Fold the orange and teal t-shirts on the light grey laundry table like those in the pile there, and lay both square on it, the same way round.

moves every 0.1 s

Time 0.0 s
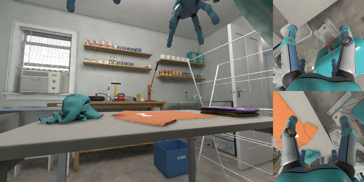C495 R541449335499600500416500445126t500427623i572500623m500572623r428500623e601431313 L479449293499600500583501556126t500573623i573500623m500427623r427500623e438416236 E467495

R500499499 L500499499
R500497499 L501497499
R501494499e500497500 L501494499e499498502
R501491499e501494500 L501491499e497496503
R501488499e501490499 L501488499e497493503
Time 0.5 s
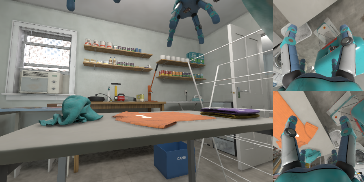C495 R542449334499600500416499445126t500427623i572500623m500572623r428500623e601431313 L479449293499600500583501555126t500573623i573500623m500427623r427500623e438417237 E467495

R501485499e501486499 L501485499e498490502
R501481498e501482498 L500481499e499486501
R500478498501500500500e500480499 L500478498e500484500
R500475499e499479499 L500475499501500500500e502483501
R501474500e498478498 L501474500e503483501
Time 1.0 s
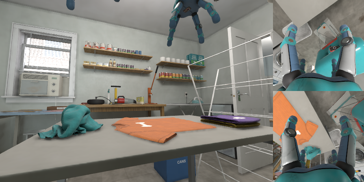C495 R542448334499600501416500445126t500427623i572500623m500572623r428500623e601432312 L479448293499600501583500556126t500573623i573500623m500427623r427500623e438420238 E467495

R501475499e499478498 L501476499e503483501
R500479499e500480499 L500479499e502483500
R500480499e500481500 L500480499e502483500
R500479500e500481499 L500479500e502483501
R501480500e500482500 L500480499e502483501
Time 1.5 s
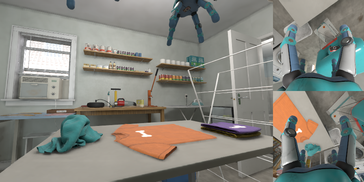C495 R541448335499600501416500445126t500427623i572500623m500572623r428500623e600432311 L479448293499600501583500555126t500573623i573500623m500427623r427500623e439422238 E467495

R501479499e500481499 L500480499e502483500
R500480499e500481500 L501480499e502483500
R500481499e500482501 L501480499e502483501
R500481499e501482501 L500481500e501483501
R500479499e500480499 L500479500e502482500
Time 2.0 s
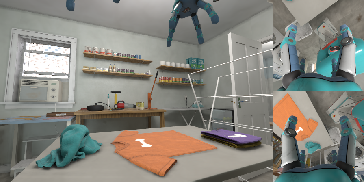C495 R541449335499600501416500445126t500427623i572500623m500572623r428500623e600433311 L479449293499600500583501555126t500573623i573500623m500427623r427500623e439424238 E467495

R501478500e500480499 L500479499e502482500
R501479500e500481500 L500480499e501482501
R500481499e500482501 L500480500e501483501
R500480499e500481500 L501479500e502482501
R500480500e500481500 L501480499e501482500
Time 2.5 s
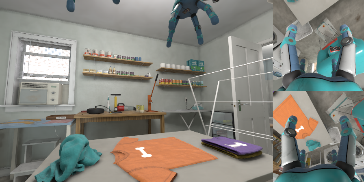C495 R541449335499600501416500445126t500427623i572500623m500572623r428500623e600433311 L479449294499600501583500555126t500573623i573500623m500427623r427500623e440425238 E467495

R500478500e500480499 L500479499e502482500
R500480499e500482500 L500481499e501483501
R501481499e501483500 L500481499e500483501
R501480500e500481499 L500479500e502482501
R500480499e500481500 L500480500e502483501
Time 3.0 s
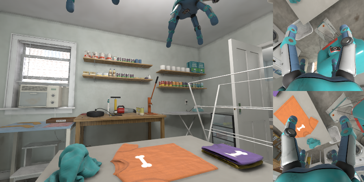C495 R541449335499600501416500445126t500427623i572500623m500572623r428500623e599433311 L478449294499600501583500555126t500573623i573500623m500427623r427500623e441426239 E467495

R500481499e500482500 L501481499e501483501
R500481500e500482500 L500481499e500483501
R500480500e500481500 L500480499e501483501
R501480499e500482500 L500481499e501483501
R501482499499500500500e501483501 L501482499e500483501
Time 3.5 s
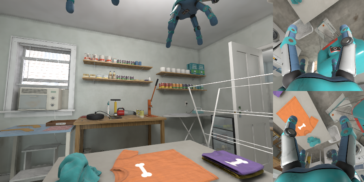C495 R541449335499600501416500445126t500427623i572500623m500572623r428500623e599433311 L478449294499600500583501555126t500573623i573500623m500427623r427500623e441427239 E467495

R501481499e500482501 L501481500e501483502
R500480499e500482501 L500481500499500500500e500483502
R500479499e500481501 L500479499e500481501
R500478500e500479500 L500477499e500481501
R501478500e500479500 L500477499e500481501
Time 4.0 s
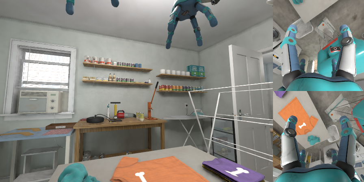C495 R541450335499600500416499445126t500427623i572500623m500572623r428500623e599432311 L478450294499600500583501555126t500573623i573500623m500427623r427500623e441427240 E467495

R501479499e501481500 L501479500e499481501
R500481499e502481500 L501482500e497482501
R500484499e502482500 L500485499e495483501
R500488499e502487500 L500488499e496488501
R500491499e501492500 L500491499e498494502
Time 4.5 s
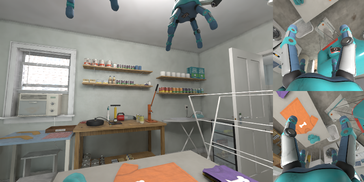C495 R541452335499600500416500445126t500427623i572500623m500572623r428500623e600434311 L478452294499600500583501555126t500573623i573500623m500427623r427500623e440429240 E467495

L501495499
hold
hold
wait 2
E500503
L500498500 E498521
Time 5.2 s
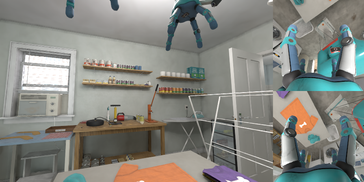C495 R541452335499600500416499445126t500427623i572500623m500572623r428500623e600433311 L478452294499600500583501555126t500573623i573500623m500427623r427500623e440429241 E467495

E494551
E490584
E488608
E487615
E488604
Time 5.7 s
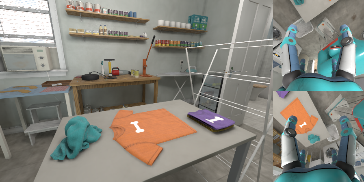C520 R535442336499600500419499441126t500427623i572500623m500572623r428500623e595424314 L475442292499600500580501559126t500573623i573500623m500427623r427500623e439419236 E464520

E491576
hold
hold
hold
hold
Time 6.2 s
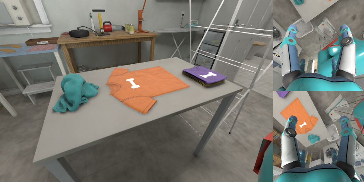C535 R532437338499600500421499439126t500427623i572500623m500572623r428500623e593418318 L473437292499600500579501562126t500573623i573500623m500427623r427500623e439414235 E462535

hold
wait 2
B500500499
B500500494
B500500485
B500500476
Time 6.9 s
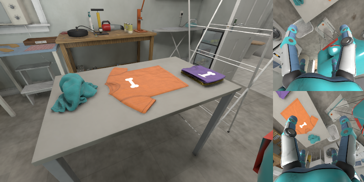C535 R532437338500600500421500439126t500427623i572500623m500572623r428500623e593418318 L473437292499600499578501562126t500573623i573500623m500427623r427500623e439414235 E462535

R503498498 L503498498 B500499468
B500498462
R501499500 L501499500 B500497456
R500499501 B500496449
B500495442
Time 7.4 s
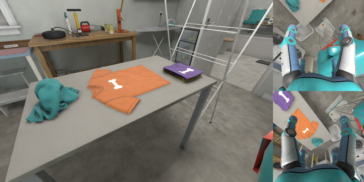C535 R532437338499600500421500439126t500427623i572500623m500572623r428500623e593418319 L473437292499600500579501562126t500573623i573500623m500427623r427500623e439414235 E462535

B501493438
B501491435
B500489432
B499487428
R501499499 L501499499 B500485425
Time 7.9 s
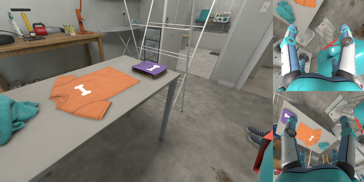C535 R532437338499600500421499439126t500427623i572500623m500572623r428500623e593418318 L473437292499600499578501562126t500573623i573500623m500427623r427500623e439414235 E462535

R501499499 B500482423
R501499501 L501499501 B500480422
B501478421
B503475420
B504472425
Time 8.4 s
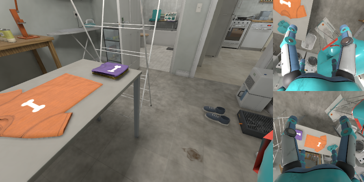C535 R532436338499600500421500438126t500427623i572500623m500572623r428500623e593418319 L473436292499600500578501562126t500573623i573500623m500427623r427500623e439414236 E462535

B505471432
B505469437
B505467442
B505465447
B504463452
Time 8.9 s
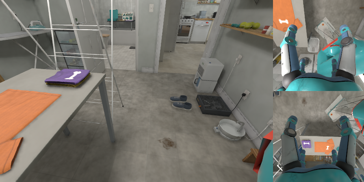C535 R532436338499600500421499438126t500427623i572500623m500572623r428500623e593418319 L473436292499600500578501562126t500573623i573500623m500427623r427500623e439414236 E462535

B503461460
R499499500 B503460465
B503458468
B502457478
B501455489
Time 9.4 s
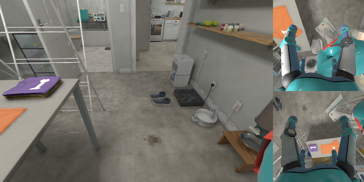C535 R533436338499600500421499439126t500427623i572500623m500572623r428500623e593418319 L473437292499600500579501562126t500573623i573500623m500427623r427500623e439414236 E462535

B500455486
B500454489
R502498498
B502453501
B510453501
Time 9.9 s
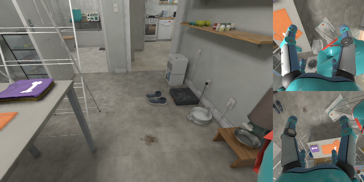C535 R532436338499600500421500439126t500427623i572500623m500572623r428500623e593418319 L473436292499600500578501562126t500573623i573500623m500427623r427500623e439414236 E462535

B521453512
R497501505 B530453519
L495501505 B539455521
B548455522
R499499500 B554456522
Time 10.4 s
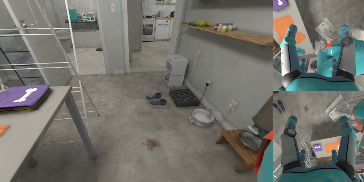C535 R532436338499600500421500439126t500427623i572500623m500572623r428500623e593418319 L473437292499600500578501562126t500573623i573500623m500427623r427500623e439414236 E462535

B559458522
L499499501 B562459522
B565460523
B565461523
B563462523
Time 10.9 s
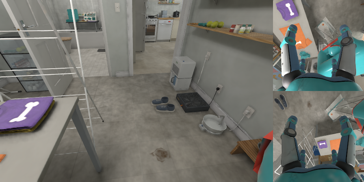C535 R532437339499600500421500439126t500427623i572500623m500572623r428500623e593418318 L473437292499600499578501562126t500573623i573500623m500427623r427500623e440414235 E462535

B561463523
B555464523
B548465523
B542466523
B533466524
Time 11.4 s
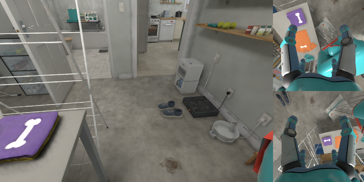C535 R532437338500600500421500439126t500427623i572500623m500572623r428500623e593418318 L473437292499600499578501562126t500573623i573500623m500427623r427500623e440414235 E462535

R502498497 L502498497 B522466524
B511466524
B504466526
B500467530
B498468528
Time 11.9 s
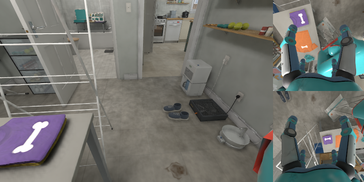C535 R532436338499600500421499438126t500427623i572500623m500572623r428500623e592418319 L473436292499600500579501562126t500573623i573500623m500427623r427500623e439414236 E462535

B497469527
B497470532
B498471538
L500499499 B498473546
R499499500 L499499500500499500500 B498474560
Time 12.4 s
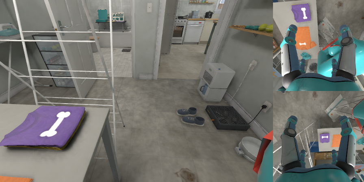C535 R532436338499600500421499439126t500427623i572500623m500572623r428500623e592418319 L473437292499600500579501562126t500573623i573500623m500427623r427500623e439414236 E462535

R497499500 B498475566
L499499499 B498477568
B498479569
B498482572
B499484574
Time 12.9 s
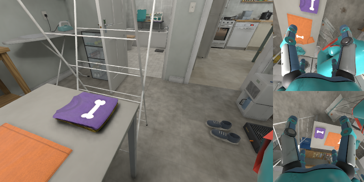C535 R532436338499600500421499439126t500427623i572500623m500572623r428500623e589418321 L473437292499600500578501563126t500573623i573500623m500427623r427500623e438414233 E462535

R499499500 B500486575
B501488577
L500499500 B502490577
B502492573
B502494567
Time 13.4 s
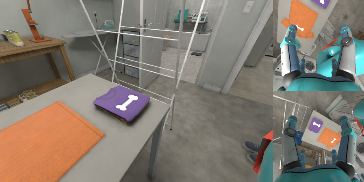C535 R532436338499600500421499439126t500427623i572500623m500572623r428500623e589418321 L473437292499600500578501563126t500573623i573500623m500427623r427500623e438414233 E462535

B503496558
B503498550
B503500544
B503501536
R500499499 B502502527
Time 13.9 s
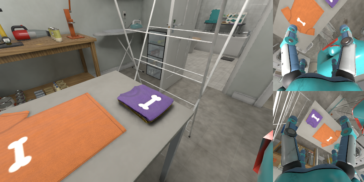C535 R532436338499600500421500439126t500427623i572500623m500572623r428500623e591418320 L473437292499600500578501563126t500573623i573500623m500427623r427500623e438414235 E462535

R502499499 B501503517
L503498499
L503498498
hold
hold
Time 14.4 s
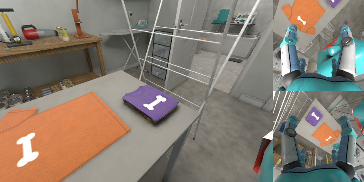C535 R532436338499600500421499438126t500427623i572500623m500572623r428500623e592418319 L473436292499600500578501563126t500573623i573500623m500427623r427500623e439414235 E462535

hold
hold
hold
B500500500
E510504
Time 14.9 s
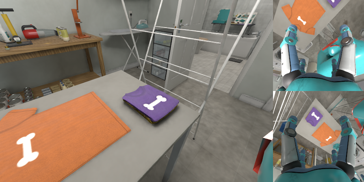C535 R532436338499600500421499439126t500427623i572500623m500572623r428500623e592418319 L473436292499600500578501563126t500573623i573500623m500427623r427500623e439414235 E462535

E536512
E568521
E594529
E602532
E589528
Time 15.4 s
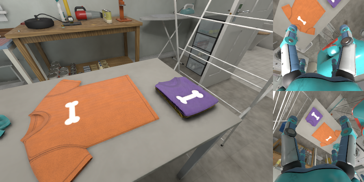C542 R568434322499600500405499470126t500427623i572500623m500572623r428500623e618416283 L497434299499600500595501532126t500573623i573500623m500427623r427500623e445411258 E482541

E558518
hold
hold
hold
hold
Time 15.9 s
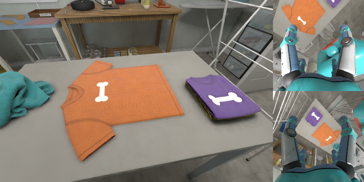C545 R585433308499600500401499489126t500427623i572500623m500572623r428500623e626414260 L511433300499600500599501512126t500573623i573500623m500427623r427500623e452410270 E494545

hold
hold
hold
B507500506
B517500515
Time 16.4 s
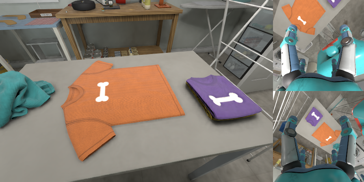C545 R585433308499600501401499490126t500427623i572500623m500572623r428500623e626415260 L511433300499600500599501512126t500573623i573500623m500427623r427500623e452410271 E494545

B521500516
B514499510
hold
hold
hold
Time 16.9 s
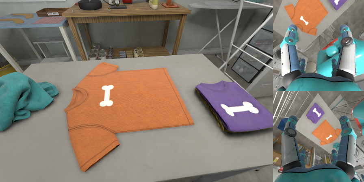C545 R585433308499600500401499490126t500427623i572500623m500572623r428500623e626415260 L511433300499600500599501512126t500573623i573500623m500427623r427500623e452410270 E494545

hold
hold
hold
hold
hold
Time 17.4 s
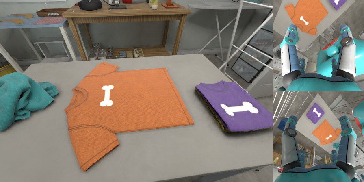C545 R585433308499600500401499490126t500427623i572500623m500572623r428500623e626414260 L511433300499600500599501512126t500573623i573500623m500427623r427500623e452410270 E494545

hold
hold
R500501501 L500501501
R500506498e500507500 L500506498e500510502
R500514497e500516500 L500514497e501520503
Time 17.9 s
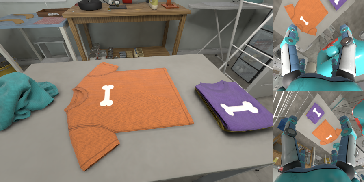C545 R585433308499600500401499490126t500427623i572500623m500572623r428500623e626415259 L511433300499600500599501512126t500573623i573500623m500427623r427500623e452411270 E494545

R500521499e500522500 L500521499e500526504
R500525501e502523500 L500524501e498527505
R500525500e502523500 L500525500e497526506
R500520499e501521500 L500521499e499523504
R500517498e500519500 L500517498e500521502
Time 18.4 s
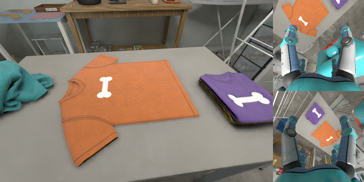C545 R585435308499600500401499490126t500427623i572500623m500572623r428500623e627415259 L511435300499600500599501512126t500573623i573500623m500427623r427500623e451413273 E494545

R500518499e500520500 L500518499e500521502
R500519499e500520500 L500519499e500521502
R500518499e500520500 L500518499e500521501
R500517499e500520501 L500517499e501521501
R501513499e498518501 L500512499e503518499
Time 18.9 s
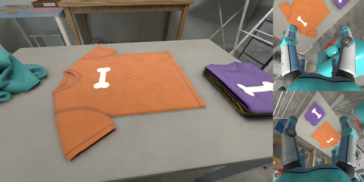C545 R585434308499600500401499490126t500427623i572500623m500572623r428500623e627415259 L511434300499600500599501512126t500573623i573500623m500427623r427500623e451413274 E494545

R500506498e498511500 L500506499e503511498
hold
hold
hold
R501500500
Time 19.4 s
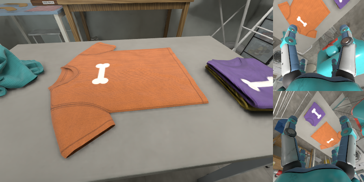C545 R585432308499600500401499489126t500427623i572500623m500572623r428500623e626414259 L511432300499600500599501512126t500573623i573500623m500427623r427500623e452412273 E494545

hold
L500499499i502500499r498500499
Li508500496r492500496
Li514500492r486500492
Li519500488r481500488
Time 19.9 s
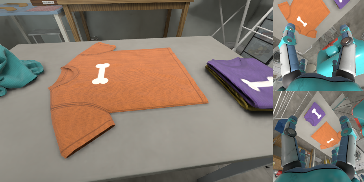C545 R585433308499600500401499490126t500427623i572500623m500572623r428500623e626414259 L511432300499600500599501512126t500573623i579500620m500427623r421500620e452412273 E494545

Li515500491r485500491
Li511500492r489500492
hold
Li503500497r497500497
hold
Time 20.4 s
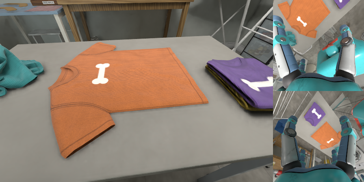C545 R585433308499600500401499490126t500427623i572500623m500572623r428500623e626414259 L511432300499600500599501512126t500573623i595500609m500427623r405500609e452412273 E494545

Ri502500499r498500499
Ri509500496r491500496
Ri512500494r488500494
Ri519500488r481500488
Ri515500490r485500490
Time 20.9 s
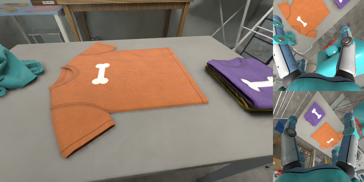C545 R585433308499600500401499490126t500427623i584500618m500572623r416500618e626414259 L511433300499600500599501512126t500573623i596500608m500427623r404500608e452412273 E494545

Ri511500492r489500492
Ri507500495r493500495
hold
Rt500501500m500499500 Lt500499500m500501500
R497502501500498500500t500509500m500491500 L496502502500498500500t500491500m500509500
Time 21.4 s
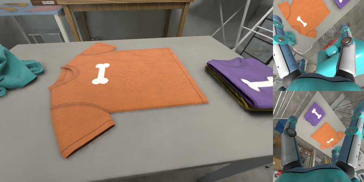C545 R585433308499600500401499490126t500428623i596500609m500572623r404500609e626414259 L511433300499600500599501512126t500572623i596500608m500427623r404500608e452412273 E494545

R493507505500496500500t500512500m500488500 L489506506500496500500t500488500m500512500e486498502
R490511509500494500500t500511500m500489500 L483509510500494500500t500489500m500511500e480496501
R488513511500492500500t500508499m500490499 L481511511500493500500t500492500m500511500e478497501
R488515511500491500500t500506500m500489500 L480513512500492500500t500494500m500511500e477497500
R487517512500491500500t500505500m500489500 L478514514500491500500t500495500m500511500e476497499
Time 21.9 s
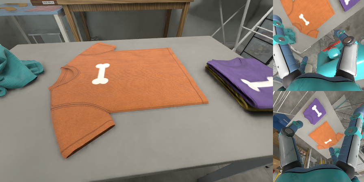C545 R580439313500600500403500477099t500443623i595500610m500555623r405500610e624414263 L502439305499600500597501523099t500557624i596500608m500444624r404500608e442411274 E494545

R485518513500490500500t500506500m500488500 L476516514500490500500t500495500m500511500e476502502
R484520514500489500500t500507500m500489500 L474518515500490500500t500494500m500511500e475507505
R484522515500488500500t500508500m500489500 L474520517500489500500t500493500m500511500
R484523515500488500500t500508500m500488500 L474522517500488500500t500492500m500512500
R484524515500488501500t500508500m500489500 L473523517501488500500t500492500m500511500
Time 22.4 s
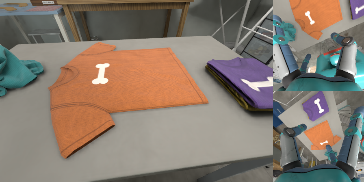C545 R571452321500600500410500457073t500453623i595500610m500539623r405500610e620416271 L488450315499600499590501543074t500548624i596500608m500460624r404500608e429414276 E494545

R483526516501487501500t500507500m500495500 L473524517501488500500t500492500m500505500
R483527516501486500500t500511500m500496500 L473526517500487500500t500491500m500505500
R484529517500486500500t500501500m500497499e488506517 L474528517500487500500t500491500m500502500
R484530517500486500500t500511497i499500500m500481494r501500500 L474529517500487500500t500490498i499500501m500518495r501500501
R484530517500486500500t500504500i501500499m500499500r499500499 L475529517500487500500t500496500i501500500m500501500r499500500
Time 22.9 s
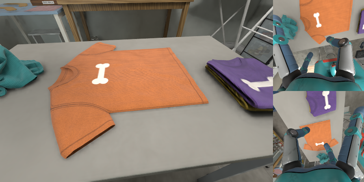C545 R562468331500600500424500435053t500463623i594500610m500529622r406500610e614420281 L473465325500600500577500564051t500535623i596500608m500470623r404500608e417421278 E494545

R484531517500485500500t500505500 L477531517500486500500t500490497i499500501m500512496r501500501
R485532517501485501500t500501501 L478532516500486500500t500499500i501500500m500493501r499500500
R486532517501485501500i503500497r497500497e487513517 L479532516500486500500m500494501
R487532516500485500500i503500497r497500497e485513517 L480533515500486500500
R487533515500486500500e486516517 L482533514501486500500t500502501
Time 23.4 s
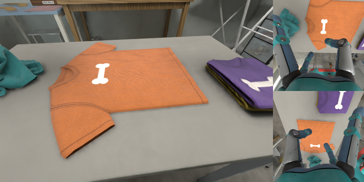C545 R553487341500600500446500416050t500468623i594500611m500531623r406500611e606427291 L461484334500600499557501582048t500531623i597500608m500470623r403500608e410430281 E494545

R488534516501487500500i502500498 L484534514501486500500
R489534516501487500500 L486534514500486500500
R489533515500487501500 L487534513500486500500
R489533514500487501500i502500498 L487535512500486501500
R490533513501488500500e484519513 L488534511500487500500
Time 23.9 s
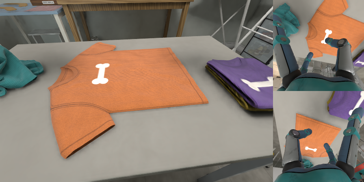C545 R547506350500600499470499405050t500468623i593500611m500531623r406500611e598439300 L452504342500600500533500594050t500532623i597500608m500468623r403500608e408441285 E494545

R491533513501488500500e484518511 L489535510500487500500
R492532512500488500500i502500498 L489535509501488500500
R492531511500489500500 L491534509501488500500
R492530511501490500500i502500498 L492532508500489500500
R493528510501490500500i505500496 L493531507500490500500
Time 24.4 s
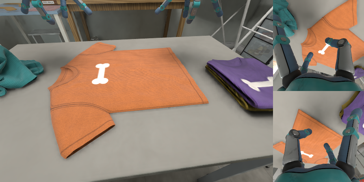C545 R542525357500600500491500400050t500468623i591500613m500531623r406500611e589451306 L447523348500600500510500599050t500532623i597500608m500468623r403500608e409452288 E494545

R494526509500491501500 L494530506500490500500
R495525508500492501500 L496527505500491500500
R496523507500492500500e486515503 L496525505500492501500
R496520506501493500500e487514503 L497522504501492501500
R497517506501494500500 L497520503501493500500
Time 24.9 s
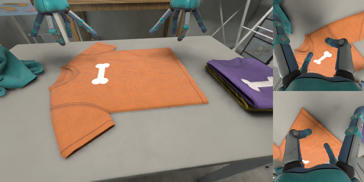C545 R539539362500600500507500400050t500468623i596500609m500531623r406500611e582461308 L444539351500600500493500600050t500532623i597500608m500468623r403500608e412462290 E494545

R498512503500496500500 L498513502500495500500
L500505501500498500500
hold
hold
hold
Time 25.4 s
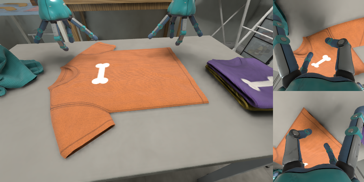C545 R539543363500600500511500401050t500468623i596500609m500531623r406500611e580464309 L444543352500600500489500599050t500532623i597500608m500468623r403500608e414465290 E494545

hold
hold
R500497499 L499496498
hold
hold
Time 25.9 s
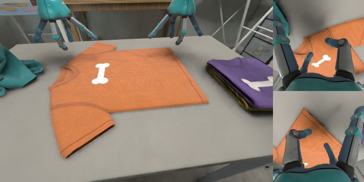C545 R539542363500600500511500401050t500468623i596500609m500531623r406500611e580464309 L444542352500600500489500599050t500532623i597500608m500468623r403500608e413464290 E494545

hold
R500502499 L501502499
R500505499 L501506499
R500509500 L500509499
R500511500 L500510499
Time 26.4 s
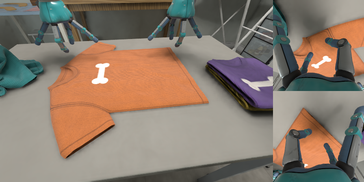C545 R539545363500600500511500401050t500468623i596500609m500531623r406500611e580466309 L444545352500600500489500599050t500532623i597500608m500468623r403500608e414466290 E494545

R500512500 L500512499
R500512500 L501513499
R500513500 L501513499
R500513500 L500513499
R499512500 L500512498
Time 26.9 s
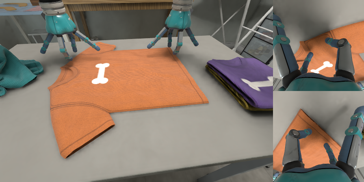C545 R539553363500600500511500401050t500468623i596500609m500531623r406500611e578472309 L444553352500600500489500599050t500532623i597500608m500468623r403500608e416471291 E494545

R499511499 L501511498
R500508500 L501509499
R501506500 L500507499
R500503499
hold
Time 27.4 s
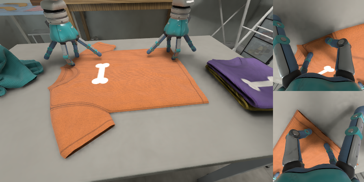C545 R539558364500600500511500401050t500468623i596500609m500531623r406500611e576476308 L444557352500600500489500599050t500532623i597500608m500468623r403500608e417475291 E494545

hold
hold
R500500499 L500500499
L500501499
R500501500 L500502499
L500503499
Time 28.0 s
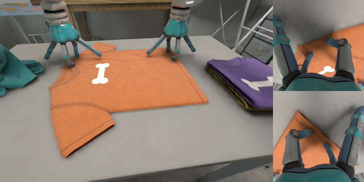C545 R539558364500600500511500401050t500468623i596500609m500532623r406500611e575476308 L444558352500600500489500599050t500532623i597500608m500468623r403500608e417475291 E494545

Lm500500501
R500501499
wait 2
Rt500504500m500495500 Lt500495500m500504500
hold
Rt500504500 Lt500495500m500505500
Rt500504500m500495500 Lt500495500m500504500
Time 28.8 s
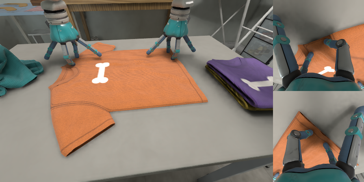C545 R539558364500600500511500401042t500472623i596500609m500528623r406500611e575476308 L444558352500600500489500599043t500527623i597500608m500471623r403500608e417475291 E494545

Rt500504500m500495500 Lt500496500m500504500
Rt500504500 Lt500496500m500504500
Rt500504500m500495500 Lt500496501
Rt500504500m500496500 Lt500496501m500503501
Rm500496500 Lt500496500m500503501
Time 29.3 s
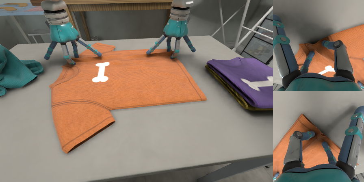C545 R539558364500600500511500401030t500478623i596500609m500522623r406500611e575476308 L444558352500600500489500599031t500520623i597500608m500476622r403500608e417475291 E494545

Rt500504500m500496500 Lt500495500m500503501
Rm500496501 Lt500495500m500504500
Rt500503501m500496501 Lm500504500
Rt500503501m500496501 Lt500496500m500504500
Rt500504501m500495500r498500498 Lt500496501m500503501
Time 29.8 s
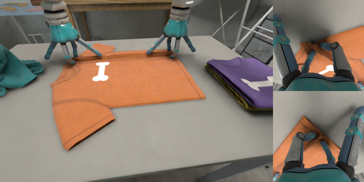C545 R538558364500600500511500401020t500483623i596500609m500516623r406500611e575476308 L444558352500600500489500599019t500514623i597500608m500481622r403500608e417475291 E494545

Rt500505500m500494500 Lm500503501
Rt500505500m500494500 Lt500496501m500503501
Rt500505500m500494500 Lt500496500m500504500
Rt500505500m500494500 Lt500495500m500504500
Rt500505500m500494500 Lt500496500m500504500
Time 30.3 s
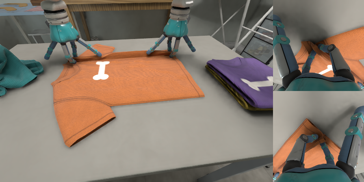C545 R538558364500600500511500401005t500490623i596500609m500509623r407500611e575476308 L444558352500600500489500599007t500506623i597500608m500486622r403500608e417475291 E494545

Rt500505500m500494500 Lt500496501m500504501
Rt500506500m500495501 Lt500496500
Rt500503499m500496498 Lt500495500m500505500
Rt500517490i499500501m500476484r498500499 Lt500486491i497500502m500520488r503500502
Rt500530476i497500503m500459463r501500501 Lt500473478i495500504m500536470r505500504
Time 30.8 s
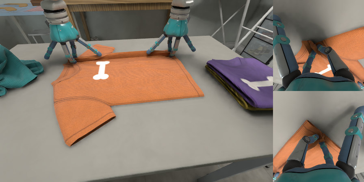C545 R538558364500600500511500401001t500492625i596500609m500507625r407500611e575476309 L444557352500600500489500599001t500503624i596500608m500488624r404500608e417475291 E494545

Rt500536466i494500505m500453446r504500503 Lt500466465i495500504m500544451r505500504
Ri493500505r505500504 Lt500466466i495500504m500544452r505500504
Ri494500504r505500504 Lt500467467i495500504m500544453r505500504
Ri495500504r505500504 Li495500504r505500504
Ri494500504r505500504 Li494500504r506500504
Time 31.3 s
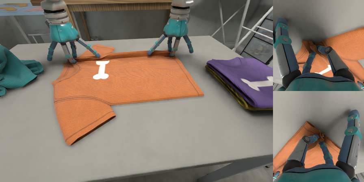C545 R538558364500600500511500401000t500492624i588500615m500506625r411500615e575476309 L444558352500600500489500599000t500502623i589500614m500488623r411500614e417475291 E494545

Li494500504r506500504
Li494500504r506500504
Ri496500502 Li494500503r506500503
Ri496500502 Li494500503r506500503
Ri496500502 Lr506500503
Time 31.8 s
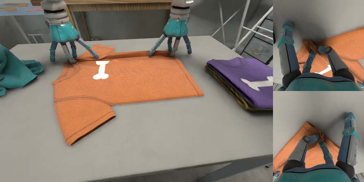C545 R538558364500600500511500401000t500492624i582500619m500506625r415500618e575476309 L444558352500600500489500599000t500502623i581500619m500488623r417500618e417475291 E494545

Ri496500502 Li495500502r505500503
hold
Ri497500501 Lr505500502
hold
hold
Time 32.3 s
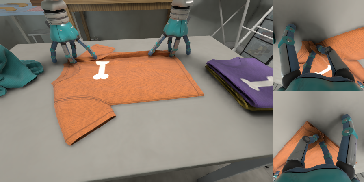C545 R538558364500600500511500401000t500492624i576500622m500506625r415500618e575476309 L444558352500600500489500599000t500502623i575500621m500488623r423500621e417475291 E494545

Ri499500500
hold
hold
hold
hold
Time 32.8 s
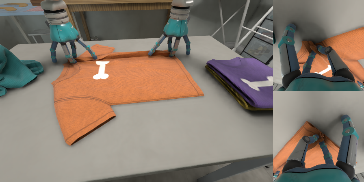C545 R538558364500600500511500401000t500492624i575500622m500506625r415500618e575476309 L444558352500600500489500599000t500502623i575500621m500488623r424500621e417475291 E494545

hold
hold
R501497500e501495499 L499497499
R501491499e502490501 L499491499
R501484499 L500485500
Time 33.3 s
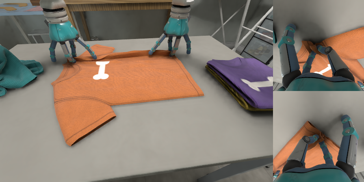C545 R539557364500600500511500401000t500492624i575500622m500506625r415500618e576474308 L444556352500600500489500599000t500502623i575500621m500488623r424500621e416474290 E494545

R501480499 L500480499
R501477499 L500477499
R500476499 L500476499
R500474500501500500500 L500474499501500500500
R501474499502500500500 L500473499
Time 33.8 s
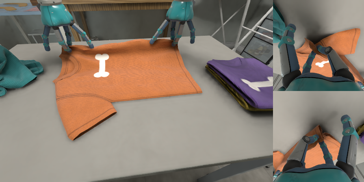C545 R539545364500600500511500401000t500492624i575500622m500506625r415500618e579466309 L444545352500600501489499599000t500502623i575500622m500488623r425500621e413466290 E494545

R501472499503500500500 L499472499503500500500
R500472499504500501500 L500472499504500500500
R500471499504500501500e509478497 L499471500504500501500
R500472499504500500500 L499471500504500501500
R500473499504500500500 L499472500504500500500
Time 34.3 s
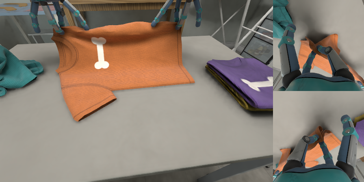C545 R539530364499600507511507401000t500492624i575500622m500506625r415500618e584455308 L444530352499600507489493599000t500502623i575500622m500488623r425500621e408455288 E494545

R500473499504500501500 L499473500504500500500
R500473499504500501500 L499474500504500501500
R500476499504500500500 L500476500503500501500
R500478500503500500500 L499478501503500500500
R499480500503500500500e501487497 L499479501503500500500
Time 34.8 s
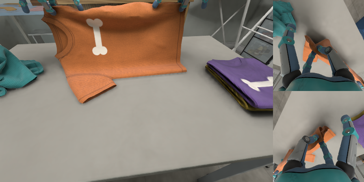C545 R538517364498599514511514402000t500492624i575500622m500506625r415500618e588448306 L443517353498599514489486598000t500502623i575500622m500488623r425500621e406447285 E494545

R499482499 L499482500503500500500
R500485499502500500500 L499485500
R501492499 L500492499501500500500
hold
hold
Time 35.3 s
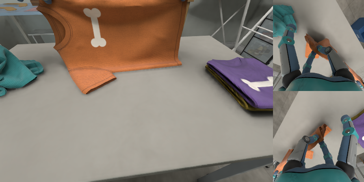C545 R538511365498599517511517402000t500492624i575500622m500506625r415500618e589444304 L443511353498599517489483598000t500502623i575500622m500488623r425500621e404444284 E494545

R500498499
hold
hold
hold
hold
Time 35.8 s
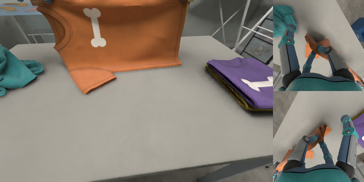C545 R538511365498599517511517402000t500492624i575500622m500506625r415500618e589444304 L443511353498599517489483598000t500502623i575500622m500488623r425500621e404444284 E494545

hold
hold
hold
R500497499 L500496499
R500491499e506508502 L500491499e500494500
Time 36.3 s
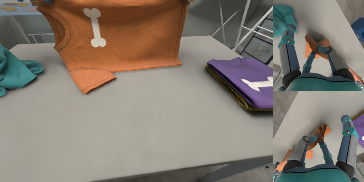C545 R538511364498599517511517402000t500492624i575500622m500506625r415500618e589444304 L443511353498599517489483598000t500502623i575500622m500488623r425500621e405444284 E494545

R500482499e509510503 L500483499e499489500
R501477499e507504502 L500476499e498486500
R500473499501500500500e504498501 L500473499e498484500
R499471500e502495501 L499471499e499482499
R500477499e501493501 L500477499e499485500
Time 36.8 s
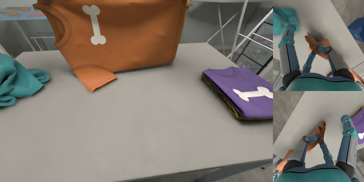C545 R538509365498598518511518402000t500492624i575500622m500506625r415500618e592456306 L443509354499599517489483598000t500502623i575500622m500488623r425500621e404446284 E494545

R501479499e500492500 L500479499e499485500
R500479499e500491500 L500480499e500485500
R500483499e500493500 L500483499e499487500
R500481499e499492500 L500481499e499487500
R500480499e499492500 L500480499e499486500
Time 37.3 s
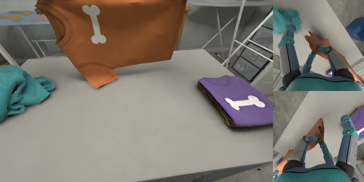C545 R538510365498598517511517402000t500492624i575500622m500506625r415500618e592460306 L443510354499599517489483598000t500502623i575500622m500488623r425500621e403448284 E494545

R500482499e499495500 L500483499e499488500
R500488499e499498500 L500488499e499492501
Re499503500 Le499497501
hold
R501499499
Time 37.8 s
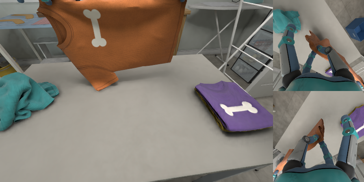C545 R538512365498599517511517402000t500492624i575500622m500506625r415500618e591468306 L443512354499599517489483598000t500502623i575500622m500488623r425500621e403452284 E494545

hold
hold
hold
hold
hold
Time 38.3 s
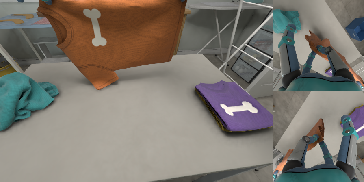C545 R538512365498598517511517402000t500492624i575500622m500506625r415500618e591467306 L443512354499599517489483598000t500502623i575500622m500488623r425500621e403452284 E494545

hold
hold
hold
hold
R499494503502500500500 L498494502502500501500
R498490507504500501500 L497490506504500501500
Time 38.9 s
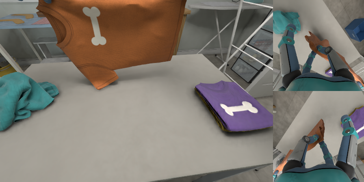C545 R538510366498598519511519402000t500492624i575500622m500505625r415500618e591467306 L442510355498598519489481598000t500502623i575500622m500488623r425500621e403451284 E494545

R497487509505500501500 L496487509505500501500
R497485511506500501500 L496485511506500501500
R497484512507500501500 L496484513507500501500
R496483513507500501500 L495483514507500501500
R496483513507500501500 L495483513507501501500
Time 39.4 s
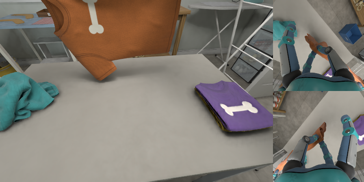C545 R536503373496595530510531405000t500492625i575500622m500505625r415500618e589464306 L440503363496595530489470595000t500502623i575500622m500488623r425500621e404449284 E494545

R497485512506500500500 L495485511506501501500
R497486510505500500500 L496487510506500501500
R498489507504500501500 L497489507505500501500
R500493504503500501500 L498493503
hold
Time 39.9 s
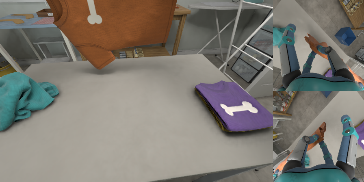C545 R535498378495593537510538408000t500492625i575500622m500505625r415500618e586461307 L438498367495593538490462592000t500502623i575500622m500488623r425500621e404447284 E494545

hold
hold
hold
hold
R501499498
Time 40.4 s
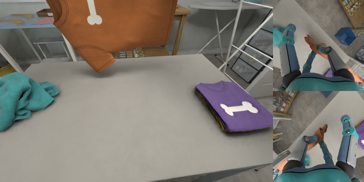C545 R535498378495593537510538408000t500492625i575500622m500505625r415500618e587461307 L438498367495593538490462592000t500502623i575500622m500488623r425500621e404447284 E494545

hold
hold
hold
hold
hold
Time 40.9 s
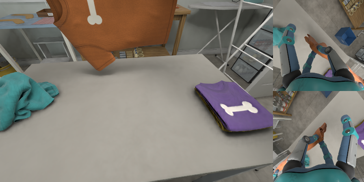C545 R535498378495593537510538408000t500492625i575500622m500505625r415500618e587461307 L438498367495593538490462592000t500502623i575500622m500488623r425500621e404447284 E494545

hold
hold
hold
hold
hold
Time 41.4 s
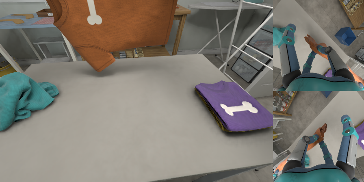C545 R535498378495593537510538408000t500492625i575500622m500505625r415500618e587461307 L438498367495593538490462592000t500502623i575500622m500488623r425500621e404447284 E494545

hold
R500499498 L500499498
R500502495 L500503495
R501506492 L500507492
R501508490 L501508490
R501510489 L501509489
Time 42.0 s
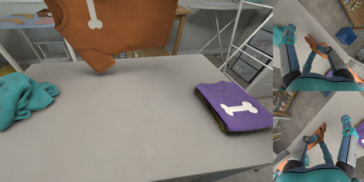C545 R535501375495593537510538408000t500492625i575500622m500505624r415500618e589463306 L439502364495593538490462592000t500502623i575500622m500488623r425500621e402447283 E494545

R501511488 L500511487
R502512487 L500512487
R501512486 L501512486
R501514485 L501513485
R501514484 L500514484
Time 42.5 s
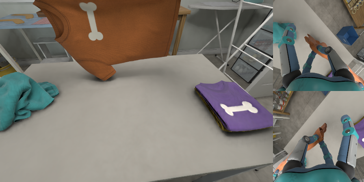C545 R535509368495593538510538408000t500492625i575500622m500505624r415500618e595468305 L439509357495593538490462592000t500502623i575500622m500488623r425500621e396449280 E494545

R501516483 L500515484
R501516483 L501516483
R502516482 L501516482
R502517482 L501517482
R501518481 L501518481
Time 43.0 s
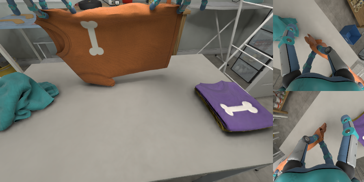C545 R536520358495593537510538408000t500492625i575500622m500505624r415500618e601473303 L439520347495593537490462592000t500502623i575500622m500488623r425500621e391452278 E494545

R501518480 L501518480
R501518480 L501518480
R501519480 L500519480
R501520479 L500520480
R501520479 L501520479
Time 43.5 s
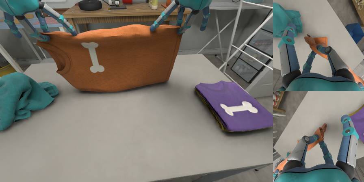C545 R536531347495593537510538408000t500492625i575500622m500505625r415500618e605480300 L440531337496593537490462592000t500502623i575500622m500488623r425500621e387456275 E494545

R502520479 L501519479
R502520479 L501520478
R501520479 L501520478e495508497
R501520478 L501520478e497510498
R501520478e504510495 L501520478e497511498
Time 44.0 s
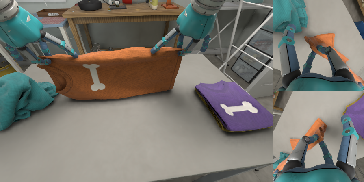C545 R537543336495593537510538408000t500492625i575500622m500505624r415500618e608486297 L440543325496593537490463592000t500502623i575500622m500488623r425500621e385461274 E494545

R501520479 L500521478
R501520479 L501520479
R501521478 L501522478
R502521479 L501521479
R502521479 L501521480
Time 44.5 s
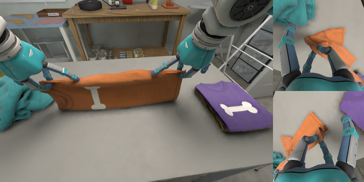C545 R537556325495593537511538408000t500492625i575500622m500505625r415500618e610493293 L441556314496593537490463592000t500502623i575500622m500488623r425500621e383470272 E494545

R501520480 L501521480
R501520480 L500520480e500515498
R501520480 L501519480e500514498
R502519481 L501519481e500516497
R501517481 L501518481e500517496
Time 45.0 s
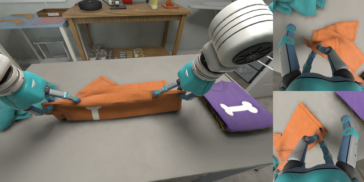C545 R538566315495593538511538408000t500492625i575500622m500505625r415500618e611501289 L441566304496593537490462592000t500502623i575500622m500488623r425500621e382479271 E494545

R501517481 L501517480e500516496
R501516482 L501516481
R502515482 L501515482
R502513482 L501513482
R501511482 L500511482
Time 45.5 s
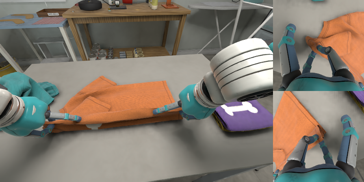C545 R539576304495593537511538408000t500492625i575500622m500505625r415500618e611508285 L442576293496593537490463592000t500502623i575500622m500488623r425500621e382488268 E494545

R501510482 L500510482
R501509483 L501509483
R502508484500501500500 L501508484e502510497
R501507485 L501507484e502509497
R501506485 L501506485e501509496
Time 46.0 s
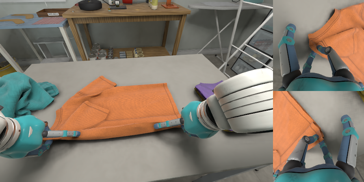C545 R539581296496593537510538408000t500492625i575500622m500505625r415500618e612513281 L443581285496593537490462592000t500502623i575500622m500488623r425500621e382494265 E494545

R501505486 L500505486
R501504488 L500504488
R501502493 L500502493
hold
hold
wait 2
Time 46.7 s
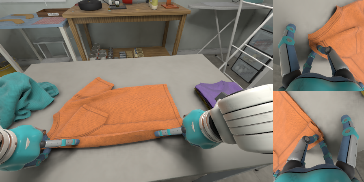C545 R539583292495593537510538408000t500492625i575500622m500505625r415500618e612515279 L443583281496593537490463592000t500502623i575500622m500488623r425500621e382497263 E494545

hold
R500499501 L500499501
hold
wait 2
R501499498t500533470i502500499m500458453r499500499 L500499498t500471472i502500499m500541459r498500500
R501499497t500516486i509500496m500475478r495500496 L500499497t500488488i508500496m500524481r490500495
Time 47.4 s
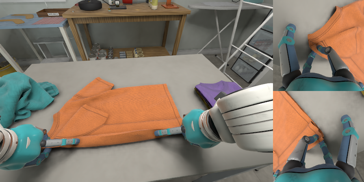C545 R539583292495593537510538408000t500492625i575500622m500505624r415500618e612515279 L443583281496593537490463592000t500502623i575500621m500489623r424500621e382497263 E494545

R501498496t500493497i516500491m500504495r494500495 L500498496t500513498i516500491m500498497r484500491
R501498496t500485499i515500491m500519499r492500494 L500498496t500521500m500487500
R501498496t500483500i511500492m500523500r491500493 L500499496t500523501i511500493m500483502r489500492
R500498495i508500493 L501499495t500515501i508500494r493500494
R500499495t500496500m500508501 L501498495t500505500i506500495m500494501e505496507
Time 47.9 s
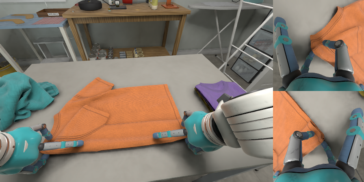C545 R540583290496593538510538408030t500477623i592500612m500520622r406500610e612516278 L443583279496593537490462592031t500523623i592500612m500479622r408500612e382497263 E494545

R500499495r499500499 L502498495t500499500e511490516
R500498496i502500499 L503498496e519483525
R500498496t500501500 L502498496m500501500e525478530
R500499496m500499500 L500498497e522480525
R501499497 Le518487517
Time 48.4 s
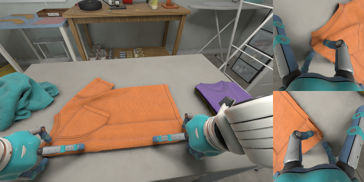C545 R540583288496593537510538408036t500475623i597500608m500525623r404500609e612517277 L443583277496593537490462592035t500524623i596500608m500476623r404500609e391488275 E494545

L500499498
hold
hold
hold
R500493497499500500500t500495500m500505500 L501493498t500505500m500495500
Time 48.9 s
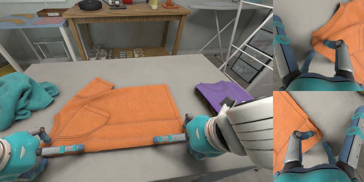C545 R540582287496593537510537408035t500475623i596500609m500524623r404500609e612516277 L443582276495593537490463592035t500524623i596500608m500476623r404500609e393487277 E494545

R500487496 L501487496499500500500
R500484496499500499500 L501483495498500500500e499487503
R501482496498500499500 L500482496e499486503
R500481499497500500500 L500481499498500500500e497482503
R500481502497500500500 L499481502497500499500e498481501
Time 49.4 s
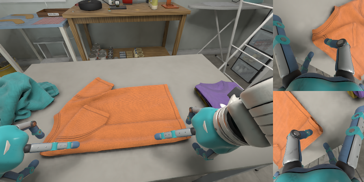C545 R540573286496594534510534406045t500471623i596500609m500529623r404500609e613514280 L443573275496594534490466593045t500529623i596500608m500471623r404500609e392480278 E494545

R500481506496500499500 L498481506
R500480511496499499500 L497480511498500500500
R498480517496499500500 L496480517497500500500
R498481522495500500500 L495481522496500499500e496468500
R499482525495500499500 L494482524497500499500e499467499
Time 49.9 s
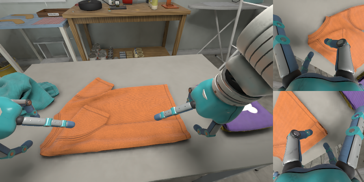C545 R540565293497596526511526404045t500471623i596500609m500529623r404500609e613505286 L441565282497596529490470595045t500529623i596500608m500471623r404500609e390465278 E494545

R498482526495500499500 L493482525497500500500
R498484524495500499500 L494484524497500500500
R498485523496500500500 L495486523498500500500
R498486522497500500500 L496487522498500500500
R497487523497500500500 L497487522
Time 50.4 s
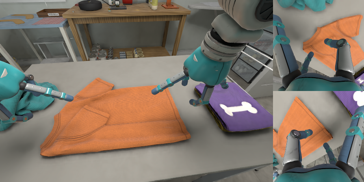C545 R538556308498598517511518402045t500471623i596500609m500529623r404500609e611497291 L438556297497597524490475596045t500529623i596500608m500471623r404500609e390452277 E494545

R497488522497500500500e494494507 L497487522499500500500
R498489522497500499500 L497488522499500500500e498493497
R498490521497500499500 L498490520499500500500
R497491520497500500500 L498492519499500500500
R497493518498500500500 L499493519499500500500
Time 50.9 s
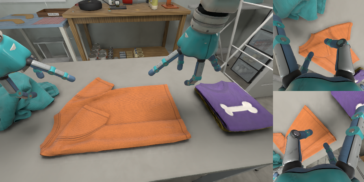C545 R537551320498599511511511401045t500471623i596500609m500529623r404500609e608492295 L437551309497597522490478597045t500529623i596500608m500471623r404500609e391447276 E494545

R498494517498500500500 L499493517499500500500
R499494515498500500500 L499494514
R499495511 L499496512
R499497506 L500497507500500500500
R500498502500500500500
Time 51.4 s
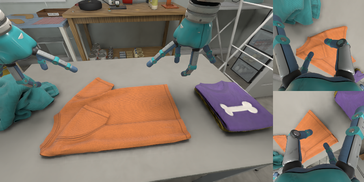C545 R536549327499600509511509401045t500471623i596500609m500529623r404500609e605490297 L437549315497598521490479597045t500529623i596500608m500471623r404500609e393446277 E494545

R500499499
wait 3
L500499498
hold
hold
L499499499
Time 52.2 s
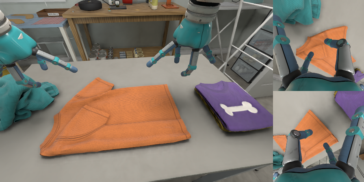C545 R536549327499600509511509401045t500471623i596500609m500529623r404500609e605490297 L437549315497598521489478597045t500529623i596500608m500471623r404500609e393446277 E494545

hold
L500499499
R500501499e499503500 L501501499e495508498
R500508499e499509500 L500507499e483530493
R500516499e499516500 L499516499e476550489
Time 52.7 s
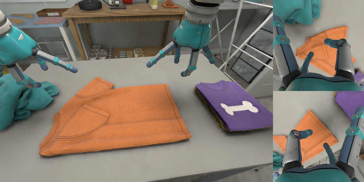C545 R536550327499600509511509401045t500471623i596500609m500529623r404500609e604491297 L437550315497598521490479597045t500529623i596500608m500471623r404500609e389451276 E494545

R499521499e499521500 L498522499e477559488
R500521499e499521500 L498521500500500500500e483554489
R501518499e500518501 L499517500e488545491
R501516499e500518501 L500515499e490545491
R500512499e500517502 L500513499e490546490
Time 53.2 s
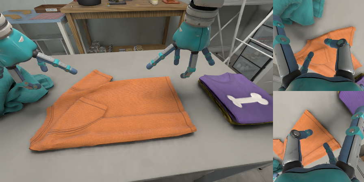C545 R536551327499600509511509401045t500471623i596500609m500529623r404500609e605491297 L437551315497598521490479597045t500529623i596500608m500471623r404500609e380469270 E494545

Re500509501 Le492536492
R500499499
L500498499
hold
hold
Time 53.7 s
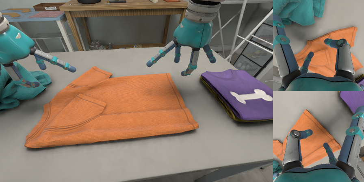C545 R536549327499600509511509401045t500471623i596500609m500529623r404500609e605490298 L436549315498598521490479597045t500529623i596500608m500471623r404500609e378474268 E494545

R499499504499500500500t500503500m500496500 L505499506499500500500t500497500m500504500
R498499508t500504500 L511499513498500500500t500496500m500505500
R498500511498500499500t500504500m500496500 L515499519497500500500
R498501513497500499500t500504500m500496500 L516499522496499500500t500496500m500504500
R497501514497500500500t500504500m500496500 L517499524496499499500t500497499i499500501m500506498
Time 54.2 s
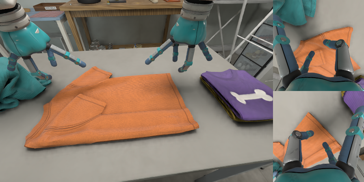C545 R535550331500600505511505401036t500475623i596500609m500525623r404500609e601490299 L442549323497599516489484598036t500525623i596500608m500476623r404500609e385476274 E494545

R497502514498500500500t500508497i499500501m500487495r502500501 L518499526496500499500t500486494i496500503m500521490r503500503
R497503514498500499500t500502500i500500499m500498500r500500499 L517500527496500500500t500497499i499500500m500506498r499500500
R497504513497500499500t500509496i499500501m500486494r501500501 L516501527496500500500t500489496i497500503m500515493r503500503
R498504511498500500500t500498502i500500499m500504503r498500499 L515501527496500499500t500506504i503500498m500489505r499500499
R498505510499500500500i502500498m500504502r499500500 L514502526495500499500
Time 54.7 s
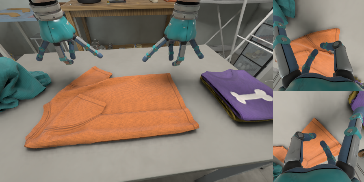C545 R534552339500600500511500401017t500483621i594500610m500514620r404500609e595490301 L451550338499600508489492599012t500515620i595500610m500490618r406500610e401479284 E494545

R498508509 L513505525496500499500
R498510508i503500497m500504501 L510509523497500500500r498500498
R499511507 L508513521498500500500
R499511506i503500497 L507516518498500500500
R500510504 L504516515r497500497
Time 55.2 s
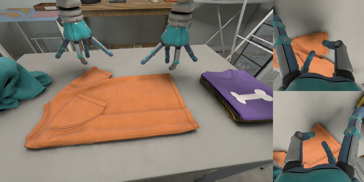C545 R533558344501600500511500401029t500479623i594500610m500521623r404500609e590493302 L457557351499600501489499599031t500522623i597500608m500478623r406500610e421484289 E494545

R499508502 L503514511499499500500
L501507506
hold
R501499499
hold
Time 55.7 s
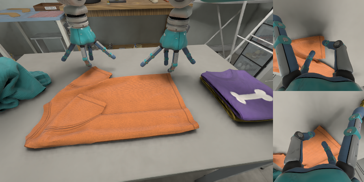C545 R533561344501600500511500401029t500479623i594500610m500521623r404500609e589494302 L458561354500600500488500599031t500522623i597500608m500478623r406500610e430487290 E494545

hold
L500499499
R500500499 L500501499
R500504498 L500505498
R499509497 L500509497
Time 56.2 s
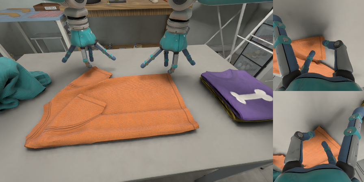C545 R533563344501600500511500401029t500479623i594500610m500521623r404500609e589494301 L458563354499600500488500599031t500522623i597500608m500478623r406500610e431488290 E494545

R499512497 L500512497
R500513497 L500514497
R500514497 L501514497
R500513497 L500512497
R500510497 L500510497
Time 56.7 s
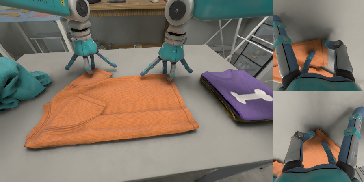C545 R533570343501600500511500401029t500479623i594500610m500521623r404500609e588498300 L458570353499600500488500599031t500522623i597500608m500478623r406500610e434492288 E494545

R500506498 L500506498
L500504498t500501500
L500504498
Lm500499501
Lt500502501
Rt500505500i502500498m500496501 L500503497t500497501m500503501r498500498
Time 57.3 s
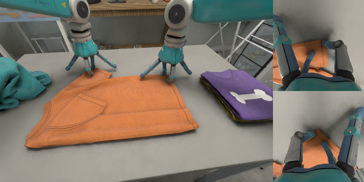C545 R533572343501600500511500401029t500479623i594500610m500521623r404500609e587499300 L458571353499600501488499599030t500522623i597500608m500478622r406500610e435493288 E494545

R500500499 L500504496
R500500497t500506500 L500504495t500496501m500503501
R501500497t500506500m500495500 L500504495t500496501m500503501
R500500497t500505500m500495500 L500504495t500496501m500503501
R500500497t500506500m500495500 L500504494t500496500m500504500
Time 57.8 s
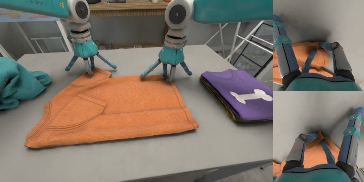C545 R533572341501600500511500401013t500487623i593500611m500514623r404500609e588499300 L458571352499600501488499599017t500514623i597500608m500484623r406500611e432492288 E494545

R501500498t500506500m500495500 L500504494t500495500m500504500
R501500498t500506499m500496500 L500504495m500503501
R501500497t500506499m500496500 L500503495t500497501m500503501
R501500497t500506499m500496500 L500503495t500497501m500503501
R500500497t500505500m500496501 L500503495t500497501m500503501
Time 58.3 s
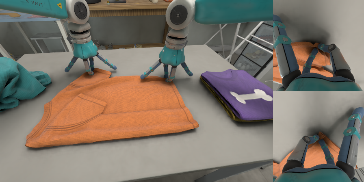C545 R533571340500600500511500401002t500494624i593500611m500509623r404500609e589500299 L459571350500600501488499599003t500507623i597500608m500490622r406500611e429492288 E494545

R501500497t500506499m500495500 L500503495t500496501m500503501
R501501497t500501499m500494500 L500504495t500496501m500503501
Rt500505498 L500504496t500501500m500504500
Rt500519488i501500499m500477484r501500501 Lm500505500
Rt500532476i499500501m500464465r504500503 Lt500485491i499500501m500519488r499500499
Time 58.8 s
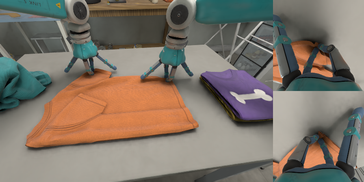C545 R533571340500600500511500401000t500493625i593500611m500506624r404500609e590500299 L459570350500600501488499599000t500507624i597500608m500494623r406500611e428492288 E494545

Rt500539464i496500503m500458447r506500505 Lt500472480i496500503m500533470r501500501
Ri495500504 Lt500464467i494500505m500540451r504500503
R500501499i495500504m500457448r505500504 Lr505500504
Ri495500504r505500504 Li495500504r506500504
Rr506500504 Li495500504m500541452r505500504
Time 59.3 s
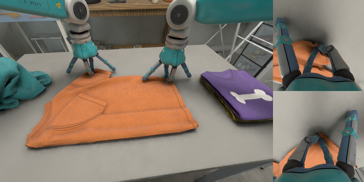C545 R533571340500600500511500401000t500494625i587500616m500507624r412500615e590500299 L459570350500600501488499599000t500505623i590500614m500493623r412500615e428492288 E494545

Lt500466468i494500504r506500504
Rr503500502 Li494500504r505500503
Rr504500502 Lr503500502
Rr504500502 Li495500503r503500501
Lr503500501
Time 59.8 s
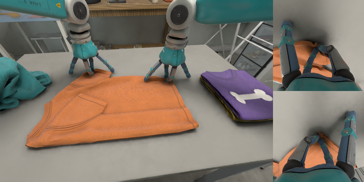C545 R533571340500600500511500401000t500494625i585500617m500507624r419500619e590500299 L459570350500600501488499599000t500505623i583500619m500493623r418500619e428492288 E494545

Rr504500502
Rr504500502 Li497500501r504500502
Rr504500502 Lr505500502
R500500499 L500502497i498500501
R500498499500500500500r502500501 L500497497500500500500i497500501
R500496499501500500500r502500501 L500492498501500500500i496500502
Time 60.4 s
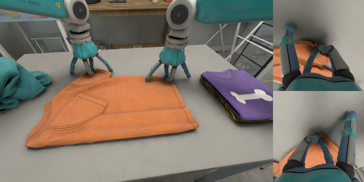C545 R533571339501600500511500401000t500494625i585500617m500506624r423500621e590499299 L459570349500600501488499599000t500505623i578500621m500493623r425500622e427492288 E494545

R500493498502500500500 L500486498502500500500i497500501
R501491498503500501500 L500482497503500500500
R501491499503500501500 L500481497503500501500
R500491498503500500500 L500481496503500501500
R500491497503500500500 L501479494503500500500
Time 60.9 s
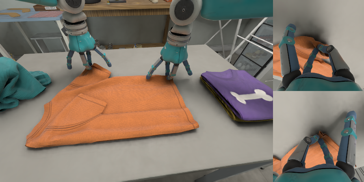C545 R533567339500600505511505401000t500494625i585500617m500506624r424500622e593498299 L459562348498600506489494599000t500505623i575500622m500493623r425500622e418486288 E494545

R501491496503500500500 L501477491503500500500
R501491495504500501500 L501476488503500500500
R501491493504500501500 L501477485504500500500
R501492493504500500500 L501479484504500500500
R501493493504500500500 L501482483503500501500
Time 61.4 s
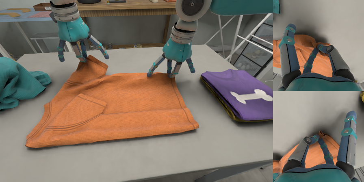C545 R533563337499599512511512401000t500494625i585500617m500506624r424500622e597497298 L459550342498599512489487599000t500505623i575500622m500493623r425500622e408479287 E494545

R501494492504500501500 L501485482503500501500
R501495492504500501500 L502488481504500500500
R500495492504500500500 L502489480504500500500
R500495491503500500500 L502490479504500500500
R501496492503500500500 L502491480504500501500
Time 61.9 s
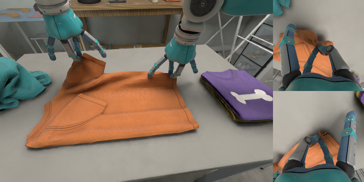C545 R534561333498598519511519403000t500494625i585500617m500506624r424500622e601496297 L460544331498598520489480597000t500505623i575500622m500493623r425500622e400474284 E494545

R502497492504500500500 L502493480503500501500
R501497492503500500500 L502495481503500500500
R501498492503500501500 L502497482502500500500
R501498494 L501497484502500500500
R501498496501500500500 L501497489
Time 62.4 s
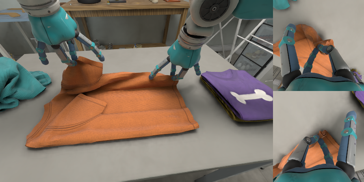C545 R534560329497597525511525404000t500494625i585500617m500506624r424500622e604497296 L461542322497597525489475596000t500505623i575500622m500493623r425500622e396473282 E494545

hold
L500499499
R500499499
hold
R500499499501500500500
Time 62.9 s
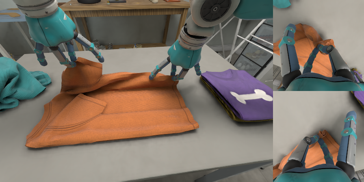C545 R534560329498597525511525404000t500494625i585500617m500506624r424500622e604497295 L461542321497597525489475596000t500505623i575500622m500493623r425500622e395473282 E494545

hold
hold
R500498499
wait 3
R500499498 L501499495501500501500
R501499496501500500500 L501499491502500501500
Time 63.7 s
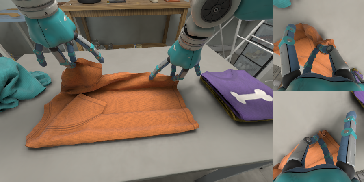C545 R534560329498597526511526404000t500494625i585500617m500506624r424500622e604497295 L461542320496596526489474596000t500505623i575500622m500493623r425500622e396473282 E494545

R502499495502500500500 L501499488503500500500
R501499495503500500500 L500500486503500500500
R501499494503500501500 L500501485503500500500
R501499494503500501500 L500502484503500500500
R502500493503500500500 L501503483503500500500
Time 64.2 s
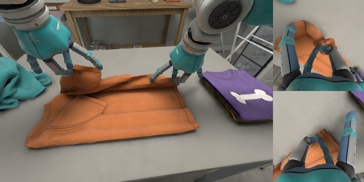C545 R535560326497595530511530405000t500494625i585500617m500506624r424500622e606498294 L461543313496595531489469594000t500505623i575500622m500493623r425500622e393475280 E494545

R502500493504500500500 L501504482503500501500
R502500493504500500500 L501505482503500501500
R502500493503500500500 L501505481503500500500
R501501492503500501500 L501506481504500500500
R501501492504500501500 L500508481504500501500
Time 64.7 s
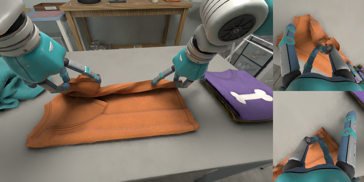C545 R536561322496593537510537408000t500494625i585500617m500506624r424500622e608499292 L461547302496592538490462592000t500505623i575500622m500493623r425500622e393479279 E494545

R502501492504500500500 L501510481503500501500
R502502493504500500500 L501511482503500500500e502511499
R501503493503500501500 L500513482504500500500e503511499
R501504493503500501500 L500513483504500501500e503515498
R501503493503500500500 L501513485503500501500
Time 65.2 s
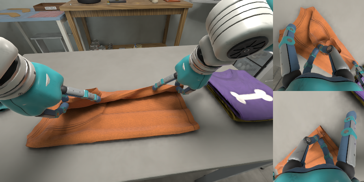C545 R536563319495590543510544411000t500494625i585500617m500506624r424500622e610502290 L462554293495590544490456589000t500505623i575500622m500493623r425500622e394486278 E494545

R501504494503500500500 L500513486503500500500
R501504495503500500500 L500512488503500500500
R501503495503500500500 L500512490
R501503496503500500500 L500511492502500500500
R501504496502500501500 L500509493503500501500
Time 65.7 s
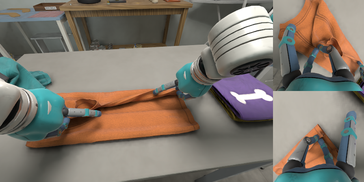C545 R537566317495588548510548413000t500494625i585500617m500506624r424500622e610505288 L462561288495588548490452587000t500505623i575500622m500493623r425500622e395494276 E494545

R501503496502500501500 L500508493
R501502497 L500506495502500500500
L500504497
hold
hold
hold
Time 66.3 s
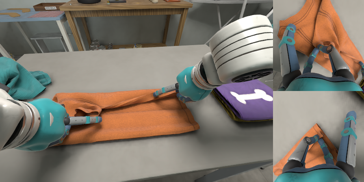C545 R537567316494587549510549414000t500494625i585500617m500506624r424500622e611506287 L462564286494586550490450586000t500505623i575500622m500493623r425500622e396498275 E494545

hold
hold
R500499499499500500500t500534469i501500500m500460455r498500499 L500499499498500500500t500469472i502500499m500538459r498500499
R500499498497500499500t500517485i505500496m500477479r490500495 L500500498497500500500t500486487i509500495m500522481r491500496
R500499497496500499500t500494496i508500494m500504496r487500492 L500500497496500499500t500508498i517500490m500496497r485500491
R500499496496500500500t500485499m500515500r483500489 L500500497495500499500t500516500m500485501r485500491e499494502
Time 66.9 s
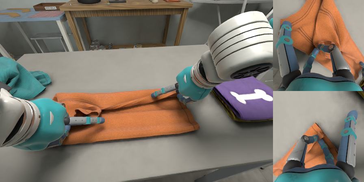C545 R537567315495589545510545411002t500492622i588500615m500507621r415500617e611505288 L462564285495589545490455588001t500508621i586500616m500493620r415500617e396497275 E494545

R501498496495500500500t500483500m500518501 L501500496495500500500t500518501i511500493m500482502r489500492
R501499495494500499500r491500493 L501500495494500500500t500512502i508500494m500485503r492500494
R501499495494500499500t500496500i503500497m500507501 L501500495493500499500t500504500m500494501r494500496
R500499494493500499500i503500497m500501500 L500500495493500499500t500499500
R501499494493500499500i503500497m500499500 L501500494494500499500t500499500
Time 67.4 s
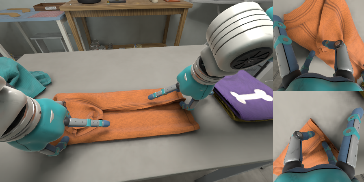C545 R537567312497594534511534407031t500478623i592500612m500522623r404500609e610504289 L462565283496594534489466593031t500522623i596500609m500478623r404500609e395495275 E494545

R501498493493500499500i502500498 L501499494494500499500
R501498493493500499500 L501499493493500499500r499500499
R501499493494500499500i502500498 L500499493493500499500
R501499493494500499500i502500498 L500499494494500499500
R501498493494500500500i502500498 L501498494494500500500
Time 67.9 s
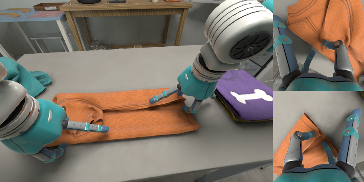C545 R538567308498598522511522403030t500478623i591500613m500522623r404500609e610503290 L462565279497597522489478597031t500522623i596500609m500478623r405500610e394494275 E494545

R500498494494500500500 L501498493494500500500
R501499494495500499500 L501499493495500499500
R501499494496500499500i504500497 L500499494496500499500
R500499495496500500500 L501499495497500500500
Rt500503499i506500495m500495499 L501499497498500500500
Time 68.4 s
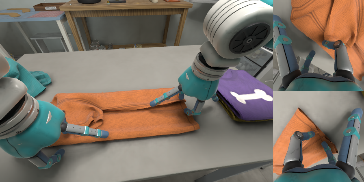C545 R538567306499599513511514402030t500478623i593500612m500522623r404500609e610502290 L463565276498599514489486598031t500522623i596500609m500478623r405500610e394494275 E494545

Rt500508497i502500498m500489496r502500502
Rt500499500i503500497m500501500r500500499
Rt500498501m500504501
R501498498t500496502 L500498499
R501494496499500500500r497500497 L499492498498500500500
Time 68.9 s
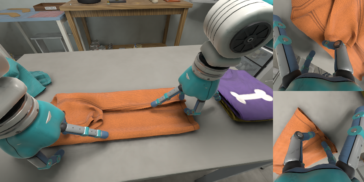C545 R538567305499599513511513402028t500479623i596500609m500520622r407500611e610502290 L463565276498599514489486598031t500522623i596500609m500478623r405500610e393493275 E494545

R501489495497500499500r497500497 L499485496496500500500
R500485495496500499500 L497482495495500499500
R501482495495500499500 L495480496494500499500e492482501
R500480497495500500500 L492479498495500499500
R500479499496500500500 L490478500
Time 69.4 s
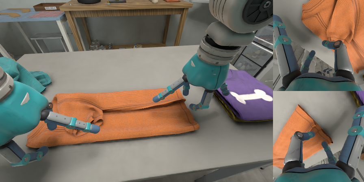C545 R539559303500600505511505401029t500478623i596500608m500521623r407500611e610498292 L460555274500600504489496599031t500522623i596500609m500478623r405500610e390486275 E494545

R500479501 L488479503499500500500
R500478504498500499500 L485480507498500500500
R500479507 L482481510498500500500
R499479510498500500500 L480483513
R499481510 L479486514499500500500
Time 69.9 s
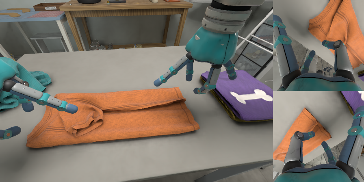C545 R538547307500600501511501401029t500478623i596500608m500521623r407500611e610492295 L450545280500600502489498599031t500522623i596500609m500478623r405500610e381475270 E494545

R498483511499500500500 L480488515498500500500
R498486511499500500500 L481490515
R499489509 L484493513
R500493505 L491496507
hold
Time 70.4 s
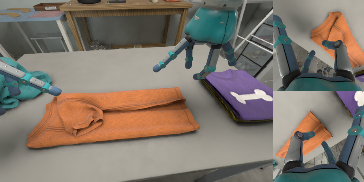C545 R538542312500600500511500401029t500478623i596500608m500521623r407500611e608488297 L443542286500600500489500599031t500522623i596500609m500478623r405500610e375469265 E494545

hold
hold
B499500496
B497500483
B495500463
L501498499 B493499448
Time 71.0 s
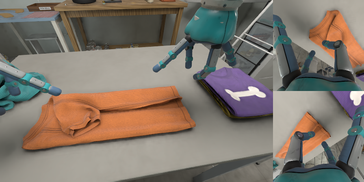C545 R538542312500600500511500401029t500478623i596500608m500521623r407500611e609488297 L443542286500600500489500599031t500522623i596500609m500478623r405500610e375469265 E494545

R502499499 B492498441
L501499501 B492496439
B494495445
B495493459
L499499500 B498491478
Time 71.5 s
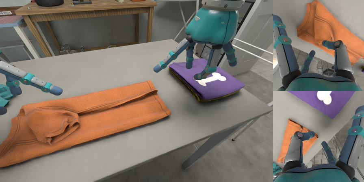C545 R538542312500600500511500401029t500478623i596500608m500521623r407500611e609488297 L443542286500600500489500599031t500522623i596500609m500478623r405500610e375469265 E494545

R498498500
L499499498
hold
hold
hold
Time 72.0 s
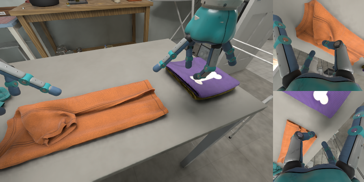C545 R538542312500600500511500401029t500478623i596500608m500521623r407500611e608488297 L443542286500600500489500599031t500522623i596500609m500478623r405500610e375469265 E494545

hold
R499499499500503500500t500497500m500503501 L501499502500503500500t500503500m500497500 B500500500
R499499498500506500500 L501499505500506500500
R499498497500508500500 L502498506500507500500m500498500
R498498498500509500500 L502498509500508500500
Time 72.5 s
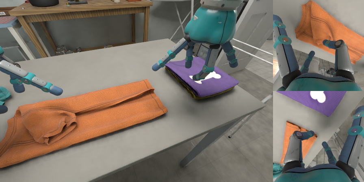C545 R537542311500600500503500400034t500476623i596500608m500524623r407500611e608488297 L443542288500600500496500600036t500525623i596500609m500475623r405500610e376469266 E494545

R497499499500510500500m500501500 L503499510500509500500
R497499498500510500500 L504499509500510500500
R497499497500511500500 L504499508500510500500
R497499497500512500500 L504499510500511500500
R496499497500513500500 L506500511500512500500
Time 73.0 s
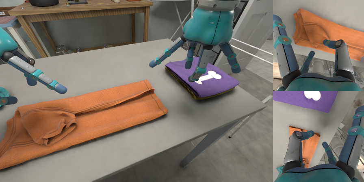C545 R536542310500600500483500402036t500475623i596500608m500525623r407500611e607490297 L445542294500600500515500599036t500525623i596500609m500475623r405500610e379469269 E494545

R496499497500513500500 L507500512500512500500
R497500497500514500500 L508499512500512500500
R497500497500514500500 L509499512500513500500
R496500496500515500500 L509500512501514500500
R496500496501515500500 L510500512501514500500
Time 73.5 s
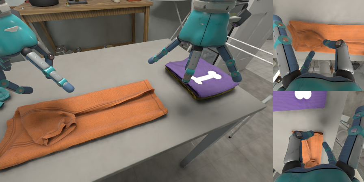C545 R533543309500600500457500410036t500475623i596500608m500525623r407500611e605492297 L449543301500600500539500592036t500525623i596500609m500475623r405500610e384470274 E494545

R496500496501516500500 L511500513500515500500
R496500497500516500500 L512500513500515500500
R495500497500516500500 L514500512500515500500
R495500496500516500500 L514500512500515500500
R496500496500517500500 L515500512500516500500
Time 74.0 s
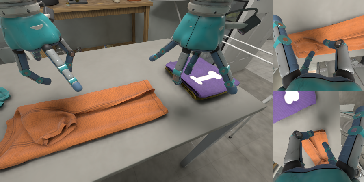C545 R531543307500600500431500427036t500475623i596500608m500525623r407500611e602495297 L457543308500600500564500577036t500525623i596500609m500475623r405500610e392472279 E494545

R496500496500517500500 L516501512500516499500
R495501496500517500500 L517501513500516499500
R495501496500517500500 L518501513500516500500
R496501496500516500500 L519501512500516500500
R495502496500515500500 L521502511500516500500
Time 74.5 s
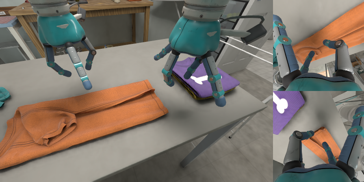C545 R528545306500600500412500453036t500475623i596500608m500525623r407500611e600498297 L466545316500600499584500554036t500525623i596500609m500475623r405500610e402473285 E494545

R494503495500514500500 L522502511500516500500
R494504495501514501500 L523503511500516499500
R495504496501514501500 L525504511500516499500
R495504496500514500500 L526505510500516500500
R494505496500513500500 L526506509500515500500
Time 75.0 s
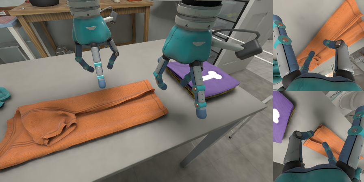C545 R525547304500600501402500479036t500475623i596500608m500525623r407500611e597502296 L479547322500600499597500525036t500525623i596500609m500475623r405500610e416476290 E494545

R494506496501513500500 L525506509500515499500
R496506496501513500500 L524505509500515499500
R496506496500512500500e497504499 L523505508501514500500
R496505497500511501500e497500501 L522505507501513500500
R496505498501509501500e498499501 L519506506500510500500
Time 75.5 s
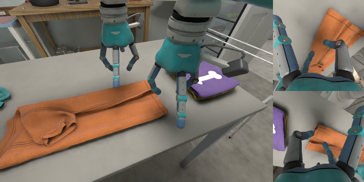C545 R523551302499600501400499503036t500475623i596500608m500525623r407500611e594505295 L493551327500600499600500498036t500525623i596500609m500475623r405500610e431479292 E494545

R497505498501505500500 L517506506499506499500
R497505497 L516505505
R497506498 L515505504
R498506499 L515505504
R498505499 L513505504
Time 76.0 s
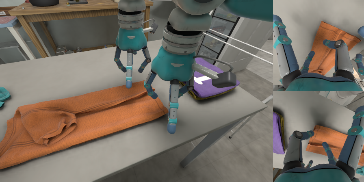C545 R521555302500600502400500507036t500475623i596500608m500525623r407500611e593507295 L502555330501600497600499492036t500525623i596500609m500475623r405500610e444483291 E494545

R498504498501500501500 L512505503
R498504498 L511505502500500500500
R499505499 L510504502
R498504499 L508504502
R498503499 L507503501499500500500
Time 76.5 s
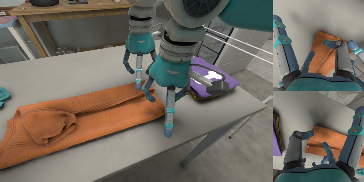C545 R520558301499600503400499507036t500475623i596500608m500525623r407500611e592508294 L507558332501600497600499492036t500525623i596500609m500475623r405500610e453485288 E494545

hold
L501499499
L500499499
hold
R501499499
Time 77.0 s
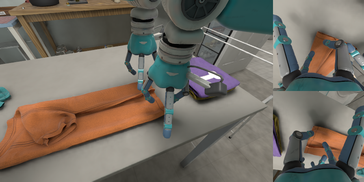C545 R520559301499600503400499507036t500475623i596500608m500525623r407500611e592508294 L508559332501600496600499492036t500525623i596500609m500475623r405500610e455486288 E494545

R501504499e500505500 L501504499e500503501
R500512499e500514500 L500512499e500509502
R500516500e500520500 L500516500e499514502
R500514500e500519500 L500514500e499514502
R500508499e500512499 L500508499e499508501
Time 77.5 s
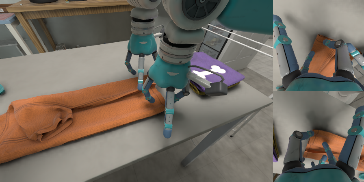C545 R520559301499600503400499507036t500475623i596500608m500525623r407500611e592509293 L508559332501600496600499493036t500525623i596500609m500475623r405500610e455484288 E494545

hold
L500498500
hold
hold
hold
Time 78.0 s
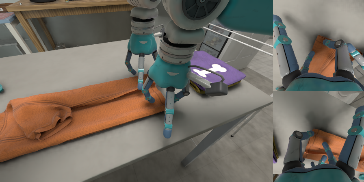C545 R520559301499600503400499507036t500475623i596500608m500525623r407500611e592509293 L508559332501600496600499493036t500525623i596500609m500475623r405500610e456484288 E494545

hold
R500504499 L501503497
R500509499 L501508496501499500500
R500510499501500500500 L501510495
R500509499 L501509496
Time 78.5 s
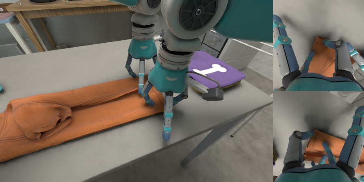C545 R520562301499600503400499507036t500475623i596500608m500525623r407500611e592510292 L509561331501600497600499493036t500525623i596500609m500475623r405500610e456485288 E494545

R500505499 L501504497
R500501499
L500502499t500501501
hold
Lt500502501m500499501
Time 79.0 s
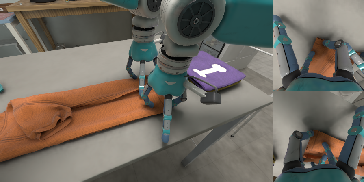C545 R520564301499600504400499507035t500476623i596500608m500524623r407500611e592511292 L509563331501600497600499493034t500523622i596500609m500476623r405500610e456486288 E494545

Rt500504500m500496500 Lt500498501m500503501
R499500499t500505500m500495500 L498502499t500497501m500504501
R498500499t500505500 L497502498t500496500m500505500
R498500499t500505500m500495500 L497502498500500500500t500495500m500505500
R498500499t500505500m500496500 L497502499t500496500m500505500
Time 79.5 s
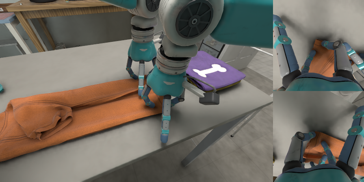C545 R519564301499600504400498507025t500481623i596500608m500519623r407500611e592511292 L509563331502600497600498493025t500519623i596500609m500480623r405500610e455486288 E494545

R498500499t500505500m500496500 L497502499t500496500m500505500
R498500499t500505500m500496500 L497502498t500496500m500505500
R498500499t500505500m500496500 L496502498m500505500
R498500499t500505500m500496501 L496502499t500497501m500504500
R498500499t500505500m500496501 L497502499t500497501m500504500
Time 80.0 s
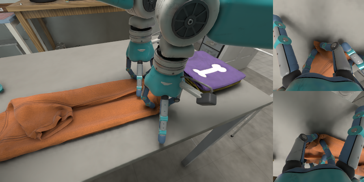C545 R518564301499600504400498507012t500488623i596500608m500514623r407500611e590512292 L507563330502600497600498493012t500513622i596500609m500487623r405500610e453486289 E494545

R498501499t500505500m500496501 L497502499t500497501m500504501
R498501499t500506500m500495500 L496502499t500496500m500504500
R498501498t500506499m500495500 L496502498t500496500m500505500
R498501498t500506499m500495500 L496502498t500496500m500505500
R498501498t500505499m500495500 Lt500499501m500505500
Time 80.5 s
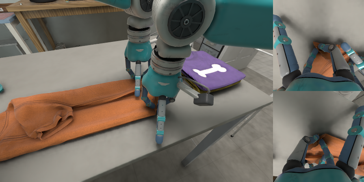C545 R516564301499600504400498507001t500493624i596500608m500508623r407500611e589512293 L506563330502600497600498493003t500509623i596500609m500492624r405500610e451485289 E494545

Rt500509495i499500501m500490494r497500497 L497502499t500501500m500507501
Rt500523484i496500503m500471478r499500499 Lm500508501
R500502499t500534470i495500504m500460457r502500501 Lm500509500
Rt500536466i495500504m500458450r504500503 Lt500484491i499500501m500521484r500500499
Rt500535466i495500504r504500503 Lt500471480i496500503m500534462r502500502
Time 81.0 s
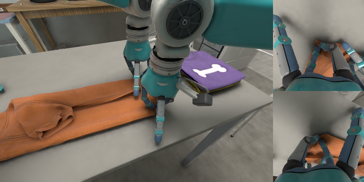C545 R516564301499600504400499507000t500495624i592500612m500507623r411500615e589512293 L505562330501600497600498493000t500512624i596500609m500498626r405500610e450485290 E494545

Ri495500504r503500502 Lt500463468i494500505m500539442r505500504
Ri494500504 Lm500541444r506500504
Ri494500504 L499503499t500468471i495500504r506500504
Ri494500504r499500499 Li495500504m500543445r506500504
Ri494500503 Li494500504r506500504
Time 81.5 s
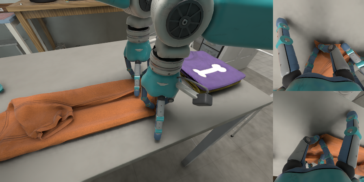C545 R516564301499600504400498507000t500495624i584500617m500508623r417500619e589512293 L506562330502600497600498493000t500507622i589500615m500495625r413500616e450485289 E494545

Ri494500503 Li494500504r506500503
Ri494500503 Li496500502r506500503
Ri495500502 Li496500502r505500503
Ri496500502 Li496500502r505500503
Li495500503
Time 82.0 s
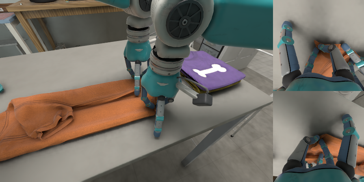C545 R516564301499600504400498507000t500495624i576500621m500508623r419500620e589512293 L506562330501600497600498493000t500507622i582500619m500495625r421500621e450485289 E494545

Li495500502r502500501
Li496500502
R500498499 L499500499
R500493499500500499500 L499495499500500499500i498500501r501500500
R501488500 L499489500
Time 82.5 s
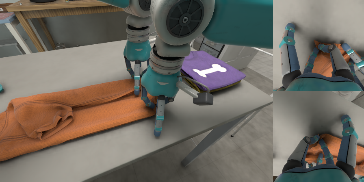C545 R516563300499600504400499507000t500495624i575500622m500508623r419500620e588511293 L506562330502600497600498493000t500507622i577500621m500495625r424500622e449484289 E494545

R501484500500500499500 L500484501501500498500
R501482499501500498500 L501481500501500498500
R501481499501500498500 L501481500501500498500
R502480500501500497500e497488508 L502480501501500498500
R503478501501500496500e497479513 L504478501501500497500
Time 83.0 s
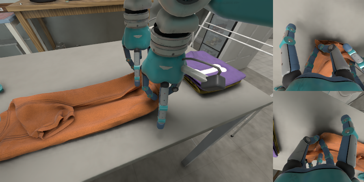C545 R517553301503600505400502507000t500495624i575500622m500508623r419500620e587507296 L506553330505600499600495493000t500507622i576500622m500495625r425500622e445479291 E494545

R505478501501500496500e498473515 L505477501501500496500
R506477501501500496500e500471514 L506477502501500496500
R507476501501500496500e500470512 L507476503502500496500
R508475502502500496500e501469511 L508475503502500496500
R509475502502500496500e501468510 L508475503501499496500
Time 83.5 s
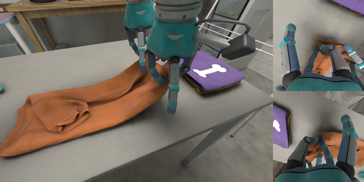C545 R520541302510599508401510507000t500495624i575500622m500507623r419500620e587490304 L510540332513599502599487493000t500507622i576500622m500495625r425500622e442473293 E494545

R509475503501501496500e501466509 L508474502501499496500
R508474502501501495500e500465508 L507474502502500496500
R506474501501500495500m500458451e496467506 L506474502502500495500
R505475501501500496500e496468504 L504474500501500496500
R503474500501500497500e498467503 L503474500501500497500
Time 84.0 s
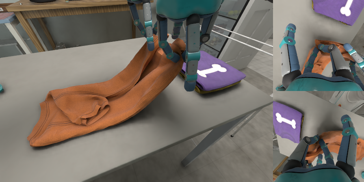C545 R524527304518598510402517508000t500495624i575500622m500507623r419500620e586472307 L513527334521598504598480493000t500507622i576500622m500495625r425500622e440466293 E494545

R502475499501500498500e497468501 L502475500
R502475499e498467500 L501475500501500499500e497488500
R501476500501500499500e499472499 L502475500501500499500
R502477499500500498500 L501478499500500499500
R501476500 L501476500500500498500
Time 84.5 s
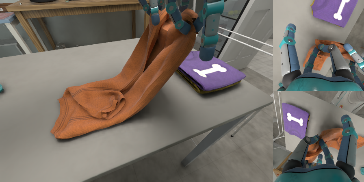C545 R525514304521597511402520509000t500495624i575500622m500507623r419500620e585456307 L514514334523597505597477493000t500507622i576500622m500495625r425500622e439459293 E494545

R501480499501500499500e499485498 L501480498
R500481499501500499500e497476496 L501481499501500499500
R500482499500500499500e498478496 L500482500
R501484499500500499500 L500484499500500499500
R501486499 L501485499
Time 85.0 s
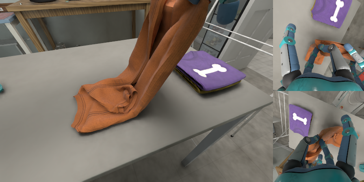C545 R526504304523597512403522509000t500495624i575500622m500507623r419500620e585446306 L515504334525597506597475493000t500507622i576500622m500495625r425500622e439455293 E494545

R500490500 L500490499
hold
hold
hold
hold
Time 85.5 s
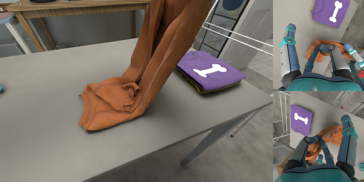C545 R525502304523597512403522509000t500495624i575500622m500507623r419500620e585445305 L515502334525597506597475493000t500507622i576500622m500495625r425500622e439454292 E494545

hold
hold
R500500499 L501499499
R501504499 L502504500
R503510500 L503510500
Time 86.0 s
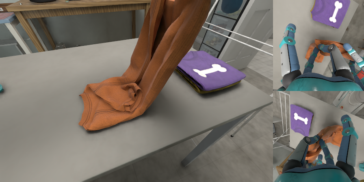C545 R526503304523597512403522509000t500495624i575500622m500507623r419500620e585446306 L515503334525597506597475493000t500507622i576500622m500495625r425500622e439454293 E494545

R503513500 L503514500
R503515501 L502515501501500500500
R502516500 L502515501
R501516499 L501516499
R501517499 L501517499
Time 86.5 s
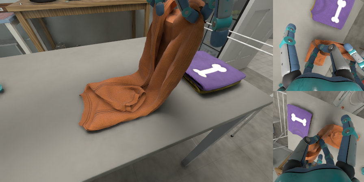C545 R527512305523597512403522509000t500495624i575500622m500507623r419500620e586451306 L516512335525597506597475493000t500507622i576500622m500495625r425500622e440459293 E494545

R499517499 L500517499
R495517497 L495517497
R490516495 L489516495
R483514494 L483515493
R480512492 L480513492
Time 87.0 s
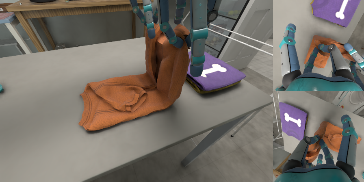C545 R523522303523597512403522509000t500495624i575500622m500507623r419500620e581457308 L512522333526596506597475493000t500507622i576500622m500495625r425500622e435464293 E494545

R478509491 L478509491
R477507491 L477506490
R476506490 L475506490
R475506490 L474506490
R475506491 L475507490
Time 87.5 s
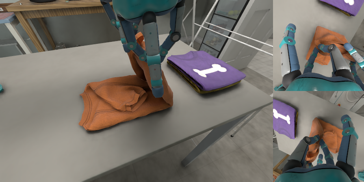C545 R511526299523597512403522509000t500495624i575500622m500507623r419500620e566462308 L500526329526596506596475493000t500507622i576500622m500495625r425500622e420466292 E494545

R476508491 L477508491499500501500
R477510490500500501500 L477509491
R478512491500500502500e479508496 L478511491499500502500
R479513491500500502500e481506496 L478513491
R480513491499500502500e481510495 L479514491500500502500
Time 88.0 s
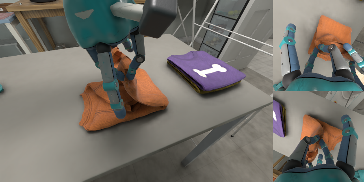C545 R497533294521597512402520509000t500495624i575500622m500507623r419500620e553466306 L486533324524597505597477493000t500507622i576500622m500495625r425500622e409468289 E494545

R480514492499500502500 L480514492500500502500
R481514493500500502500 L482513493499500502500
R483514493500500502500 L483515493
R484514493 L484514493
R485514494 L485514493
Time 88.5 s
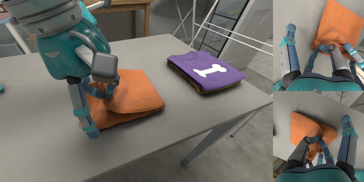C545 R486542290519598511402518509000t500495624i575500622m500507623r419500620e544473303 L476542320521598504598479493000t500507622i576500622m500495625r425500622e401472285 E494545

R487514494 L487514494
R488514495 L488514495
R489513496 L489513496
R490512495 L490512496
R491512495 L491511496
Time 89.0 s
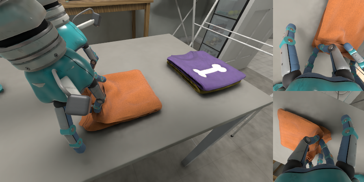C545 R480550288519598511402518508000t500495624i575500622m500507623r419500620e537478299 L469550318521598504598479493000t500507622i576500622m500495625r425500622e396476282 E494545

R493510497 L493510496
R494508497 L494509496
R497504498 L497505498
R499501499
hold
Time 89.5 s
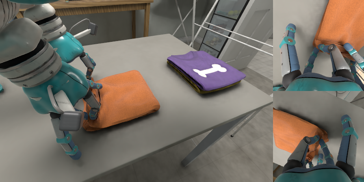C545 R477554287519598511402518508000t500495624i575500622m500507623r419500620e535481297 L466554317521598504598479493000t500507622i576500622m500495625r425500622e395478281 E494545

hold
hold
hold
R499499499499500501500t500534467m500458452 L499499499500500502500m500543447
R498500499499500503500t500525478i506500497m500466467 L498500499500500503500t500477481i505500497m500534464r495500497
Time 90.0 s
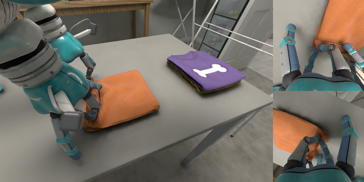C545 R477555287518598510402517508000t500495624i575500622m500507623r418500620e535481297 L466554317520598504598480493000t500507622i576500622m500495625r425500622e395478281 E494545

R497501498499500504500t500503493i512500494m500490490r491500494 L497501499499500503500t500497495i512500494m500510488r488500494
R497501498499500504500t500486499i516500491m500512499r486500490 L496501498498500504500t500513501i516500490m500487498r484500491
R495501498498500504500t500483500i513500491m500516501 L495501498498500505500t500516502i514500490m500483499r485500490
R495501498498500505500t500483502i509500493m500519503r493500494 L495501498498500505500t500517503i510500492m500480501r490500492
R494502497498500506500t500492501m500510502r495500495 L494501498498500505500t500507501m500489501r496500496
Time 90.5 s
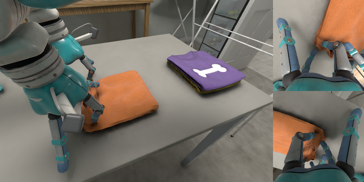C545 R475556286510599507401509508027t500479623i591500613m500519623r408500612e537483298 L464556316512599501599488494026t500521623i591500613m500481622r407500612e397477282 E494545

R494501497498500506500t500499500i506500494m500503500r497500497 L494501497498501506500t500501500i507500494m500497501r497500497
R493501497498499506500m500499500r494500495 L494501497498501506500i503500497r497500497
R493501497498499506500 L493501497498500506500r497500497
R493500496498500506500i503500497r497500497 L492500496498500506500t500499500
R492500496498500506500i503500497r498500498 L492500496498500506500
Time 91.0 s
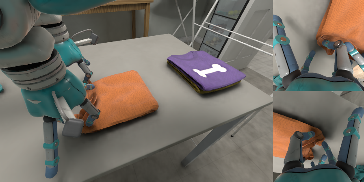C545 R471557284498600503400498507031t500478623i593500611m500522623r404500609e540485298 L460557315501600497600499493031t500522623i596500609m500478623r408500612e399476284 E494545

R492500497498500506500 L492500497498500506500r495500495
R492500497498500505500r497500497 L492500497498500505500
R492500496498500505500 L493500496499500505500
R493500496499500505500e500500500 L493499496499500505500r497500497
R494499497499500504500r498500498e500500500 L494499496499501504500r497500497
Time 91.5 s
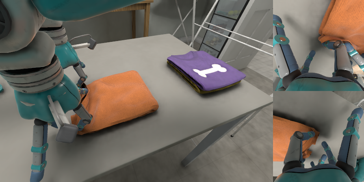C545 R466558283488599500401488507030t500478623i592500612m500522623r406500610e541487298 L455558313491599494599509493030t500522623i596500608m500478623r407500611e401475284 E494545

R495499498499500503500 L496499497499501503500
R497499498 L497499498
hold
hold
hold
Rr498500498
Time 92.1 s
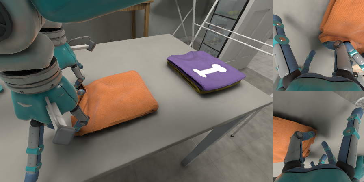C545 R464558282486599499401486507030t500478623i592500612m500522623r406500611e541488298 L453558313488599493599511492030t500522623i596500608m500478623r407500612e401475285 E494545

R500496499 L500495500
R498490497500500501500 L498490500499500501500
R497485496499500502500 L496485499499500502500
R498482497499499502500r498500498 L497482499499500502500
R501480498 L499480500
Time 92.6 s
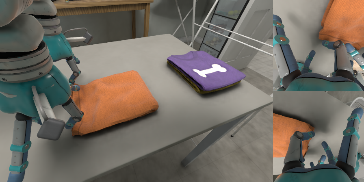C545 R463552281483599498402484507030t500478623i592500612m500522623r407500612e541486299 L452553313486599491599513492030t500522623i596500608m500478623r407500612e400471285 E494545

R504480499 L502479501
R507480500r498500498 L506480502
R511481502501500499500 L511481504501500499500
R515483505501501498500r496500496 L515482505
R517484506 L517484506501500499500
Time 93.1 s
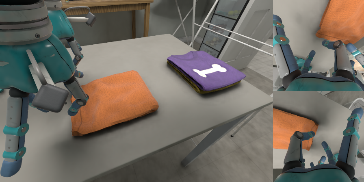C545 R469542283485599499401485507030t500478623i592500612m500522623r408500613e546480302 L457541315487599492599513492030t500522623i596500608m500478623r407500612e402466286 E494545

R517487506500500499500 L518487505e514492506
R516490505 L517490504500500499500
R512493504 L512492503
R505496502 L505496501
L501498500
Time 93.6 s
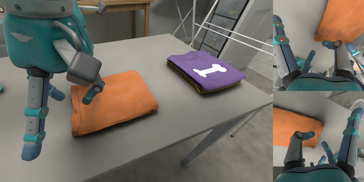C545 R475538285485599498401485507030t500478623i592500612m500522623r408500612e552477305 L464538317488599492599512492030t500522623i596500608m500478623r407500612e408464288 E494545

hold
hold
B500500497
B500500486
B499500470
B498499456
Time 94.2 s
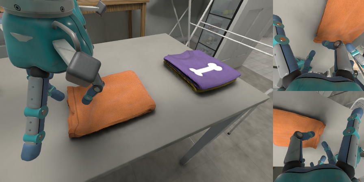C545 R475538285485599499401486507030t500478623i592500612m500522623r408500612e552477305 L464538317488599492599511492030t500522623i596500608m500478623r407500612e408464288 E494545

R502499499 L502499499 B497498446
R501499500 B497496438
B497494431
B497492428
L500498500 B497490431
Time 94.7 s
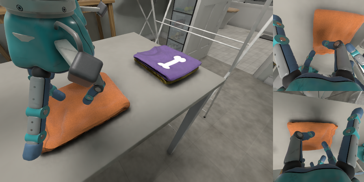C545 R475538286485599499401486507030t500478623i592500612m500522623r408500612e552477305 L464538317488599492599512492030t500522623i596500608m500478623r407500612e408464288 E494545

B498487435
B499485441
B500483452
B501481467
B501479485
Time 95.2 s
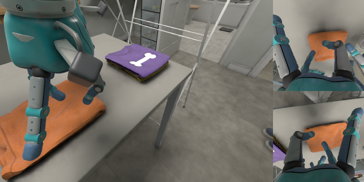C545 R475538286485599499401485507030t500478623i592500612m500522623r408500612e552477305 L464538317488599492599512492030t500522623i596500608m500478623r407500612e408464288 E494545

L499499499
hold
hold
hold
R500499499
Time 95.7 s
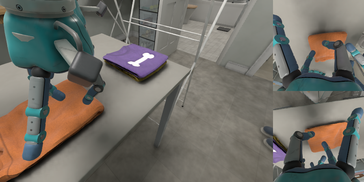C545 R475538285485599498401486507030t500478623i592500612m500522623r408500612e552477305 L464538317488599492599512492030t500522623i596500608m500478623r407500612e408464288 E494545

hold
hold
hold
R501499501500498500500t500498500m500502500 L498499500500498500500t500502500m500498500 B500500500
R501499504500496501500t500496500m500504500 L496499500500496501500t500504500m500496500
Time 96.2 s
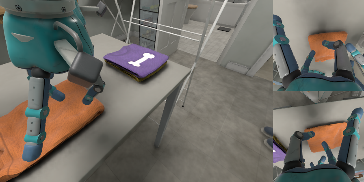C545 R475538285485599498401486506031t500478623i592500612m500522623r408500612e552477305 L463538317488599492599512493030t500522623i596500608m500478623r407500612e408464288 E494545

R502499506501495501500 L496499500500495501500
R502499506501494501500 L495499502501494501500
R503500507500494501500 L494500503501494501500
R503501507500494501500 L494501502500493501500
R503502507501493501500 L494501501500493501500
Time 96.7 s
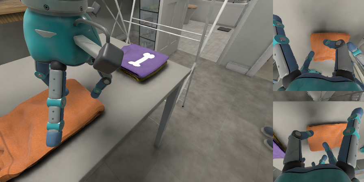C545 R476539289484599497401484496038t500474623i592500612m500526623r408500612e556477306 L461538318487599492599513503038t500526623i596500608m500474623r407500612e407464288 E494545

R502502507501492501500 L494502501501492501500
R502503507500491501500 L494503502501492501500
R502504506500491501500 L494504502500491502500
R502505506501491502500 L495505501500491502500
R502505507501491502500 L496506501501491501500
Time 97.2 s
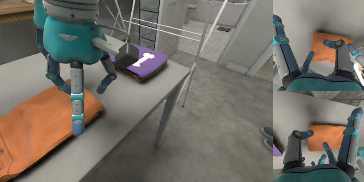C545 R478541294482598496404481478038t500474623i592500612m500526623r408500612e558479306 L457541320486598490597516521038t500526623i596500608m500474623r407500612e406465287 E494545

R502506506501491501500 L496506501501491501500
R501507505501490501500 L496507501501491502500
R501508504501490502500 L497508500501491502500
R501508503501491502500 L497508500500491501500
R501509502501491501500 L497509499500491501500
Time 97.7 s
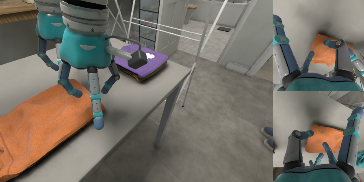C545 R478546297480598494410479461038t500474623i592500612m500526623r408500612e560482306 L455546321485598488591518537038t500526623i596500608m500474623r407500612e406468288 E494545

R500509501500491501500 L498509499501491502500
R499509501500493501500 L500509499501492502500
R499510500501495501500 L500510499500494501500
R499513500501497501500 L500513499500497500500
R499517500500499500500 L499516499
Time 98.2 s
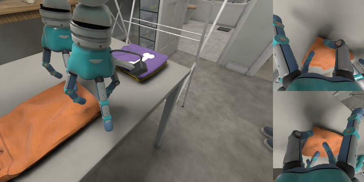C545 R478553298479598492416478450038t500474623i592500612m500526623r408500612e560486305 L455553320485598487585520549038t500526623i596500608m500474623r407500612e408472288 E494545

R500519499 L500517499
R500518499 L500518498
R500516500 L501516498
R500513500 L501513499
R500507499 L501507499
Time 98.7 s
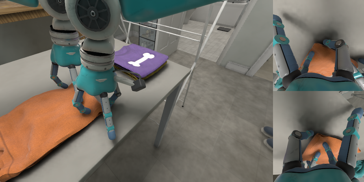C545 R478562298480598492416478450038t500474623i592500612m500526623r408500612e559491303 L455562320484598487585520549038t500526623i596500608m500474623r407500612e410478288 E494545

L500502499
Rt500499501 Lt500502501
hold
hold
Lt500503502
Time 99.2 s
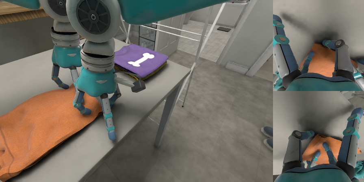C545 R478563298480598492416479450037t500475622i592500612m500526623r408500612e558491303 L455563320485598487585519549037t500524622i596500608m500474623r407500612e410479288 E494545

Rt500498501 Lt500504502
Rm500499500 Lm500501500
hold
Rt500497502 Lt500505502
hold
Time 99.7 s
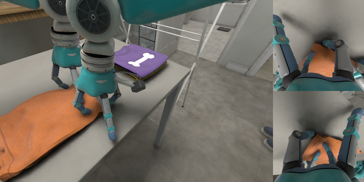C545 R478563298480598492416479450037t500475623i592500612m500526623r408500612e558491303 L455562321485598488585519549036t500524623i596500608m500474623r407500612e410478288 E494545

hold
Lt500506502
hold
Rt500504500m500495500 Lt500498501m500505500
R499502498t500505500 L498502498t500496501
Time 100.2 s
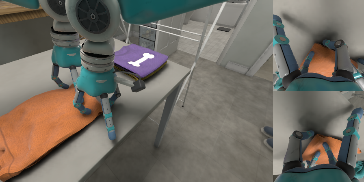C545 R478563298480598492416479450036t500476623i592500612m500525623r408500612e558491303 L455562321485598488585519549036t500524623i596500608m500475623r407500612e410478288 E494545

R497502497t500505500m500495500 L497502497t500496500m500505500
R497501497t500504500m500495500 L496502496t500495500m500505500
R497501497t500504500m500495500 L496501496t500495500m500505500
R498501497t500504500m500495500 L496501497m500505500
R498500497t500504501m500495500 L497501497t500495500m500505500
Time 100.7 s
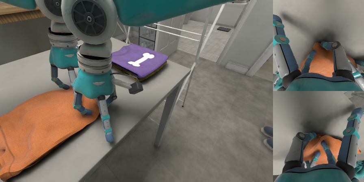C545 R477563297480598492416479450021t500484623i592500612m500518623r408500612e557492303 L454563320485598487585520549021t500516623i596500608m500482623r407500612e408478287 E494545

R498500497t500504500m500495500 L497501497t500495500m500505500
R497501497t500505500m500495500 L496501497t500495500
R497501497t500506500m500495500 L496501497t500495500m500505500
R498501497m500495500e497498500 L496502496t500494499
R498501497t500506499m500495500 L496502496t500493499m500504500
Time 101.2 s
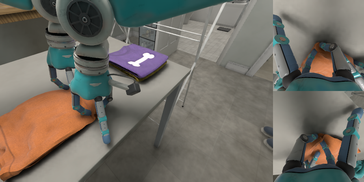C545 R475563296479598492416478450010t500489624i592500612m500513623r408500612e556491302 L452563319485598487585520549012t500512624i596500608m500487623r407500612e407478287 E494545

R498501496t500507499m500495500 L496502496t500497498m500502499
R498502496t500507499m500501500 L496502497t500483489i497500503m500522487r498500498
R498502497t500509495m500488494 L496502497t500471477i495500504m500536469r501500500
Rt500522484i501500499m500469478r499500499 Lt500468471i495500504m500540458r503500502
Rt500531471i499500501m500458458r501500501 Li495500504m500538459r504500503
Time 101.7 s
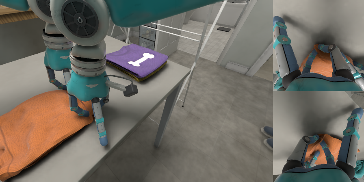C545 R474563295479597492416478450004t500493623i592500612m500511623r408500612e555491302 L451563318485598487585520549002t500506622i592500612m500491621r410500614e406478287 E494545

Rt500533469i496500503m500457454r504500503 Li495500504r503500502
Rt500532469i496500503r504500503 Li495500504m500538460r502500502
Ri496500503r504500503 Li494500504
Ri495500503r504500503 Li494500504r501500500
Li494500504
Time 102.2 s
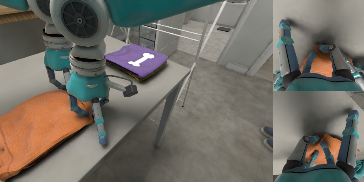C545 R474563295479597492416478450002t500494623i587500616m500510622r413500616e555491302 L451563318485598487585520549002t500506621i585500617m500491621r414500617e406478287 E494545

Rt500531470 Li494500503r503500502
Ri496500502 Li496500502r506500503
Ri495500503
Ri495500503 Li497500501r505500503
Ri496500502 Lr506500503
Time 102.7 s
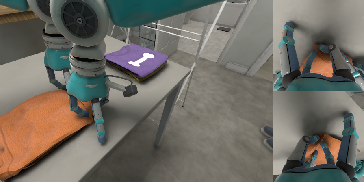C545 R474563295479597492416478450002t500494623i580500620m500510622r415500618e555491302 L451563318485598487585520549002t500506621i579500620m500491621r417500618e406478287 E494545

Li497500501
Li498500501
Ri498500501 Lr505500502
Lr505500502
hold
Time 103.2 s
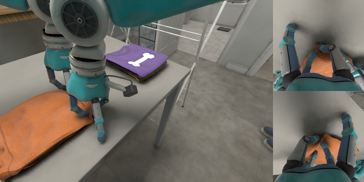C545 R474563295479597492416478450002t500494623i577500621m500510622r415500618e555491302 L451563318485598487585520549002t500506621i576500622m500491621r420500620e406478287 E494545

R501498499 L498498499
R501493498 L498493498r504500502
R500489498 L498489498
R499485498 L498485498
R499483498 L499483498
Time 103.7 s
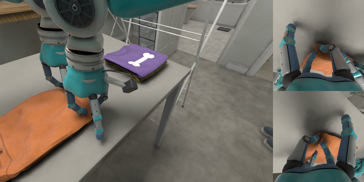C545 R474559295480598492416478450002t500494623i576500622m500510622r415500618e555489303 L451559317485598487585520549002t500506621i576500622m500491621r424500621e404475286 E494545

R499482498 L499482498
R499480498 L498480498501500499500
R498479497501500498500 L498479498
R498478497502500497500 L498478497501500498500
R498477496502500497500 L498477497502500497500
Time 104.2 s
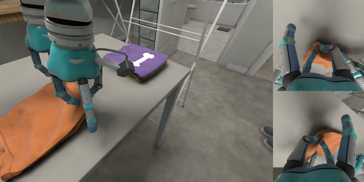C545 R473549294482598493415481450002t500494623i576500622m500510622r415500618e554483304 L450549316486598488585518549002t500506621i576500622m500491621r424500622e400469285 E494545

R498476496502500497500 L497476497502500497500
R497475496502500497500 L497476497501500497500
R497475496501500497500 L497476497501500497500
R497475497501500497500 L497475497502500497500
R498475498502500497500 L497475498502499497500e491483493
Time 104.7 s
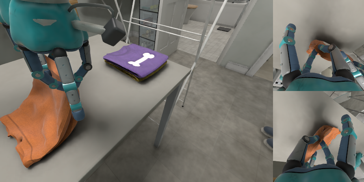C545 R472535293487599496414487450002t500494623i576500622m500510622r415500618e549474305 L448536315492599492586511550002t500506621i576500622m500491621r424500622e393462281 E494545

R498475498502499497500e493480500 L498475498502499497500e491483494
R499475499502498497500 L499475499501499498500
R500475500502498498500 L499475500501498498500
R502475502501497499500 L499475501501497498500
R502476504501497498500 L500475502501497498500
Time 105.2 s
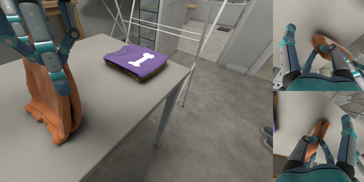C545 R471522293491600499416492447002t500494623i576500622m500510622r415500618e547465304 L448523315497600494585506553002t500506622i576500622m500491621r424500622e390454278 E494545

R502477505501497498500 L501477503501497499500
R502477505501497499500 L501477503501497499500
R504478506501497499500 L501478503501497499500
R504480506501497498500 L501479503501497498500
R504481506501498498500 L501480504501497498500
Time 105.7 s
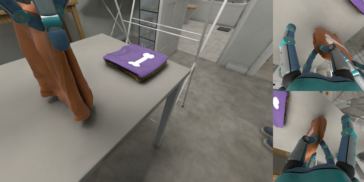C545 R473511297495600500419496442002t500494623i576500622m500510622r415500618e547458304 L448511317500600496582502558002t500507622i576500622m500491621r424500622e389449276 E494545

R504481506501498499500 L501481504501497499500
R504483507501498499500 L502483504501498499500
R504485506501498499500 L502484504501498499500
R503486505501498499500 L501485503501498499500
R503488505501498499500 L502487502
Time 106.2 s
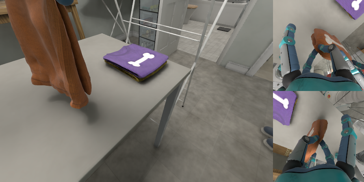C545 R475502301497600502421498439002t500494623i576500622m500510622r415500618e549453304 L449502320502600498579500561002t500507622i576500622m500491620r424500622e390445276 E494545

R502492503 L502492501500499499500
L501496500
hold
hold
hold
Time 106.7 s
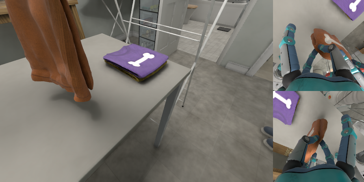C545 R475500302497600502421499438002t500494623i576500622m500510622r415500618e549452304 L449500321503600498578499562002t500507622i576500622m500491620r424500622e390445276 E494545

hold
hold
hold
hold
hold
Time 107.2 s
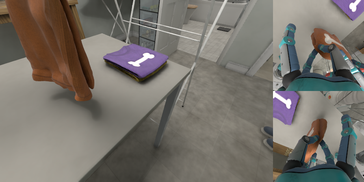C545 R475500302497600502421499438002t500494623i576500622m500510622r415500618e549452304 L449500321503600498578499562002t500507622i576500622m500491620r424500622e390445276 E494545

hold
R501498499
hold
hold
hold
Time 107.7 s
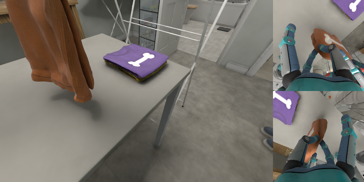C545 R476500302497600502421499438002t500494623i576500622m500510622r415500618e549452304 L449500321503600498578499562002t500507622i576500622m500491620r424500622e390445276 E494545

hold
hold
hold
hold
hold
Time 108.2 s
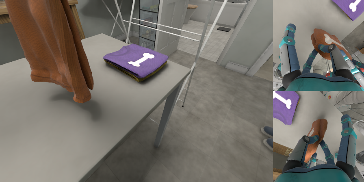C545 R476500302497600502421499438002t500494623i576500622m500510622r415500618e549452304 L449500321503600498578499562002t500507622i576500622m500491620r424500622e390445276 E494545

R502498503501498499500 L500498502501498500500
R503497508501496499500 L501497504502496500500
R504496511501495499500 L501496505502495499500
R505496512502495499500 L501496506502495499500
R505496513503494499500 L501496507502494499500
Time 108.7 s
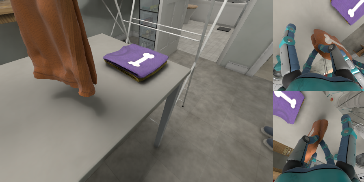C545 R477499306499600504426501433002t500494623i576500622m500510622r415500618e550452304 L450500323504600500574497567002t500507622i576500622m500491620r424500622e391444276 E494545

R505496514502494499500 L502495507502494498500
R505496514502494499500e504495500 L502495507502494498500
R506496515503493499500 L502496508503493499500
R506495516503492499500 L502496509503492499500
R506495518503492498500 L502496509503492498500
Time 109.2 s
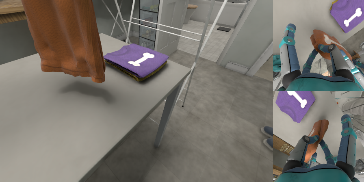C545 R480498315500600508435506424002t500494623i576500622m500510622r415500618e552450305 L451498328506600506564492576002t500506622i576500622m500491620r424500622e392444277 E494545

R506496519503492498500 L503496509503492498500
R506496519503492498500 L502496509503491498500
R506496519503491498500 L503496510503491498500
R506496519503491498500 L503496510503491498500
R505496520503491498500 L503496510503491498500
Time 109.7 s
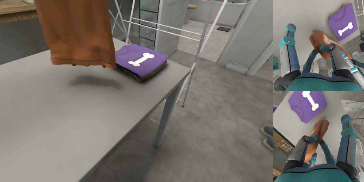C545 R484496327502599514449513415002t500494623i576500622m500510622r415500618e553449305 L452496334509599512550485585002t500506622i576500622m500491620r424500622e394444278 E494545

R505497520503491498500 L503496510503490498500
R505497520504490499500 L504497510503490498500
R505497521504490499500 L504497511504490498500e506496503
R505497521504490498500 L504497511504490498500
R505497520504490498500 L504497510503490498500
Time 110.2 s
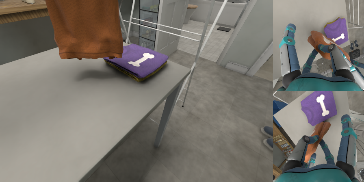C545 R487496339502598520466520408002t500494623i576500622m500510622r415500618e553449305 L454496341509598520533478592001t500506622i576500622m500492620r424500622e396443279 E494545

R505498520503490498500 L504498510503489498500
R505498521503490498500 L505498510504489498500
R504499521504490499500 L506499509504490499500
R503499520505490500500 L506499509505490500500
R503499520506490501500 L506499510505490501500
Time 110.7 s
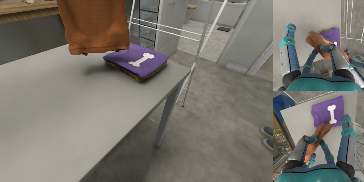C545 R489496352500596527485527405002t500494623i576500622m500509622r415500618e554450305 L457496347507596529513471595001t500506622i576500622m500492620r424500622e400443281 E494545

R503499519505490501500 L506498510505490501500
R503499520505490501500e504501501 L506499509505490501500
R503499520505490501500e503500501 L505500509505490501500
R502500519505491501500 L506500509505490501500
R502501519505491501500 L506500509505490501500
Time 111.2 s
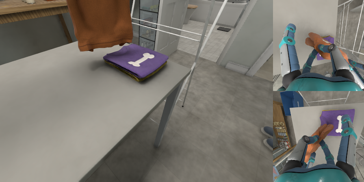C545 R490496363493593536502536407002t500494623i576500622m500509622r415500618e555451306 L460496353498593538496462592001t500506622i576500622m500492620r424500622e406442284 E494545

R501500518505491501500 L506500508505490501500
R501500518505491501500 L505501508505491500500
R501501517505491501500 L505501508505491500500
R501501517505491501500 L505501508504491501500
R501501516505491501500 L506501508504491501500
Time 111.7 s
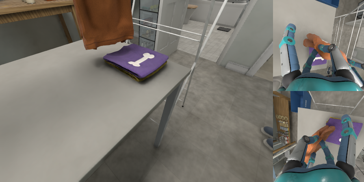C545 R491497374485590542517544412002t500494623i576500622m500509622r415500618e555454306 L462497359490589545480454587001t500506622i576500622m500492620r424500622e413442287 E494545

R500501515504492501500 L505502507504492501500
R499501515504492501500 L504501507504492501500
R499501514504492501500 L505501506504492500500
R500502514504493501500 L505502506504493500500
R499502513504493501500 L504502506504493501500
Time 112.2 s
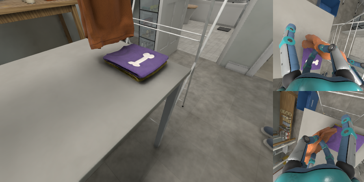C545 R491499383477586545529550419002t500494623i576500622m500509622r415500618e552458306 L465499363482585549468448579001t500506622i576500622m500492620r424500622e420444289 E494545

R498501511504493500500 L504501505503493501500
R499500511503494500500 L503501505503493500500
R499501510503495501500 L504501504503494500500
R499500509503495501500 L503501504503495501500
R500501507503495500500 L503501504503496501500
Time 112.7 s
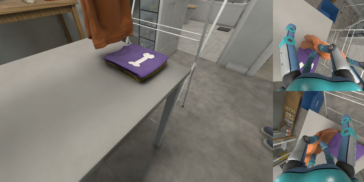C545 R490501389471583547537555425002t500494623i576500622m500509622r415500618e546460304 L467501367475582551460443572001t500506621i576500622m500492620r424500622e427446290 E494545

R499501505503496500500 L503501502502496500500
hold
hold
R501497499 L500498499
hold
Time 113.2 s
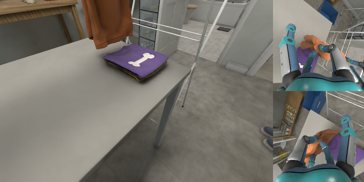C545 R490501391469582548540557428002t500494623i576500622m500509622r415500618e543461303 L467501368473581551457442569001t500506621i576500622m500492620r424500622e428446291 E494545

hold
R500499499
hold
hold
hold
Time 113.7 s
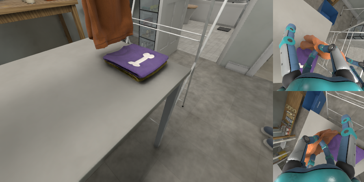C545 R490501391469582548540557428002t500494623i576500622m500509622r415500618e543461303 L467501368473581551457442569001t500506621i576500622m500492620r424500622e428446291 E494545

hold
hold
hold
hold
hold
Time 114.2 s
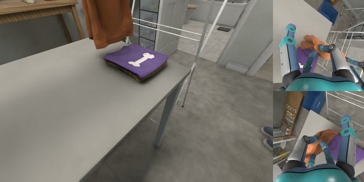C545 R490501391469582548540557428002t500494623i576500622m500509622r415500618e543461303 L467501368473581551457442569001t500506621i576500622m500492620r424500622e428446291 E494545

R500502499 L500502499
R501506499 L501506498
R502509498e507502503 L502509497e500503500
R503510497499500500500 L503510497e502506502
R504511496 L504511496
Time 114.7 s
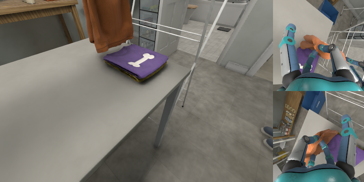C545 R490506390470583548540556428002t500494623i576500622m500509622r415500618e546462304 L468506367473581552457442569001t500506621i576500622m500492620r424500622e429448291 E494545

R505512495 L504512495
R506510494 L506510494
R507511492 L507511492
R509510490 L508511490
R510511489e525501505 L510511489
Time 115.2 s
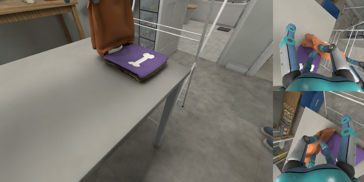C545 R494513387469583547540556428002t500494623i576500622m500509622r415500618e558465307 L471513364473581552457442569001t500506621i576500622m500492620r424500622e430451292 E494545

R511511489e523499504 L511510489
R511510488 L511510489
R511510488 L511510489
R511511489 L511511489
R511511489 L511511489
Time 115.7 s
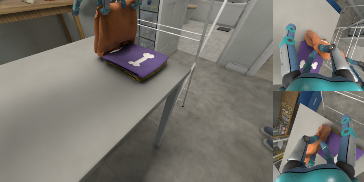C545 R500519381469583547540556428002t500494623i576500622m500509622r415500618e570465309 L477519358473581552457442569001t500506621i576500622m500492620r424500622e433454292 E494545

R511510489 L510510489
R511509489 L511509489
R511509489 L511509489
R510509489 L510509489
R510508490 L510508490
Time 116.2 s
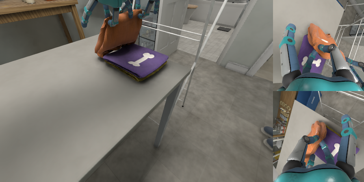C545 R506525376469583547540556428002t500494623i576500622m500509622r415500618e579467308 L483525352473581551457442569001t500506621i576500622m500492620r424500622e436457293 E494545

R509507490 L510507490
R509507491 L509507491
R508506491 L508506491
R507505492 L507505492
R507504493 L506504493
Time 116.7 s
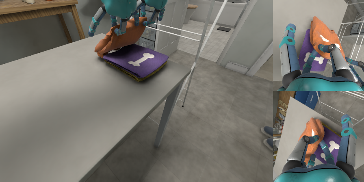C545 R510530371469583547540556428002t500494623i576500622m500509622r415500618e586468308 L488530348473581552457442569001t500506621i576500622m500492620r424500622e440459293 E494545

R506503494 L505503494
L503501496
hold
R500498499
hold
hold
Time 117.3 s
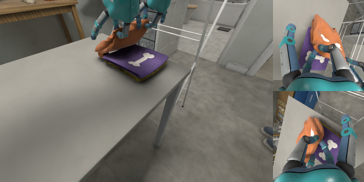C545 R512531370469583547540556428002t500494623i576500622m500509622r415500618e588468307 L489531347473581551457442569001t500506621i576500622m500492620r424500622e441460293 E494545

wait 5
L501499499
R502499497 L503499497
R504500495 L504500495
R506501494 L506500494
R506501493 L507500493
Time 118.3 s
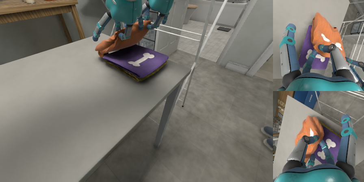C545 R514532368469583547540556428002t500494623i576500622m500509622r415500618e589468307 L491532345473581551457442569001t500506621i576500622m500492620r424500622e442460293 E494545

R507501492 L507501492
R508501491 L508502492
R508502491 L508503491
R508503492 L508503491
R508504491 L508504491
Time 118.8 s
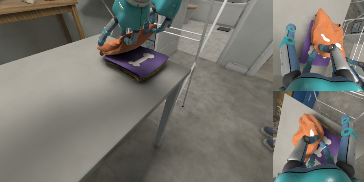C545 R518534364469583547540556428002t500494623i576500622m500509622r415500618e595469306 L496534341473581552457442569001t500506621i576500622m500492620r424500622e445462293 E494545

R508505490 L509505491
R509505492 L508505491
R509506492 L508505491
R508507491 L508507492
R508508491 L508508492
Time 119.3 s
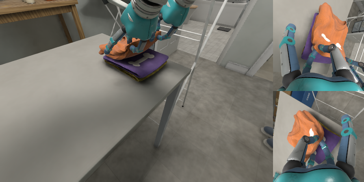C545 R523538360469583547540556428002t500494623i576500622m500509622r415500618e600470304 L500538336473581551457442569001t500506621i576500622m500492620r424500622e449464292 E494545

R507508492 L508508492
R507509493 L508509492
R507509493 L507509493
R506509493 L506509494
R505509494 L505509494
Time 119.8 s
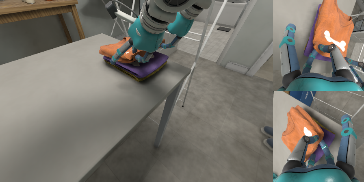C545 R526544356469583547540556428002t500494623i576500622m500509622r415500618e603473302 L504544333473581552457442569001t500506621i576500622m500492620r424500622e453469291 E494545

R504509495 L504509494
R504509496 L504509495
R504508496 L504509496
R503508496 L503508497
R502507497 L502507497
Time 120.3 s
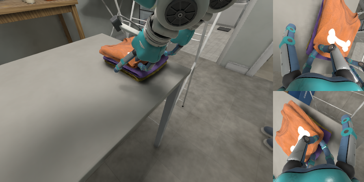C545 R528550354469583547540556428002t500494623i576500622m500509622r415500618e605476301 L506549331473581552457442569001t500506621i576500622m500492620r424500622e456473290 E494545

R502506498 L502506497
R502505498 L502505498
L501502498
hold
hold
hold
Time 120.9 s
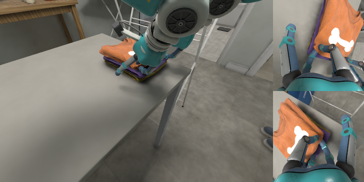C545 R529552354469583547540556428002t500494623i576500622m500509622r415500618e605478301 L506551331473581552457442569001t500506621i576500622m500492620r424500622e457474290 E494545

hold
hold
R500499499
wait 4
L500500499
R501499498 L501500498e503497499
R502500497 L502501497e505499499
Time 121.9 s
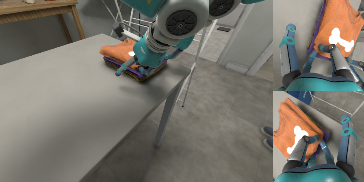C545 R529552354469583547540556428002t500494623i576500622m500509622r415500618e605478301 L506552330473581552458442569001t500506621i576500622m500492620r424500622e457474290 E494545

R503501497 L503501497
R503501497 L502501496
Lt500470473
L501500498
hold
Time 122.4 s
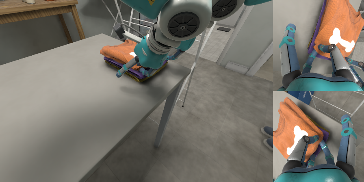C545 R530552353469583547540556428002t500494623i576500622m500509622r415500618e606478300 L507552330473581552457442569001t500506621i576500622m500491621r424500622e458474289 E494545

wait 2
R501499499m500459456 Lt500471473m500537461
R502499499t500523480i505500497m500467470r497500498 L501499498t500479483i505500497m500530474r495500498
Rt500504494i514500492m500489491r496500497 L502499498499500500500t500498496i512500494m500509494r488500494
R501499499499500499500t500489500i514500492m500508500r491500493 L502499498498500499500t500512501i516500491m500490502r484500491
R501498498t500487501i511500493m500512502 L501498498t500514502i514500491m500487503
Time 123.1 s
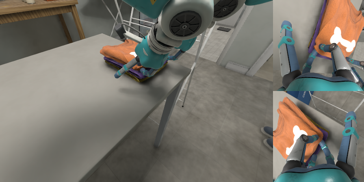C545 R530553353469583546541555427005t500490622i587500616m500509621r413500616e606478300 L508552329474582551457443570006t500510621i586500616m500491620r414500617e458474289 E494545

R501496499499500499500t500487502i507500495m500514503r493500494 Lt500514502i510500492m500485503r491500493
R501496499t500493501m500508502r494500495 L501497499t500507502m500488503
R501498499499500500500t500499500i504500497m500506501r497500497 L502498498499500499500t500501500m500488502r495500496
R501499498499500500500i504500496m500501501r497500497 Lm500490503
R501498499m500499500r497500498 L500499498499500500500m500491503
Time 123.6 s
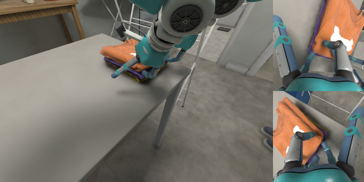C545 R531552352470584545541554426029t500479623i594500610m500522623r406500610e607477300 L508552329474583550456444571028t500522623i596500609m500480622r405500609e458474289 E494545

Lt500498500m500495502
R500498499i502500498 Lt500493497i499500501m500507497r501500501
Ri502500498 L500500499t500488495i496500503m500516493r504500503
Ri502500498r499500499 Lt500502501i500500499m500499501r500500499
Li501500499r499500499
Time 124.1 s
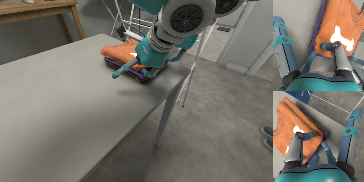C545 R531552352470584545541554426027t500480623i592500612m500520623r405500610e607477300 L508552328474583549456445571012t500513620i593500611m500488619r407500611e458474289 E494545

Ri502500498
Ri502500498 Lt500503501
Ri502500498 Lm500495502
Lm500495502
Lm500494502
Ri504500497 Lm500494502
Lm500493502
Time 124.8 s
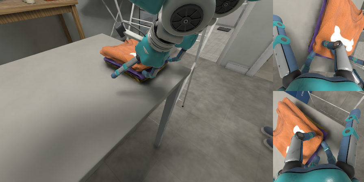C545 R531552352470584545541554426027t500480623i591500613m500520623r405500610e607477300 L508552328474583549457445571026t500521623i596500609m500482622r404500609e458474289 E494545

R501499498499500499500 L501499498499500499500
R502499497498500499500i503500497 L503499497m500493502
R503499496498500499500i503500497 L504500496498500499500
R505499495498500498500i503500497 L505500495497500498500m500493502
R506498494497500498500 L506500493497500498500
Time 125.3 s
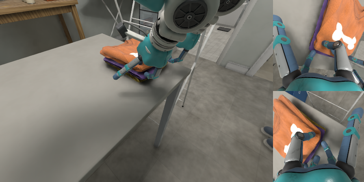C545 R533552350472587542542550424027t500480623i593500612m500520623r405500610e607476300 L510552327476586546455449573028t500521623i596500609m500480623r404500609e458474289 E494545

R506498494496500498500 L507499493497500498500
R508498493496500498500 L508499492496500498500m500498501
R509498491497500498500 L510498491496500498500m500503500
R510498490497500498500 L511497489497500498500m500504499
R512497489496499498500 L511496488497500497500m500504499
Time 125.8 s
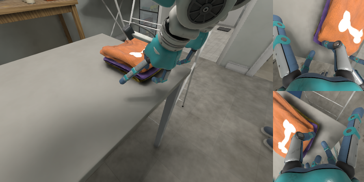C545 R537552346476590535544543421027t500480623i593500611m500520623r405500610e609473299 L515552322480590540453456576030t500521623i596500609m500478624r404500609e459475289 E494545

R511495490496499498500 L508494490496501497500
R507494492496500497500 L506492492496501497500
R505490494496500497500 L503488493496500498500
R504485494496500498500 L502483493495500498500
R504482495496500497500 L501480494495500497500
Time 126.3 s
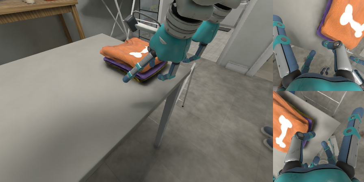C545 R541548343479593529546535419027t500480623i593500611m500520623r405500610e612468298 L518547318484593533452464580028t500521623i596500609m500479623r404500609e458472290 E494545

R502479496496500497500 L500479494496500497500
R500480497496500498500 L498480495497501498500
R500481497497501498500e498487502 L497482496498502499500
R499482498498501499500 L496483496498502499500
R498483498498501499500 L495482497498501499500
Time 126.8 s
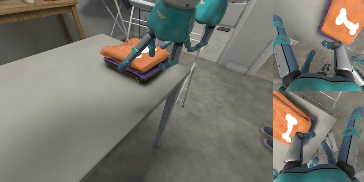C545 R541537341483596523546528416027t500480623i593500611m500520623r405500610e611461299 L516536315489596527453471583028t500521623i596500609m500479623r404500609e453467291 E494545

R498483498498502499500 L495483497498501499500
R497483499498502499500 L494484498498502499500
R497484499498502499500 L493484498
R496484499498502499500 L493484499499502499500
R496485499 L493485500498502499500
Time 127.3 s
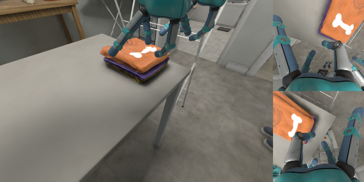C545 R540529341486597520544524413027t500480623i593500611m500520623r405500610e610457299 L513528315491597524455474586028t500521623i596500609m500479623r404500609e447462292 E494545

R496485500499501499500 L492486500
R496486500498501499500 L491487500499501500500
R495487500498501499500 L492488499499502499500
R495487501499501499500 L492488500499501499500
R496488501499501499500 L492490501499501500500
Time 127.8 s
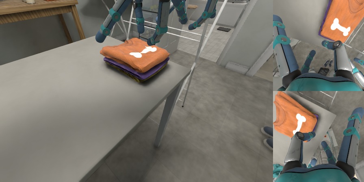C545 R537522341488598517542521412027t500480623i593500611m500520623r405500610e607454300 L508522315493597522457477587028t500521623i596500609m500479623r404500609e441458293 E494545

R496490500 L492491501499501500500
R496491500499501500500 L494492500499501499500
R497494500e495493501 L496494500
R499497500e498496500 L498497499
hold
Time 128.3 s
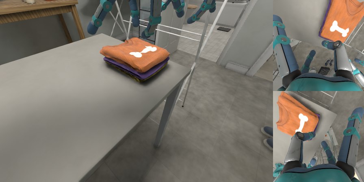C545 R536519342488598516541520411027t500480623i593500611m500520623r405500610e605451301 L506519315494598521458478588028t500521623i596500609m500479623r404500609e437457293 E494545

hold
hold
B500500504
B500500512
B501500525
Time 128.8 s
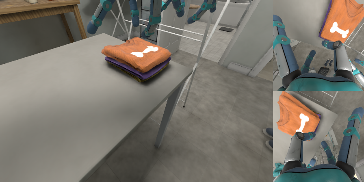C545 R536519342488598516541520411027t500480623i593500611m500520623r405500610e605451300 L506519315494598521457478588028t500521623i596500609m500479623r404500609e437457293 E494545

R499498498 B501501537
L499499500 B501502546
R499499500 L499499500 B501504553
B502505561
R499499501 L499499500 B502507566
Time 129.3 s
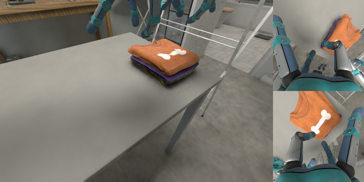C545 R535519342488598516541520411027t500480623i593500611m500520623r405500610e607451298 L506519315494597521457478588028t500521623i596500609m500479623r404500609e439457295 E494545

B502510569
B502512571
B501515568
R500499499 B500518564
B500521563
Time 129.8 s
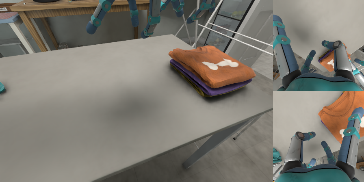C545 R535519342488598516541520411027t500480623i593500611m500520623r405500610e607451298 L505519316494597521458478588028t500521623i596500609m500479623r404500609e439457295 E494545

B499524560
B499527553
B499529548
B498532534
B497534522
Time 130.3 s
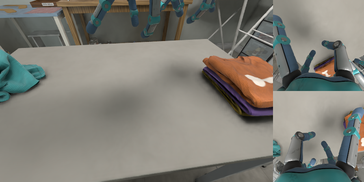C545 R535519342489598516542519411027t500480623i593500611m500520623r405500610e605451300 L505519316494598521457478588028t500521623i596500609m500479623r404500609e437457292 E494545

B497535521
B497536516
hold
R501499499
hold
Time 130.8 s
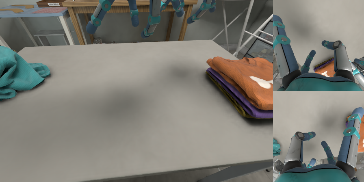C545 R535519342488598516541520411027t500480623i593500611m500520623r405500610e605451301 L505519315494598521458478588028t500521623i596500609m500479623r404500609e437457293 E494545

hold
R500498499
hold
hold
hold
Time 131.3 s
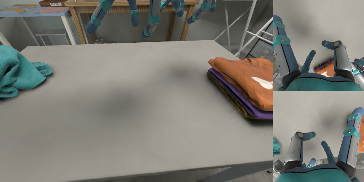C545 R536519342488598516541520411027t500480623i593500611m500520623r405500610e605451301 L505519315494598521458478588028t500521623i596500609m500479623r404500609e437457293 E494545

hold
hold
R500497499 L500497499 B500500500
R500491499e503505500 L500492499e500495500
R499484499e504504501 L499484499e499488499
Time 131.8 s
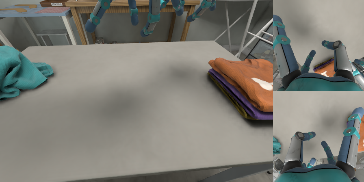C545 R535518342488598516542520411027t500480623i593500611m500520623r405500610e605453301 L505519316494598521457478588028t500521623i596500609m500479623r404500609e437456293 E494545

R502479499e504498500 L501478498e501481499
R501474499e503493499 L502475499e501479499
R500476499e502492499 L501477499e500481500
R500477499e501490500 L500477499e500481500
R500477499e501488500 L500477499e500479500
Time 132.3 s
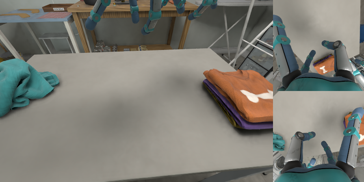C545 R536517342488598516541519411027t500480623i593500611m500520623r405500610e607462301 L506518315494598521458478588028t500521623i596500609m500479623r404500609e437458292 E494545

R500477499e501487500 L500476499e500479500
R500478499e500486500 L500478499e500480500
R501478499e501486500 L500478499e500480500
R500476499e500486500 L500477499e500479500
R500477499e500487500 L500477499e500479500
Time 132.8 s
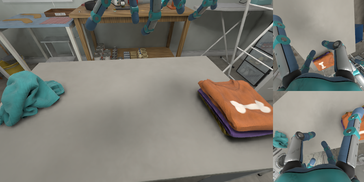C545 R536518342488598516541519411027t500480623i593500611m500520623r405500610e607465300 L506518316494598521458478588028t500521623i596500609m500479623r404500609e437457292 E494545

R499479499e499488500 L500479499e500481500
R499484499e499491500 L500484499e500484500
R499491499e499498500 L499491499
Re499505500
hold
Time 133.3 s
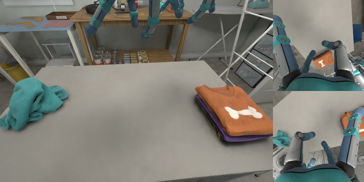C545 R535520342488598516541519411027t500480623i593500611m500520623r405500610e606470301 L505520316494598521458478588028t500521623i596500609m500479623r404500609e437459292 E494545

hold
hold
R500498499
E509499
E532497
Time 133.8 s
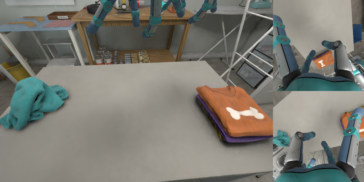C545 R538519341489598516539519410027t500480623i593500611m500520623r405500610e607471298 L507519316494598521459478589028t500521623i596500609m500479623r404500609e438458293 E495545

E563494
E587491
E593490
E577492
E548495
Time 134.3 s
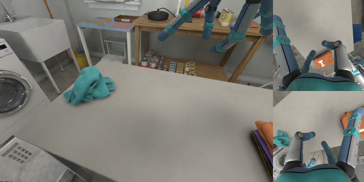C543 R580520317496598519499519402027t500480623i593500611m500520623r405500610e626471249 L542520306503598522499478598028t500521623i596500609m500479623r404500609e469459314 E519542

hold
hold
hold
hold
hold
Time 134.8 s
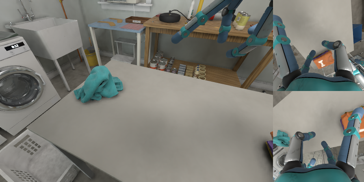C542 R584520313497598519494519402027t500480623i593500611m500520623r405500610e627471243 L545520304505598522504478598028t500521623i596500609m500479623r404500609e474459316 E522542

hold
L497501501500503500500t500503500m500497500
L493503503500506501500
L491504505499508502500
L491505506499509502500
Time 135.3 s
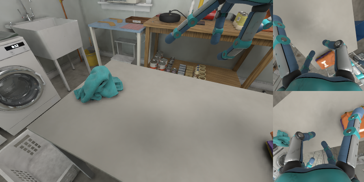C542 R584520313497598519494519402027t500480623i593500611m500520623r405500610e627471243 L543522306505598520514479597034t500524623i596500609m500477623r404500609e471460317 E522542

L490506507499511501500
L488507508499511501500
L487508508499512502500
L486509509499513502500
L486510510499513502500
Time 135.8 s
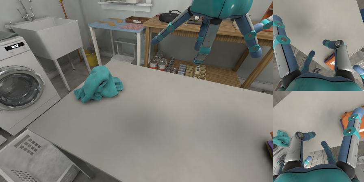C542 R584520313497598519494519402027t500480623i593500611m500520623r405500610e627471243 L536527311506598517536482591034t500524623i596500609m500476623r404500609e463463321 E522542

L485510510499514503500
L484511511498515503500
L483512512498515502500
L482513512499515502500
L482514513499516503500
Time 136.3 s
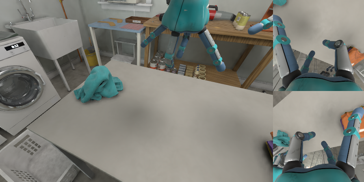C542 R584520313497598519494519402027t500480623i593500611m500520623r405500610e627471243 L527535318505599512562487578034t500524623i596500609m500476623r404500609e454466324 E522542

L482515514498516503500
L481515514498516503500
L480516514499517502500
L480516515499517502500
L480516515499517502500
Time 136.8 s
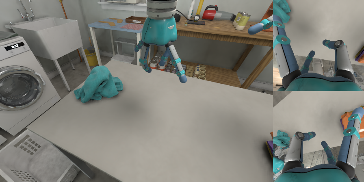C542 R584520313497598519494519402027t500480623i593500611m500520623r405500610e627471243 L516544327504600507584493554034t500524623i596500609m500476623r404500609e445471325 E522542

L479516516499517502500
L480517516499517501500
L480517517499517501500
L479517517499517502500
L479517517499517502500
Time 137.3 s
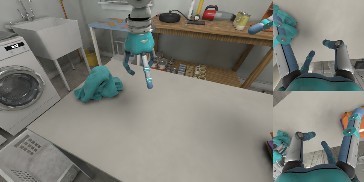C542 R584520313497598519494519402027t500480623i593500611m500520623r405500610e627471243 L505555336503600504597497525034t500524623i596500609m500476623r404500609e436475325 E522542

L479518517499516501500
L480518517499516501500
L481519515499515501500
L481519514500515501500
L482519513500514501500
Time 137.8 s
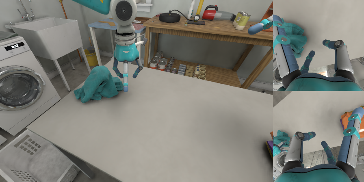C542 R584520313497598519494519402027t500480623i593500611m500520623r405500610e627471243 L495566345501600502600499495034t500524623i596500609m500476623r404500609e431480325 E522542

L482519513499513501500
L484518511499512501500
L485518510500512501500
L486519509500509501500
L487519508500506500500
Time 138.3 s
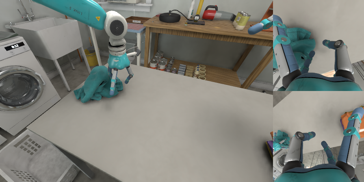C542 R584520313497598519494519402027t500480623i593500611m500520623r405500610e627471243 L487576351500600500597500476034t500524623i596500609m500476623r404500609e429487323 E522542

L488518506500503500500
L490517504500502500500
L495509502
L498502500
hold
hold
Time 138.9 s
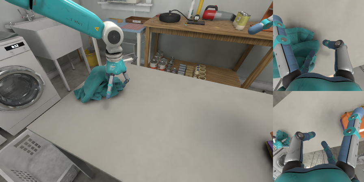C542 R584520313497598519494519402027t500480623i593500611m500520623r405500610e627471243 L483583353500600500596500473034t500524623i596500609m500476623r404500609e429491322 E522542

L497500499
L493503500
L491506499
L490507499
L491509499
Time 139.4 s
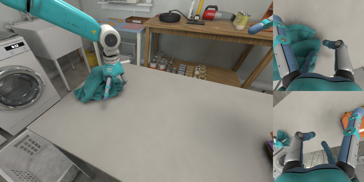C542 R584520313497598519494519402027t500480623i593500611m500520623r405500610e627471243 L480586353500600500596500473034t500524623i596500609m500476623r404500609e427492321 E522542

L493511500
L496512500
L497512500
L497512499
L498512499
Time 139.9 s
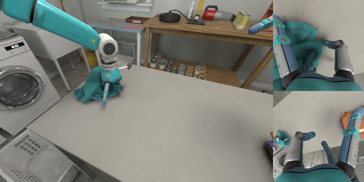C542 R584520313497598519494519402027t500480623i593500611m500520623r405500610e627471243 L477593354500600500596500473034t500524623i596500609m500476623r404500609e428497320 E522542

L499510499
L499508499
L499504499
L500503498
hold
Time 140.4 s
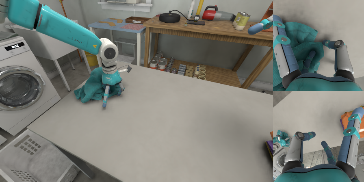C542 R584520313497598520494519402027t500480623i593500611m500520623r405500610e627471244 L477597354500600500596500473032t500524623i596500609m500478622r404500609e429500319 E522542

Lm500497502
hold
Lt500495500m500501502
Lm500502502
L499502499t500494500
L498503499t500494500m500503501
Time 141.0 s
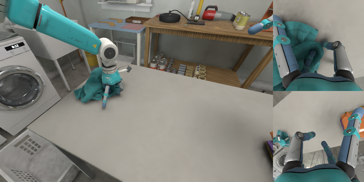C542 R584520313497598520494519402027t500480623i593500611m500520623r405500610e627472244 L476596354500600501596501473025t500519623i596500609m500481622r404500609e429499319 E522542

L498503499t500494500m500503501
L498502499t500494500m500503501
L498502499t500494500
L498502498t500494500m500502502
L498502498t500494500
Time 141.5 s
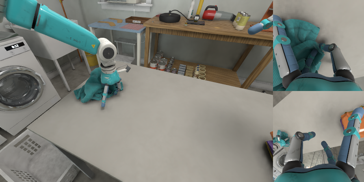C542 R584520313497598520494519402027t500480623i593500611m500520623r405500610e627471243 L475597355500600501596500473009t500509624i596500609m500487622r404500609e428499319 E522542

L497502499t500494500m500502502
L497502499t500494499m500502501
Lt500494499m500502501
L497502498t500493499m500502501
L496502499t500491495m500507497
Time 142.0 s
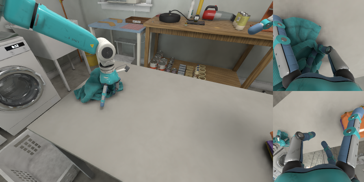C542 R584520313497598520494519402027t500480623i593500611m500520623r405500610e627471244 L474596355500600500596500473001t500505625i596500609m500490622r404500609e427499319 E522542

L496503499t500477484i496500503m500526482r504500503
Lt500467469i495500504m500538462r505500504
Lt500465466i495500504m500540457r505500504
Li495500504r505500504
Li495500504r505500504
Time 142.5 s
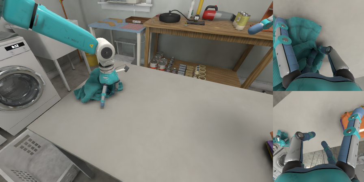C542 R584520313497598520494519402027t500480623i593500611m500520623r405500610e627471243 L474597355500600500596500473000t500503624i590500614m500490621r410500613e427499319 E522542

Li494500504r506500504
Li494500504r506500504
Li494500504r506500504
Li494500503r506500503
Li494500503r506500503
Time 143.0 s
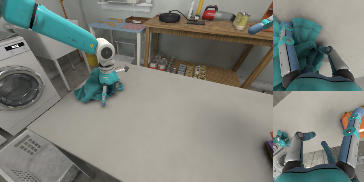C542 R584520313497598520494519402027t500480623i593500611m500520623r405500610e627471243 L474597355500600500596500473000t500503624i581500619m500490621r419500619e427499319 E522542

hold
Li495500502r505500502
Lr504500502
hold
hold
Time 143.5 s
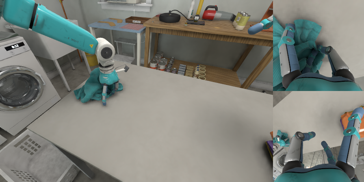C542 R584520313497598520494519402027t500480623i593500611m500520623r405500610e627471243 L474597355500600500596500473000t500503624i576500621m500490621r424500622e427499319 E522542

hold
hold
L500495497
L501489497
L502483498
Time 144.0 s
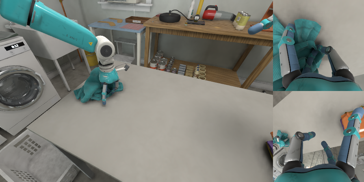C542 R584520313497598519494519402027t500480623i593500611m500520623r405500610e627471243 L474594354500600500596500473000t500503624i576500621m500490621r425500622e426498319 E522542

L503479497
L504477496
L504476497
L504474497
L504472498501500499500
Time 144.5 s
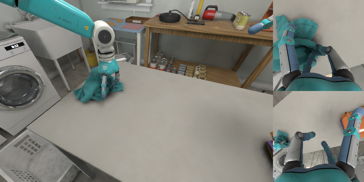C542 R584520313497598519494519402027t500480623i593500611m500520623r405500610e627471243 L476581353501600500596500473000t500503624i576500621m500490621r425500622e422490321 E522542

L504471498502500499500
L504470498503500499500
L504469498503500499500e493478503
L505468498503500499500
L505467497503500499500
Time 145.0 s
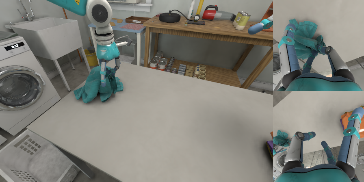C542 R584520313497598519494519402027t500480623i593500611m500520623r405500610e627471243 L479565352502600506596499473000t500503624i576500621m500490621r425500622e418478323 E522542

L505466497503500498500
L504465498503500498500
L504463498503500499500
L505463498503500499500
L505463498503500498500
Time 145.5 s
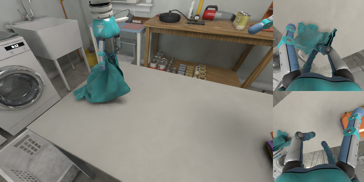C542 R584520313497598519494519402027t500480623i593500611m500520623r405500610e627471243 L481546352505599512596498473000t500503624i576500621m500490621r425500622e414468323 E522542

L504462498504500498500
L503462498504500498500
L503462498503500499500
L503461498503500499500e497479497
L503461498504500498500e496479496
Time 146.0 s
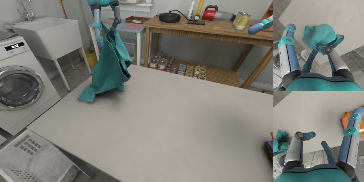C542 R584520313497598519494519402027t500480623i593500611m500520623r405500610e627472243 L483525351508598519596497473000t500503624i576500621m500490621r425500622e410457321 E522542

L503462498505500497500e494481495
L502462498505500498500
L502462499506500498500
L502462500506500497500
L502462500505500497500
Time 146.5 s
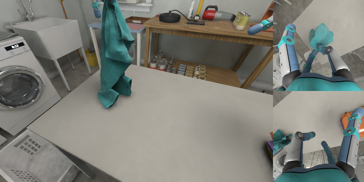C542 R584521313497598519494519402027t500480623i593500611m500520623r405500610e627472243 L485505351513595529596495472000t500503624i576500621m500491621r425500622e407448318 E522542

L502463500505500498500
L502464499505500498500
L502465500505500498500
L502465501505500498500
L502466501505500498500
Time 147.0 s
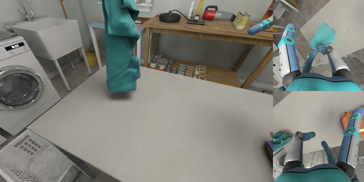C542 R584521313497598519494519402027t500480623i593500611m500520623r405500610e627472243 L486486352517591538596494472000t500503624i576500621m500491621r425500622e406441315 E522542

L501467500505500498500
L501469500505500498500e499487494
L501470501505500498500
L501471501504500498500
L501472501504500498500
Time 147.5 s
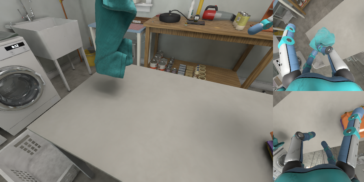C542 R584520313497598519494519402027t500480623i593500611m500520623r405500610e627471243 L487469353520587546595493471000t500503624i576500621m500491621r425500622e406434313 E522542

L500474501504500498500
L500475501504500498500
L500477500503500499500
L500479500503500499500
L500481500503500499500
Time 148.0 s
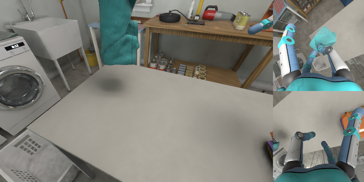C542 R584520313497598519494519402027t500480623i593500611m500520623r405500610e627471243 L488457355523583551595492470000t500503624i576500621m500491621r425500622e406431311 E522542

L500483500503500499500
L500489499
L500496499
hold
hold
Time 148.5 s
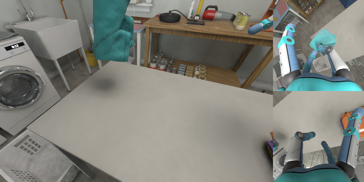C542 R584520313497598519494519402027t500480623i593500611m500520623r405500610e627471243 L488454355523582553595492470000t500503624i576500621m500491621r425500622e407430311 E522542

hold
hold
hold
hold
E500491
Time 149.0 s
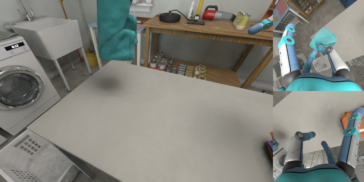C542 R584520313497598519494519402027t500480623i593500611m500520623r405500610e627472243 L488454355523582552595492470000t500503624i576500621m500491621r425500622e407430311 E522542

E503469
E506442
E507426
E507432
E504456
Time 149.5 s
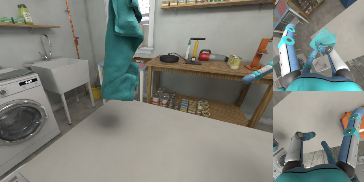C525 R587527309498598520491519402027t500480623i593500611m500520623r405500610e627478238 L492460353525582552594492467000t500503624i576500621m500491621r425500622e409436311 E524525

hold
hold
hold
hold
hold
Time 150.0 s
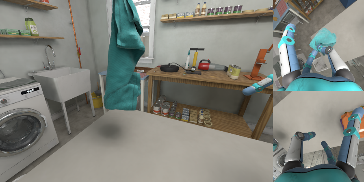C522 R587528308498598520491519402027t500480623i593500611m500520623r405500610e627479237 L492461353525582552594492467000t500503624i576500621m500491621r425500622e409437312 E524522

hold
hold
hold
hold
hold
hold
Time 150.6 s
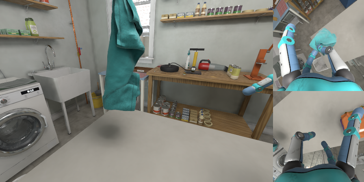C522 R587528308498598520491519402027t500480623i593500611m500520623r405500610e627479237 L492461353525582552594492467000t500503624i576500621m500491621r425500622e409437312 E524522

hold
hold
hold
R501499498 L498500499500502501500
R502499497 L496501499500505502500
R503500496500501500500 L495502499500506503500
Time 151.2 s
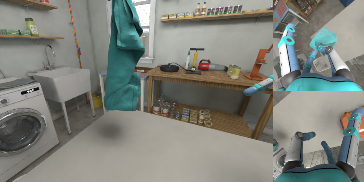C522 R587528308498598520491519402027t500480623i593500611m500520623r405500610e627479236 L491462353525582551593494464000t500503624i576500621m500491621r425500622e408438312 E524522

R503500496 L495502498500507504500
R503500496499501499500 L495502498501507504500
R504500496499502499500 L495503499501508504500
R504501496 L494504499500509505500
R503501496500501500500 L493504499500509505500
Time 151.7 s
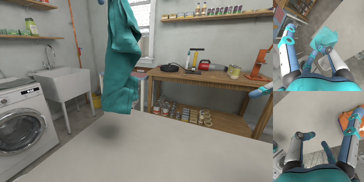C522 R590529306499598519489518402027t500480623i593500611m500520623r405500610e629479235 L489465353526584547587501450000t500503624i576500621m500491621r425500622e406439311 E524522

R504501495499501500500 L494504499501509505500
R504501495499502500500 L494504498501509506500
R504501495499502500500 L493504498500510506500
R505501495499502499500 L493505498500511506500e495499497
R505502494499502499500 L493505499500511506500
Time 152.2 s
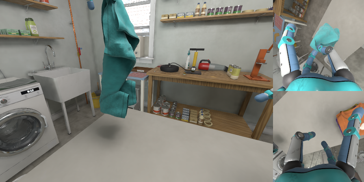C522 R592530304500599517486517402027t500480623i593500611m500520623r405500610e630479233 L485468353525587543575510435000t500503624i576500621m500491621r425500622e403440310 E524522

R505502494 L492505498500511507500
R505502495499502500500 L492506498501512507500
R505502495499502500500 L493506498501512507500
R505502494499502499500 L492506498500512507500
R505502494499502499500 L492506498500513507500
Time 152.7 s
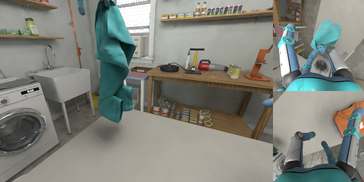C522 R595532301502599515482515403027t500480623i593500611m500520623r405500610e631480231 L481472352523590538557520420000t500503624i576500621m500491621r425500622e401441310 E524522

R505502494499502500500 L493506498500513507500
R505502494499502500500 L493506498501513507500
R505502494499502500500 L492506498501513507500
R505503493499502499500 L492506498500513508500
R505503493499503499500 L492506497500513508500
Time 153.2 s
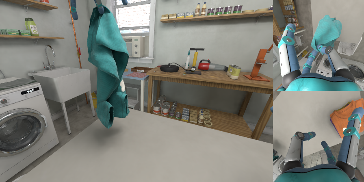C522 R598534298503599513479513403027t500480623i593500611m500520623r405500610e632480228 L477476351519592533531526409000t500503624i576500621m500491621r425500622e399443310 E524522

R505503494 L493507497500513507500
R503501497 L496504498500508504500m500540458
hold
hold
hold
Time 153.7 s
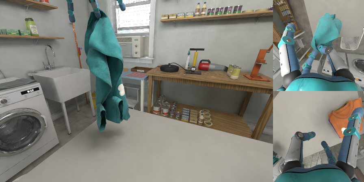C522 R600536297504599512477513404027t500480623i593500611m500520623r405500610e633481227 L475479351517594531518528406000t500503624i576500621m500491621r425500622e399444310 E524522

hold
hold
hold
hold
hold
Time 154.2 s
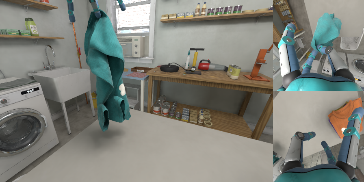C522 R600536297504599512477513404027t500480623i593500611m500520623r405500610e633481227 L475479351517594531518528406000t500503624i576500621m500491621r425500622e399444310 E524522

R502501496499501500500 L496502498501506503500
R504502494499502500500 L493505498501512506500
R505503493499503499500 L492507497500514506500
R506503494499503499500 L493507497499515505500
R506503494499502500500 L493507497499515504500
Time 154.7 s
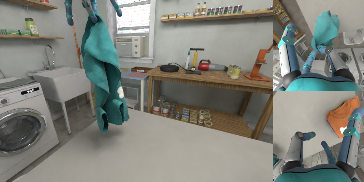C522 R602537294505599510473511404027t500480623i593500611m500520623r405500610e634481225 L472482350515595528496529404000t500503624i576500621m500491621r425500622e397445309 E524522

R505503494499502500500 L493507498500514504500
R504503494499503500500 L492507497500514505500
R504504494499503501500 L493506497499515505500
R505504494500502501500 L493507497499514504500
R505503494500502500500 L493507497499514504500
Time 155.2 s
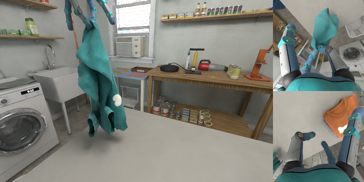C522 R605540291504600508469509405027t500480623i593500611m500520623r405500610e635482222 L469487349514596523468526409000t500503624i576500621m500491621r425500622e394448308 E524522

R504503494500503500500 L494506496500514504500
R504503494499503501500 L494506497500513504500e496499497
R504503494499502501500 L494506497499513504500
R504504495500502500500 L494506496499513504500
R504504495500502500500 L494506496500512504500
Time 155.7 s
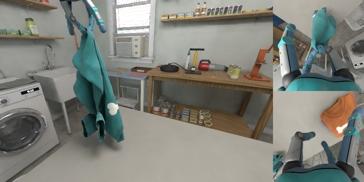C522 R607543289504600507464508407027t500480623i593500611m500520623r405500610e636483220 L465491348512598518444522420000t500503624i576500621m500491621r425500622e393448308 E524522

R504503495499502500500 L495505497500511503500
R503502495499502501500 L495505497499511503500
R503503495500503501500 L495505497499511504500
R503503496 L495505497500511504500
R503502496500502500500 L496505497500510503500
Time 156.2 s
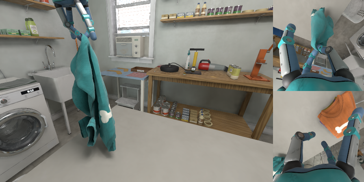C522 R609545287503600507460507408027t500480623i593500611m500520623r405500610e637484217 L463495346509598515427517434000t500503624i576500621m500491621r425500622e392450307 E524522

R503502496499502500500 L496504497500509502500
R502502496 L496503497499509503500
R502502496500501500500 L496503497499508503500
R502502496500502500500 L497503497500508502500
R502502497 L497503497500507502500
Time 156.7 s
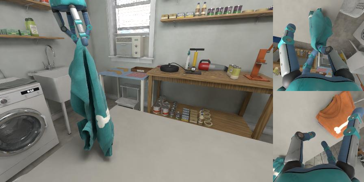C522 R611547285503600506457506410027t500480623i593500611m500520623r405500610e637484216 L461498345507599513416512447000t500503624i576500621m500491621r425500622e391451307 E524522

R501501497 L497502498500506502500
hold
R500499499500501501500
hold
R500499499500500500500
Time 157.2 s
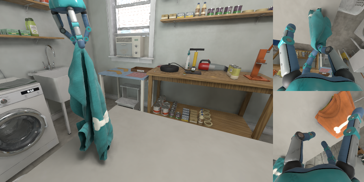C522 R611548284502600505456506410027t500480623i593500611m500520623r405500610e638484215 L460499345506599512413511452000t500503624i576500621m500491621r425500622e391451307 E524522

hold
hold
hold
R499498500
hold
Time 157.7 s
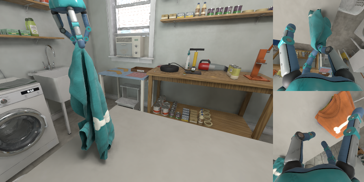C522 R611548284502600505457506410027t500480623i593500611m500520623r405500610e638484215 L460499345506599512413511451000t500503624i576500621m500491621r425500622e391451307 E524522

hold
hold
hold
hold
hold
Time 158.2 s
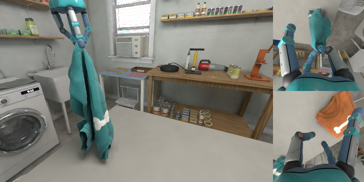C522 R611548284502600505457506410027t500480623i593500611m500520623r405500610e638484215 L460499345506599512413511451000t500503624i576500621m500491621r425500622e391451307 E524522

hold
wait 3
L502504497
L504508495499500500500
L505511493
L506512493499501501500
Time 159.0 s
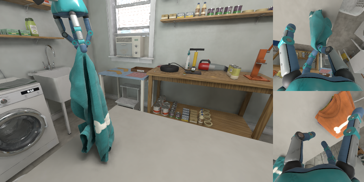C522 R611548284502600505457506410027t500480623i593500611m500520623r405500610e638484215 L462502343506599511413511451000t500503624i576500621m500491621r425500622e391452308 E524522

L506513493498501501500
L507514492498500501500
L509515492
L509515492499500501500
L510516491498500501500e508502506
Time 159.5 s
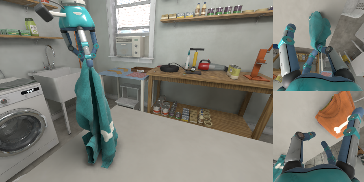C522 R611548284502600505457506410027t500480623i593500611m500520623r405500610e638484215 L466511340503600509413507452000t500503624i576500621m500491621r425500622e395455311 E524522

L511517491e510504507
L512517492499500500500e508507507
L513518491
L514518491499500500500
L514518491
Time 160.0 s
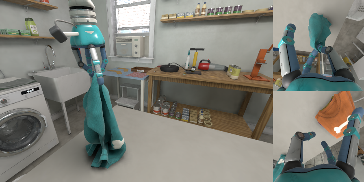C522 R611548284502600505457506410027t500480623i593500611m500520623r405500610e638484215 L473522335503600506413506451000t500503624i576500621m500491621r425500622e400459316 E524522

L515519490499500501500
L516520490
L518520490499500500500
L518520490499500500500
L518520490499500500500
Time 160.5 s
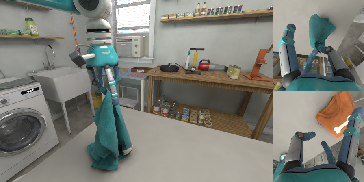C522 R611548284502600505457506410027t500480623i593500611m500520623r405500610e638484215 L482533330502600504413504451000t500503624i576500621m500491621r425500622e410465321 E524522

L519521490499500500500
L520521490499500501500
L521521490
L520521489499501500500
L520521489499500500500
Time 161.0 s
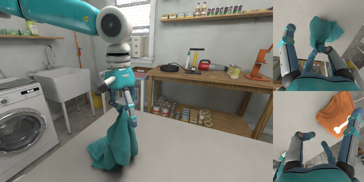C522 R611548284502600505457506410027t500480623i593500611m500520623r405500610e637484215 L494546324501600502413502451000t500503624i576500621m500491621r425500622e422474325 E524522

L520520489499500500500
L519519490499500500500
L512511494
hold
L499499499500500500500
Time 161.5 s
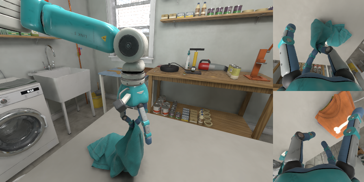C522 R611548284502600505457506410027t500480623i593500611m500520623r405500610e637484215 L501554321500600501413501451000t500503624i576500621m500491621r425500622e431480325 E524522

hold
L500498499
hold
hold
L501500498
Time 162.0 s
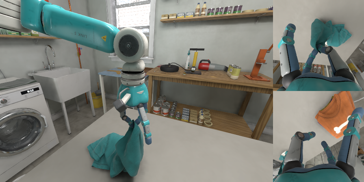C522 R611548284502600505457506410027t500480623i593500611m500520623r405500610e638484215 L501554321500600501413501451000t500503624i576500621m500491621r425500622e431480325 E524522

L509508495
L517518491499500501500
R500499499 L520521489499500500500e524515498
L519521489499500499500e522515497
L519522489499500498500e520517496
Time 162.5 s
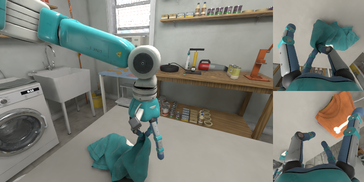C522 R611548284502600505457506410027t500480623i593500611m500520623r405500610e637484215 L510564317500600499413500451000t500503624i576500621m500491621r425500622e440487325 E524522

L519522489e520517495
L520521490
L520520490500500498500
L519520490499500498500
L518520490
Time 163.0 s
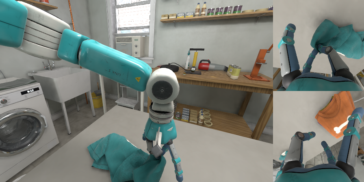C522 R611548284502600505457506410027t500480623i593500611m500520623r405500610e638484215 L521576311503600498413502451000t500503624i576500621m500491621r425500622e452496321 E524522

L518519490500500499500
L519518490500500498500
L518517490
L517516490499501499500
L518515490499501498500
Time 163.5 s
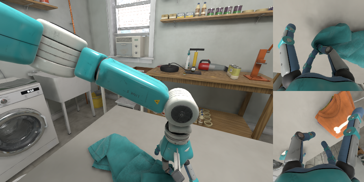C522 R611548284502600505457506410027t500480623i593500611m500520623r405500610e638484215 L532587306505600497413503451000t500503624i576500621m500491621r425500622e462504315 E524522

L517515491
L516514491500500499500
L516512491500500499500
L516511491
L515510492500500499500
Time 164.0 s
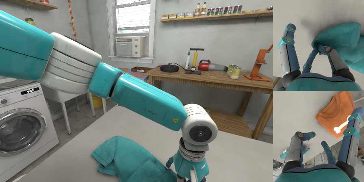C522 R611548284502600505457506410027t500480623i593500611m500520623r405500610e638484215 L541595301507600496413504451000t500503624i576500621m500491621r425500622e471510308 E524522

L514509492
L514508492
L513507493
L513506493
L512505494
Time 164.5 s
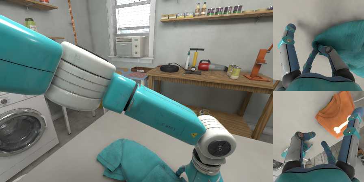C522 R611548284502600505457506410027t500480623i593500611m500520623r405500610e638484215 L549600298508600496413505451000t500503624i576500621m500491621r425500622e480514300 E524522

L510504494
L505502496
hold
hold
hold
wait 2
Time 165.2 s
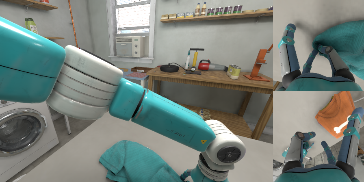C522 R611548284502600505457506410027t500480623i593500611m500520623r405500610e638484215 L552601296508600496413505451000t500503624i576500621m500491621r425500622e483515296 E524522

E499502
E489519
E471548
E453576
E444590
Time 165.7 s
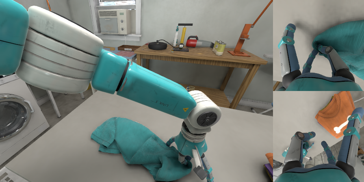C535 R603543299502600506469506405027t500480623i593500611m500520623r405500610e638480234 L542597303508600497420505440000t500503624i576500621m500491621r425500622e474510294 E516534

E450581
E468553
hold
hold
hold
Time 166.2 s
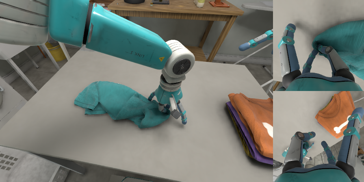C548 R592538315501600506483506402027t500480623i593500611m500520623r405500610e636475256 L531592310508600499429505429000t500503624i576500621m500491621r425500622e465505291 E508548

hold
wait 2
L501499499t500466467m500539459
L501498499t500476478i505500498m500531473r495500497
L502498499t500499494i511500494m500508494r488500494
L502498500t500518499i515500491m500488502r484500491
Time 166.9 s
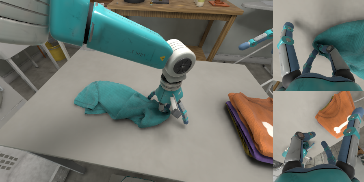C548 R592538315501600506483506402027t500480623i593500611m500520623r405500610e636475256 L532592310508600499429505429000t500507623i582500618m500493619r417500618e465505291 E508548

L502498499t500520500m500483503r485500490
L502497499t500520500i509500493m500479504r490500492
Lt500508501i506500495m500489502r496500496
L501498499m500497501r497500497
L502498499t500498501i502500499m500501500r497500497
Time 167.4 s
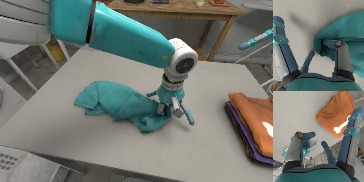C548 R592538315501600506483506402027t500480623i593500611m500520623r405500610e636475256 L533591310508600499429505429037t500525623i594500610m500475623r408500612e466505291 E508548

Lr496500496
Lt500499500i501500500
Li502500499
hold
hold
L500487500499499500500
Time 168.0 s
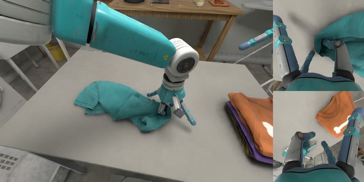C548 R592538315501600506483506402027t500480623i593500611m500520623r405500610e636475256 L533591310508600499429505429035t500524623i596500609m500476623r408500612e467505291 E508548

L500476500499498500500
L499471500500497500500
L499471499500497500500
L499474500500496500500
L498478500500494500500
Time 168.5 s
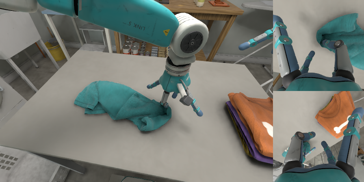C548 R592538315501600506483506402027t500480623i593500611m500520623r405500610e636475256 L533578310509600498434504425035t500524623i595500609m500476623r408500612e462497297 E508548

L496481500500491501500
L494483501499488501500
L491484502499486501500
L488485502500486502500
L486485503500486502500
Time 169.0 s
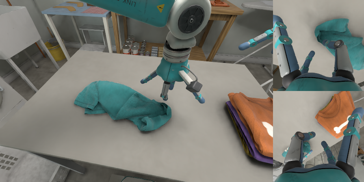C548 R592538315501600506483506402027t500480623i593500611m500520623r405500610e636475256 L528569311507600499452502412035t500524623i595500609m500476623r408500612e456492302 E508548

L483485504500485501500e481497507
L479487505499485501500e479497507
L476488505499484502500e478494507
L475488506500484502500
L474489506500483502500
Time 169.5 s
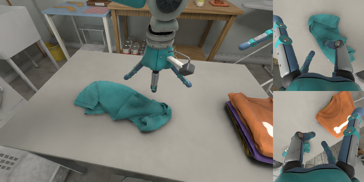C548 R592538315501600506483506402027t500480623i593500611m500520623r405500610e636475256 L517562315504600500480501402035t500524623i595500609m500476623r408500612e445489306 E508548

L472491506499483502500
L470493506499483502500
L470493506500483501500
L471494505500483501500
L471495505499483501500
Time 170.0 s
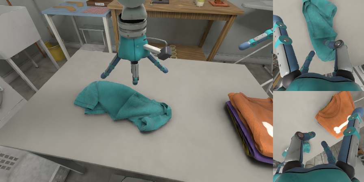C548 R592538315501600506483506402027t500480623i593500611m500520623r405500610e636475256 L501559318501600500513500401035t500524623i595500609m500476623r408500612e430486307 E508548

L471496505499483501500
L470496504500482501500
L470497504500483500500
L469497504500483500500
L468497504500483500500
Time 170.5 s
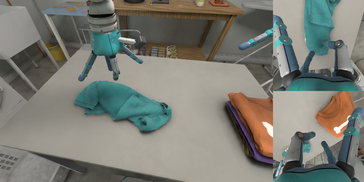C548 R592538315501600506483506402027t500480623i593500611m500520623r405500610e636475256 L484557321501600499546499411035t500524623i595500609m500476623r408500612e415484305 E508548

L468497504500484500500
L467497504500484501500
L467497503500484501500
L468497503500485500500
L469497503501486500500
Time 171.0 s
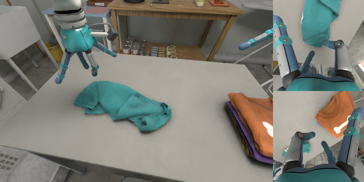C548 R592538315501600506483506402027t500480623i593500611m500520623r405500610e636475256 L466556324500600500570499429035t500524623i595500609m500476623r408500612e399482300 E508548

L469498503500486500500
L470498502500486500500
L471498502500487500500
L472498502500488500500
L473498502500489500500
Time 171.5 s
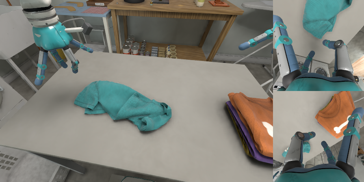C548 R592538315501600506483506402027t500480623i593500611m500520623r405500610e636475256 L450556326501600500586499450035t500524623i595500609m500476623r408500612e387479294 E508548

L475498502500490500500
L477499502500491501500
L479499502500492501500
L482499501500493500500
L489498500
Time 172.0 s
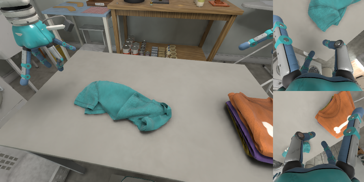C548 R592538315501600506483506402027t500480623i593500611m500520623r405500610e636475256 L437556327500600500594500465035t500524623i595500609m500476623r408500612e380477288 E508548

L497498499501498500500
hold
L501499499500500500500
R499499499t500498500m500501500 L500499500t500501500m500499500
R494500500500499500500 L500499500500497500500
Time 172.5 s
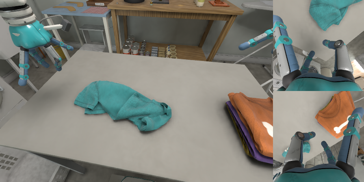C548 R592538315501600506483506402027t500480623i593500611m500520623r405500610e636475256 L437556327500600500594500466035t500524623i595500609m500476623r408500612e380477288 E508548

R489502501500499501500t500499500 L500500500500494500500
R485504501500499501500m500501500 L500501501500491500500
R482505501500498501500 L500502501500490500500
R480505502500497502500 L500502501500489500500
R479505502500498502500 L500502501500488500500
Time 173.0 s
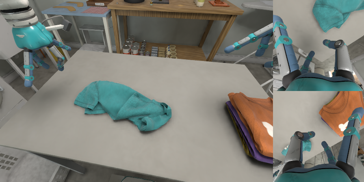C548 R583541316498600505486505401029t500478623i593500611m500521623r405500610e632478260 L437557328500600500598500483036t500525623i595500609m500475623r408500612e380478288 E508548

R477506502500498502500 L501502502500487500500
R475507502500497502500 L501503502501486500500
R474508502499497502500e486506514 L501503502501485500500
R473509503499497503500 L501503502500484500500
R472509503500497503500 L501503502500484500500
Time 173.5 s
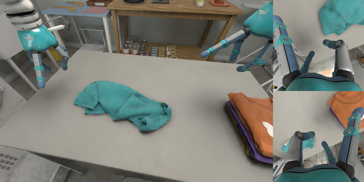C548 R569546318494600504491503400029t500478623i593500611m500522623r405500610e625482267 L437559330500600500599500510036t500525623i595500609m500475623r408500612e381481289 E508548

R471509502500497502500 L502504502500483500500
R471510502500497502500 L502504502500483500500
R470510503500497503500 L502504502500483500500
R470511503500497503500 L502505503501482500500
R470511503500496503500 L502505503501482500500
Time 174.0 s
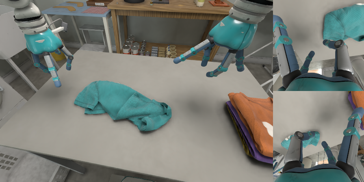C548 R553553320489599503497503400029t500478623i593500611m500522623r405500610e615489274 L438563331500600500590500543036t500525623i595500609m500475623r408500612e383484289 E508548

R469511503500496503500 L502505503500483500500
R470511503501497502500 L502505503500483500500
R471511503501497502500 L503505502500482500500
R470511502501496503500 L503505502500482500500
R471512502502496503500 L503505502500483500500
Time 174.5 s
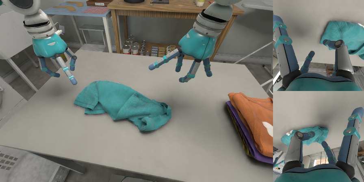C548 R536560322484599503504503400029t500478623i593500611m500522623r405500610e602495279 L440566333500600500571500571036t500525623i595500609m500475623r408500612e386487290 E508548

R472512502502497503500 L504505503501484500500
R473512502501497502500 L504505503501484500500
R474511502501496502500 L504505503500484500500
R475510503502497502500 L503505502500485500500
R476511502501497502500 L504504502500486500500
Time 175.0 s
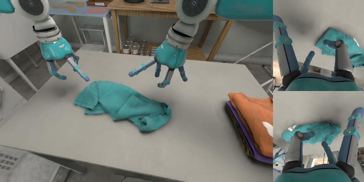C548 R521567323480598504510506401029t500478623i593500611m500522623r405500610e590500281 L442570335500600500546500589036t500525623i595500609m500475623r408500612e389491291 E508548

R478510501501497502500 L504504502500487500500
R479509501501497502500 L504504501500488500500
R481508502501498502500 L503504501501488500500
R483508501501498502500 L502503502501489500500
R485507500501498502500 L503502501500491500500
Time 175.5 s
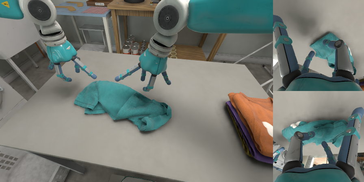C548 R509573325476597504515508401029t500478623i593500611m500522623r405500610e579503281 L444573337500600501524499597036t500525623i595500609m500475623r408500612e391494292 E508548

R488505500 L503502501500493500500
R493502500 L501501500500496500500
R498500500501500500500 L500499499
L500498499
hold
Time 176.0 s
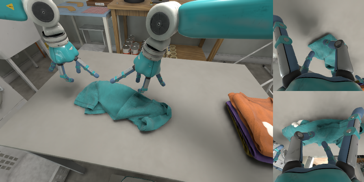C548 R506575325475597505516509402029t500478623i593500611m500522623r405500610e576504281 L445573337500600500517500599036t500525623i595500609m500475623r408500612e392495292 E508548

hold
R500498499
Rt500498500m500502500 L500499499500502500500t500496499m500505499
L500499499500505500500t500484493i499500501m500521490r498500498
L501498499500507500500t500495498i501500499m500506498r496500496
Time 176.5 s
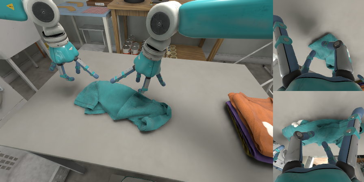C548 R506574325475597505516509402032t500477623i593500611m500523623r405500610e576504281 L445574337500600500522500598017t500516620i595500610m500485619r408500613e392495292 E508548

R499499500 L501498499500509500500t500485493i499500501m500521489r498500498
L501499499500510500500t500506503i501500499m500492504r495500496
L500499500500511500500t500496499i499500500m500507498r497500497
R499499500 L501499500500512500500t500509505i502500498m500487507
R499500500 L501500499500512500500t500506503r497500497
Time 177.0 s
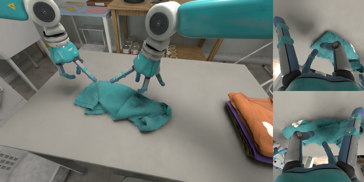C548 R505575325475597505516509402033t500477623i593500611m500523623r405500610e575504281 L445574337500600500542500591016t500516621i593500611m500486620r408500612e393494293 E508548

L501500499500513500500
R500500499 L501500499500513500500r494500495
R500501499 L501501499500514500500i503500497
R499501499 L501501499500515500500r497500497
R499500500 L501501499500516500500
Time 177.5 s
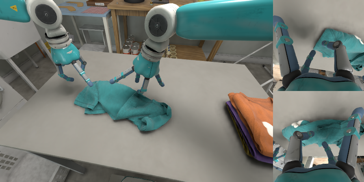C548 R505576325475597505516509402033t500477623i593500611m500523623r405500610e574505281 L446575337500600500565500576028t500521623i594500610m500479623r405500609e393494293 E508548

R499501500 L500501499500516500500i502500498r499500499
L501501499500516500500r498500498
R500501499 L501502499500517500500r498500498
R499502500 L501502499500517500500r497500497
R499502500 L501502499500517499500
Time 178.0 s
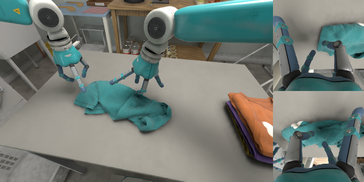C548 R505577326475597505516509402033t500477623i593500611m500523623r405500610e573505281 L446577337500600500586500552028t500521623i594500611m500479623r406500611e394494294 E508548

R499502499 L501503499500518499500
R499502499 L501504499500518500500
R499502500 L502503499500518500500
R499502500 L501503499500518500500
R499502499 L501504499500518500500
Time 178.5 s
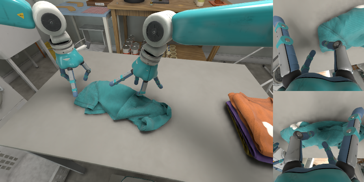C548 R504579326475597505516509402033t500477623i593500611m500523623r405500610e572506280 L447579337500600500598500519028t500521623i594500611m500479623r406500611e396494294 E508548

R500502499 L501505499500518500500
R500503500 L501504499500518500500
R499503500 L501504499500517500500
R499502499 L501504499500517500500
R499502499 L501504499500517500500
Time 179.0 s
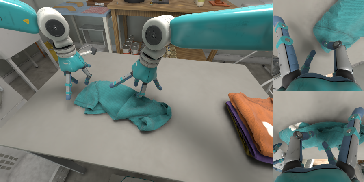C548 R504581326475597505516509402033t500477623i593500611m500523623r405500610e571507280 L448582337500600500599500485028t500521623i594500611m500479623r406500611e397495295 E508548

R499503499 L501504499500515500500
R499503499 L501505499500510500500
R500503500 L501506499501506500500
R500503500 L501507498501504500500
R499503499 L501508498500503500500
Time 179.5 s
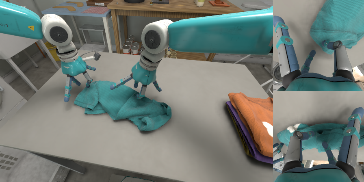C548 R504584326475597505516509402033t500477623i593500611m500523623r405500610e569508279 L448586337500600500595500470028t500521623i594500611m500479623r406500611e399497295 E508548

R499504499 L501508499500503500500
R500504499 L501508499500503500500
R500503499 L501508499500503500500
R500503499 L501508499500503500500
R499503499 L501507499500503500500
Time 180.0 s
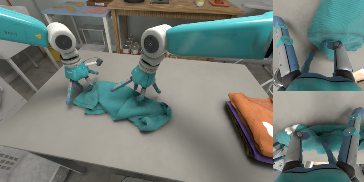C548 R504587326475597505516509402033t500477623i593500611m500523623r405500610e568509278 L449592337500600500593500464028t500521623i594500611m500479623r406500611e401500295 E508548

R499503500 L501507498500503500500
R500503500 L501506498
R500502499 L500506499500502500500
R500502499 L500505499500502500500
L500504498
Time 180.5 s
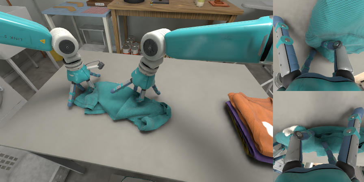C548 R504589326475597505516509402033t500477623i593500611m500523623r405500610e566510278 L450595337501600500592499460026t500519622i594500611m500479623r406500611e403502295 E508548

hold
hold
Lt500503502
Lt500504502
hold
Lt500505503
hold
Lt500506503
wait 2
Lt500507503
hold
Rt500505500m500494500 Lt500497501m500505500r498500498
L500504498t500496501
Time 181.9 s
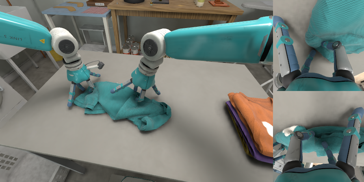C548 R504589326475597505516509402029t500479623i593500611m500521624r405500610e566510278 L450595337501600500592499460023t500517623i594500611m500481623r406500611e403502295 E508548

R500500499t500505500 L501504497t500495500m500506500
Rt500505500m500494500 Lt500496501m500506500
Rt500505500m500494500 L500503497t500497501m500506500
R499499498t500505500m500494500 L501503497t500497501m500506500
R499500498t500505500m500494499 L502503497t500497501m500506500
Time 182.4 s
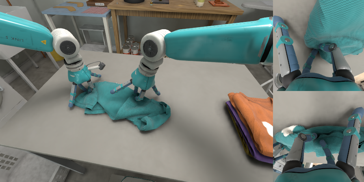C548 R504589326475597505516509402013t500486623i593500611m500513624r405500610e566510278 L451595336501600500592499460006t500508622i594500611m500489623r407500611e404502295 E508548

R500500498t500505500m500494499 Lt500497501m500506500
Rt500505500m500494500 L501502498t500497501m500506500
R500500499t500505500m500495500 L501503497t500497501m500506500
R500500498t500505500m500495500 L501503497t500501500m500508501
Rt500505500m500493501 L502504497t500494496m500516495
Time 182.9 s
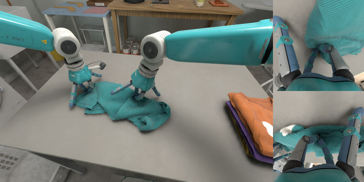C548 R504589325475597505516509402001t500493624i593500611m500507624r405500610e567510277 L451594336500600501592500460000t500507624i594500610m500493626r407500611e404502295 E508548

R500500499t500506500m500493502 Lt500478485i499500500m500532474r500500499
Rt500507499m500491500 L504505496t500467472i497500502m500541451r502500502
Rt500507498 Lt500464467i495500504m500543443r504500503
R500499499t500518489i501500499m500470483r501500500 Lt500467469i496500503r505500503
Rt500530475i499500501m500452459r502500502 L499504497i497500502m500544445r505500503
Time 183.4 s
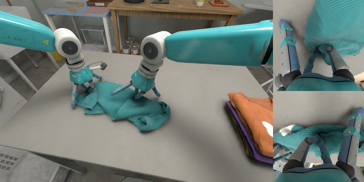C548 R504590325475597505516509402000t500494626i593500611m500505627r406500611e567511277 L452595336500600500592500460000t500504623i587500616m500494625r412500615e405502295 E508548

Rt500538462i496500503m500446437r505500504 Li498500501m500543446r506500504
Rt500538463i495500504m500447438r505500504 Lr506500503
Ri495500504r505500504 Li501500499r506500503
Rt500535466i494500504m500449440r505500504 Lr506500503
Ri496500503 Li503500498r505500503
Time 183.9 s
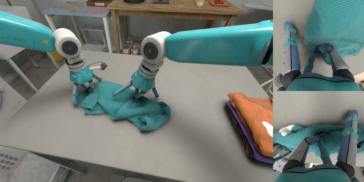C548 R504590325475597505516509402000t500496624i586500617m500503627r413500616e567511277 L452595336500600501592500460000t500504623i581500620m500494625r420500620e404502295 E508548

Rm500449439 Lr505500502
Ri498500501 Lr504500502
Ri499500500
hold
Ri497500501
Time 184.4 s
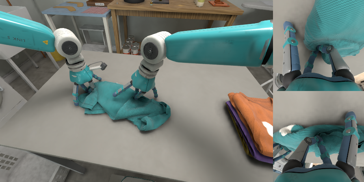C548 R504590325475597505516509402000t500497624i584500618m500503627r414500617e567511277 L452595336500600501592500460000t500504623i582500620m500494625r425500622e404502295 E508548

Ri495500503
Ri494500503
Ri495500503
hold
Ri497500501
Ri499500500
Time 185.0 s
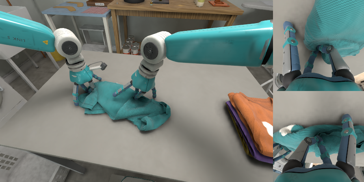C548 R504590325475597505516509402000t500497624i577500622m500503627r415500617e567511277 L452595336500600501592500460000t500504623i582500619m500494625r425500622e404502295 E508548

R500497500 L499500497
R500494500i499500500 L500494497
R500491499500501500500i499500500 L500486499500498500500
R502489498499502500500 L501481499
R503488499 L502480499500497500500
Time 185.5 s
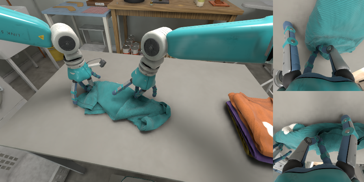C548 R504587324475597504515508401000t500497624i575500622m500503627r415500617e569510278 L452590335500600500592500462000t500504623i582500619m500494625r425500622e402499295 E508548

R502487499500502500500 L501481500500495499500
R502487499500502500500 L502483500499493498500
R504486499499503500500 L502483499499492498500
R505486497499503501500e511493504 L502483498500492498500
R506487497499503500500 L502484498500491498500
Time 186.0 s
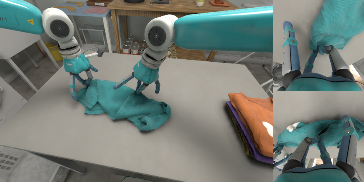C548 R506580324475597505510507401000t500497624i575500622m500503627r415500617e574507279 L453581335503600499596497474000t500504623i582500619m500494625r425500622e399495296 E508548

R507487497499504500500 L502485499499491498500
R508488496499504500500 L502487499499492498500
R509488496499503500500 L502488499499492499500
R509489496499503500500 L502490498499492499500
R508490496499503500500 L502493498500492498500
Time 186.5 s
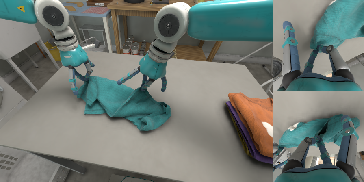C548 R510574323475597505503506400000t500497624i575500622m500503627r415500617e581505280 L455575334506600498599494490000t500504622i583500619m500494625r425500622e396493296 E508548

R508491496499502500500 L501495498500493498500
R508492496499502500500 L501496498500494499500
R507494496 L502497499500495499500e500496502
R505496498500501500500 L501498499500497499500
hold
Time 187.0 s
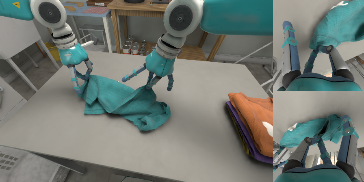C548 R514571321475597504500504400000t500497623i575500622m500503627r415500617e586503280 L455573334509600499600491500000t500504622i583500619m500494625r425500622e395491296 E508548

R500498499
hold
hold
hold
hold
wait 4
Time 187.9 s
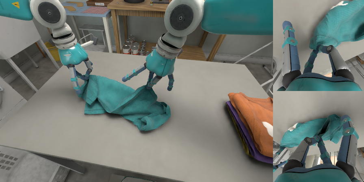C548 R514571321475597504500504400000t500497623i575500622m500503627r415500617e587503280 L455573334509600499600491500000t500504622i583500619m500494625r425500622e395491295 E508548

R500498499 L500498499500499500500
R503494499501501500500 L500495499500498499500
R506490499 L501491500500496498500
R508487499501501500500 L501489500500495498500
R509485499502502500500 L501488499500494498500
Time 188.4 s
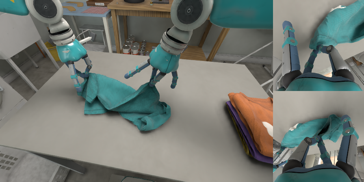C548 R517567321475597506498506400000t500497623i575500622m500503627r415500617e590502280 L456570334512599499599488507000t500504622i583500619m500494625r425500622e394490295 E508548

R511484499502502500500 L501487499499494497500
R511483499502502500500 L502485500499493496500
R511482499502502500500 L502484500500492496500
R512482500502502500500 L502483500500492497500
R513481500502502500500 L503482500500492496500
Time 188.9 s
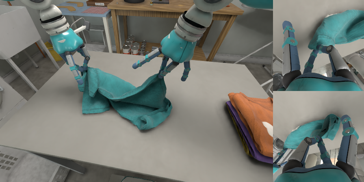C548 R523558322475596511494510401000t500497623i575500622m500503627r415500617e598498279 L457562334518598500596482521000t500504622i583500619m500494625r425500622e391487294 E508548

R513479499502502499500 L504481501500492496500
R513478499502502499500 L503480501499491496500
R514478500503502500500 L504478501499490495500
R514477500503503500500 L504478501500490495500
R514477499503503500500 L504477501500490495500
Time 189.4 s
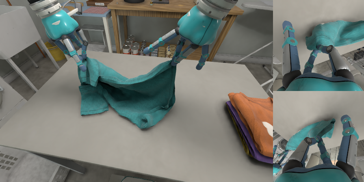C548 R531546322477596517489515402000t500497623i575500622m500503627r415500617e606492278 L460551335527596504589474538000t500504622i583500619m500494625r425500622e387483293 E508548

R514476499503502499500 L504477501499490495500
R514476500503502499500 L505476501499490495500
R514476501503502500500 L506475502500489495500
R514475501504501500500 L506474502500489495500
R514475502505501500500 L506473502499489495500
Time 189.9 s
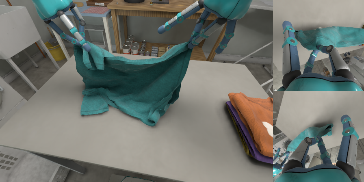C548 R538534323478595524486521403000t500498623i575500622m500503627r415500617e614485276 L462540337534594508578468554000t500504622i583500619m500494625r425500622e384479291 E508548

R514475504505500501500 L506472502500490495500
R513475505505500501500 L506472503501492495500
R513474507505500500500 L506472505502494494500
R513475508505500500500 L507472507502494494500
R512476509505501501500 L507471508502494494500
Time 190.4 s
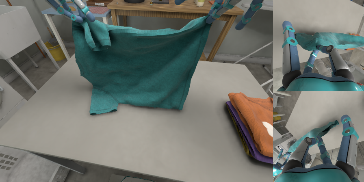C548 R547519328477591534485531406000t500498623i575500622m500503627r415500617e620478273 L467523340542589516564458565000t500504622i583500619m500495625r425500622e383474291 E508548

R512475510506501501500 L507471509502495495500
R512475511506500500500 L507471510502495495500
R511476512505500500500 L508470512503495495500
R511477513505501500500t500533468 L508471514503495495500
R511477514505501500500 L508471515502495495500
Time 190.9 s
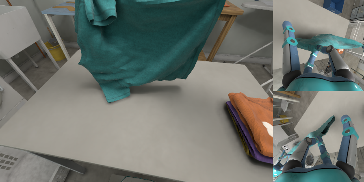C548 R553507335477587543484540410000t500498623i575500622m500503627r415500617e623472271 L471507348549584524553450568000t500502622i583500619m500495624r425500622e384469293 E508548

R510477514505500500500 L508471514502495495500m500542447
R510478514505500501500 L508472515502495495500t500471472
R509478514505500501500 L509472515502495495500
R508479514504500500500 L508473515502495495500t500473474
R507480514504500500500 L508473515502496496500
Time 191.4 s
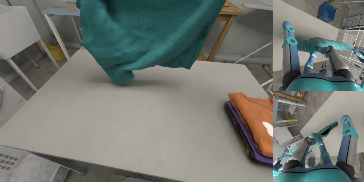C548 R558495344476583550484547413000t500498623i575500622m500503627r415500617e624467271 L476493357554578531542443571000t500499620i583500619m500493625r425500622e389465296 E508548

R507481513504501500500 L507475515502496496500m500544445
R507482513504501500500 L507475515502496496500
R506484512504500500500 L507477513502496496500
R505484512504500500500 L507478512502497496500
R505485511504500500500 L506479512502497497500
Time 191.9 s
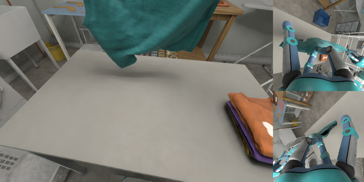C548 R562487351476579556483553417000t500498623i575500622m500503627r415500617e623464272 L480480365557573537532438572000t500499619i583500619m500492625r425500622e395462300 E508548

R504486510503500501500 L506481511501497497500
R504488509503500501500 L505483510501497497500
R503489508 L504485508501498498500
R501493504 L502490504501499499500
hold
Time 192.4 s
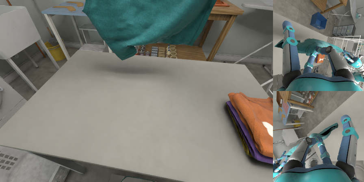C549 R563482356475577558483556419000t500498623i575500622m500504627r415500617e622462273 L482473370558571541528436572000t500498619i583500619m500492625r425500622e399459302 E508548

hold
hold
hold
hold
R501498498
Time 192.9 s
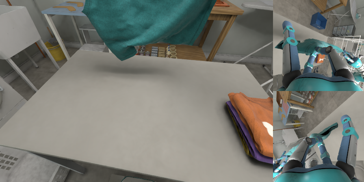C548 R563482356475577558483556419000t500498623i575500622m500504627r415500617e622462273 L482474370558571541527436572000t500498619i583500619m500492625r425500622e399459302 E508548

hold
hold
hold
hold
hold
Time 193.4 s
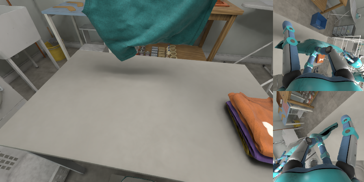C548 R564482356475577558483556419000t500498623i575500622m500504627r415500617e622462272 L482474370558571541528436572000t500498619i583500619m500492625r425500622e399459302 E508548

hold
hold
E498494
L500498499 E489473
E478443
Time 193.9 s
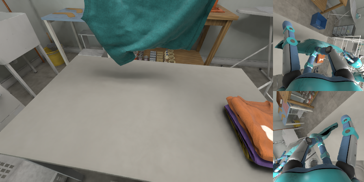C545 R560483356474577558485556418000t500498623i575500622m500504627r415500617e621463275 L479475369557571542526436572000t500498619i583500619m500492625r425500622e397460299 E507544

E468418
E466411
E472426
hold
R500499498
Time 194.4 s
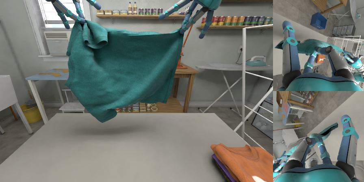C523 R542491361466577554497556417000t500498623i575500622m500504627r415500617e613471288 L459483361550571550515436575000t500498619i583500619m500492625r425500622e389468280 E498523

hold
hold
R500498499
hold
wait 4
R500499503502500500500 L499499503501499500500
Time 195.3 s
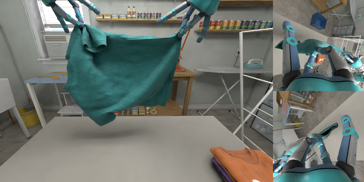C522 R541491361466577554497556417000t500498623i575500622m500504627r415500617e613472289 L459483361550571550515436575000t500498619i583500619m500492625r425500622e389468280 E498522

R500499508504501499500 L498499508503498501500
R500499511505501499500 L497499511504498501500
R500498513506501499500 L497499513505498501500
R500499515506501498500 L497499514505498501500
R500499517507500498500 L496499516506497501500
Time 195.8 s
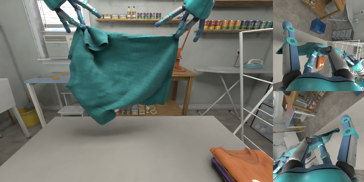C522 R541492369469572562498564423000t500498623i575500622m500504627r415500617e611472290 L457483369547567558513430570000t500498619i583500619m500492625r425500622e391469281 E498522

R499499518508500499500 L495499517506497501500
R500500518508501499500 L496500518506497501500
R500500518507501498500 L496499518507497501500
R500499518507501498500 L495499518507497501500
R499499518508501499500 L495499518506496501500
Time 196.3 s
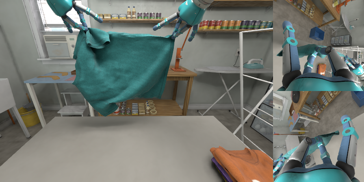C522 R541492380471564572499575433000t500498623i575500622m500504627r415500617e607474292 L454484380542560568510422562000t500498619i583500619m500492625r425500622e394471283 E498522

R500499517508501499500 L496499517506496501500
R501499515507501498500 L497499515506497500500
R500499514506501498500 L497499513505498500500
R499499512505501499500 L496499511504498501500
R500499508504500500500 L497499509503498501500
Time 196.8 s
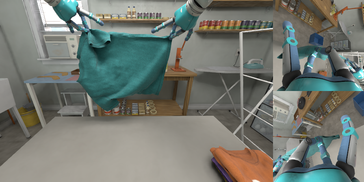C522 R541493389474556579500581442000t500499623i575500622m500504627r415500617e603476294 L452484389538554575508417556000t500498619i583500619m500492625r425500622e398472285 E498522

R501498504502500500500 L499498504
hold
L499498499501500500500
hold
hold
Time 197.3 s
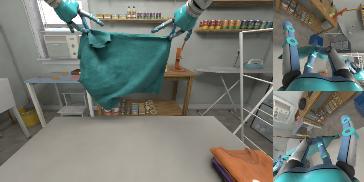C522 R541492389474555579500582443000t500499622i575500622m500504627r415500617e602476294 L452484390537553576508416554000t500498619i583500619m500492625r425500622e399472286 E498522

L500498498
L500498498
hold
hold
R500499499
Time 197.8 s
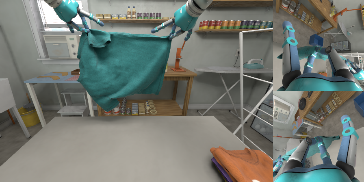C522 R541492389474555579500582443000t500499622i575500622m500504627r415500617e602476294 L452484389537553576508416554000t500498619i583500619m500492625r425500622e398472286 E498522

hold
hold
hold
hold
hold
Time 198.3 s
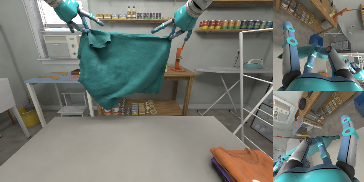C522 R541493390474555579500582443000t500499622i575500622m500504627r415500617e602476294 L452484389537553576508416554000t500498619i583500619m500491626r425500622e398472286 E498522

hold
hold
hold
Lt500476476
hold
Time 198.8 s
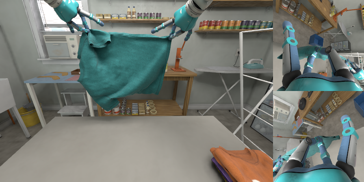C522 R541493390474555579500582443000t500499622i575500622m500504627r415500617e602476294 L452484389537553576508416554000t500497619i583500619m500491626r425500622e398472286 E498522

hold
hold
hold
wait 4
R500503498 L500503498499500500500
R500509498 L500509498
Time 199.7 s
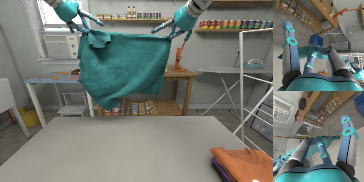C522 R541493389474555579500582443000t500499622i575500622m500504627r415500617e602477294 L452485389537554576508417555000t500497618i583500619m500491626r425500622e398472286 E498522

R501512497499500500500 L500513498
R500512497 L500514497499500500500
R500513497499500500500 L500514496
R500515496499500500500 L500515496499500500500
R500515496499500500500 L499516495
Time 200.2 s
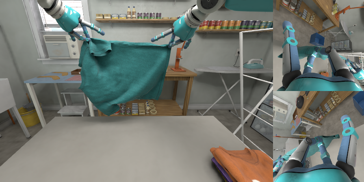C522 R541501389474557578500581441000t500499623i575500622m500504627r415500617e603481294 L452492388537555575508418556000t500497618i583500619m500491626r425500622e397477285 E498522

R500515495499500500500 L500516495499500500500
R500517494498500500500 L500517494498500500500
R501516494 L500517494498500500500m500547443
R501516494499500500500 L500517493498500501500
R501517493498501500500 L500518492498500501500
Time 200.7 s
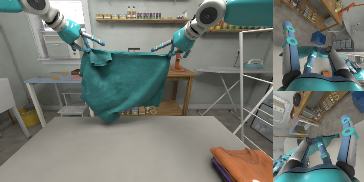C522 R541511386474559577500579439000t500499622i575500622m500504627r415500617e604486292 L452503386537557573508420559000t500497618i583500619m500490626r425500622e395481284 E498522

R500517492497501499500 L500517491498499501500e496504498
R500517491497500499500 L500517489497499501500e495503497
R500516489497500499500 L500517487497499501500
R501516487497501499500 L500518485497499501500
R501517485497501500500 L500517484497499501500
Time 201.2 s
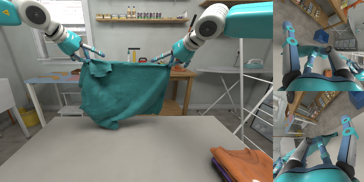C522 R541522381476564573500576435000t500499622i575500622m500504627r415500617e606490291 L452515380535562570508423563000t500497618i583500619m500490626r425500622e392484282 E498522

R500517484497501500500 L500518483497499501500
R501517482497501499500 L500518481496499501500
R500517481497500499500 L500517479496499501500
R500517480496500499500 L500517477497499501500
R500517478496501499500 L500518476497499501500
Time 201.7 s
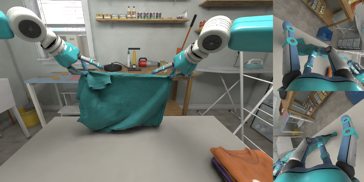C522 R541531372477567570501572431000t500499623i575500622m500504627r415500617e609494288 L452524371533567567508427568000t500497618i583500619m500490626r425500622e387488277 E498522

R500517477497501499500 L500517476496499501500
R500517477497501499500 L500518475496499501500
R500517476496501499500 L500518474496499501500
R500517474496500499500 L500518473496499502500
R500517474496500500500 L500518472496499502500
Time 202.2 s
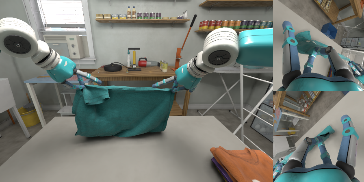C522 R541543358480573565501567425000t500499623i575500622m500504627r415500617e613499285 L452536356529572562508433574000t500497618i583500619m500490626r425500622e383493272 E498522

R500517474497501500500 L501518472496499501500e493507491
R500518474496501499500 L501518473497499501500e493506491
R500517474496501499500 L500519473496499501500
R500517474496501499500 L500519474496499501500
R500517477497500499500 L500518477496499501500
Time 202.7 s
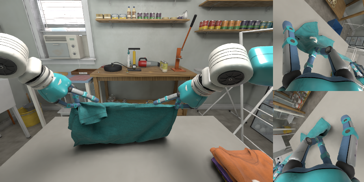C522 R541554344482578560500561421000t500498623i575500622m500504627r415500617e616505280 L452548341527577558508439579000t500497618i583500619m500490626r425500622e379497267 E498522

R500510486498500500500 L500511485
R500502495
hold
hold
hold
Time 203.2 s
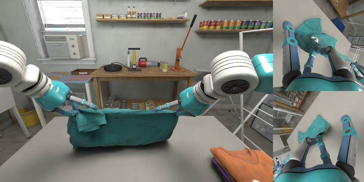C522 R541557341482579559500560420000t500499623i575500622m500504627r415500617e616506279 L452551337526579556508441580000t500497618i583500619m500490626r425500622e378499266 E498522

hold
hold
R500498500
hold
hold
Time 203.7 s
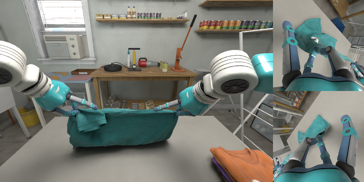C522 R541557341482579559500560420000t500499623i575500622m500504627r415500617e616506279 L452551337526579556508441580000t500497618i583500619m500490626r425500622e378499266 E498522

hold
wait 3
R500507489499500499500 L500508489498500501500
R500516480497501499500 L500517480496499502500
R500519477496501499500 L500521477495499502500
R500519479497501499500 L500521477495499502500
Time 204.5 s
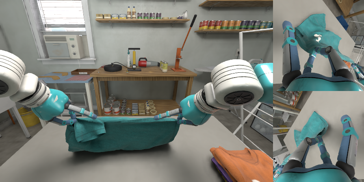C522 R541562335483581556500557418000t500499623i575500622m500504627r415500617e616509278 L452557331524582552509445583000t500497618i583500619m500490626r425500622e378502264 E498522

R499521479496501498500 L500521478494499503500e500507497
R500521479496501498500 L500521478494499503500e501506498
R500521480496501499500 L500521479495499502500
R500521480496501499500 L500521479495499502500
R500520480497501498500 L500521478494499502500
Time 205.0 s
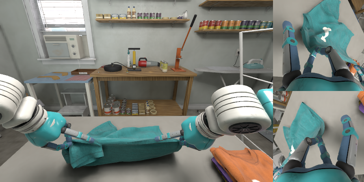C522 R541575323486585550500551414000t500499623i575500622m500504627r415500617e616516274 L452570319519588544509454588000t500497618i583500619m500490626r425500622e379507262 E498522

R500520481497501498500 L500519479494499502500
R500520481496501498500 L500519480495499503500
R500518482496500499500 L500518480495499503500
R500517481497500499500 L500517479495499502500
R500516481497501499500 L500516479495499502500
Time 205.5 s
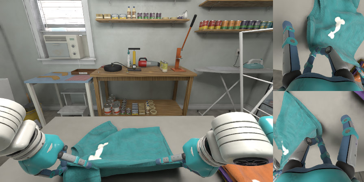C522 R541586313489589545501545411000t500499622i575500622m500504627r415500617e614522270 L452581308515593535509464593000t500497618i583500619m500490626r425500622e380513259 E498522

R499515481497501499500 L500516480495499502500
R500514481497501498500 L500514480495499502500e502506497
R500512481497501498500 L500513480496499502500e501505497
R500510482497501499500 L500512480496499502500
R500509482497500499500 L500510480496499502500
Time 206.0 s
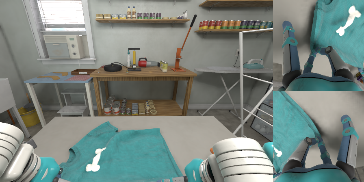C522 R541594303492592540500540408000t500499622i575500622m500504627r415500617e613527266 L452590297510596527509472596000t500497618i583500619m500490626r425500622e381517257 E498522

R500508481497500499500 L500510480496500501500
R500506482498501499500 L500509481496500501500
R500506482498501499500 L500508482497499502500
R500505482498500499500 L500507482497499502500
R500504482498500499500 L500507482497500501500
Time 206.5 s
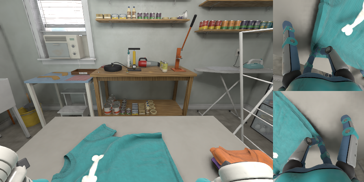C522 R541599293494593536500536407000t500499622i575500622m500504627r415500617e613530263 L452595286507598520508479597000t500497618i583500619m500490626r425500622e382521254 E498522

R500504482498500499500 L500506482497500501500
R500504484498500499500 L500505483497500501500
R500503485498501499500 L501504485498500501500
R500502486 L500504486498500501500
R500501486499500499500 L500504486498500501500
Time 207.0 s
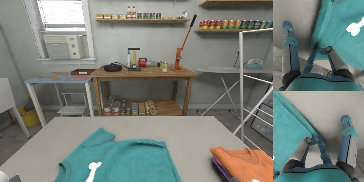C522 R541601284496595532500532405000t500499622i575500622m500504627r415500617e613532260 L452599278506599515509484598000t500497618i583500619m500490626r425500622e382524251 E498522

R500501488499500499500e500505493 L500503488498500501500
R500500493 L500501493
hold
hold
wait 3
R501500500
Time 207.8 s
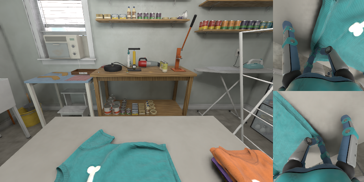C522 R541602281497595532500532405000t500499622i575500622m500504627r415500617e613534258 L452600274505599514509486599000t500497618i583500619m500490626r425500622e382525250 E498522

hold
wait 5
E500503
E501521
E503551
E506578
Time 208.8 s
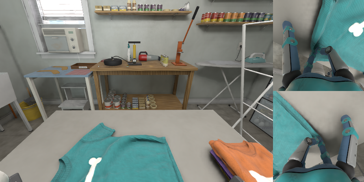C527 R541600281497595532500532405000t500500622i575500622m500504627r415500617e613532258 L452598275505599514509486599000t500497618i583500619m500490626r425500622e382523251 E498527

E507590
E506579
E504551
hold
hold
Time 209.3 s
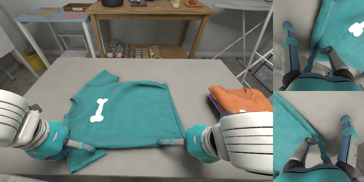C548 R543593283498595532497532405000t500500622i575500622m500504627r415500617e614525258 L454591279505599514512486598000t500497618i583500619m500490626r425500622e383515257 E500548

hold
hold
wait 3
R500499499499500500500t500530471i501500500m500449443 L499499499t500477478i502500498m500547445r499500500
R500499498t500518483i506500497m500459463r497500498 Lt500488488i504500497m500537464r493500497
R501499498499500500500t500495497i515500491m500481483r495500496 L498500499t500510501i510500493m500511488r487500493
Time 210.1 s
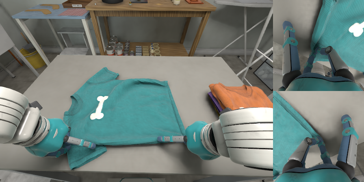C549 R543593283498595531497531405000t500500622i576500622m500505627r415500617e614524258 L454591279505599514512486598000t500497618i583500619m500490626r424500622e383515257 E500548

R501499497498500500500t500479501i515500491m500508494r490500492 L498500498499500500500t500525505i510500493m500490497r481500487
R501499498498500500500t500477502i512500492m500521495 L498500498t500528507m500486498
R501499498498500500500t500478503i507500495m500526497 L498500499499500500500t500526506i504500497m500483500r491500493e498497502
R501499497498500501500t500491501i505500496m500518501r497500497 L498500499t500509502i503500497m500490501r496500496e498497502
R501499497498500501500t500499501m500507502r497500497 L497499499499500500500t500499500i503500497m500497501r498500498
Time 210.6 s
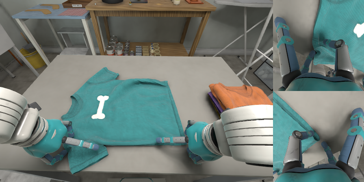C549 R543593281497596527497527404035t500474623i592500611m500523621r406500611e614524258 L452591279505599512512488598037t500527624i592500613m500477622r405500609e382514257 E500548

R501499497498500500500t500503500i503500498m500500502 L498499499i503500497
R500499498t500503500r498500498 L498500499
R500499499499500500500i502500499 Lm500501500
R500499498 L499499499499499500500
R501499499499500500500r498500498 L499499499
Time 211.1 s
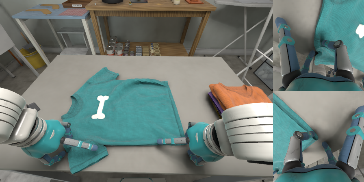C549 R544593281497597525497525403032t500477623i596500608m500523623r408500612e615523258 L451592278505599510512489599032t500523623i591500613m500477623r404500608e381514257 E500548

Rr498500498 L499499500500500500500
hold
Rr498500498
R501498499t500496500m500504500 L499499499t500504500m500496500
R506496497499500500500t500493500m500507500 L493497499t500507500m500493500
R511494494498500500500m500506500 L487496498499500500500
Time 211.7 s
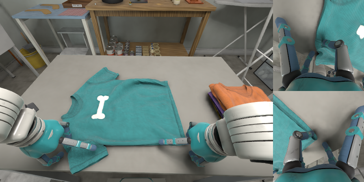C549 R545592280497597523497523403038t500474623i596500608m500526623r410500614e616523258 L450591278505599510512489599038t500526623i591500613m500474623r404500608e380513256 E500548

R512492495498500500500r496500497 L484494498
R510489497497500500500 L483491500499500500500
R507483501497500499500 L485487502498499501500
R504478504497500498500r497500497 L487482505498498502500
R502474506497500498500r497500497 L489476508499498502500
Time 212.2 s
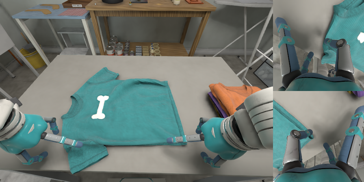C548 R550586279498598519497519402045t500470623i596500608m500529623r407500611e621517259 L442587279504600508511492599046t500529623i591500613m500470623r404500608e374506255 E500548

R501472508496500499500r497500497 L489472511499497502500
R502473510496500499500r498500498 L492472513498497502500e496480511
R503475511497500499500 L495474516498498502500
R503477513497500499500 L495477518
R502478516497500500500r496500496 L495478519499499501500
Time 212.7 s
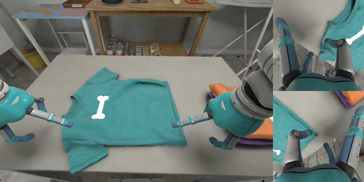C549 R551571285500599512497512401045t500470623i596500608m500529623r408500612e621510267 L437572287500600505507495600046t500530623i591500613m500470623r404500608e371496260 E500548

R502479518497500500500 L495478521499498500500
R503480520497500500500 L496479523499499500500
R503481522497500500500 L496481524499500500500
R503483522497500500500 L495482525499499500500
R502484523498500500500 L495483526499499500500
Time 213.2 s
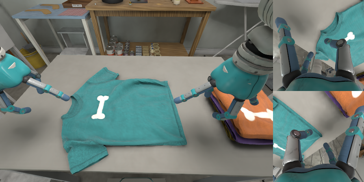C549 R552561297500600506497506400045t500470623i596500608m500529623r408500612e621502273 L434562300500600503505497600046t500530623i591500613m500470623r404500608e372489265 E500548

R502485525498500500500e496492509 L496485526499499500500
R502487525498500500500 L496487525
R502489524498500500500 L497488525499500500500
R502490523498500500500 L497489524
R501492521498500500500 L497491522499499500500
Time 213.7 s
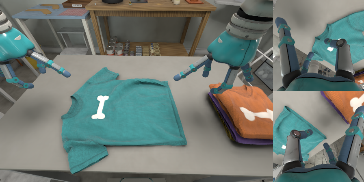C549 R553555311500600501496501400045t500470623i596500608m500529623r408500612e618497278 L432555315500600501504499600046t500530623i591500613m500470623r404500608e375485270 E500548

R501494519 L498493519
R502495516499500500500 L498495516
R501497509 L499497509
L500498502
hold
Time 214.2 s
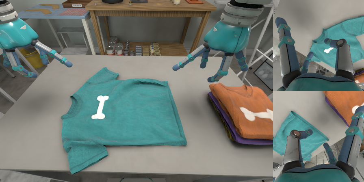C549 R554553318500600500496500400045t500470623i596500608m500529623r408500612e616495281 L431553322500600500503500600046t500530623i591500613m500470623r404500608e378485273 E500548

hold
R496501503 L503502502t500501500m500499500
R492505508 L506506506
R489507511 L507509510
R488509512 L508511511
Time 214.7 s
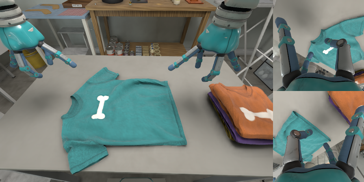C549 R551556321500600499497499400045t500470623i596500608m500529623r408500612e612497283 L434556324500600500503500600047t500530623i591500613m500469623r404500608e381487275 E500548

R487511513 L509512511
R486512514 L509513511
R485514514 L509515512
R485515514 L510517512
R486516513 L509518511
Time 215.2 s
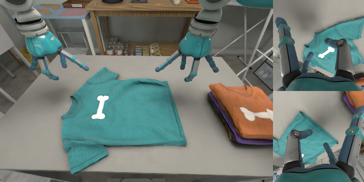C549 R543564329500600499497499400045t500470623i596500608m500529623r408500612e601500287 L439565331500600500503500600048t500530623i591500613m500469623r404500608e389493280 E500548

R486518512 L508518509500500500500
R486520511 L508519508
R487520510 L507520507
R489520508 L505521505
R490520506 L504521504
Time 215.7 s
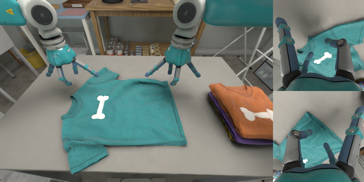C549 R536575335500600499497499400045t500470623i596500608m500529623r408500612e589505289 L443576336500600500503500600048t500530623i591500613m500469623r404500608e398499283 E500548

R491521504 L503520503
R491521503 L503520501
R492521503 L503520501
R493520502 L502519501
R495519501 L501518500
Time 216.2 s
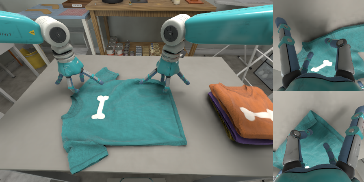C549 R531588337500600499497499400045t500470623i596500608m500529623r408500612e578509288 L444588338500600500503500600048t500530623i591500613m500469623r404500608e405505283 E500548

R496517501 L501516500
R496515500 L500513500
R496513500500500501500 L500511499
R498507499
L500503498
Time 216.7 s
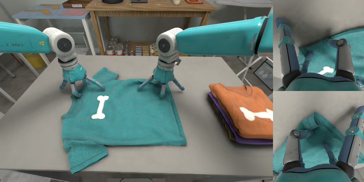C548 R529596338500600500497500400045t500471623i596500609m500529623r408500612e570511287 L445595338500600500503500600047t500530623i591500613m500470623r404500608e409508283 E500548

Lt500501500
hold
hold
R503500500m500501500 Lm500499501
R505500500
R507500500m500501501
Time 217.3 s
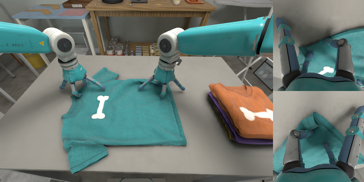C548 R530596338499600500497500400045t500471623i596500608m500529623r408500612e571512286 L445595338500600500503500600047t500530623i591500613m500470622r404500608e409508283 E500548

R509500499t500499501m500501501 Lt500501501
R510501499 Lm500498502
R510501499
R509501499
R508501500
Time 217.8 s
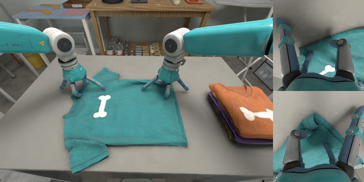C548 R534596338499600500497500400045t500471623i596500609m500530623r408500612e575512286 L445595338500600500503500600047t500530623i591500613m500470623r404500608e409508283 E500548

Rt500498500 Lm500497501
R503501499m500501500
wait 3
Rt500503500m500497500 Lt500496500i505500495m500502501
Rt500504500m500496500 Lt500495500m500504501
Rt500504500m500496500 Lt500495500m500504500
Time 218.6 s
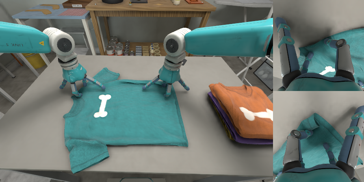C548 R535596338499600500497500400042t500472623i596500609m500528623r408500612e576512286 L445595338500600501503499600043t500528623i592500612m500471623r404500608e409508283 E500548

Rt500504500m500496500 Lt500495500m500505500
Rt500504500m500496500 Lt500495500m500504500
Rt500504500m500496500 Lt500495500m500504500
Rt500504500m500496500 Lt500496500m500504500
Rt500504500m500496500 Lt500496501m500503501
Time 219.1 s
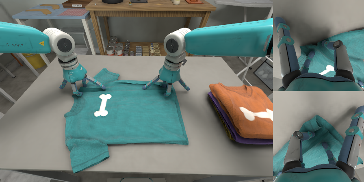C548 R535596338499600500497500400032t500478623i596500608m500523623r408500612e576512286 L445595339500600501503499600031t500521623i592500612m500477622r404500608e409508283 E500548

Rt500504501m500496501 Lt500496501m500503501
Rt500503501m500496501 Lt500496501m500503501
Rt500504500m500496500 Lt500495500m500504500
Rt500505500m500495500 Lt500495500m500504500
Rt500505500m500495500 Lt500495500m500504500
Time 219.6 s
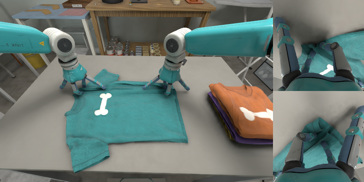C548 R535596338499600500497500400019t500484623i596500609m500517623r408500612e576512286 L445595339500600501503499600017t500513623i592500612m500482622r404500608e409508283 E500548

Rt500504500m500495500 Lt500496501m500503501
Rt500504500m500495500 Lt500496501m500503501
Rt500504500m500495500 Lt500496501m500503501
Rt500504500m500495500 Lt500496500m500504500
Rt500504500m500495500 Lt500495500m500505500
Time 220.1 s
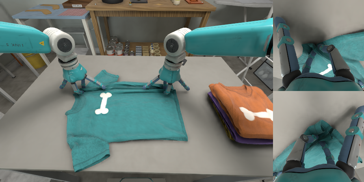C548 R535596338499600500497500400007t500491623i596500609m500511623r408500612e576512286 L445595339500600501503499600006t500506623i592500612m500486623r404500608e409508283 E500548

Rt500504500m500495500 Lt500501500m500505500
Rt500505500m500499500 Lt500499499m500502499
Rt500504500 Lt500485490i502500498m500521487r502500502
Rt500514491i499500501m500478486r497500498 Lt500473479i500500499m500535470r503500503
Rt500525479i496500503m500462468r499500500 L498502499t500468469i497500502m500541456r505500504
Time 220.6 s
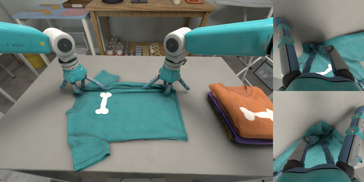C548 R535595338499600500497500400003t500494624i596500609m500511624r407500612e576512286 L445595338500600501503499600001t500503622i591500613m500489622r405500609e409508283 E500548

Rt500532468i494500505m500455450r503500502 Li496500503r505500504
Rt500532469m500456451r506500505 Lt500469470i497500502m500541457r505500504
Rt500531470i495500504r506500504 Li499500501r505500504
Ri495500504r504500502 Lr506500504
Ri494500504r502500502 Li501500499r506500504
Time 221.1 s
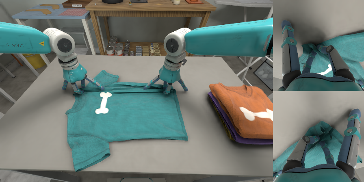C548 R535596338499600500497500400001t500495622i589500615m500510623r414500616e576512286 L445595338500600501503499600000t500503622i585500618m500489622r412500615e409508283 E500548

Ri494500504r505500503 Lr506500504
Ri496500502r506500503 Lr506500503
Ri496500502r505500503 Li497500502r506500503
Ri496500502r505500502 Li496500503r506500503
Ri495500503r505500502 Lr506500503
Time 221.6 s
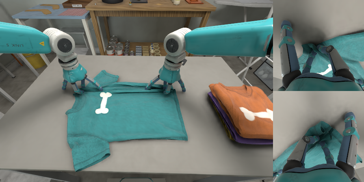C548 R535596338499600500497500400001t500495622i582500619m500510623r419500620e576512286 L445595338500600501503499600000t500503622i583500618m500489622r419500619e409508283 E500548

Ri495500502r504500502 Li499500500
Ri496500502r503500502 Li502500498r505500503
hold
Ri498500501
Rr501500500
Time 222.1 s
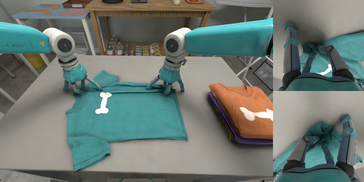C548 R535596338499600500497500400001t500495622i576500622m500510623r424500622e576512286 L445595338501600501503499600000t500503622i580500620m500489622r421500621e409508283 E500548

Lr503500501
hold
Rr501500500
Lr503500502
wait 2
R501496499 L498497499r502500501
R501490499 L498491499
R501485499 L499486499
R501483499 L500483499
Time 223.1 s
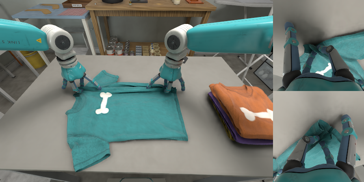C549 R535592337500600499497499400001t500495622i576500622m500510623r425500622e579511286 L445592338500600500503500600000t500503622i580500620m500489622r422500621e407507283 E500548

R500481499 L500481500r501500500
R500480499 L500480500
R500479499 L500479500r502500500
R501478499 L501477500
R501476499502500499500 L501476500501500500500
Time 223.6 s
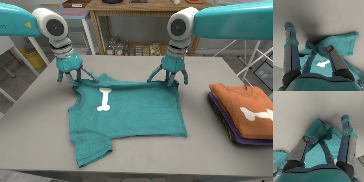C549 R535582337499600500497500400001t500495622i576500622m500510623r425500622e584507288 L445581338500600500503500600000t500503622i580500620m500489622r425500621e402501284 E500548

R501476500503500499500 L501475500503500500500
R501475500503500500500 L501474501504500500500
R501473501503500500500 L501473502503500500500
R502472502504500500500 L502473504503500500500
R502473503504500500500 L502472504504500500500
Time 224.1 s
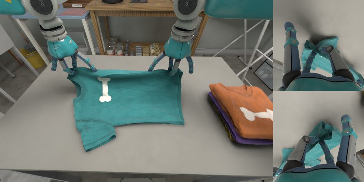C549 R536570339500600505497505400001t500494623i576500622m500509623r425500622e591502290 L445569340500600506503494600000t500503622i580500620m500489622r425500621e397495285 E500548

R503472504503500500500m500457452 L502471505504500499500
R503471504503500500500 L502471506504500499500
R502471505504500500500 L503472506504500500500
R503472506504500499500 L503472507504500500500
R503472506504500499500 L503472508504500500500
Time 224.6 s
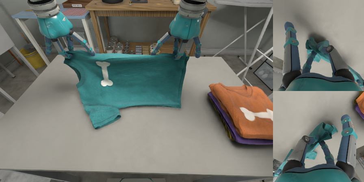C549 R537553342500599513497513401001t500494623i576500622m500509623r425500622e595495292 L447553344501599514503486599000t500503622i580500620m500489622r425500621e394488286 E500548

R503472506504500500500 L503472507504500500500
R504473507504500500500 L503473507504500500500
R504474507505500500500 L503474509504500500500
R504475509505500500500 L503475510504500500500
R504475510504500500500 L503475511505500500500
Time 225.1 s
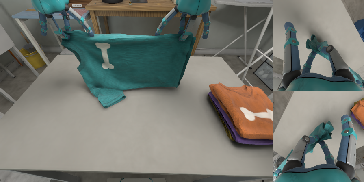C549 R539539347500598522497522402001t500494623i576500622m500509623r425500622e598488293 L449538349501598522503478598000t500503622i580500620m500490622r425500621e394481288 E500548

R503476510504500500500 L503476512505500500500
R504476512505500499500 L504476513505500500500
R504477513505500499500 L504477513504500500500
R504478513504500500500 L504478513504500500500
R504479513504500500500 L504480514504500500500m500540458
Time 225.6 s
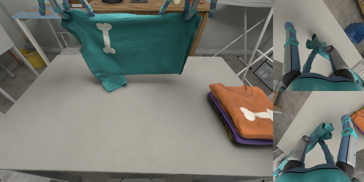C549 R541528354501596529497529404001t500494623i576500622m500509623r425500622e598482295 L450527356501596529503471596000t500503622i580500620m500490622r425500621e397476290 E500548

R504480513504500500500 L504481514504500500500
R504482513504500500500 L504481514504500500500
R504482513504500500500 L504482513504500500500
R504483513503500500500 L503484513504500500500
R504485512503500500500 L503485512503500500500
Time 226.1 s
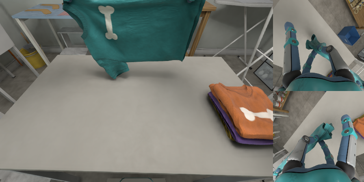C549 R543517363501593536497536407001t500494623i576500622m500509623r425500622e597477296 L453517365501593536503464593000t500503622i580500620m500490622r425500621e402472293 E500548

R503486511503500500500 L503486512503500500500
R504487510503500500500 L503487511503500500500
R503488509503500500500 L503488509
R502489508m500458453 L502490507502500500500
R501494504501500500500 L501494504
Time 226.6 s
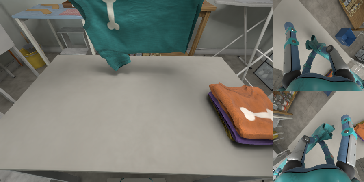C549 R545511369501592540497540408001t500494623i576500622m500508623r425500622e595473297 L455511372501592540503460591000t500503622i580500620m500490621r425500621e406469295 E500548

hold
hold
hold
hold
hold
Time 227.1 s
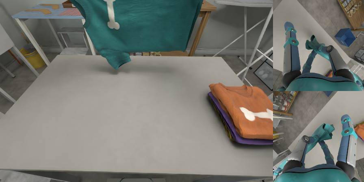C549 R545511369501592540497540409001t500494623i576500622m500508623r425500622e595473297 L455511372501591541503459591000t500503622i581500620m500490621r425500621e406469295 E500548

hold
hold
hold
hold
hold
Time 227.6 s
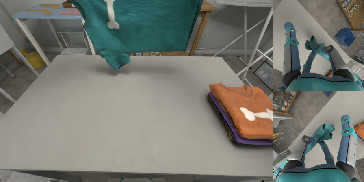C549 R545511369501592540497540409001t500494623i576500622m500508623r425500622e595473297 L455511372501591541503459591000t500503622i581500620m500490621r425500621e406469295 E500548

hold
hold
hold
hold
hold
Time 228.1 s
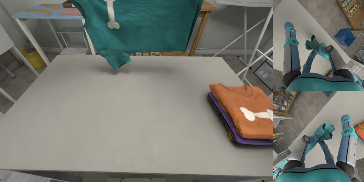C549 R545511369501592540497540409001t500494623i576500622m500508623r425500622e595473297 L455511372501591541503459591000t500503622i581500620m500490621r425500621e406469295 E500548

hold
hold
hold
hold
hold
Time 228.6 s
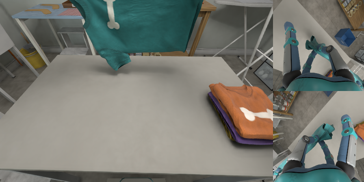C549 R545511369501592540497540409001t500494623i576500622m500508623r425500622e595473297 L455511372501591541503459591000t500503622i581500620m500490621r425500621e406469295 E500548

hold
hold
hold
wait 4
R500503498 L500504498
R500509498 L500509498
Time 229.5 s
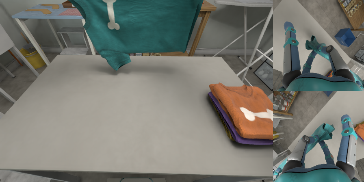C549 R545512369501592540497540409001t500494623i576500622m500508623r425500622e595473297 L455512372501591541503459591000t500503622i581500620m500490621r425500621e406469295 E500548

R500513497 L500512497
R500512497 L500513496
R500511495 L499512495
R500511492 L499511493
R500510489 L499510489
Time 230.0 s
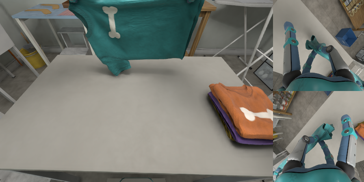C549 R545520366501592540497540409001t500494623i576500622m500508623r425500622e597478296 L455520370501591541503459591000t500503622i581500620m500490621r425500621e405473294 E500548

R500509485 L499509485
R500510481e511505495 L499509481
R500510479 L500510479
R500511479 L500510479
R500512481 L499512481
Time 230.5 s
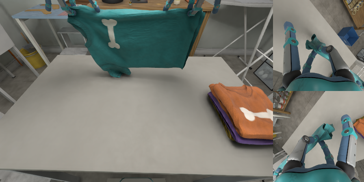C549 R545526357501591541497541409001t500494623i576500622m500508623r425500622e603481293 L454526360501591541503459591000t500503622i581500620m500490621r425500621e398477291 E500548

R500513481 L499513482
R500514481 L499515481
R500515481 L499515480
R499515480 L500515480
R499516480499500500500 L499516480
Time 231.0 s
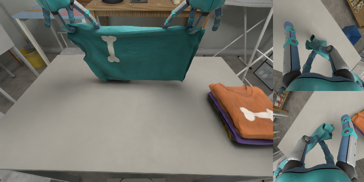C549 R544535346501591540497540409001t500494623i576500622m500508623r425500622e607487290 L454535349501591541503459591000t500503622i581500620m500490621r425500621e393481287 E500548

R500517481 L499517481e493506494
R500518480 L499518480499500500500
R500518480 L499518480
R499518480 L499519479
R499519479 L499519479
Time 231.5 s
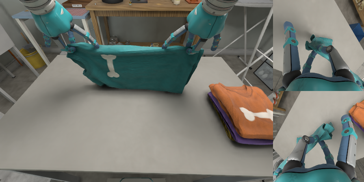C549 R544546336501592540497540408001t500494623i576500622m500508623r425500622e610493286 L453547339501592540502460592000t500503622i581500620m500490621r425500621e389486283 E500548

R499519479499500500500 L499519480
R500519480 L500519480
R500518480 L500518480
R500519479 L499519479499501500500
R499519480 L498519479
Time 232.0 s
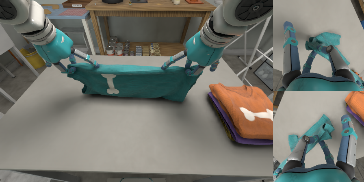C549 R544558325501592539497539408001t500494623i576500622m500508623r425500622e611500282 L453558328502592539503461592000t500503622i582500620m500490622r425500621e387493278 E500548

R499518480499500500500 L499518480
R499518480 L499519481
R499520481 L500519481499500500500
R499519481 L499519481
R500518482499500500500 L499519481e499510493
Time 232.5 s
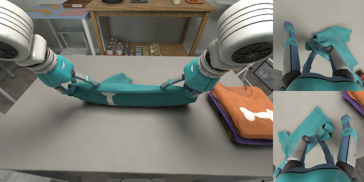C549 R543569314501593538497538407001t500494623i576500622m500508623r425500622e612507277 L453569317502592538503462592000t500503622i582500620m500490622r425500621e385500273 E500548

R500518482 L500518482499500501500
R500518482 L499518482
R499517482499501500500 L499517482
R499516483 L499516482
R500515483 L499515483499500500500
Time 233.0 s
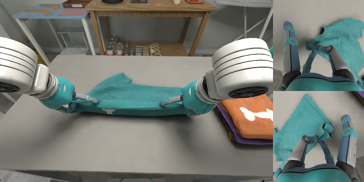C549 R543579305501593536497536407001t500494623i576500622m500508623r425500622e612513272 L452579308501593537503463593000t500503622i582500619m500490622r425500621e385506269 E500548

R500514483 L500514483
R500513483499500500500 L499513483
R499512484 L499512483
R499510484 L499511483
R500509484 L499509484499500500500
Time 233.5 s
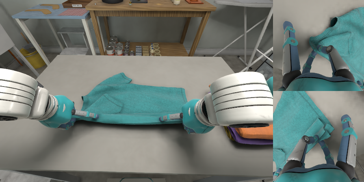C549 R543587296501594535497535407001t500494623i576500622m500508623r425500622e611518267 L452587299501593536503464593000t500503622i582500619m500490622r425500621e385511264 E500548

R500508485499500500500 L499508484
R500508485 L500507485e499504495
R500506486 L500507486
R500505487 L500506487499500500500
R499505487 L499505487
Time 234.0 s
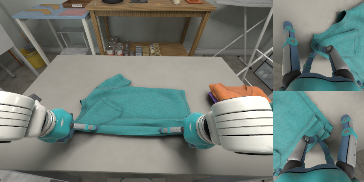C549 R543591288501594535497535406001t500494623i576500622m500508623r425500622e611522264 L452591291501594534503466594000t500503622i582500619m500490622r425500621e384514260 E500548

R499504489499500500500 L499503490
R500502494 L499502494
hold
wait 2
R500498499
Rt500529474i502500499m500461459r498500499 L500498499t500472474i504500498m500537463r498500500
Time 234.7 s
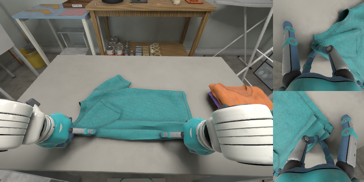C549 R542592286501594534497534406001t500494623i576500622m500509623r425500622e611523262 L452592289501594534503466594000t500503622i583500619m500490622r425500621e384515259 E500548

R500499498499500500500t500513488i510500495m500477481r490500495 L500498498499500500500t500489489i507500495m500522483r493500497
R500499497498500500500t500492498i517500490m500503497r487500493 L500499497498500500500t500511499i511500492m500498498r486500492
R500499496497500500500t500484501i515500490m500515501r484500490 L500499496497500500500t500519501i508500494m500487502r485500491
R500499495497500500500t500484501i512500491m500518502r487500491 L500498495497500500500t500520502i506500495m500484503r486500491
R500498495497500501500t500488502 L500498495497500500500i505500496r491500493
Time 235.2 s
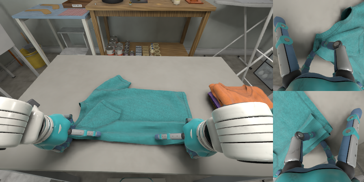C549 R542592284501595530497530405024t500480623i591500613m500518622r408500612e611522262 L452592287501595531503469595024t500519622i592500612m500482622r408500612e384515259 E500548

R500498494497500501500t500496500i506500495m500506501r495500496 L500498495496500500500t500504500m500494501
R500499494496500500500t500501500i503500497 L500498494496500500500t500499500m500499500r497500497
R500499494496500500500m500499500 L500498494496500501500
R499499494496500500500t500501500 L500499494496500501500m500501500
R500499493496500500500i502500498 L500499494497500500500
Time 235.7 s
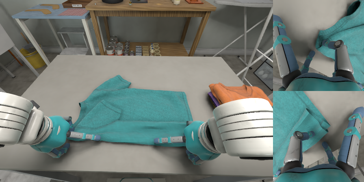C549 R542592281501598522497522403032t500477623i594500611m500523623r404500609e612522263 L452592284500597523503477597032t500523623i596500609m500477623r406500611e384514260 E500548

R500498494496500500500i502500498 L500498493497500500500
R500498494497500500500 L500498494496500500500
R499498494497500500500 L500498495496500500500
R500499494497500500500 L499499495
R500498496498500500500i502500498 L499499495498500500500
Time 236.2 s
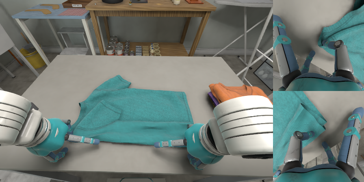C549 R542592278501599516496516401032t500477623i593500611m500523623r404500609e612522263 L452592280501599517503483598032t500523623i596500609m500477623r406500611e383514260 E500548

R500498497
R500499498499500500500
Ri502500498
hold
Ri502500498
R500496499t500502499i504500496m500496499 L500496498499500500500
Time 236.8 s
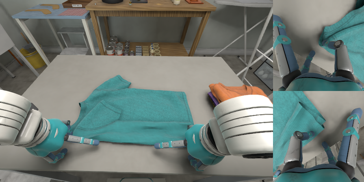C549 R542592277501599515496515401032t500477623i592500613m500523623r404500609e612522263 L452592280501599516503484599032t500523623i596500609m500477623r406500611e383514260 E500548

R500490498499499500500t500508497i503500498m500488496r502500502e502499499 L500490497498500500500
R500485497497499500500t500504499i504500496m500495498r501500500 L500485497497500500500
R500483497497500500500t500508497i502500498m500488495r502500502 L501483497497500500500e498490508
R500483499497500500500t500496502i503500497m500506502r499500499 L501482499497500500500
R501482501m500507503r497500497 L500481502
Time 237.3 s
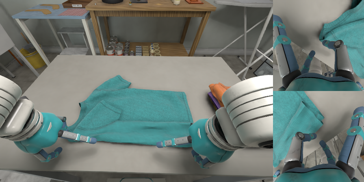C549 R542584276500599510497510401019t500482622i595500610m500515620r406500611e613520264 L452584279501599511503489599032t500523623i596500609m500477623r406500611e382510263 E500548

R502481505499500500500r497500497 L500480507499500500500
R502481510499500500500 L499480511498500500500
R503480516499500500500r497500497 L499480517
R504480520498500500500 L499481522499500500500
R505481522 L499481525499500500500
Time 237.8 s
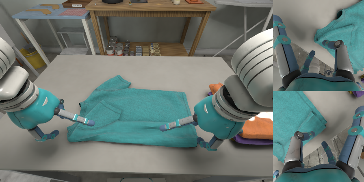C549 R544574284500600508497508400029t500479623i596500608m500522623r406500611e615514269 L451573288501600508503492600032t500523623i596500609m500477623r406500611e381503267 E500548

R506482524499500500500 L499481526
R506483525499500500500 L499483525499500500500
R504484524499500500500 L499484524498500500500
R504485523499500500500 L499485524
R505486522498500500500 L499486524499500500500
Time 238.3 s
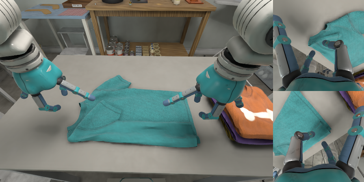C549 R546566296500600506497506400029t500478623i596500608m500522623r406500611e616506275 L450566301501600506503494600032t500523623i596500609m500477623r406500611e383496273 E500548

R506486523 L499486524498500500500
R505487523499500500500 L499487524
R504488522498500500500 L499489523499500500500
R504489521 L499489523499500500500
R504490521499500500500 L499490523499500500500
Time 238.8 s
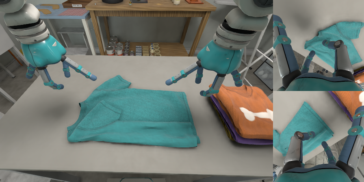C549 R549559310500600503497503400029t500478623i596500608m500522623r406500611e615500279 L450559316500600503503497600032t500523623i596500609m500477623r406500611e386492278 E500548

R504491521499500500500 L499492521498500500500
R504492519499500500500 L499493521
R503494517499500500500 L499494519
R503494515499500500500 L499495516499500500500
R503495513 L499496514
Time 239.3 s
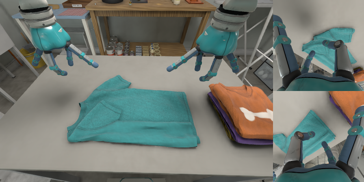C549 R551556321500600500497500400029t500478623i596500608m500522623r406500611e613496283 L449556327500600500503500600032t500523623i596500609m500477623r406500611e391490283 E500548

R502497509 L499497509
R501498504 L500497503
R500498500500500500500
hold
hold
R500501499e500505499 L500501500
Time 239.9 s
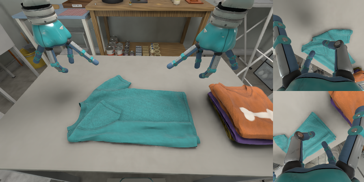C549 R551556323500600500497500400029t500478623i596500608m500522623r406500611e612495284 L449556328500600500503500600032t500523623i596500609m500477623r406500611e392490284 E500548

R500507499e500511499 L500508500e501507501
R500515499e500517500 L500516499e501516501
R500522499e500521500 L500521499e501523500
R500525499e500523500 L500525499e501527499
R500523499e500522500 L500523499e501526499
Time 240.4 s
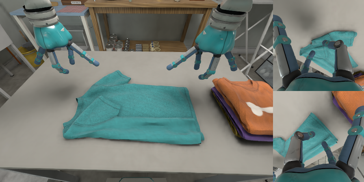C549 R552557322500600500497500400029t500478623i596500608m500522623r406500611e612498283 L449557329500600500503500600032t500523623i596500609m500477623r406500611e392492284 E500548

R500520499e500521500 L500520499e500523500
R500518499e501520501 L500517499e500521500
R500513499e501517501 L500513499e499520500
R500505499e501509501 Le499512500
hold
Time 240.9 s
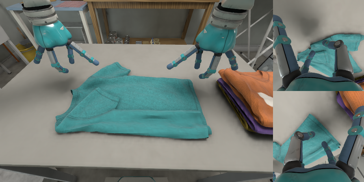C549 R551556322500600500497500400029t500478623i596500608m500522623r406500611e612495284 L449556328500600500503500600032t500523623i596500609m500477623r406500611e392491283 E500548

hold
hold
L500500499
R500499500t500502500m500498500r498500498 L500500500r498500498
R500500502t500505498i499500501m500493497 L505499503t500496499m500506498
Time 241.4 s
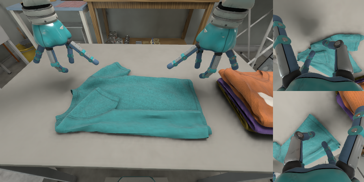C549 R552556322500600500497500400029t500479623i596500608m500521623r406500611e612495284 L449556329500600500503500600032t500523623i596500609m500477623r406500611e392491283 E500548

R499500504t500501500i501500500m500498500 L512499508t500499500m500501500
R499501506t500506498i499500501m500492497r498500498 L518500513t500494498i499500500m500509497r498500498
R499502507t500499501i501500500m500502501 L521500515t500501501i500500499m500498501r497500497
R498504507 L522500516i501500499
R498504507i501500499m500504502r498500498 L523501518
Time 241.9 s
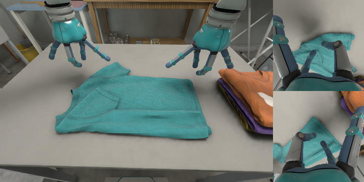C549 R551558326500600500497500400022t500482623i595500609m500517622r407500612e610496285 L459556336500600500503500600026t500520623i595500609m500481622r407500611e403492289 E500548

R498505507 L524502520
R498506507t500499500 L525502520500500500500
R498506506r496500496 L523503519
R499506506 L521504519
R499506505 L519507518
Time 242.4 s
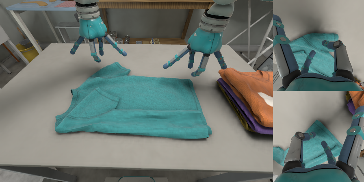C549 R550561330500600500497500400026t500480623i596500608m500520623r408500612e607497286 L472559347500600500503500600030t500522623i597500608m500479623r407500611e422492295 E500548

R498506503 L517509516
R499506502 L514509513
R499505501 L511509510
R499502500 L506505505
hold
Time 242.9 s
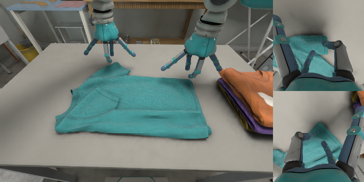C549 R549565332500600500497500400026t500480623i596500608m500520623r408500612e604499287 L479564354500600500503500600030t500522623i597500608m500479623r407500611e438492295 E500548

hold
hold
L500499499
R500501499 L500501499
R500507499e500511499 L500507499e503504502
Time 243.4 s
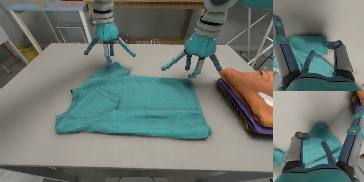C549 R549565332500600500497500400026t500480623i596500608m500520623r408500612e604499287 L479564354500600500503500600030t500522623i597500608m500479623r407500611e439492295 E500548

R500514499e500520499 L500514499e502509503
R500516499e500522499 L500516500e500512503
R500512500e501518500 L500511500500500500500e499510503
Re501510500 L500504499e499503503
hold
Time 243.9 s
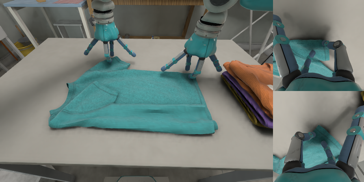C549 R549565331500600500497500400026t500480623i596500608m500520623r408500612e605500286 L479564354500600500503500600030t500522623i597500608m500479623r407500611e438489297 E500548

hold
hold
hold
R499504501500497500500 L502505501500503500500
R499509503500494500500 L505511504500505500500
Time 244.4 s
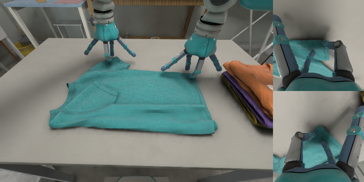C549 R549565332500600500499500400026t500480623i596500608m500520623r408500612e604501286 L479565355500600500505500600030t500522623i597500608m500479623r407500611e440489297 E500548

R499511503500493500500 L506512505500506500500
R499510503501494500500 L505510504500507500500
R499505501 L502506500
R500501500500499500500 L500504498
hold
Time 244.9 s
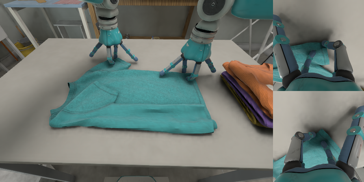C548 R549570334500600500507500400025t500480623i596500608m500519623r408500612e602502287 L481568357500600500514500599028t500521623i597500608m500480622r407500611e455491293 E500548

R500501500
Rm500502501 Lm500498502e495503501
Lt500502500
Lm500497502
Rt500504500m500498501 Lt500497501m500501502
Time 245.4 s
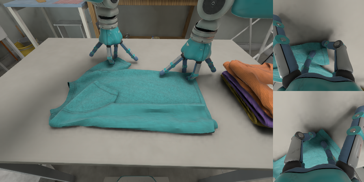C548 R549569334500600500507500400025t500480623i596500608m500518622r408500612e602502287 L481568357500600500513500599028t500521623i597500608m500480622r407500611e454491294 E500548

R500501499t500505500m500497501 Lm500502501
R500501498 Lt500496500m500503501
R501501498t500505500m500497501 L500504498t500494500m500503501
R501501497t500505500m500497501 L499504496m500503501
Rt500505500m500497501 L499503495t500495500m500503501
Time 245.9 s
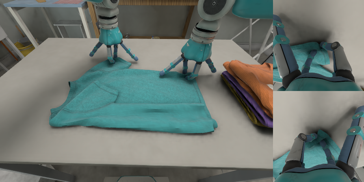C548 R549569333500600500507500400012t500487623i596500608m500513622r408500612e602502286 L481568357500600500513500599016t500515623i597500608m500485622r407500611e452491294 E500548

R501501498t500505500m500497501 L498503495t500495500m500503501
R501501497t500505500m500497501 L499503496t500495500m500503501
R501501497t500505500m500497501 L499503496t500496500m500502501
R501501497t500506500m500496501 L499503496t500496500m500502501
R501501497t500506500m500496501 L498503496t500496500m500502501
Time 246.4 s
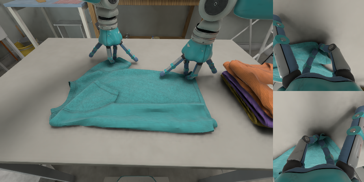C548 R549569332500600500507500400001t500493624i596500608m500508623r408500612e603502286 L481568355500600500513500599004t500508623i597500608m500491622r407500611e447491295 E500548

R501501497t500507499m500496500 L498503495t500495500m500502501
R501502496t500510494m500489494 Lt500495500m500503501
Rt500525483i496500503m500470477r498500498 Lt500494500m500503501
Rt500535469i495500504m500459456r501500501 L499504496t500499499
Rt500537464i495500504m500457449r503500503 Lt500484490i497500502m500520488r498500498
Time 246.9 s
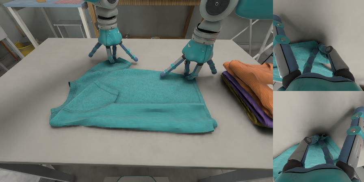C548 R549569331500600500507500400000t500495625i593500611m500507624r409500613e604502286 L481568355500600501513500599001t500506625i597500608m500492624r407500611e444491296 E500548

Ri495500504r504500503 Lt500470476i495500504m500535468r501500500
Rt500536465i495500504r504500503 Lt500462465i495500504m500542450r503500502
Ri494500504r504500503 Lt500463465i495500504r504500503
Ri494500504 Li495500504m500542451r503500502
Ri494500504 Li495500504r502500501
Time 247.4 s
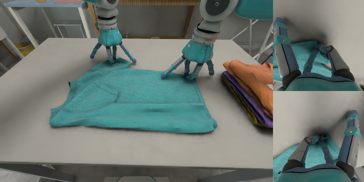C548 R549569331500600500507500400000t500495624i586500616m500507623r414500617e604502286 L481568354500600500513500599000t500506624i590500613m500493623r414500617e444491296 E500548

Ri494500503 Li494500504
Ri494500503 Li494500504r499500499
Ri495500503 Li494500504
Ri495500502 Li494500503r497500498
Ri496500502 Li494500503
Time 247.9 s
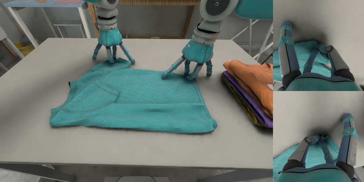C548 R549569331500600500507500400000t500495624i578500621m500507623r415500618e604502286 L481568354500600500513500599000t500506624i582500619m500493623r419500620e444491296 E500548

Li495500503
Li495500502
hold
hold
R501500499 L499500498500500500500
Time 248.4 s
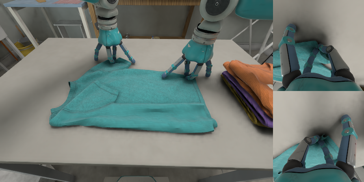C548 R549569331500600500507500400000t500495624i575500622m500507623r415500618e604502286 L481568354500600500513500599000t500506624i575500622m500493623r418500619e444491296 E500548

R501498499501500500500 L499497498501499500500
R500496498502501500500 L499492498e487500500
R500495498 L499488498502499500500e487498502
R501494498502501500500 L499487498502499500500
R501493499 L499486498502499500500
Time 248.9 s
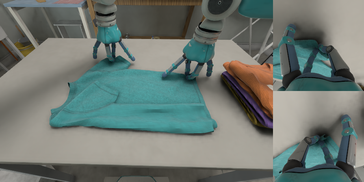C549 R549568331500600503506503400000t500495624i575500622m500507623r415500618e605501285 L481564353500600503512497599000t500506624i575500622m500493623r418500619e438490297 E500548

R500493499502501500500 L499485498502498500500
R499493498503501500500 L500485498502498500500
R500493497 L500484496502499500500
R501494498502501500500 L499483494503499500500
R500493498503501500500 L498483492503499499500
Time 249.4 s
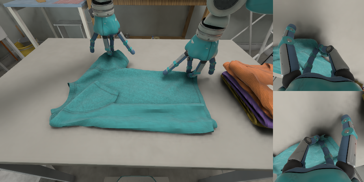C549 R549565330500600507505507400000t500495624i575500622m500507623r415500618e607500285 L480557352500600507509493599000t500506624i575500622m500493623r418500619e430485298 E500548

R499493496503501500500 L498483490503499499500
R500494495503501500500 L499482488503499500500
R500494495503501500500 L499483487503499500500
R500494495504501500500 L498484486503499500500
R500495495504502500500 L498486484503498500500
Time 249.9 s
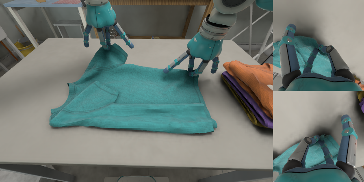C549 R549562328500599513503513401000t500495624i575500622m500507623r415500618e610500283 L479548346500599513507487599000t500506624i575500622m500493623r417500619e420480298 E500548

R500495494503502500500 L498487483503498500500
R500495493503501500500 L498489482503499499500
R500495493504501500500 L499489480504499499500
R500495492504502500500 L499490478504499500500
R500496492504502500500 L499491476504499500500
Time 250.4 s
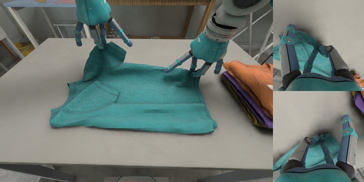C549 R549560325501598520499520402000t500495624i575500622m500507623r415500618e613500281 L478542336501598520505480598000t500506624i575500622m500493623r417500619e412477297 E500548

R500497492504502500500 L498492476504499500500
R500497492504502500500 L498494477504499500500
R500498492504501500500 L498497477504499499500
R501499492504501500500 L498500477503500500500
R500499492505500500500 L498501478504500500500
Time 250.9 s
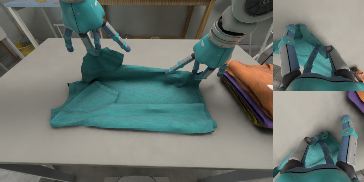C549 R549559321501596527497527404000t500495624i575500622m500507623r415500618e615501279 L477541323501596527503473596000t500506624i575500622m500493623r417500619e406476295 E500548

R500499493505500500500 L498502478504500500500
R500500493504500500500 L498504478504500500500
R500500493504500500500 L498505479504500500500
R500500493504500500500 L498506480504500500500
R500500493504500500500 L498506481504500500500
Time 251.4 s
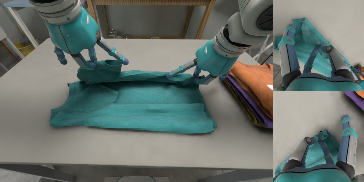C549 R549559318501594534497534406000t500495624i575500622m500507623r415500618e617503277 L476543313501594534503466594000t500506624i575500622m500493623r417500619e403480293 E500548

R500500493504500500500 L498507482504500500500
R501501493504500500500 L498508483504500500500e501507499
R501502494504500500500 L499509483503500500500
R500502495503500500500 L499510484503500500500
R500502495503500500500 L498512485503500500500
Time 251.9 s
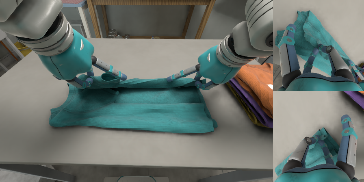C549 R549560315501591541497541409000t500495624i575500622m500507623r415500618e618505274 L475548303502591541503459591000t500506624i575500622m500493623r417500619e403485292 E500548

R500502494503500500500 L499512487503500500500
R500502495503500500500 L499511488503500500500
R500502496503500500500 L499510489
R500502496503500500500 L499510490502500500500
R500503496 L499509491502500500500
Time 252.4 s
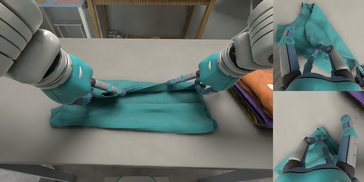C549 R549562313501589547497547412000t500495624i575500622m500507623r415500618e619507272 L475555297502589546503454589000t500506624i575500622m500493623r417500619e404492290 E500548

R500503496502500500500 L499509492502500500500
R500502497 L500509494
R500502497502500500500 L500508494501500500500
R501502497 L499507495501500500500
R501502497502501499500 L500506496501500500500
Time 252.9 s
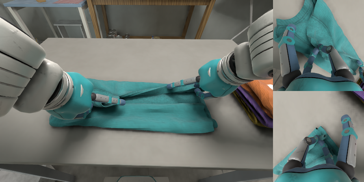C549 R549564311501587549497549413000t500495624i575500622m500507623r415500618e619508271 L474560294502588548503452588000t500506624i575500622m500494623r417500619e405496288 E500548

L500503497
R500500499500500500500
hold
hold
hold
hold
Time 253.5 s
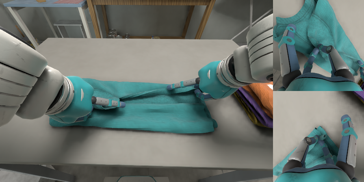C549 R549565311502587550497550413000t500495624i575500622m500507623r415500618e619509270 L474561293502588548503452588000t500506624i575500622m500494623r417500619e405497288 E500548

R500499499499500500500t500536466m500457451 L500500499499500500500t500464466i501500500m500541453e501497502
R499499498497500500500t500526477i505500497m500466467r497500498 L500500498498500500500t500473477i506500498m500533468r496500497
R499499497496500500500t500503493i513500493m500490490r496500497 L500500497496500500500t500496493i514500493m500509491r493500495
R499499496495500500500t500486498i516500491m500512499r491500493 L500500496495500500500t500513498i515500491m500488499r488500491
R499499496495500500500t500483499i513500491m500517500 L500501496495500500500t500516499i512500492m500483501
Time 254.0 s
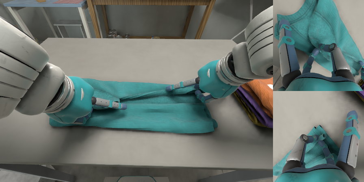C549 R549565310502589545497545411001t500492622i586500617m500506620r412500616e618508271 L474562292502590543503457590002t500509622i586500616m500494620r413500616e405496289 E500548

R499499496494500501500t500483501i509500493m500520503r493500494 L500501495495500500500t500517501i507500494m500480503
R499499495493500501500t500492501i507500494m500511502r494500495 L500501495494500501500t500508501i507500494m500489502
R499499494493500500500t500499501m500503501r497500497 L500500495493500501500t500501501i504500497m500497501r497500497
R499499493494500500500r497500497 L500499494494500500500t500498500r498500498
R499499493493500500500r498500498 L500499493494500500500
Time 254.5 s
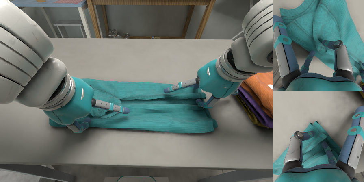C549 R548565307501595532497532405031t500478623i596500608m500523623r406500610e618507273 L474563289501595531503469595031t500522623i595500610m500477623r405500610e404496288 E500548

R499498493493500500500m500499500r498500498 L500499493493500500500m500501500r498500498
R499498493493500500500 L499499494493500500500
R499499492494500500500 L499499493494500500500
R498499492494500500500 L500500493494500500500
R498499492494499501500 L500499493495500500500r497500497
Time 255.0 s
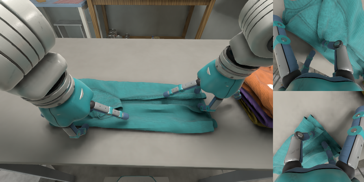C549 R548565303501598520497520402030t500478624i596500608m500522623r404500608e617507274 L474563285501598519503481598030t500522623i596500609m500478623r406500610e403495288 E500548

R499499493495499501500 L500499494495500500500
R500499494496500500500 L500499495496500500500
R500498495497500500500 L500499496497500500500r498500498
R499498497498500500500 L500499497
hold
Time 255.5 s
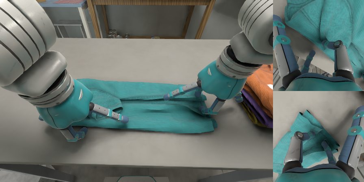C549 R547565300500599514497514401030t500478624i596500608m500522623r404500608e617506274 L474563283501599514503486599030t500522623i596500609m500478623r406500610e403495288 E500548

hold
hold
R500492497498500500500 L499492497498500500500
R499484495496500500500 L498484495495500500500e498487504
R499479495495500500500 L497479496494500501500e497484505
R499477496494501500500 L497478498494502501500e495486503
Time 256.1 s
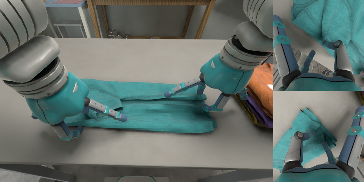C549 R547560299500600509497509400030t500478624i596500608m500522623r404500608e617504276 L473558282500600508503492600030t500522623i596500609m500478623r406500611e402491289 E500548

R499475498495505500500 L495477500496505500500e493483502
R498476500497508500500 L493477503498508500500
R497476503499510500500 L491476508498510500500
R497476505499511500500 L490477513498510500500
R497477508498510500500 L489479517499510501500
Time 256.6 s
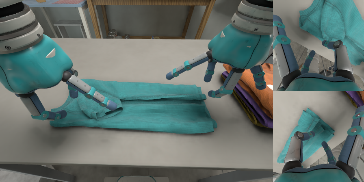C549 R546547300500600503482503402030t500478624i596500608m500522623r404500608e615500280 L469546285501600502518497598030t500522623i596500609m500478623r406500611e397480290 E500548

R496479510498510500500 L488481521499510501500
R496482511499510500500e495490509 L487483523498509500500
R497484512499509501500e496484510 L487485524499508500500
R497487512499507501500e497486509 L488489522499507500500
R498491511499505500500e495493506 L491492518499506500500
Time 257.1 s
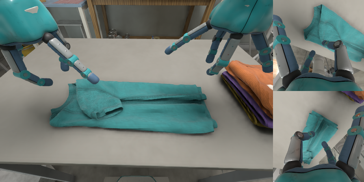C549 R544539306500600501466500406030t500478624i596500608m500522623r404500608e613493285 L463538297500600500533500594030t500522623i596500609m500478623r406500611e391471288 E500548

R498495506 L495495510
R499497501500501500500
L500499499
hold
B500500499
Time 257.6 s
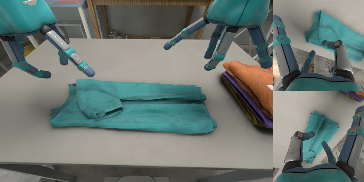C549 R543537308500600500463500407030t500478624i596500608m500522623r404500608e611493286 L461537301500600500537500593030t500522623i596500609m500478623r406500611e390470287 E500548

B499500490
B497500474
R501498498 B494500456
L501498499 B493499444
R501499499 B493497440
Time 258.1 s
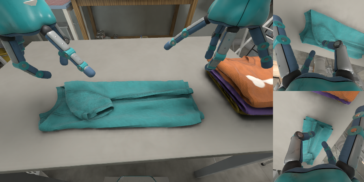C548 R544537308500600500463500407030t500478624i596500608m500522623r404500608e612493286 L461537301500600500537500593030t500522623i596500609m500478623r406500611e390470288 E500548

L501499501500501500500 B493495440
B494494445
L500499499 B495492457
B497490475
hold
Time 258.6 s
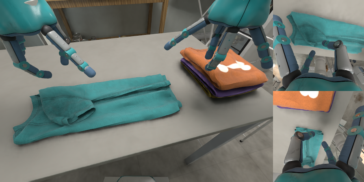C549 R544537308500600500463500407030t500478624i596500608m500522623r404500608e612493286 L461537301500600500537500593030t500522623i596500609m500478623r406500611e390470287 E500548

R499498500 L498499499
hold
hold
hold
hold
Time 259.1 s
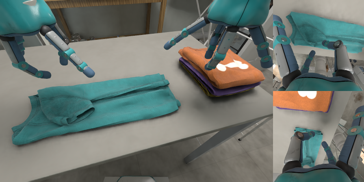C549 R544537308500600500463500407030t500478624i596500608m500522623r404500608e612493286 L461537301500600500537500593030t500522623i596500609m500478623r406500611e390470287 E500548

hold
hold
hold
R499499498500503500500t500499500m500501500 L501499503500501500500t500502500m500498500 B500500500
R498499497500506500500t500497500m500503500 L501499506500503500500t500503500m500497500
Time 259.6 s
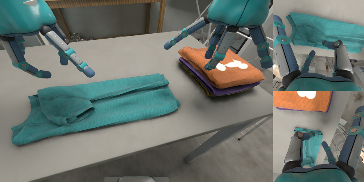C549 R543537308500600499461499408030t500478624i596500608m500522623r404500608e611493285 L461537301500600499538500593031t500522623i596500609m500478623r406500611e390470287 E500548

R498499495500507500500 L502498505500504500500
R497500496500507500500 L502499508500504500500
R496501497500508500500e499497502 L503499510500504500500
R496500495500509500500e499491504 L503498509500504500500
R497499494500510500500e499496502 L504498509501505500500
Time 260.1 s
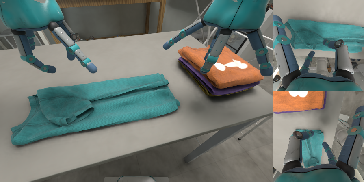C549 R542538306500600500448500415036t500475624i596500608m500525623r404500608e611492286 L462537306500600499545501589036t500525623i596500609m500475623r406500611e392470288 E500548

R497500494500511500500e499502500 L505499510501505500500
R496501495500511500500 L506500511500505500500
R496501495500512500500 L507500511500506500500
R496501494500513500500 L507499511500506500500
R496501494500513500500 L508499510500506500500
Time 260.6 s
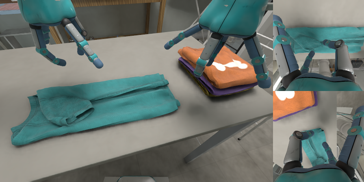C549 R540539304500600500432499427036t500475624i596500608m500525623r404500608e609494287 L465538312500600500553500584036t500525623i596500609m500475623r406500611e397471291 E500548

R495502495500513500500 L510500510501507500500
R495502495500513500500 L511500510501507500500
R495502495500513500500e496500502 L512500509500507500500
R495502496501514499500e498495504 L514500509500508500500
R495502496501514500500e497497503 L516500509500511500500
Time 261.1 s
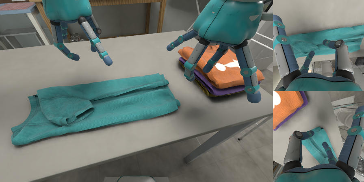C549 R537541301500600500414500449036t500475624i596500608m500525623r404500608e607494287 L472538318500600500566500575036t500525623i596500609m500475623r406500611e404472295 E500548

R495503496500513500500 L518501508500514500500
R495503496500512500500 L520502508500516499500
R494504496501512501500 L522502508500517499500
R494504496501512501500 L524503508500518499500
R494505496501512500500 L525505507499518500500
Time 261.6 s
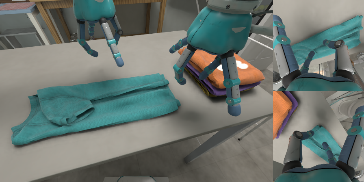C549 R534543299499600501404500472036t500475624i596500608m500525623r404500608e605497287 L484540323501600499586500552036t500525623i596500609m500475623r406500611e416473298 E500548

R494505497501512500500 L525506507499517500500
R494505497501512501500 L524505507500517499500
R495505497501512501500 L524505506500518499500
R495505497501511500500 L522506505500517499500
R496505498500511500500 L520506504500517499500
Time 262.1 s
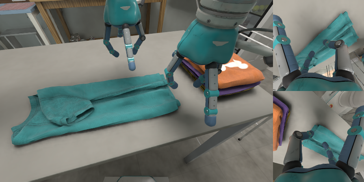C549 R530547298499600503400499494036t500475624i596500608m500525623r404500608e602502286 L497544327501600497598500521036t500525623i596500609m500475623r406500611e430476300 E500548

R496504498500510500500 L518506504500515500500
R496504498501506500500 L517505502500510500500
R497505498 L516505501500505500500
R497505498 L514506501500502500500
R497504499 L513506501500502500500
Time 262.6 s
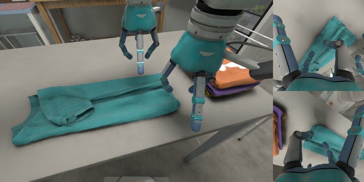C549 R529550297500600504400500504036t500475624i596500608m500525623r404500608e600504286 L506548329500600496600500504036t500525623i596500609m500475623r406500611e442479299 E500548

R497504499 L513505500
R497504499 L512505500500502499500
R498503499 L511505500
R498503499 L511506499500501500500
R498504499 L510505498501502500500
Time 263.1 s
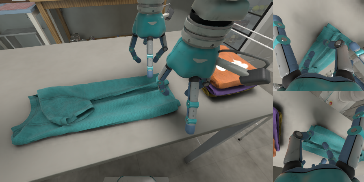C549 R527553297500600504400500504036t500475624i596500608m500525623r404500608e599506285 L513552329501600496600499500036t500525623i596500609m500475623r406500611e450482297 E500548

R499504499 L508505499501502500500
R499503499 L507505499
R499502500 L507504498500501500500
R499502500 L506503498500502500500
R499502499 L506504498
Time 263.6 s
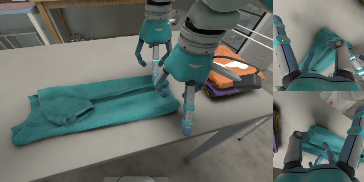C549 R527555298500600504400500504036t500475624i596500608m500525623r404500608e598507285 L517555329501600496600499497036t500525623i596500609m500475623r406500611e455483296 E500548

R499502499 L505503498500501500500
R499502500 L504502498500501500500
hold
R500499499
hold
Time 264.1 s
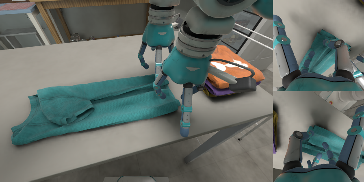C549 R526557298500600504400499504036t500475624i596500608m500525623r404500608e598507285 L519556328501600496600499496036t500525623i596500609m500475623r406500611e457484295 E500548

hold
R500501499 L499501499
R499504500500499500500 L499504499500499500500
R498506500500498500500 L499505499500498500500
R498506500500498500500 L499506499500497500500
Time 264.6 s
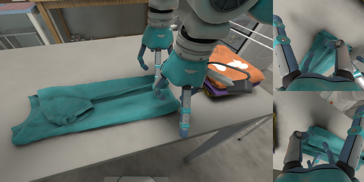C549 R526559298500600503400500502036t500475624i596500608m500525623r404500608e597508285 L519558328501600496600499497036t500525623i596500609m500475623r406500611e457485294 E500548

R499507500500498501500 L499507498500497500500
R499508500500497500500 L499508498500497500500
R499509499500497500500 L499509499
R499509499500498500500 L500509499501498500500
R500509499500499500500 L500508499
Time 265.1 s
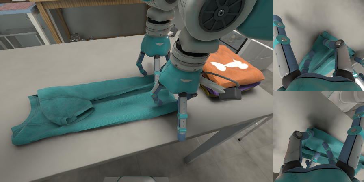C549 R525564298499600503400499498036t500475624i596500608m500525623r404500608e597509284 L518563328501600497600499502036t500525623i596500609m500475623r406500611e458488293 E500548

R500509499 L500508499
R500508500 L500507499
R500507500 L500506499
R500506499 L500505499
R500504499 L500505499
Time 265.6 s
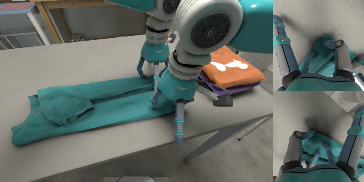C549 R525569298499600503400499497036t500475624i596500608m500525623r404500608e597511282 L518568328501600497600499503035t500524623i596500609m500475623r406500611e460491292 E500548

R500502499
hold
Lt500501501
hold
Rt500505500m500498501 Lt500497501m500503501
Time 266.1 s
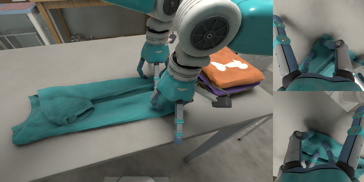C548 R525569298499600503400499497035t500475623i596500608m500524622r404500608e597512282 L518568328501600497600499503035t500524623i596500609m500476623r406500611e460491292 E500548

R500501500t500506500m500497501 L498502499t500496500m500504500
R499501499t500506500m500497501 L497502499t500496500m500504500
R498501499t500506500m500496501 L496503499t500495500m500505500
R498501499t500506500m500496501 L496502499
R498501499t500506500m500496501 L496502498t500496501m500504501
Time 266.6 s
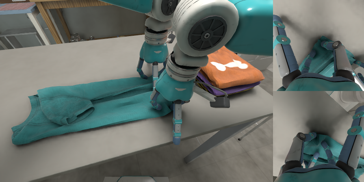C548 R524569298499600503400499497022t500484624i596500608m500519623r404500608e596512283 L517568328501600497600499503024t500518623i596500609m500481623r406500611e458491292 E500548

R499501499t500506499m500496500 Lt500496500m500504500
R499501498t500506499m500496500 L497502499t500496500m500504500
R498501498t500506500m500496501 L496502499t500496500m500505500
R498501499m500496501 L496502498t500496500
R498501499t500505500m500497501 L496502498t500496500m500504500
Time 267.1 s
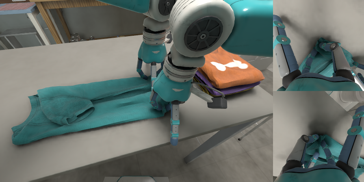C548 R523569298499600503400499497008t500491624i596500608m500513623r404500608e595512283 L516568328501600497600499503012t500512623i596500609m500486623r406500611e457491293 E500548

R499501499t500506499m500496500 L496502498t500496500m500504500
R499501499t500507499m500496500 L496502498t500496500m500504500
R498501498t500507499m500501500 L496502499t500496500m500505500
R498501498t500509495i499500501m500490495r501500501 L496502499t500496500m500505500
Rt500523483i496500504m500472479r503500503 Lt500501500m500505500
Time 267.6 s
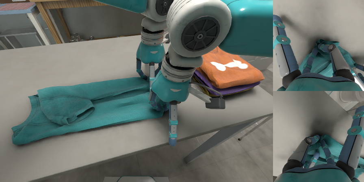C548 R522569297499600503400499497002t500496625i596500608m500511623r404500608e594512283 L515568328501600497600499503003t500508623i596500609m500491623r406500610e455491294 E500548

Rt500532470i495500504m500460461r505500504 Lm500506500
R499501500t500533467i495500504m500458455r505500504 Lm500507501
Ri495500504r505500504 Lt500498499m500506500
Ri495500504r505500504 Lt500484491i498500502m500521484r500500499
Ri495500504r505500504 Lt500471479i495500504m500535463r502500502
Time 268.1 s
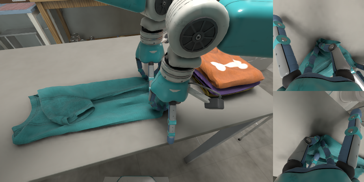C548 R522569297499600503400499497000t500497623i590500614m500510622r410500614e593512283 L514568328501600497600499503001t500510623i596500609m500496625r406500611e454490294 E500548

Ri494500504r506500504 Lt500465468m500541446r504500503
Ri495500503r506500504 Lt500466470i495500504m500542448r505500504
Rr506500504 Lt500467470i495500504r505500504
Ri496500502r505500503 Li495500504r506500504
Ri496500502 Li494500504r504500503
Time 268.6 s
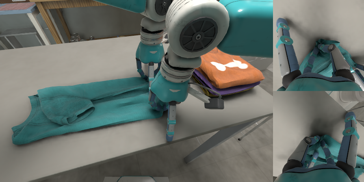C548 R522569297499600503400499497000t500497623i583500618m500510622r418500619e593512283 L514568328501600497600499503000t500508623i589500615m500494624r413500616e455490294 E500548

Ri495500502 Li494500504
Ri496500502r501500501 Lr502500501
Ri496500502r502500501 Li495500503r501500500
Rr501500500 Li497500502
Ri498500501r498500499 Lr503500501
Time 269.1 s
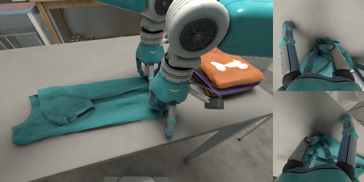C548 R522569297499600503400499497000t500497623i577500621m500510622r421500621e593512283 L514568328501600497600499503000t500508623i582500619m500494624r416500618e455490294 E500548

Rr500500499 Lr505500503
R500498499r501500500 L499501499r506500503
R500495499i499500500r500500499 L500497499i501500499r505500503
R501491500m500459456r503500501 L500493499
R501487500r504500502 L500489499r503500501
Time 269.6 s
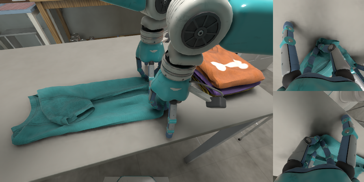C549 R522568297499600503400499497000t500497623i575500622m500510622r421500620e594512283 L514567327501600497600499503000t500507623i581500620m500494624r422500621e454490294 E500548

R501485499 L501486499i498500501r501500500
R501485499r502500501 L502485500r501500500
R502485500500500499500 L502484500500500499500i497500502
R502484500501500497500 L502484500500500497500r501500500
R502484500501500496500 L502484500501500497500
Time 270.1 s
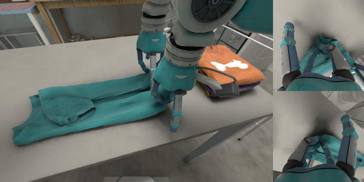C549 R523560297501600504400501497000t500497623i575500622m500510622r425500622e594508286 L515559328503600497600497503000t500508623i579500621m500494624r424500622e452486296 E500548

R502484500501500497500 L502484500501500497500i500500499
R503485500501500497500 L503485500501500497500i501500499
R504486499501500497500e499489507 L503487500500499497500i501500499
R503488500501500498500e500486508 L503488499500500498500i498500501
R503490500500500498500e501487507 L503490500501500498500
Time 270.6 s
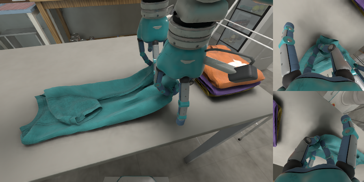C549 R524552298506600505400506498000t500497623i575500622m500510622r425500622e593503289 L517552328508600498600492503000t500508623i579500620m500494624r425500622e449482297 E500548

R502493499e500490505 L502493500i497500501
R501497499500500499500e500496502
L500498499i498500501
hold
hold
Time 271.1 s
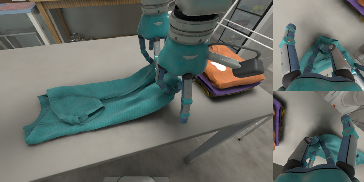C549 R525551298508600505400508497000t500497623i575500622m500510622r425500622e593500291 L517551328509600499600491503000t500508623i576500622m500494624r425500622e448481298 E500548

hold
R500498499 L501498500
R502494500500500499500 L502494500500500499500
R504490500501500498500e502486506 L504490500500500498500
R505486500501500498500e502480508 L505487501501500498500
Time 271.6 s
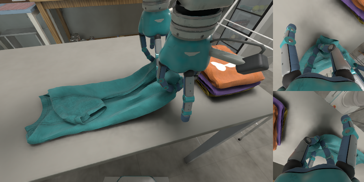C549 R526549298509599506400509497000t500497623i575500622m500510622r425500622e593498292 L518549328511599499599489503000t500508623i575500622m500494624r425500622e448481298 E500548

R506484501501500497500e502482507 L506484501501500497500
R507482501501500497500e502480507 L507482500501500497500
R507481500500500497500e502475508 L507480500501500497500
R507480500500500496500e500471509 L506479501501500496500
R506478500501500496500e499468509 L506478501501499496500
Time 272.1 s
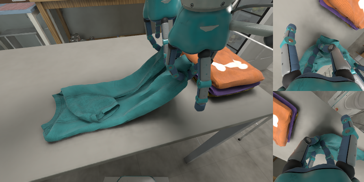C549 R529540299515599507401515498000t500497623i575500622m500510622r425500622e594485296 L522540329517599500599483503000t500508623i575500622m500494624r425500622e447476299 E500548

R505477500501500496500e498469507 L505477501501499496500
R505476500501500496500e497469506 L504476500501500496500
R504476500501500497500e498473504 L503475500
R503476500500500498500e499476502 L502476499500500498500
R502476500500500498500e499472502 L503476500
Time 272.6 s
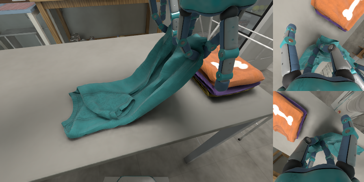C549 R532527300521597508402521498000t500497623i575500622m500510622r425500622e593469299 L524527330522597502597478503000t500508623i575500622m500494624r425500622e445471300 E500548

R502478499e499477500 L503478500501500499500
R502478499500501498500e500484500 L502477499501500498500
R502479500e498480500 L502477499e497493501
R501482499501500499500e498476499 L500482499500500499500e498497501
R500481499501500499500e498479498 L500481500500500499500e500492500
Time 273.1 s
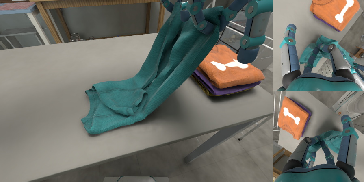C549 R533516300523597509403523499000t500497623i575500622m500510622r425500622e592456299 L525516330525597503597475503000t500508623i575500622m500494624r425500622e444465300 E500548

R500484499500500499500 L501484499500500499500
R500488499500500499500 L500488499
R500492500 L500492499
hold
hold
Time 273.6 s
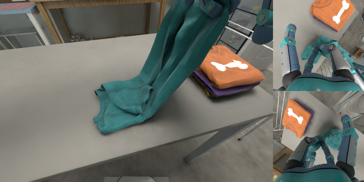C549 R533511300524597509403525499000t500497623i575500622m500509622r425500622e592452298 L526511330526597502597474503000t500508623i575500622m500494624r425500622e444463300 E500548

hold
hold
hold
hold
hold
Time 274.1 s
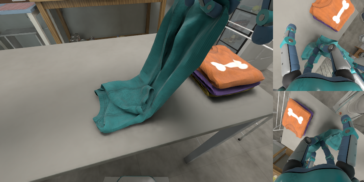C549 R533511300524597509403525499000t500497623i575500622m500509622r425500622e592452298 L526511330526597502597474503000t500508623i575500622m500494624r425500622e444463300 E500548

R502504499 L501503500
R503508499 L503508500
R504511499500500501500 L504511500500500501500
R503512499 L503512500
R502513498500500501500 L502513499500500501500
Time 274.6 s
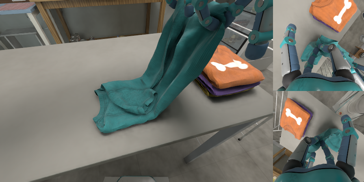C549 R534516300524597509403524499000t500497623i575500622m500510622r425500622e593455298 L527516330525597502597475503000t500508623i575500622m500494624r425500622e446465300 E500548

R501513499500500502500 L501514499500500501500
R501514499 L501514499500500501500
R500514498499499501500 L500514499500500502500
R495515497499499501500 L495515498
R491515496500500501500 L491515496500500501500
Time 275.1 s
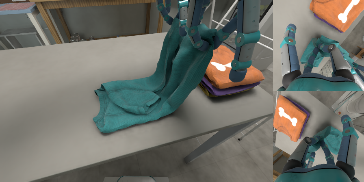C549 R534525299521597508402521498000t500497623i575500622m500510622r425500622e594461299 L526525330522597502597478503000t500508623i575500622m500494624r425500622e447470300 E500548

R487513495 L486513495
R484512494500500501500 L483512494500500501500
R482509494 L482509493
R481507493500500501500 L481506493
R479505493 L479505493
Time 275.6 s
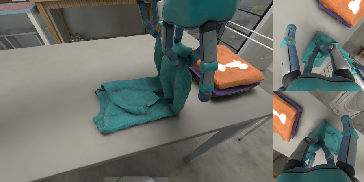C549 R525532297520598508402520498000t500497623i575500622m500510622r425500622e585466301 L517531327521598502598479503000t500508623i575500622m500494624r425500622e438473300 E500548

R478504493 L478505492
R478505493 L477505492
R478506492 L477506493
R479507493 L479507493
R479508494 L480509493
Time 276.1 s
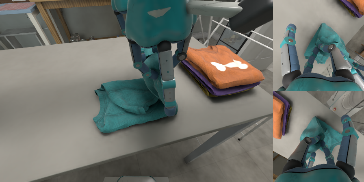C549 R513535293520598508402520498000t500497623i575500622m500510622r425500622e572470301 L505535324521598502598479503000t500508623i575500622m500494624r425500622e425475300 E500548

R480510493 L480509493
R481510493 L480510493
R481511494 L481511494
R482512494 L482512494
R483512494 L483512494
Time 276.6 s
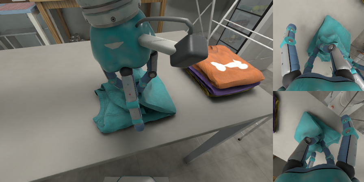C549 R502542290520598508402520498000t500497623i575500622m500510622r425500622e561475300 L495542321521598502598479503000t500508623i575500622m500494624r425500622e414478297 E500548

R484512495 L485512495
R486512495 L486512495
R487512496 L486513495
R488512496 L488513496
R489512496 L489512497
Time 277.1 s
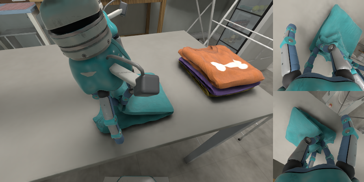C549 R494550288520598508402520498000t500497623i575500622m500510622r425500622e553480297 L487550318522598502598478503000t500508623i575500622m500494624r425500622e407482294 E500548

R490512496 L490511497
R490512497 L491511496
R491511497 L492511496
R493510497 L492510497
R494508497 L493509498
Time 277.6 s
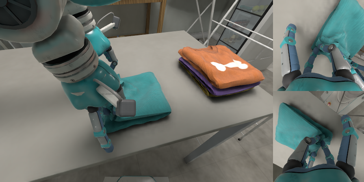C549 R489557286520598508402520498000t500497623i575500622m500510622r425500622e547485295 L482556317522598501598478503000t500508623i575500622m500494624r425500622e404485292 E500548

R495507498 L495507498
R497504499 L498503499
L499500499
hold
hold
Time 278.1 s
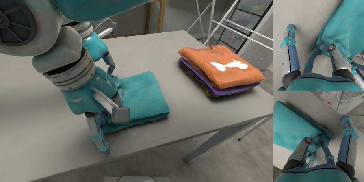C549 R488559286520598508402520498000t500497623i575500622m500510622r425500622e546486294 L480559317522598502598478503000t500508623i575500622m500494624r425500622e403486291 E500548

R499499499500500501500t500532468m500459457 L499500499500500502500t500468471i501500499m500542449r499500500
R498500498500500503500t500523479i506500498m500467471r495500497 L498500499499500503500t500476481i506500497m500533466r494500498
R497501498499500504500t500501494i512500494m500490492r488500494e503500501 L497500499499500504500t500496494i514500492m500509489r486500493
R496501498499500504500t500484500i515500491m500510501r481500488 L496501498499500504500t500512500i516500490m500487498r485500491
R495501498499500505500t500482500i515500490m500515502r486500491 L495502498499500505500t500515502i514500490m500484500r488500492
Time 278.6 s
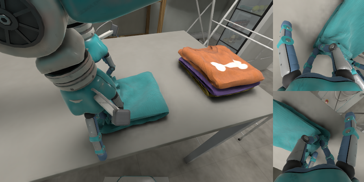C549 R487560286515599507401515498001t500493622i583500619m500508620r417500618e547486294 L479560317517599500599483503001t500508621i583500618m500493622r416500618e404486292 E500548

R494502497499500506500t500482501m500518504r492500494 L494502498499500505500t500517503i510500492m500481502
R494502497499500506500t500492501i507500494m500509502r495500495 L494501498499501506500t500507501m500489502r496500496
R493501497498500506500t500499501m500502501 L493501498499501506500t500501500m500497501r497500497
R492501497498500506500t500502500m500497499 L492501498498500506500i502500499r497500497
R492501497499500506500t500511496i498500502m500484493r499500499 L492500497498500506500r494500495
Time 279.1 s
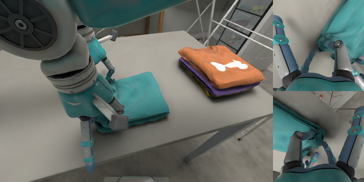C549 R482562284503600504400503497031t500477623i596500609m500522623r407500611e549489294 L475562316505600497600495503031t500522623i596500608m500478623r409500613e407485293 E500548

R492500497499500506500t500518491i495500504m500474486r502500501 L492500497499500506500
R492500497499499506500t500513494m500481491r504500503 L492500497499500506500
R491500497499499506500t500504499i495500504m500494499r505500504 L491500498499500506500r498500498
R491500498498500505500t500497503i495500504m500504504r503500502 L491500497499500506500
R492500498498500505500t500497503i495500504m500506505r502500501 L492500497499500505500
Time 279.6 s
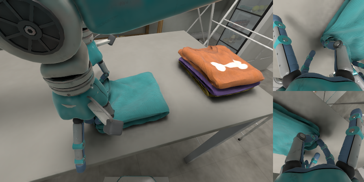C549 R477562283492600501400492497001t500489619i590500614m500504616r414500617e551492294 L470562315494600495600507503030t500522623i596500608m500478623r404500609e408484294 E500548

R492500497499500505500i494500504r500500499 L493499497499500504500
R493499497500500504500t500491503i508500494m500515505r490500492 L494499498499501504500
R495499498500500503500t500492502r490500493 L495499498499501503500
R497499499r491500493 L497499498499500502500
Rt500497501
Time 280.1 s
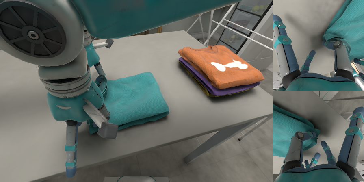C549 R474563283486599500401486497026t500480623i595500610m500519623r405500610e551493293 L466563314487599493599513502030t500522623i596500609m500478623r404500608e409483294 E500548

hold
Rr497500497
hold
Rr497500497
Rr497500497
hold
R499496499 L499496499
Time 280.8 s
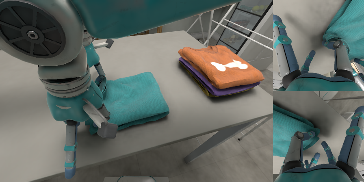C549 R474563283486599500401486497029t500478623i596500609m500521623r406500611e551493293 L466562314487599493599513502030t500522623i596500609m500478623r404500608e409483294 E500548

R497491499499501500500 L497491500500501500500
R496486499499502500500 L496486500500502500500
R496483500500502500500 L496482500500502500500
R498481500500502500500 L497480501500502500500
R501479500 L501479501
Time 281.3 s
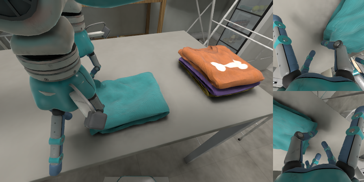C549 R472554283486599500401486500029t500478623i596500609m500521623r406500611e550490294 L465554314487599493599513499030t500522623i596500609m500478623r404500608e406478295 E500548

R505480500 L505480501
R509480502 L509480501
R512482503 L512481502
R515483502 L515483503
R516485502e516488507 L516486503
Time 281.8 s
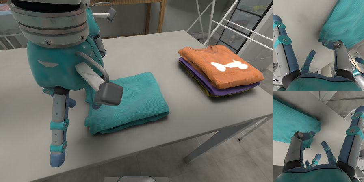C549 R479545284486599500401486500029t500478623i596500609m500521623r406500611e556485297 L471545316487599493599513499030t500522623i596500609m500478623r404500608e410473296 E500548

R515488503e515489506 L516488503
R511492502e511495503 L511491502
R505496500 L505495500500500499500
L501498499
R500499499
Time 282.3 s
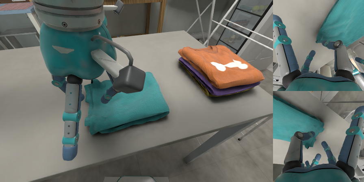C549 R482542285486599500401486500029t500478623i596500609m500521623r406500611e561482299 L475542317488599493599512499030t500522623i596500609m500478623r404500608e414472298 E500548

hold
B500500497
B500500487
B501500472
L501498499 B502499457
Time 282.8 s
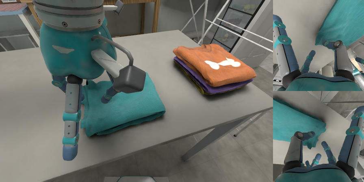C548 R482542285486599500401486500029t500478623i596500609m500521623r406500611e560482300 L475542317488599493599512499030t500522623i596500609m500478623r404500608e412472296 E500548

R501499500 L502499500 B502498446
B502496437
B503494434
B503492434
B502489440
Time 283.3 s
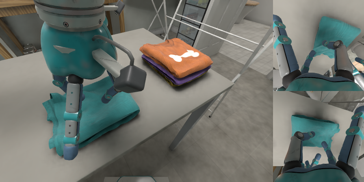C549 R483542285486599500401486500029t500478623i596500609m500521623r406500611e561482299 L475542317488599493599512499030t500522623i596500609m500478623r404500608e414472298 E500548

R500499499 B503487445
B503485451
R501499501 B503483465
B503481477
hold
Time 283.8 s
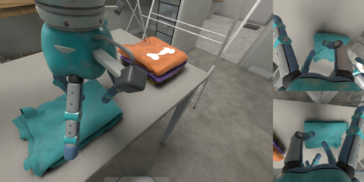C549 R483542285486599500401486500029t500478623i596500609m500521623r406500611e561482299 L475542317488599493599512499030t500522623i596500609m500478623r404500608e414472297 E500548

hold
hold
hold
hold
R503504502500496501500t500496500m500505500 L498504500500496501500t500504500m500496500 B500500500
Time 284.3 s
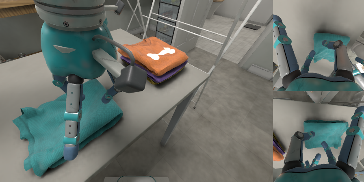C549 R483542285485599499401485499029t500478623i596500609m500521623r406500611e561482299 L475542317488599493599512500030t500522623i596500609m500478623r404500608e414472298 E500548

R506509505501491502500 L496509500501491502500
R509513507501488503500m500504500 L496513500501488503500
R511515509501485503500 L494516501501485503500
R511516510501485503500 L494517501501485503500
R510516509500485503500 L494516501501485503500
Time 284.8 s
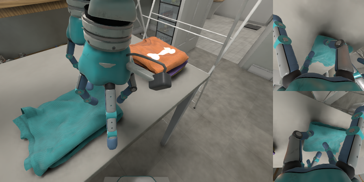C549 R488551290481598497405481474038t500475623i596500609m500526623r406500611e568485299 L472551317484598491595518525038t500526623i596500609m500474623r404500608e414477297 E500548

R509514508500487503500 L495513501501487503500
R507511506501490503500 L496510501500490502500
R504505503501494501500 L497505500500494501500
L499501499
R500499499
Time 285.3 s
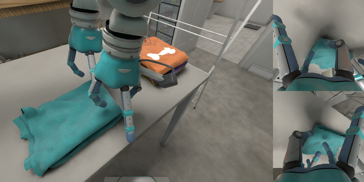C549 R490555293479598495410478462038t500475623i596500609m500526623r406500611e573488298 L470555318483598489591520537038t500526623i596500609m500474623r404500608e415480297 E500548

hold
hold
R500501499 L500501498
R500504498500499500500 L501503497500499500500
R500506498 L501505497
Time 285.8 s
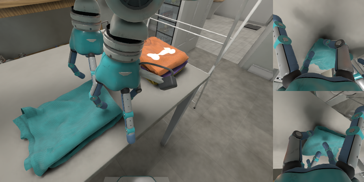C549 R491557292479598495410479461038t500475623i596500609m500526623r406500611e572488298 L471557317483598489590520538038t500526623i596500609m500474623r404500608e415481297 E500548

R500507498500499500500 L501506497500499500500
R500508498500498500500 L501508497500498500500
R500509498 L501509497
R500509499500499500500 L500509498500499500500
R500510499 L500509498
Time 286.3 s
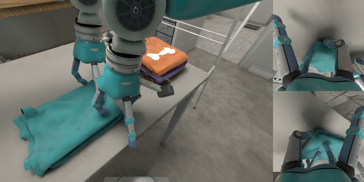C549 R491562292479598494411479459038t500475623i596500609m500526623r406500611e572491297 L471562317483598488589520540038t500526623i596500609m500474623r404500608e416484296 E500548

R499510498 L500509499
R499509498 L500509499
R500508499 L499508499
R500508499 L499507499
R500507499 L500506499
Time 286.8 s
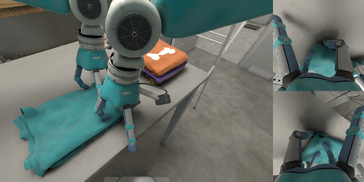C549 R490568292479598494411478459038t500475623i596500609m500526623r406500611e571495296 L471567316483598488589520540038t500526623i596500609m500474623r404500608e417487296 E500548

R500505500 L501505499
hold
hold
Rt500498501 L499501499
Rt500502501m500496501r498500498 Lt500498501m500505500
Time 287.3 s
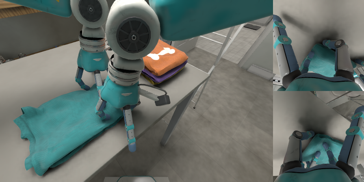C548 R490569292480598494411479459036t500476623i596500609m500526623r406500611e571495296 L471568317484598489590520540037t500524622i596500609m500474623r404500608e418488296 E500548

R499502499t500503500m500496500 L498501498t500497501
R498502498t500504501m500495500 L497501497t500497501m500505500
R497501497t500503501m500494500 L496501497t500496501m500506500
R497501497t500503501 L496501497t500496501m500506500
R498501497t500504501m500495500 L496501497t500496500m500506499
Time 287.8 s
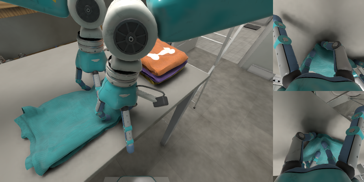C549 R489569291479598494411479459024t500483623i596500609m500520623r407500611e570496295 L470568316484598489590519540023t500517623i596500609m500481624r404500608e416488296 E500548

R498501497t500504500m500494499 L496501497t500495500m500506499
R497501497t500505500m500494500 L497501497t500495500m500506500
R497501497t500505500m500495500 L497501497t500496500m500505500
Rt500505500m500495500 L496500497t500496500m500505500
R499501498t500506500m500495500 L496500497t500496500m500506499
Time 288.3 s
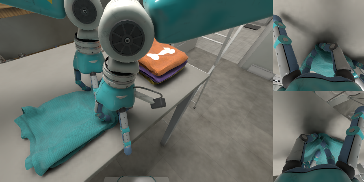C549 R488569291479598494411478459013t500488624i596500609m500515623r407500611e569496295 L469568315483598489590520540010t500511623i596500609m500487624r404500608e415488295 E500548

R498501497t500506499m500499500 L497500497t500496500m500506499
R498501497t500507499 L497500497t500495500m500506500
R498502497t500510495m500488495 L496501497t500495500m500506500
R497502497t500522484i498500502m500470479r499500500 L496501497t500494499m500507499
Rt500530472i495500504m500458461r502500502 Lt500491495m500513493r501500501
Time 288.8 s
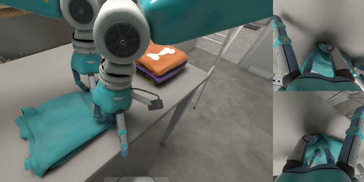C548 R486569290479598494411478459004t500494622i595500609m500511622r407500611e567496295 L468568314484598489590520540005t500509625i596500609m500490625r404500608e414487295 E500548

Rt500531470i494500505m500459456r505500504 Lt500476484i497500502m500532475r504500504
Rt500530471i495500504m500459458r505500504 Lt500466471i495500504m500543454r505500504
Ri495500504r506500504 Lt500464467i495500504m500544448r505500504
Ri495500504 Lt500465467i495500504r505500504
Ri494500504r503500502 Li495500504m500544449r505500504
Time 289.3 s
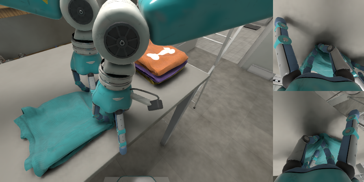C549 R487569290479598494411478459003t500494622i588500616m500511621r414500617e567496295 L468568314484598489590520540002t500507624i590500613m500492624r409500613e414487295 E500548

Ri496500502r505500503 Li495500504r505500504
Ri498500501r506500503 Li494500504r506500504
Ri497500502r505500503 Li494500504
Ri495500503r504500502
Rr504500502 Li496500503r504500503
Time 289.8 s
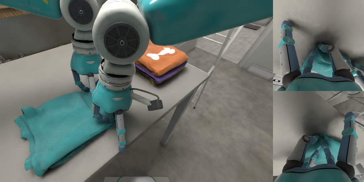C549 R487569290479598494411478459003t500494622i581500619m500511621r420500620e567496295 L468568314483598489590520540002t500507624i583500619m500492624r415500617e414487295 E500548

Ri498500501 Lr505500503
Ri499500501 Li499500501r504500502
Ri499500500r503500501 Li502500498r501500501
Ri499500500 Lr502500501
Ri501500499 Lr503500502
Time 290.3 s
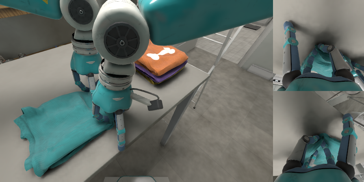C549 R487569290479598494411478459003t500494622i579500621m500511621r423500621e567496295 L468568314484598488590520540002t500507624i581500620m500492624r417500619e414487295 E500548

Ri499500500 Lr501500501
Ri497500501 Lr502500501
R501500499 Lr501500500
R500497499i497500501 L498498499r499500499
R500494498 L498494499r502500501
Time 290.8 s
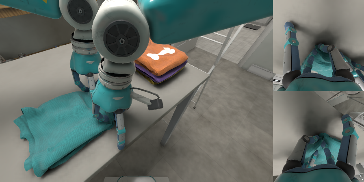C549 R487568289479598494411478459003t500494622i576500622m500511621r424500621e567496295 L467568314483598488590520540002t500507624i580500620m500492624r417500618e413487295 E500548

R499490498 L498490498r504500502
R499487498 L498487498
R498485498m500460459 L498485499r503500502
R498484498 L498484499r503500501
R498484498501500499500 L498484498501500499500
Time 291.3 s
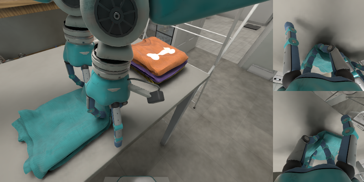C549 R486561289479598494411479459003t500494622i575500622m500511621r424500621e567493296 L466561313484598489590520540002t500507624i580500620m500492624r422500621e411483295 E500548

R498484498 L499485497r501500500
R498485497501500499500e496488504 L498485498501499499500r502500501
R499486497501500498500 L498486498501500498500
R499488498 L499488498
R498490498 L499490498
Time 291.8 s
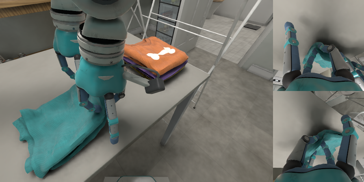C549 R485554288482598495411481459003t500494622i575500622m500511621r424500621e565487298 L466554312486599490590517540002t500507624i580500620m500492624r424500622e407479295 E500548

R500493498
R500497499 L500497499500499500500
hold
hold
hold
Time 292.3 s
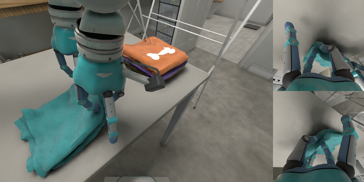C549 R485553288482598495411481459003t500494622i575500622m500511621r424500621e565486298 L465553312486599490590517541002t500507624i580500620m500492624r424500622e407478295 E500548

hold
hold
R500493499501500499500 L499494499500500499500
R499488498 L498489499501500499500
R498485498501500498500 L498485499501500499500
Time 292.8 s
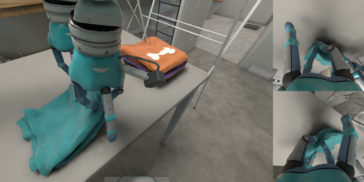C549 R484550288483598496411483459003t500494622i575500622m500511621r424500621e564485299 L465550312487599491590515541002t500507624i580500620m500492624r424500622e405477294 E500548

R498483498 L499482499501500498500
R498481499501500498500 L499481499501500498500
R499480499501500498500 L498480499501500498500
R499478499501500498500 L498478499501500498500
R499476500501500497500 L499476499501500498500
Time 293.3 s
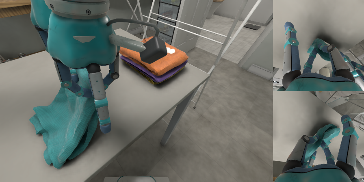C549 R484540288487599498410487459003t500494622i575500622m500511621r424500621e562478300 L464540312491599492591511541002t500507624i580500620m500492624r424500622e401471293 E500548

R498476500501500497500 L499475500501500497500
R498475499501500498500 L498475500501500497500
R499474500502499498500 L498475500501499498500
R500474501502498498500 L499474501501498498500
R500475502501498498500 L499474502501498498500
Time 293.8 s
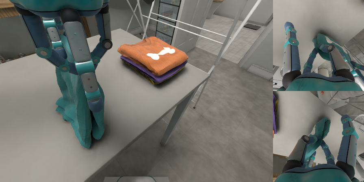C549 R483527288491600500410492457003t500494622i575500622m500510621r424500621e559470300 L463528313496600494590506543002t500508624i580500620m500492624r424500622e397464292 E500548

R500474503501498498500 L499474502501498498500
R501474504501498498500 L499474502501498499500
R502475504501498498500 L500474503501498499500
R503476505501498498500 L501475503501498498500
R502477505 L500477503501498498500
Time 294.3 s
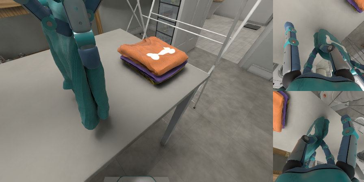C549 R484513291495600501411496454003t500494622i575500622m500510621r424500621e558461300 L463513315499600496589502546002t500508624i580500620m500492624r424500622e395458290 E500548

R502478505501498499500 L500478504
R503480505501498498500 L500479504500498499500
R503481505 L500481503501498499500
R502483504500499499500 L500483503501499498500
R502485503501498499500 L501485503e499490498
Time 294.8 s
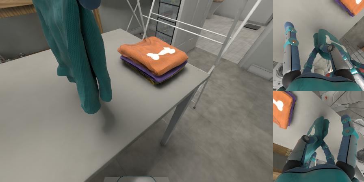C549 R485503294497600502413498451002t500494622i575500622m500510621r424500621e559455300 L463503317502600497588499548002t500508624i580500620m500492624r424500622e395453290 E500548

R502488503501499499500 L501487502500499499500e501491499
R502492502
L500497500
hold
hold
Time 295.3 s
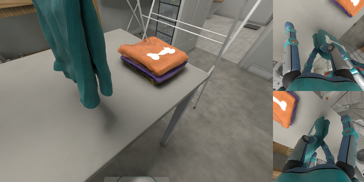C549 R486501295498600502413499451002t500494622i575500622m500510621r424500621e559453300 L464501318503600497587499549002t500508624i580500620m500492624r424500622e395451289 E500548

hold
hold
hold
hold
hold
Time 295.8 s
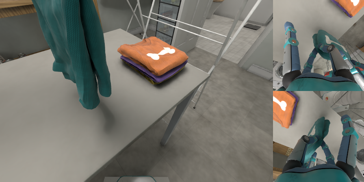C549 R486501295498600502413499451002t500494622i575500622m500510621r424500621e559453300 L464501318503600497587499549002t500508624i581500620m500492624r424500622e395451289 E500548

hold
hold
hold
hold
hold
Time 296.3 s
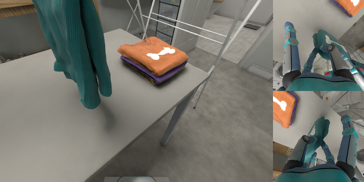C549 R486501295498600502413499451002t500494622i575500622m500510621r424500621e559453300 L464501318503600497587499549002t500508624i581500620m500492624r424500622e395451289 E500548

hold
hold
R502497504501497499500 L500496502501497500500
R505495510501495499500 L500494506502494499500
R506493514501494498500 L501493508502493498500
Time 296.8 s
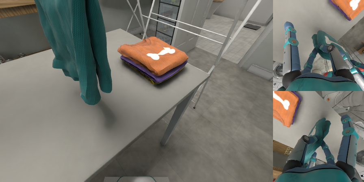C549 R487500299499600503415501447002t500494622i575500622m500510621r424500621e559453300 L464500320504600499584497554002t500508624i581500620m500492624r424500622e395450289 E500548

R507493515502493498500 L501493509502493498500
R507493517502492498500e505493500 L501493510502492498500
R508493519502491498500 L502493510502491497500
R509493520503490497500 L502493511502490497500
R509493521503490497500 L502494512502490497500m500543450
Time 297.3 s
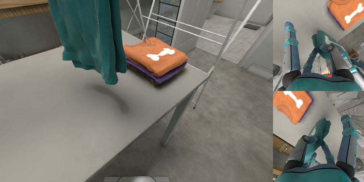C549 R491498308502600507424506435002t500494622i575500622m500510621r424500621e562451300 L465498326508600503575492566002t500508624i581500620m500492623r424500622e396450289 E500548

R509493523503490497500 L503493513503489497500
R509494524503489497500 L503494513503489497500
R509495525503488497500 L504495513504488497500
R510495526504488498500 L505495514504488498500
R510495528505488498500 L505496515504487498500
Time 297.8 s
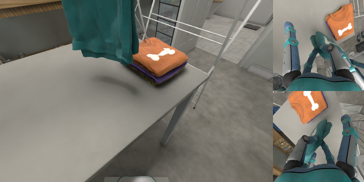C549 R497495323505599514441514421002t500494622i575500622m500510621r424500621e564449300 L467495334512599511558484580002t500508624i581500620m500493623r424500622e398449290 E500548

R510496528504487498500 L506496515504487497500m500543451
R509497528504487498500 L506496514505487497500
R509497529505487497500 L506497515505487498500
R509497529505487497500 L507497515505486498500
R508498529505487498500 L508498514505486498500
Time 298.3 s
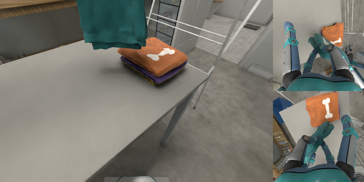C549 R502494341506597524465524410002t500494622i575500622m500510621r424500621e565449300 L471494344512596524533474591001t500508624i581500620m500493623r424500622e402449292 E500548

R508499528506487499500 L508499513505487498500
R507499527506486499500 L508499512506487499500
R507499526506487499500e504501500 L507499512506487499500
R506500526506487500500e504500500 L508500512506487499500
R505500525506487500500 L508500512506487499500
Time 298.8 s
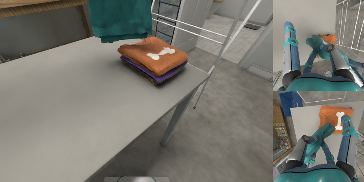C549 R506494357500594535488535407002t500494622i575500622m500510621r424500621e567449300 L475494352506593536509463593001t500508624i581500620m500494623r424500622e408448295 E500548

R505500524506488499500 L508500511506487499500
R505500523506488499500 L508500510506487499500
R504501522506488500500 L508500509506488500500
R504501521506489501500 L509501509505489501500
R504501520506489501500 L508502509505489501500
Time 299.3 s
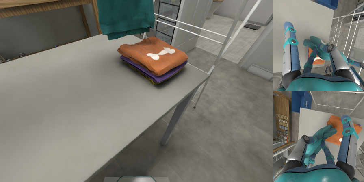C549 R508495370491589544509545411002t500494622i575500622m500510621r424500621e568452301 L479495358497589546488454588001t500508624i581500620m500494622r424500622e416448297 E500548

R503501519506490501500m500461460 L508502508506489501500
R502501517505490502500 L508502507505490501500
R502501516505490502500 L507501507505491501500
R503502515505492501500 L507501506505491501500m500541452
R501502513504493501500 L506502506504492501500
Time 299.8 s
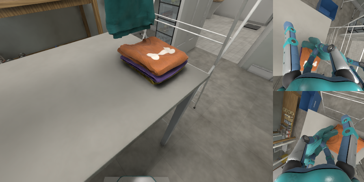C549 R510497380481585549523553418002t500494622i575500622m500509621r424500621e569456301 L483497363486584553474445580001t500508624i581500620m500494622r424500622e425449299 E500548

R500501511504493501500 L506502505503493501500
R501501510504493501500 L505501504503493501500m500541453
R501501508503494501500 L504501503503494501500
R500500504 L503500501502497500500
hold
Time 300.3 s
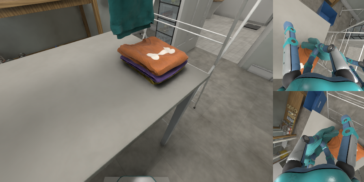C549 R510498385475582551530557423002t500494622i575500622m500509621r424500621e568459301 L485498365480581555467442574001t500508624i582500620m500494622r424500622e432450300 E500548

hold
hold
R501498499
hold
hold
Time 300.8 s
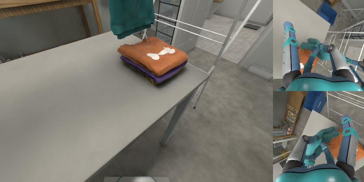C549 R510498385476582551529557423002t500494622i575500622m500509621r424500621e568459301 L485498365480581555467442574001t500508624i582500620m500494622r424500622e432450300 E500548

R500497498
hold
hold
hold
hold
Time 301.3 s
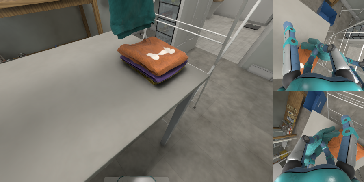C549 R510498385476582551529557423002t500494622i575500622m500509621r424500621e569459301 L485498365480581555467442574001t500508624i582500620m500494622r424500622e432450300 E500548

hold
hold
hold
hold
hold
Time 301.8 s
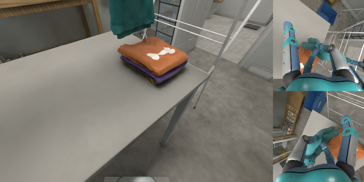C549 R510498385476582551529557423002t500494622i575500622m500509621r424500621e569459301 L485498365480581555467442574001t500508624i582500619m500494622r424500622e432450300 E500548

hold
hold
R500503499500499500500 L501503498500499500500
R501508499500498500500 L502508497500498500500
R502511499500497500500 L504511496500498500500
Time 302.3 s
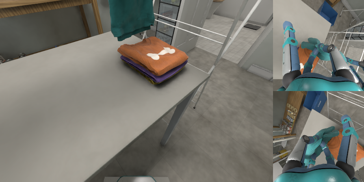C549 R510501385475583551531556423002t500494622i575500622m500509621r424500621e569460301 L486501365479581554466442574001t500508624i582500619m500494622r424500622e433451300 E500548

R502513499500497500500 L505512495500497500500
R502514498500497500500 L505513493500497500500
R503513496 L506513492500497500500
R506514492501498500500 L508514490
R508514489e520505500 L509514488
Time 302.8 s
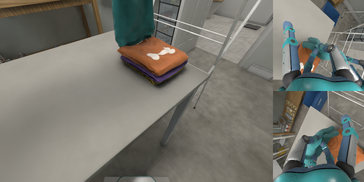C549 R512509383473582550534557425002t500494622i575500622m500509621r424500621e573465302 L489509361477581553463442573001t500508624i582500619m500494622r424500622e436455300 E500548

R510514487500499500500 L510514487501499500500
R510513486 L510513486
R511514486 L511513485500499500500
R511514486 L512513485
R510513486 L511513486
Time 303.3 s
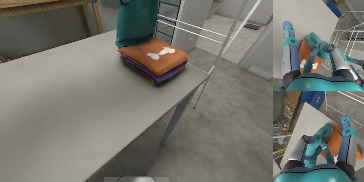C549 R518518376472582550535557425002t500494622i575500622m500509621r424500621e585468301 L495517353476581554462442572001t500508624i583500619m500494622r424500622e440460301 E500548

R510512486 L511513485
R510511486 L511512485e508504499
R510510486 L511511486
R510510486 L510510487
R510509487 L509509487
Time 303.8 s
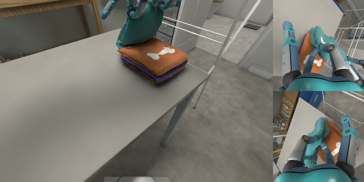C549 R523524369472582550535557425002t500494622i575500622m500509621r424500621e594471298 L501524347476581553462442572001t500508624i583500619m500494622r424500622e444463300 E500548

R509507488 L509508488
R508507489 L508507489
R507505491 L507506490
R505503492 L505504492
R503502494 L503502495
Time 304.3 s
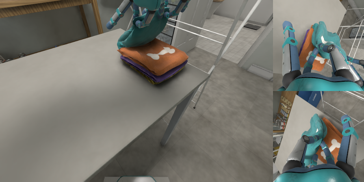C549 R527528364472582549535557425002t500494622i575500622m500509621r424500621e600473296 L505528341476581553462442572001t500508624i583500619m500494622r424500622e448465300 E500548

hold
hold
hold
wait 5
L500498498
hold
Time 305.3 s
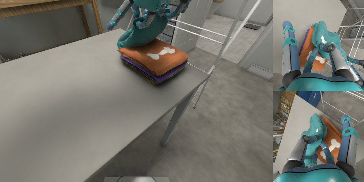C549 R527528364472582549535557425002t500494622i575500622m500509621r424500621e601473296 L505528341476581553462442572001t500508624i583500619m500494622r424500622e448466300 E500548

hold
hold
hold
hold
R500498499
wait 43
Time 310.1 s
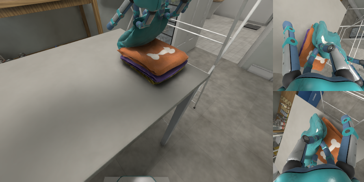C549 R527528364472582549535557425002t500494622i575500622m500509621r424500621e601473296 L505528341476581553462442572001t500508624i583500619m500494622r424500622e448466300 E500548

hold
hold
hold
hold
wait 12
R502496497 L502496497
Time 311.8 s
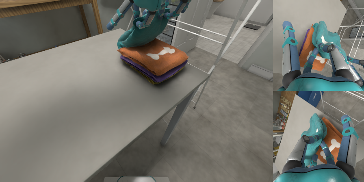C549 R527528364472582549535557425002t500494622i575500622m500509621r424500621e601473296 L505528341476581553462442572001t500508624i583500619m500494622r424500622e448466300 E500548

R504494494 L504494494
R506493492 L506494492
R507494491 L507494491
R507495490 L507494490
R508496489 L508495489
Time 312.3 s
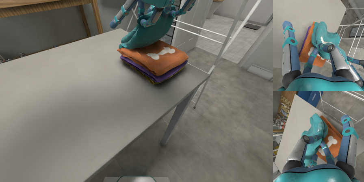C549 R531526359472582550535557425002t500494622i575500622m500509621r424500621e605471294 L508526337476581553462442572001t500508624i583500619m500494622r424500622e450464299 E500548

R509498488 L509498489
R509500487 L509500488
R509503487500500499500 L509503488500501500500
R510506487500501499500 L509506487
R509508487 L508508488
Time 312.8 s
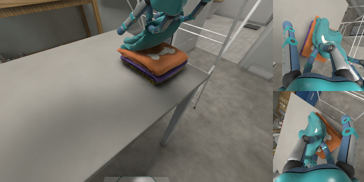C549 R536528353473582550534556425002t500494622i575500622m500509621r424500621e612471291 L513528331477581554463442572001t500508624i583500619m500494622r424500622e454466298 E500548

R508508489 L508508489
R507509490 L507509490
R507509491500500500500 L506509492
R506509492 L505510493500501500500
R505510493 L505510493
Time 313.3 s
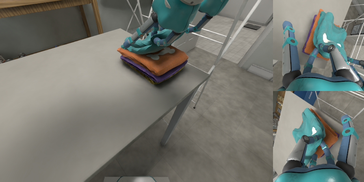C549 R540534348473583550534556425002t500494622i575500622m500509621r424500621e616474288 L517534326477581554464442573001t500508624i583500619m500494622r424500622e458469297 E500548

R504510494 L504510494
R503509494 L503509495
R503508495 L502508496
R502507497500500500500 L502507497
R501503498 L501504498
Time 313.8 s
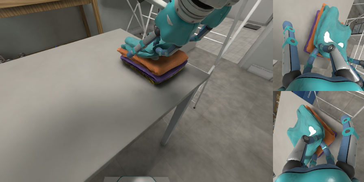C549 R541539346473583550534556425002t500494622i575500622m500509621r424500621e617477286 L518539325477581554464442573001t500508624i583500619m500494622r424500622e461473296 E500548

hold
L500498499
hold
L500498499
hold
R500500499 L500500499
R501503498 L501502498
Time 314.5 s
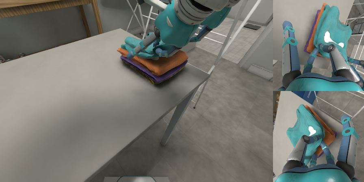C549 R541540346473583550534556425002t500494622i575500622m500509621r424500621e618477286 L518540324477581554464442573001t500508624i583500619m500494622r424500622e461473296 E500548

R502505497 L502505498
R502506497 L502507498
R502508497 L502508497
R502509497500501500500 L502509496
R502509497 L502509496
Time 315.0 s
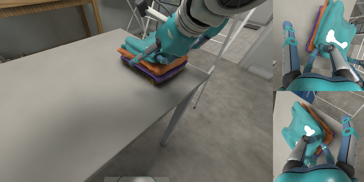C549 R543545345474583550533556424002t500494622i575500622m500509621r424500621e618480285 L520545323477581554464442573001t500508624i583500619m500494622r424500622e462476295 E500548

R503509496 L502509496
R503509496 L502509497
R502508496 L502509497500501500500
R502507497501501500500 L502507497
R502505497 L501506497
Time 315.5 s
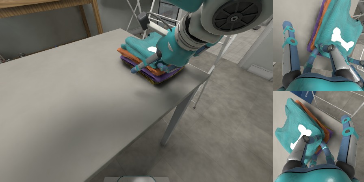C549 R544550343474582550533557424002t500494622i575500622m500509621r424500621e619483284 L521550322478581554464442573001t500508624i583500619m500494622r424500622e464480293 E500548

R501503497 L501504498
hold
hold
hold
hold
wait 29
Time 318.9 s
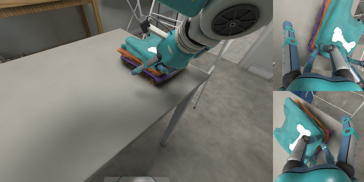C549 R544551343474582550533557424002t500494622i575500622m500509621r424500621e619484284 L521551322478581554464442573001t500508624i583500619m500494622r424500622e465481293 E500548

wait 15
R500499499499500500500t500529474i501500500m500463463 L500498498t500466469i503500498m500540456r499500499
R500498499t500517486i508500496m500474480r493500496 L500498498500500499500t500479483i507500495m500527477r492500496
Rt500497497i513500493m500497497r486500492 L500498499t500500495i512500491m500501496r484500490
R501498499t500486501i518500489m500511502r483500490 L500498499499500500500t500511499i510500492m500485501r485500490
R501498498499500500500t500486501m500514503r485500490 Lt500512499m500482502r487500491
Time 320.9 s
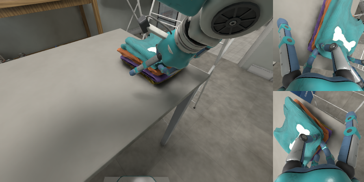C549 R544550343474583550533556424008t500488621i587500616m500510620r412500615e619484284 L521551321478582553464443574006t500512622i591500613m500492620r412500615e464480293 E500548

R501498498t500487502i509500493m500515504 L501497499t500512501i504500496m500482503
R501497499499500499500t500495501m500507502 L500497499499500499500t500505500i504500497m500492501r495500496
Rt500500501m500501500 L500498499t500500501m500499500
R500498499t500502499m500497499 L500498499t500498500m500503499
Rt500509496i498500502m500488495r501500501 Lt500490496i497500502m500516494r501500500
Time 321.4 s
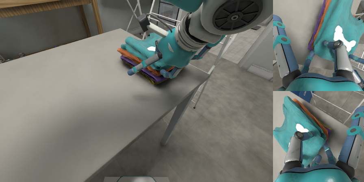C549 R545550343475584548533554423030t500478623i596500609m500521623r404500609e619483284 L521550321479583552464444574029t500521623i596500608m500478623r406500611e464480293 E500548

R501498498499500500500t500514494i495500504m500481491r504500504 L501498498499500500500t500482490i495500504m500526486r502500502
R501497498t500512495m500483492r507500505 L500498498i495500504r504500503
Rt500506498i495500504m500491496r506500505 L500498499t500494498i495500504m500509496r505500503
Rt500500501i495500504m500499501r505500504 Lt500499501i495500504m500501501r505500503
Rt500499501i494500504m500502502r506500504 Lt500501502i495500504m500498502r506500504
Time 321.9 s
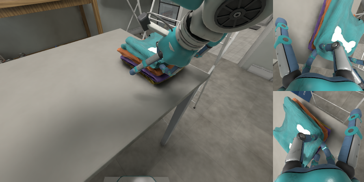C549 R545550342475584547533554422007t500488620i590500614m500509618r410500614e619482284 L521550321479583551464445575005t500511619i590500614m500493618r413500616e464480293 E500548

Rt500498501i494500504m500503502r504500503 Li494500504m500497502r506500503
Rt500499501i497500502m500502502r501500501 Lt500501501i495500503m500497502r506500503
Rt500498502i498500501m500502502 Lt500501501i498500501m500497502r502500501
Ri501500499m500502502r496500497 Lt500501501m500497502r497500498
Ri503500498m500502501r495500496 Lt500501501i503500498r494500497
Ri505500497 Lt500501501i504500497m500498502r494500496
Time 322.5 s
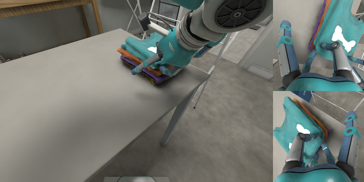C549 R545550342475584547533554422014t500485622i585500617m500513622r412500615e619482284 L521550321479583551464445575013t500514622i585500617m500488621r416500617e464480293 E500548

Ri505500496r496500496 Lt500501501i505500497m500498501r494500496
Ri504500497r496500496 Li505500497r495500497
Ri504500497 Li504500497r496500497
Rr495500496 Li503500498r497500498
Ri502500498 Li503500497r497500498
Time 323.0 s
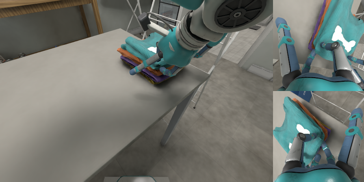C549 R545550342475584547533554422015t500485623i592500612m500514622r410500614e619482284 L521550321479583551464445575016t500515623i590500614m500486622r409500613e464480293 E500548

Ri501500499
hold
hold
Ri501500499m500501501r499500499
Li504500496
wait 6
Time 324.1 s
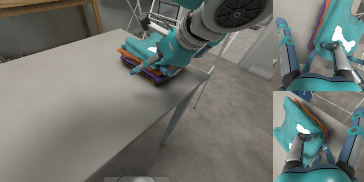C549 R545550342475584547533554422017t500485623i594500610m500515623r407500612e619482284 L521550321479583551464445575016t500515623i591500613m500486622r406500610e464480293 E500548

R501498498499500499500 L501498498499500499500
R502498496 L502498497
R504498495498500499500 L503498496498500499500
R505498494497500498500 L504498494497500499500
R505497493497499498500 L504497493497501498500
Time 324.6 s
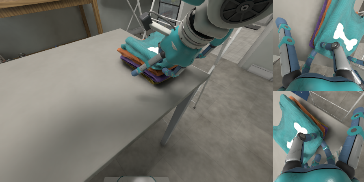C549 R547549340477586545534550421017t500485623i594500610m500515623r407500612e620481284 L523550319480585549463448577016t500515623i591500613m500486622r406500610e464480293 E500548

R505497492496499499500 L504497493497501498500
R507497491496500499500 L505497492496500498500
R508497491497500498500 L507497491496500498500
R508497489497500498500t500496500i503500498m500504500r497500497 L508497489497500499500t500506500i504500497m500493501r498500498
R508496489497500498500t500494500m500506500 L508497488497500499500
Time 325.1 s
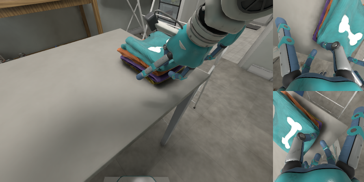C549 R551548335479590538536543417020t500483623i595500609m500516623r407500611e622478283 L526549314484589542462455580021t500518623i592500613m500483622r405500610e465480293 E500548

R509496490497500499500 L508496489496500498500
R508496491496500499500 L506495491496500498500i503500497
R506494492496500498500 L504493493497501498500i503500497m500499500
R504491494496500498500 L503491494497501498500
R504490495496500498500 L502489495496501498500
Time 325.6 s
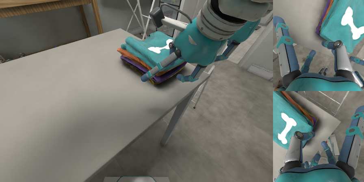C549 R554546331482593532537537415028t500479623i597500608m500521623r407500612e625474281 L529546310487592537461461583028t500521623i593500611m500479623r404500609e465480293 E500548

R504488496497501498500 L502488496496501499500
R502487497497501499500 L501488498497500499500
R502488498497500499500 L500488498498500499500
R501489499498500499500 L500489498498501499500
R500490499498501499500 L500491498498501499500
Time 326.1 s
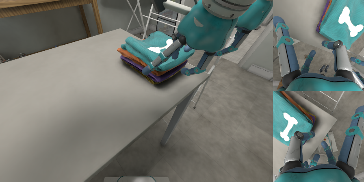C549 R556540330485595527537531412028t500479623i597500608m500521623r407500612e625470281 L530540309490594531461467586028t500521623i593500611m500479623r404500609e463477294 E500548

R500493499 L500494499
hold
hold
hold
R501495499499500499500t500491500m500509500 L498494498499500500500t500509500m500491500
R502490499498501499500t500482500m500518500 L495489496497501500500t500518500m500482500
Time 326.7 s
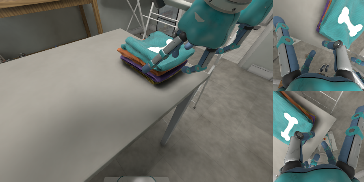C549 R556539330485595526537530412029t500479623i597500608m500521623r407500612e625469282 L530539309490595531461468587029t500521623i593500611m500479623r404500609e462476295 E500548

R502487499497502500500t500476500m500525500 L493487495496502500500t500524500m500475500
R503486499497502499500t500477500m500524500 L491486494496502500500t500523500m500476500
R505484498497502499500m500517500 L489484494496503500500m500483500
R505483497496502499500 L487483494496503501500
R505483497496503499500 L485482493495503501500
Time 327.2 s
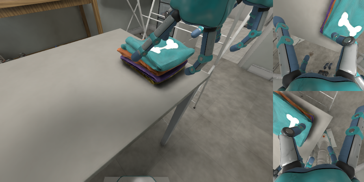C549 R558531329488597520534523409088t500449623i597500608m500550623r407500612e625464281 L524531306491597523466475591088t500551623i593500611m500450623r404500609e456472297 E500548

R505483497496503499500 L483482492494503500500
R506483496495503499500 L480483492494503500500
R507483495495503498500 L478485492494503501500
R508484494495504498500 L477486492494504501500
R508485493496505499500 L475486491495505500500
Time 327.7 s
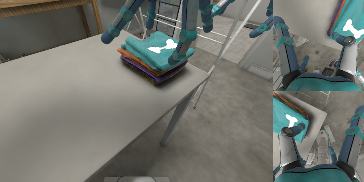C549 R562522327491599512528514405090t500448623i597500608m500552623r407500612e626459281 L513523301491599513472485595090t500551623i594500611m500448623r404500609e444469300 E500548

R508486493497507499500e504489495 L473487491496507499500
R509487492497508498500 L470488491497508499500
R509487491497508498500 L467489492497508499500
R510487490497508499500 L465489493497508499500
R511489490497508499500 L464490493498508499500
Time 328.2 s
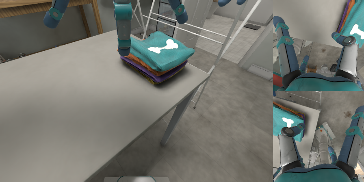C549 R567516323495600507514508401090t500448623i597500608m500552623r407500612e629454277 L496517297495600507486492599090t500551623i594500611m500448623r404500609e425467300 E500548

R511490490497508498500 L463491493498508499500
R511490489498508498500 L461492494497508499500
R511491489498508499500 L461493495497508499500
R512492489498507499500 L462494495498507500500
R511493489498506499500 L464495495498506500500
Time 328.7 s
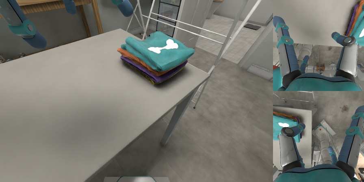C549 R574511317498600503499503400090t500448623i597500608m500552623r407500612e632451272 L475513294498600503501497600090t500551623i594500611m500448623r404500609e403466294 E500548

R510494490498506499500 L466496496498506499500
R509495491498506499500 L468496496498506499500
R507496491498505499500 L472497497499505500500
R507496493499504499500 L477498497499504500500
R504497496 L487499498
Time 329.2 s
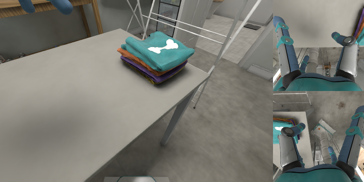C549 R578509313500600500489500401090t500448623i597500608m500552623r407500612e635449268 L458512293500600500511500599090t500551623i594500611m500448623r404500609e386465284 E500548

hold
hold
hold
hold
hold
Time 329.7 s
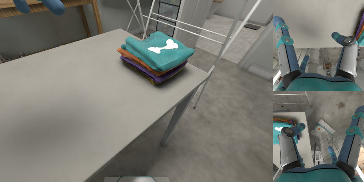C549 R579509313500600500489500401090t500448623i597500608m500552623r407500612e635449268 L457512293500600500511500599090t500551623i594500611m500448623r404500609e385465284 E500548

hold
hold
hold
hold
hold
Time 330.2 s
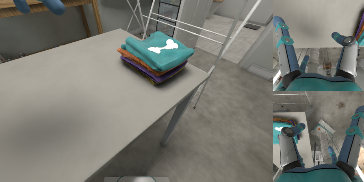C549 R579509313500600500489500401090t500448623i597500608m500552623r407500612e635449268 L457512293500600500511500599090t500551623i594500611m500448623r404500609e385465284 E500548

done
